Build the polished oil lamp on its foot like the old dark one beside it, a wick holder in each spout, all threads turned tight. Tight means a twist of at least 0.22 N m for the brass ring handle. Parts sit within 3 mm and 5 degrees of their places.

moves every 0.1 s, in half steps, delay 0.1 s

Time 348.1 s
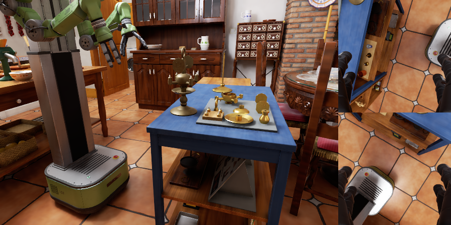C519 R437523497530595513522506403126t518426647i518574647m482574647r482426647e349488511 L446515575525591468404528506126t518574647i518426647m482426647r482574647e369503603

hold
R500498500t500506500i500494500m500494500r500506500 L496500495500504500500
R500496500t500512500i500489500m500489500r500511500 L491500485500508500500
Rt500511500i500489500m500489500r500511500 L483500470500516500500
R497498501t500509499i500490499m500490499r500510499 L474498458500524500500e511508516
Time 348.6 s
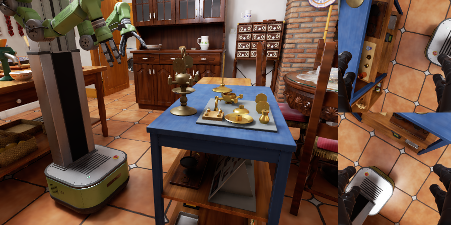C519 R437522496530595513522506403110t518437647i518563647m482563647r482437647e349488511 L444515571523592467405528512126t518574647i518426647m482426647r482574647e369503605

Rt500506500i500489500m500489500r500511500 L465498450500530500500
Rt500505500i500489500m500489500r500511500 L462500448500532500500e505498522
Rt500505500i500488500m500488500r500512500 L466498457500526500500e501490522
Rt500507500i500489500m500489500r500511500 L474500470497518501500e500494512
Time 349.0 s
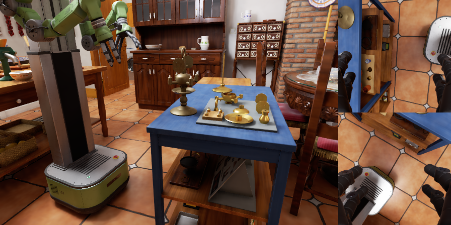C519 R437522497530595513522506403090t518444647i518550647m482550647r482450647e349488511 L437514561516592464410528532126t518574647i518426647m482426647r482574647e371503609

Rt500508500i500489500m500489500r500511500 L485500483497510501500e498498506
Rt500508500i500488500m500488500r500512500 Le499498502
Rt500509500i500488500m500488500r500512500
Rt500509500i500489500m500489500r500511500
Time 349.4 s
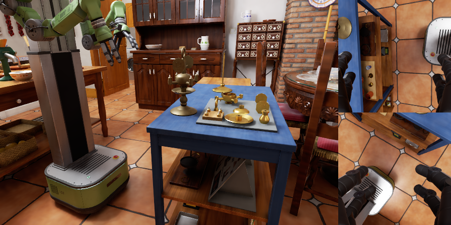C519 R437522497530595513522506403066t518455647i518536647m482536647r482464647e349488511 L435515559514591462411528536126t518574647i518426647m482426647r482574647e371502610

Rt500509500i500495500m500495500r500505500
Rt500511500i500496500m500496500r500504500
Rt500501499i500496499m500496499r500504499
Rt500508498i500484496m500484496r500516496
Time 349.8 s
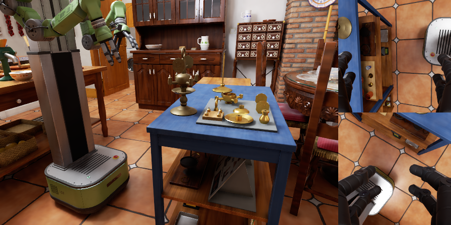C519 R437522497530595513522506403048t518466647i518530647m482530647r482470647e349488511 L435515559514591462411528536126t518574647i518426647m482426647r482574647e371502610

Rt500504500i500499500m500499500r500501500
R500498500 L497500501
R506496499499498497500t500502501
R511494497502496494500
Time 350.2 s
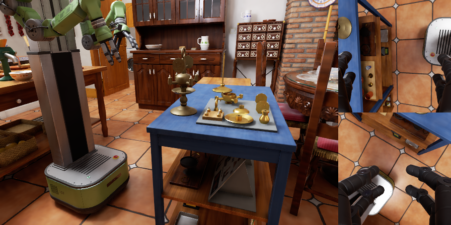C519 R437522496530595513522506403041t518470646i518527646m482527646r482473646e349488511 L435515559514591462411528535126t518574647i518426647m482426647r482574647e371502610

R518492495501494491500
R523490493500490488500i500501500m500501500r500499500
R530484490501488484500
R535480486501488479500
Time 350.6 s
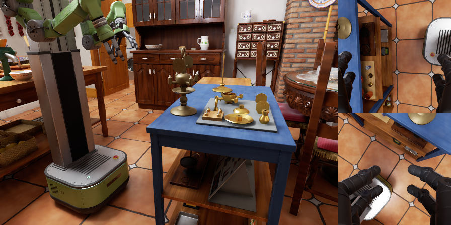C519 R443520495537592516529505404042t518471647i518529647m482529647r482471647e352489510 L435515559514591462411528535126t518574647i518426647m482426647r482574647e371502611

R539478482499486476500
R543472477498484473500
R544468468500484469500
R538468458503486464500
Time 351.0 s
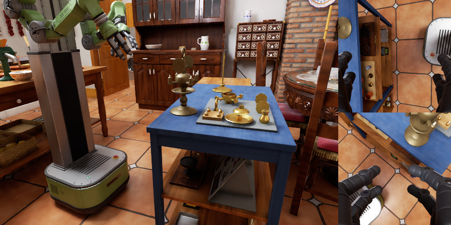C519 R452514490552583521540498408042t518471647i518529647m482529647r482471647e355490508 L435515559514591462411528535126t518574647i518426647m482426647r482574647e371502611

R525474449509490463500
R501484449517498468500
R478494453527504472500
R459500460535508475500e475520506
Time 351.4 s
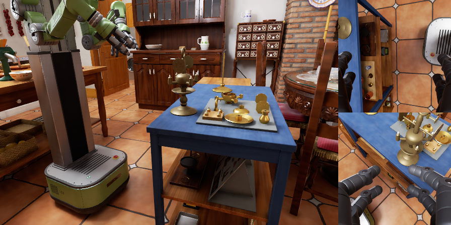C519 R455510480569565532542500409042t518471647i518529647m482529647r482471647e354493506 L435515559514591462411528536126t518574647i518426647m482426647r482574647e371502610

R444500465543512477500e473524513
R435494468547516475500e470522521
R431482466551520468500
R430468458554528459500
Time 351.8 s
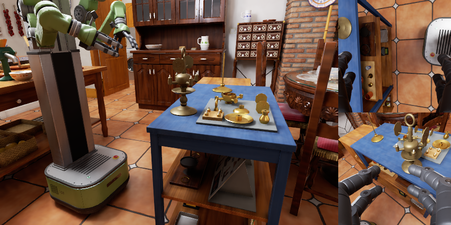C519 R442508472583538540534523409042t518471647i518529647m482529647r482471647e348497510 L435515559514591462411528536126t518574647i518426647m482426647r482574647e371503610

R428450438564544448500
R428440408573560440500
R432452386576570444500
R500498500500500500500
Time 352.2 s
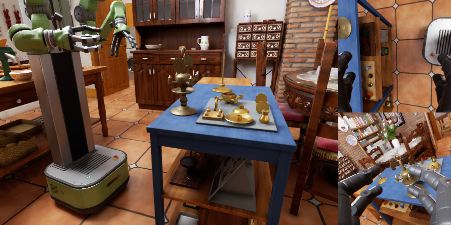C519 R432499462597503526522544413042t518471647i518529647m482529647r482471647e345498518 L435514559514591462411528536126t518574647i518426647m482426647r482574647e371503610

hold
hold
hold
R499502502
R499498502
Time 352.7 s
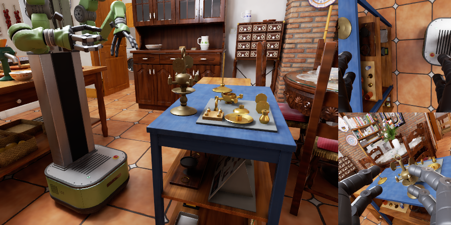C519 R432499462596503526522545413042t518471647i518529647m482529647r482471647e345498518 L435515559514591462411528536126t518574647i518426647m482426647r482574647e371503610

R499498502
hold
R500500500
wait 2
R501500491499504497500
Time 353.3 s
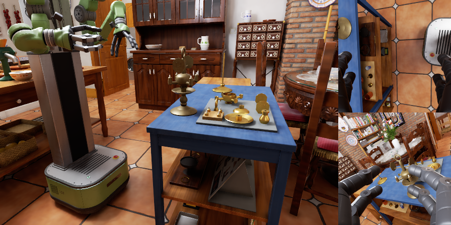C519 R432499462597503526522545413042t518471647i518529647m482529647r482471647e345498518 L435515559514591462411528536126t518574647i518426647m482426647r482574647e371503610

R503502476502510494500
R505508454505520489500
R507512436506526487500
R504516422506532487500
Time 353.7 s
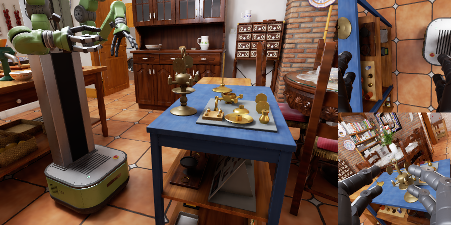C519 R433500454599497517516546413042t518471647i518529647m482529647r482471647e346500516 L435515559514591462411528536126t518574647i518426647m482426647r482574647e371503610

R499516412504536486500
R493516410503538488500
R486518409504540490500
R479518409503540492500
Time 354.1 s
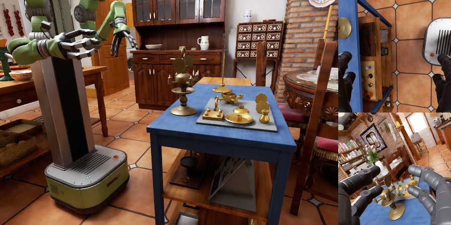C519 R433503435599487492499548412042t518471647i518529647m482529647r482471647e347502513 L435515559514591462411528536126t518574647i518426647m482426647r482574647e371503610

R475518409500540496500
R469516410499540497500
R464518411499540497500
R457518414500540500500
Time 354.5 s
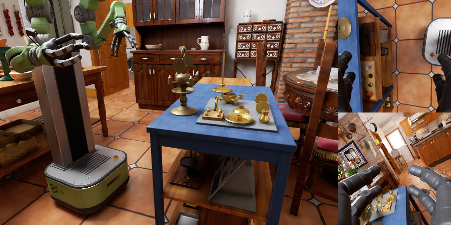C519 R428506415592484465477548416042t518471647i518529647m482529647r482471647e348504509 L435515559514591462411528536126t518574647i518426647m482426647r482574647e371503610

R453516416499540502500
R450516419501542503500
R445516423500542504500
R438516426500540504500
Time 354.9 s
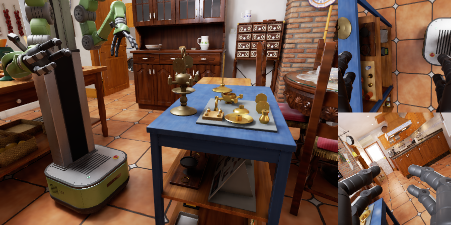C519 R419510399581484444456548424042t518471647i518529647m482529647r482471647e349505507 L435515559514591462411528536126t518574647i518426647m482426647r482574647e371503610

R436514429500540507500
R432514431502540508500
R427512435502540508500
R424512440502538508500
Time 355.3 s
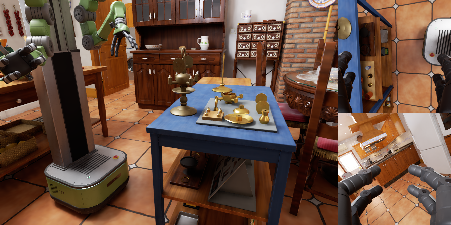C519 R405513383563488423435545439042t518471647i518529647m482529647r482471647e349506504 L435515559514591462411528536126t518574647i518426647m482426647r482574647e371503610

R422510444503538511500
R419508449503538511500
R418506453503538511500
R413506457505540510500
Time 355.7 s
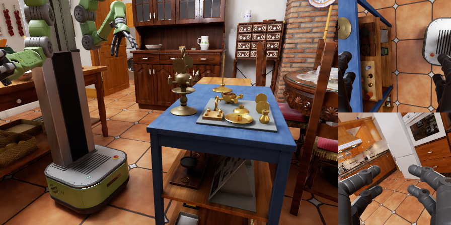C519 R387516369538493408417540462042t518471647i518529647m482529647r482471647e349507501 L435515559514591462411528536126t518574647i518426647m482426647r482574647e371503610

R410504462507538511500
R409502469509538513500
R408498473509538513500
R407496479510538511500
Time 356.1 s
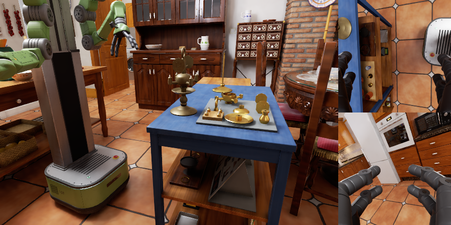C519 R367518360513500401407533488042t518471647i518529647m482529647r482471647e349509498 L435515559514591462411528536126t518574647i518426647m482426647r482574647e371503610

R404496484510536511500e499504487
R405496490511536512500e497502486 L501500503
R404494494514536511500e498498485
R405488501515536510500e498492485
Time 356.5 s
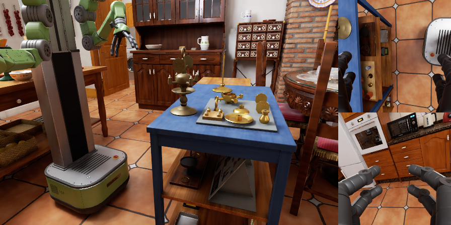C519 R347518357487508401404525515042t518471647i518529647m482529647r482471647e349509495 L435515559514591462411528535126t518574647i518426647m482426647r482574647e371503610

R403488508516536508500e496492483
R404486513516536508500e496492483
R406486519519534507500e495492482
R409482525521534504500
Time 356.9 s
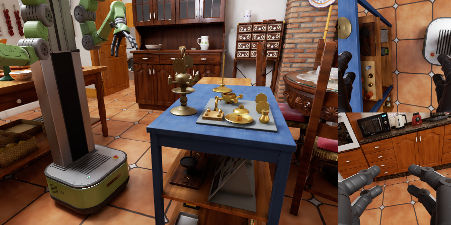C519 R326516358462518409410516540042t518471647i518529647m482529647r482471647e348508492 L435515559514591462411528536126t518574647i518426647m482426647r482574647e371503610

R410480533522532502500
R413476540523532500500
R416472547525530497500
R421464554526528493500
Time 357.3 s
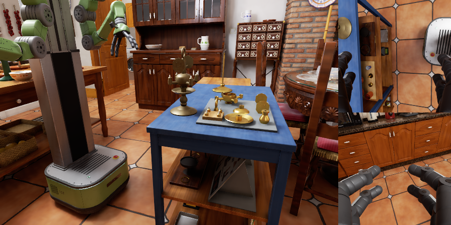C519 R307513365443531424421507561042t518471647i518529647m482529647r482471647e346505489 L435515559514591462411528536126t518574647i518426647m482426647r482574647e371503610

R428460561525526490500
R439454568526522485500
R453450567523518482500
R470454555517510485500
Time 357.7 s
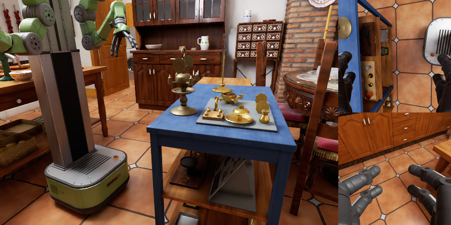C519 R292505378436549441433500574042t518471647i518529647m482529647r482471647e343500487 L435515559514591462411528536126t518574647i518426647m482426647r482574647e371503610

R483466539512506489500
R492480521
hold
hold
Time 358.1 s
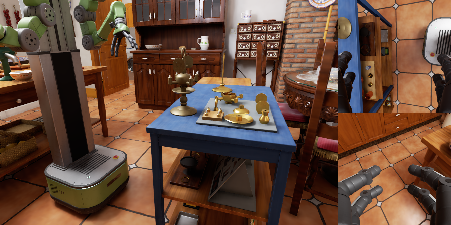C519 R289500385437557447435500576042t518471647i518529647m482529647r482471647e342498486 L435515559514591462411528536126t518574647i518426647m482426647r482574647e371503610

R502498501
hold
hold
R500498504
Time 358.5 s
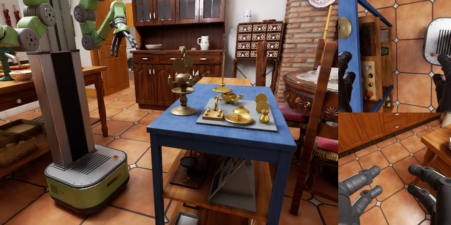C519 R289500385437557447436499576042t518471647i518529647m482529647r482471647e342498486 L435515559514591462411528536126t518574647i518426647m482426647r482574647e371503610

R500496504
hold
hold
hold
B501500502
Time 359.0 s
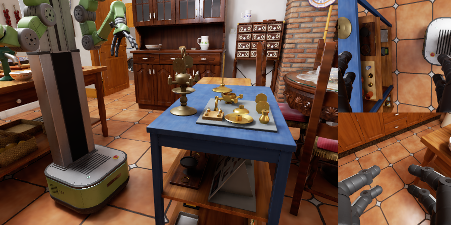C519 R289500385437557447436500576042t518471647i518529647m482529647r482471647e342498486 L435515559514591462411528536126t518574647i518426647m482426647r482574647e371503610

B503500507
B507501516
B512502525
B516502533
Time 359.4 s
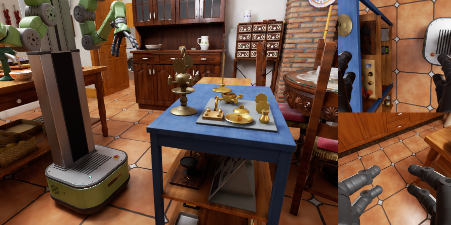C519 R299500382440557445432500574042t518471647i518529647m482529647r482471647e348498485 L437514561516591463410529532126t518574647i518426647m482426647r482574647e372503610

B519503540
B522503548
B526504555
B529505562
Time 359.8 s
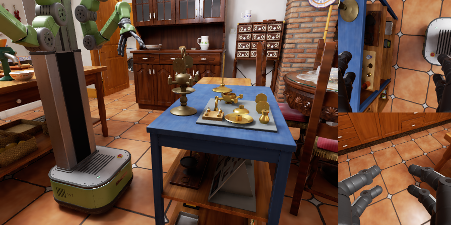C519 R334500374448557437423500564042t518471647i518529647m482529647r482471647e368498482 L446514570521591465406529519126t518574647i518426647m482426647r482574647e374503610

B531506567
B533506572
B535506576
B537507580
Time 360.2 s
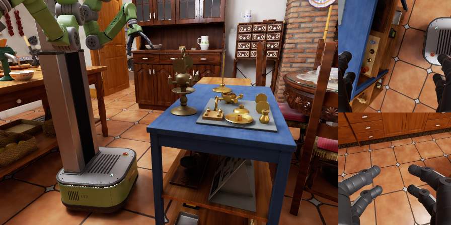C519 R388500371462557427411500546042t518471647i518529647m482529647r482471647e399498484 L457515587527591470404528499126t518574647i518426647m482426647r482574647e378503610

B538507583
B539507584
B539507585
B539508584
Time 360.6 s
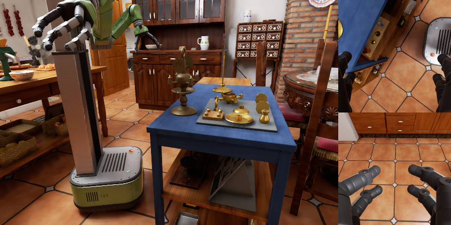C519 R451500382481557420403499523042t518471647i518529647m482529647r482471647e433498495 L465515608534591478407528475126t518574647i518426647m482426647r482574647e383503612

B538507583
B538507581
B537507580
B535507576
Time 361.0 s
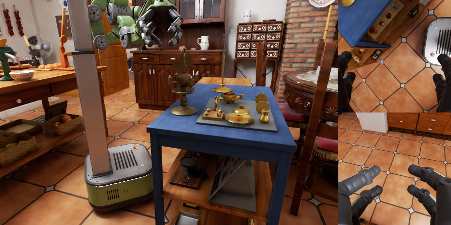C519 R502500404498557418400499502042t518471647i518529647m482529647r482471647e457498508 L467515628538591485415528456126t518574647i518426647m482426647r482574647e385503613

B532506571
B530505565
B528504560
B525504554
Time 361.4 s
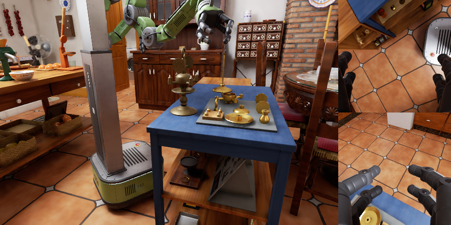C519 R549500439517557420402499479042t518471647i518529647m482529647r482471647e485498533 L465515649540591494427528438126t518574647i518426647m482426647r482574647e389503617

B522503547
B518503539
B515502532
B511502524
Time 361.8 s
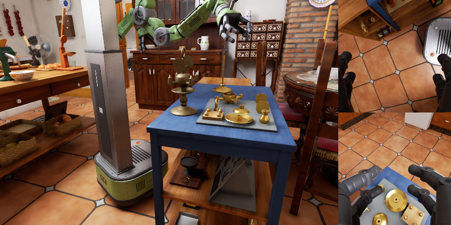C519 R571500462526557422405499467042t518471647i518529647m482529647r482471647e496498547 L462515660540591499435528430126t518574647i518426647m482426647r482574647e390503618

B507501515
B503500506
hold
hold
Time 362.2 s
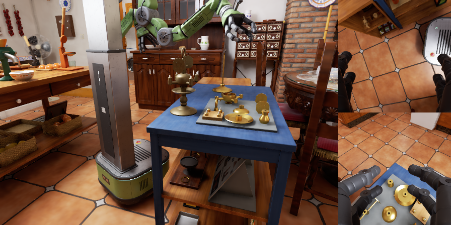C519 R575500467529557423406499465042t518471647i518529647m482529647r482471647e498498550 L460515662541591500437528428126t518574647i518426647m482426647r482574647e390503619

hold
hold
hold
hold
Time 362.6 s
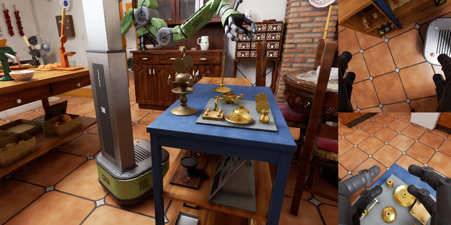C519 R575500467529557423406500465042t518471647i518529647m482529647r482471647e498498550 L460515662541591500437528428126t518574647i518426647m482426647r482574647e390503619

R497506501e500508500 L499508502e500508500
R497522501e500522500 L497522501e500522500
R497538501e500538500 L498538499e498538499
R499548502e499546502 L498550499e498546499
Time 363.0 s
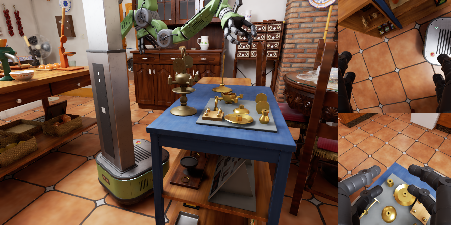C519 R575504467529557423406500465042t518471647i518529647m482529647r482471647e498502550 L460519662541591501437529428126t518574647i518426647m482426647r482574647e390507619

R499552502e497548501 L499556502e497550498
R499548502e499548502 L499550502e498548499
R497546501e500548500 L497548501e500548500
R498542499e501546498 L497544501e500546500
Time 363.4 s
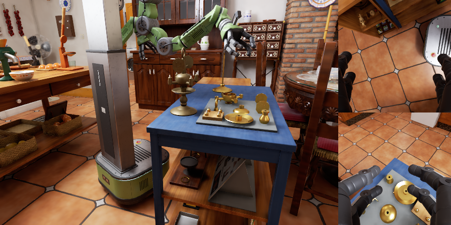C519 R575515467529557423406500465042t518471647i518529647m482529647r482471647e497513551 L461530662541591500437528428126t518574647i518426647m482426647r482574647e390518618

R498534499e504542498 L497536501e503542502
R499518502e504528498 L497520501e504528505
Le504512505
L499500502
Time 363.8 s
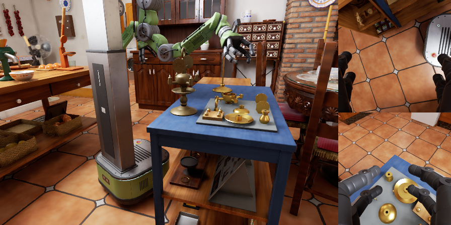C519 R575520467529557423406500465042t518471647i518529647m482529647r482471647e498519550 L460535662541591501437528428126t518574647i518426647m482426647r482574647e390524619

hold
R497500501
hold
R500506496
R506518490500504500500
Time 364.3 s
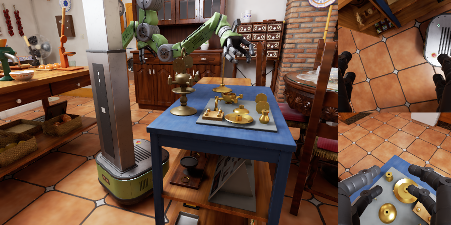C519 R575521466529557423406500465042t518471647i518529647m482529647r482471647e498519550 L460535662541591501437528428126t518574647i518426647m482426647r482574647e391524619

R513534480500506500500
R519546470500508500500
R524560461500510500500
R528568456498512499500
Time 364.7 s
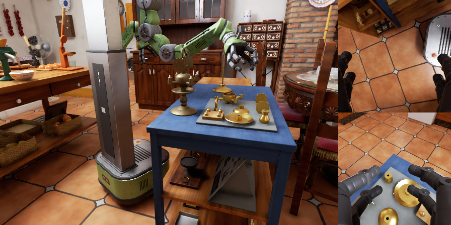C519 R579531460524558422404499471042t518471647i518529647m482529647r482471647e502519547 L460535662541591500437528428126t518574647i518426647m482426647r482574647e391524619

R533574452498512499500
R534580450501512498500
R534578453501512498500
R533576459500512500500
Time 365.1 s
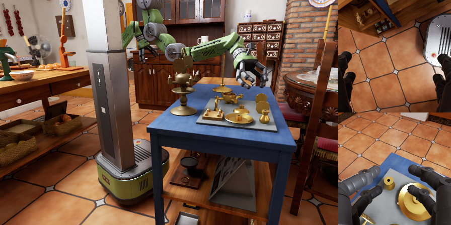C519 R586547450516558420402500480042t518471647i518529647m482529647r482471647e511517541 L461535662541591500437528428126t518574647i518426647m482426647r482574647e391524619

R528560470498510499500
R522542481499506497500
R511522490
R502506497
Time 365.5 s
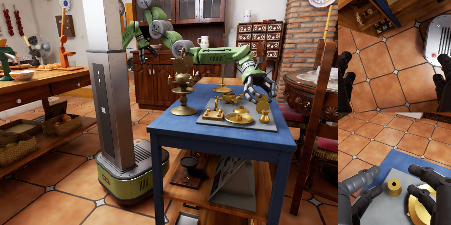C519 R591558445512557419401500485042t518471647i518529647m482529647r482471647e519514536 L461535662541591500437528428126t518574647i518426647m482426647r482574647e391524619

R497500501500500500500
R497498501
hold
R500502496
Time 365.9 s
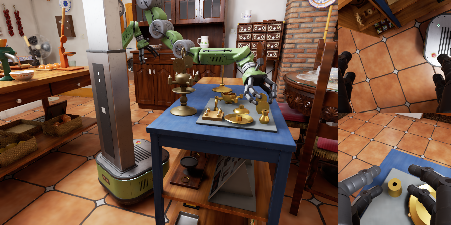C519 R591558444512557419401500485042t518471647i518529647m482529647r482471647e519514536 L460535662541591500437528428126t518574647i518426647m482426647r482574647e391524619

R500510488
R500520481
R501526479
R502528482
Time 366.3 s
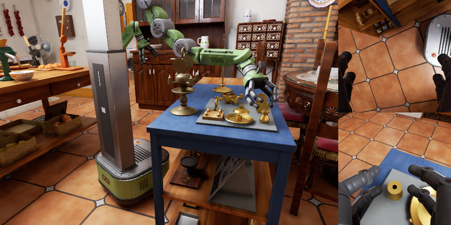C519 R592562441512557419401500485042t518471647i518529647m482529647r482471647e521512534 L460535662541591500437528428126t518574647i518426647m482426647r482574647e391524619

R499526490i500499500m500499500r500501500
R498522496t500505500i500495500m500495500r500505500
R497520501
R499514502t500505500i500495500m500495500r500505500
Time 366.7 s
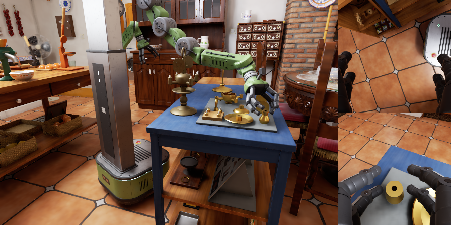C519 R592567439512557419401500485035t518475647i518525647m482526647r482475647e523511532 L461535662541591500437528428126t518574647i518426647m482426647r482574647e391524619

Rt500505500i500495500m500495500r500505500
Rt500505500i500495500m500495500r500505500
Rt500505500i500495500m500495500r500505500
Rt500505500i500495500m500495500r500505500
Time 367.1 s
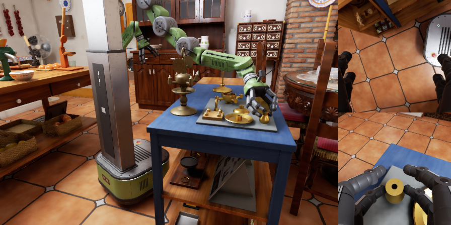C519 R592568439512557419401500485023t518481647i518520647m482520647r482480647e523510532 L461535662541591500437528428126t518574647i518426647m482426647r482574647e391524619

Rt500505500i500495500m500495500r500505500
Rt500505500i500495500m500495500r500505500
Rt500505500i500495500m500499500r500500499
Rt500505500i500495500r500500499
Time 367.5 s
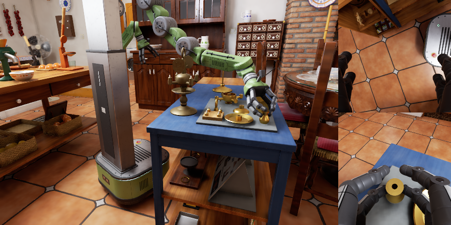C519 R592568439512557419401500485011t518487647i518514647m482517647r482483647e523510532 L460535662541591500437528428126t518574647i518426647m482426647r482574647e391524619

Rt500505500i500495500m500500499
Rt500505500i500495500
Rt500505500i500495500r500500501
Rt500504500i500495500r500500501
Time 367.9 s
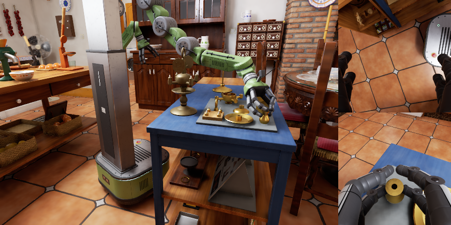C519 R592568439512557419401500485000t518493647i518509647m482518647r482482647e523510532 L461535662541591501437528428126t518574647i518426647m482426647r482574647e391524619

Rt500501499i500497499m500497499r500503499
Rt500505497i500491495m500490497r500510496
Rt500504498i500493496m500492498r500508497
Rt500502499i500497498m500496499r500504499
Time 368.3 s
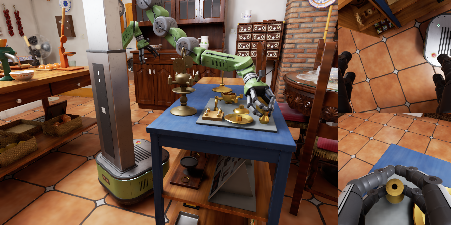C519 R592568439512557419401500485000t518494646i518506646m482516646r482483646e523510532 L460535662541591501437528428126t518574647i518426647m482426647r482574647e391524619

hold
Rr500504499
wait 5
Ri500497499
Rt500495500i500504500m500501499r500500499
Rt500484501i500515501m500508500r500493500
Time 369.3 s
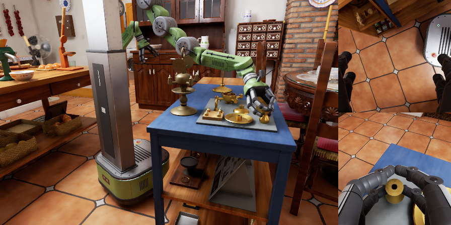C519 R592568439512557419401500485000t518494646i518507646m482516646r482483646e523510532 L460535662541591500437528428126t518574647i518426647m482426647r482574647e391524619

Rt500481500i500521500m500512500r500489500
Rt500483500r500489500
Ri500510500
Rr500497500
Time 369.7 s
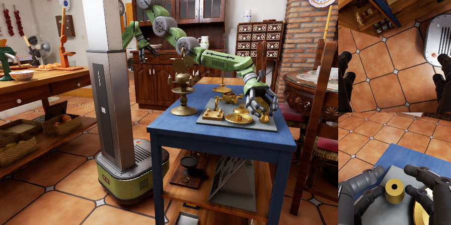C519 R592568439512557419401500485037t518473646i518526646m482527646r482473646e523511532 L461535662541591501437528428126t518574647i518426647m482426647r482574647e391524619

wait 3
Rt500503500i500497500m500497500r500503500
Rt500505500i500495500m500496500r500504500
Rm500496500r500504500
Rt500505500i500495500m500496500r500504500
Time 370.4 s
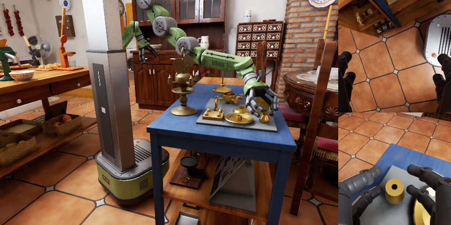C519 R592568439512557419401500485034t518475646i518525646m482526646r482474646e523511532 L460535662541591500437528428126t518574647i518426647m482426647r482574647e391524619

Rt500505500i500495500m500496500r500504500
Rt500505500i500495500m500496500r500504500
Rt500505500i500495500m500496500r500504500
Rt500504500i500495500m500496500r500504500
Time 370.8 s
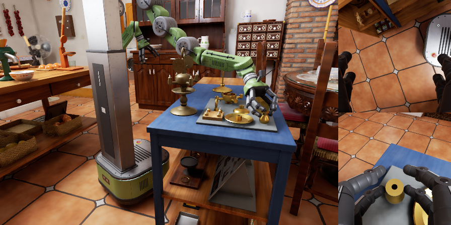C519 R592568439512557419401500485023t518481646i518520646m482521646r482478646e523511532 L460535662541591500437528428126t518574647i518426647m482426647r482574647e391524619

Rt500504500i500495500m500496500r500504500
Rt500504500i500495500m500496500r500504500
Rt500504500i500495500m500496500r500504500
Rt500504500i500495500m500499500r500504500
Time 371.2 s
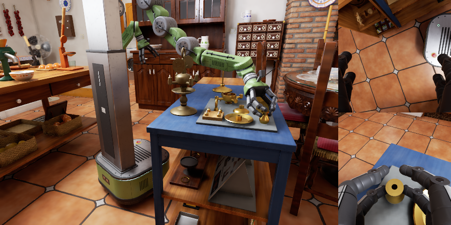C519 R592568439512557419401500485012t518486646i518514647m482517646r482482646e523510532 L460535662541591500437528428126t518574647i518426647m482426647r482574647e391524619

Rt500504500i500495500m500501500r500499500
Rt500504500i500495500
Rt500504500i500495500
Rt500504500i500495500
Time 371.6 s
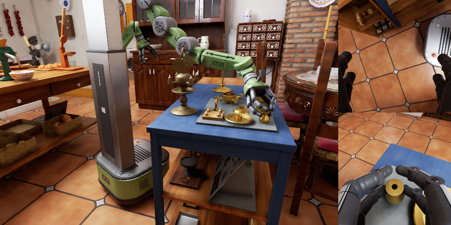C519 R592568439512557419401500485001t518491646i518508647m482518647r482482647e523510532 L460535662541591500437528428126t518574647i518426647m482426647r482574647e391524619

Ri500499500m500499500r500501500
Rt500504498i500494497m500493498r500507498
Rt500503500i500497499m500497500r500503500
Rt500502499i500496498m500498499r500502499
Rt500504499i500494498m500496499r500504499
Rm500495498
Rt500503498
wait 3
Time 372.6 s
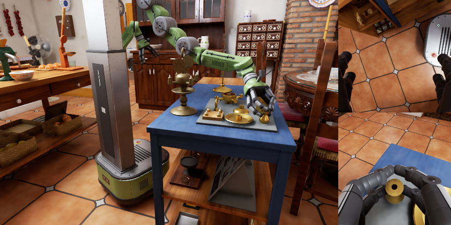C519 R592568439512557419401500485000t518493646i518506647m482516646r482483646e523510532 L460535662541591500437528428126t518574647i518426647m482426647r482574647e391524619

Rm500496499
hold
hold
Ri500495498
hold
Rt500503499
hold
Ri500496498
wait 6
R497484501
R499470502t500502499
R501456506
R507444511i500496498
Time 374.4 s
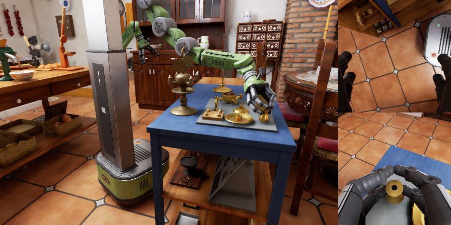C519 R592563440512557419401500485000t518493647i518506647m482516646r482483646e522511533 L461535662541591501437528428126t518574647i518426647m482426647r482574647e391524619

R512438529500498500500
R521436546500496500500
R526436564500496500500
R529436575500496500500
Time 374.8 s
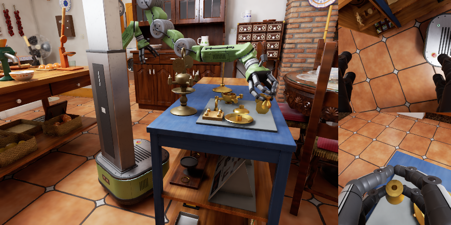C519 R597551449514558419402500483000t518493647i518506646m482516646r482483646e521512538 L460535662541591501437528428126t518574647i518426647m482426647r482574647e391524619

R526438583500496500500
R524440586500494500500
R522440589500492500500
R518442592500492500500
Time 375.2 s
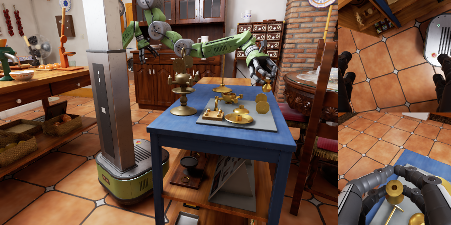C519 R602538467518558420402500478000t518493647i518506646m482516646r482483646e520513546 L461535662540591501437528428126t518574647i518426647m482426647r482574647e391524619

R512444593500492500500
R507446594500492500500
R504446595500490500500t500502498
R500446594500490500500
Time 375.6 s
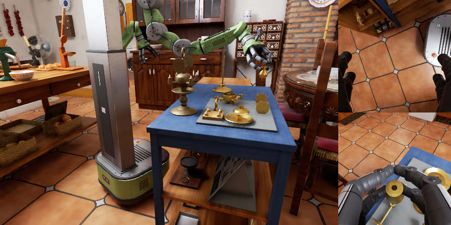C519 R604529484523557421404500472000t518493646i518506646m482516646r482483646e518513552 L461535662540591501437528428126t518574647i518426647m482426647r482574647e391524619

R494448596500488500500
R491448596500488500500
R487450596499488502500
R484452596499486502500
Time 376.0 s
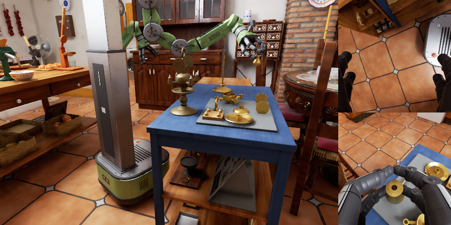C519 R603517507531557424407500462000t518492646i518505646m482516646r482483646e514513561 L461535662540591501437528428126t518574647i518426647m482426647r482574647e391524619

R480456596500486500500
R477458597500484500500
R474460597500484500500
R472464598500484500500
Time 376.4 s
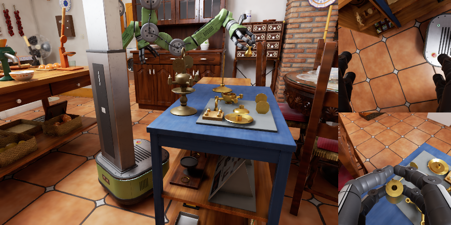C519 R599508528540557428412500452000t518492646i518505646m482516646r482483646e508512567 L461535662540591501437528428126t518574647i518426647m482426647r482574647e391524619

R469468598500482500500
R468470600500480500500
R468476600500480500500
R469482601500480500500
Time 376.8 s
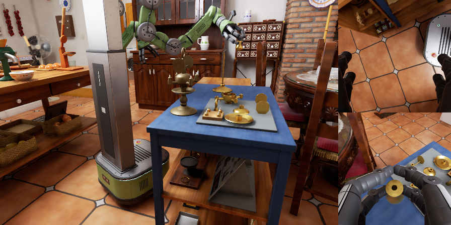C519 R593502550550557435420500440000t518492646i518505646m482516646r482483646e502512572 L461535662540591500437528428126t518574647i518426647m482426647r482574647e391524619

R471490602502480501500
R473498603501478503500
R480506599500478500500
R486514590500480500500
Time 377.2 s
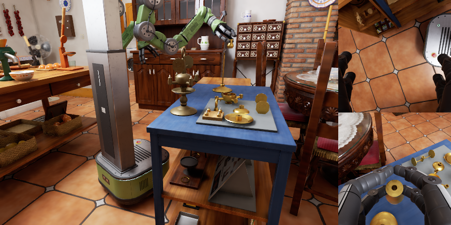C519 R588502571559557443431500428000t518492646i518505646m482516646r482483646e497511576 L460535662540591500437528428126t518574647i518426647m482426647r482574647e391524619

R492514568500484500500
R497510543500490500500
R499504521500494500500
hold
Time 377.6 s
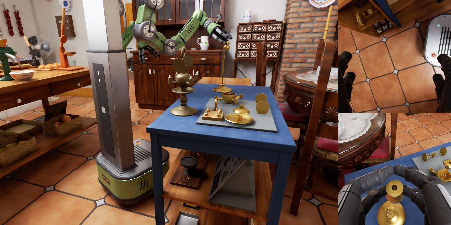C519 R587505582564557448437500422000t518492646i518505646m482516646r482483646e496512578 L461535662541591500437528428126t518574647i518426647m482426647r482574647e391524619

hold
hold
hold
hold
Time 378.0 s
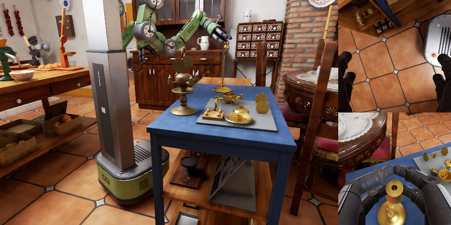C519 R587505582564557448437500422000t518492646i518505646m482516646r482483646e496512578 L460535662541591500437528428126t518574647i518426647m482426647r482574647e391524619

hold
hold
hold
hold
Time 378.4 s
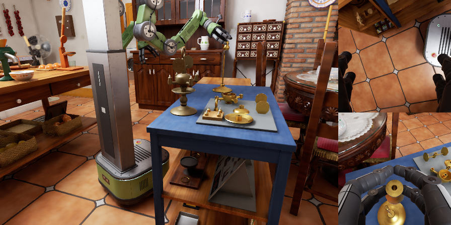C519 R587505582564557448437500422000t518492646i518505646m482516646r482483646e496512578 L461535662541591500437528428126t518574647i518426647m482426647r482574647e391524619

hold
hold
R496500514
R496502528
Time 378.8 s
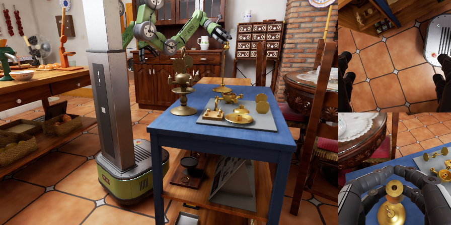C519 R587505583564557448437500422000t518492646i518505646m482516646r482483646e496512578 L460535662541591500437528428126t518574647i518426647m482426647r482574647e391524619

R496510533
R496518528
R496520514
R498518503
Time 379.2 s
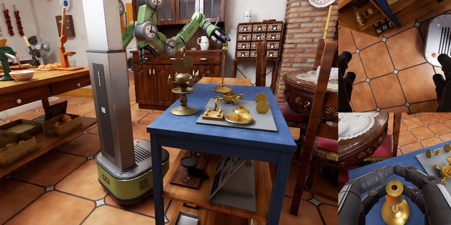C519 R587508589564557448437500422000t518492646i518505646m482516646r482483646e496513580 L461535662541591500437528428126t518574647i518426647m482426647r482574647e391524619

R497518498
R497518498
R497524501
R497534501
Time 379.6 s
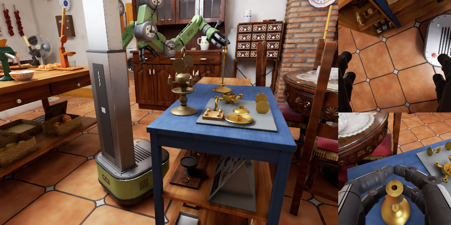C519 R587513589564557448437500422000t518492646i518505646m482516646r482483646e494514579 L460535662541591500437528428126t518574647i518426647m482426647r482574647e391524619

R498556499
R498572499
R498582499
R498584499
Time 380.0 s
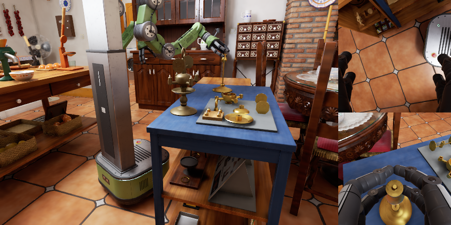C519 R587527589564557448437500422000t518492646i518505646m482516646r482484646e491519576 L460535662541591500437528428126t518574647i518426647m482426647r482574647e391524619

R497586498
R497584498
R498584499
R498580499
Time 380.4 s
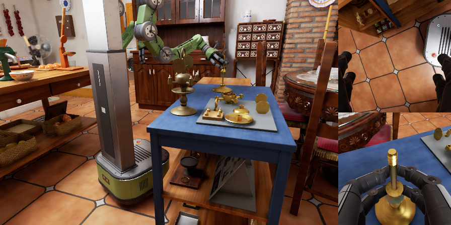C519 R587546589564557448437500422000t518492646i518505646m482516646r482483646e488524574 L460535662541591500437528428126t518574647i518426647m482426647r482574647e391524619

R498566499
R497550501
R497532501
R498520499
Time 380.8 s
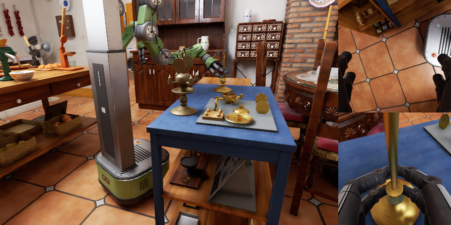C519 R587558589564557448437500422000t518492646i518505646m482516646r482483646e487526573 L461535662541591500437528428126t518574647i518426647m482426647r482574647e391524619

hold
R497504498
hold
hold
hold
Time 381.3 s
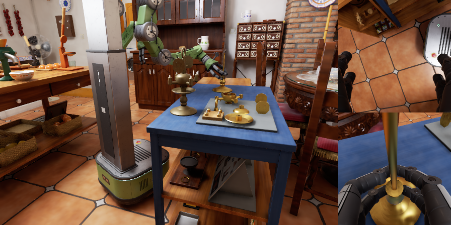C519 R587559589564557448437500422000t518492646i518505646m482515646r482484646e487526573 L460535662541591500437528428126t518574647i518426647m482426647r482574647e391524619

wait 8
R498500499i500497499r500503499
Rt500496501i500504500m500501500r500499500
Rt500485501i500516501m500508500r500493500
Rt500478501i500524501m500513501r500488501
Ri500521500r500489500
R500496500i500512500m500507500
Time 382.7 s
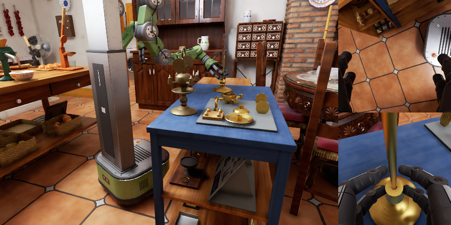C519 R587559589564557448437500422031t518475647i518522647m482524647r482476647e487526573 L460535662541591500437528428126t518574647i518426647m482426647r482574647e391524619

hold
Ri500501500
Rt500501500
hold
R499500497i500499500
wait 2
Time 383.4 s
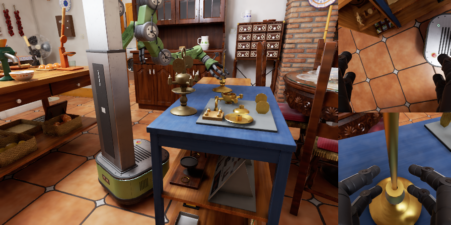C519 R587559589564557448437500422042t518471647i518529647m482529646r482471646e487526573 L460535662541591500437528428126t518574647i518426647m482426647r482574647e391524619

hold
R501484498
R504464498
R508442495
R513426491t500503500i500497500m500498500r500502500
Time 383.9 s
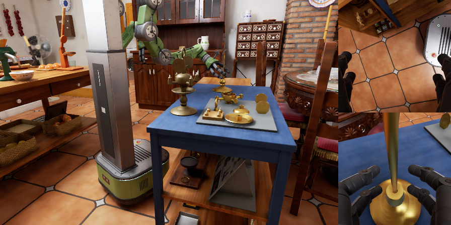C519 R588554588564557448437500422042t518471647i518529647m482529646r482471646e488525573 L460535662541591500437528428126t518574647i518426647m482426647r482574647e391524619

R517412485500504500500t500504499i500495499m500496499r500504499
R523406474500510500500t500508498i500489497m500489498r500511498
R527406460500516500500t500501500i500498500m500499500r500501500
R531412444500522500500i500503501r500499501
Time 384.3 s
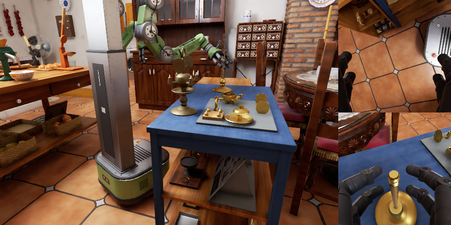C519 R592536584561557446434500425029t518477646i518522645m482522645r482477645e494520576 L460535662541591500437528428126t518574647i518426647m482426647r482574647e391524619

R530430427500524500500
R528448411500524500500
R522468398498522499500i500501500
R515486394498522499500
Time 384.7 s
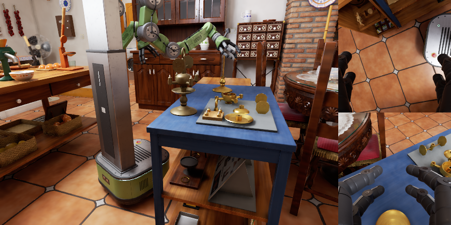C519 R598523568551558437422500437036t518474647i518526647m482526646r482474647e502516576 L461535662541591500437528428126t518574647i518426647m482426647r482574647e391524619

R507498391500522500500
R502508392500520500500
R494516392498520499500
R489522394498520499500
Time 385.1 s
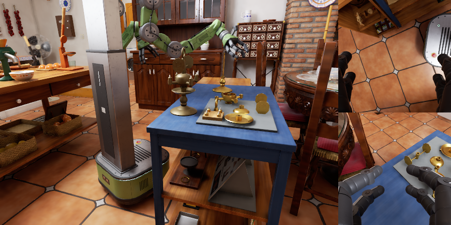C519 R600523545541558429414500450036t518474647i518526647m482526646r482474647e505516570 L461535662541591500437528428126t518574647i518426647m482426647r482574647e391524619

R483526395498518499500
R478530399501518498500
R473534400501518498500
R470534401498518499500
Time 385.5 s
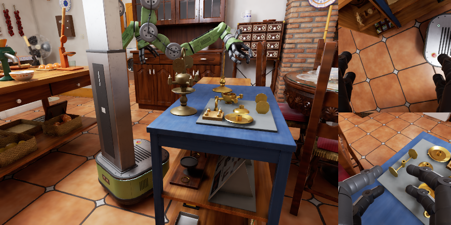C519 R596529522531558425407500462036t518474647i518526647m482526646r482474647e504518565 L461535662541591500437528428126t518574647i518426647m482426647r482574647e391524619

R467534402498516499500
R466534403500516500500
R463536406500516500500
R460538406500514500500
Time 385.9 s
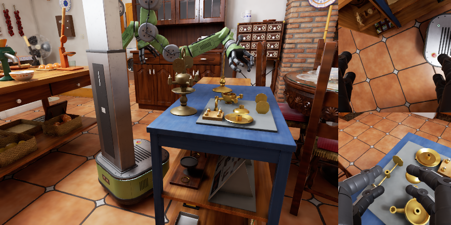C519 R589537501521558421403500474036t518474647i518526647m482526646r482474647e502521560 L460535662541591500437528428126t518574647i518426647m482426647r482574647e391524619

R458538410498514499500
R456538408498514499500
R455540410500514500500
R454542412500512500500
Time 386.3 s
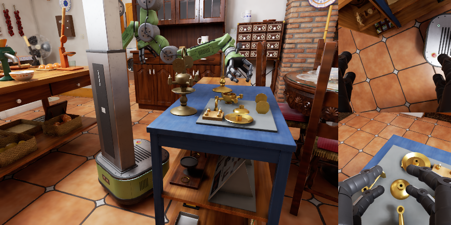C519 R581546481513557419401500484036t518474647i518526647m482526646r482474647e500522555 L460535662541591500437528428126t518574647i518426647m482426647r482574647e391524619

R454544412500512500500
R456542413498512499500
R462546417498510499500
R473546426500508500500
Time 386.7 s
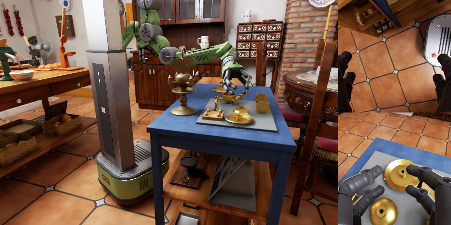C519 R571555462506557418400500493036t518474647i518526647m482526646r482474647e500523549 L460535662541591500437528428126t518574647i518426647m482426647r482574647e391524619

R485540445500506500500
R495528466500504500500
R501514487
hold
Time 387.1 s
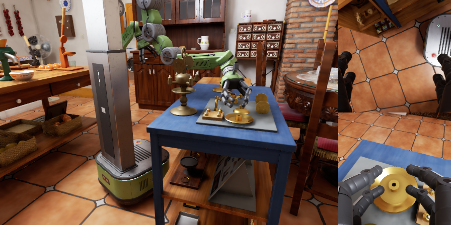C519 R569563451502558418400500497036t518474647i518526647m482526646r482474647e503522545 L461535662541591501437528428126t518574647i518426647m482426647r482574647e391524619

hold
hold
hold
hold
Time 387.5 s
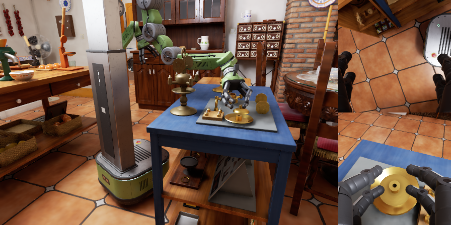C519 R569564451502558418400500497036t518474647i518526647m482526646r482474647e503523545 L461535662541591501437528428126t518574647i518426647m482426647r482574647e391524619

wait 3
R498506496
R500514488
R500524481
R499530478
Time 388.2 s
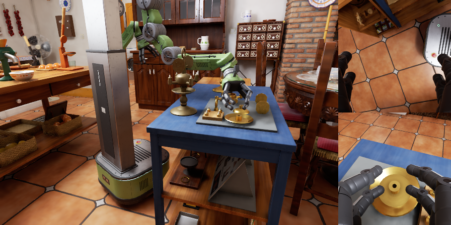C519 R569566450502558418400500497036t518474647i518526647m482526646r482474647e505522544 L460535662541591500437528428126t518574647i518426647m482426647r482574647e391524619

R498530485
R500524493498500499500t500503500i500497500m500498500r500503500
R498520499t500505500i500495500m500496500r500505500
R499516502t500505500i500495500
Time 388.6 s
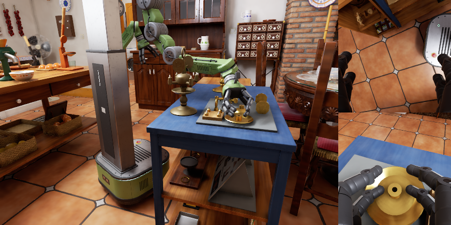C519 R569572447502557418400500497033t518476647i518525647m482525646r482476647e506522542 L460535662541591501437528428126t518574647i518426647m482426647r482574647e391524619

R499508502t500505500i500495500m500496500r500505500
R500502500500500500500t500505500i500495500m500496500r500505500
Rt500505500i500495500m500496500r500505500
Rt500505500i500495500m500496500r500505500
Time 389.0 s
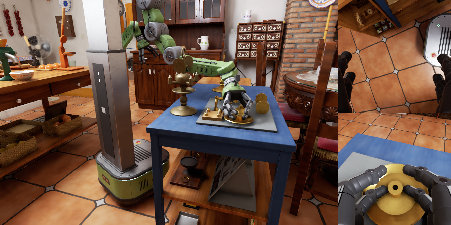C519 R569574447502557418400500497020t518483647i518519647m482520646r482481647e506522542 L460535662541591500437528428126t518574647i518426647m482426647r482574647e391524619

Rt500505500i500495500m500496500r500505500
Rt500505500i500495500m500501500r500505500
Rt500505500i500495500r500500499
Rt500505500i500495500r500500499
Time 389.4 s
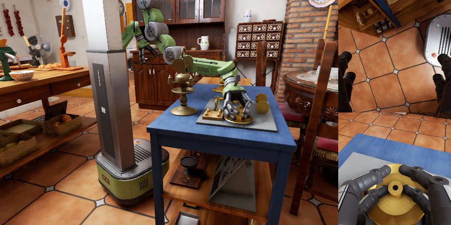C519 R569574447502557418400500497010t518488647i518514647m482519647r482483647e506522542 L460535662541591500437528428126t518574647i518426647m482426647r482574647e391524619

Rt500505500i500495500
Rt500505500i500495500
Rt500501500
Rt500502498i500495497m500495498r500505498
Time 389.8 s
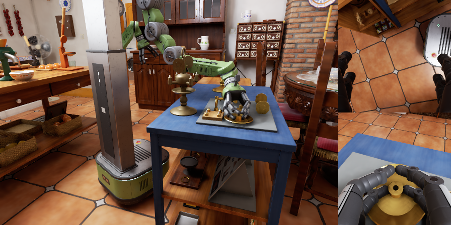C519 R569574446502557418400500497000t518494647i518507647m482520646r482483646e506522542 L460535662541591500437528428126t518574647i518426647m482426647r482574647e391524619

Rt500504497i500493496m500493498r500507498
Ri500493496m500492498r500508497
Rt500503499i500496498m500495499r500505499
hold
R497498501i500496499
hold
R497496501
R499494502
Ri500496498
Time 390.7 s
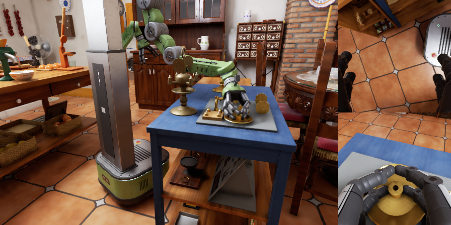C519 R569574447502557418400500498000t518494646i518507646m482519646r482484646e506522542 L461535662541591501437528428126t518574647i518426647m482426647r482574647e391524619

R500494500
R500492500
hold
R497490501t500502499
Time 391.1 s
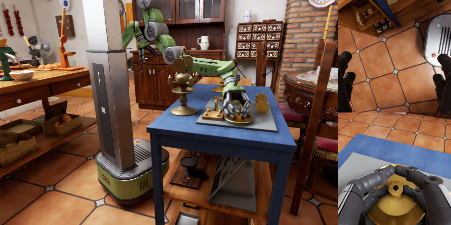C519 R569573447502557418400500497000t518494646i518507646m482519646r482484646e506522542 L460535662541591501437528428126t518574647i518426647m482426647r482574647e391524619

R497488501
hold
hold
hold
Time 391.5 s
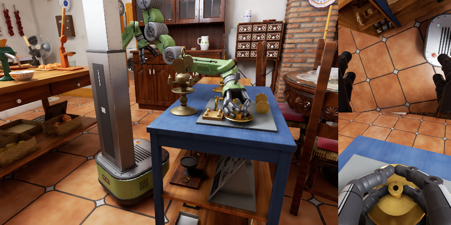C519 R569572446502557418400500497000t518494646i518507646m482519646r482484646e506522542 L460535662541591501437528428126t518574647i518426647m482426647r482574647e391524619

hold
hold
hold
hold
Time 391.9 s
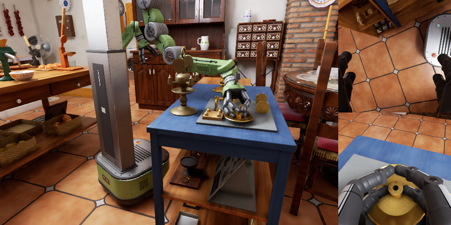C519 R569572446502557418400500497000t518494646i518507646m482519646r482484646e506522542 L460535662541591501437528428126t518574647i518426647m482426647r482574647e391524619

hold
hold
hold
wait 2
R499484502
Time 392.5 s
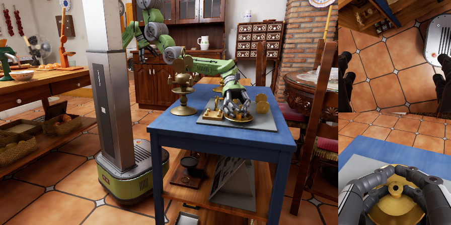C519 R569572446502557418400500497000t518494646i518507646m482519646r482484646e506522542 L460535662541591501437528428126t518574647i518426647m482426647r482574647e391524619

R501466503i500497499
R504450509
R505438518
R509432534
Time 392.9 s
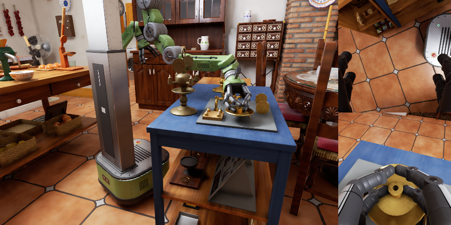C519 R570563448502557418400500497000t518494646i518507646m482519646r482484646e505522543 L460535662541591501437528428126t518574647i518426647m482426647r482574647e391524619

R516428550
R522426566
R525428577
R524432586e507498526
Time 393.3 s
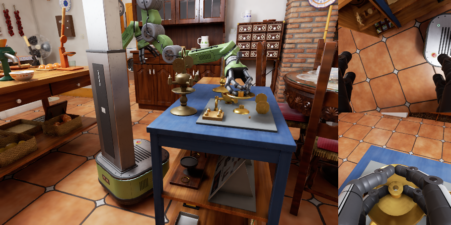C519 R574548461503557418400500497000t518494646i518507646m482519646r482484646e505520548 L460535662541591501437528428126t518574647i518426647m482426647r482574647e391524619

R522436589
R521438591
R520438593
R519440594
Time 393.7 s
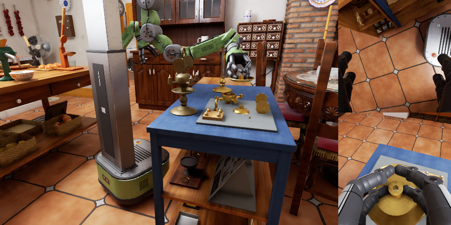C519 R579535481503557418400500497000t518494646i518507646m482519646r482484646e506519554 L461535662540591501437528428126t518574647i518426647m482426647r482574647e391524619

R516442595
R513444596
R510444596i500496498
R506446599500498500500
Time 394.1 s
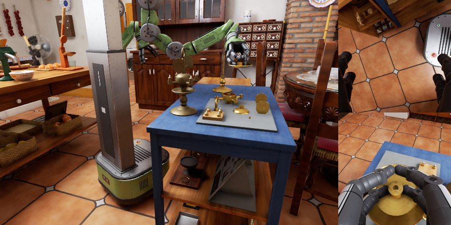C519 R582523501503557418400500497000t518494646i518507646m482519646r482484646e509515560 L461535662540591501437528428126t518574647i518426647m482426647r482574647e391524619

R501446600500492500500
R497446599502486501500
R492446599501480503500
R488450599499478502500
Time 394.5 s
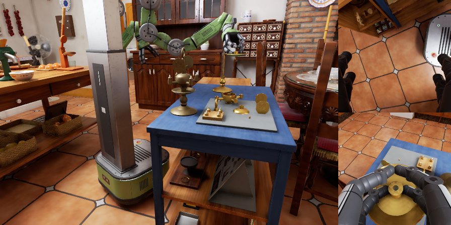C519 R582514519509558419401500489000t518494646i518507646m482519646r482484646e508512565 L461535662540591501437528428126t518574647i518426647m482426647r482574647e391524619

R485452599500476500500
R479452600500474500500
R473456599500472500500
R466462599500472500500
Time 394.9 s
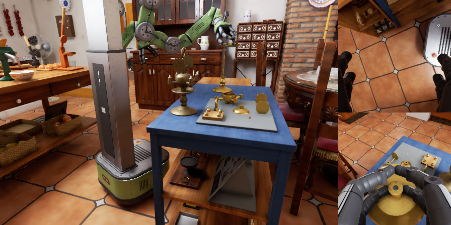C519 R579503543527557422405500468000t518494646i518507646m482519646r482484646e501509572 L461535662540591500437528428126t518574647i518426647m482426647r482574647e391524619

R460468600500470500500
R454478599499470502500i500497499
R449490596499468502500
R448508595502466501500
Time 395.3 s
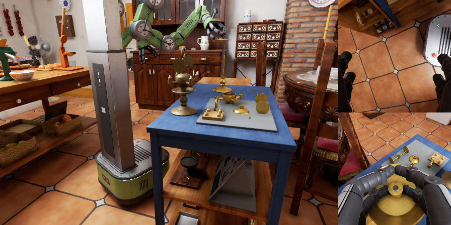C519 R570498565544557430415500447000t518494646i518507646m482519646r482484646e491508574 L460535662540591500437528428126t518574647i518426647m482426647r482574647e391524619

R449524588502466501500
R455542578500466500500
R463554566499468502500
R475548548499474502500
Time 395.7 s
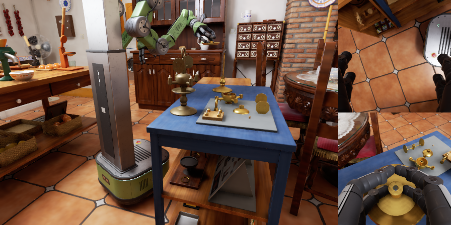C519 R561506582559557443431500428000t518494646i518507646m482519646r482484646e481512570 L460535662541591500437528428126t518574647i518426647m482426647r482574647e391524619

R486534529500482500500
R494518513
hold
hold
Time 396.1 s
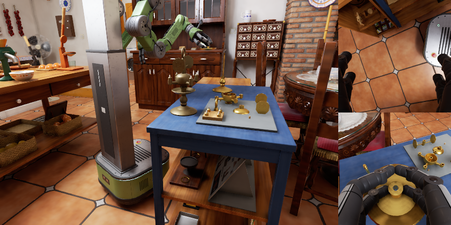C519 R559511586564557448437500422000t518494646i518507646m482519646r482484646e478515568 L460535662541591500437528428126t518574647i518426647m482426647r482574647e391524619

hold
hold
hold
hold
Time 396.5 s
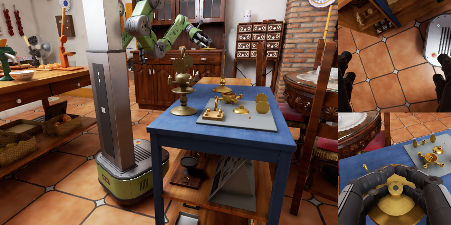C519 R559511586564557448437500423000t518494646i518507646m482519646r482484646e478515568 L460535662541591500437528428126t518574647i518426647m482426647r482574647e391524619

hold
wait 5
Ri500496498
Rt500503499
R504500500
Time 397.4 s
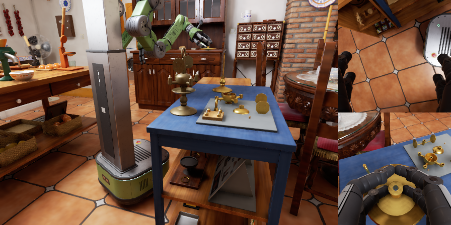C519 R559511586564557448437500423000t518494646i518507646m482519646r482484646e478515568 L460535662541591500437528428126t518574647i518426647m482426647r482574647e391524619

R518500502
R536502503t500502499
R558502506
R573504508
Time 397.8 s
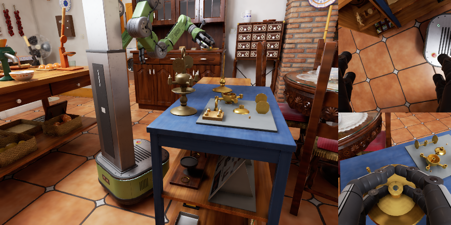C519 R567511587563557448437500423000t518494646i518507646m482519646r482484646e483516572 L460535662541591500437528428126t518574647i518426647m482426647r482574647e391524619

R581504511
R577504508
R567506507
R549508505
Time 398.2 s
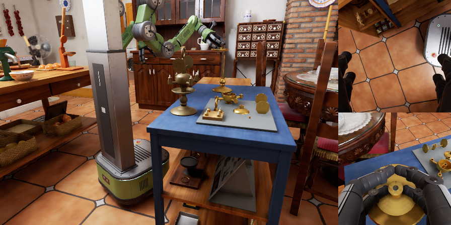C519 R583513589563557448436499423000t518494646i518507646m482519646r482484646e493515579 L461535662541591500437528428126t518574647i518426647m482426647r482574647e391524619

R527512503
R507516500
R498516499
R498516499
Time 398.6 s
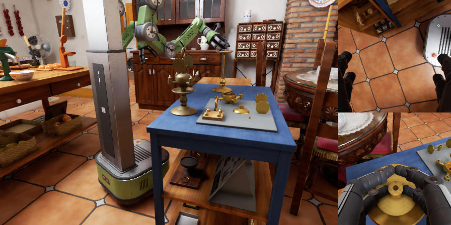C519 R587516589563557448437500423000t518494646i518507646m482519646r482484646e494517579 L460535662541591500437528428126t518574647i518426647m482426647r482574647e391524619

R498522499
R498534499
R498554499i500497499
R498570499
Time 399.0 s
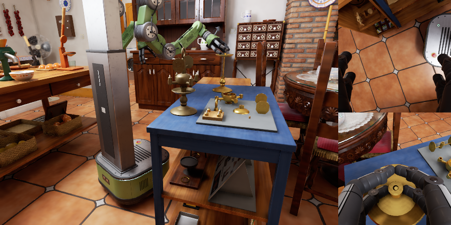C519 R587524589564557448437500423000t518494646i518507646m482519646r482484646e492519578 L460535662541591500437528428126t518574647i518426647m482426647r482574647e391524619

R496578500
R496582500
R498582499
R498574499
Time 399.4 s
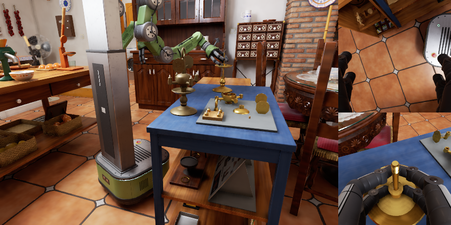C519 R587542589564557448437500423000t518494646i518507646m482519646r482484646e489524575 L460535662541591500437528428126t518574647i518426647m482426647r482574647e391524619

R498558499
R497540501
R498526499
R498516499
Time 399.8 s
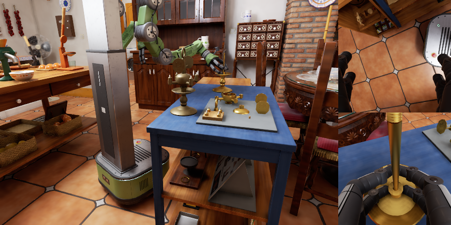C519 R587552589564557448437500423000t518494646i518507646m482519646r482484646e488526574 L460535662541591500437528428126t518574647i518426647m482426647r482574647e391524619

hold
hold
hold
Rt500503499i500496498
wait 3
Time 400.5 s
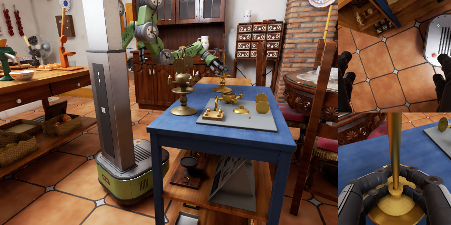C519 R587553589564557448437500423000t518494646i518507646m482519646r482484646e488526574 L460535662541591500437528428126t518574647i518426647m482426647r482574647e391524619

Rt500502499
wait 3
Rt500501499i500498499m500496499r500504499
R498500499t500494500i500505500m500499500r500499500
Rt500484501i500515501m500505500r500493500
Rt500481501i500518501m500507501r500490500
Rm500507500r500490500
Rm500506501r500492501
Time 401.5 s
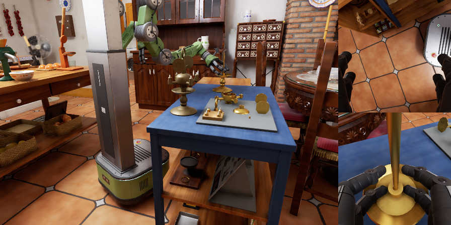C519 R587553590564557448437500423032t518476647i518523647m482523646r482476646e488526574 L460535662541591500437528428126t518574647i518426647m482426647r482574647e391524619

Rm500505501r500494501
R498498499m500504501
R498492499e500496500 L498492499e497488498
R498480499r500498500e500484500 L498480499e497476498
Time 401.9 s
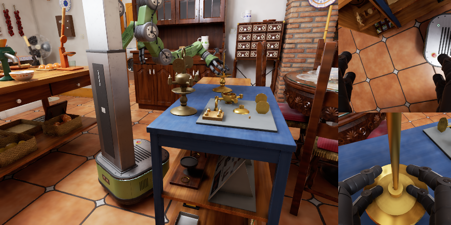C519 R587552589564557448437500422036t518474647i518526647m482528647r482471647e488526574 L460535662541591500437528428126t518574647i518426647m482426647r482574647e391523619

R500466500m500499500r500501500e500470500 L498466499e498466499
R498454499r500503500e500462500 L498454499e502458501
R498446499m500498500e502456501 L498446499e502454504
R498448499e500454500 L498450499e502454501
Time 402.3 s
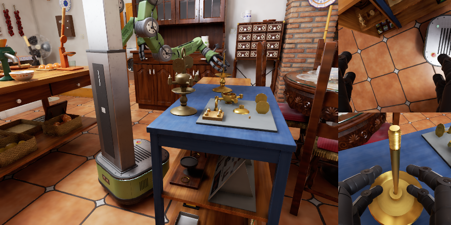C519 R587543590564557448437500423036t518474647i518526647m482527647r482473647e488518574 L460526662541591500437528428126t518574647i518426647m482426647r482574647e391515619

R500452500e500454500 L498452499e502454501
R500456500e500454500 L498456499e500456500
R498454499e500454500 L498454499e500454500
R498454499e498454499 L498456499e500454500
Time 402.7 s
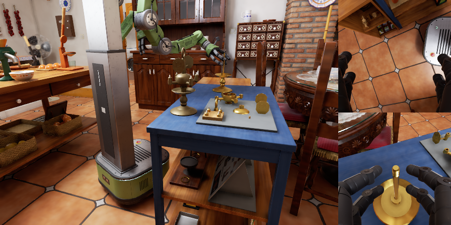C519 R587533590564557448437500423036t518474647i518526647m482526647r482474647e488508574 L460516662541591500437528428126t518574647i518426647m482426647r482574647e391505619

R498454499e500456500 L498456499e500454500
R498456499e500456500 L498456499e500456500
R498456499e500456500 L498456499e500456500
R498454499e500456500 L498454499e500456500
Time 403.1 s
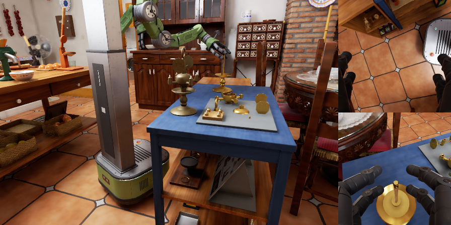C519 R587525590564557448437500423036t518474647i518526647m482526647r482474647e488501574 L460508662541591500437528428126t518574647i518426647m482426647r482574647e391498619

R498458499e500456500 L498458499e498458499
R499470497e498460499 L498470499e498464496
R499486497 L498486499e495478497
R498496499 Le497492498
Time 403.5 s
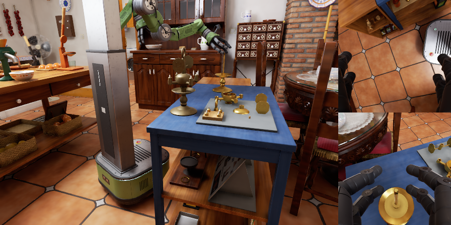C519 R587517589564557448437500423036t518474647i518526647m482526647r482474647e488492574 L460500662541591500437528428126t518574647i518426647m482426647r482574647e391489619

hold
hold
hold
R507498485 L498498499
R518500471t500498500i500502500m500502500r500498500
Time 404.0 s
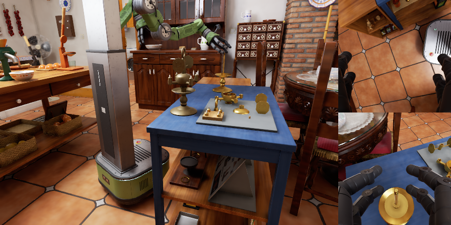C519 R587518589564557448437500422036t518474647i518526647m482526647r482474647e488491574 L460500662541591500437528428126t518574647i518426647m482426647r482574647e390488619

R532506454t500492500i500508500m500507500r500492500
R540514440502498501500t500487500i500513500m500513500r500487500
R547524428504498505500t500484500i500517500m500517500r500484500
R547530421507498507500t500488500i500514500r500487500
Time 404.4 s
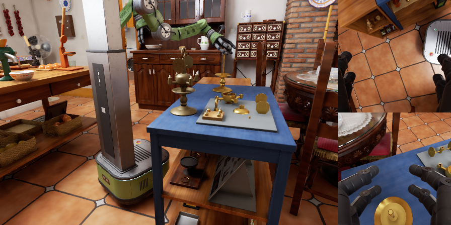C519 R595520579563558449437500422055t518464647i518535647m482535647r482465647e490491572 L460500662541591500437528428126t518574647i518426647m482426647r482574647e390488619

R544540414508496510500
R539546411510496511500
R529552409510496514500
R518556407512496515500
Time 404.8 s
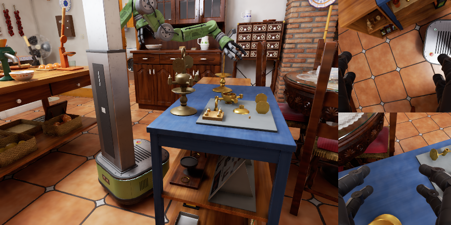C519 R604530561559566454439500421075t518455647i518546647m482545647r482455647e493492568 L460500662541591500437528428126t518574647i518426647m482426647r482574647e390488619

R504556408514496516500
R489556408514496516500
R471552411514494516500
R456548413513494517500
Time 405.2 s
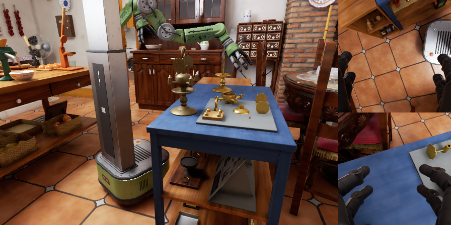C519 R604542542552577462441500419075t518455647i518546647m482545647r482455647e494492563 L461500662541591500437528428126t518574647i518426647m482426647r482574647e390488619

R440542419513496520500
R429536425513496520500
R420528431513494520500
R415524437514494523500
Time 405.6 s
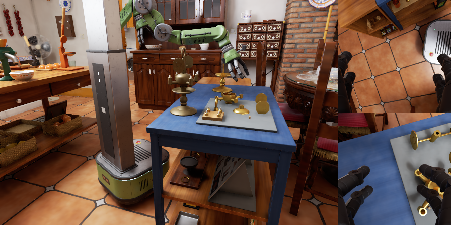C519 R591552525541587473445500417075t518455647i518546647m482545647r482455647e490492560 L460500662541591500437528428126t518574647i518426647m482426647r482574647e390488619

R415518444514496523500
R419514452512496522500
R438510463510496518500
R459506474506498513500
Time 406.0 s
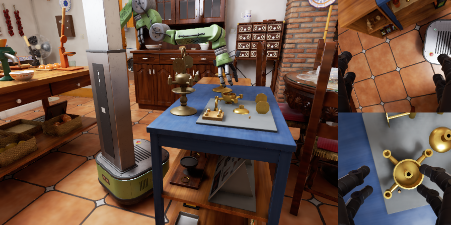C519 R574556514529594483448501415075t518455647i518546647m482545647r482455647e487492558 L460500662541591500437528428126t518574647i518426647m482426647r482574647e390488619

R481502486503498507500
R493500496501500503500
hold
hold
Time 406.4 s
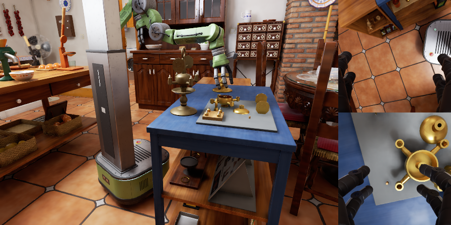C519 R570557511525596486449501414075t518455647i518546647m482545647r482455647e487491557 L460500662541591500437528428126t518574647i518426647m482426647r482574647e390488619

R490498489
R480498476
R469500459500502500500
R464500452
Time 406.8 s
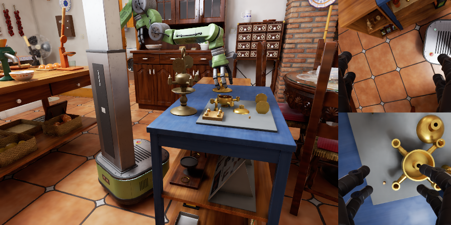C519 R567557508524596486448500414075t518455647i518546647m482545647r482455647e486491557 L460500662541591500437528428126t518574647i518426647m482426647r482574647e390488619

R468498456500502500500
R476498466
R487498483
R496498495
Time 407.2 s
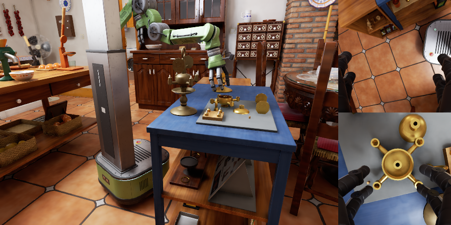C519 R562557499524596486447501415075t518455647i518546647m482545647r482455647e486491556 L460500662541591500437528428126t518574647i518426647m482426647r482574647e390488619

hold
R499498502500502500500
hold
hold
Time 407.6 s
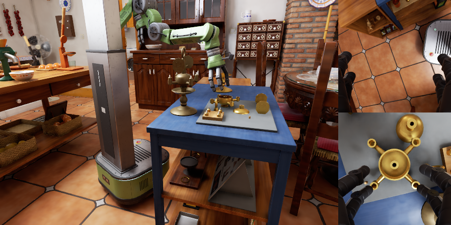C519 R562556499524596485447500415076t518455647i518546647m482545647r482455647e486491556 L460500662541591500437528428126t518574647i518426647m482426647r482574647e390488619

R505510496
R513524491
R519536488
R522542488
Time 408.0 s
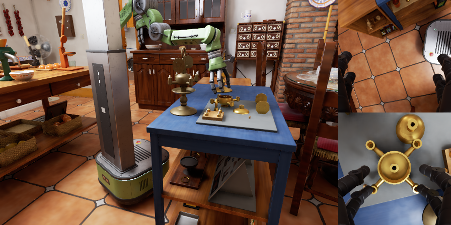C519 R564561498524596485447500415075t518455647i518546647m482545647r482455647e489492553 L460500662541591500437528428126t518574647i518426647m482426647r482574647e390488619

R514538492
R507530497t500502500i500498500m500498500r500502500
R500526500t500504500i500496500m500496500r500504500
R500520500t500504500i500496500
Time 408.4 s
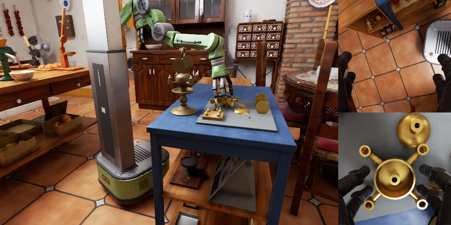C519 R566568496524596485447500415074t518455647i518545647m482544647r482455647e491492551 L461500662541591501437528428126t518574647i518426647m482426647r482574647e390488619

R497512501t500504500i500495500m500496500r500504500
Rt500505500i500495500m500495500r500505500
R499500502t500505500i500495500m500495500
Rt500505500i500495500m500495500r500505500
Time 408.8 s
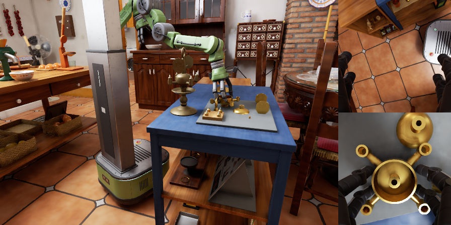C519 R566570496524596485447501415061t518462647i518539647m482539647r482461647e492492551 L460500662541591500437528428126t518574647i518426647m482426647r482574647e390488619

Rt500500499i500495500m500500499r500505500
Rt500504499i500494499m500494499r500506499
Rt500514497i500481496m500480496r500519496
Rt500523494i500469491m500468491r500531491
Rt500525494i500466490m500465490r500534490
hold
R498494499r500533490
R498484499t499523494
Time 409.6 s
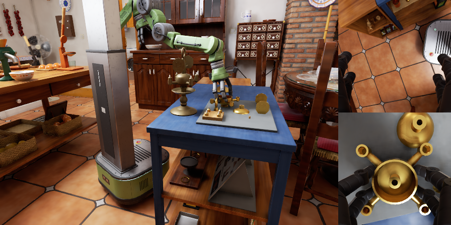C519 R566571496524596485447501415055t519465646i518536646m482536646r482464646e492492551 L460500662541591501437528428126t518574647i518426647m482426647r482574647e390488619

R500470500
R502454501
R502442504500498500500
R512430507
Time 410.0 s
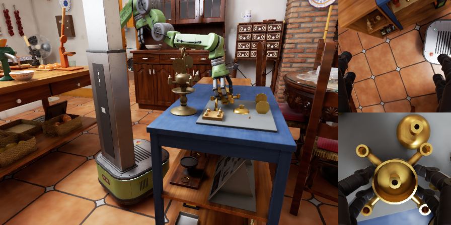C519 R567564496524596485447501415055t519465646i518536646m482536646r482464646e491491552 L461500662541591501437528428126t518574647i518426647m482426647r482574647e390488619

R523426517500496500500
R540422527
R550422536500496500500
R557424548500496500500
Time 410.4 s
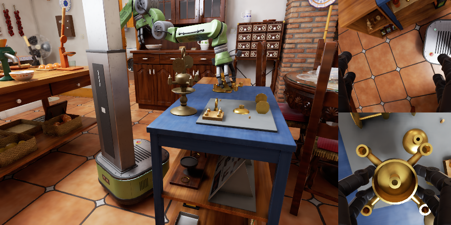C519 R573549501524596486449500414055t519465646i518536646m482536646r482464646e494489552 L460500662541591501437528428126t518574647i518426647m482426647r482574647e390488619

R558430555500496500500
R555434563500496500500
R551436570500494500500
R541438578
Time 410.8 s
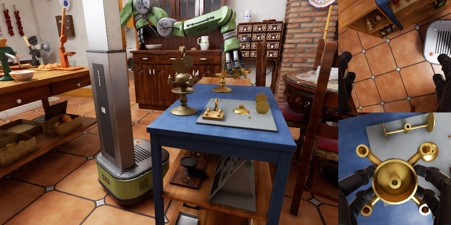C519 R585535513524596486451500413055t519465646i518536646m482536646r482464646e501485553 L461500662541591501437528428126t518574647i518426647m482426647r482574647e390488619

R534440581501496498500
R525440584501494498500
R516440588
R506444591502496501500
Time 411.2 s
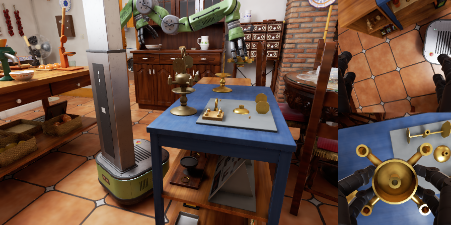C519 R592524528525596487454500411055t519465646i518536646m482536646r482464646e503483556 L461500662540591501437528428126t518574647i518426647m482426647r482574647e390488619

R499446592500494500500
R491448593500494500500
R483450595502494501500
R475456593502494501500
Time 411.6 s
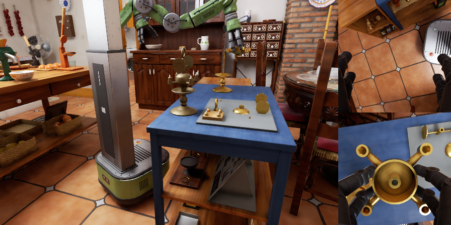C519 R592512550526596488458500409055t519465646i518536646m482536646r482464646e504479563 L461500662540591501437528428126t518574647i518426647m482426647r482574647e390488619

R469460594
R464466595501496498500
R462472594501494498500
R459482595502494501500
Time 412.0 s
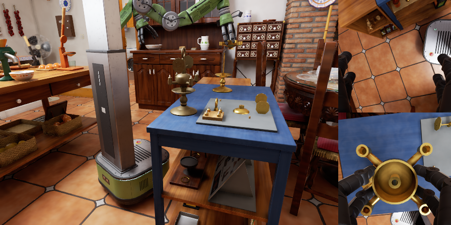C519 R586505570527596489461500408055t519465646i518536646m482536646r482464646e499477568 L461500662540591500437528428126t518574647i518426647m482426647r482574647e390488619

R458490594502494501500
R460502590500494500500
R465510582500494500500
R475512562
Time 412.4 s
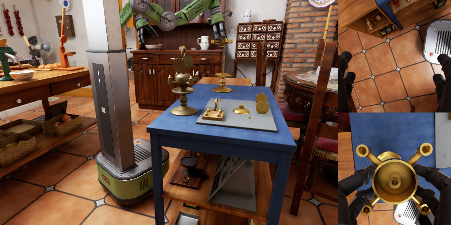C519 R578504590527596490465500406055t519465646i518536646m482536646r482464646e496478572 L461500662540591500437528428126t518574647i518426647m482426647r482574647e390488619

R485510538502498501500
R492506516
hold
hold
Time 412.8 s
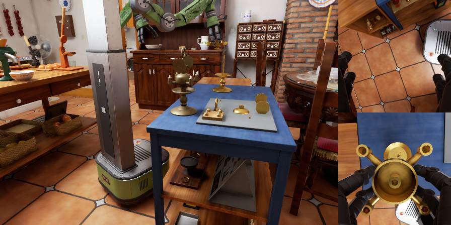C519 R575506597527596490466500406055t519465646i518536646m482536646r482464646e495478573 L461500662541591500437528428126t518574647i518426647m482426647r482574647e390488619

hold
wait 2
R496496500
Ri501466490m501466490r501533490
R497496498
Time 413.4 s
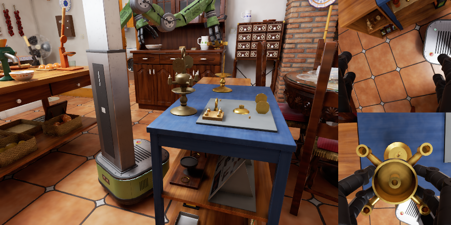C519 R575506597527596491466500406055t519465646i518536646m482536646r482464646e495478573 L461500662541591500437528428126t518574647i518426647m482426647r482574647e390488619

hold
hold
R510498492
R523500482
R540502471i501467490m501466490r501533490
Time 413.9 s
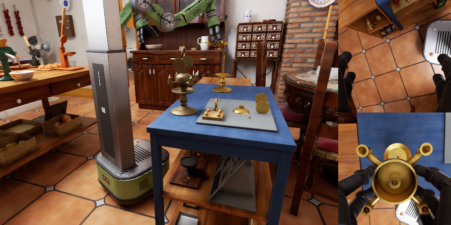C519 R578507595527596491466500406055t519465646i518536646m482536646r482464646e497478573 L460500662541591500437528428126t518574647i518426647m482426647r482574647e390488619

R545508467i501467490m501466490r501533490
R535514475i501467490m501466490r501533490
R516520486i501467490m501466490r501533490
R502518494i501467490m501466490r501533490
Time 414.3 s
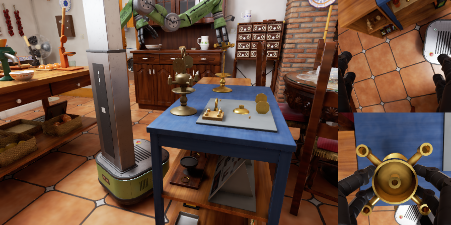C519 R585511590526596491466500406055t519465646i518536646m482536646r482464646e501479573 L461500662540591500437528428126t518574647i518426647m482426647r482574647e390488619

R497514498i501467490m501466490r501533490
R496514500i501467490m501466490r501533490
R497516501i501467490m501466490r501533490
R497526501i501467490m501466490r501533490
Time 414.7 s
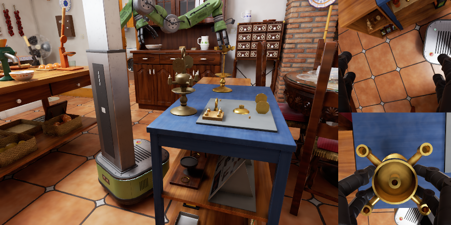C519 R585515590527596491466500406055t519465646i518536646m482536646r482464646e500481572 L460500662541591500437528428126t518574647i518426647m482426647r482574647e390488619

R497538501i501467490m501466490r501533490
R496558500i501467490m501466490r501533490
R497572498i501467490m502466490r502533490
R497580498i502467490m502466490r502533490
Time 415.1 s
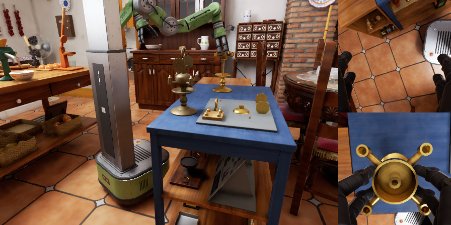C519 R585527590526596490466500406055t519465646i518536646m482536646r482464646e498485572 L461500662541591500437528428126t518574647i518426647m482426647r482574647e390488619

R496578500i502467490m502466490r502533490
R496564500i502467490m502466490r502533490
R497546498i502467490m502466490r502533490
R497530498i502467490m502466490r502533490
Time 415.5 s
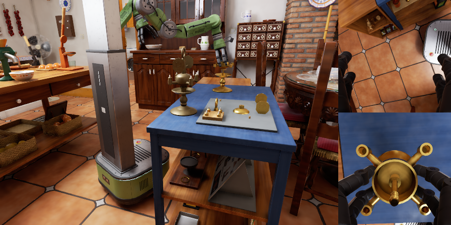C519 R585541590527596490466500406055t519465646i518536646m482536646r482464646e496489571 L461500662541591500437528428126t518574647i518426647m482426647r482574647e390488619

R496518500i502467490m502466490r502533490
R496508500i502467490m502466490r502533490
Ri502467490m502466490r502533490
Ri502467490m502466490r502533490
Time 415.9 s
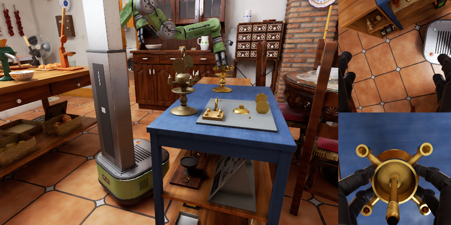C519 R585544590527596491466500406055t519465646i518536646m482536646r482464646e496489571 L460500662541591500437528428126t518574647i518426647m482426647r482574647e390488619

Ri502467490m502466490r502533490
R498500499t499517496i501474494m501474494r501525494
Rt500506499i500491499m500491499r500509499
Rt500499500i500501500m500501500r500499500
R498498499t500499500i500501500m500501500r500499500
Rt500499500i500501500m500501500r500499500
Rt500498500i500502500m500502500r500499500
Rt500495500i500505500m500505500r500495500
Rt499491500i500509500m500509500r500491500
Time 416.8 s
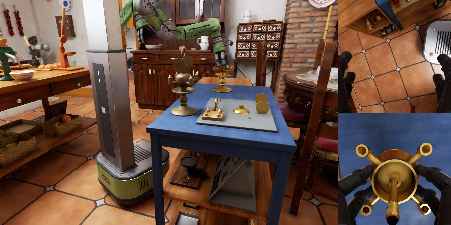C519 R585544590527596491466500406062t519461646i518539646m482540646r482461647e496489571 L461500662541591500437528428126t518574647i518426647m482426647r482574647e390488619

Ri500507500m500506500r500493500
Rt500496500i500503500
Rr500499500
hold
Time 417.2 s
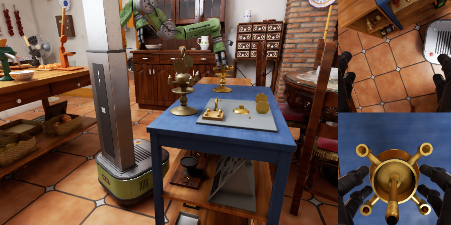C519 R585544590527596491466500406077t519454646i518546646m482546646r482454647e496489571 L460500662541591500437528428126t518574647i518426647m482426647r482574647e390488619

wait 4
R505486496500504500500
R515468491500510500500
R525450483500516500500
R529438473498522499500t500503500i500497500m500497500r500503500
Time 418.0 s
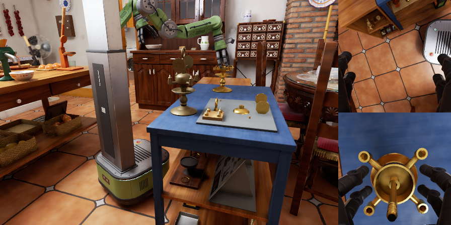C519 R588538588526596489460500408077t519454646i518546646m482546646r482454647e499487571 L460500662541591500437528428126t518574647i518426647m482426647r482574647e390488619

R529428454498526499500t500509500i500491500m500491500r500508500
R524428435498530499500t500512500i500488500m500488500r500512500
R513440416500532500500t500512500i500488500m500488500r500512500
R502452402498532499500t500512500i500488500m500488500r500512500
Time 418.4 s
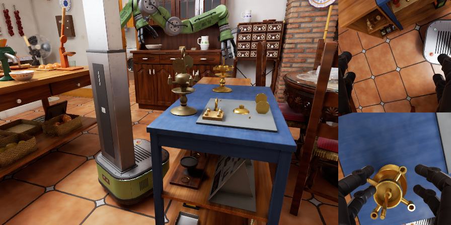C519 R593526578524596484444500417058t519463646i518537646m482537646r482462647e504484571 L461500662541591500437528428126t518574647i518426647m482426647r482574647e390488619

R489470394498532499500t500511500i500488500m500488500r500512500
R478486392498534499500t500503499i500495499m500495499r500505499
R471500392498534499500t500510497i500485496m500485496r500516496
R468508393497532498500t500503500i500497500m500497500r500504500
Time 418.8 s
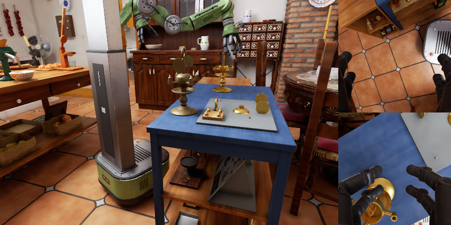C519 R590520552520595478424501436032t519475645i518524645m482524645r482476646e504483564 L460500662541591500437528428126t518574647i518426647m482426647r482574647e390488619

R463516397497532501500t500506499i500492498m500492498r500509498
R461522397497534501500t500497502i500503502m500503502r500496502
R458526398497534501500t500498501
R457530402497532498500i500504502m500504502
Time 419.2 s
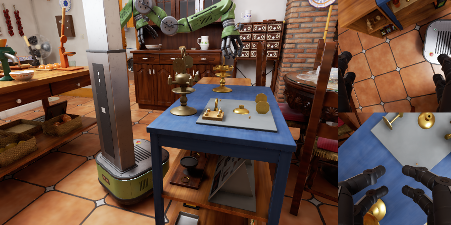C519 R582525530514595472410500456028t519477646i518521646m482521646r482479646e500485560 L460500662541591500437528428126t518574647i518426647m482426647r482574647e390488619

R458534405497532498500
R458536405497532501500
R456538404497534501500
R457540407497534501500
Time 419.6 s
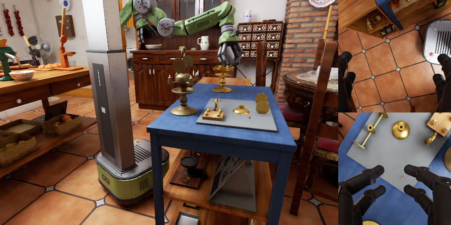C519 R573533509507595469402500478030t519477646i518523647m482523647r482477647e498487555 L460500662541591500437528428126t518574647i518426647m482426647r482574647e390488619

R456544408497532501500
R456544408496532500500
R458546410497532498500
R458548412497532501500
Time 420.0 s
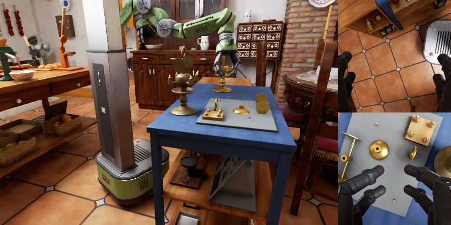C519 R564543489499594467400500503030t519477646i518523647m482523647r482477647e499488550 L460500662541591500437528428126t518574647i518426647m482426647r482574647e390488619

R458552412497532501500
R461554412497532501500
R465556417496532500500
R471552425496528500500
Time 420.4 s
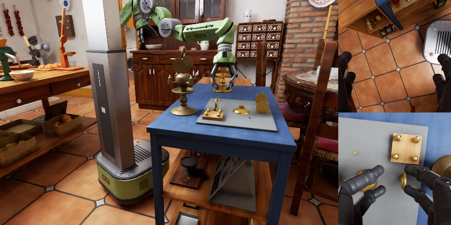C519 R556555471491594467404500526030t519477646i518523647m482523647r482477647e503487540 L460500662541591500437528428126t518574647i518426647m482426647r482574647e390488619

R479540444498522499500
R489526465498514499500
R496512483498506499500
hold
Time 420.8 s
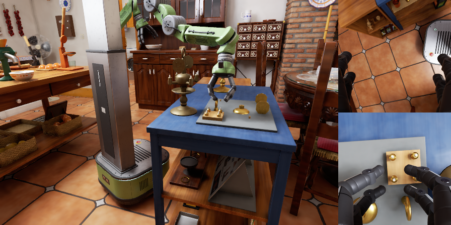C519 R553561462487594468407500537030t519477646i518523647m482523647r482477647e507485534 L460500662541591501437528428126t518574647i518426647m482426647r482574647e390488619

R499498502
hold
hold
hold
hold
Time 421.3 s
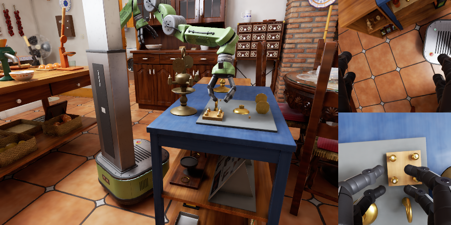C519 R553561462487594467407500537030t519477646i518523647m482523647r482477647e507485534 L460500662541591500437528428126t518574647i518426647m482426647r482574647e390488619

R501498503
R501498503
hold
hold
R498514496
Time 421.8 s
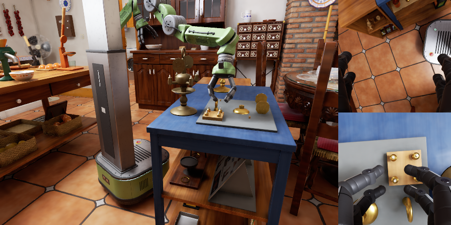C519 R553561462487594467407500537030t519477646i518523647m482523647r482477647e507485534 L460500662541591501437528428126t518574647i518426647m482426647r482574647e390488619

R495530492
R494538491
R494538494t500502500i500497500m500497500r500503500
R497534498t500504500i500495500m500495500r500505500
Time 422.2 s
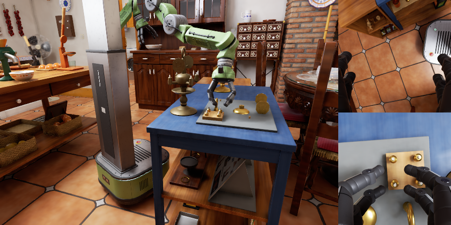C519 R553568460487594467407500537030t519477646i518523647m482523647r482477647e509484531 L460500662541591500437528428126t518574647i518426647m482426647r482574647e390488619

R498526499i500495500m500495500r500505500
R499514502t500504500i500495500m500495500r500505500
Rt500504500i500495500m500495500r500505500
Rt500504500i500495500m500495500r500505500
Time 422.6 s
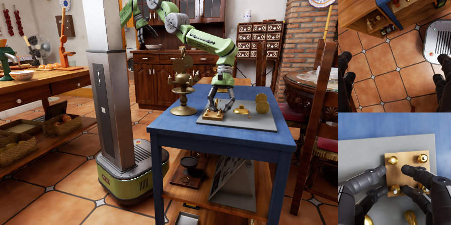C519 R552572460487594467407500537019t519482646i518517647m482518647r482483647e510483530 L460500662541591500437528428126t518574647i518426647m482426647r482574647e390488619

R499502502t500504500i500495500m500495500r500505500
Rt500504501i500495500m500495500r500500499
Rt500504500i500495500m500499500r500500499
Rt500505500i500494500
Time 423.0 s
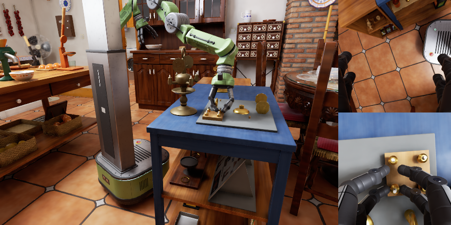C519 R552572460487594467407500537008t519487647i518511647m482515647r482484647e510483530 L460500662541591500437528428126t518574647i518426647m482426647r482574647e390488619

Rt500505500i500494500
Rt500505500
Rt499505500
Rt499502499i500495498m500496499r500504499
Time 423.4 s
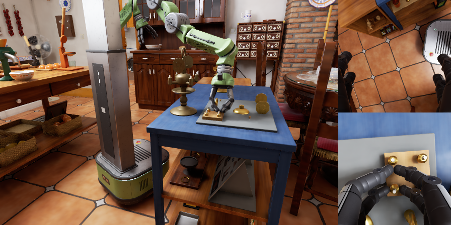C519 R552572460487594467407500537000t519492647i518506647m482515646r482484646e510483530 L460500662541591501437528428126t518574647i518426647m482426647r482574647e390488619

Rt500502498i500494497m500495498r500505498
hold
Rt500504498i500493497m500494498r500506498
Rt500504499m500494499
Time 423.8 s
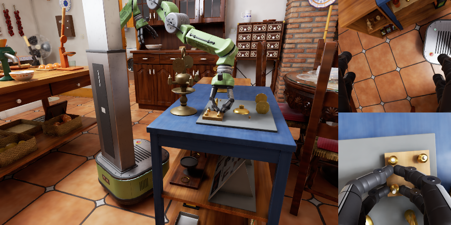C519 R553573460487594467407500537000t519492646i518505647m482514646r482484646e510483530 L460500662541591501437528428126t518574647i518426647m482426647r482574647e390488619

Rr500506499
R496498502
R498488503
R499472502
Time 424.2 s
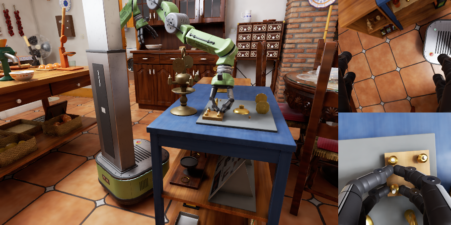C519 R552572460487594467407500537000t519493647i518505647m482513646r482484647e509483530 L460500662541591501437528428126t518574647i518426647m482426647r482574647e390488619

R502456504500494500500
R503446511500488500500t500503498i500495498
R511440528500480500500
R523438545500474500500
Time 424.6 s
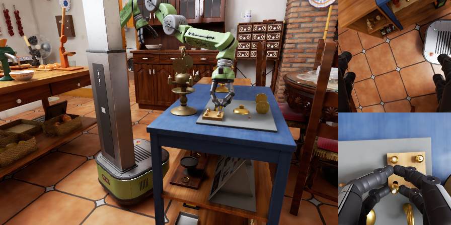C519 R553563461489594467405500531000t519492646i518505647m482513647r482485647e505486535 L460500662541591501437528428126t518574647i518426647m482426647r482574647e390488619

R535442565499470502500
R544450577499466502500t500503499
R549458587500464500500
R550464590502464501500
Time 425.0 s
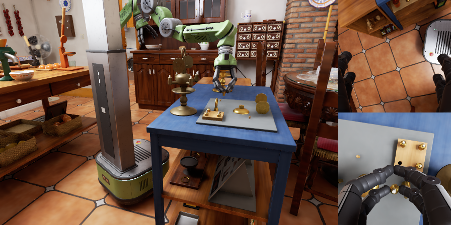C519 R561552475497593464400500509000t519492646i518505647m482513647r482485647e501488545 L460500662541591501437528428126t518574647i518426647m482426647r482574647e390488619

R548470592502464501500
R549474595503464499500
R549476595501464498500
R549478595500464500500t500503499
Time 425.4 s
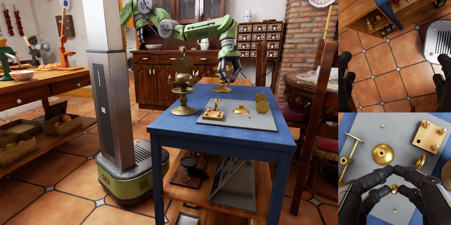C519 R572545495506594465402500482000t519492646i518505647m482513647r482485647e499489552 L461500662540591501437528428126t518574647i518426647m482426647r482574647e390488619

R549480595500464500500
R548482596503464499500
R548482596503464499500i500496498
R546482595500464500500t500502498
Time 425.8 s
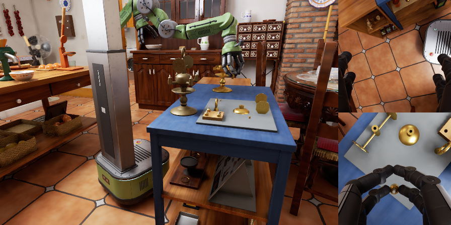C519 R583541515515594468410500457000t519492646i518505647m482513647r482485647e500488557 L460500662541591501437528428126t518574647i518426647m482426647r482574647e390488619

R545484597500464500500
R544486596503464499500
R544486596503464499500
R543484598501464498500
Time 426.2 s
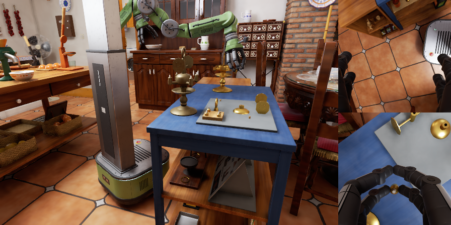C519 R593538536523594473424500435000t519492646i518505646m482513647r482485647e503487561 L460500662541591501437528428126t518574647i518426647m482426647r482574647e390488619

R541486597501464498500
R541486597501464498500
R540486598502464501500
R537484599502464501500
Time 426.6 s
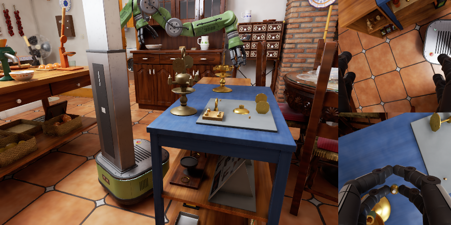C519 R603536557529593480444499417000t519492646i518504646m482513647r482485647e509485566 L461500662541591500437528428126t518574647i518426647m482426647r482574647e390488619

R534484600501464498500
R532484600501464498500
R527482595503466499500
R523482590503468499500
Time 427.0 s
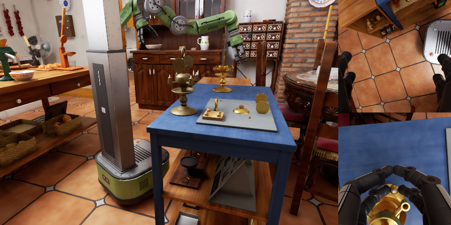C519 R610533579533594488468499405000t519492646i518504646m482513647r482485647e515481572 L461500662541591500437528428126t518574647i518426647m482426647r482574647e390488619

R515486566501476498500
R508490543501484498500
R502494520
hold
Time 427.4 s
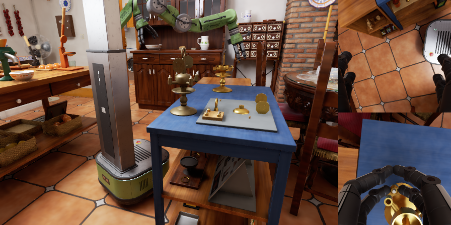C519 R614531592535594494483500402000t519492646i518504646m482513647r482485647e518480576 L461500662541591500437528428126t518574647i518426647m482426647r482574647e390488619

hold
R498498499500500500500
R498498499
R496498500
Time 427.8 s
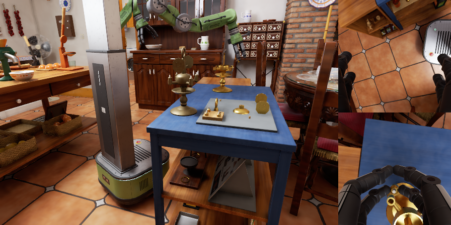C519 R614531592535594494483500401000t519492646i518504646m482513647r482485647e518479576 L460500662541591500437528428126t518574647i518426647m482426647r482574647e390488619

R486498503
R475500510
R460504515
R453506518
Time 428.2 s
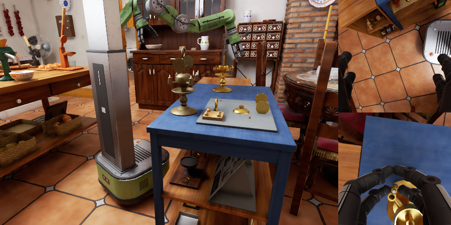C519 R609531594535594494483500401000t519492646i518504646m482513647r482485647e514481576 L461500662540591500437528428126t518574647i518426647m482426647r482574647e390488619

R463514514
R481520507
R493518503
R497518501
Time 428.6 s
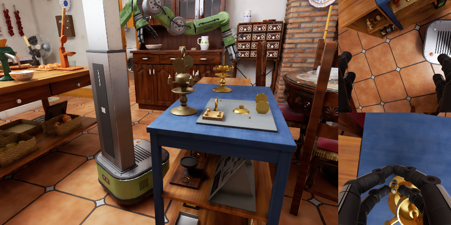C519 R604535596535594494483500402000t519492646i518504646m482513647r482485647e510484575 L460500662541591500437528428126t518574647i518426647m482426647r482574647e390488619

R498514499
R498512499t500502499
R498510499i500497498
R498510499
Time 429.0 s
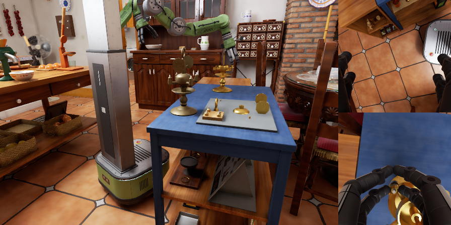C519 R605538596535594494483500402000t519491646i518504646m482513647r482485647e510484575 L461500662541591500437528428126t518574647i518426647m482426647r482574647e390488619

hold
hold
hold
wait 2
R496500500
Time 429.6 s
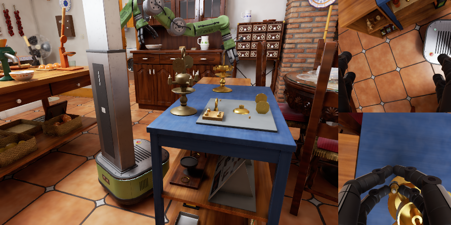C519 R605539596535594494483500402000t519492646i518505646m482513647r482485647e510484575 L461500662541591500437528428126t518574647i518426647m482426647r482574647e390488619

hold
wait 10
R498498499
Rt500500499i500499499m500497498r500504498
R498496499t500493500i500508500m500502499r500499499
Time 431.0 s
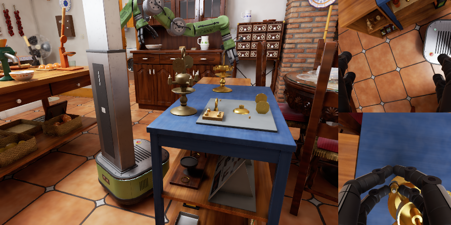C519 R604539596535594494483500402000t519492646i518505646m482513647r482485647e510484575 L460500662541591500437528428126t518574647i518426647m482426647r482574647e390488619

Rt500486501i500517501m500508500r500494500
Rt500486501i500519501m500509500r500493500
Ri500513501m500508501r500494501
R498498499
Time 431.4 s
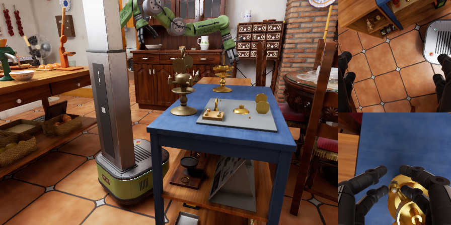C519 R604539596535594494483500402027t519478646i518521646m482520646r482479646e510484575 L461500662541591500437528428126t518574647i518426647m482426647r482574647e390488619

R498496499m500502500
R505486496500504500500r500499500
R511472490500508500500t500501501
R513458475500514500500i500499500
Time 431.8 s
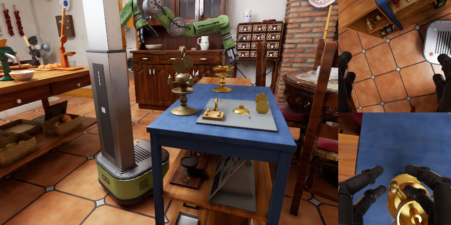C519 R605537596535594493481500402032t519476646i518524647m482523646r482477647e511483575 L460500662541591500437528428126t518574647i518426647m482426647r482574647e390488619

R511450457500520500500t500501500
R505450435500524500500
R495458419500526500500
R483468407500530500500e490506475
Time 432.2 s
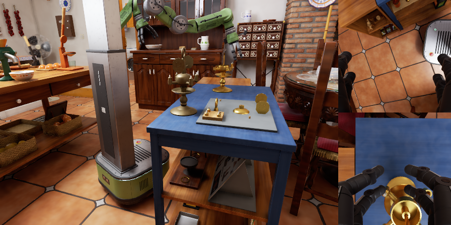C519 R607528585533594489467500406030t519477647i518523647m482523646r482477647e512481572 L461500662541591500437528428126t518574647i518426647m482426647r482574647e390488619

R475478401500530500500e484510473
R467490399499530502500e479510473
R463498401499530502500
R460506402497532501500
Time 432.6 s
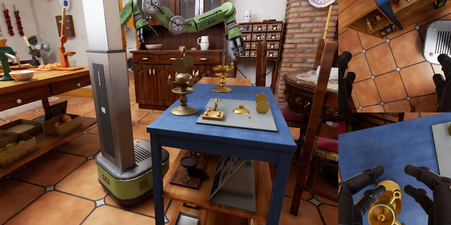C519 R602524564530594482447501415030t519477646i518523647m482523646r482477647e508484566 L461500662541591500437528428126t518574647i518426647m482426647r482574647e390488619

R459512403498532499500
R455516406498530499500
R453520406499530502500
R453524406499530502500
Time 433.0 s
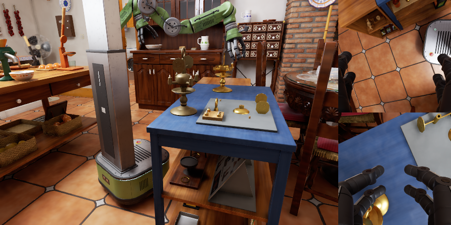C519 R593527543525594476429501429030t519477646i518523647m482523646r482477647e502486562 L461500662541591500437528428126t518574647i518426647m482426647r482574647e390488619

R453528409500530500500
R452530411498530499500
R451530413497530501500
R453532414499530502500
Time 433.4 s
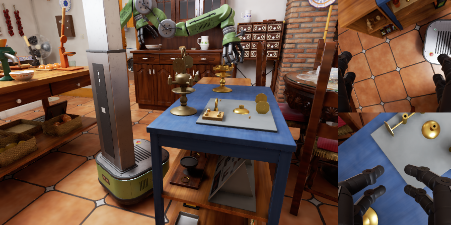C519 R583533523519594471416501446030t519477646i518523647m482523646r482477647e497488558 L460500662541591500437528428126t518574647i518426647m482426647r482574647e390488619

R451536413499530502500
R453536414498530499500
R452536415498530499500
R453534414498530499500
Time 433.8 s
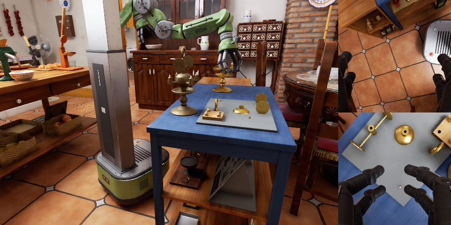C519 R574540507513594468407500464030t519477646i518523647m482523646r482477647e495490556 L460500662541591500437528428126t518574647i518426647m482426647r482574647e390488619

R453536414499530502500
R453538414499530502500
R454536415498530499500
R456536413498530499500
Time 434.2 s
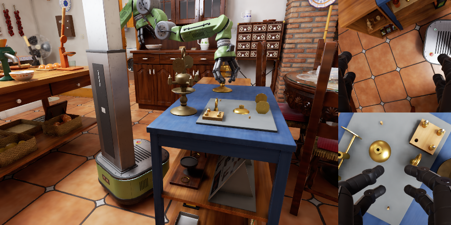C519 R563549486504594466401500488030t519477646i518523647m482523646r482477647e496490549 L460500662541591500437528428126t518574647i518426647m482426647r482574647e390488619

R457536411497530501500
R459534411497530501500
R462532410498530499500
R467526410500528500500
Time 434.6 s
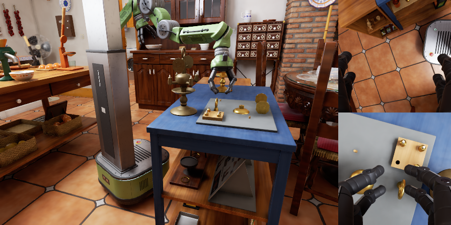C519 R554557467496594465401500510030t519477646i518523647m482523646r482477647e501488539 L460500662541591500437528428126t518574647i518426647m482426647r482574647e390488619

R471520418500526500500
R482510439498520499500
R488504459498512499500
R494500480497506501500
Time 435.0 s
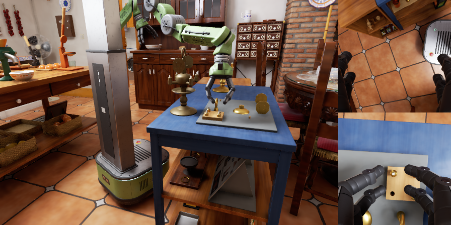C519 R549561451491594467404500527030t519477646i518523647m482523646r482477647e506483528 L460500662541591501437528428126t518574647i518426647m482426647r482574647e390488619

hold
R500498504500500500500
R501498503
hold
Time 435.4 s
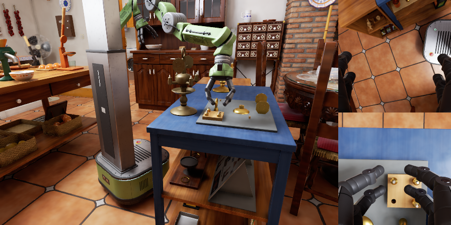C519 R549561450490594466404500529030t519477646i518523647m482523646r482477647e506483527 L460500662541591500437528428126t518574647i518426647m482426647r482574647e390488619

R500502500
R499514497
R497528493
R497536493
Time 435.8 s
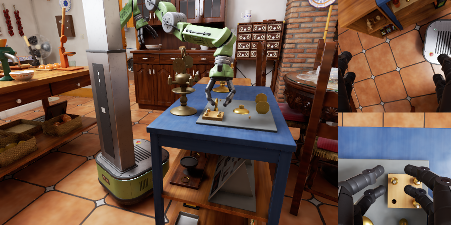C519 R549564449490594466404500529030t519477646i518523647m482523646r482477647e508482526 L460500662541591501437528428126t518574647i518426647m482426647r482574647e390488619

R499538494t500502500i500497500m500498500r500504500
R499532497t500505500i500495500m500496500r500506500
R500526500i500495500m500496500
R499514502t500505500i500495500m500496500r500506500
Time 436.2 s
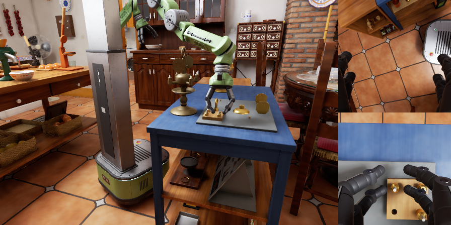C519 R549571448490594467404500529026t519479646i518521647m482522646r482480647e510480523 L460500662541591500437528428126t518574647i518426647m482426647r482574647e390488619

Rt500505500i500495500m500496500r500506500
Rt500505500i500495500m500496500r500506499
Rt500505500i500495500m500496500r500501499
Rt500505500i500495500m500496500r500501499
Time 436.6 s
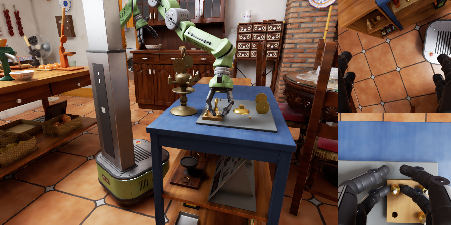C519 R549572448490594466404500528012t519486646i518514647m482517646r482485647e511479521 L460500662541591500437528428126t518574647i518426647m482426647r482574647e390488619

Rt500505500i500495500m500496500
Rt500505500i500495500
Rt500505500i500495500m500496500
Rt500504500i500495499m500496500
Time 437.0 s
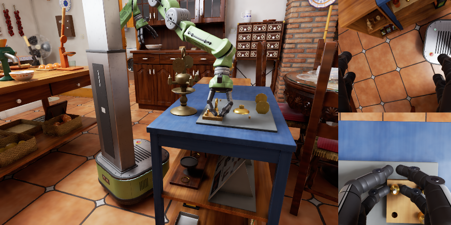C519 R549572448490594466404500528000t519493646i518508647m482515646r482484647e511479521 L460500662541591500437528428126t518574647i518426647m482426647r482574647e390488619

Ri500496499m500496500
Rt500503499i500495498m500496499r500506498
Rt500503498i500494497m500496498r500507498
Rm500496498
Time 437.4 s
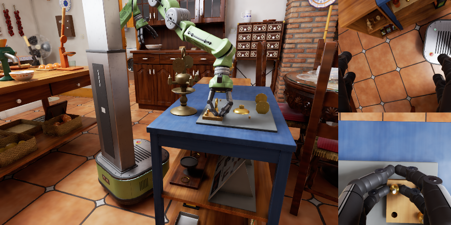C519 R549572448490594466404500528000t519494647i518507647m482514646r482484647e511479521 L460500662541591500437528428126t518574647i518426647m482426647r482574647e390488619

hold
hold
R498488503i500495498
R498472503
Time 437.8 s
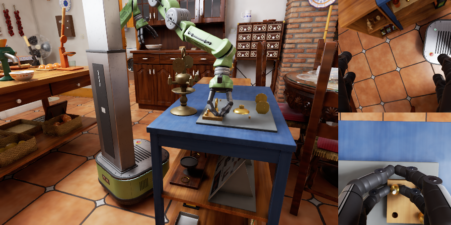C519 R549573448490594466404500528000t519494646i518506646m482514646r482485647e511479522 L460500662541591501437528428126t518574647i518426647m482426647r482574647e390488619

R500456504500496500500
R503446511500490500500
R511442528500484500500
R518440547500478500500t500502499i500496498
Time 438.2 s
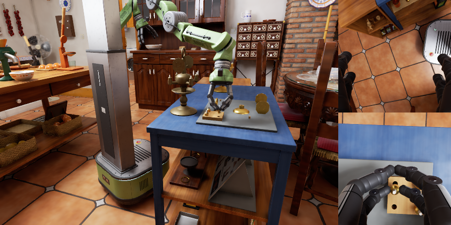C519 R549563449492594466403500524000t519494646i518506646m482514646r482485647e506483529 L460500662541591501437528428126t518574647i518426647m482426647r482574647e390488619

R527444566499474502500
R535450579499472502500
R541458589500472500500
R541464592500472500500
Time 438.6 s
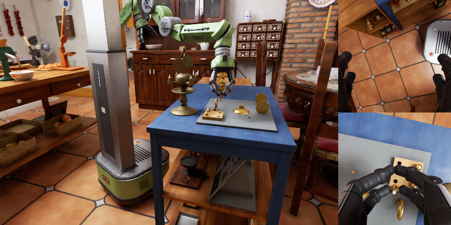C519 R556552464498593464400500505000t519494646i518506646m482514646r482485647e501488541 L460500662541591501437528428126t518574647i518426647m482426647r482574647e390488619

R542470595502470501500
R544474596502470501500
R544476596500470500500
R544478596501470498500
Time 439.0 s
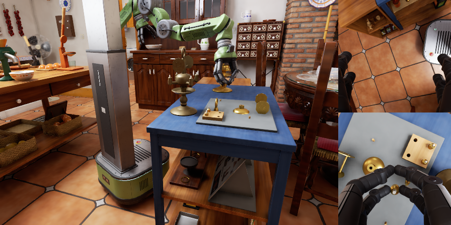C519 R565546484506593465401500483000t519494646i518506646m482514646r482485647e497489550 L460500662540591501437528428126t518574647i518426647m482426647r482574647e390488619

R544480596503470499500
R544480596502470501500
R544482596500470500500
R544482596501470498500
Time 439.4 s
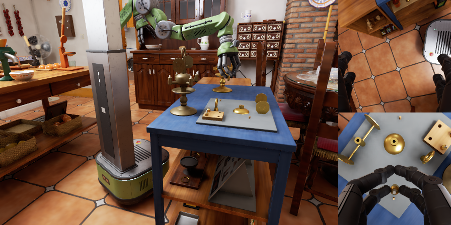C519 R575541504513593467407500462000t519494646i518506646m482514646r482485647e496489556 L460500662541591501437528428126t518574647i518426647m482426647r482574647e390488619

R542484595503472499500
R544482596503472499500
R544484596500470500500
R544484596500470500500
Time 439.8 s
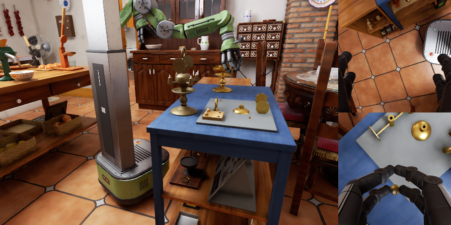C519 R584538525520594471417500444000t519494646i518506646m482514646r482485647e498489560 L460500662541591501437528428126t518574647i518426647m482426647r482574647e390488619

R542484595503470499500
R544482596503470499500
R542482595501470498500
R542480595501470498500
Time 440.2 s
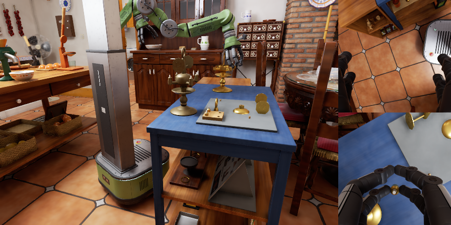C519 R594535545525594476432500427000t519494646i518506646m482514646r482485647e502487563 L460500662541591500437528428126t518574647i518426647m482426647r482574647e390488619

R539482588502472501500
R537480580502476501500
R527484562501482498500
R515488540501486498500
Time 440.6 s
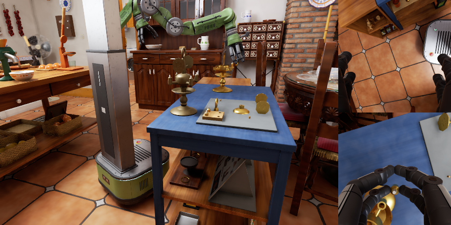C519 R603531564529594481447499415000t519494646i518506646m482514646r482485647e509484568 L461500662541591500437528428126t518574647i518426647m482426647r482574647e390488619

R505494518i500497498
hold
hold
hold
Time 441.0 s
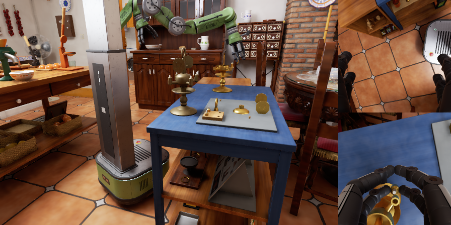C519 R604531568530594483451500413000t519494646i518507646m482514646r482485647e510484568 L460500662541591500437528428126t518574647i518426647m482426647r482574647e390488619

hold
R489498507
R475500513
R464504520
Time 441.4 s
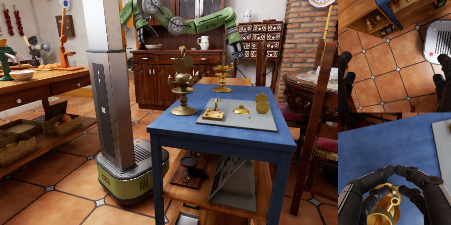C519 R603531568531594483451500413000t519494646i518507646m482514646r482485647e508485569 L461500662540591500437528428126t518574647i518426647m482426647r482574647e390488619

R457508523501500498500
R465514518
R480518509i500496499
R493520503
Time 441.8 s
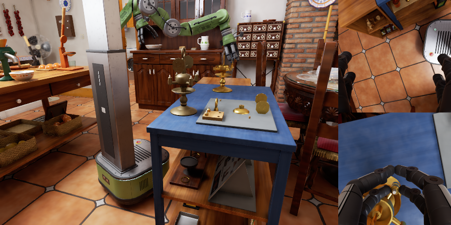C519 R596533572531593483451501413000t519494646i518507646m482514646r482485647e502487569 L460500662541591500437528428126t518574647i518426647m482426647r482574647e390488619

R498518499
R500514500
R498512499
R497512498i500496498
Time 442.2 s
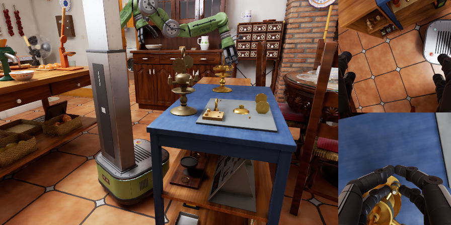C519 R596537573531593483451501413000t519494646i518507646m482514646r482485647e501488569 L461500662541591500437528428126t518574647i518426647m482426647r482574647e390488619

R497510498
hold
hold
hold
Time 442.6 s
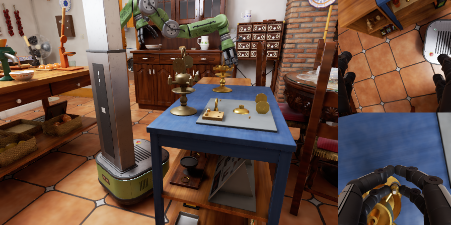C519 R596539572531594483451501413000t519494646i518507646m482514646r482485647e501488569 L460500662541591500437528428126t518574647i518426647m482426647r482574647e390488619

Rt500500499i500498499m500497499r500504498
Rt500493500i500506500m500502500r500499499
Rt500485501i500514501m500507501r500493500
Rt500484501i500517501m500508501r500492501
Rm500507500r500493500
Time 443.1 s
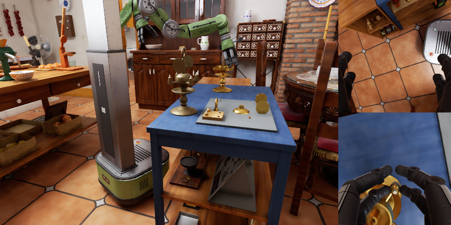C519 R596539572531594483451501413016t519483647i518515647m482518646r482482646e501488569 L461500662541591500437528428126t518574647i518426647m482426647r482574647e390488619

Ri500506500m500504500
R498496499t500499500
R503486492500506500500t500501500
R509476482500510500500i500499500
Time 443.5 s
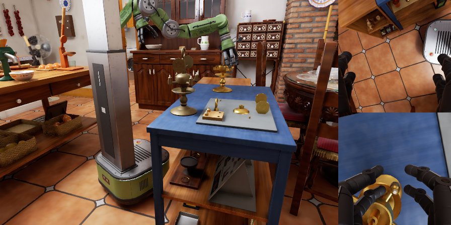C519 R596538572531594483450501413032t519476647i518524647m482523646r482477646e501488569 L461500662541591500437528428126t518574647i518426647m482426647r482574647e390488619

R513462468498518499500
R514452455499524497500
R512446439499528497500
R509444425497532498500
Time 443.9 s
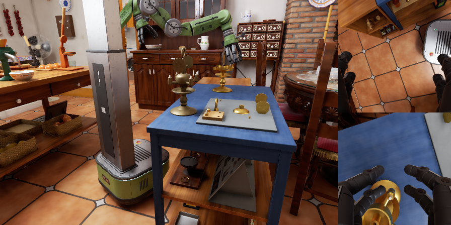C519 R599530564530593479438501421030t519477647i518523647m482523647r482477646e506485567 L461500662541591500437528428126t518574647i518426647m482426647r482574647e390488619

R502448414497534498500
R494456409497536498500
R484464405495536497500
R476474402494536498500
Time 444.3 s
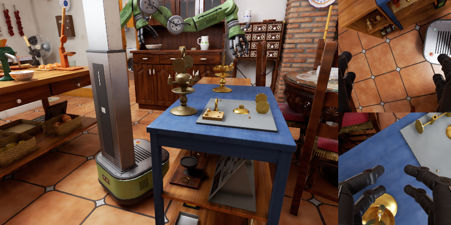C519 R599520546525592470421501439030t519477647i518523647m482523647r482477646e509482563 L461500662541591500437528428126t518574647i518426647m482426647r482574647e390488619

R469486403496538500500
R464496404496538500500
R459506408494536498500
R453516409494536498500
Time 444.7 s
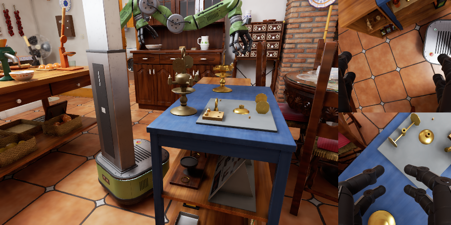C519 R594518527517591463409501460030t519477647i518523647m482523647r482477646e509482560 L461500662541591500437528428126t518574647i518426647m482426647r482574647e390488619

R448524413496536500500
R448528418496536500500
R445534423496536500500
R443540426494536501500
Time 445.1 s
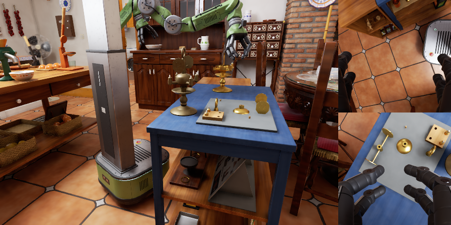C519 R582524506506590456401501488030t519477647i518523647m482523647r482477646e506484554 L460500662541591500437528428126t518574647i518426647m482426647r482574647e390488619

R441544428494536501500
R439548431494536501500
R439550436494536501500
R440554438494536501500
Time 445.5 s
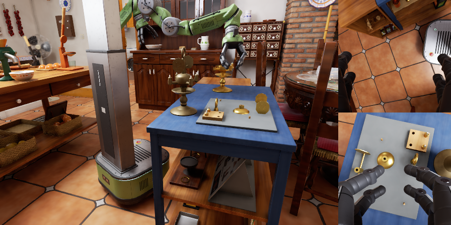C519 R569534491493588454401500515030t519477647i518523647m482523647r482477646e504486551 L461500662541591500437528428126t518574647i518426647m482426647r482574647e390488619

R437556442496534500500
R438558444494534501500
R437560446494536501500
R436560448494536501500
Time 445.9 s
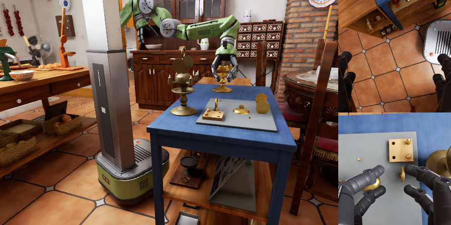C519 R556546478480587454408500540030t519477647i518523647m482523647r482477646e503488546 L460500662541591500437528428126t518574647i518426647m482426647r482574647e390488619

R440558453496534502500
R444552458496530502500
R458538469497522501500
R472524480497514501500
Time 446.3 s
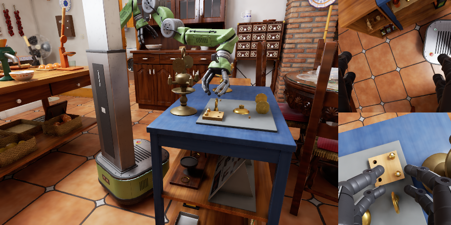C519 R544559468468585459421500561030t519477647i518523647m482523647r482477646e505488540 L461500662541591500437528428126t518574647i518426647m482426647r482574647e390488619

R486510491
R494502498500502500500
hold
hold
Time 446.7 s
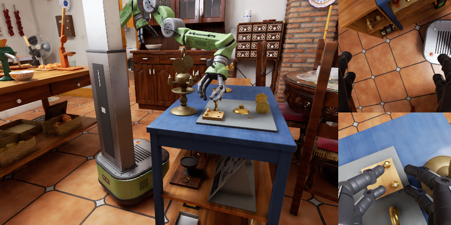C519 R541561466466585460424500565030t519477647i518523647m482523647r482477646e505488539 L460500662541591500437528428126t518574647i518426647m482426647r482574647e390488619

hold
R499498502
R497506501
R495520497
R493532496
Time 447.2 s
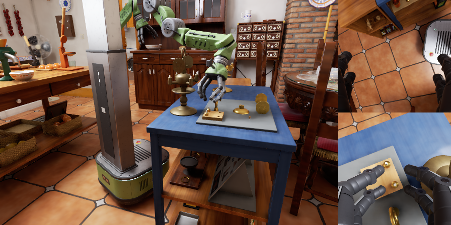C519 R541563466466585460424500565030t519477647i518523647m482523647r482477646e506488539 L460500662541591500437528428126t518574647i518426647m482426647r482574647e390488619

R493538496
R495536497t500506500i500495500m500495500r500504500
R496530500
R497520501t500506500i500494500m500495500r500504501
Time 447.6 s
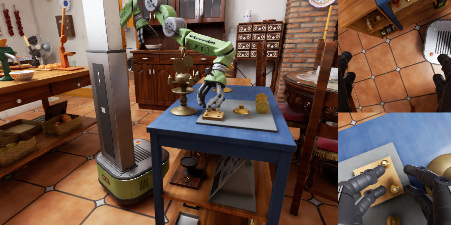C519 R540571465466585460424499565022t519482647i518519647m482520647r482479646e508487536 L460500662541591501437528428126t518574647i518426647m482426647r482574647e390488619

Rt500506500i500494500m500495500r500504500
R499500502t500506500i500494500m500495500r500505500
Rt500506500i500494500m500495500r500505500
Rt500506500i500494500m500501500r500505500
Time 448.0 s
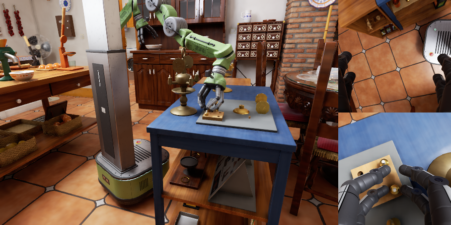C519 R540572465466585460424500565010t519488647i518514647m482516647r482483646e508487536 L460500662541591500437528428126t518574647i518426647m482426647r482574647e390488619

Rt500506500i500494500m500501500r500505500
Rt500505500i500494500r500500499
Rt500502499i500498499m500497499r500502499
Rt500504498i500494497m500492498r500506498
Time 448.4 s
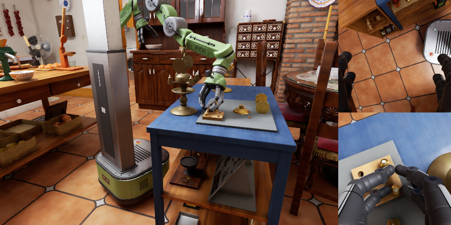C519 R540572465466585460424500565000t519494647i518508647m482517647r482486646e508487536 L461500662541591501437528428126t518574647i518426647m482426647r482574647e390488619

Rt500507496i500489494m500486495r500512496
Ri500490496m500488496r500510497
R499500502t500502499i500497498m500494498r500504499
hold
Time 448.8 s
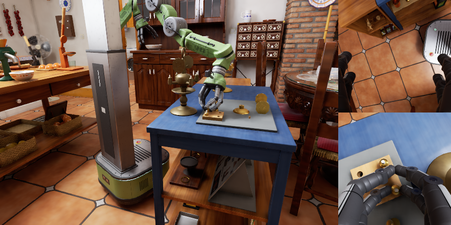C519 R540572465466585460424500565000t519495646i518507646m482516647r482488646e508487536 L460500662541591500437528428126t518574647i518426647m482426647r482574647e390488619

hold
R499486502
R499472502
R504456505
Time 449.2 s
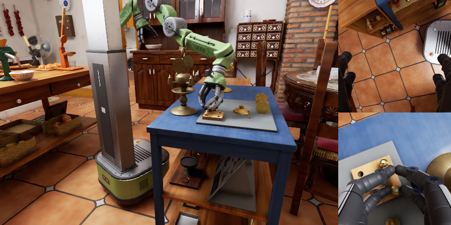C519 R540570465466585460424500564000t519495646i518508646m482515647r482487646e507487536 L461500662541591501437528428126t518574647i518426647m482426647r482574647e390488619

R508446510
R518436521
R527428531
R535422541500496500500
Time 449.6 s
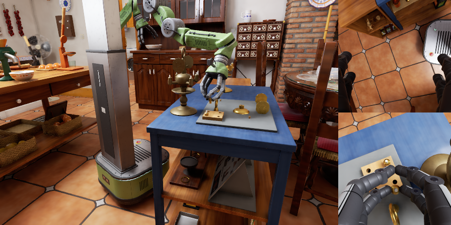C519 R544556469466585460423500564000t519495646i518508646m482515647r482487646e505488541 L460500662541591501437528428126t518574647i518426647m482426647r482574647e390488619

R541418547500490500500
R542416553500484500500
R542416557499480502500
R541418559501476503500
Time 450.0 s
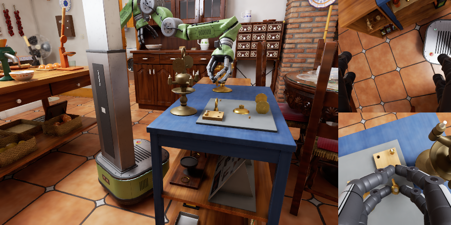C519 R553539480471585456417501556000t519495646i518508646m482515647r482487646e504486547 L461500662540591501437528428126t518574647i518426647m482426647r482574647e390488619

R543420563502476501500
R542422564500474500500
R541424566500474500500
R542426569502474501500
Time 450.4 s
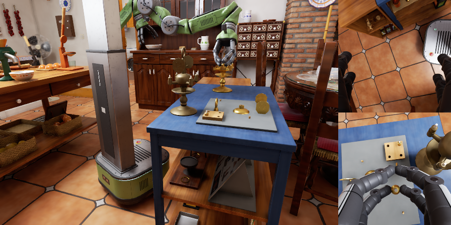C519 R562523494480585451408501539000t519495646i518508646m482515647r482487646e504483552 L461500662540591501437528428126t518574647i518426647m482426647r482574647e390488619

R542426572501474503500e513482520
R540430572499472502500
R539434577500472500500t500501499
R537436580502472501500
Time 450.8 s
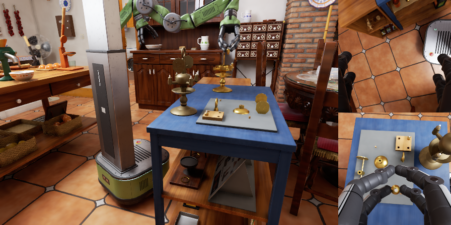C519 R571508509490585448402500519000t519494646i518507646m482515647r482487646e506479557 L461500662540591501437528428126t518574647i518426647m482426647r482574647e390488619

R536438582502472501500t500502499
R534442585500470500500i500497499
R532448588500470500500
R530454592500470500500
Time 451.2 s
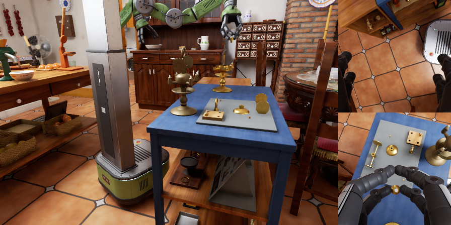C519 R579496527501585447400500498000t519494646i518507646m482515647r482487646e508473563 L460500662540591501437528428126t518574647i518426647m482426647r482574647e390488619

R527460595500470500500i500496499
R525468599502470501500
R522476601503468499500
R517488605501468498500
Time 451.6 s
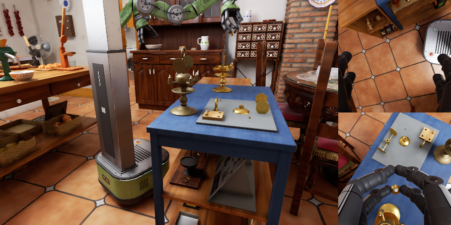C519 R586489548513585449403500475000t519494646i518507646m482515647r482487646e509469569 L461500662541591500437528428126t518574647i518426647m482426647r482574647e390488619

R512500605501468498500
R506514603502466501500
R503528601502466501500
R499542596501466498500
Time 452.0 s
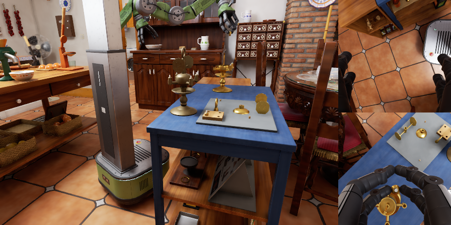C519 R588492571525585453412500452000t519494646i518507646m482515647r482487646e507471576 L460500662541591500437528428126t518574647i518426647m482426647r482574647e390488619

R496554589501466498500
R494566581502464501500
R491574575502464501500
R492582566501464498500
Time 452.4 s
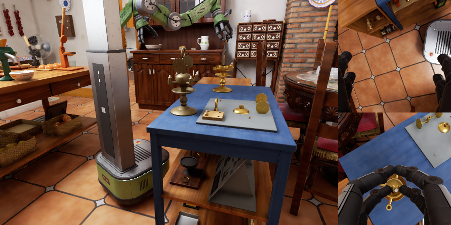C519 R588505589536585461427499431000t519494646i518507646m482515647r482487646e502479579 L460500662541591500437528428126t518574647i518426647m482426647r482574647e390488619

R494586558501464498500
R497588546503464499500
R501584536503468499500
R503566521503476499500
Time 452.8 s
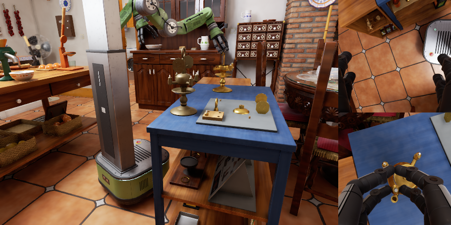C519 R587524600544585471447499415000t519494646i518507646m482515647r482487646e496487577 L460500662541591500437528428126t518574647i518426647m482426647r482574647e390488619

R504542512501482498500
R502520504
hold
hold
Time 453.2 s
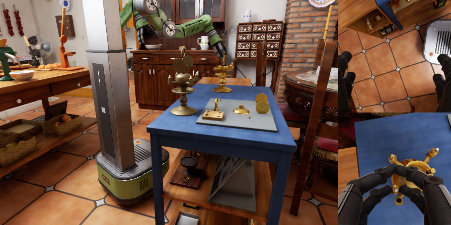C519 R588530603547585475453500411000t519494646i518507646m482515647r482487646e495489577 L461500662541591500437528428126t518574647i518426647m482426647r482574647e390488619

hold
hold
hold
R499498497
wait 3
R482502503
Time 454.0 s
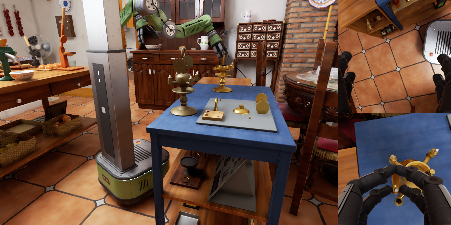C519 R589530602547585475453500412000t519494646i518507646m482515647r482487646e495489576 L460500662541591500437528428126t518574647i518426647m482426647r482574647e390488619

R468504506
R464510508
R469516509499500502500
R480520506
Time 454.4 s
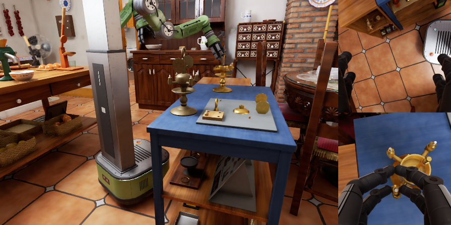C519 R583531604547585475453500412000t519494646i518507646m482515647r482487646e491490575 L460500662541591500437528428126t518574647i518426647m482426647r482574647e390488619

R493522500
R498520499
R500516500
R498514499
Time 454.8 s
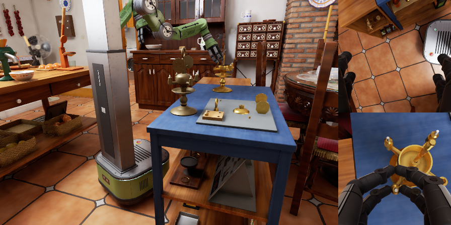C519 R581536604546585475453499412000t519494646i518507646m482515647r482487646e490491575 L460500662541591500437528428126t518574647i518426647m482426647r482574647e390488619

R498514499
R498508499
hold
hold
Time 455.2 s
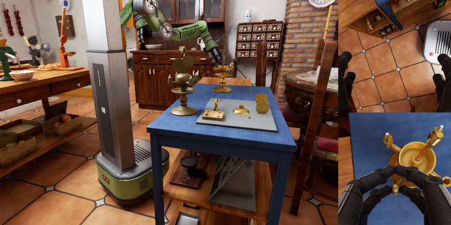C519 R581538604546585475453499412000t519494646i518507646m482515646r482487646e490491575 L460500662541591500437528428126t518574647i518426647m482426647r482574647e390488619

hold
Rt500501499i500498499m500496499r500503499
R498498499t500494500i500505500m500501500r500498500
Rt500486500i500513500m500506500r500492500
Rt500484501i500515501m500508500r500491500
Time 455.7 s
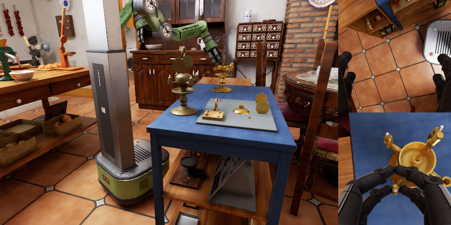C519 R581538604546585475453499412002t519491646i518509646m482516647r482485646e490491575 L460500662541591500437528428126t518574647i518426647m482426647r482574647e390488619

Rr500492500
Rr500496500
R498494499t500499500
R495482497500506500500
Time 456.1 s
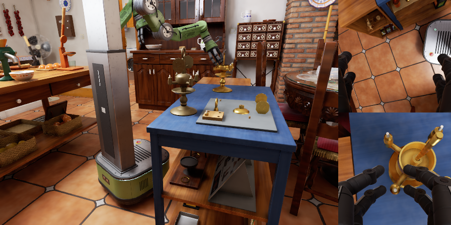C519 R581538604546585475453499412029t519477647i518522647m482523647r482477646e490491575 L460500662541591500437528428126t518574647i518426647m482426647r482574647e390488619

R492468495502512501500
R489448488502518501500
R486430477500526500500
R490420460500532500500
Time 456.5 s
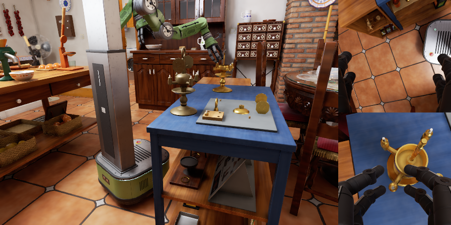C519 R580530602543585471445500417029t519477647i518522647m482523647r482477646e491489575 L460500662541591500437528428126t518574647i518426647m482426647r482574647e390488619

R496418443501536503500
R501426423501538503500
R506440407501538503500
R510458398501538503500
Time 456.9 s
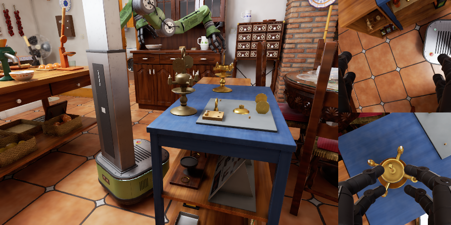C519 R579514589534586462426500433029t519477647i518523647m482523647r482477646e495483575 L460500662541591500437528428126t518574647i518426647m482426647r482574647e390488619

R510472390502538501500
R506484388500536500500
R505492387499536502500
R502502388499534502500
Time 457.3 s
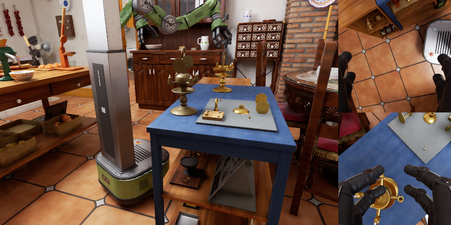C519 R581509566522587456411500455029t519477647i518523647m482523647r482477646e499481571 L460500662541591500437528428126t518574647i518426647m482426647r482574647e390488619

R499506388500534500500
R494512390500534500500
R491516390500534500500
R488522391500532500500
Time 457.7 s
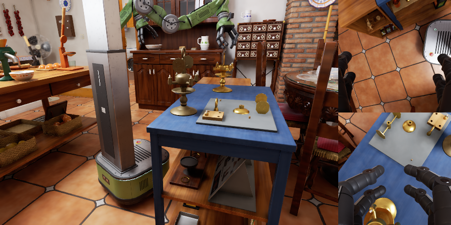C519 R580511543510588453402500479029t519477647i518523647m482523647r482477646e502481565 L460500662541591500437528428126t518574647i518426647m482426647r482574647e390488619

R484524393501532498500
R479526395501532498500
R476530395500530500500
R472532398500530500500
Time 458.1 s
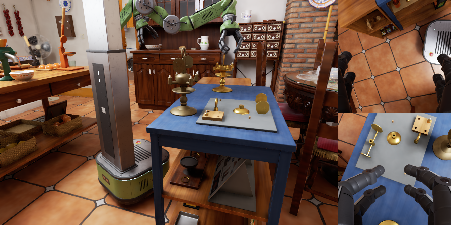C519 R577517520499588453400500503029t519477647i518523647m482523647r482477646e505483559 L461500662541591500437528428126t518574647i518426647m482426647r482574647e390488619

R468534400500530500500
R465536402501528498500
R461540404501528498500
R458542410501528498500
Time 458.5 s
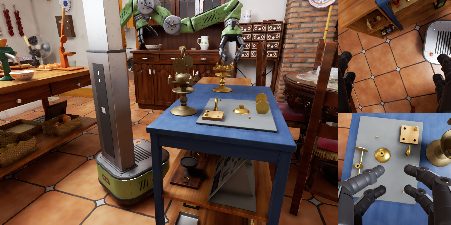C519 R570525498489589456403500524029t519477647i518523647m482523647r482477646e506484551 L461500662541591500437528428126t518574647i518426647m482426647r482574647e390488619

R454544412500528500500
R451546413498526499500
R449550416498526499500
R446554421501526498500
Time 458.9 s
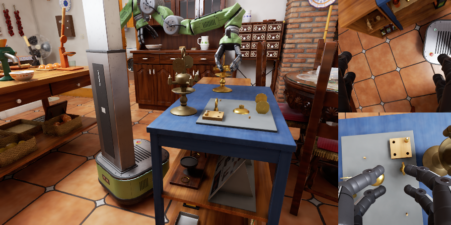C519 R560535479480589459410500543029t519477647i518523647m482523647r482477646e507485543 L461500662541591500437528428126t518574647i518426647m482426647r482574647e390488619

R444556424501524498500
R440558429499524497500
R439562436498524499500
R440564446498522499500
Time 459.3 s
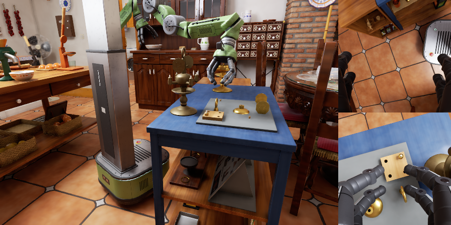C519 R548548463473590465420500560029t519477647i518523647m482523647r482477646e507484535 L460500662541591500437528428126t518574647i518426647m482426647r482574647e390488619

R443562455499520497500
R457550471499514497500
R472534485500510500500
R487516494
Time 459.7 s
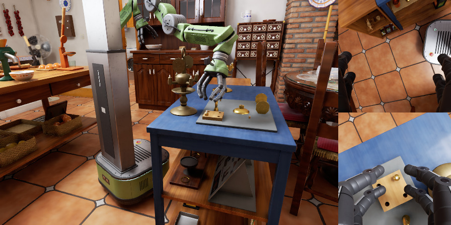C519 R538560455470590469428500570029t519477647i518523647m482523647r482477646e507484529 L460500662541591500437528428126t518574647i518426647m482426647r482574647e390488619

hold
hold
R498498503
hold
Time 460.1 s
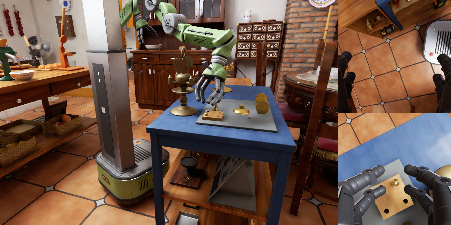C519 R537561454469590469429500571029t519477647i518523647m482523647r482477646e507484529 L460500662541591501437528428126t518574647i518426647m482426647r482574647e390488619

R497502501
R497514498
R492528497
R490536496
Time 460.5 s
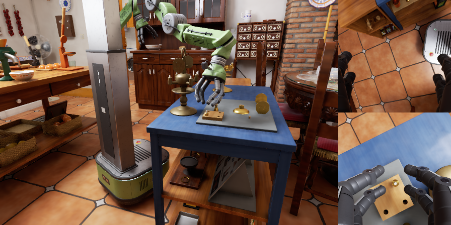C519 R536563454469590469429500571029t519477647i518523647m482523647r482477646e507483528 L460500662541591500437528428126t518574647i518426647m482426647r482574647e390488619

R491538499t500503500i500497500m500497500r500502500
R496534500t500506500i500494500m500495500r500504500
R497526501r500504500
R500514500t500506500i500494500m500495500r500504500
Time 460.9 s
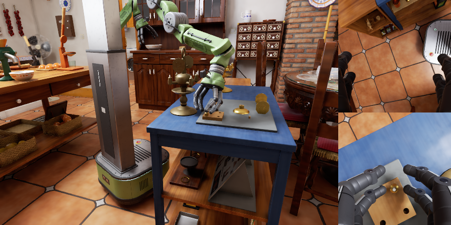C519 R535571453469590469429499571022t519481647i518519647m482520647r482479646e509482525 L460500662541591500437528428126t518574647i518426647m482426647r482574647e390488619

Rt500506500i500494500m500495500r500504500
Rt500506500i500494500m500495500r500504501
Rt500506500i500494500m500500499
Rt500506500i500494500m500500499r500505500
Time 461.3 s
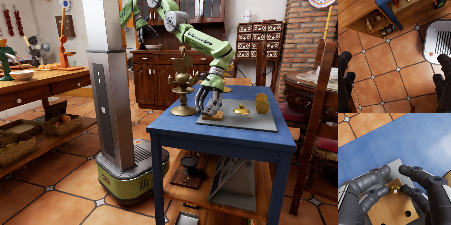C519 R536572453469590469429500571008t519488647i518512647m482518648r482483647e509481525 L460500662541591500437528428126t518574647i518426647m482426647r482574647e390488619

R496502502500500500500t500506500i500494500r500506500
Rt500505500i500494500r500506500
R495502504r500506500
Rr500506500
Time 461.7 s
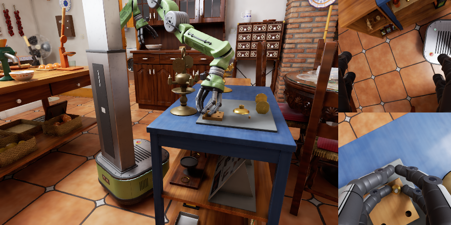C519 R536572453470590469429501571000t519494648i518507648m482519647r482487647e509482525 L460500662541591501437528428126t518574647i518426647m482426647r482574647e390488619

Rt500505498i500493497m500495499r500505498
Rt500505497i500492496m500494498r500505497
Rt500506497i500491496m500494498r500506497
hold
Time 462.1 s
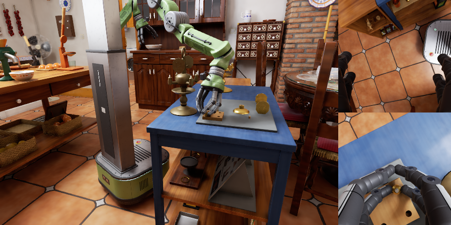C519 R536572453470590469429501571000t519495647i518506648m482517646r482488647e509482525 L460500662541591501437528428126t518574647i518426647m482426647r482574647e390488619

hold
Ri500493497
R497494505t500505498
R497482505
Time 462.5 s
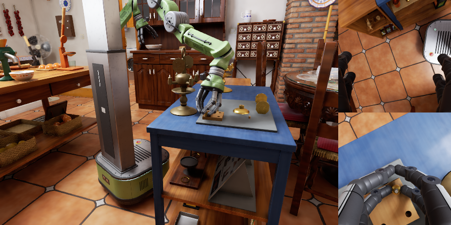C519 R535572453470590469429501571000t519495647i518506648m482517646r482488647e509482525 L460500662541591501437528428126t518574647i518426647m482426647r482574647e390488619

R501466503
R508452503t500504498
R521444508t500503498i500494497
R535440515500498500500m500499500
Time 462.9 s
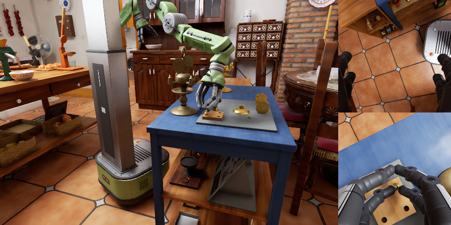C519 R537564453469590469429500571000t519494647i518506648m482513645r482494645e507483528 L460500662541591501437528428126t518574647i518426647m482426647r482574647e390488619

R548438528500494500500
R559438542500488500500
R563440558500484500500i500495497
R558444569502482501500t500503498
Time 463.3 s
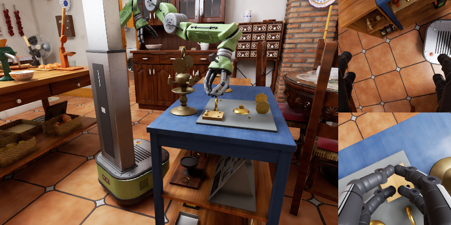C519 R548552460472590467425501566000t519494647i518506647m482512645r482494645e509483534 L460500662541591501437528428126t518574647i518426647m482426647r482574647e390488619

R551452580502480501500
R548458585500478500500i500495498
R545462590500478500500
R540466594502478501500
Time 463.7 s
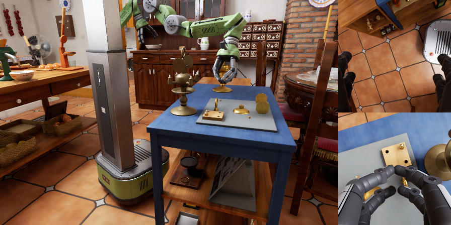C519 R559542477477590462415501553000t519494646i518506647m482512645r482494645e508485544 L460500662541591501437528428126t518574647i518426647m482426647r482574647e390488619

R535472598502476501500
R533476598500476500500t500499500i500501500m500499502r500501502
R529478601500474500500
R526478601502474501500m500498501r500502501
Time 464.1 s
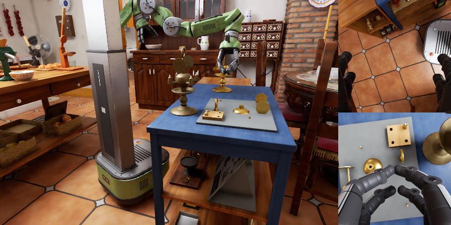C519 R567536498484590459407501538000t519493646i518507647m482512646r482494646e505486553 L461500662540591501437528428126t518574647i518426647m482426647r482574647e390488619

R520482603502474501500m500495500
R518484603500472500500t500501500i500499500m500495500r500501500
R517486605500470500500t500502500i500498500m500495500
R514488606502470501500t500499500i500500499m500498500
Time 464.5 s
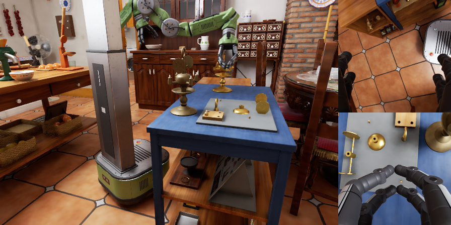C519 R572532520493590456402501518000t519493646i518508647m482509647r482495647e501487560 L461500662540591501437528428126t518574647i518426647m482426647r482574647e390488619

R511490606502468501500t500503498i500494497m500493497r500508497
R509492605502468501500t500507496i500488494m500487494r500514494
R507494606503466499500t500510495i500485493m500484492r500516492
R502496605503466499500t500503499i500495498m500494497r500506497
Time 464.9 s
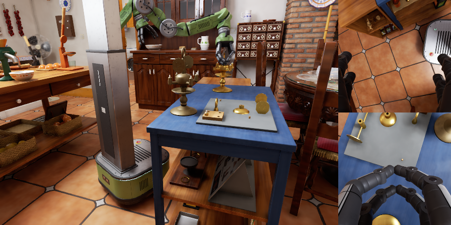C519 R575530543502590456400500494000t519494646i518505646m482508647r482496647e497487566 L460500662541591501437528428126t518574647i518426647m482426647r482574647e390488619

R499496603500466500500t500501500i500497499m500495498r500504498
R496498597500468500500t500501499m500496498
R495500579502472501500t500502499i500497499
R494500555503480499500
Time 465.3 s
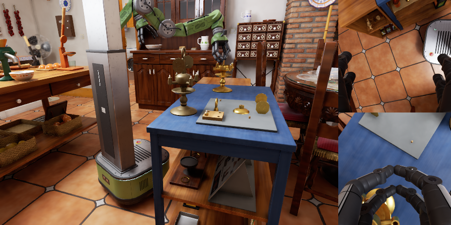C519 R575530564513590457405500470000t519493646i518506646m482508647r482496647e494487570 L460500662541591500437528428126t518574647i518426647m482426647r482574647e390488619

R495500530503488499500
R495500511r500504498
hold
R499498497500500500500
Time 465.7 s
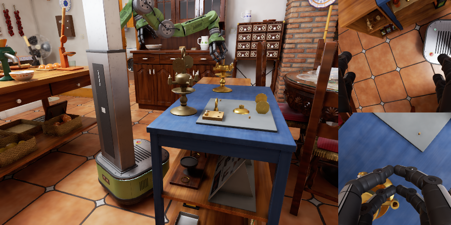C519 R575530570516590459407500463000t519493646i518506646m482508647r482496647e493488570 L460500662541591500437528428126t518574647i518426647m482426647r482574647e390488619

Rm500496498
R501498491500502500500
R505496477500506500500
R508496458500512500500t500501499i500499499m500498498r500502498
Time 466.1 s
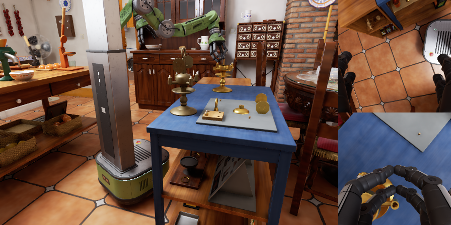C519 R575530569516590459407500464000t519493646i518506646m482508646r482496646e494487570 L460500662541591500437528428126t518574647i518426647m482426647r482574647e390488619

R509498437500516500500t500493500i500507500m500505499r500493499
R507504417500520500500t500486501i500515501m500513501r500483501
R503510405498524499500t500485501i500517501m500515501r500481501
R498516397498526499500
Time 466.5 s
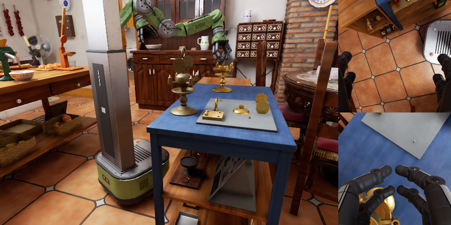C519 R577530554510590458403500476016t519483646i518515646m482516646r482486646e496487567 L460500662541591500437528428126t518574647i518426647m482426647r482574647e390488619

R495518395500528500500
R490522392500528500500i500502500m500502500r500498500
R487522393498528499500
R484524393498528499500
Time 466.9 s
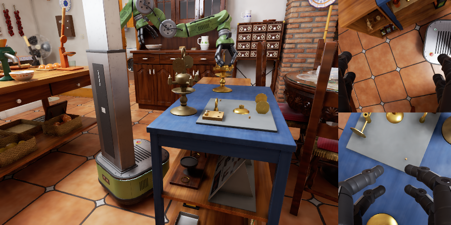C519 R576535532501590457400500496031t519476647i518524647m482524647r482476647e499488562 L460500662541591500437528428126t518574647i518426647m482426647r482574647e390488619

R482526394498528499500t500501500m500499500r500501500
R478528396498528499500
R474526399498526499500
R470526398498526499500
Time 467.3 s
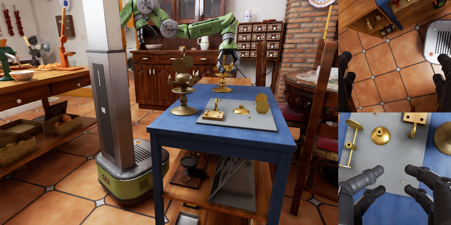C519 R572541509492590457402500517030t519477647i518524647m482523647r482477647e503488555 L461500662541591500437528428126t518574647i518426647m482426647r482574647e390488619

R466528400498528499500
R462528403500528500500
R457526402500528500500
R452526404498528499500
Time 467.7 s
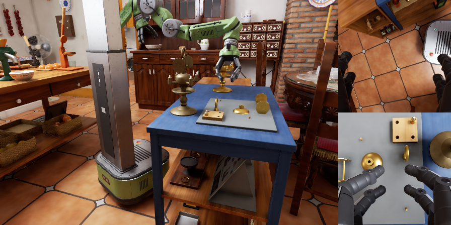C519 R564547488484590460407499537030t519477647i518523647m482523647r482477647e507487547 L460500662541591500437528428126t518574647i518426647m482426647r482574647e390488619

R449526409498528499500
R441528413498526499500
R433526418498526499500
R430528428498526499500
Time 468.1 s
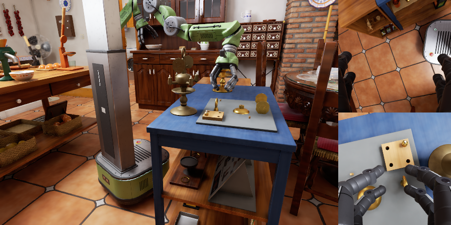C519 R553554468476590464416500555030t519477647i518524647m482523647r482477647e508485537 L461500662541591500437528428126t518574647i518426647m482426647r482574647e390488619

R429530436497526501500
R437528453499522502500
R454522468500516500500
R473512483
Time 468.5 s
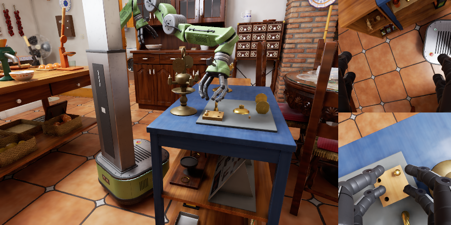C519 R540559457470590468426500568030t519477647i518524647m482523647r482477647e507484531 L460500662541591500437528428126t518574647i518426647m482426647r482574647e390488619

R489504495498502499500
hold
hold
hold
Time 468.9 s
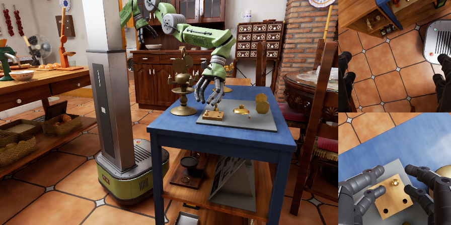C519 R537561454470590469429500570030t519477647i518524647m482523647r482477647e506484529 L460500662541591501437528428126t518574647i518426647m482426647r482574647e390488619

hold
hold
R501498503
hold
hold
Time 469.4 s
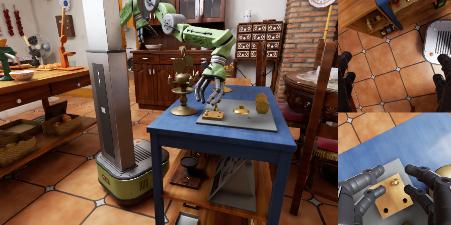C519 R537561455470590469429500570030t519477647i518524647m482523647r482477647e506484529 L460500662541591501437528428126t518574647i518426647m482426647r482574647e390488619

hold
R496510500
R491522499
R489532498
R490534496
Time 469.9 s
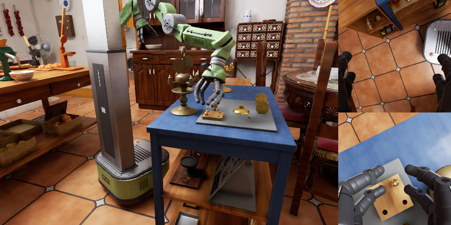C519 R536564454469590469429500570030t519477647i518524647m482523647r482477647e507484528 L460500662541591500437528428126t518574647i518426647m482426647r482574647e390488619

R494532498
R494526501t500503500i500497500m500497500r500503500
R496520502t500505500i500495500m500495500r500505500
R497516501t500505500i500495500m500495500r500505500
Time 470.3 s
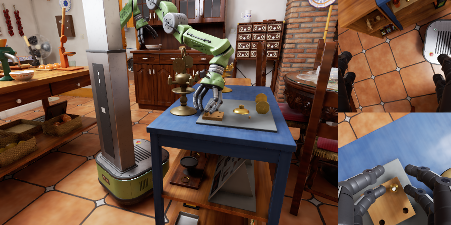C519 R535571454469590469429500570027t519479647i518522647m482522647r482478647e508483526 L460500662541591501437528428126t518574647i518426647m482426647r482574647e390488619

Rt500505500i500495500m500495500r500505500
R498504503t500505500i500495500m500495500r500504500
Rt500505500i500495500m500495500r500504500
Rt500505500i500494500m500499500r500505500
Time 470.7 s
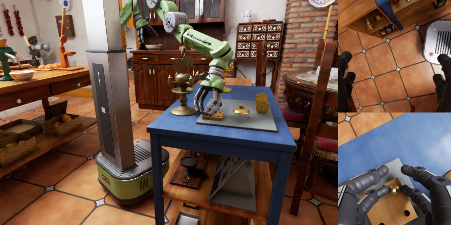C519 R535572454470590468429501570015t519486647i518516647m482517647r482483646e508482526 L460500662541591500437528428126t518574647i518426647m482426647r482574647e390488619

Rt500505500i500494500
Rt500505500i500494500r500505500
Rt500505500i500494500m500499499r500505500
Rt500505500i500494500r500505500
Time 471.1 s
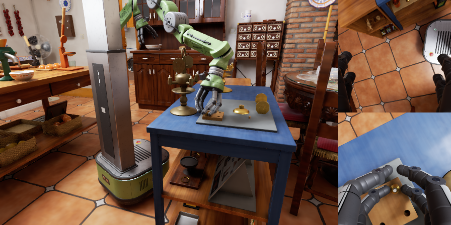C519 R536572453470590468429501570002t519492647i518509647m482518648r482485647e508482526 L460500662541591501437528428126t518574647i518426647m482426647r482574647e390488619

Rr500505500
Rr500505500
Rt500503498i500495497m500495498r500504498
Rt500504498i500492497m500492498r500506498
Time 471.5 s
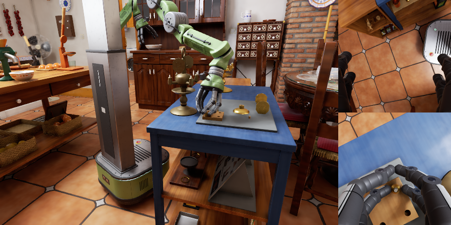C519 R536572453470590468429501570000t519494647i518507648m482519647r482487647e508482526 L460500662541591501437528428126t518574647i518426647m482426647r482574647e390488619

Ri500493497r500505498
Rt500504498i500493497m500493498
hold
hold
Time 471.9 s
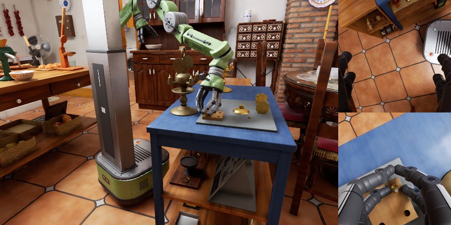C519 R535572454470590468429501570000t519494647i518506647m482517647r482487646e508482526 L460500662541591501437528428126t518574647i518426647m482426647r482574647e390488619

R495502504
R498500503i500494497
R498498503
R498496503t500503498
R498492503i500495497
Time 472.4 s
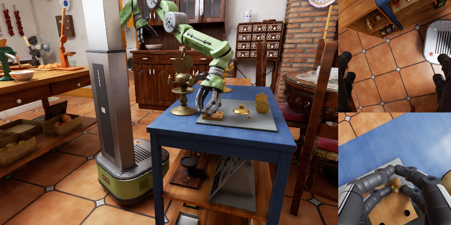C519 R535572454470590469429501570000t519494647i518506647m482517647r482487646e508482526 L460500662541591501437528428126t518574647i518426647m482426647r482574647e390488619

R499490502
R499490502i500495498
R499490502
R499488502i500495498
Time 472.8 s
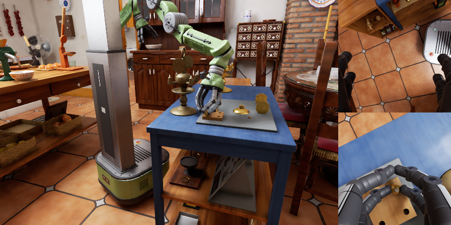C519 R535571454470590469429500570000t519494646i518506647m482515647r482487646e508483527 L460500662541591501437528428126t518574647i518426647m482426647r482574647e390488619

R500484500t500503499
R500484500
R497486501
R497490501
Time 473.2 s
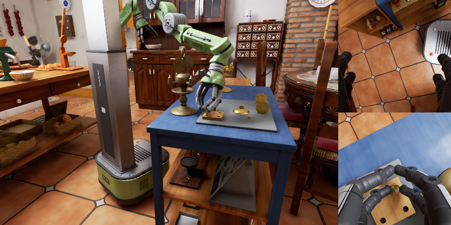C519 R535568454470590469429500570000t519494646i518506647m482515647r482487646e507484528 L460500662541591501437528428126t518574647i518426647m482426647r482574647e390488619

hold
Rt500502498
Ri500496498
R499496502
R501484503500498500500t500503499
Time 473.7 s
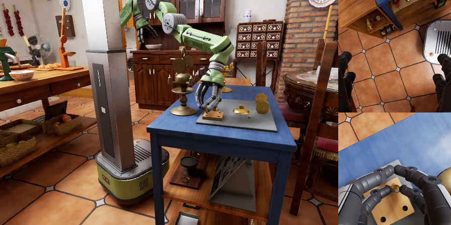C519 R535567454470590469429500570000t519493646i518506646m482515647r482487646e507484528 L460500662541591501437528428126t518574647i518426647m482426647r482574647e390488619

R507472504502494501500
R517460511502486501500
R530454519501482503500
R541454528501478503500
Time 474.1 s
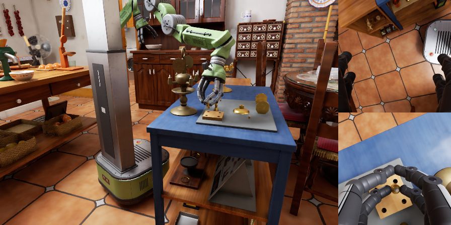C519 R539560456472590467423499564000t519494646i518506646m482515647r482487646e506485531 L460500662541591501437528428126t518574647i518426647m482426647r482574647e390488619

R552452537501474503500
R562452548502468504500t500502499
R568450557502466504500
R567454566502464504500
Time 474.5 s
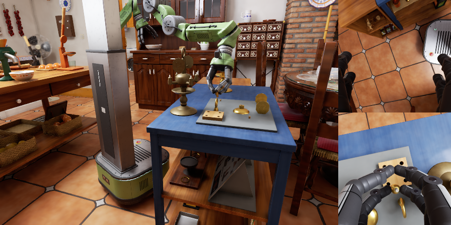C519 R552549465477590462411497545000t519493646i518506646m482515647r482487646e507485538 L460500662541591501437528428126t518574647i518426647m482426647r482574647e390488619

R566458572502464504500
R563462577502464504500
R561466583502464504500
R555472589501464506500
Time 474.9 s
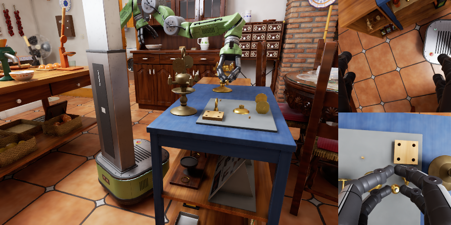C519 R566541481486590458402493519000t519493646i518506646m482515647r482487646e508485546 L460500662541591501437528428126t518574647i518426647m482426647r482574647e390488619

R551476591501464506500
R545478594501462503500
R540482598501462503500
R530488602500464504500
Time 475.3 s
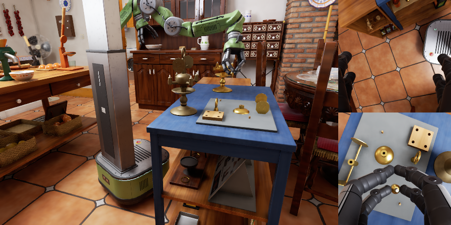C519 R577537502495589455401490492000t519493646i518506646m482515647r482487646e507486554 L461500662540591501437528428126t518574647i518426647m482426647r482574647e390488619

R527488604500464504500
R521492605500464504500
R516494607501464503500
R508496607501464503500
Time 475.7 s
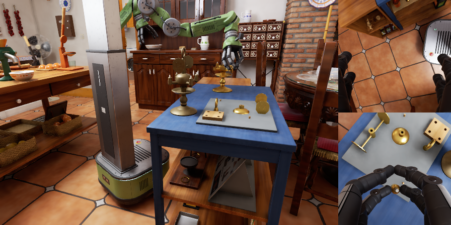C519 R582535524504589454407487466000t519493646i518506646m482515647r482487646e503487561 L461500662540591501437528428126t518574647i518426647m482426647r482574647e390488619

R504496606500464504500
R498498608500462504500e477512526 Le500498500
R494496607500462504500
R490494607498464503500
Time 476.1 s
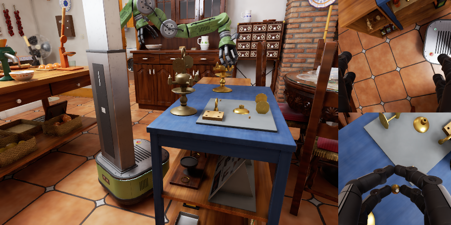C519 R582535547514588455420483442000t519493646i518506646m482515647r482487646e498489566 L460500662540591501437528428126t518574647i518426647m482426647r482574647e390488619

R488490606498464503500
R487486600499466502500
R487480591499468502500
R491478567501476503500
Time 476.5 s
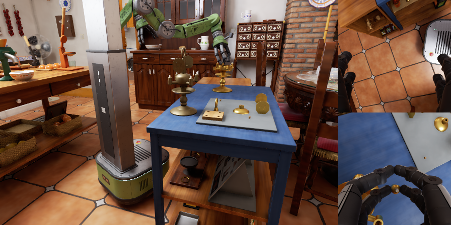C519 R580532569524587458437481424000t519493646i518506646m482515647r482487646e493488570 L460500662541591500437528428126t518574647i518426647m482426647r482574647e390488619

R493482541501484503500
R497488517
hold
R498500499
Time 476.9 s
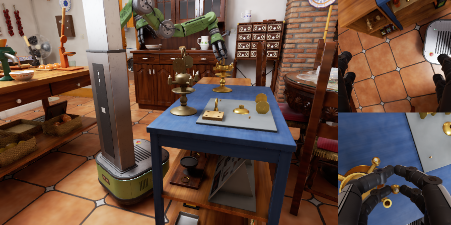C519 R580530574526588460443480420000t519493646i518506646m482515647r482487646e493488571 L460500662541591500437528428126t518574647i518426647m482426647r482574647e390488619

R500500500500500500500
hold
hold
R490500508
R481502519
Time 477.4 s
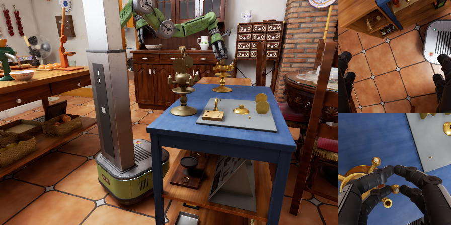C519 R580530575526588459443480420000t519493646i518506646m482515647r482487646e493488571 L460500662541591500437528428126t518574647i518426647m482426647r482574647e390488619

R472504530
R467508534
R475514525
R487520513
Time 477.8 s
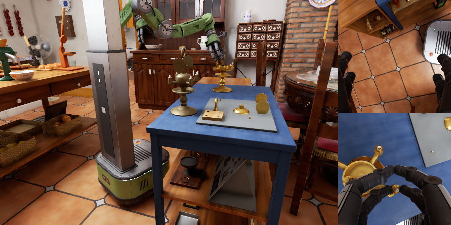C519 R575531580526588459443480420000t519493646i518506646m482515647r482487646e491488571 L460500662541591500437528428126t518574647i518426647m482426647r482574647e390488619

R495522504
R497518501
R498514499
R498512499
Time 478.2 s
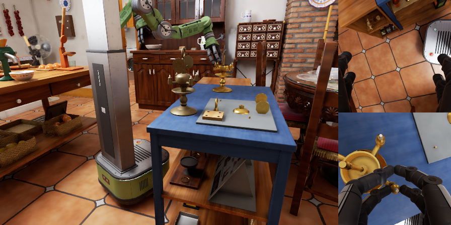C519 R573536582526588459443480420000t519493646i518506646m482515647r482487646e490489571 L460500662541591500437528428126t518574647i518426647m482426647r482574647e390488619

R498512499
R500510500
R498506499
R498502499
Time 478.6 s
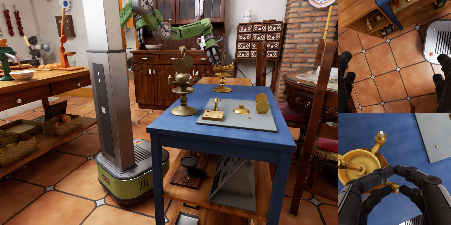C519 R573538582526588459443480420000t519493646i518506646m482515647r482487646e489490571 L460500662541591500437528428126t518574647i518426647m482426647r482574647e390488619

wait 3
Ri500497498
R497500498t500502499
hold
hold
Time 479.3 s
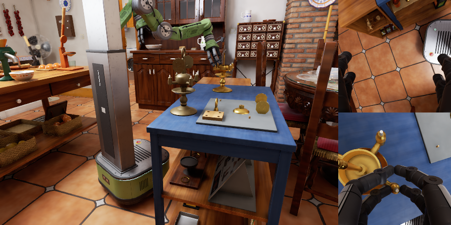C519 R573538582526588460443480420000t519493646i518507646m482515646r482487646e489490571 L460500662541591500437528428126t518574647i518426647m482426647r482574647e390488619

hold
Rt500500499i500498499m500497498r500504498
R498498499t500493500i500506500m500500499r500499499
Rt500485501i500515501m500505500r500493500
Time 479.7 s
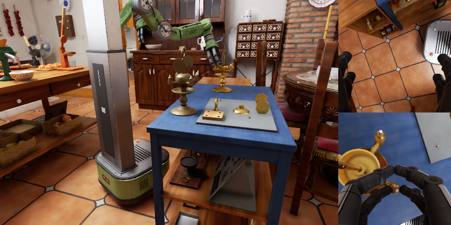C519 R573538582526588460443480420000t519492645i518507646m482516646r482487646e489490571 L460500662541591500437528428126t518574647i518426647m482426647r482574647e390488619

Rt500485501i500517501m500506500r500492500
Ri500512501m500505501r500493501
Ri500505500
R498496499
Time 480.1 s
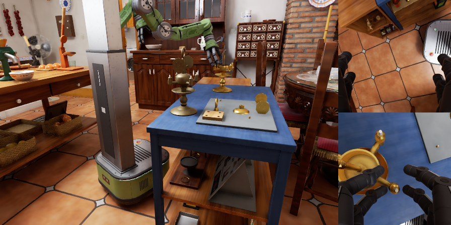C519 R573538582526588460443480420030t519477646i518523647m482521647r482479647e489490571 L460500662541591500437528428126t518574647i518426647m482426647r482574647e390488619

R493484503501504498500t500501500
R489470507503510499500t500498500i500503500m500504500r500496500
R486448510506516499500
R488432504506520499500i500502500m500503500
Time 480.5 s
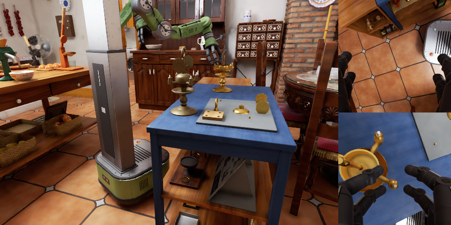C519 R571532583524588460438482424033t519475646i518525647m482524647r482476647e490488572 L460500662541591500437528428126t518574647i518426647m482426647r482574647e390488619

R503426483506524499500r500499500
R520430456507526497500
R535452430507528497500
R539478411507528497500
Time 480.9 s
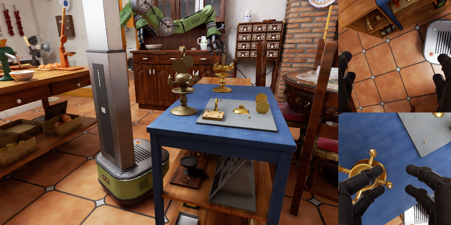C519 R575519575518590461425487436035t519475646i518525647m482525647r482475647e495484572 L460500662541591500437528428126t518574647i518426647m482426647r482574647e390488619

R538500401505526496500
R535512399505524496500
R526522398505522496500
R522528398503522495500
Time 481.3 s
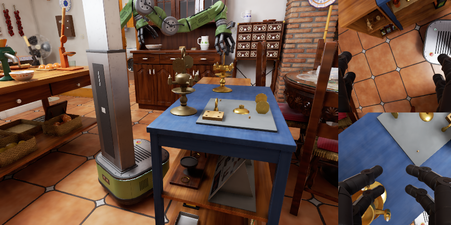C519 R582521554513592462414491450035t519475646i518525647m482525647r482475647e501484567 L461500662541591500437528428126t518574647i518426647m482426647r482574647e390488619

R516534399503520495500
R511536400503520495500
R505538402502518497500
R502540402502516497500
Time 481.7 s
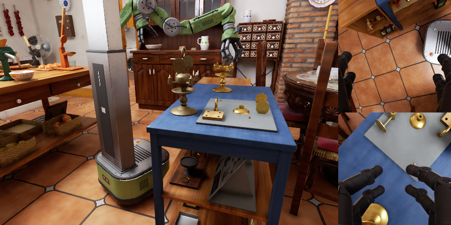C519 R585529533509592463407494463035t519475646i518525647m482525647r482475647e504486562 L460500662541591500437528428126t518574647i518426647m482426647r482574647e390488619

R498544402502514494500
R494546401502514494500
R490546404500512496500
R489548405500510496500
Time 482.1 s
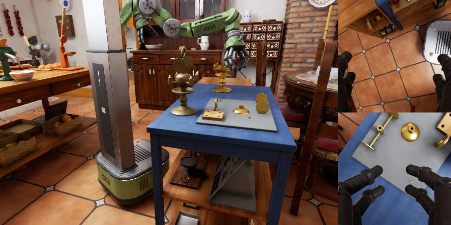C519 R585538512508593464404497473035t519475646i518525647m482525647r482475647e506487555 L461500662541591500437528428126t518574647i518426647m482426647r482574647e390488619

R488550407500510496500
R485550408499510497500
R482550408499508497500
R483552411501506498500
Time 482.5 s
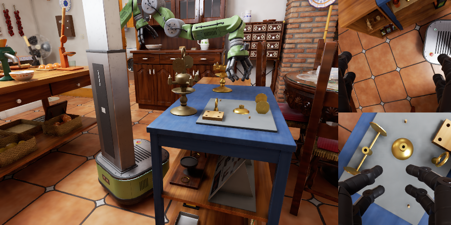C519 R582549492506593464402499480035t519475646i518525647m482525647r482475647e509487548 L461500662541591500437528428126t518574647i518426647m482426647r482574647e390488619

R487552416
R490550423499502497500
R494538442
R498524466
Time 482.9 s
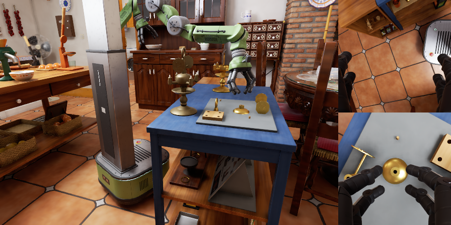C519 R580560475506593465402500483035t519475646i518525647m482525647r482475647e513485539 L461500662541591500437528428126t518574647i518426647m482426647r482574647e390488619

R501512487498500499500
hold
R499498502
hold
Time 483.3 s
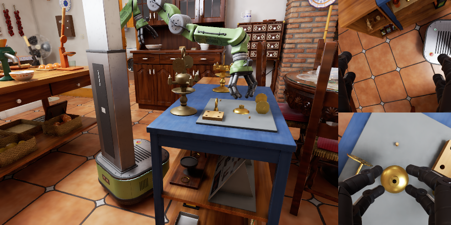C519 R580561473506593464402500483035t519475646i518525647m482525647r482475647e514484538 L460500662541591500437528428126t518574647i518426647m482426647r482574647e390488619

hold
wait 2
R501498503
hold
hold
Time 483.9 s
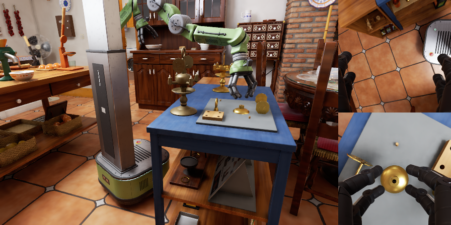C519 R581561474506593464402500483035t519475646i518525647m482525647r482475647e514484538 L460500662541591501437528428126t518574647i518426647m482426647r482574647e390488619

hold
R498514496
R499530494
R500536493
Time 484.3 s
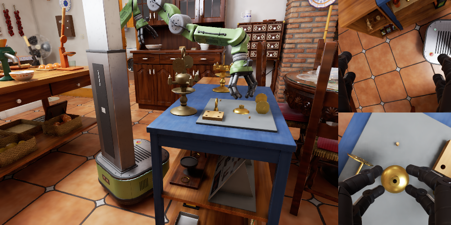C519 R581563473506593464402500483035t519475646i518525647m482525647r482475647e516483537 L460500662541591500437528428126t518574647i518426647m482426647r482574647e390488619

R500536493t500502500i500497500m500497500r500503500
R499534494t500504500i500495500m500494500r500505500
R498526499t500504500i500495500r500505500
R497514501t500504500i500495500m500494500r500505500
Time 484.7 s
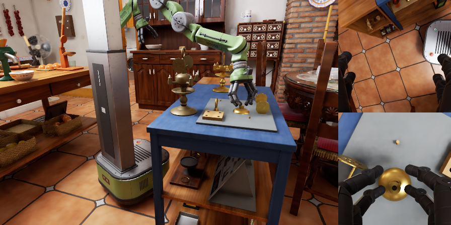C519 R581571472506593464402500483029t519477646i518522647m482521647r482478647e519481534 L461500662541591500437528428126t518574647i518426647m482426647r482574647e390488619

Rt500504500i500495500m500494500r500505500
Rt500504500i500495500m500494500r500506500
Rt500504500i500495500m500493499
Rt500504500i500495500m500493499r500507499
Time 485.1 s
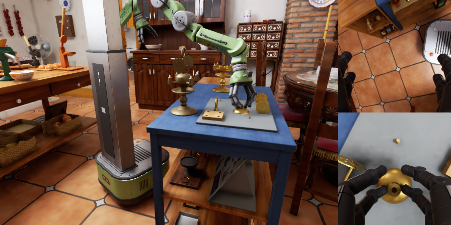C519 R581572472506593464402500483019t519482646i518517647m482518647r482481647e519481534 L460500662541591500437528428126t518574647i518426647m482426647r482574647e390488619

Rt500504500i500495500m500493499r500502499
Rt500504500i500495500m500498499
Rt500504500i500495500
Rt500504500i500495500
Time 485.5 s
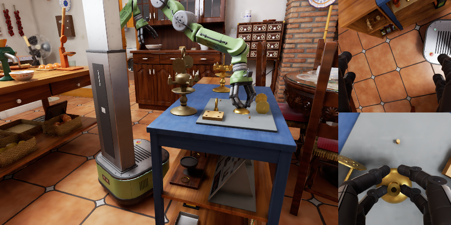C519 R581572472506593464402500483007t519488646i518511647m482516647r482481647e519481534 L460500662541591500437528428126t518574647i518426647m482426647r482574647e390488619

Rt500504500i500495499r500502499
Rt500504501i500495500
Rt500504500
Rt500501499i500499499m500498499r500503499
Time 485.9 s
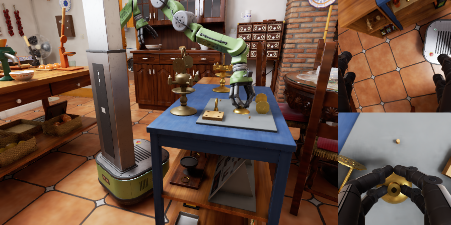C519 R581572472506593464402500483000t519492647i518506647m482516647r482481647e519481534 L460500662541591500437528428126t518574647i518426647m482426647r482574647e390488619

Rt500503498i500495497m500494498r500507498
hold
Ri500495498m500493498
R497498501
hold
R499496502
R499494502
hold
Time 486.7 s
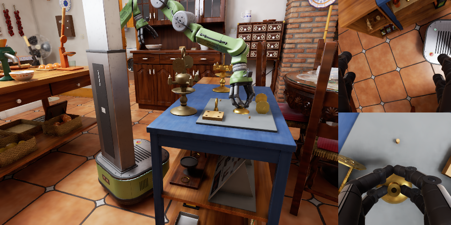C519 R581572472506593464402500483000t519492646i518505646m482515647r482482647e519481534 L461500662541591501437528428126t518574647i518426647m482426647r482574647e390488619

R497494501
R497494501
R497494501
R499490502
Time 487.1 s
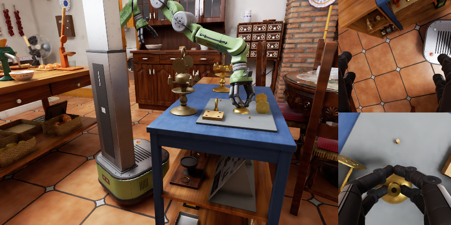C519 R581571472506593464402500483000t519492646i518505646m482515647r482482647e519481534 L460500662541591500437528428126t518574647i518426647m482426647r482574647e390488619

R499490502
R500490500
hold
hold
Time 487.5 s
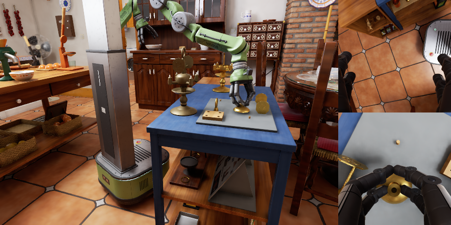C519 R581570472506593464402500483000t519492646i518505646m482515647r482482647e518482535 L461500662541591500437528428126t518574647i518426647m482426647r482574647e390488619

hold
R497484501
R498468503
R501454510500494500500i500496498
R502444520500490500500
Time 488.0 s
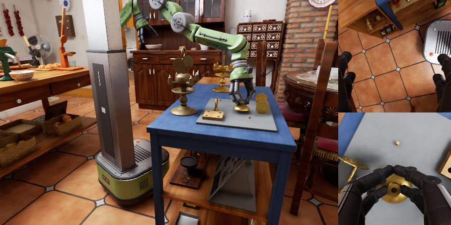C519 R581566472507593464402500482000t519492646i518505646m482515647r482482647e516483537 L461500662541591501437528428126t518574647i518426647m482426647r482574647e390488619

R505436536500486500500
R509436553500486500500
R514436568500484500500
R517436579500482500500
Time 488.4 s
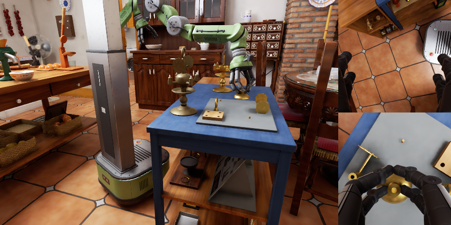C519 R583553481510593465404500472000t519492646i518505646m482515647r482482647e510486544 L460500662541591501437528428126t518574647i518426647m482426647r482574647e390488619

R517438586502480501500
R516442591502480501500
R517446593500480500500
R519448594500480500500
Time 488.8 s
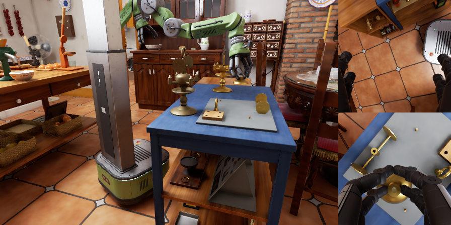C519 R586541499516593467409500459000t519492646i518505646m482515647r482482647e505487551 L461500662540591501437528428126t518574647i518426647m482426647r482574647e390488619

R519450594502482501500
R519450597502482501500t500502498
R519454597502480501500
R518454599500480500500t500502499
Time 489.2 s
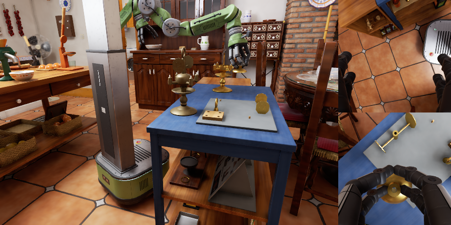C519 R591530519520593469415500447000t519492646i518505646m482515647r482482647e505486557 L461500662540591501437528428126t518574647i518426647m482426647r482574647e390488619

R516456598500480500500
R515456599502480501500
R516458598502482501500i500497499
R516458598500482500500
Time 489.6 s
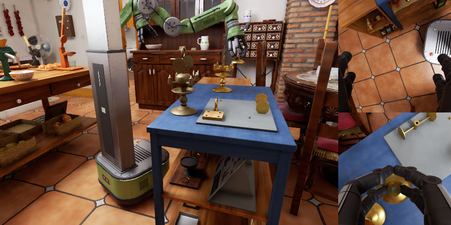C519 R595521540524593472424500435000t519492646i518505646m482515647r482482647e506484563 L461500662540591501437528428126t518574647i518426647m482426647r482574647e390488619

R515460599500480500500
R514460598502480501500
R510462594503482499500
R508466585501482498500
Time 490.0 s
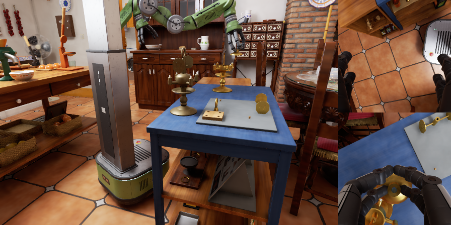C519 R598513561527593475434500425000t519492646i518505646m482515647r482482647e509480569 L461500662540591500437528428126t518574647i518426647m482426647r482574647e390488619

R504474564500486500500
R501480543502492501500
R499490521
hold
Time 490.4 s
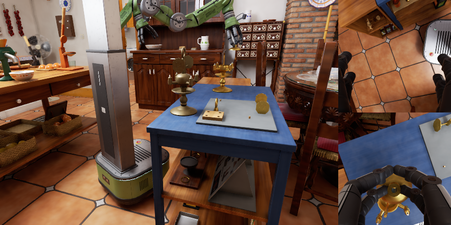C519 R599509574529593478440500420000t519492646i518505646m482515647r482482647e511478572 L461500662541591500437528428126t518574647i518426647m482426647r482574647e390488619

R497498498
hold
hold
hold
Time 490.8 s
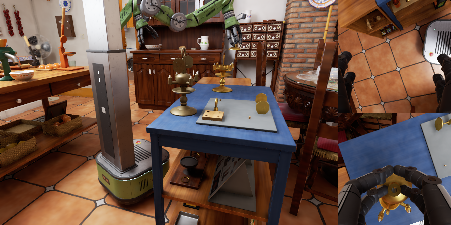C519 R599509574529593478440500420000t519492646i518505646m482515647r482482647e511478572 L461500662541591500437528428126t518574647i518426647m482426647r482574647e390488619

hold
R497496498
hold
hold
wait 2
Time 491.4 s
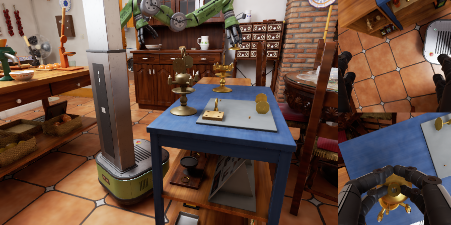C519 R599509574529593478440500420000t519492646i518505646m482515647r482482647e511478572 L461500662541591500437528428126t518574647i518426647m482426647r482574647e390488619

hold
hold
Ri500496498
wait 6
R488498511
R477500526
R462504542
R454506554
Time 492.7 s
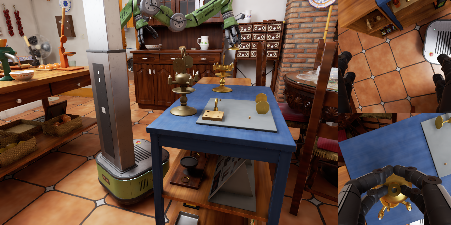C519 R597509577529593478440500420000t519492646i518505646m482515647r482482647e508479573 L461500662540591500437528428126t518574647i518426647m482426647r482574647e390488619

R455510552
R464512541
R479516522
R490518508
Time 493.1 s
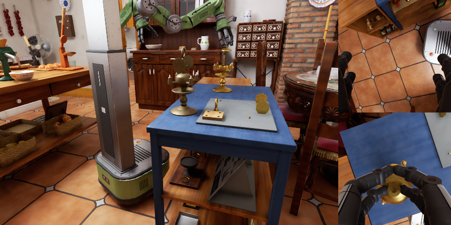C519 R588512587529593478440500420000t519492646i518505646m482515647r482482647e503481575 L460500662541591500437528428126t518574647i518426647m482426647r482574647e390488619

R498518499i500497499
R499516497
R498520499
R497526501
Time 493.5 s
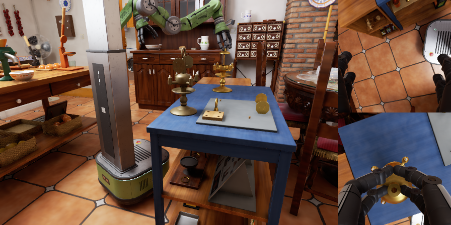C519 R588516587529593478440500420000t519492646i518505646m482515647r482482647e502483574 L461500662541591500437528428126t518574647i518426647m482426647r482574647e390488619

R497544501
R496560500
R496560500
R497546501
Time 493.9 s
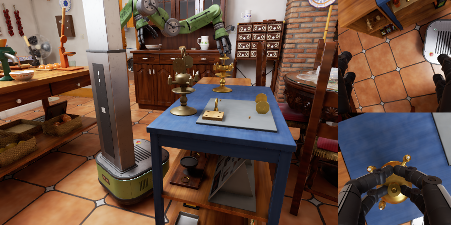C519 R588527588529593478440500420000t519492646i518505646m482515647r482482647e500487574 L460500662541591500437528428126t518574647i518426647m482426647r482574647e390488619

R498530499
R498518499
hold
R496500500
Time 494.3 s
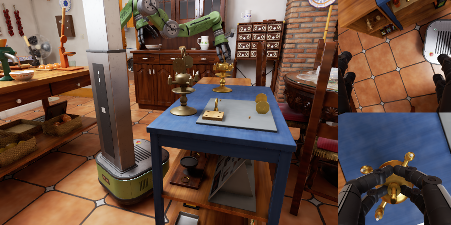C519 R588533588529593478440500420000t519492646i518505646m482515646r482482647e499488573 L461500662541591500437528428126t518574647i518426647m482426647r482574647e390488619

hold
hold
R498500499
hold
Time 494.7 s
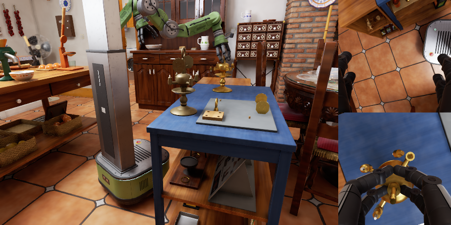C519 R588533588529593479440500420000t519492646i518505646m482515646r482482647e499488573 L460500662541591500437528428126t518574647i518426647m482426647r482574647e390488619

hold
Ri500496498
hold
Rt500503499
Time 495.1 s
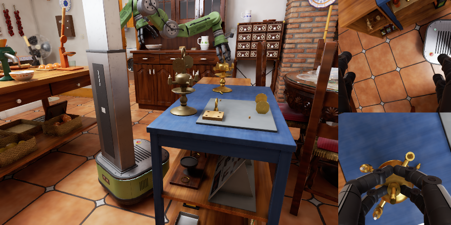C519 R588533588529593479440500420000t519492646i518505646m482515646r482482647e499488573 L460500662541591500437528428126t518574647i518426647m482426647r482574647e390488619

hold
hold
hold
hold
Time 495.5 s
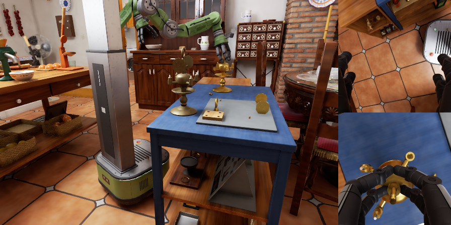C519 R588533588529593479440500420000t519492646i518505646m482515646r482482647e499488573 L460500662541591500437528428126t518574647i518426647m482426647r482574647e390488619

R498498499t500499500i500500499m500497499r500504499
Rt500491501i500510501m500503500r500499500
Rt500484501i500518501m500509500r500494500
Rt500485500i500518501m500510500r500493500
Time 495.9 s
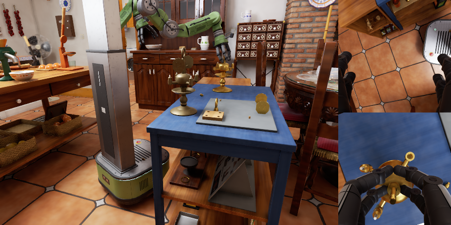C519 R588533588529593479440500420007t519487647i518510646m482516647r482481647e499488573 L461500662541591500437528428126t518574647i518426647m482426647r482574647e390488619

hold
hold
Rm500501500r500499500
hold
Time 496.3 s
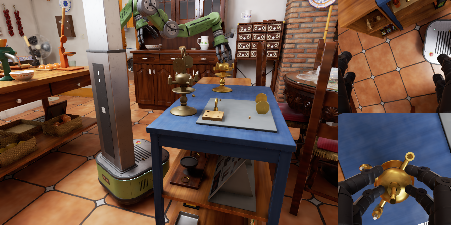C519 R588533588529593478440500420034t519475646i518525647m482525647r482475647e499488573 L460500662541591500437528428126t518574647i518426647m482426647r482574647e390488619

hold
hold
hold
hold
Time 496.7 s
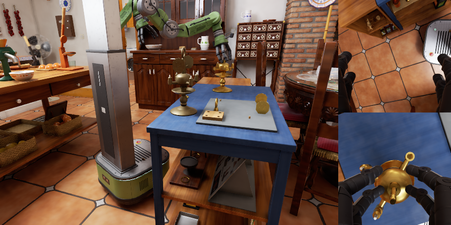C519 R588533588529593478440500420034t519475646i518525647m482525647r482475647e499488573 L460500662541591500437528428126t518574647i518426647m482426647r482574647e390488619

hold
hold
hold
hold
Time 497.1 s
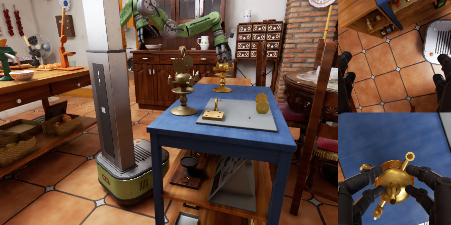C519 R588533588529593478440500420034t519475646i518525647m482525647r482475647e499488573 L460500662541591500437528428126t518574647i518426647m482426647r482574647e390488619

hold
hold
hold
hold
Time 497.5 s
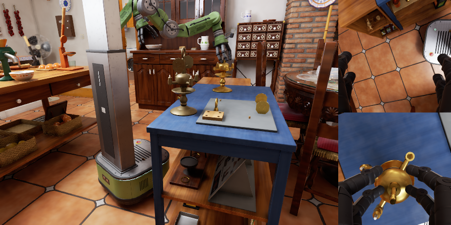C519 R588533588529593478440500420034t519475646i518525647m482525647r482475647e499488573 L460500662541591500437528428126t518574647i518426647m482426647r482574647e390488619

hold
hold
hold
hold
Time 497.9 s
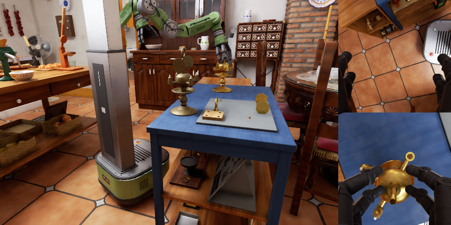C519 R588533588529593478440500420034t519475646i518525647m482525647r482475647e499488573 L460500662541591500437528428126t518574647i518426647m482426647r482574647e390488619

hold
hold
hold
R498482499
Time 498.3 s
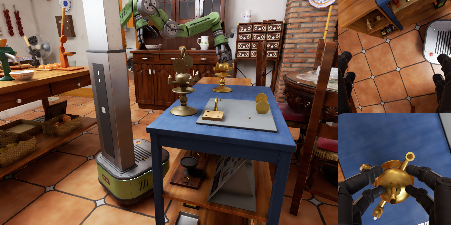C519 R588533588529593478440500420034t519475646i518525647m482525647r482475647e499488573 L460500662541591500437528428126t518574647i518426647m482426647r482574647e390488619

R498466499
R498454499500502500500
R498450499500506500500
R499450497500518500500
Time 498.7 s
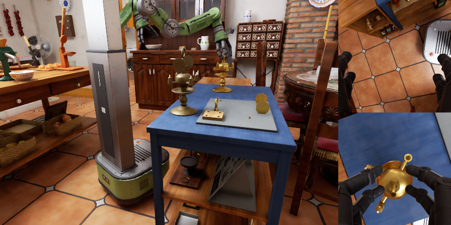C519 R588524588529593478439500421034t519475646i518525647m482525647r482475647e501486574 L460500662541591500437528428126t518574647i518426647m482426647r482574647e390488619

R499452494502528501500
R500452488502534504500
R502454482502538504500
R502458475502538501500
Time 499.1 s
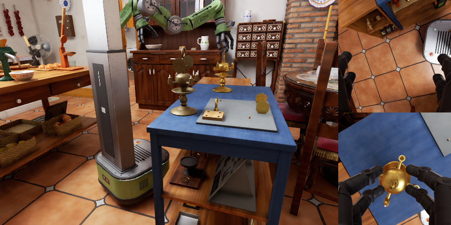C519 R588515585522594473422500437034t519475646i518525647m482525647r482475647e506480576 L460500662541591500437528428126t518574647i518426647m482426647r482574647e390488619

R500458469502538501500t500502500i500498500m500498500r500502500
R499462464502538501500t500503500i500495499m500495499r500505499
R500466462503538502500t500501500i500498500m500498500r500502500
R499470460503538502500t500502500i500496499m500496499r500504499
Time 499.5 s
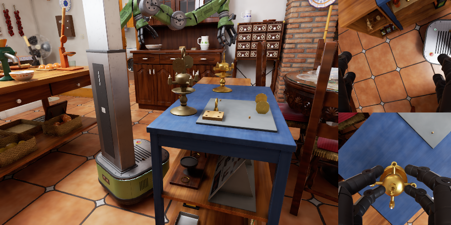C519 R588507578513595471408501462029t519477646i518522646m482522646r482478646e511475575 L460500662541591500437528428126t518574647i518426647m482426647r482574647e390488619

R499474457502538501500t500500501i500501500m500501500r500499500e518464490
R498478454502538501500e511460486 Le502504501
R497482453502538501500t500499500e511458483 Le503508502
R495486452502538501500e509462482 Le503508502
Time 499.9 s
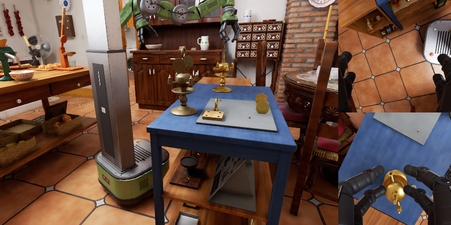C519 R588503570505595470401500486029t519477647i518522646m482522646r482478646e514469573 L461500662541591500437528428126t518574647i518426647m482426647r482574647e390488619

R496486450503536499500
R494490449503536499500
R493494448503538499500
R491496450503538499500
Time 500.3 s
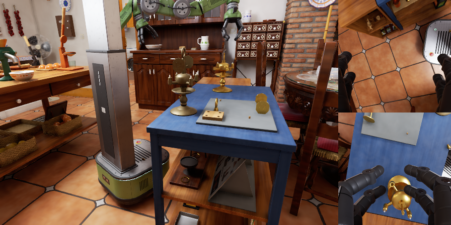C519 R587501558495596472401500517030t519477647i518523646m482523646r482477646e517462568 L461500662541591500437528428126t518574647i518426647m482426647r482574647e391489619

R491498450503538499500
R490498451503538499500
R488502452503536499500
R486504451501536498500
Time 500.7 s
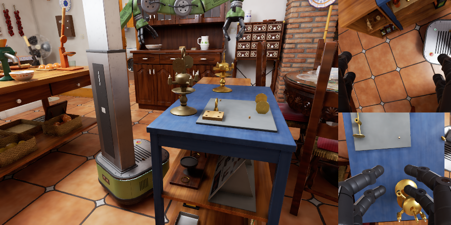C519 R586501548488597477410500543030t519477647i518523646m482523646r482477646e518461563 L461500662541591500437528428126t518574647i518426647m482426647r482574647e391489619

R486508451502538497500
R485510453502538497500
R484512454501538498500
R481514455501538498500
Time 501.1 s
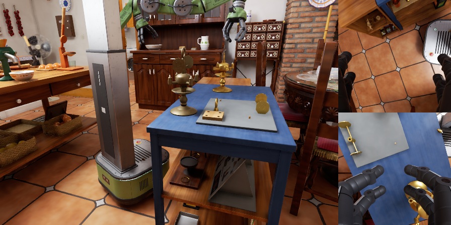C519 R583503538484597482426500567030t519477647i518523646m482523646r482477646e519461558 L461500662541591500437528428126t518574647i518426647m482426647r482574647e391489619

R480516457502538497500
R479520458502536497500
R478522460501536498500
R476524463501538498500
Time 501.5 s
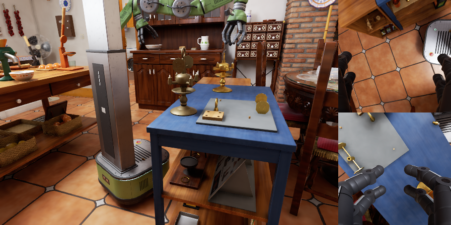C519 R579508529482598488447500585030t519477647i518523646m482523646r482477646e517464554 L461500662541591500437528428126t518574647i518426647m482426647r482574647e391489619

R475526465501538498500
R474528470502538497500
R473530471500538496500
R471532475499536497500
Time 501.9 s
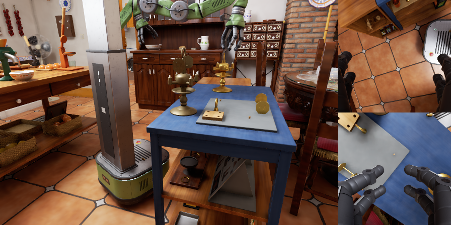C519 R574514522481598495473500596030t519477647i518523646m482523646r482477646e515469550 L461500662541591500437528428126t518574647i518426647m482426647r482574647e391489619

R471534479499536497500
R470536481499538497500
R470536484499538497500
R470538488499538497500
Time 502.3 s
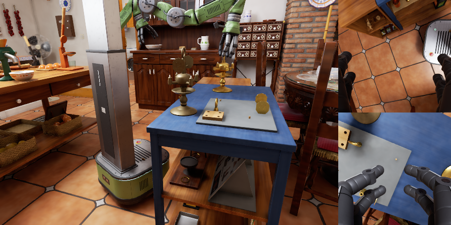C519 R568522518482598500500500600030t519477647i518523646m482523646r482477646e510477548 L461500662541591500437528428126t518574647i518426647m482426647r482574647e391489619

R470540491499538497500
R470540495500536496500
R472538496499536497500
R471540501499538497500
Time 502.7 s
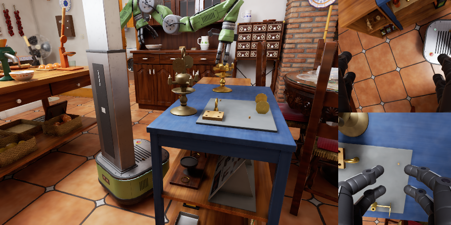C519 R563530516485599504524500597030t519477647i518523646m482523646r482477646e506483548 L461500662541591500437528428126t518574647i518426647m482426647r482574647e391489619

R473540502498538496500
R473542505498538496500
R474542507499538497500
R476542508498538499500
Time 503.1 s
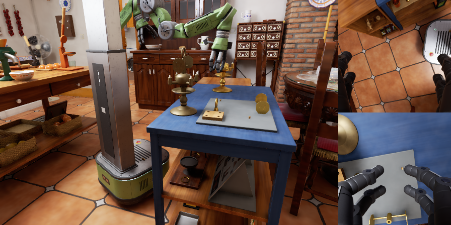C519 R557540517489599507553500585030t519477647i518523646m482523646r482477646e498492550 L460500662541591500437528428126t518574647i518426647m482426647r482574647e391489619

R476542511497538498500
R478544512498538496500
R478544512498538496500
R480542513497538498500
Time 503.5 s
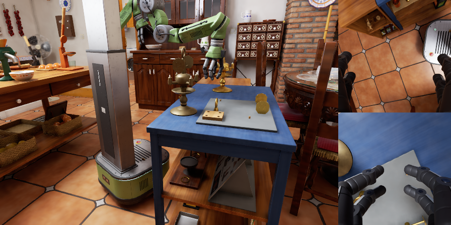C519 R554549519492599508572500569030t519477647i518523646m482523646r482477646e493494553 L460500662541591500437528428126t518574647i518426647m482426647r482574647e391489619

R482542517497538498500
R485542516497538498500
R485544516498538499500
R488542519498536499500
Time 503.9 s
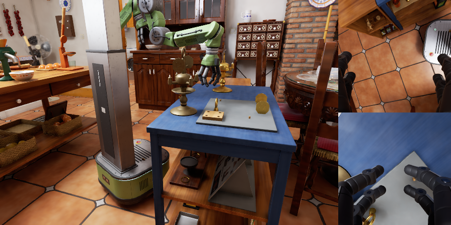C519 R550559523496600507590501544030t519477647i518523646m482523646r482477646e486497557 L460500662541591500437528428126t518574647i518426647m482426647r482574647e391489619

R491540518497532498500
R494530513497526498500
R495518508498518499500
hold
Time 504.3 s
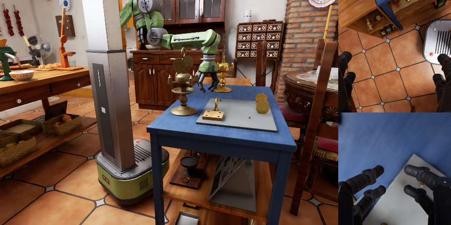C519 R549566525498600506597501525030t519477647i518523646m482523646r482477646e483498559 L460500662541591500437528428126t518574647i518426647m482426647r482574647e391489619

R497502501
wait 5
R499500502
hold
hold
R500498500
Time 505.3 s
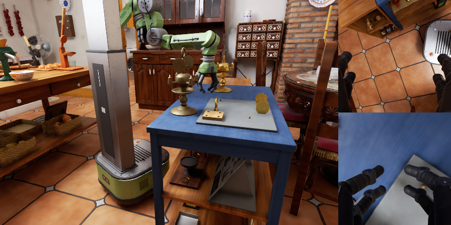C519 R549566526498600506597501525030t519477647i518523646m482523646r482477646e483498559 L460500662541591500437528428126t518574647i518426647m482426647r482574647e391489619

hold
B499503500
B496514500
B493529500
B490542499
B487551499
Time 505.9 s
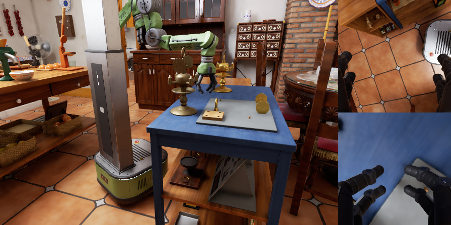C519 R543567529497600507597501525030t519477647i518523646m482523646r482477646e474498565 L455500665540592501437528428126t518574647i518426647m482426647r482574647e382489624

B485556499
B486556500
B487551499
B490541499
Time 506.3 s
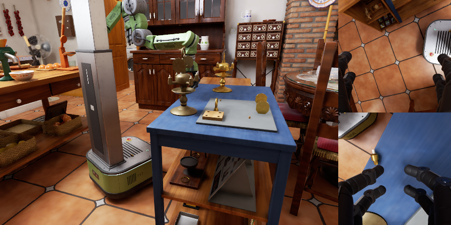C519 R520566543498600506597500525030t519477647i518523646m482523646r482477646e454498577 L432500680541591500437528428126t518574647i518426647m482426647r482574647e361489638

B493528499
B497513500
hold
hold
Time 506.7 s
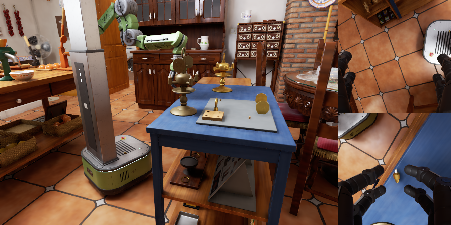C519 R511566548498600506597500524030t519477647i518523646m482523646r482477646e447498581 L423500685541591500437529428126t518574647i518426647m482426647r482574647e354489642

hold
hold
hold
hold
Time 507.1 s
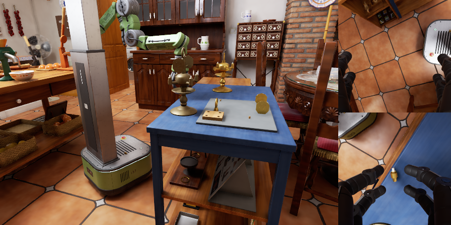C519 R513567547498600506597501524030t519477647i518523646m482523646r482477646e447498581 L425500684540591500436528428126t518574647i518426647m482426647r482574647e355489642

hold
hold
hold
R500512500500496500500
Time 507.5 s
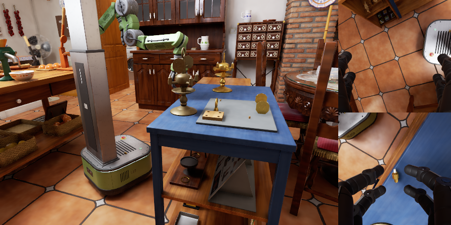C519 R512566548498600506597500524030t519477647i518523646m482523646r482477646e447498581 L424500684541591500437528428126t518574647i518426647m482426647r482574647e355489642

R499524502500490500500
R498536503500486500500
R496540502501486498500
R496534502501490498500
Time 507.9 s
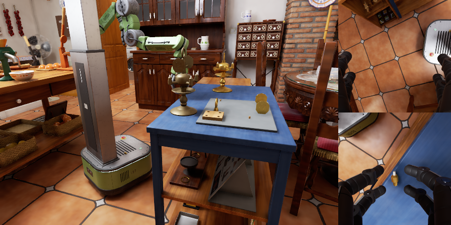C519 R512572548497600506595501532030t519477647i518523646m482523646r482477646e448498581 L425500684541591500437528428126t518574647i518426647m482426647r482574647e355489642

R497526501500494500500
R500518500
R500518500t500503500i500498500m500498500r500502500
R499516502t500505500i500496500m500496500r500504500
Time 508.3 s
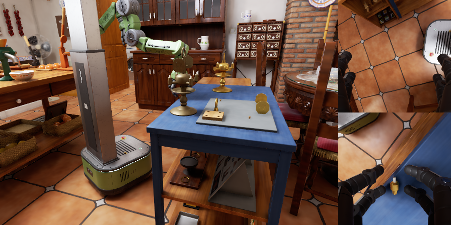C519 R512578548497600507594501535030t519477647i518523646m482523646r482477646e449498580 L425500684541591500437528428126t518574647i518426647m482426647r482574647e355489642

R497514501t500505500r500504500
R497508501t500505500i500496500m500496500r500504500
Rt500505500i500496500m500497501r500499500
Rt500505500i500496500m500497501r500499500
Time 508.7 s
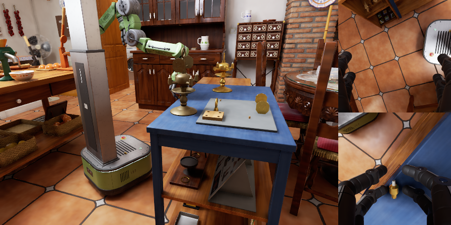C519 R512580548498600506594500535019t519483647i518518646m482520646r482480647e449498580 L425500684541591500437528428126t518574647i518426647m482426647r482574647e355489642

Rt500505500i500496501m500496501r500500499
Rt500505500i500496500m500495500r500501500
Rt500505500i500495500r500501500
Rt500505500i500495500m500495500r500500501
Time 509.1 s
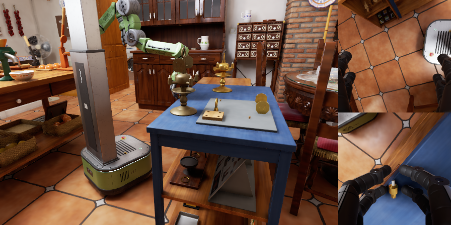C519 R513580548498600506594500535008t519490647i518514647m482517647r482479647e449498580 L425500684541591500437528428126t518574647i518426647m482426647r482574647e355489642

Rt500505500i500495500m500495500r500500499
Rt500504500i500495500r500500499
Ri500495500m500495500
Ri500495500
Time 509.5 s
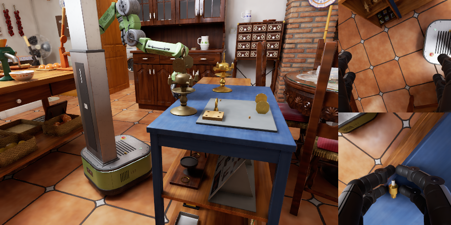C519 R513580548498600506594500535000t519495647i518509647m482514646r482478646e449498580 L425500684541591500437528428126t518574647i518426647m482426647r482574647e355489642

Rm500496500r500499500
Rm500496500
Rm500496501
Rm500496500
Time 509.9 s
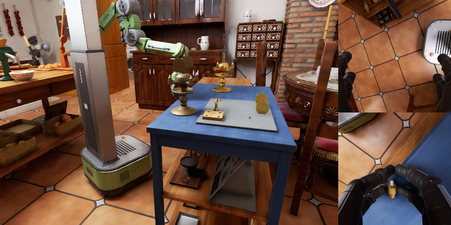C519 R513580548498600506594500535000t519494647i518507648m482511646r482478646e449498580 L425500684541591500437528428126t518574647i518426647m482426647r482574647e355489642

Rm500496500
Rm500495500
hold
Rt500504498i500494497m500498499r500502499
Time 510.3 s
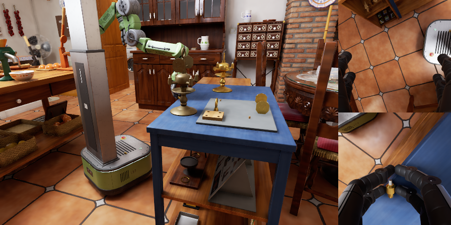C519 R513580548498600506594500535000t519494647i518507648m482507646r482477646e449498580 L425500684541591500437528428126t518574647i518426647m482426647r482574647e355489642

Rt500505497i500492496m500497498r500505499
hold
Rt500505498i500492497m500497499
hold
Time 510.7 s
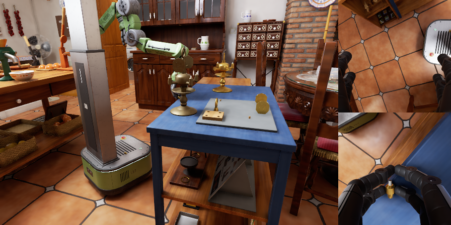C519 R512580548498600506594500535000t519494647i518506647m482507645r482478646e449498580 L425500684541591500437528428126t518574647i518426647m482426647r482574647e355489642

hold
Ri500493497
Rt500504498
hold
Ri500494497
hold
R497496501t500504498
R497484501
R498472499500496500500t500503498
R499470502500490500500
R500474500500482500500
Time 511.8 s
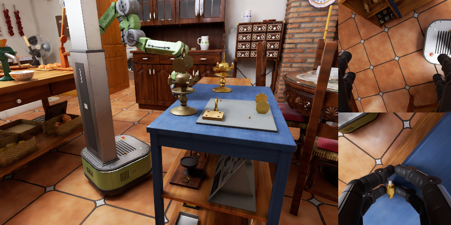C519 R512577548497600506593500537000t519494647i518506647m482507646r482478646e448498581 L425500684541591500437528428126t518574647i518426647m482426647r482574647e355489642

R503476499500472500500i500495498
R504476498500464500500
R506476499500462500500
R507476497502462501500t500503498
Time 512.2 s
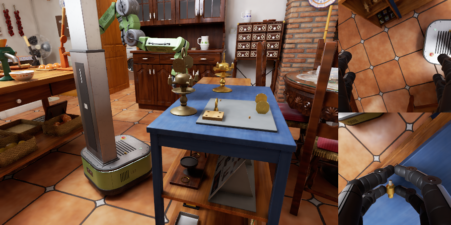C519 R513571547496600505583500556000t519494646i518506647m482507646r482478646e449498581 L425500684541591500437528428126t518574647i518426647m482426647r482574647e355489642

R508478495500462500500
R509478496500462500500i500496498
R509478496500462500500
R512478496500462500500
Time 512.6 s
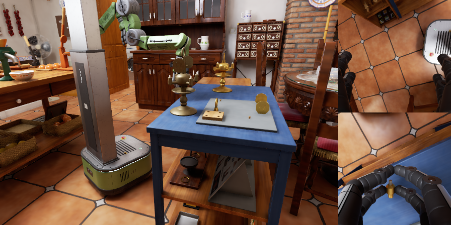C519 R515567547495600504564500577000t519493646i518506647m482507646r482478646e451497580 L425500684541591500437528428126t518574647i518426647m482426647r482574647e355489642

R512478496500462500500t500503499
R513478494500462500500
R513478494500462500500
R513480494500462500500
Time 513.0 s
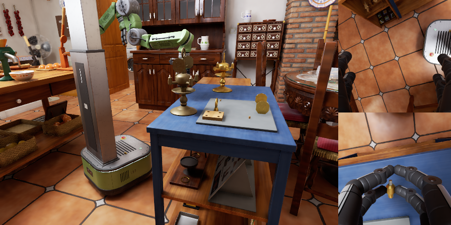C519 R518562545494600503540500592000t519493646i518506647m482507646r482478646e453496579 L425500684541591500437528428126t518574647i518426647m482426647r482574647e355489642

R515480495500462500500
R515480495500462500500
R515480495500462500500
R516478493500462500500
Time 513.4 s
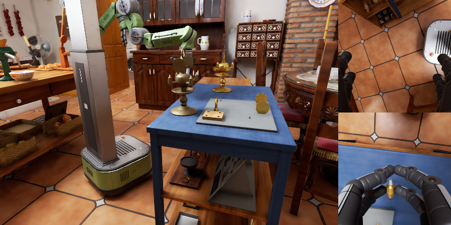C519 R521558544493600501512500599000t519493646i518506647m482507646r482478646e457495577 L425500684541591500437528428126t518574647i518426647m482426647r482574647e355489642

R516478493500462500500t500502498
R516480493500462500500
R518480495500462500500
R518480495500462500500t500503499
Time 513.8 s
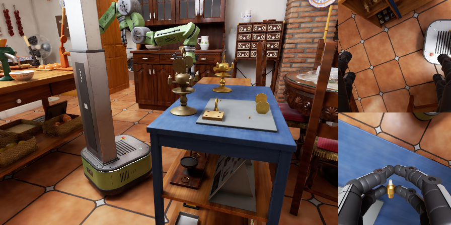C519 R525554543493600499484500599000t519493645i518506646m482507646r482478646e460494576 L425500684541591500437528428126t518574647i518426647m482426647r482574647e355489642

R518480495500462500500
R519480493500462500500
R519480493500462500500
R520480494500462500500i500497498
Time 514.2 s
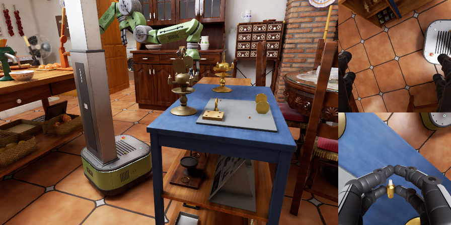C519 R529550541493600497457500590000t519493646i518506646m482507646r482478646e464492575 L425500684541591500437528428126t518574647i518426647m482426647r482574647e355489642

R519480496498462499500
R519480496498464499500
R520480494500462500500
R520480494501462498500t500502499
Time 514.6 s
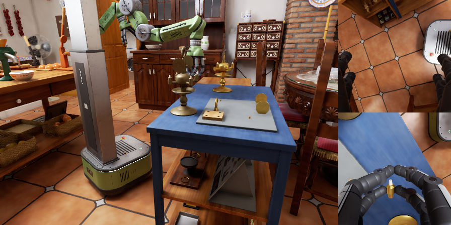C519 R534546540494600495434500575000t519493646i518506646m482507646r482478646e467491574 L425500684541591500437528428126t518574647i518426647m482426647r482574647e355489642

R520480494501462498500
R520480494500462500500
R522480495500462500500
R524480496500462500500
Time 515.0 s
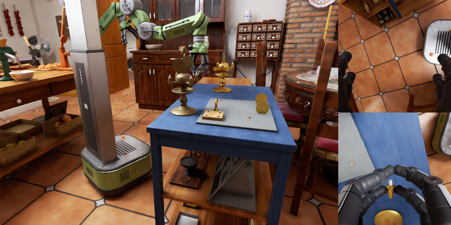C519 R539543538496600494415500553000t519493646i518506646m482507646r482478646e471489572 L425500684541591500437528428126t518574647i518426647m482426647r482574647e355489642

R524480496500462500500
R524480496500462500500
R524480496500464500500
R524478496499464497500
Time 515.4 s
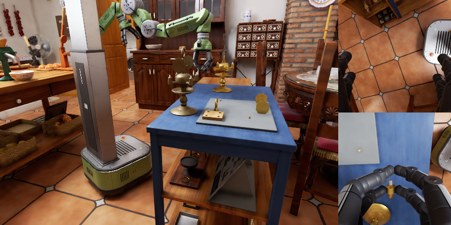C519 R544539538497600493404499527000t519493646i518506646m482507646r482478646e476486571 L425500684541591500437528428126t518574647i518426647m482426647r482574647e355489642

R524478496499462497500
R524480496498462499500
R525480497496464500500
R527480498489464498500
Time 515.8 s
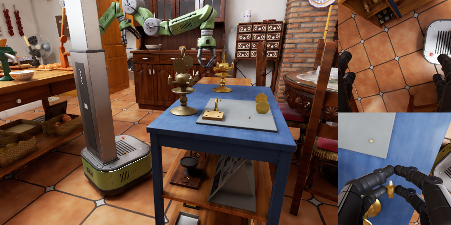C519 R550535537500600492400500500000t519493646i518506646m482507646r482478646e480483570 L425500684541591500437528428126t518574647i518426647m482426647r482574647e355489642

R526482500485466498500
R523482500483466497500
R522484502480468494500
R521484504476470492500
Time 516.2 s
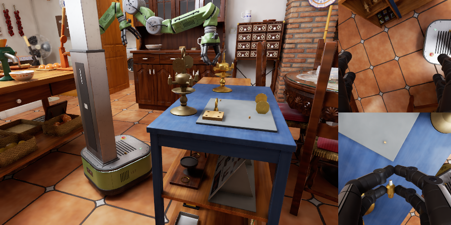C519 R556532536504599484403500478000t519493646i518506646m482507646r482478646e481482571 L425500684541591500437528428126t518574647i518426647m482426647r482574647e355489642

R521484504476472492500
R521484504478472491500
R521484504479470489500
R521486504480470487500
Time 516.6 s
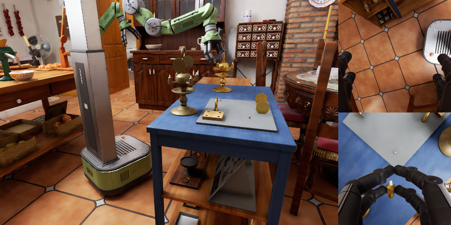C519 R562528537516593468411500454000t519493646i518506646m482507646r482478646e478485576 L425500684541591500437528428126t518574647i518426647m482426647r482574647e355489642

R523486505479472484500
R522486507479470484500
R521486508481470486500
R522486509482470484500
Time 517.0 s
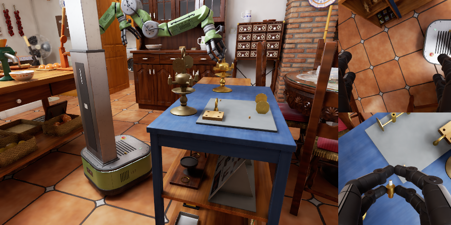C519 R568525537533585460423500436000t519493646i518506646m482507646r482478646e472488579 L425500684540591500437528428126t518574647i518426647m482426647r482574647e355489642

R523488512483470482500
R525488513484470480500
R524490515485472479500
R518490513487476483500
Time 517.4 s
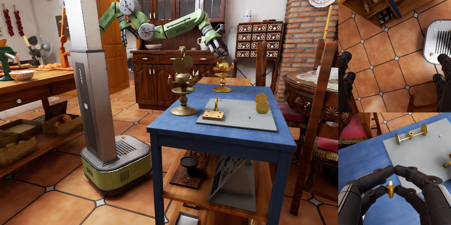C519 R574523540552575459439500421000t519493646i518506646m482507646r482478646e466491580 L425500684541591500437528428126t518574647i518426647m482426647r482574647e355489642

hold
hold
R497500501501500498500
hold
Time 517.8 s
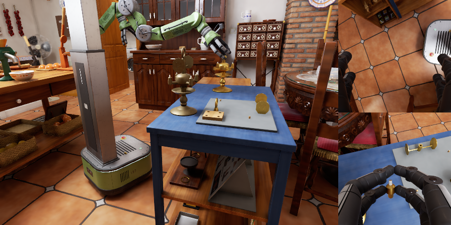C519 R576522541560570461445500416000t519493646i518506646m482507646r482478646e464492581 L425500684541591500437528428126t518574647i518426647m482426647r482574647e355489642

hold
hold
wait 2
R509496513492490490500
R521494527487484480500
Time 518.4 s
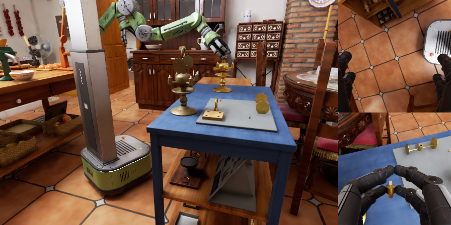C519 R577522542563568461448500415000t519493646i518506646m482507646r482478646e463493581 L425500684541591500437528428126t518574647i518426647m482426647r482574647e355489642

R523496543483488470500
R521498553482494468500
R511506561482498465500
R503510566482500465500
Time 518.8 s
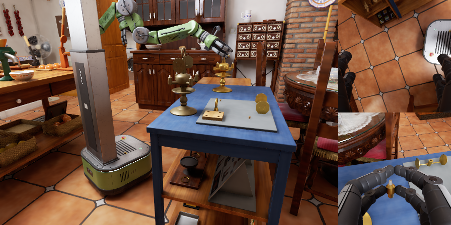C519 R582521552577547458452500412000t519493646i518506646m482507646r482478646e456495585 L425500684541591500437528428126t518574647i518426647m482426647r482574647e355489642

R493516571482500465500
R485520573482500465500
R474526576482498465500
R466526576482498465500
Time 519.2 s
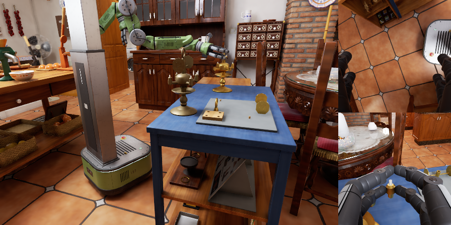C519 R579525568586521453452500412000t519493646i518506646m482507646r482478646e450498587 L425500684541591500437528428126t518574647i518426647m482426647r482574647e355489642

R458526575481500467500
R454522570484500469500
R459516554488498474500
R467508534492498483500
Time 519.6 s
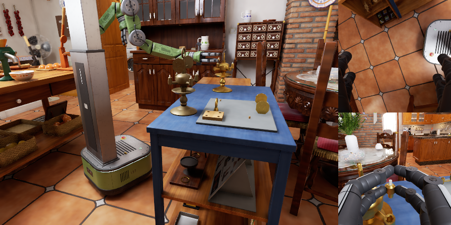C519 R571530582588497453453500412000t519493646i518506646m482507646r482478646e450498589 L425500684541591500437528428126t518574647i518426647m482426647r482574647e355489642

R482502514495500492500
hold
hold
hold
hold
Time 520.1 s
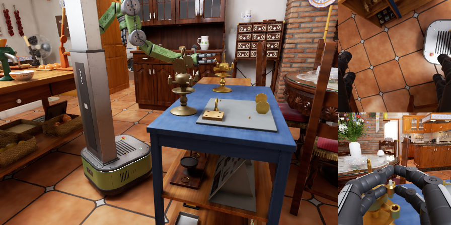C519 R569530584588493453453500412000t519493646i518506646m482507646r482478646e450498590 L425500684541591500437528428126t518574647i518426647m482426647r482574647e355489642

hold
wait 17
R496512495
R494524491
R494526491499500502500
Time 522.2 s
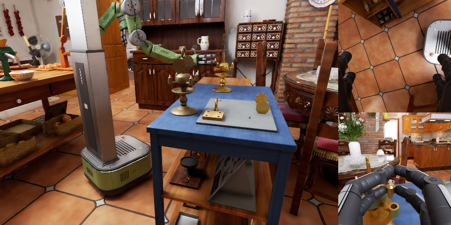C519 R568533583588493453453500412000t519493646i518506646m482507646r482478646e450498590 L425500684541591500437528428126t518574647i518426647m482426647r482574647e355489642

R496524495
R497520498
R498516499
R500514500
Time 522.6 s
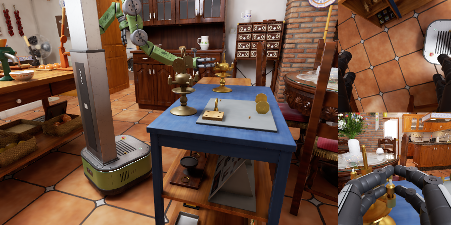C519 R568537583588493453453499412000t519493646i518506646m482507646r482478646e453497591 L425500684541591500437528428126t518574647i518426647m482426647r482574647e355489642

R500514500
hold
hold
hold
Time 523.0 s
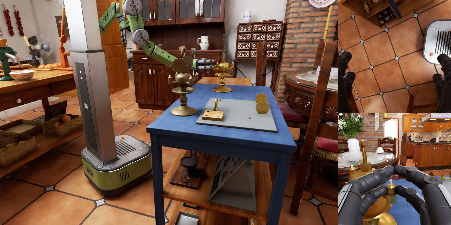C519 R568539583588493453453499412000t519493646i518506646m482507646r482479646e455497591 L425500684541591500437528428126t518574647i518426647m482426647r482574647e355489642

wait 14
Rt500503499
hold
hold
Rt500501499i500497499m500497499
Rt500493501i500506501m500504500r500499500
R498500499t500481501i500519502m500515501r500495501
Rt500477501i500524501m500520501r500492501
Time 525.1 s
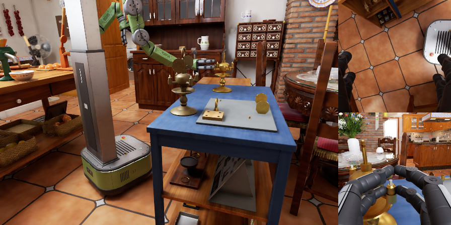C519 R568539583588493453453499412003t519489646i518509646m482510646r482478646e454497591 L425500684541591500437528428126t518574647i518426647m482426647r482574647e355489642

Rt500483500i500519500m500517500r500493500
Ri500510499r500496500
Rt500498500
R497498501t500501500i500501500
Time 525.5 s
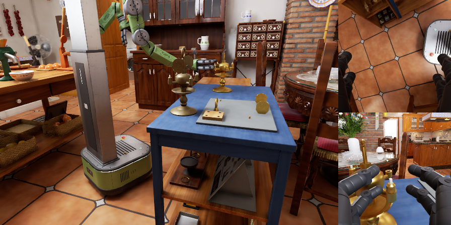C519 R568539583588494453453499412045t519469647i518530647m482528646r482471647e454497591 L425500684541591500437528428126t518574647i518426647m482426647r482574647e355489642

R486498508
R469500511i500499500
R451500507497498498500
R437500496488498497500t500501500i500498500
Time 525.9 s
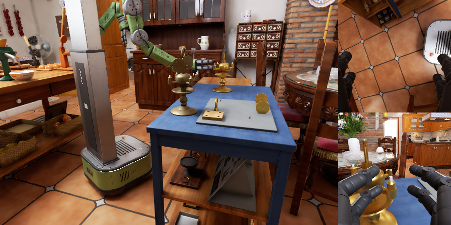C519 R564539584588494453453499412044t519470647i518530647m482529646r482471647e449498590 L425500684541591500437528428126t518574647i518426647m482426647r482574647e355489642

R427502478476496497500
R421506460468496499500i500499500
R420512454464496501500
R425516458462496504500
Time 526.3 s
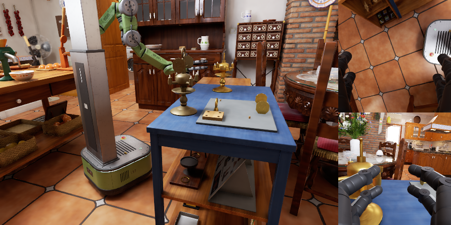C519 R548540579589485458456483412042t519471647i518529647m482529646r482471647e437499585 L425500684541591500437528428126t518574647i518426647m482426647r482574647e355489642

R430522465462496507500
R432528474465494511500
R433534479465494514500
R434540485466496516500t500503500i500497500m500498500r500503500
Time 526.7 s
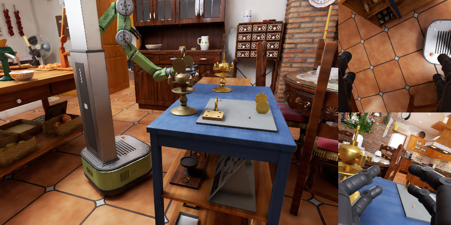C519 R534545572592481466461458418042t519471647i518529647m482529646r482471647e427498583 L425500684541591500437528428126t518574647i518426647m482426647r482574647e355489642

R435542490469496519500t500505500i500495500m500496500r500505500
R436546493470494521500t500505500i500495500m500496500r500505500
R437550498471494524500i500496500m500496500
R437552503472494525500t500503499i500495499m500496499r500505499
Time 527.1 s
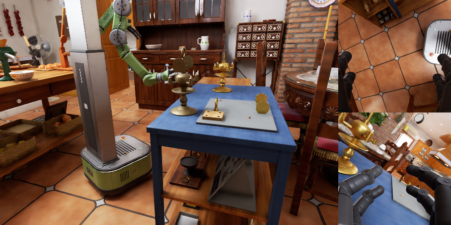C519 R520555570596488474472435430033t519476647i518524647m482526646r482476647e420496585 L425500684541591500437528428126t518574647i518426647m482426647r482574647e355489642

R439552507473494523500t500501500i500499500m500499500r500501500
R439554507475494525500m500499500
R452544508480496521500m500500501
R464534508487496518500
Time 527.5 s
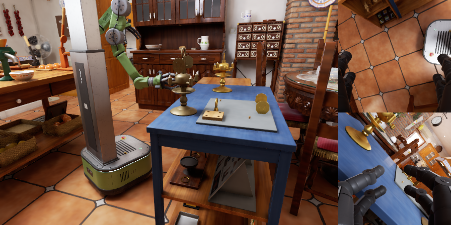C519 R509565572598499478486420441029t519477646i518522647m482524646r482478646e417495587 L424500684541591500437528428126t518574647i518426647m482426647r482574647e355489642

R471528508489496514500e489496521
R471526505489496514500e496498545
R474522507491498511500e494496517
R479518508494498510500e487498464
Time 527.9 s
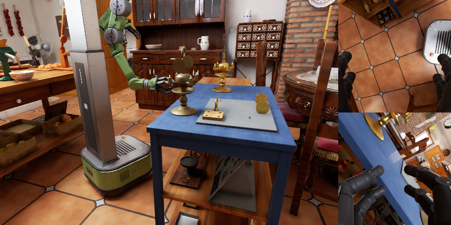C519 R502572573598508480497414449029t519477647i518523647m482523647r482477646e415495592 L424500684541591500437528428126t518574647i518426647m482426647r482574647e355489642

R484518507495496508500e488496455
R485518502495498508500e494498480
R486516500495498508500e495498504
R483516504495498508500e495496511
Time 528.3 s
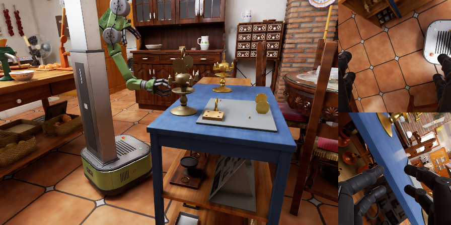C519 R497577575597514482504411454029t519477647i518523647m482523647r482477646e412494587 L424500684541591500437528428126t518574647i518426647m482426647r482574647e355489642

R484514507493498507500e495496511
R477522507491498511500e495496511
R459538512487494520500e491498514
R443552519483492527500e490496515
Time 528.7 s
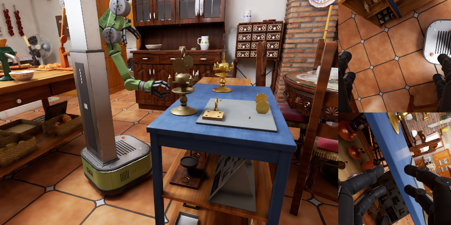C519 R492581576596521483512409460029t519477647i518523647m482523647r482477646e411494590 L424500684541591500437528428126t518574647i518426647m482426647r482574647e355489642

R437556522481490530500e489496517
R437556522480490532500e490496515
R438554523481488530500e490496515
R438552523483488532500
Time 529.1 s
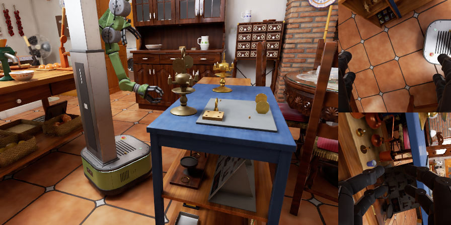C519 R479593580591539485534410474029t519477647i518523647m482523647r482477646e410493593 L424500684541591500437528428126t518574647i518426647m482426647r482574647e355489642

R438552523483488532500
R441550519483486532500
R442548518484486533500
R442546518485486531500
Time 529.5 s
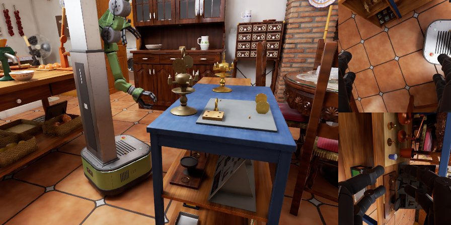C519 R467603585583554486553416488029t519477647i518523647m482523647r482477646e409493595 L424500684541591500437528428126t518574647i518426647m482426647r482574647e355489642

R440544517485484531500
R441542515485484531500
R442540513487484532500
R443538511487482532500
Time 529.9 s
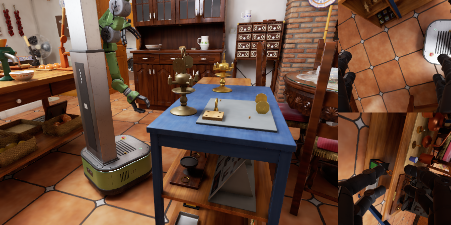C519 R453614588568572488573432506029t519477647i518523647m482523647r482477646e409492597 L424500684541591500437528428126t518574647i518426647m482426647r482574647e355489642

R443536509487480532500
R444534507490480531500
R447532505491480530500
R446530504492480531500
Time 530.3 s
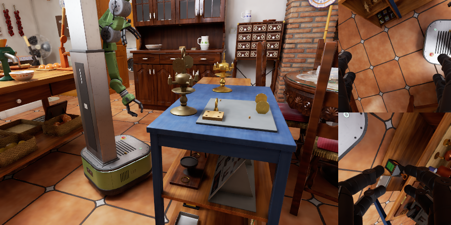C519 R440622590552585490584451523029t519477647i518523647m482523647r482477646e409492596 L424500684541591500437528428126t518574647i518426647m482426647r482574647e355489642

R446528504492480531500
R448524503494478532500
R450522501495478530500
R450520501497478531500
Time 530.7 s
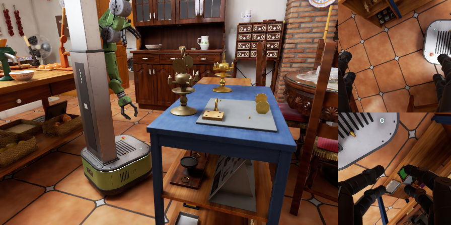C519 R428628591534594492588472539029t519477647i518523647m482523647r482477646e409492595 L424500684541591500437528428126t518574647i518426647m482426647r482574647e355489642

R452518501500476531500
R456516503502476530500
R458514502504476528500
R464510505506476528500
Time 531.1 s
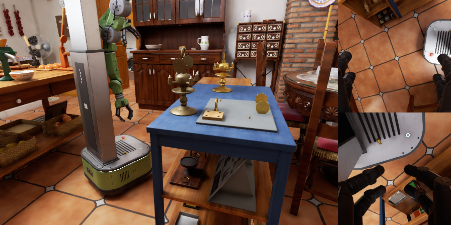C519 R417632591514599496584490554029t519477647i518523647m482523647r482477646e410493593 L424500684541591500437528428126t518574647i518426647m482426647r482574647e355489642

R469506509510476525500
R476502511511478521500
R484502507508484514500
R489502503504490509500
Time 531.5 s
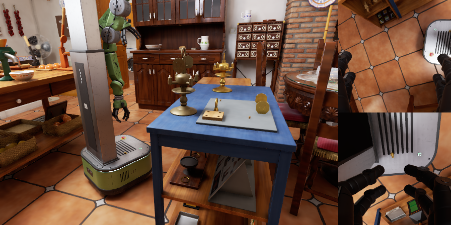C519 R411633593498600504574499567029t519477647i518523647m482523647r482477646e410493591 L424500684541591500437528428126t518574647i518426647m482426647r482574647e355489642

R494500501502496504500
R502500501
hold
hold
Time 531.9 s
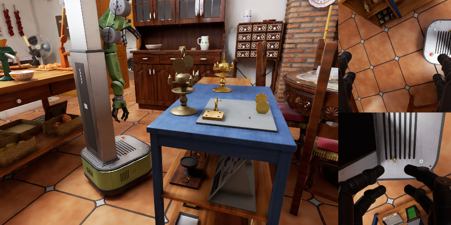C519 R410633594495600505572500569029t519477647i518523647m482523647r482477646e411494591 L424500684541591500437528428126t518574647i518426647m482426647r482574647e355489642

hold
hold
R501502498
hold
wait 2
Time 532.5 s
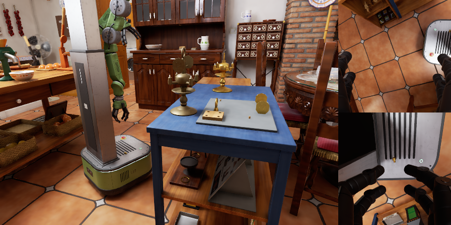C519 R410633593495600505572500569029t519477647i518523647m482523647r482477646e411494591 L424500684541591500437528428126t518574647i518426647m482426647r482574647e355489642

L500502500
R500508500e500508500 L500508500e500508500
R500518500e500518500 L500516500e500518500
R503528499e499530502 L501528498e502528501
R502538501e503538499 L503538499e500538500
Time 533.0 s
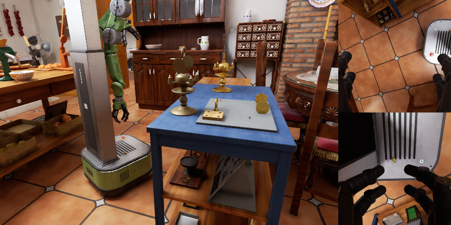C519 R410636593495600505572500569029t519477647i518523647m482523647r482477646e411497590 L424503684541591500437528428126t518574647i518426647m482426647r482574647e355493642

R500548500e513548499 L503546499e498544499
R500556500e527556495 L500554500e497550498
R500552500e518552497 L500552500e497548498
R503548499e513550499 L500548500e498548499
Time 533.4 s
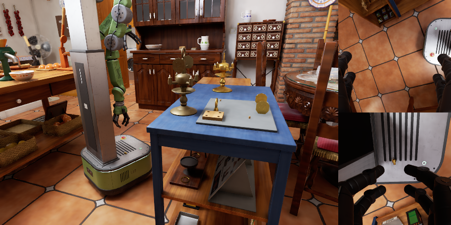C519 R410646593496600505572500569029t519477647i518523647m482523647r482477646e415508590 L424513684541591500437528428126t518574647i518426647m482426647r482574647e354503641

R497544501e503546499 L501544498e500544500
R500544500e500546500 L501544498e500544500
R500544500e500544500 L500544500e500544500
R500546500e503546499 L500544500e502544501
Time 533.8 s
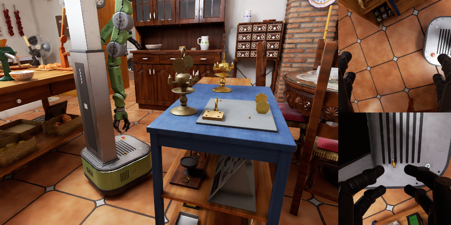C519 R410656594495600505572500569029t519477647i518523647m482523647r482477646e416518590 L424523684541591500437528428126t518574647i518426647m482426647r482574647e354512641

R500546500e500546500 L500544500e502546501
R501544498e496544500 L501544498e502546501
R500544500e497544501 L502544501e500544500
R500544500e497544501 L502542501e500542500
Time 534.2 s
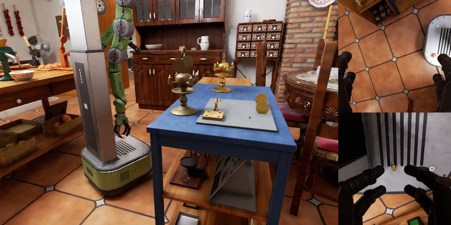C519 R410666593495600505572500569029t519477647i518523647m482523647r482477646e416527590 L424533684541591500437528428126t518574647i518426647m482426647r482574647e354522641

R500546500e502546501 L500544500e500544500
R498546499e502546501 L501546498e500548500
R500544500e497544501 L501546498e500546500
R502544501e499544502 L500544500e500544500
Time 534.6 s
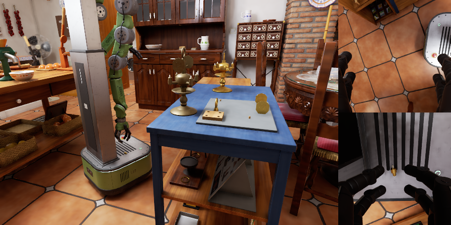C519 R410674593495600505572500569029t519477647i518523647m482523647r482477646e416535590 L424541684541591500437528428126t518574647i518426647m482426647r482574647e354529641

R500544500e500544500 L500544500e500544500
R500544500e497544501 L500542500e500544500
R500538500e479538503 L500536500e503542502
R500528500e465528506 L500528500e504536505
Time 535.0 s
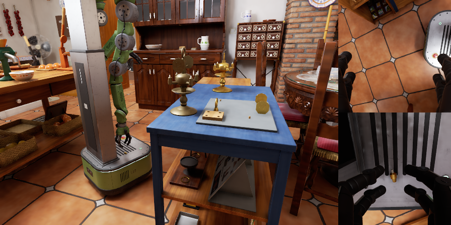C519 R410685594495600505572500569029t519477647i518523647m482523647r482477646e414546590 L424551684541591500437528428126t518574647i518426647m482426647r482574647e355541641

R498516499e476516504 L500518500e502522504
Re492506502
L501502498
hold
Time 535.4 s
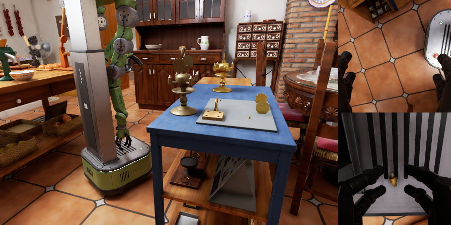C519 R410688593495600505572500569029t519477647i518523647m482523647r482477646e410548591 L424554684541591500437529428126t518574647i518426647m482426647r482574647e355544642

hold
hold
R500506500e504506500 L500506500e500506500
R500520500e504520500 L500520500e500518500
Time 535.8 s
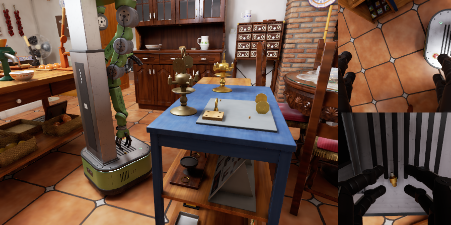C519 R410688593495600505572500569029t519477647i518523647m482523647r482477646e411549591 L424555684541591500437528428126t518574647i518426647m482426647r482574647e355544642

R500534500e502534501 L502534501e500532500
R500538500e497538501 L502538501e500538500
R500528500e497530501 L500528500e500530500
R500514500e499514502
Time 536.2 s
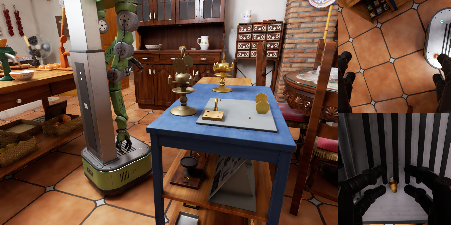C519 R410694593495600505572500569029t519477647i518523647m482523647r482477646e411554591 L424561684541591500437528428126t518574647i518426647m482426647r482574647e355550642

R500502500e499502502
hold
R500500500
hold
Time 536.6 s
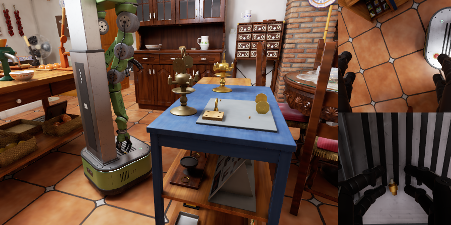C519 R410695593495600505572500569029t519477647i518523647m482523647r482477646e411556591 L424562684541591500437528428126t518574647i518426647m482426647r482574647e355551642

hold
R498502499500496500500
R497502498500490500500
R495504497500482500500
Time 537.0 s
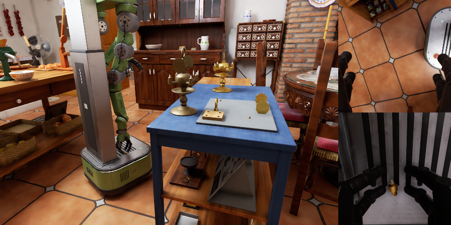C519 R410695593495600505570500571029t519477647i518523647m482523647r482477646e412556590 L424562684541591500437528428126t518574647i518426647m482426647r482574647e355551642

R495506497500480500500t500503500i500496500m500496500r500503500e507506497
Rt500505500i500495500m500495500r500505500
R501502498499496502500t500505500i500495500m500495500
Rt500505500i500495500m500495500r500505500
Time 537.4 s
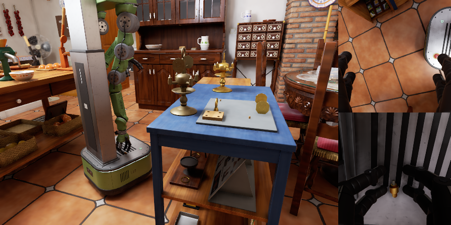C519 R409696593494600504563500578021t519482647i518519647m482519647r482481647e412557590 L424562684541591500437528428126t518574647i518426647m482426647r482574647e355551642

Rt500505500i500495500m500495500r500505500
Rt500505500i500495500m500494500r500505500
R500500500t500505500i500495500m500494500r500505500
Rt500505500i500495500m500494500r500505500
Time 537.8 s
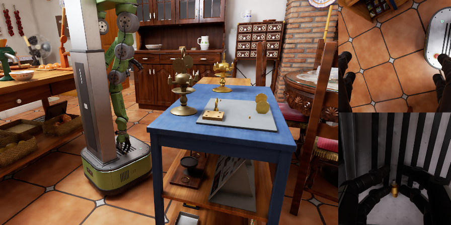C519 R409696593494600504563501578011t519487647i518514647m482514647r482486647e413557590 L424562684541591500437528428126t518574647i518426647m482426647r482574647e355551642

Rt500505500i500495500m500499500r500500499
Rt500505500i500494500r500500499
Rt500505500i500494500m500500499
Rt500501499i500497498m500494498r500504499
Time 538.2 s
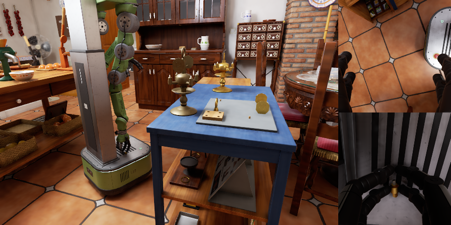C519 R409696593494600504563501578000t519493647i518507647m482513647r482486646e413557590 L424562684541591500437528428126t518574647i518426647m482426647r482574647e355551642

Rt500503497i500493496m500489496r500509497
Rt500502498i500496497m500492497r500506498
Rt500502499m500494498
Rm500494498
Ri500497499
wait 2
R500496500
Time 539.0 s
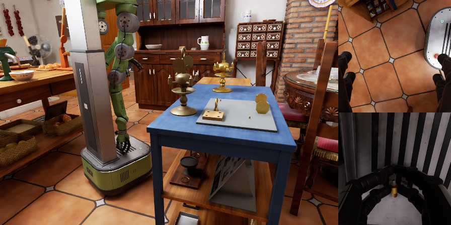C519 R409696593494600504563501578000t519493646i518507646m482511647r482487646e413557590 L424562684541591500437528428126t518574647i518426647m482426647r482574647e355551642

R500494500
R500492500
R500494500
R500496500
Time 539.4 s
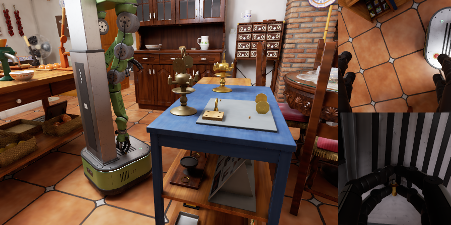C519 R409695593494600504563501578000t519493646i518507646m482509646r482489645e410556591 L424562684541591500437528428126t518574647i518426647m482426647r482574647e355551642

hold
hold
hold
Rt500501500i500498499m500500499r500501500
Rt500495501i500505500m500506501r500496501
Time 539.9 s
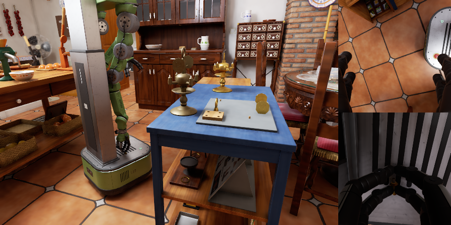C519 R409695593494600504563501578000t519493646i518507646m482507645r482491645e409555591 L424562684541591500437528428126t518574647i518426647m482426647r482574647e355551642

Rt500488501i500512501m500512502r500490502
Rt500487501i500514501m500513502r500489502
Rt500491500r500492501
Ri500505500
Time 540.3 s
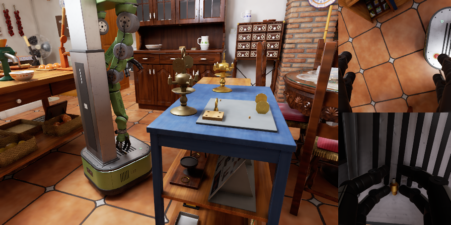C519 R409695593494600504563501578017t519483647i518516647m482516647r482483646e409555591 L424562684541591500437528428126t518574647i518426647m482426647r482574647e355551642

hold
hold
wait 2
R500502500 L501502498
R500508500e499508497 L501508498e500508500
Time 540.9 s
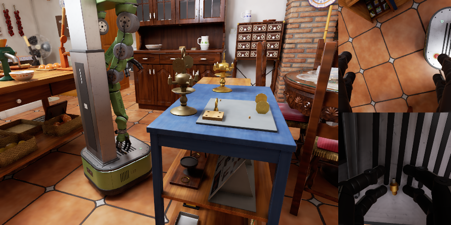C519 R409695593494600504563501578026t519479647i518521647m482521647r482479647e409555591 L424562684541591500437528428126t518574647i518426647m482426647r482574647e355552642

R500512500e497512498 L500512500e500512500
hold
hold
hold
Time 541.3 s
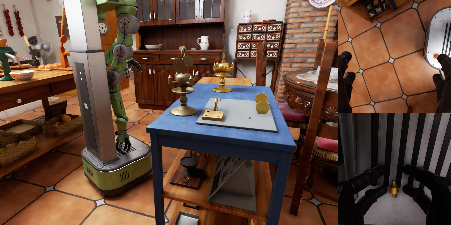C519 R409696593494600504563501578026t519479647i518521647m482521647r482479647e409557591 L424564684541591500437528428126t518574647i518426647m482426647r482574647e355553642

hold
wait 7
Re512500496
R502498501e491498499
R500500500e500500500
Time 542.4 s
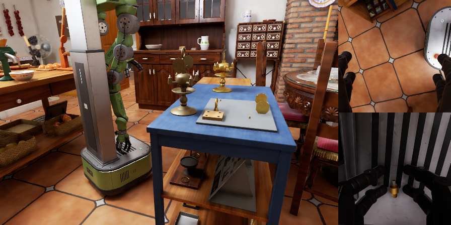C519 R409696593494600504563501578026t519479647i518521647m482521647r482479647e409557591 L424564684541591500437528428126t518574647i518426647m482426647r482574647e355553642

hold
hold
hold
hold
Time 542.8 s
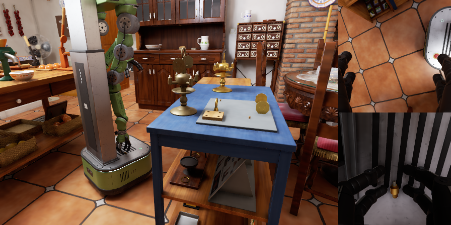C519 R409696593494600504563501578026t519479647i518521647m482521647r482479647e409557591 L424564684541591500437528428126t518574647i518426647m482426647r482574647e355553642

hold
R500494500e500494500 L500494500
R500482500e500482500 L500482500e500482500
R500468500e501470498 L500470500e500470500
R500466500e503466499 L501468498e500466500
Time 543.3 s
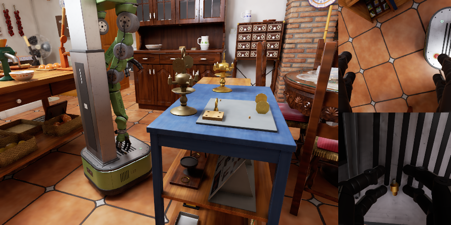C519 R409693593494600504563501578026t519479647i518521647m482521647r482479647e409553591 L424560684541591500437528428126t518574647i518426647m482426647r482574647e355550642

R500476500e503476499 L501476498e500476500
R503492499 Le500490500
R503500499
hold
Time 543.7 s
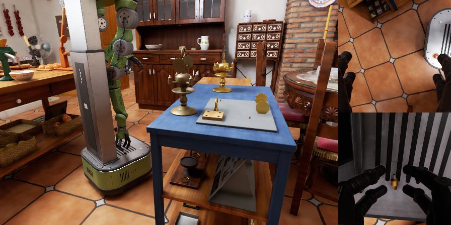C519 R409690593494600504563501578026t519479647i518521647m482521647r482479647e410550591 L424557684541591500437528428126t518574647i518426647m482426647r482574647e355546642

hold
hold
R511500502499500497500
R524500503498500496500
R536502503496498495500
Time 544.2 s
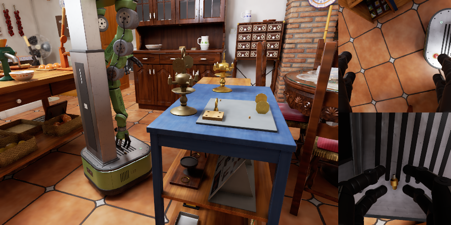C519 R410690593495600504563500578026t519479647i518521647m482521647r482479647e410550592 L424557684541591500437528428126t518574647i518426647m482426647r482574647e355546642

R537502505496498495500
R535502505497498493500
R528500504497500493500
R518500502
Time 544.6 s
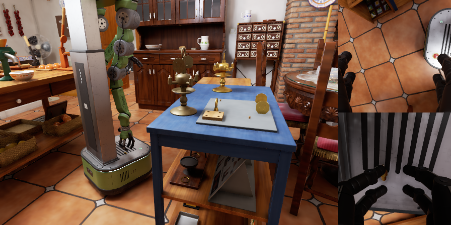C519 R418690594499600501562500578026t519479647i518521647m482521647r482479647e412551596 L424557684541591500437528428126t518574647i518426647m482426647r482574647e355546642

hold
hold
hold
Rt500497501i500503501m500503501r500497501
Rt500485504i500515504m500516504r500484504
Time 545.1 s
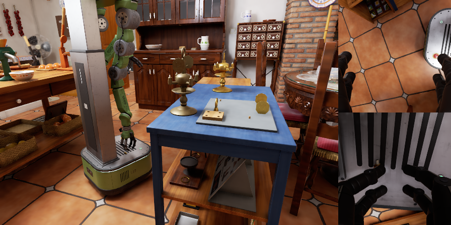C519 R419690594500600500562500578026t519479647i518521647m482521647r482479647e413551596 L424557684541591500437528428126t518574647i518426647m482426647r482574647e355546642

Rt500470504i500534504m500534504r500466504
Rt500457500i500542500m500545499r500458500
Rt500464497i500538496m500538496r500462496
Rt500479496m500522495r500477495
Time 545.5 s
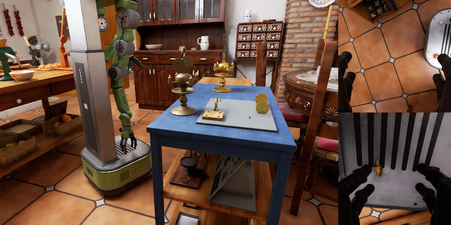C519 R419690594500600500562500578101t519441651i518557651m482559651r482442651e413551596 L424557684541591500437528428126t518574647i518426647m482426647r482574647e355546642

Rt500489497m500509497
Rt500495498
hold
Rt500501500
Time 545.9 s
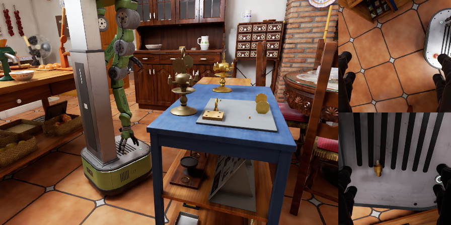C519 R419690594500600500562500578126t519425647i518573647m482574647r482426647e413551596 L424557684541591500437528428126t518574647i518426647m482426647r482574647e355546642

Rt500507500i500495500m500495500r500506500
Rt500513500i500489500m500489500r500511500
Rt500512500i500489500m500489500r500512500
Rt500509499i500490499m500489499r500511499
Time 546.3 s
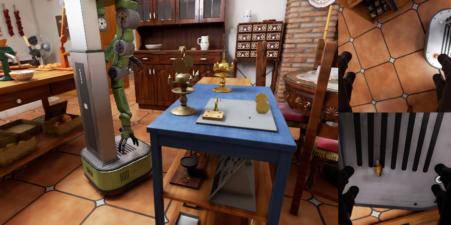C519 R419690594500600500562500578114t519435647i518565647m482565647r482435647e413551596 L424557684541591500437528428126t518574647i518426647m482426647r482574647e355546642

Rt500506500i500490499m500489500r500511500
Rt500505500i500490500m500489500r500512500
Rt500505500i500489500m500488500r500512500
Rt500506500i500488498m500489498r500512497
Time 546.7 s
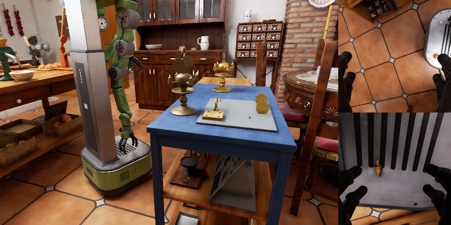C519 R419690594500600500562500578093t519444647i518553647m482552647r482449647e413551596 L424557684541591500437528428126t518574647i518426647m482426647r482574647e355546642

Rt500508500i500489494m500488493r500512491
Rt500509500i500488488m500488487r500513485
Rt500509497i500488486m500488486r500511487
Rt500509494i500489490m500489491r500510493
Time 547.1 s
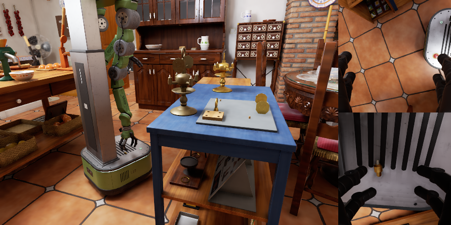C519 R419690594500600500562500578067t519454646i518536638m482535637r482466635e413551596 L424557684541591500437528428126t518574647i518426647m482426647r482574647e355546642

Rt500509490i500489495m500490496r500510498
Rt500511487i500490499m500491499r500506500
Rt500511490i500494499r500506499
Rt500509495i500496500
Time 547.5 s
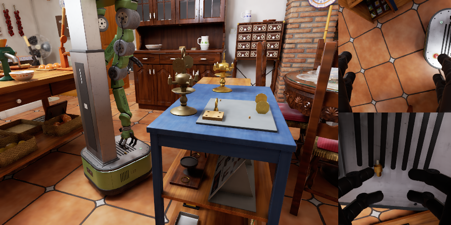C519 R419690594500600500562500578044t519465636i518525631m482525631r482476631e413551596 L424557684541591500437528428126t518574647i518426647m482426647r482574647e355546642

Rt500506499
Rt500505500m500499500r500501500
Rt500505500
hold
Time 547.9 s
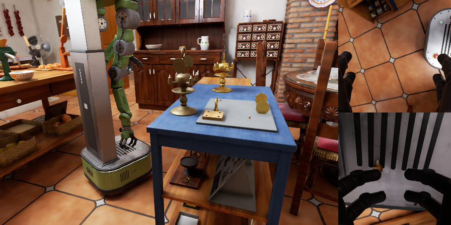C519 R419690594500600500562500578030t519475631i518521631m482521631r482479630e413551596 L424557684541591500437528428126t518574647i518426647m482426647r482574647e355546642

hold
hold
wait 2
R489502498501500503500
R476502497502500504500
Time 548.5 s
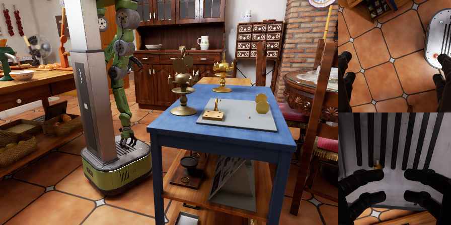C519 R419690594500600500562500578027t519479631i518521631m482521631r482479630e413551596 L424557684541591500437528428126t518574647i518426647m482426647r482574647e355546642

R465502495502498504500
R461502494504498505500
R465504495
R473502495502500504500
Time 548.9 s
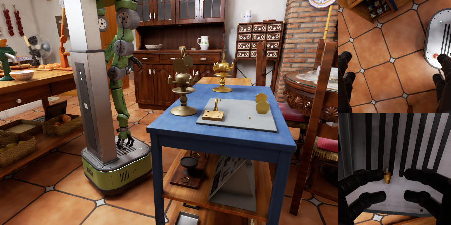C519 R412691593497600503562500579027t519479631i518521631m482521631r482479630e413551591 L424557684541591500437528428126t518574647i518426647m482426647r482574647e355546642

R485502498
R494500498
R500500500
hold
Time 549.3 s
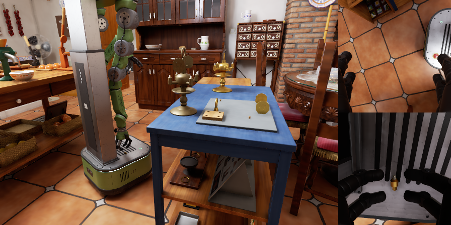C519 R409691592496600503562500579027t519479631i518521631m482521631r482479630e413552590 L424557684541591500437528428126t518574647i518426647m482426647r482574647e355546642

hold
R500510500e500510500 L502510501e500510500
R500526500e500526500 L502526501e500526500
R503540499e498540499 L500538500e500540500
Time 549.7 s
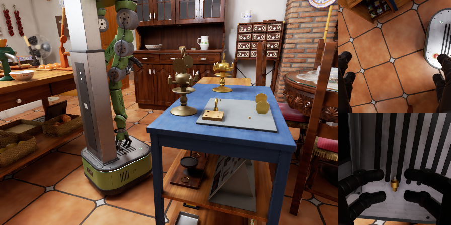C519 R409694593496600503562500579027t519479631i518521631m482521631r482479630e413554590 L424560684541591500437528428126t518574647i518426647m482426647r482574647e355549642

R502538501e497538501 L500536500e500540500
R500526500e497526501 L500526500e500528500
Re498510499
L501502498
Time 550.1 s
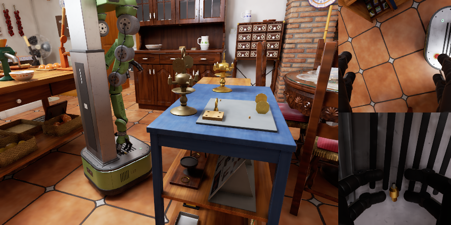C519 R409699593496600503562500579027t519479631i518521631m482521631r482479630e413560590 L424565684541591500437529428126t518574647i518426647m482426647r482574647e355555642

hold
hold
hold
R500504500
R500508500
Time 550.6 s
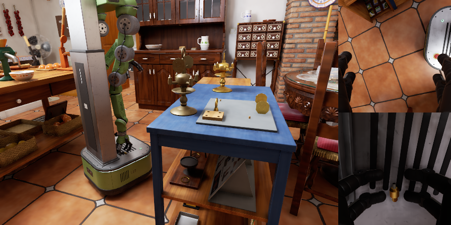C519 R409699593496600503562500579027t519479631i518521631m482521631r482479630e414560590 L424565684541591500437528428126t518574647i518426647m482426647r482574647e355555642

hold
R500504500500502500500t500502500i500497500m500497500r500503500
Rt500504500i500495500m500495500r500505500
Rt500504499i500495500m500495500
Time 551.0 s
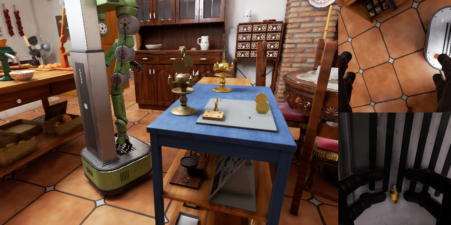C519 R409700593496600503562500578026t519479631i518520631m482520631r482479630e417561590 L424565684541591500437528428126t518574647i518426647m482426647r482574647e355555642

R498500499t500504499i500495500m500495500r500505500
Rt500503500i500495500m500495500r500505500
Rt500503500i500495500m500495500r500505500
Rt500503500i500495500m500498500r500502500
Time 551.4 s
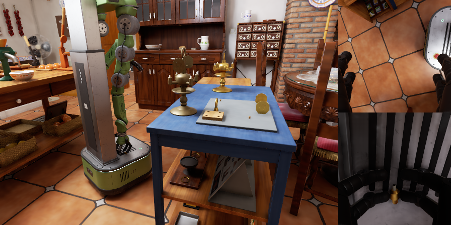C519 R409701592496600503563500578013t519484631i518514631m482514631r482486631e418561589 L424565684541591500437528428126t518574647i518426647m482426647r482574647e355555642

Rt500504500i500495500m500500499r500499500
Rt500504500i500495500
Rt500504500i500495500
Rt500504500i500495500
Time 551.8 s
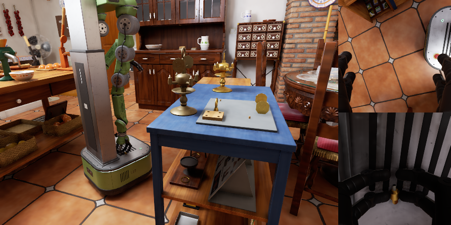C519 R409701592496600503563500578003t519489631i518508631m482514630r482485631e417561589 L424565684541591500437528428126t518574647i518426647m482426647r482574647e355555642

Rt500504500
Rt500504500
Rt500504499i500499499
Rt500500498i500496497m500498499r500503498
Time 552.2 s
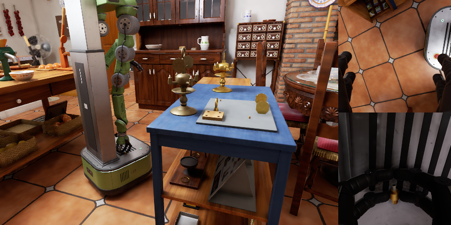C519 R409701592496600503563500578000t519493631i518506632m482514630r482485631e418561589 L424565684541591500437528428126t518574647i518426647m482426647r482574647e355555642

Rt500500498i500495497m500497499r500504498
Rt500501498i500494497m500496499r500504498
Rt500502499m500497499
Ri500496498r500503499
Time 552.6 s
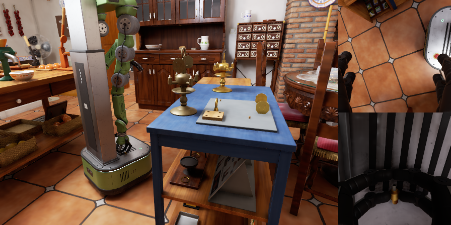C519 R409701592496600503562500578000t519492630i518504631m482513630r482486630e418561589 L424565684541591500437528428126t518574647i518426647m482426647r482574647e355555642

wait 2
R500498500t500502499i500497498 L500496500
R500490500e497490501 L500488500e500488500
R500482500e502482501 L500482500e500482500
R502482501t500501499e503482499 L500484500e498484499
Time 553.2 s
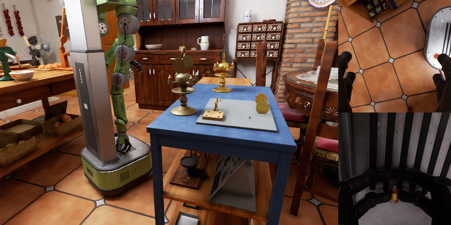C519 R409699592496600503562500578000t519492630i518504631m482513630r482487630e417559589 L424563684541591500437528428126t518574647i518426647m482426647r482574647e355553642

hold
hold
hold
L501500498
hold
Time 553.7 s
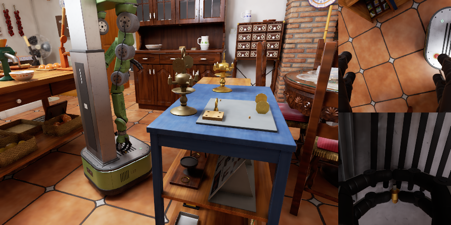C519 R409698593496600503562500578000t519491630i518504630m482513630r482487630e417558590 L424562684541591500437528428126t518574647i518426647m482426647r482574647e355552642

R500496500i500498498e500496500 L500496500
R500484500e500484500 L500484500e500484500
R500466500e493466500 L500468500e500468500
R500452500e479452503 L500454500e502456501
R498448499e472446504 L500448500e503452502
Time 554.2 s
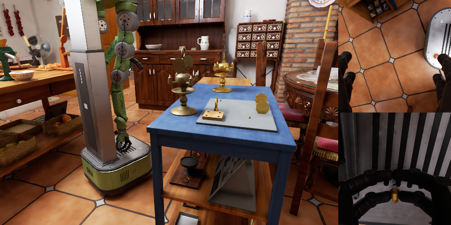C519 R409693593496600503563500578000t519491630i518504630m482513630r482487630e415552590 L424557684541591500437528428126t518574647i518426647m482426647r482574647e355546642

R501452498e482450503 L501452498e502454501
R501462498e514462497 L503462499e498460499
R502478501e536480495 L502478501e497474498
Re527494495
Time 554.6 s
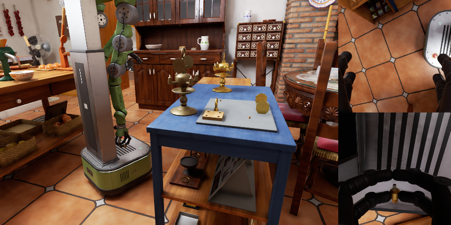C519 R409684592496600503562500578000t519491630i518504630m482513630r482487630e416544590 L424548684541591500437528428126t518574647i518426647m482426647r482574647e355537642

hold
hold
R498500499
hold
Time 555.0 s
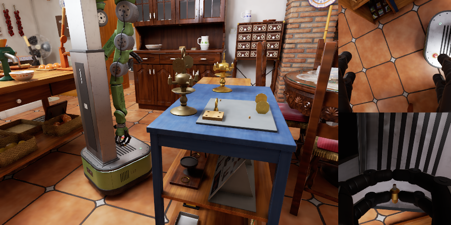C519 R409683593496600503563500578000t519491630i518504630m482513630r482487630e417544589 L424548684541591500437528428126t518574647i518426647m482426647r482574647e355537642

hold
R502500501
R513500506504498505500
R529500511509498508500
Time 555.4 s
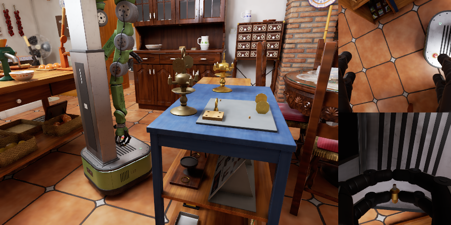C519 R410683593495600504562500578000t519491630i518504630m482513630r482487630e417544590 L424548684541591500437528428126t518574647i518426647m482426647r482574647e355537642

R551498516515498517500
R571490519521496523500
R591474517523498527500
R600458518522500528500 L501500498
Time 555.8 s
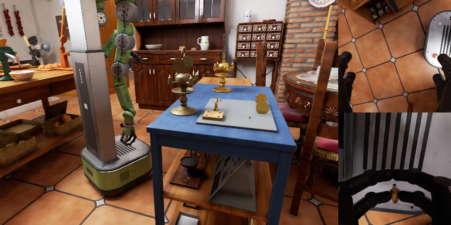C519 R423681597480597517561499579000t519491630i518504630m482513630r482487630e420545588 L424548684541591500437528428126t518574647i518426647m482426647r482574647e355537642

R605452517517512522500
R604454516511524516500e536504495
R603460520506532509500e532502490
R604466523503536502500e525500490
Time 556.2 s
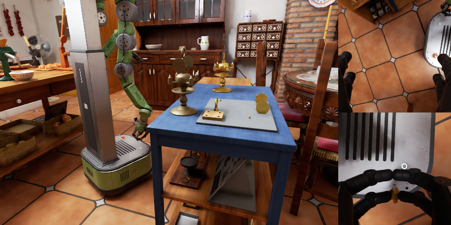C519 R444671601473592528572500570000t519491630i518504630m482513630r482487630e426546587 L424548684541591500437528428126t518574647i518426647m482426647r482574647e355537642

R603468527500536496500e510502492
R604466530501530491500e505502492
R599462534502524489500e504500493
R596456539503520488500
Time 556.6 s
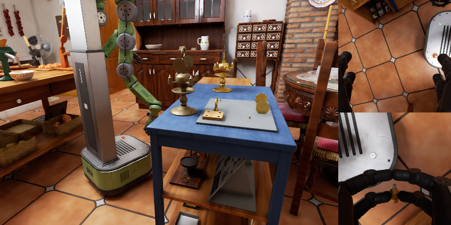C519 R467664607484593533585496552000t519491630i518504630m482513630r482487630e428546586 L424548684541591500437528428126t518574647i518426647m482426647r482574647e355537642

R590452545504516486500
R585448549504512486500
R581440556507508485500
R571436559509506486500
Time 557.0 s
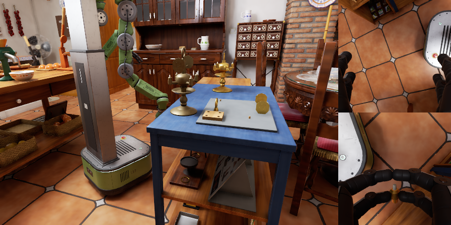C519 R485653618497593536589486544000t519491630i518504630m482513630r482487630e429546584 L424548684541591500437528428126t518574647i518426647m482426647r482574647e355537642

R565432562511506486500
R561430564513508487500
R554426565515508488500t500501499
R548422566515506488500
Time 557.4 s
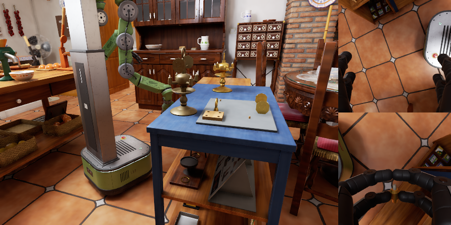C519 R497640630506590543589476538000t519491630i518504630m482513630r482487630e430546583 L424548684541591500437528428126t518574647i518426647m482426647r482574647e355537642

R542420564515506491500
R538416564519508493500
R533412561521510492500
R533410556521510492500
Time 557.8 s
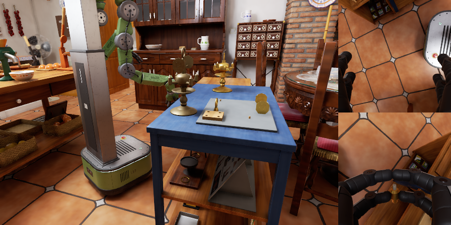C519 R507620646516583553589465528000t519491630i518504630m482513630r482487630e430545582 L424548684541591500437528428126t518574647i518426647m482426647r482574647e355537642

R532406551523510493500
R531402545527512495500
R531400536528516496500
R535398527530518498500
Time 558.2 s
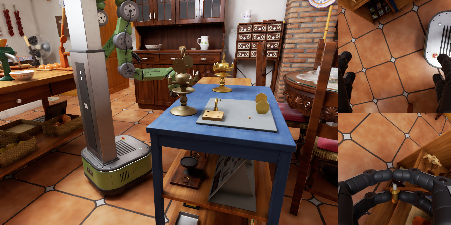C519 R514599656525571565590458512000t519491630i518504630m482513630r482487630e430545581 L424548684541591500437528428126t518574647i518426647m482426647r482574647e355537642

R539398513530518498500
R542398501532520499500
R545400488533522500500
R547404478533524500500
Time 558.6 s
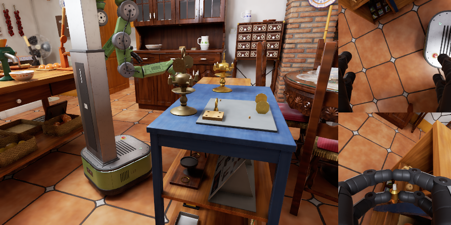C519 R524577657535555575590457489000t519491630i518504630m482513630r482487630e429544582 L424548684541591500437528428126t518574647i518426647m482426647r482574647e355537642

R549406467533524500500
R548410457531524500500
R547414447531524500500
R546418442532524499500
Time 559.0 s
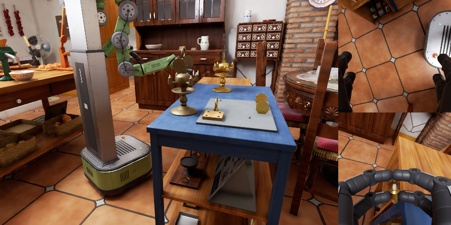C519 R534557648549538579586463464000t519491630i518504630m482513630r482487630e429544584 L424548684541591500437528428126t518574647i518426647m482426647r482574647e355537642

R545422436530524498500
R544426431530522498500
R541428424530520498500
R538430420530520498500
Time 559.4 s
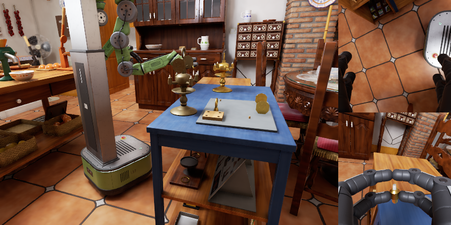C519 R544541634561520576578473444000t519491630i518504630m482513630r482487630e430543586 L424548684541591500437528428126t518574647i518426647m482426647r482574647e355537642

R537432419528520496500
R534436415528518496500
R534438413530514498500
R535442411530512498500
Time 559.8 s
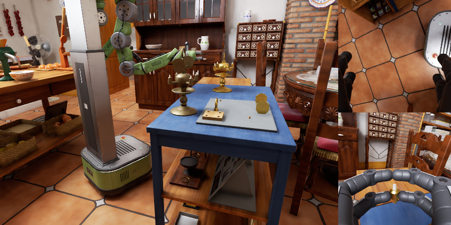C519 R551528618570505571571483431000t519491630i518504630m482513630r482487630e433543587 L424548684541591500437528428126t518574647i518426647m482426647r482574647e355537642

R538446410528508496500
R541452408527504498500
R550464406523500500500
R559480407519496503500
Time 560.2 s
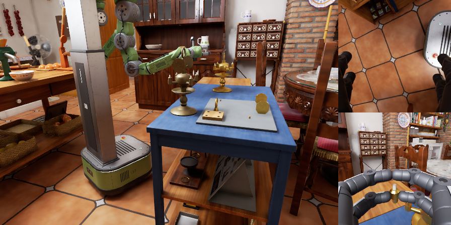C519 R560517598573490568568497427000t519491630i518504630m482513630r482487630e443543584 L424548684541591500437528428126t518574647i518426647m482426647r482574647e355537642

R570500414512494503500
R577516426502494504500
R579532441494492506500
R575540455490492505500
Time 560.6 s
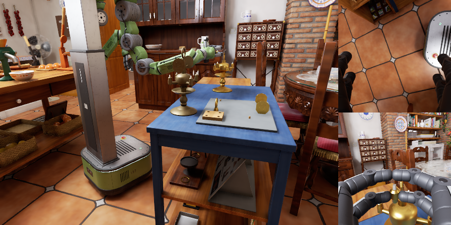C519 R578519579569488572572504431000t519491630i518504630m482513630r482487630e467538571 L425548684541591500437528428126t518574647i518426647m482426647r482574647e355537642

R569544470487492506500
R557540481487494506500
R544532490487494506500
R532524494488494504500
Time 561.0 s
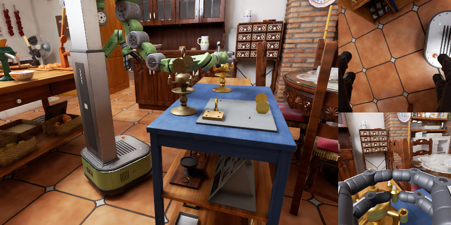C519 R590528574564496576576501436000t519491630i518504630m482513630r482487630e482530563 L425548684541591500437528428126t518574647i518426647m482426647r482574647e355537642

R515512498
hold
hold
R497496501
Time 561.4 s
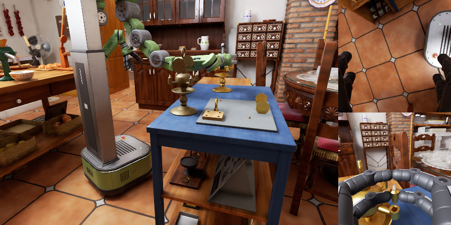C519 R593530574563499577577500437000t519491630i518504630m482513630r482487630e485528562 L425548684541591500437528428126t518574647i518426647m482426647r482574647e355537642

hold
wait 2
R497496501
hold
hold
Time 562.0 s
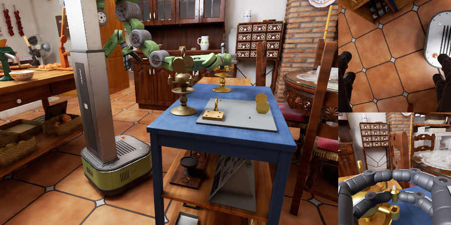C519 R593530574563499577577500437000t519491630i518504630m482513630r482487630e485528562 L425548684541591500437528428126t518574647i518426647m482426647r482574647e355537642

hold
R499502502500496500500
R501508503500490500500
R501512503500488500500
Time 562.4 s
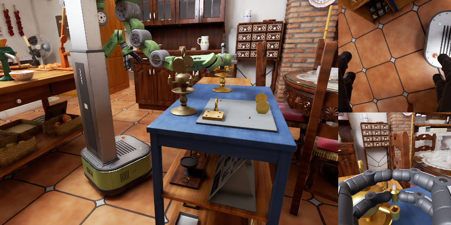C519 R593531575561499579579500439000t519491630i518504630m482513630r482487630e487526561 L425548684541591500437528428126t518574647i518426647m482426647r482574647e355537642

R501514503500488500500
R498514503
R498514503
R496512502
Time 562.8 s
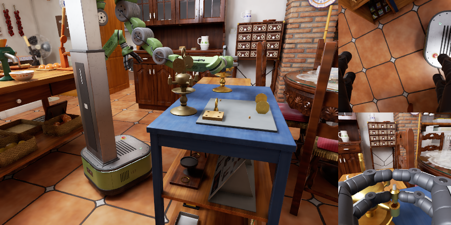C519 R593534575557499582582500443000t519491630i518504630m482513630r482487630e490523559 L425548684541591500437528428126t518574647i518426647m482426647r482574647e355537642

R497508501
R498508499
R498508499
R497508501
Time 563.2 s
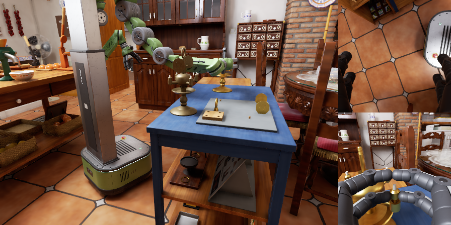C519 R593536575557499582582500443000t519491630i518504630m482513630r482487630e490523559 L425548684541591500437528428126t518574647i518426647m482426647r482574647e355537642

R497508501
hold
hold
R497498501
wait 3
R497496501t500500499i500499499m500498499r500502499
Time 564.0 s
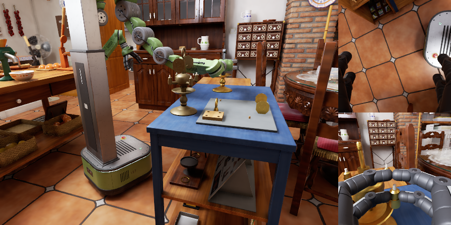C519 R593538575557499582582500443000t519491630i518504630m482513630r482487630e491523559 L425548684541591500437528428126t518574647i518426647m482426647r482574647e355537642

Rt500495501i500506501m500501500r500499500
Rt500490502i500514501m500505501r500496501
Rt500490501i500515501m500506501r500494501
Rt500494500
Ri500505500
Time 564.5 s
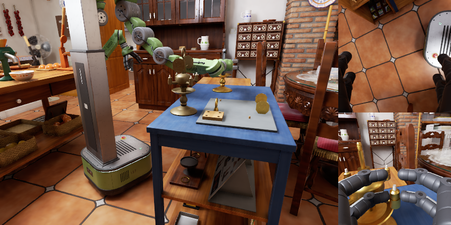C519 R593538575557499582582500443020t519481631i518517631m482517631r482483631e490523559 L425548684541591500437528428126t518574647i518426647m482426647r482574647e355537642

hold
Rt500501500i500500499
R497496501i500499500
hold
hold
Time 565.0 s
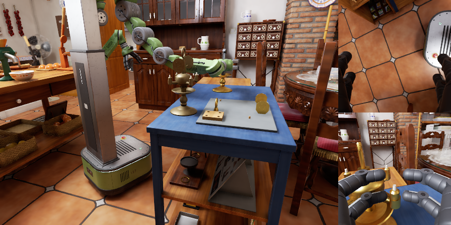C519 R593538575557499582582500443022t519481631i518519631m482519631r482481631e490523559 L425548684541591500437528428126t518574647i518426647m482426647r482574647e355537642

hold
R497494501 L497496501
R497482501e501484498 L497484501e500484500
R497466501e503466499 L497470501e500468500
R497452501e501456498 L497454501e502456501
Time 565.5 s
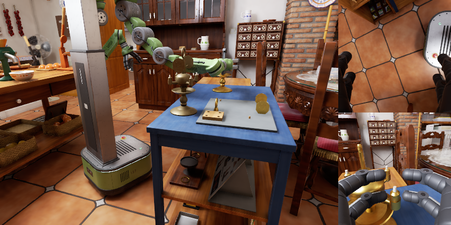C519 R593535575557499582582500443022t519481631i518519631m482519631r482481631e490520559 L425546684541591500437528428126t518574647i518426647m482426647r482574647e355534642

R496446500e500456500 L497446501e504452505
R497446501e500454500 L497448501e502452504
R497448501e501454498 L497450501e502452501
R497452501e503454499 L497454501e500454500
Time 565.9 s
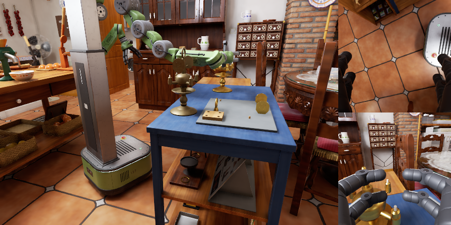C519 R593524575557499582582500443022t519481631i518519631m482519631r482481631e490510559 L425535684541591500437528428126t518574647i518426647m482426647r482574647e355524642

R497454501e501454498 L497456501e500454500
R497454501e503454499 L499456502e500456500
R497460501e504452498 L499460502e498458499
R497472501e505458496 L497474501e495468497
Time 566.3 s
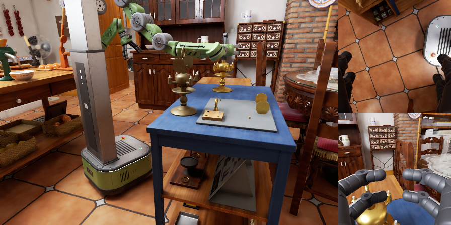C519 R593515575557499582582500443022t519481631i518519631m482519631r482481631e490501559 L425525684541591500437528428126t518574647i518426647m482426647r482574647e355514642

hold
hold
hold
hold
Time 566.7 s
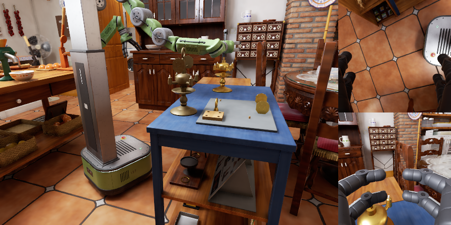C519 R593513575557499582582500443022t519481631i518519631m482519631r482481631e490498559 L425523684541591500437528428126t518574647i518426647m482426647r482574647e355512641

hold
B500499500
B502492500
B504480500
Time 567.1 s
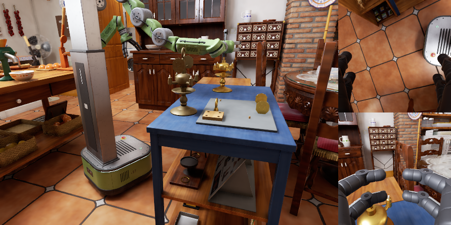C519 R593512575557499582582500443022t519481631i518519631m482519631r482481631e491498558 L425523684541591500437528428126t518574647i518426647m482426647r482574647e356512641

B507467500
L509498494 B508458500
B510451500
B510448500
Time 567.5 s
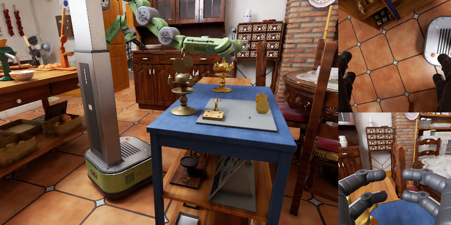C519 R607513565557499582582500443022t519481631i518519631m482519631r482481631e505498548 L439523674541591500437528428126t518574647i518426647m482426647r482574647e370512632

B511449500
B510454500
B508461500
B505471500
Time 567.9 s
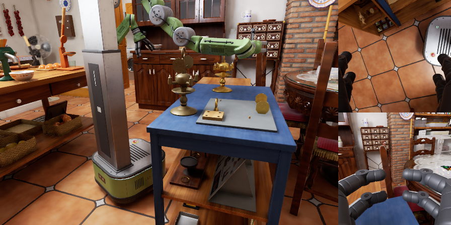C519 R625513553557499582582500443022t519481631i518519631m482519631r482481631e522498537 L457523662540592500436528428126t518574647i518426647m482426647r482574647e387512620

B503483500
hold
hold
hold
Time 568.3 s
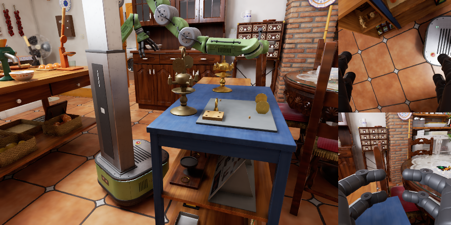C519 R628513551557499582582500443022t519481631i518519631m482519631r482481631e525499535 L460523660541591500437528428126t518574647i518426647m482426647r482574647e390512617

hold
hold
hold
hold
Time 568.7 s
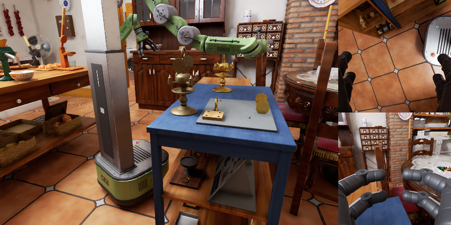C519 R628513551557499582582500443022t519481631i518519631m482519631r482481631e526498534 L460523660540591500436528428126t518574647i518426647m482426647r482574647e390512617

hold
hold
hold
hold
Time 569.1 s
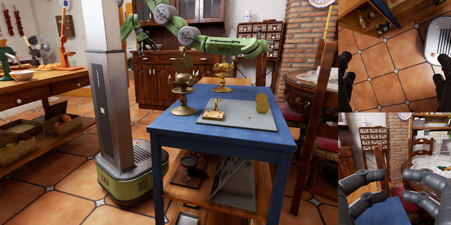C519 R628513551557499582582500443022t519481631i518519631m482519631r482481631e525498535 L460523660541591500437528428126t518574647i518426647m482426647r482574647e390512617

Rt500496504i500505504m500504504r500496504
Rt500484512i500519513m500519513r500481513
Rt500462517i500539517m500539517r500461517
Rt500455511i500543511m500543511r500457511
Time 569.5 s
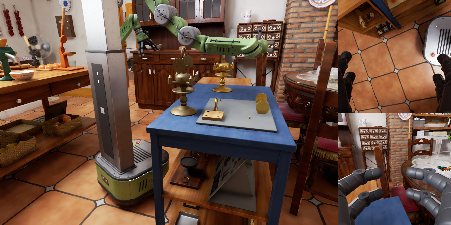C519 R628513551557499582582500443059t519463644i518538644m482538645r482462645e525498534 L460523660540591500437528428126t518574647i518426647m482426647r482574647e390512617

Ri500535502m500535502r500465502
Rt500481498i500520498m500520498r500481498
hold
hold
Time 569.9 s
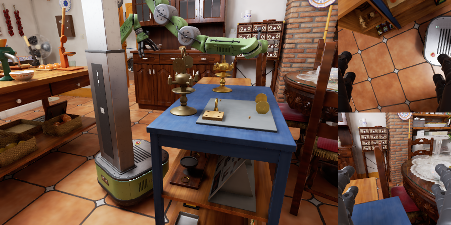C519 R628513551557499582582500443126t519429647i518573647m482572647r482428647e525498535 L460523660541591500437528428126t518574647i518426647m482426647r482574647e390512617

hold
R495502492496504502500t500503500i500498500m500498500r500501500
R492508483492508505500t500512500i500492500m500492500r500507500
R486518470487512509500t500513500i500488500m500488500r500512500
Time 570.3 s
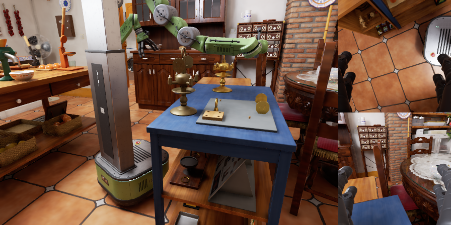C519 R628514549559502581581500441124t519431647i518571647m482571647r482429647e524499535 L460523660541591500437528428126t518574647i518426647m482426647r482574647e390512617

R481526459484518514500t500510500i500488500m500489500r500511500
R479530451480522516500t500506500i500489500m500489500r500510500
R481532448479522518500t500504500i500489500m500489500r500511500
R480532445480522521500t500504500i500488500m500489500r500511500
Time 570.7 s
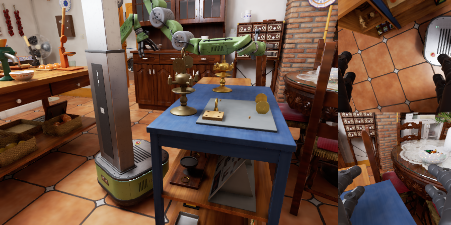C519 R624521539568520570572500430097t519443647i518556647m482556647r482444647e516504536 L460523660541591500437528428126t518574647i518426647m482426647r482574647e390512617

R480532445482524522500t500505500i500489500m500489500r500510500
R482532446482524522500t500507500i500488500m500489500r500511500
R481532448482524522500t500508500i500488500m500489500r500511500
R481532448483524523500t500508500i500488500m500489500r500511500
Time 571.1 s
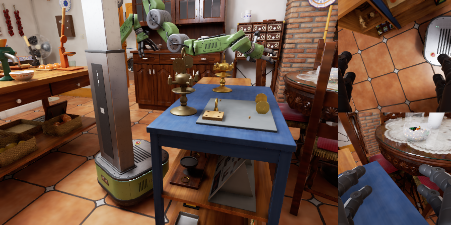C519 R621529527574540554559500419075t519451647i518541647m482543647r482457647e511507537 L460523660541591500437528428126t518574647i518426647m482426647r482574647e390512617

R482532446485522524500t500509500i500488500m500488500r500512500
R483532444485522524500t500509500i500488500m500488500r500512500
R484534447487524525500t500509500i500495500m500489500r500512500
R484534447487524525500t500511500i500495500m500494500r500506500
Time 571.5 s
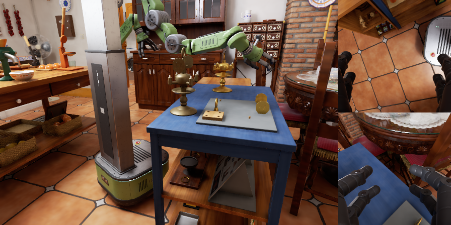C519 R617537514573557536544500410051t519462647i518529647m482529647r482471647e509507537 L460523660541591500437528428126t518574647i518426647m482426647r482574647e390512617

R484532447487524528500t500512500i500496500m500496500r500504500
R482532446489524529500t500501500i500496499m500496499r500504499
R483534449490524527500t500504499i500490498m500491498r500509498
R483536449490522527500t500504500i500499500m500500499r500501500
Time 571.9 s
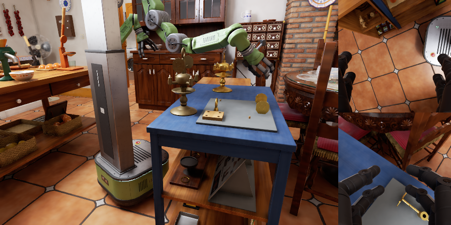C519 R614545502565573519528500404038t519469647i518523646m482523646r482477646e511506535 L460523660541591500437528428126t518574647i518426647m482426647r482574647e390512617

R483536449492522528500t500505499i500497499m500497499r500503499
R483536449495524527500t500501500i500504501m500504501r500496501
R481538451496524528500t500501500
R482536453496522526500
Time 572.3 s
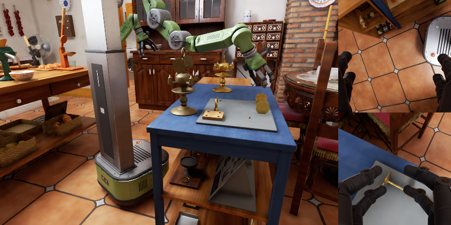C519 R610554491551586507512501401034t519474646i518524646m482524646r482476647e515502532 L460523660541591500437528428126t518574647i518426647m482426647r482574647e390512617

R483532459497520524500
R486526470497516519500
R491514480499510513500
R494506491
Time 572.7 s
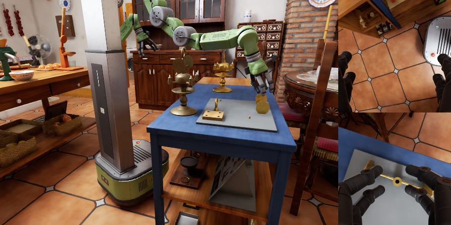C519 R607560484539592500500500400034t519475646i518525647m482525647r482475647e520497528 L460523660541591500437528428126t518574647i518426647m482426647r482574647e390512617

R498498496499502502500
hold
hold
hold
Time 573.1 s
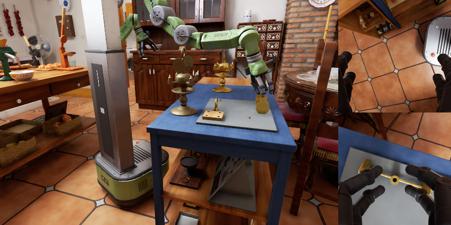C519 R607560483538593500499500400034t519475646i518525647m482525647r482475647e521497528 L460523660541591500437528428126t518574647i518426647m482426647r482574647e390512617

hold
R499500502
hold
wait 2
R504512500
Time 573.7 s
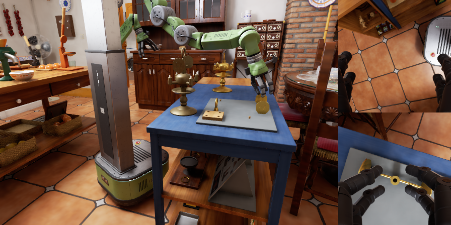C519 R607560483538593500499500400034t519475646i518525647m482525647r482475647e521497528 L460523660541591500437528428126t518574647i518426647m482426647r482574647e390512617

R510528499
R512536500
R509538501t500502500i500497500m500497500r500504500
R504532500t500504500i500495500m500495500r500506500
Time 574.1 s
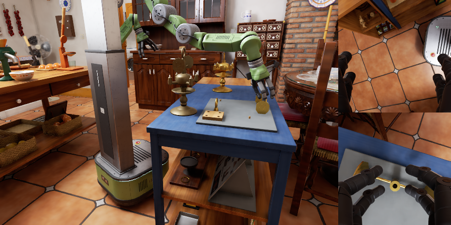C519 R610568483538593500499500400033t519475646i518524647m482524647r482476647e524495527 L460523660541591500437528428126t518574647i518426647m482426647r482574647e390512617

R499524502t500504500i500495500m500495500
R497512501t500504500i500495500m500495500r500506500
Rt500504500i500495500m500495500r500506500
Rt500504500i500495500m500495500r500506500
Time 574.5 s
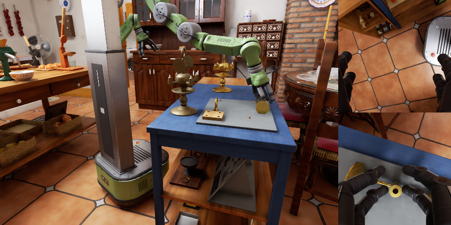C519 R610571483538593500499500400022t519481646i518518647m482518647r482483647e525494526 L460523660541591500437528428126t518574647i518426647m482426647r482574647e390512617

R497498501t500504501i500495500m500495500r500506500
Rt500504500i500495500m500499500r500501499
Rt500505500i500495500
Rt500506500i500495500m500500499
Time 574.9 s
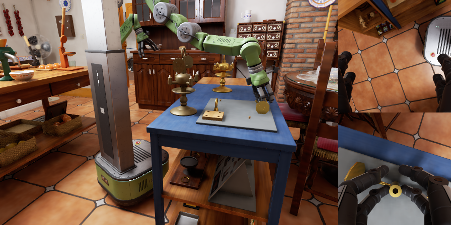C519 R610571483538593500499500400011t519486647i518512647m482517647r482484647e525494526 L460523660541591500437528428126t518574647i518426647m482426647r482574647e390512617

Rt500505500i500495500
Rt500505500i500495500
Rt500505500i500494500
Rt500505500
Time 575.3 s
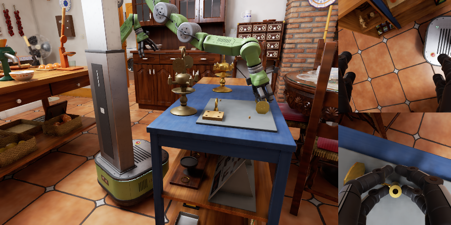C519 R610571483538593500499500400000t519492647i518507647m482518647r482484647e525494526 L460523660541591500437528428126t518574647i518426647m482426647r482574647e390512617

Rt500502499i500496498m500495499r500505499
Rt500502498i500495497m500494498r500506498
Rt500504498i500493497m500492498r500507498
Rm500493498
hold
R497494501
R499484502
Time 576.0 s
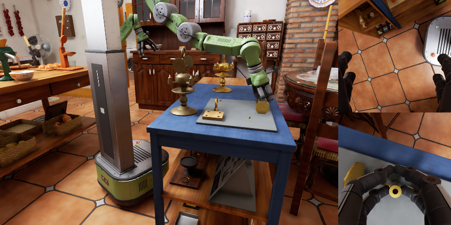C519 R610571483538593500499500400000t519493647i518506647m482516647r482485647e525494526 L460523660541591500437528428126t518574647i518426647m482426647r482574647e390512617

R499468502
R497454505
R497442512t500503498i500495497
R496434528
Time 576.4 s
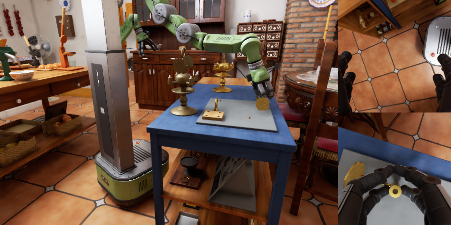C519 R610565484538592499499500400000t519493647i518506647m482516647r482485647e523496528 L460523660541591500437528428126t518574647i518426647m482426647r482574647e390512617

R495430546500498500500
R493430567i500495498
R494430584
R493436595502498501500t500503499e484520544
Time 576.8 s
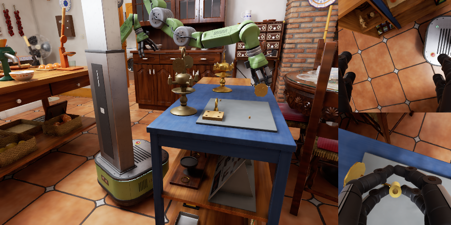C519 R609552492539592499500499400000t519493646i518506646m482516647r482485647e519499534 L460523660540591500437528428126t518574647i518426647m482426647r482574647e390512617

R491442596502496501500e487516544
R492446599i500496498e489512540
R491448601
R492452603502498501500
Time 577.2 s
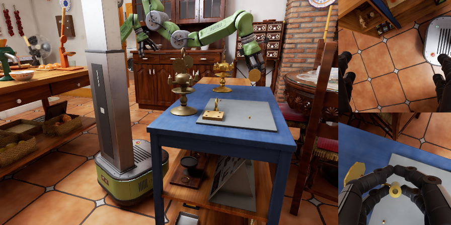C519 R608538515539592500501499400000t519493646i518506646m482516647r482485647e515503545 L460523660540591500437528428126t518574647i518426647m482426647r482574647e390512617

R492452603502496501500
R491454605
R491456605
R491456605502498501500t500502498
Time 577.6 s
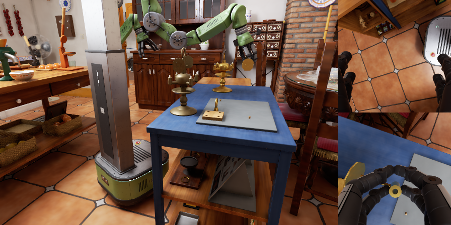C519 R606529537538592500503499400000t519493646i518506646m482516647r482485647e513502553 L460523660540591500437528428126t518574647i518426647m482426647r482574647e390512617

R492456606
R492456606502496501500t500502499
R490458607
R489458604
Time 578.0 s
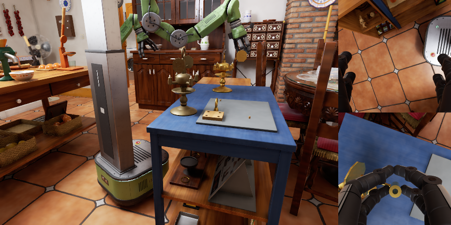C519 R604520559538592501505500400000t519493646i518506646m482516647r482485647e513499561 L460523660540591500437528428126t518574647i518426647m482426647r482574647e390512617

R490458602500498500500e512484538
R490458598e514482537
R492460592e514480537
R492468568502498501500
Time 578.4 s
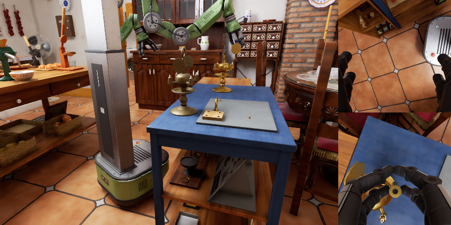C519 R602511580538592501505499400000t519493646i518506646m482516647r482485647e516495570 L460523660540591500437528428126t518574647i518426647m482426647r482574647e390512617

R494478543
R496488521
hold
hold
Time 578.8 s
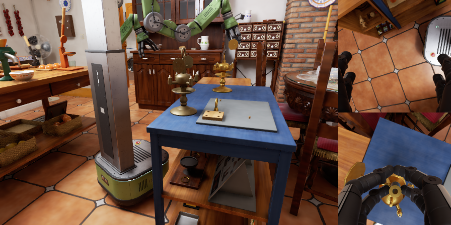C519 R602508589538593502506500400000t519493646i518506646m482516647r482485647e517493572 L460523660541591500437528428126t518574647i518426647m482426647r482574647e390512617

hold
hold
hold
R497496498
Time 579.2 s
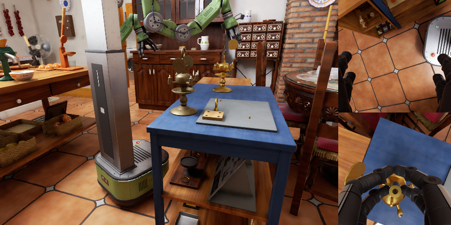C519 R602508589538593502506500400000t519493646i518506646m482516647r482485647e517493572 L460523660541591500437528428126t518574647i518426647m482426647r482574647e390512617

hold
hold
hold
R483500501
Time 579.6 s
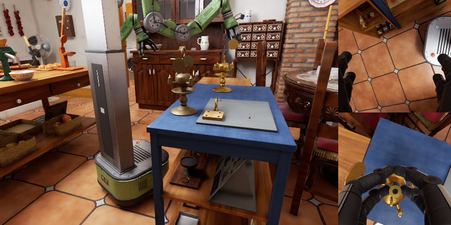C519 R602508588538593502506500400000t519493646i518506646m482516647r482485647e517493572 L460523660541591500437528428126t518574647i518426647m482426647r482574647e390512617

R465502504e469504497
R445504508500498500500e448500493 Le498500499
R440504509
R451512507500498500500
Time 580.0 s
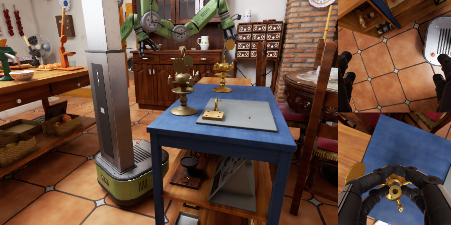C519 R594509590538593503507500400000t519493646i518506646m482516647r482485647e507494571 L460523660541591500437528428126t518574647i518426647m482426647r482574647e390512617

R472516504r500507498
R489518503
R497516501
R500514500
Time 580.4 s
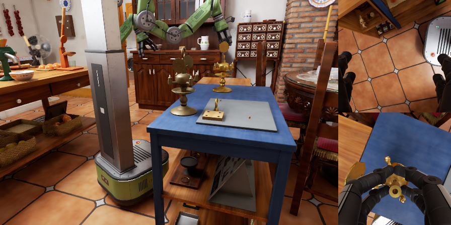C519 R589512590538592503507500400000t519493646i518506646m482516647r482485647e504497570 L460523660541591500437528428126t518574647i518426647m482426647r482574647e390512617

R498510499
R497508498
R497510498
R497518501
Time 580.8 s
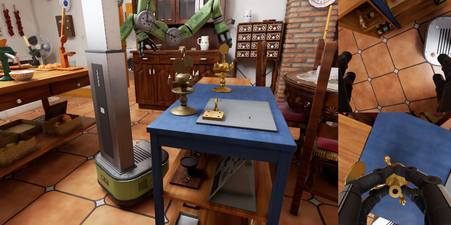C519 R589515590538593503507500400000t519493646i518506646m482516647r482485647e503498570 L460523660541591500437528428126t518574647i518426647m482426647r482574647e390512617

R497526501
R498530499
R498530499
R498522499
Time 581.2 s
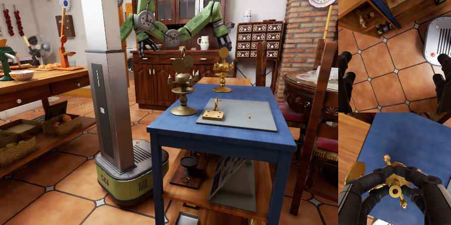C519 R589521590538593503507500400000t519493646i518506646m482516647r482485647e501501569 L460523660541591500437528428126t518574647i518426647m482426647r482574647e390512617

R496516500
R497510498
R498508499t500502499
hold
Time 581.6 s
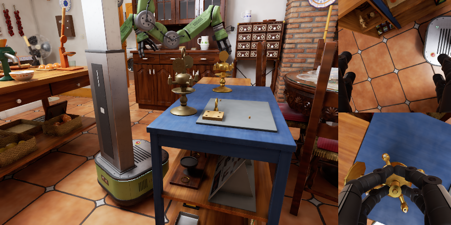C519 R589524590538593503507500400000t519493646i518506646m482516647r482485647e500502569 L460523660541591500437528428126t518574647i518426647m482426647r482574647e390512617

hold
hold
Rt500500499i500499499m500495498r500505498
Rt500492500i500508500m500501499r500499499
R496498500t500484501i500518501m500507500r500492500
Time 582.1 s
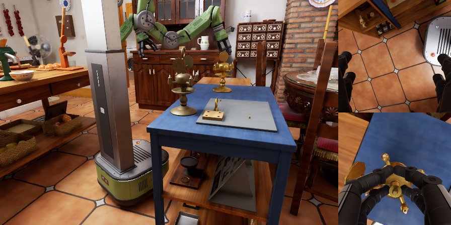C519 R589525590538593503507500400000t519490646i518507646m482517646r482485647e500502569 L460523660541591500437528428126t518574647i518426647m482426647r482574647e390512617

Rt500483501i500520501m500508500r500490500
Rm500508500r500491500
Ri500507500m500504500r500495500
R500496500t500499500i500502500 L498498499
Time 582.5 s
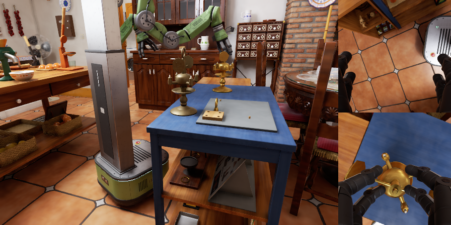C519 R589525590538593503507500400036t519474647i518526647m482525646r482475647e500502569 L460523660541591500437528428126t518574647i518426647m482426647r482574647e390512617

R500490500e496482500 L498490499
R498476499t500501500e494468498 L498476499
R497460498i500499500 L497462501e502464501
R497450498t500501500e498450499 L497450501e502454501
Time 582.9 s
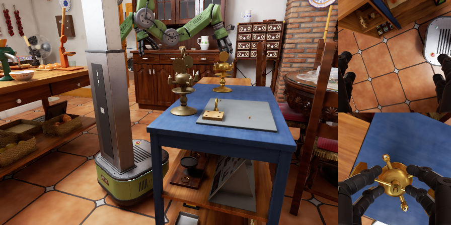C519 R589521591538593503508500400036t519474647i518526647m482525646r482475647e499499569 L460520660541591500437528428126t518574647i518426647m482426647r482574647e390509617

R498440499e500444500 L498440499e502446501
R498436499e502444501 L498438499e502444504
R498442499e502448501 L498444499e503450502
R498450499e500452500 L498450499e500452500
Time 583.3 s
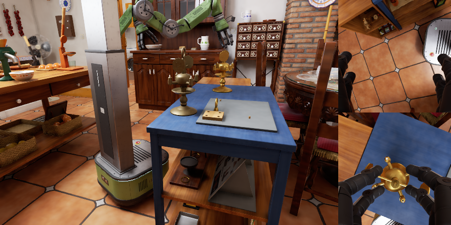C519 R589507590538593503507500400034t519475647i518525647m482525646r482475647e500485569 L460506660541591500437528428126t518574647i518426647m482426647r482574647e391496618

R497456501e500456500 L497456501e498454499
R497462501e497460501 L497464501e498460496
R498478499e496474500 L498478499e498474496
R498492499 L498492499
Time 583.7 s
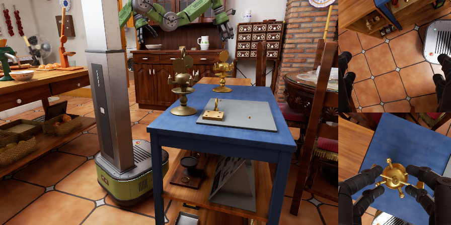C519 R589500590538593503508500400034t519475647i518525647m482525646r482475647e499477569 L460499660541591500437528428126t518574647i518426647m482426647r482574647e390488617

hold
hold
hold
R501494484500496500500
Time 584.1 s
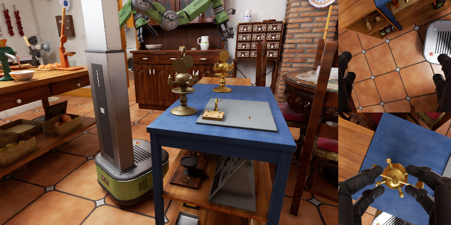C519 R589500590538593503507500400034t519475647i518525647m482525646r482475647e499477569 L460499660541591500437528428126t518574647i518426647m482426647r482574647e390488617

R503492464499492502500
R506496442500486504500
R506504426500482507500t500503500i500497500m500498500r500503500
R504514411500478507500t500502499i500497499r500503499
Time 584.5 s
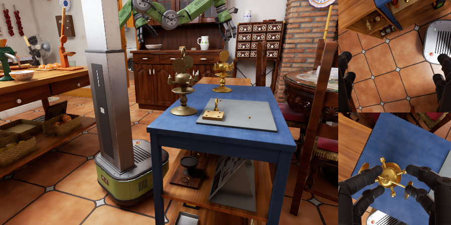C519 R590500580534594506517500401033t519475647i518525647m482525646r482475647e501476565 L460499660541591500437528428126t518574647i518426647m482426647r482574647e390488617

R499526400497474508500t500505499i500492498m500493499r500507498
R493536399497472508500t500503500i500497500m500497500r500503500
R485544401497474508500t500502499i500497499m500497499r500503499
R475550404495474508500t500500501i500501501m500500501r500499501
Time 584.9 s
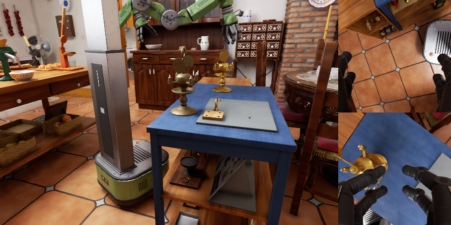C519 R589508559527596511536501407024t519480646i518520646m482520646r482480646e501477559 L460499660541591500437528428126t518574647i518426647m482426647r482574647e390488617

R470550408495472508500t500502500i500498500m500497500r500502500
R465552409495472508500t500504499i500495499m500494499r500505499
R461552412493472507500t500499500i500501500m500501500r500500501e493520477 Le500498500
R457552411493472507500t500498501r500498501
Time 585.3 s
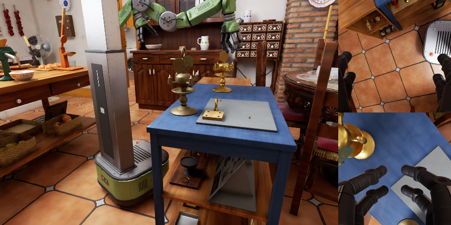C519 R583519539519597513554500416019t519482646i518517645m482517646r482483646e500480553 L460499660541591500437528428126t518574647i518426647m482426647r482574647e390488617

R453550414493474507500
R451548417493474507500i500502501
R448550418493472507500
R446548417491472506500
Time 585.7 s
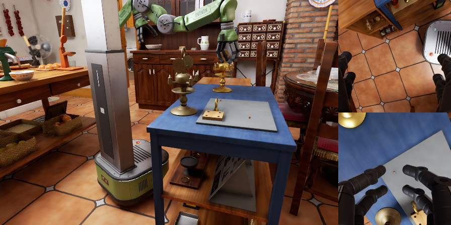C519 R572530521511599512570501429025t519479647i518521647m482520646r482480647e498483549 L460499660541591500437528428126t518574647i518426647m482426647r482574647e390488617

R446548417491472506500
R448546418491472506500
R448548418491472506500
R452548415491472504500
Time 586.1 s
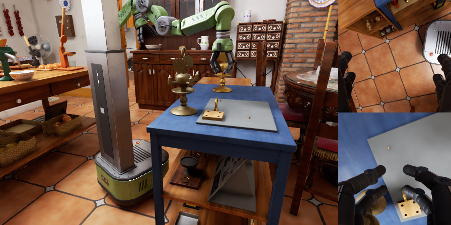C519 R561541503505600508583501444026t519479647i518521647m482520646r482480647e497485544 L460499660541591500437528428126t518574647i518426647m482426647r482574647e390488617

R456550413491472504500 L497500501
R463550416491474504500
R472548424491476504500
R485536441492482502500
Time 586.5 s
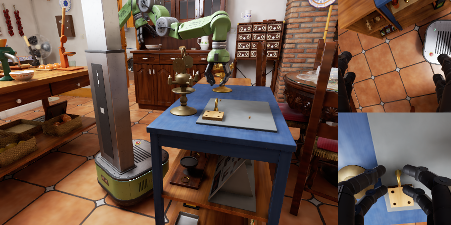C519 R553552485501600504592501461026t519479647i518521647m482520646r482480647e499486537 L460499660541591500437528428126t518574647i518426647m482426647r482574647e390488617

R493524462493488500500
R497510482494494501500
hold
hold
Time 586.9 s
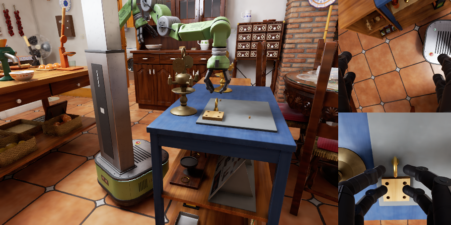C519 R552556479500600501594501467026t519479647i518521647m482520646r482480647e500486534 L460499660541591500437528428126t518574647i518426647m482426647r482574647e390488617

hold
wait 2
R501500503
hold
hold
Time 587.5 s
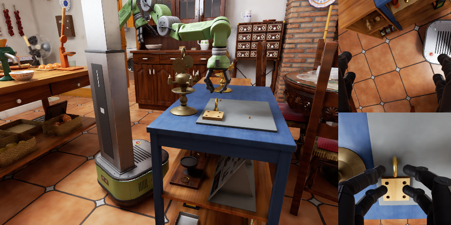C519 R553556479499600500594501467026t519479647i518521647m482520646r482480647e500486535 L460499660541591500437528428126t518574647i518426647m482426647r482574647e390488617

hold
R499510502
R499524502501498498500
R499534502501496498500
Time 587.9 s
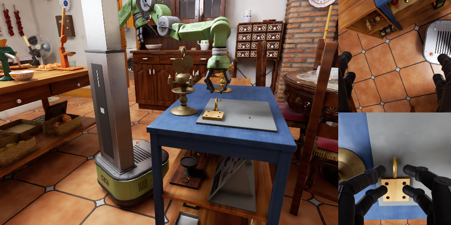C519 R553557479499600500594501466026t519479647i518521647m482520646r482480647e500486535 L460499660541591500437528428126t518574647i518426647m482426647r482574647e390488617

R500538500
R500534500
R499528502t500503500i500497500m500498500r500503500
R499522502t500506500i500495500m500496500r500505500
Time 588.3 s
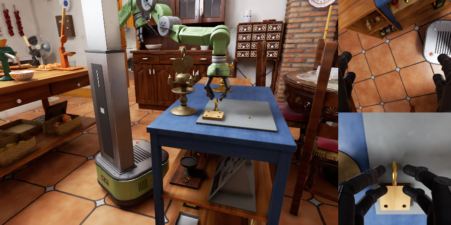C519 R553565479500600501595500468025t519479647i518521647m482520646r482480647e501486533 L460499660541591500437528428126t518574647i518426647m482426647r482574647e390488617

R498520503i500495500r500505500
R499512502t500506500i500495500m500496500r500505500
Rt500506500i500495500m500496500r500505500
Rt500506500i500495500m500496500r500505500
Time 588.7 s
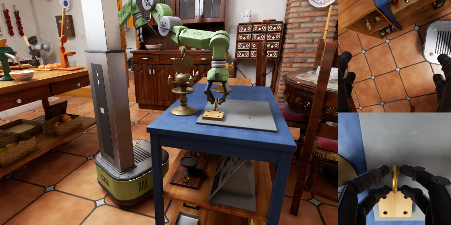C519 R553569480500600501595500468012t519487647i518515647m482516646r482486647e502486533 L460499660541591500437528428126t518574647i518426647m482426647r482574647e390488617

Rt500506500i500495500m500496500r500505500
Rt500506500i500494500m500496501r500505500
Rt500500499i500499499m500496500r500501499
Rm500495500
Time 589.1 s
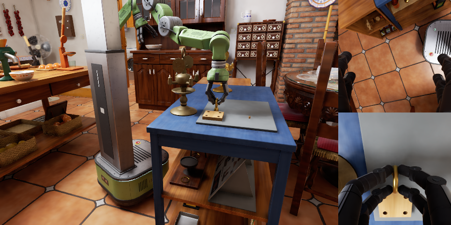C519 R553569480500600501595500468005t519492648i518512648m482512647r482490647e501486533 L460499660541591500437528428126t518574647i518426647m482426647r482574647e390488617

Rt500506498i500493497m500496498r500505498
Rt500509497i500490497m500495497r500510497
hold
Rm500494498
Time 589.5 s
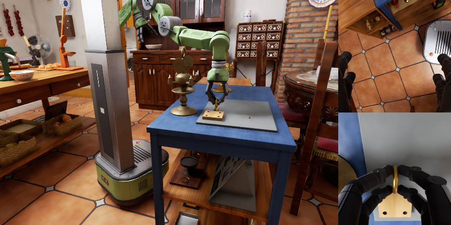C519 R553569480500600501595500468004t519492647i518512647m482511646r482491647e501486533 L460499660541591500437528428126t518574647i518426647m482426647r482574647e390488617

Rr500507498
R497496501m500493497
R497490501
R500482500
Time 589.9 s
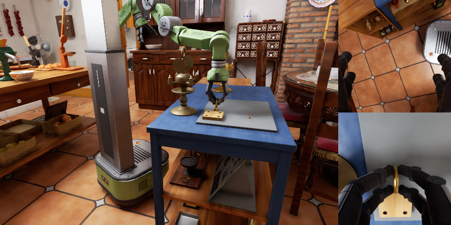C519 R553568480500600501595500468004t519492647i518512647m482511647r482491647e501486533 L460499660541591500437528428126t518574647i518426647m482426647r482574647e390488617

R500480500
R499480502500496500500
R500468504500484500500
R505452510500468500500
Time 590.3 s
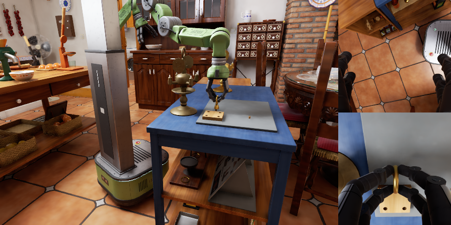C519 R553564480500600501596500470004t519492647i518512647m482511646r482491647e500486534 L460499660541591500437528428126t518574647i518426647m482426647r482574647e390488617

R515438521500448500500
R523432535500432500500
R533428549500418500500
R540426561500410500500
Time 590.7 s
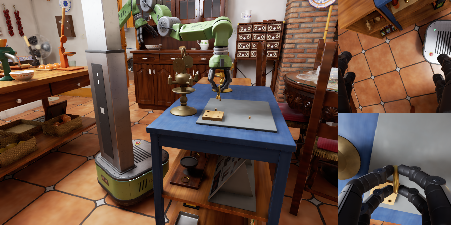C519 R557551485500600500599500511004t519492647i518512647m482511646r482491647e500486538 L460499660541591500437528428126t518574647i518426647m482426647r482574647e390488617

R545428568500406500500
R546434574502404501500
R545436578502402501500
R544436580502404501500
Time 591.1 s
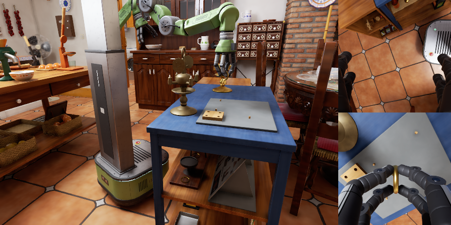C519 R566537500500600500570500572004t519492647i518512647m482511646r482491647e503484543 L460499660541591500437528428126t518574647i518426647m482426647r482574647e390488617

R543438582502404501500
R540440582502404501500
R538442586502404501500
R537444587500404500500
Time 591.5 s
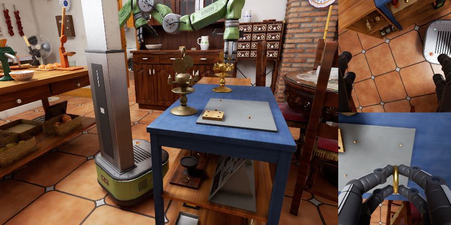C519 R575524517499600500506500600004t519492647i518512647m482511646r482491647e508481547 L460499660541591500437528428126t518574647i518426647m482426647r482574647e390488617

R535444588500404500500
R529446589502406501500e518462528
R525446591502406501500 Le502502501
R521448594503404499500t500506498r500508496
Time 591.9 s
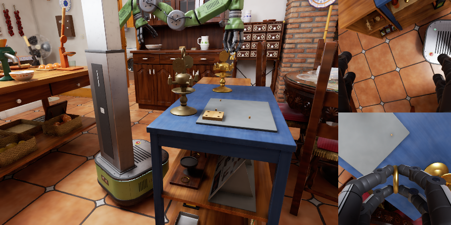C519 R583513535499600499440500580004t519492647i518512647m482511646r482491647e513474553 L460499660540591500436528428126t518574647i518426647m482426647r482574647e390487617

R515454597503406499500
R511454599500406500500
R504462602500406500500
R497468602502406501500
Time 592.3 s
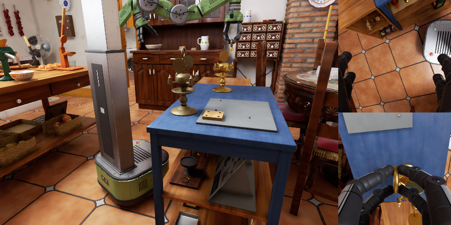C519 R586503556500600499402500522004t519492647i518512647m482511646r482492646e514468561 L460499660540591500437528428126t518574647i518426647m482426647r482574647e390488617

R492476603502404501500
R489486604503406499500
R488498601503410499500
R489506592503418499500
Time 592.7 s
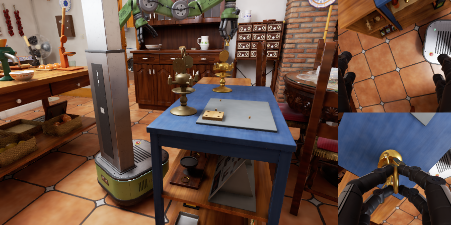C519 R585500578500600499411500454004t519492647i518512647m482511646r482492646e514465569 L460499660540591500437528428126t518574647i518426647m482426647r482574647e390488617

R492510568500436500500
R494508543500458500500
R494502520503480499500i500490496r500506497
R497498505503494499500
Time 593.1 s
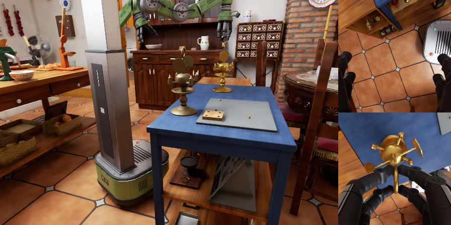C519 R584502592500600499437499422004t519492647i518512647m482511646r482492646e514467573 L460499660541591500437528428126t518574647i518426647m482426647r482574647e390488617

hold
hold
hold
hold
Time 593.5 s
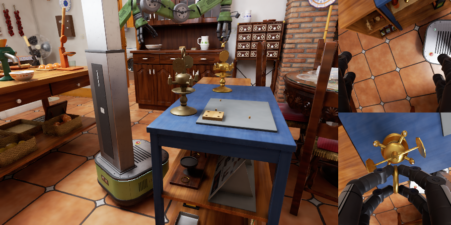C519 R584502592500600500438500422004t519492647i518512647m482511646r482491646e514467573 L460499660541591500437528428126t518574647i518426647m482426647r482574647e390488617

hold
R497498498
hold
hold
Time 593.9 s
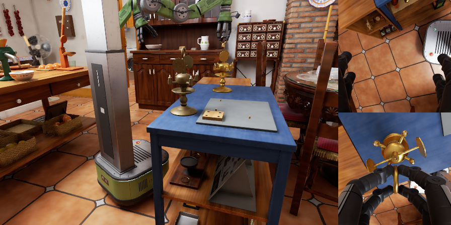C519 R584502592500600500438500422004t519492647i518512647m482511646r482491646e514467573 L460499660541591500437528428126t518574647i518426647m482426647r482574647e390488617

hold
R498498499500494500500
R498502499500488500500
R501504498500480500500
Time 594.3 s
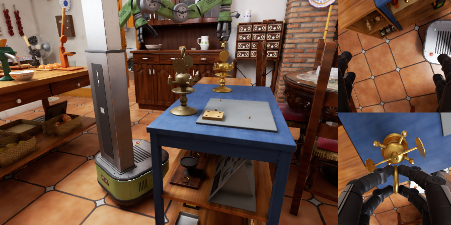C519 R584502592500600500440500420004t519492647i518512647m482511646r482491646e515467573 L460499660541591500437528428126t518574647i518426647m482426647r482574647e390488617

R502506497500472500500
R503508495498466499500
R503510495498464499500
R504508498501464498500
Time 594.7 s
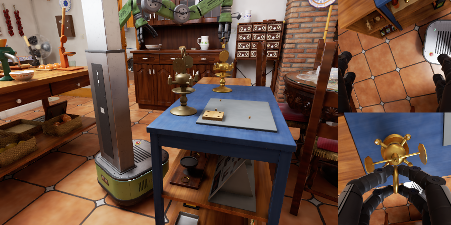C519 R585504591500600499458500409004t519492647i518512647m482511646r482491646e515469573 L460499660541591500437528428126t518574647i518426647m482426647r482574647e390488617

R502508497501468498500
R501508498500478500500
R501508498500486500500
R498514499
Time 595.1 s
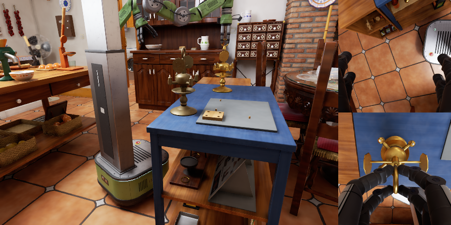C519 R586506591500600500477500403004t519492647i518512647m482511646r482491646e516472572 L460499660541591500437528428126t518574647i518426647m482426647r482574647e390488617

R498520499500498500500
R498516499
R498510499
R496508500
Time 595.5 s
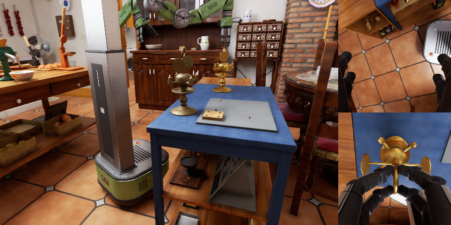C519 R586510590500600500479500402004t519492647i518512647m482511646r482491646e516475572 L460499660541591500437528428126t518574647i518426647m482426647r482574647e390488617

R497508501
R497508501
R498506499
hold
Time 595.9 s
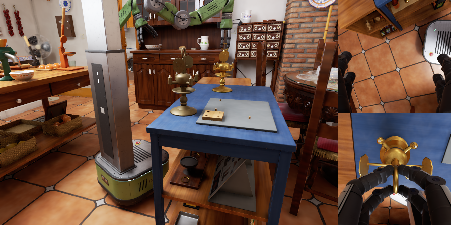C519 R586512590500600500479500402004t519492647i518512647m482511646r482491646e516476572 L460499660541591500437528428126t518574647i518426647m482426647r482574647e390488617

hold
hold
hold
R498498499500526500500
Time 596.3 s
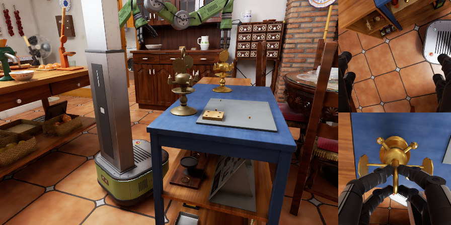C519 R586512590500600500479500402003t519492647i518512647m482511646r482491646e516476572 L460499660541591500437528428126t518574647i518426647m482426647r482574647e390488617

R498498499500558500500
R498500496500586500500
R498500496500602500500
R498498496500610500500
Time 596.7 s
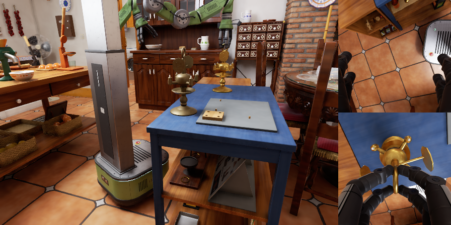C519 R586512590500600500437500422003t519492647i518511647m482511646r482491646e515475572 L460499660541591500437528428126t518574647i518426647m482426647r482574647e390488617

R495500497500614500500
R495500497500612500500
R495498497500612500500
R492498497500612500500
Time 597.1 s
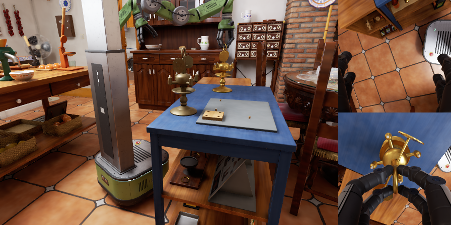C519 R586512590500600499400500493003t519492648i518511647m482511646r482491646e514471572 L460499660541591500437528428126t518574647i518426647m482426647r482574647e390488617

R492500497500614500500
R494500498500614500500
R493500500500612500500
R493498500500612500500
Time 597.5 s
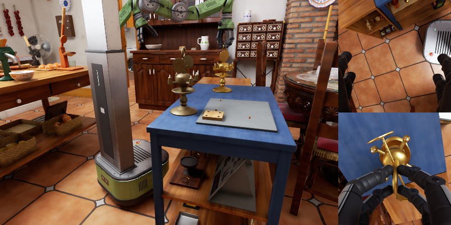C519 R585512590500600499435500576003t518492648i518511647m482511646r482491646e512465571 L460499660541591500437528428126t518574647i518426647m482426647r482574647e390488617

R492498502501614498500t500508497m500494498r500506498
R492500502501612498500
R493500503502612501500e497488501
R493500503502612501500
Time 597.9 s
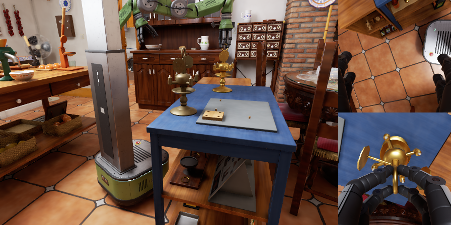C519 R585512590500600500501500600003t518492648i518511647m482511646r482491646e511462571 L460499660540591500437528428126t518574647i518426647m482426647r482574647e390488617

R495500504500614500500
R495500504500612500500
R494500506500612500500
R497500505500612500500
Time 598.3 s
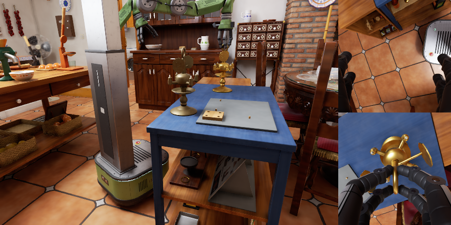C519 R585512590500600500581500559003t518492648i518511647m482512646r482492646e511458571 L460499660541591500437528428126t518574647i518426647m482426647r482574647e390488617

R497500505500612500500e499490502
R498500503501612498500
R500500504501612498500
R500500504500614500500
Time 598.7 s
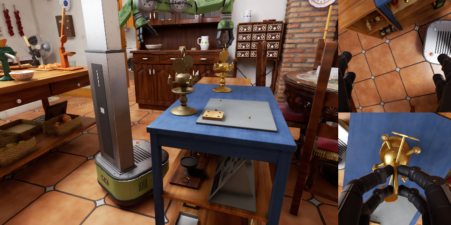C519 R585512591500600500598500480003t518492648i518511647m482512647r482492646e511454571 L460499660541591500437528428126t518574647i518426647m482426647r482574647e390488617

R501498503500612500500e502492501
R501498503500612500500e502502501
R500500500500612500500e502502501
R500500500500612500500e502502501
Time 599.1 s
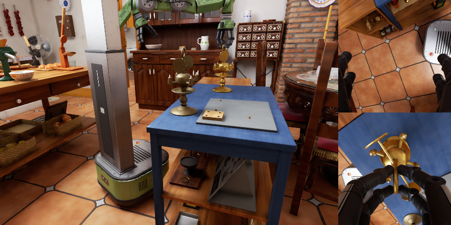C519 R586513591500600500552500415003t518492648i518511647m482512647r482492646e511453571 L460499660541591500437528428126t518574647i518426647m482426647r482574647e390488617

R500500500500610500500m500492497e500502500
R500498500500596500500
R498500499500574500500t500506498i500493498m500494498r500504499
R498500499500542500500t500502499i500498499m500498499r500501499
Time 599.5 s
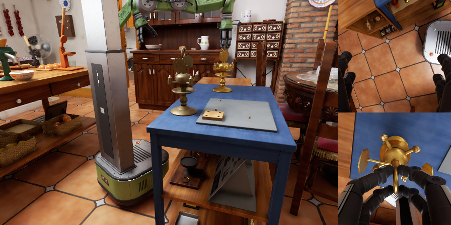C519 R586512591500600500491500400003t518492648i518512647m482512647r482492646e511453571 L460499660541591500437528428126t518574647i518426647m482426647r482574647e390488617

Rt500499500i500501500m500501500r500499500
Rt500498500i500501500m500501500r500499500
Rt500498500i500502500m500502500r500498500
Rt500498500i500502500m500502500r500497500
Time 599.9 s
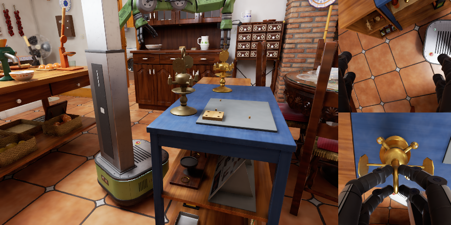C519 R586513590500600500479500402008t518490648i518514647m482514647r482490647e511452571 L460499660541591500437528428126t518574647i518426647m482426647r482574647e390488617

Rt500494500i500505500m500505500r500494500
Rt500489499i500510499m500510500r500489500
Rt500485499i500514499m500515500r500485500
Rt500485499i500514500m500516500r500484500
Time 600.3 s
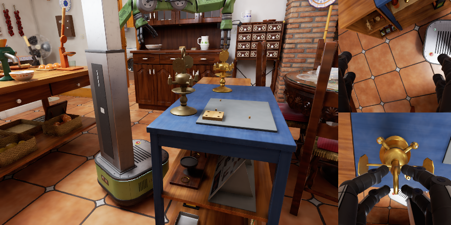C519 R586513590500600500480500402027t518479647i518522647m482523647r482480646e511452571 L460499660541591500437528428126t518574647i518426647m482426647r482574647e390488617

Ri500509500m500510500r500490500
Ri500504500m500503500
Rt500499500i500501500m500499500r500498500
hold
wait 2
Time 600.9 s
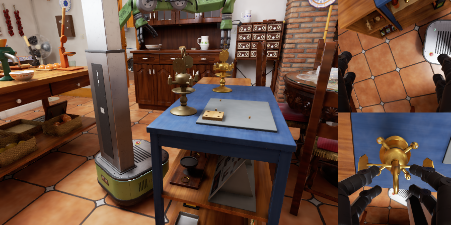C519 R586513590500600500480500402045t518470647i518531647m482531647r482470647e511452571 L460499660541591500437528428126t518574647i518426647m482426647r482574647e390488617

R498498499500474500500
R498498499500442500500
R498498499501414498500
R497498501501398498500e498522499
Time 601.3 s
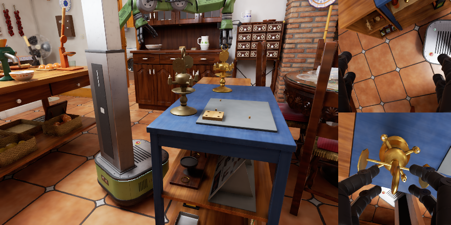C519 R586513590500600500507500400045t518470647i518531647m482531647r482470647e511453571 L460499660541591500437528428126t518574647i518426647m482426647r482574647e390488617

R496498500500390500500
R496498500500388500500
R498498499500386500500
R497500498500388500500
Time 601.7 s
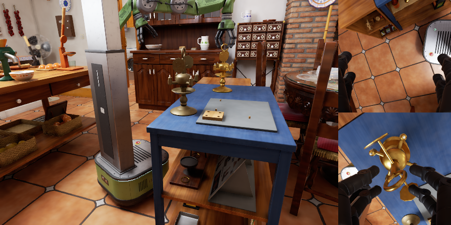C519 R586513590500600500583500445045t518470647i518531647m482531647r482470647e511458571 L460499660541591500437528428126t518574647i518426647m482426647r482574647e390488618

R498498499500388500500
R498498499500388500500
R498498499500386500500
R496498500500388500500
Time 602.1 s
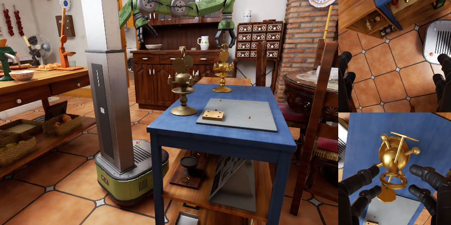C519 R586513590500600500597500524045t518470647i518531647m482531647r482470647e512461571 L460499660541591500437528428126t518574647i518426647m482426647r482574647e390488618

R496498500500388500500
R498498499500386500500
R498498499500386500500
R497498498500388500500
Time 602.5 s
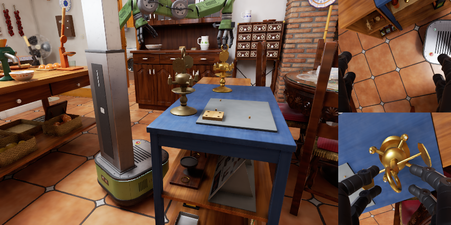C519 R586513590500600500557500582045t518470647i518531647m482531647r482470647e512463571 L460499660541591500437528428126t518574647i518426647m482426647r482574647e390488618

R496500500500388500500
R497500501500388500500
R497498501500388500500
R498498499500388500500
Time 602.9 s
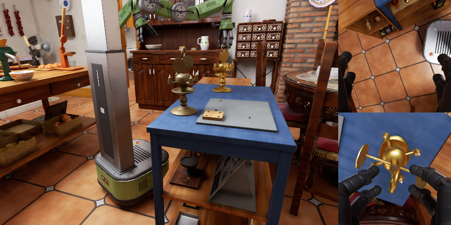C519 R586513590500600500468500595045t518470647i518531647m482531647r482470647e513467571 L460499660541591500437528428126t518574647i518426647m482426647r482574647e390488618

R497498498500388500500
R497498498500386500500
R497498501500386500500
R497498501500388500500
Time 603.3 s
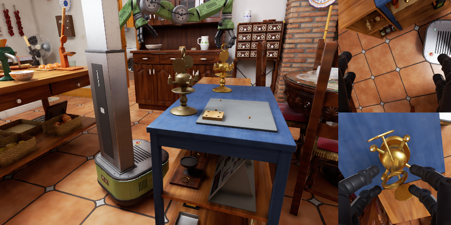C519 R586513590500600500409500541045t518470647i518531647m482531647r482470647e514470572 L460499660541591500437528428126t518574647i518426647m482426647r482574647e390488618

R497498501500388500500
R497498498500386500500
R497500498500388500500e498502499
R498498499501388498500
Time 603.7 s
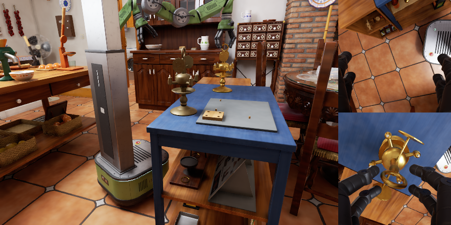C519 R585513590500600500408500460045t518470647i518531647m482531647r482470647e514472572 L460499660541591500437528428126t518574647i518426647m482426647r482574647e390488617

R497498501500388500500
R497498501500390500500t500503500i500497500m500497500r500503500
R497498501500406500500t500505500i500495500m500494500r500505500
R498498499501426498500t500505500i500495500r500505500
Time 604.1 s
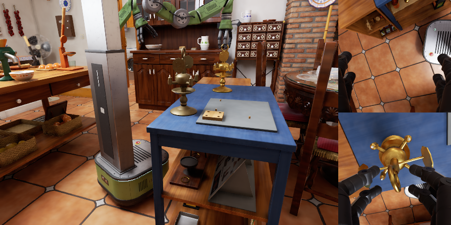C519 R585513590500600500462500407040t518472647i518529647m482528647r482472647e515475572 L460499660541591500437528428126t518574647i518426647m482426647r482574647e390488617

R497498498501458498500t500505500i500495500m500494500r500505500
Rt500505500i500495500m500494500r500505500
Rt500505500i500495500m500494500r500505500
Rt500505500i500495500m500494500r500505500
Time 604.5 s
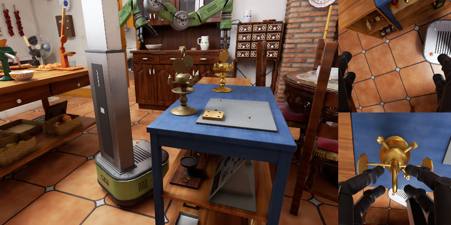C519 R585512590501600500480500402028t518479647i518523647m482521647r482478647e515477572 L460499660541591500437528428126t518574647i518426647m482426647r482574647e390488617

Rt500505500i500495500m500494500r500505500
Rt500505500i500495500m500494500r500505500
Rt500505500i500495500m500494500r500505500
Rt500505500i500495500m500494500r500505500
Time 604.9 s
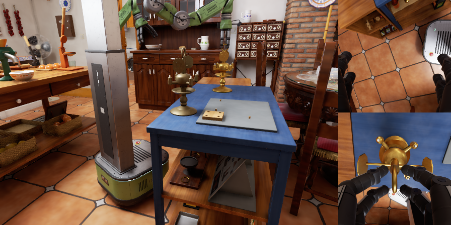C519 R585513590501600500480500402016t518485647i518517647m482514647r482483647e515477572 L460499660541591500437528428126t518574647i518426647m482426647r482574647e390488617

Rt500505500i500495500m500494500r500505500
Rt500505500i500495500m500494500r500505500
Rt500505500i500494500m500499499r500505500
Rt500499500i500494500r500505500
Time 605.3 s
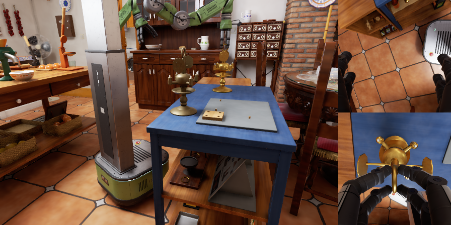C519 R585512590501600500480500402006t518490647i518511647m482510648r482488647e515477572 L460499660541591500437528428126t518574647i518426647m482426647r482574647e390488617

Rt500502499i500498499m500496498r500502499
Rt500505498i500494497m500490497r500506497
Rt500509496i500489494m500486495r500510495
Rt500511496i500486494m500484494r500513494
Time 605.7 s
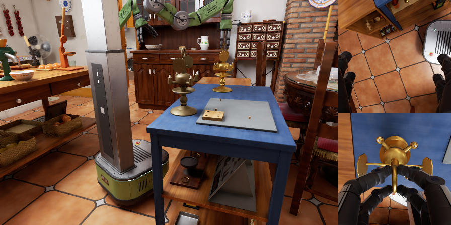C519 R585513590501600500480500402004t518490647i518510647m482509647r482490646e515477572 L460499660541591500437528428126t518574647i518426647m482426647r482574647e390488617

R497498501500504500500i500487494
R497498501500528500500t500510496
R497498501500556500500r500513494
R497498501500584500500
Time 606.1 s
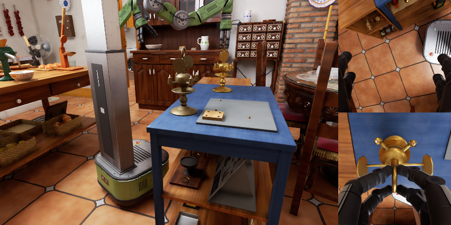C519 R585513590500600500460500408003t518491647i518510646m482509647r482490646e515476572 L460499660541591500437528428126t518574647i518426647m482426647r482574647e390488617

R497498501500602500500
R497498501500610500500
R498500499500612500500
R497500498500614500500
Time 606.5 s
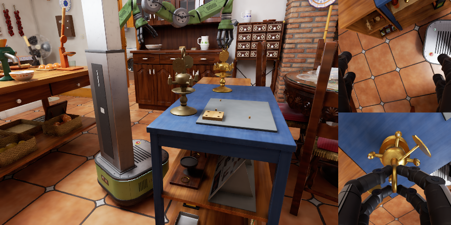C519 R585513590500600500407500462003t518491647i518510646m482509647r482490646e514472572 L460499660541591500437528428126t518574647i518426647m482426647r482574647e390488617

R496498500498614499500
R496500500500612500500
R496500500500612500500
R496498500500612500500
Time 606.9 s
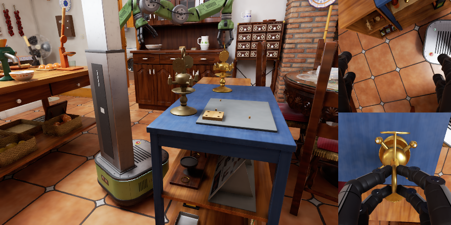C519 R586513590500600500410500543003t518491647i518510646m482508647r482489646e513468571 L460499660540591500437528428126t518574647i518426647m482426647r482574647e390488617

R496498500500612500500
R496498500500612500500
R496498500500614500500
R496500500500614500500e500484500
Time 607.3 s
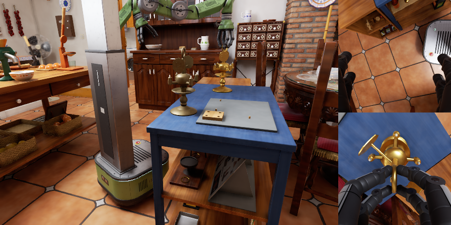C519 R586513590500600500470500596003t518491647i518510646m482508647r482489646e512463571 L460499660540591500437528428126t518574647i518426647m482426647r482574647e390488617

R496500500500612500500
R494498501502612501500
R494498501502612501500
R494500501500612500500e498488499
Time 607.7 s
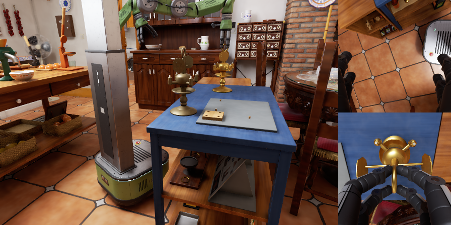C519 R586513590500600500550500587003t518491647i518510646m482508647r482489646e511460571 L460499660540591500437528428126t518574647i518426647m482426647r482574647e390488617

R494500501500614500500
R494498501500614500500
R496498502500612500500
R496500502500612500500e500490500
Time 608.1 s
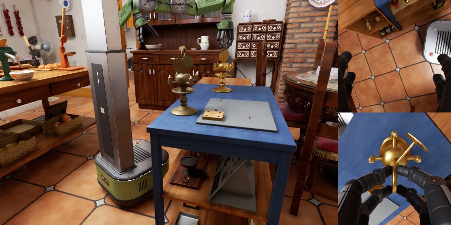C519 R586513590500600500598500521003t518491647i518510646m482508647r482490646e511456571 L460499660541591500437528428126t518574647i518426647m482426647r482574647e390488617

R496498502500612500500
R496498502501612498500
R496498502501614498500e497490498
R496498502500612500500e498498499
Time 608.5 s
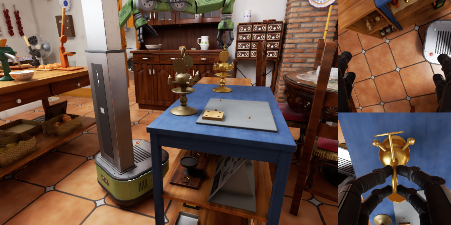C519 R585513590500600500582500443003t518491647i518510646m482509647r482490646e511454571 L460499660541591500437528428126t518574647i518426647m482426647r482574647e390488617

R497500501500612500500e500500500
R497500501500614500500e500500500
R497498501501610498500e500502500
R497498501500594500500
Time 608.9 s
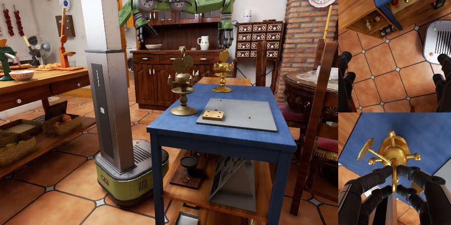C519 R585513590500600500514500401003t518491647i518510646m482508647r482490646e511454571 L460499660541591500437528428126t518574647i518426647m482426647r482574647e390488617

R497498501500572500500t500508496i500491496m500489495r500510496
R497498501500542500500t500503499i500497499m500496499r500504499
R497498501t500499500i500501500m500501500r500499500
Rt500498500i500501500m500501500r500499500
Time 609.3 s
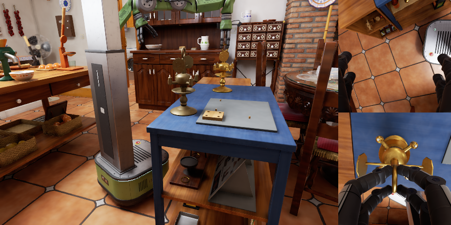C519 R585513590500600500480500402005t518490647i518511647m482510648r482489647e511452571 L460499660541591500437528428126t518574647i518426647m482426647r482574647e390488617

Rt500498500i500501500m500501500r500498500
Rt500498500i500502500m500502500r500498500
Rt500494500i500505500m500507500r500494500
Rt500490500i500511500m500512499r500489500
Rt500486500i500515500m500515499r500485500
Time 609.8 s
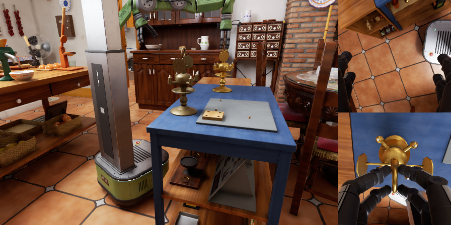C519 R585513590500600500480500402014t518485647i518515647m482514648r482485647e511452571 L460499660541591500437528428126t518574647i518426647m482426647r482574647e390488617

Rt500486500i500514500m500514499r500486500
Rr500492500
Rr500496500
hold
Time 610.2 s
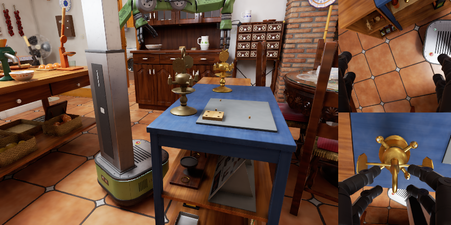C519 R585513590500600500480500402044t518470647i518530647m482529646r482470647e511452571 L460499660541591500437528428126t518574647i518426647m482426647r482574647e390488617

hold
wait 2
R498498499501474498500
R498498499501446498500e500514500
R497498498500420500500
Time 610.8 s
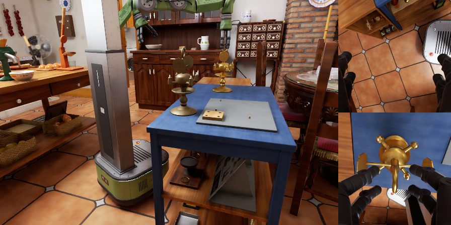C519 R585513590500600500493500400045t518469647i518531647m482530646r482470647e510453571 L460499660541591500437528428126t518574647i518426647m482426647r482574647e390488617

R498498499500404500500
R497498501500396500500
R497500501500394500500e502522501 Le500498500
R498500499500394500500
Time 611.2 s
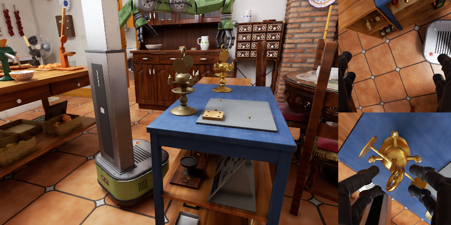C519 R585513590500600500558500419045t518469647i518531647m482530646r482470647e511457571 L460499660541591500437528428126t518574647i518426647m482426647r482574647e390488618

R498498499500394500500
R498496499500394500500
R497498501500394500500
R498498499500394500500
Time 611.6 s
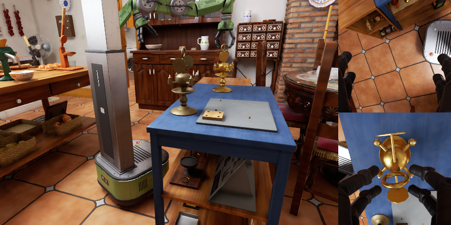C519 R585513590500600500599500484046t518469647i518531647m482530646r482470647e511460571 L460499660541591500437528428126t518574647i518426647m482426647r482574647e390488617

R498498499500394500500
R497498498500394500500
R496498500500394500500
R497498501500394500500
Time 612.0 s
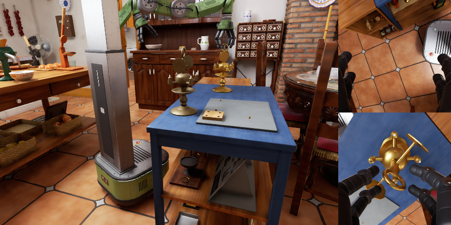C519 R585513590500600500582500558046t518469647i518531647m482530646r482470647e512463571 L460499660541591500437528428126t518574647i518426647m482426647r482574647e390488617

R498498499500394500500
R498498499500394500500
R498500499500394500500
R497500501500394500500
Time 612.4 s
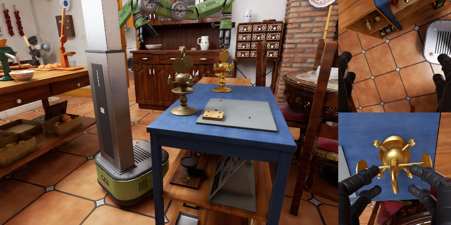C519 R585513590500600500517500598046t518469647i518531647m482530646r482470647e512466571 L460499660541591500437528428126t518574647i518426647m482426647r482574647e390488617

R497498501500394500500
R498498499500394500500
R498498499500394500500
R498498499500394500500
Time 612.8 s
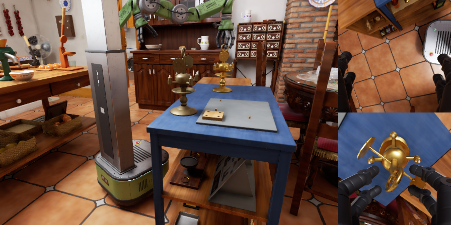C519 R585513590500600500443500582046t518469647i518531647m482530646r482470647e513469572 L460499660541591500437528428126t518574647i518426647m482426647r482574647e390488617

R496498500500396500500
R496498500500394500500
R498498499500394500500
R498498499500394500500e502504501
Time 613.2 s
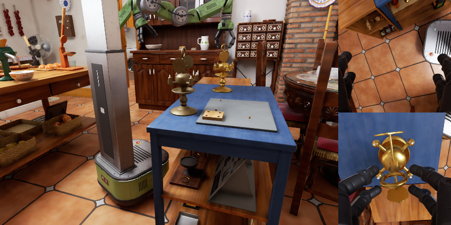C519 R585513590500600500404500528046t518469647i518531647m482530646r482470647e514472572 L460499660541591500437528428126t518574647i518426647m482426647r482574647e390488617

R498498499500394500500
R497498501501394498500
R497498501501394498500
R498498499500394500500
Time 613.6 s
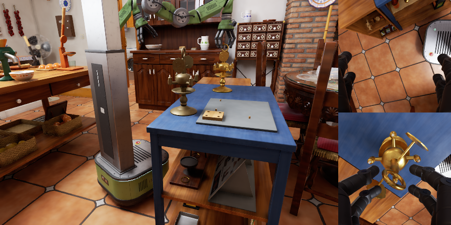C519 R585513590500600500417500444046t518469647i518531647m482530646r482470647e514474572 L460499660541591500437528428126t518574647i518426647m482426647r482574647e390488617

R498498499500398500500t500504500i500497500m500498500r500503500
R498498499500412500500t500506500i500495500m500495500r500505500
R498500499500430500500t500506500i500494500r500505500
R498498499501460498500t500506500i500495500m500495500r500505500
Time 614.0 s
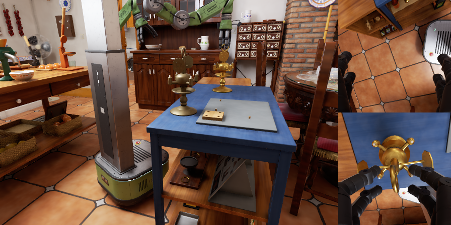C519 R585513590500600500472500404038t518474647i518528647m482528646r482473647e515476572 L460499660541591500437528428126t518574647i518426647m482426647r482574647e390488617

Rt500506500i500495500m500495500r500505500
Rt500506500i500495500m500495500r500505500
Rt500506500i500494500m500495500r500505500
Rt500506500i500494500m500495500r500505500
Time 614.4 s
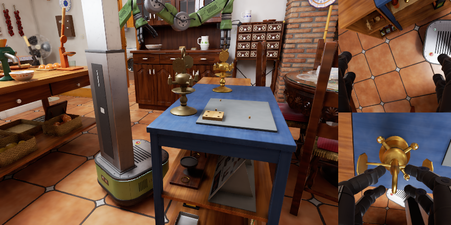C519 R586513590501600500483501401026t518480647i518522647m482523646r482478647e515478572 L460499660541591500437528428126t518574647i518426647m482426647r482574647e390488617

R497498501t500506500i500494500m500495500r500505500
Rt500506500i500494500m500495500r500505500
Rt500506500i500494500m500495500r500505500
Rt500506500i500494500m500495500r500505500
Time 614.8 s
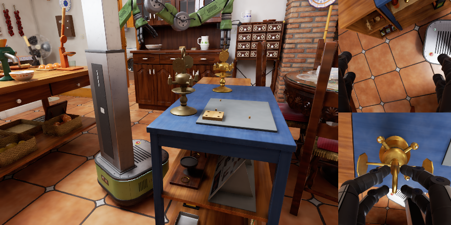C519 R586513590501600500483500401010t518489647i518515647m482516646r482484647e515478572 L460499660541591500437528428126t518574647i518426647m482426647r482574647e390488617

Rt500506500i500494500m500495500r500505500
Rt500501499i500499499m500495500r500505500
Rm500495500r500506500
Rm500495500r500501500
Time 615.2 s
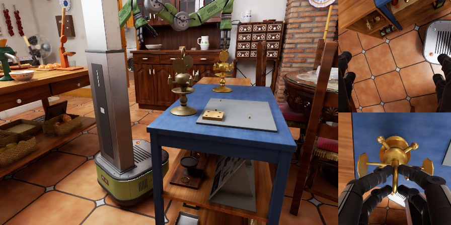C519 R585513590501600500483500402006t518491647i518513647m482511647r482489647e515478572 L460499660541591500437528428126t518574647i518426647m482426647r482574647e390488617

Rt500505499i500494498m500497499r500504498
Rt500508497i500489496m500493496r500509495
Rt500511495i500484494m500488493r500515493
R498498499498504499500t500511495
R498498499500528500500
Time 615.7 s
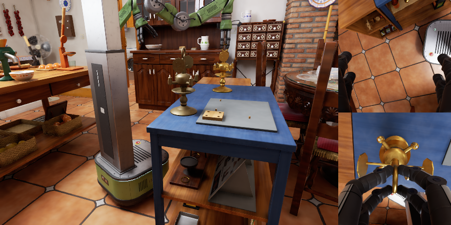C519 R585513590500600500483500402003t518492647i518511647m482509646r482490646e515478572 L460499660541591500437528428126t518574647i518426647m482426647r482574647e390488617

R497498498500556500500m500488495
R497498498500584500500
R497498498500602500500
R497498498500612500500
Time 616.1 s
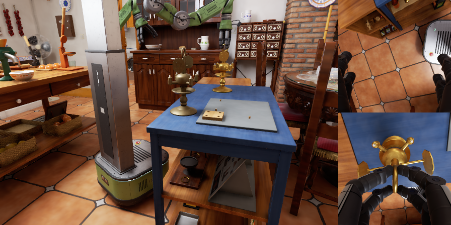C519 R586513590500600500440500420003t518492647i518511647m482510646r482490646e514475572 L460499660541591500437528428126t518574647i518426647m482426647r482574647e390488617

R497498498500612500500e494474498
R497498498500612500500
R494498498500614500500
R494498498500612500500
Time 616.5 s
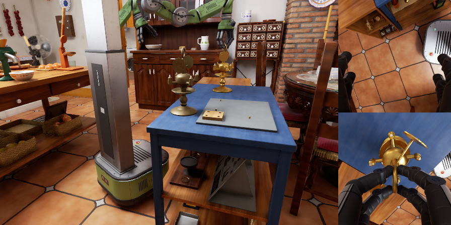C519 R586513590500600500401500490003t518492647i518511647m482510646r482490646e513470572 L460499660540591500437528428126t518574647i518426647m482426647r482574647e390487617

R496498500500612500500
R496498500500612500500
R494498498500614500500
R494498498500612500500
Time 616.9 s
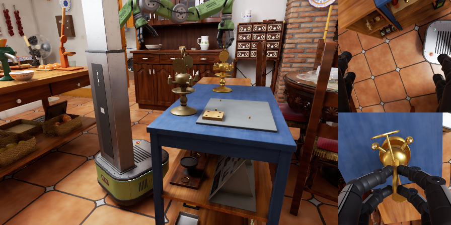C519 R586513590500600499425500566003t518492647i518511647m482510646r482490646e512466571 L460499660540591500437528428126t518574647i518426647m482426647r482574647e390487617

R494498501500614500500
R494498501500614500500
R494498501501612498500
R494498501501612498500
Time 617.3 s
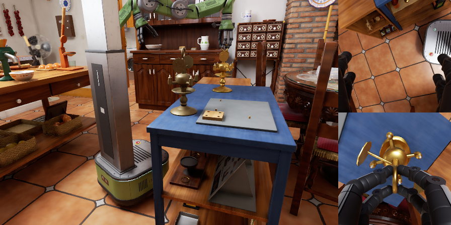C519 R586513590499600499498501600003t518492647i518511647m482510646r482491646e512462571 L460499660540591500437528428126t518574647i518426647m482426647r482574647e390487617

R494498501500614500500
R494498501502612501500e500490500
R496498502500612500500
R496498502500614500500
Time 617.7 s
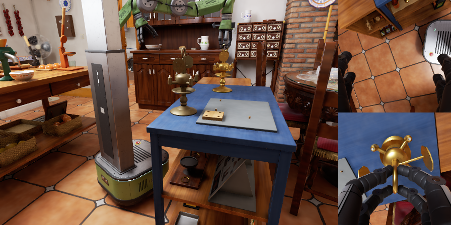C519 R585513590499600500572500570003t518492647i518511647m482510646r482491646e511459571 L460499660541591500437528428126t518574647i518426647m482426647r482574647e390487617

R496498502501614498500
R496498502501612498500
R496498502500612500500e498492499
R497498501500614500500
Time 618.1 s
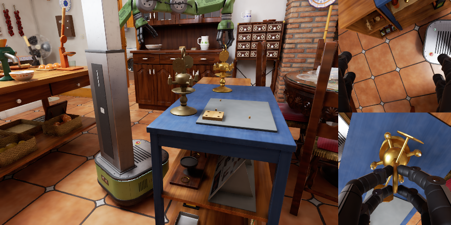C519 R585513590500600501600500494003t518492647i518511647m482510646r482491646e511455571 L460499660541591500437528428126t518574647i518426647m482426647r482574647e390487617

R497498501500614500500i500487495m500486494r500512495
R497498501500612500500e500494500
R497498501500612500500
R497498501500612500500e500498500
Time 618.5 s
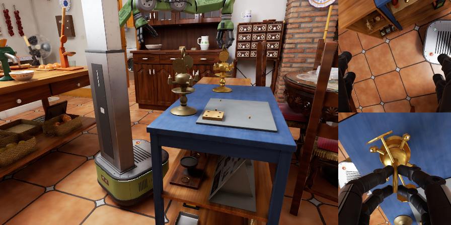C519 R585513590500600501563500423003t518492647i518511647m482510646r482491646e511453571 L460499660541591500437528428126t518574647i518426647m482426647r482574647e390488617

R498498499500610500500e502504501
R498498499498596499500
R498498499498574499500t500508497i500489496m500490496r500509496
R498498499500542500500t500503499i500496499m500497499r500503499
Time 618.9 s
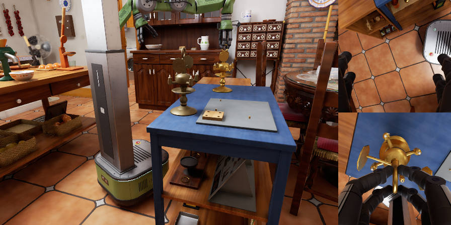C519 R585513590500600500502500400003t518492647i518511647m482510646r482491646e510454571 L460499660541591500437528428126t518574647i518426647m482426647r482574647e390488617

Rt500499500i500501500m500501500r500499500
R497500498500502500500i500501500m500501500r500499500
Rt500499500i500502500m500502500r500498500
Rt500498500i500503500m500502500r500498500
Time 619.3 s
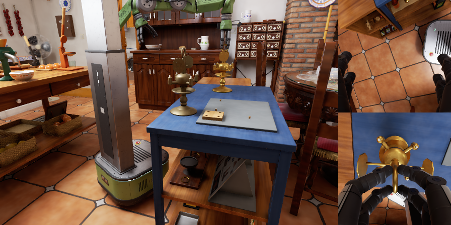C519 R585513590500600500483500402007t518490647i518513647m482512647r482489647e510453571 L460499660541591500437528428126t518574647i518426647m482426647r482574647e390488617

R498498499t500493500i500506500m500505500r500494500
Rt500487499i500510500m500511500r500490500
Rt500485499i500514500m500515500r500485500
Rt500486499i500514499m500515500r500486500
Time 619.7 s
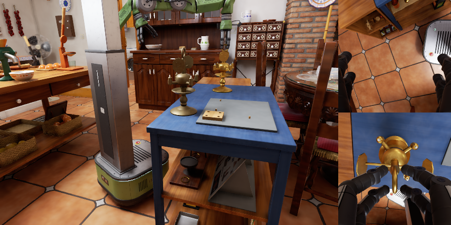C519 R585513590500600500483500401029t518478647i518522647m482521647r482479647e511452571 L460499660541591500437528428126t518574647i518426647m482426647r482574647e390488617

Ri500508500m500509500
Rt500496500i500504500
Ri500501500
hold
hold
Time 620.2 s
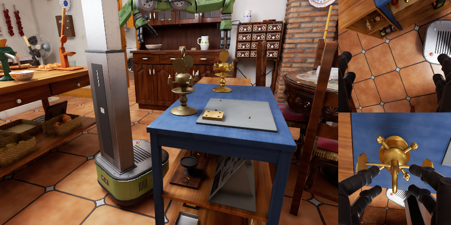C519 R586513590500600500483500401045t518469647i518530647m482530647r482470647e511452571 L460499660541591500437528428126t518574647i518426647m482426647r482574647e390488617

hold
R497498501500476500500
R497498501500448500500
R497498498500422500500e500520500 Le500498500
R497498498500406500500
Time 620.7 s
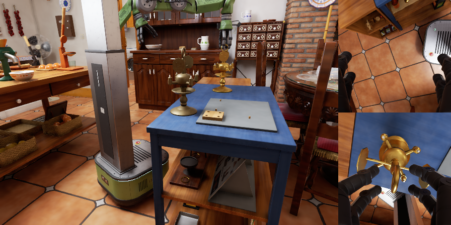C519 R585513590500600500516500401045t518469647i518530647m482530647r482470647e511454571 L460499660541591500437528428126t518574647i518426647m482426647r482574647e390488617

R497500498500398500500
R498498499500396500500
R497498501500396500500
R497498501500396500500
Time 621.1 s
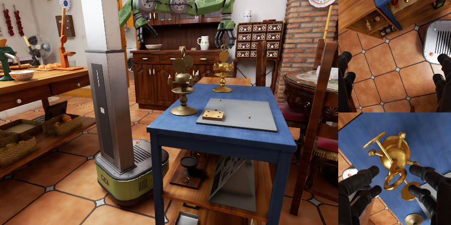C519 R585513590500600500580500439045t518469647i518530647m482530647r482470647e511458571 L460499660541591500437528428126t518574647i518426647m482426647r482574647e390488617

R498498499500398500500
R498498499500398500500
R497498501502396501500
R498498499500396500500
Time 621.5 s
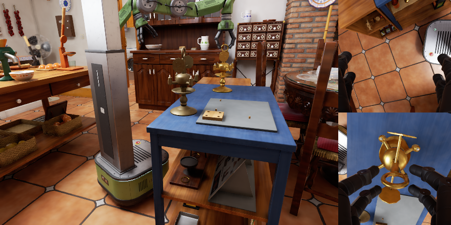C519 R585513590500600500600500501045t518469647i518530647m482530647r482470647e511460571 L460499660541591500437528428126t518574647i518426647m482426647r482574647e390488617

R498498499500396500500
R496500500500396500500
R496498500500398500500
R498498499500400500500t500503500i500497500m500497500r500503500
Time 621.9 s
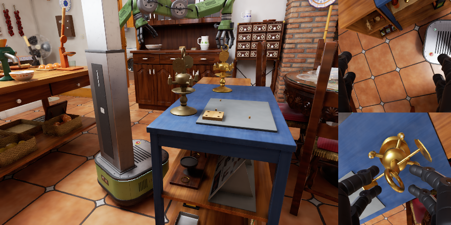C519 R585513590500600500565500576045t518469647i518530647m482530647r482470647e512464571 L460499660541591500437528428126t518574647i518426647m482426647r482574647e390488617

R498498499500412500500t500505500i500494500m500495500r500506500
R498498499500434500500t500505500m500495500
R496498500500462500500t500505500i500494500m500495500r500506500
Rt500505500i500494500m500495500r500506500
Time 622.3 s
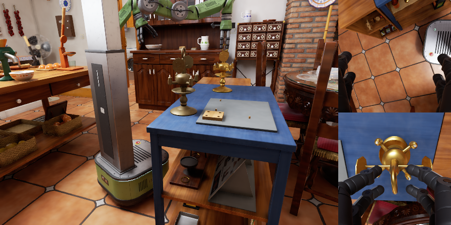C519 R585513590500600500521500598034t518475647i518525647m482525647r482476647e512465571 L460499660541591500437528428126t518574647i518426647m482426647r482574647e390488617

Rt500505500i500495500m500495500r500506500
R498498499t500505500i500494500m500495500r500506500
Rt500505500i500494500m500495500r500506500
Rt500505500i500494500m500495500r500506500
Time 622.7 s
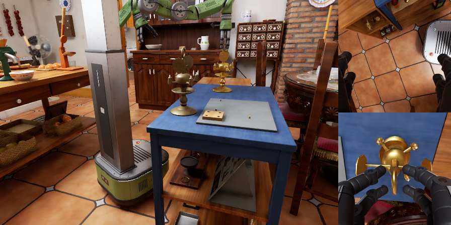C519 R585513590500600500520500598020t518481647i518518647m482519647r482483647e512465571 L460499660541591500437528428126t518574647i518426647m482426647r482574647e390488617

Rt500505500i500494500m500495500r500506500
Rt500505500i500494500m500495500r500506500
Rt500505500i500494500m500495500r500506500
Rt500505500i500494500m500495500r500506500
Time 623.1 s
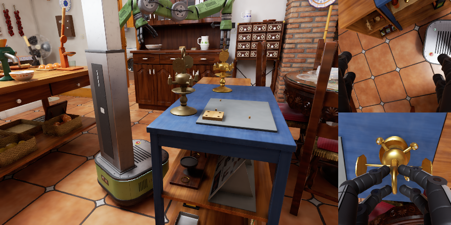C519 R585513590500600500520500598007t518488647i518511647m482514647r482489647e512465571 L460499660541591500437528428126t518574647i518426647m482426647r482574647e390488617

Rt500505500i500497500m500494500r500501499
Rt501500500i500499499m500494500
Rt500502499i500494498m500497499r500506498
Rt500506497i500489495m500493496r500512496
Rt500510496i500485494m500489494r500516494
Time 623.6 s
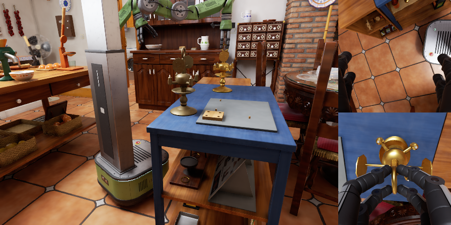C519 R585513590500600500520500598005t518489647i518510647m482510647r482490647e512465571 L460499660541591500437528428126t518574647i518426647m482426647r482574647e390488617

Rt500511495i500485493m500487494r500517493
Rr500515493
hold
Rt500509496
R498502499500508500500
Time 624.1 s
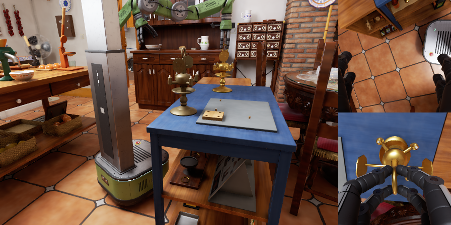C519 R585513590500600500521500598003t518490646i518509647m482510646r482491647e512465571 L460499660541591500437528428126t518574647i518426647m482426647r482574647e390488617

R498506499500516500500
R497506501500522500500
R497506501500528500500
R500506500500554500500
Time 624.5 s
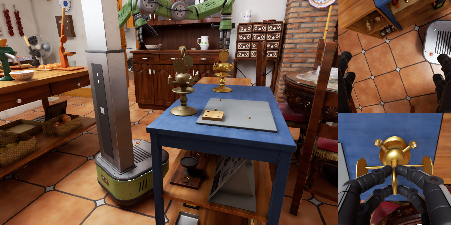C519 R585513590500600500535500594003t518490646i518508647m482510647r482492647e512465571 L460499660541591500437528428126t518574647i518426647m482426647r482574647e390488617

R499506502500584500500
R497506501500598500500
R498506499500602500500
R498506499500602500500
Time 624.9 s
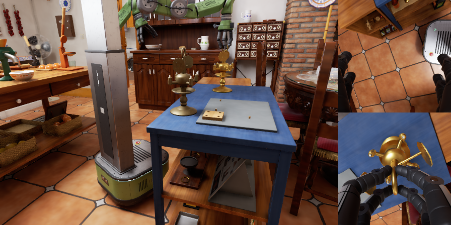C519 R585514590500600500585500553003t518490646i518508646m482510647r482492646e511461571 L460499660541591500437528428126t518574647i518426647m482426647r482574647e390488617

R497506501500600500500
R498506499500592500500i500487495m500486494r500513495
R498506499502582501500
R498506499502572501500
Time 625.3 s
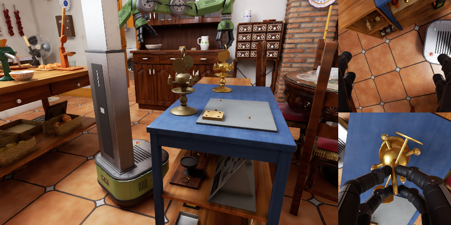C519 R585514591500600501600500490003t518489647i518508646m482512647r482493646e511458571 L460499660541591500437528428126t518574647i518426647m482426647r482574647e390488617

R498506499499564502500t500511495i500488495r500510495
R497506501499554502500
R496506500500546500500i500490496m500483493r500509496
R497506498500540500500
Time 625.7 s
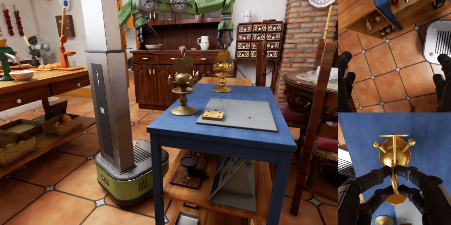C519 R586514591500600501590500456003t518488647i518507646m482513647r482495646e511456571 L460499660541591500437528428126t518574647i518426647m482426647r482574647e390488617

R497506498500534500500
Ri500491496r500507497
R496506500499508502500
hold
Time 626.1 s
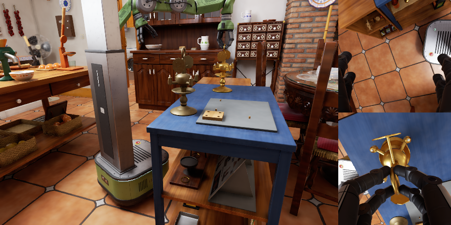C519 R586513591501600500581500441003t518487647i518506646m482514647r482495646e511455571 L460499660541591500437528428126t518574647i518426647m482426647r482574647e390488617

hold
R496506500500492500500t501510496i500494497m500486494r500505498
R496504500500482500500t500503499i500498499m500495498r500502499
R496502500500480500500t500499500i500501500m500501500r500499500
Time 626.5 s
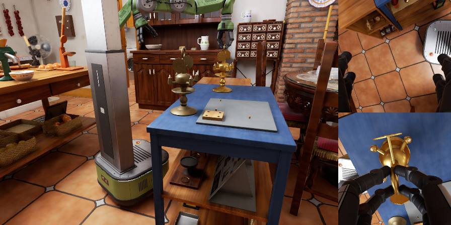C519 R586513591501600500585499447004t518488647i518507647m482513647r482494646e511455571 L460499660541591500437528428126t518574647i518426647m482426647r482574647e390488617

R497500498499484502500t500498500m500502500
Rt500497500i500501499m500503500r500499499
R496496500500498500500t500497500i500501499m500503500r500498499
R496484500t500494500i500506500m500505500r500493500
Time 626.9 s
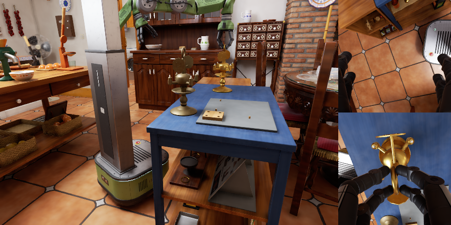C519 R586513591500600500588500453009t518485647i518510646m482516647r482492646e511455571 L460499660540591500437528428126t518574647i518426647m482426647r482574647e390488617

R497470498t500490500i500515500m500509500r500485500
R497456498t501494500i500514500m500506500r500487501e504486500
R496446500i500509500e503490499
R491444499502500494500i500502500e488500497
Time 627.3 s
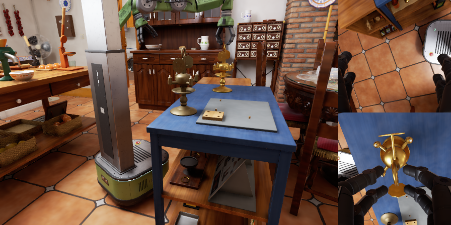C519 R585505590501600500588500453031t518477647i518523646m482523647r482479646e511453571 L460499660541591500437528428126t518574647i518426647m482426647r482574647e390488617

R483448497504500486500e468512491
R472450492508500476500
R464446489509500470500
R461446490508500469500
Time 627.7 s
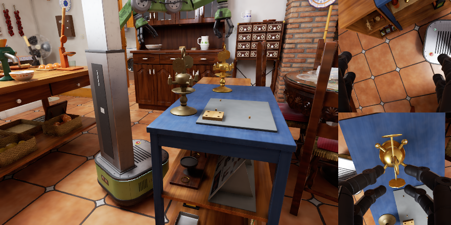C519 R581494589517598505587488452030t519477647i518523646m482523647r482478647e499457568 L460499660540591500437528428126t518574647i518426647m482426647r482574647e390488618

R465452492505500473500
R475464494506500480500
R486476496504500486500
R494488498
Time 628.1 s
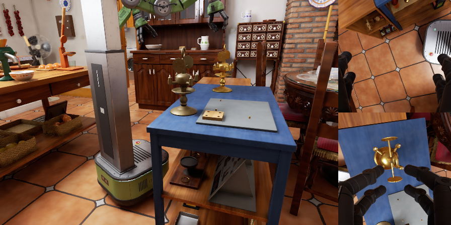C519 R576486588533594509584475452030t519477647i518523646m482523647r482478647e489461565 L459499660541591500437528428126t518574647i518426647m482426647r482574647e390488618

hold
hold
hold
Rt500498500i500502500m500502500r500497500
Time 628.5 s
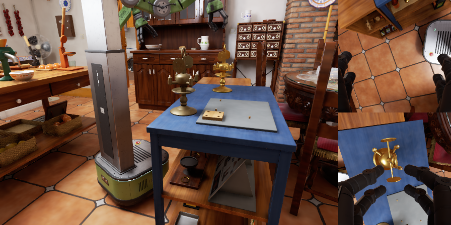C519 R576486588533594509584475452030t519477647i518523646m482523647r482478647e488461565 L460499660541591500437528428126t518574647i518426647m482426647r482574647e390488618

Rt500492500i500508500m500508500r500492500
Rt500487500i500513500m500513500r500486500
Rt500484500i500517500m500516500r500483500
hold
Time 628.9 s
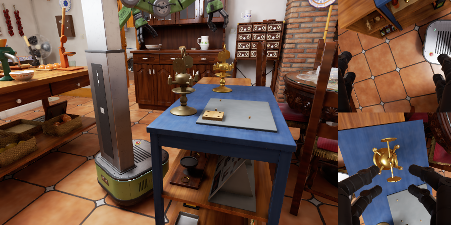C519 R576486588533594509584475452054t519464647i518535647m482535647r482465647e488461565 L460499660541591500437528428126t518574647i518426647m482426647r482574647e390488618

hold
hold
hold
hold
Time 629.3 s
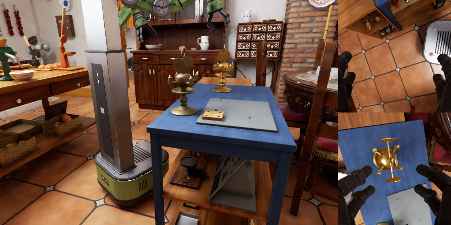C519 R576486588533594509584475452067t519458647i518542647m482541647r482458647e488461565 L460499660541591500437528428126t518574647i518426647m482426647r482574647e390488618

hold
hold
hold
hold
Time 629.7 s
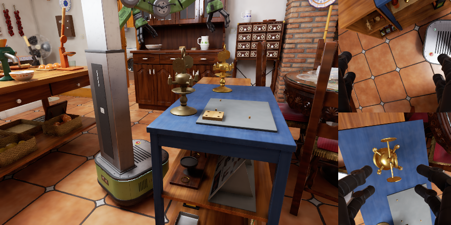C519 R576486588533594509584475452067t519458647i518542647m482541647r482458647e488461565 L460499660541591500437528428126t518574647i518426647m482426647r482574647e390488618

hold
hold
hold
hold
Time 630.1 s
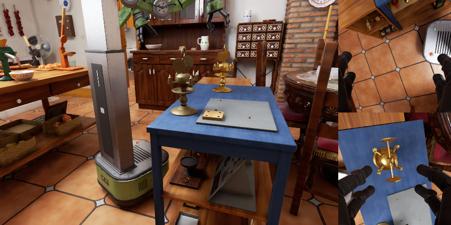C519 R576486588533594509584475452067t519458647i518542647m482541647r482458647e488461565 L460499660541591500437528428126t518574647i518426647m482426647r482574647e390488618

done
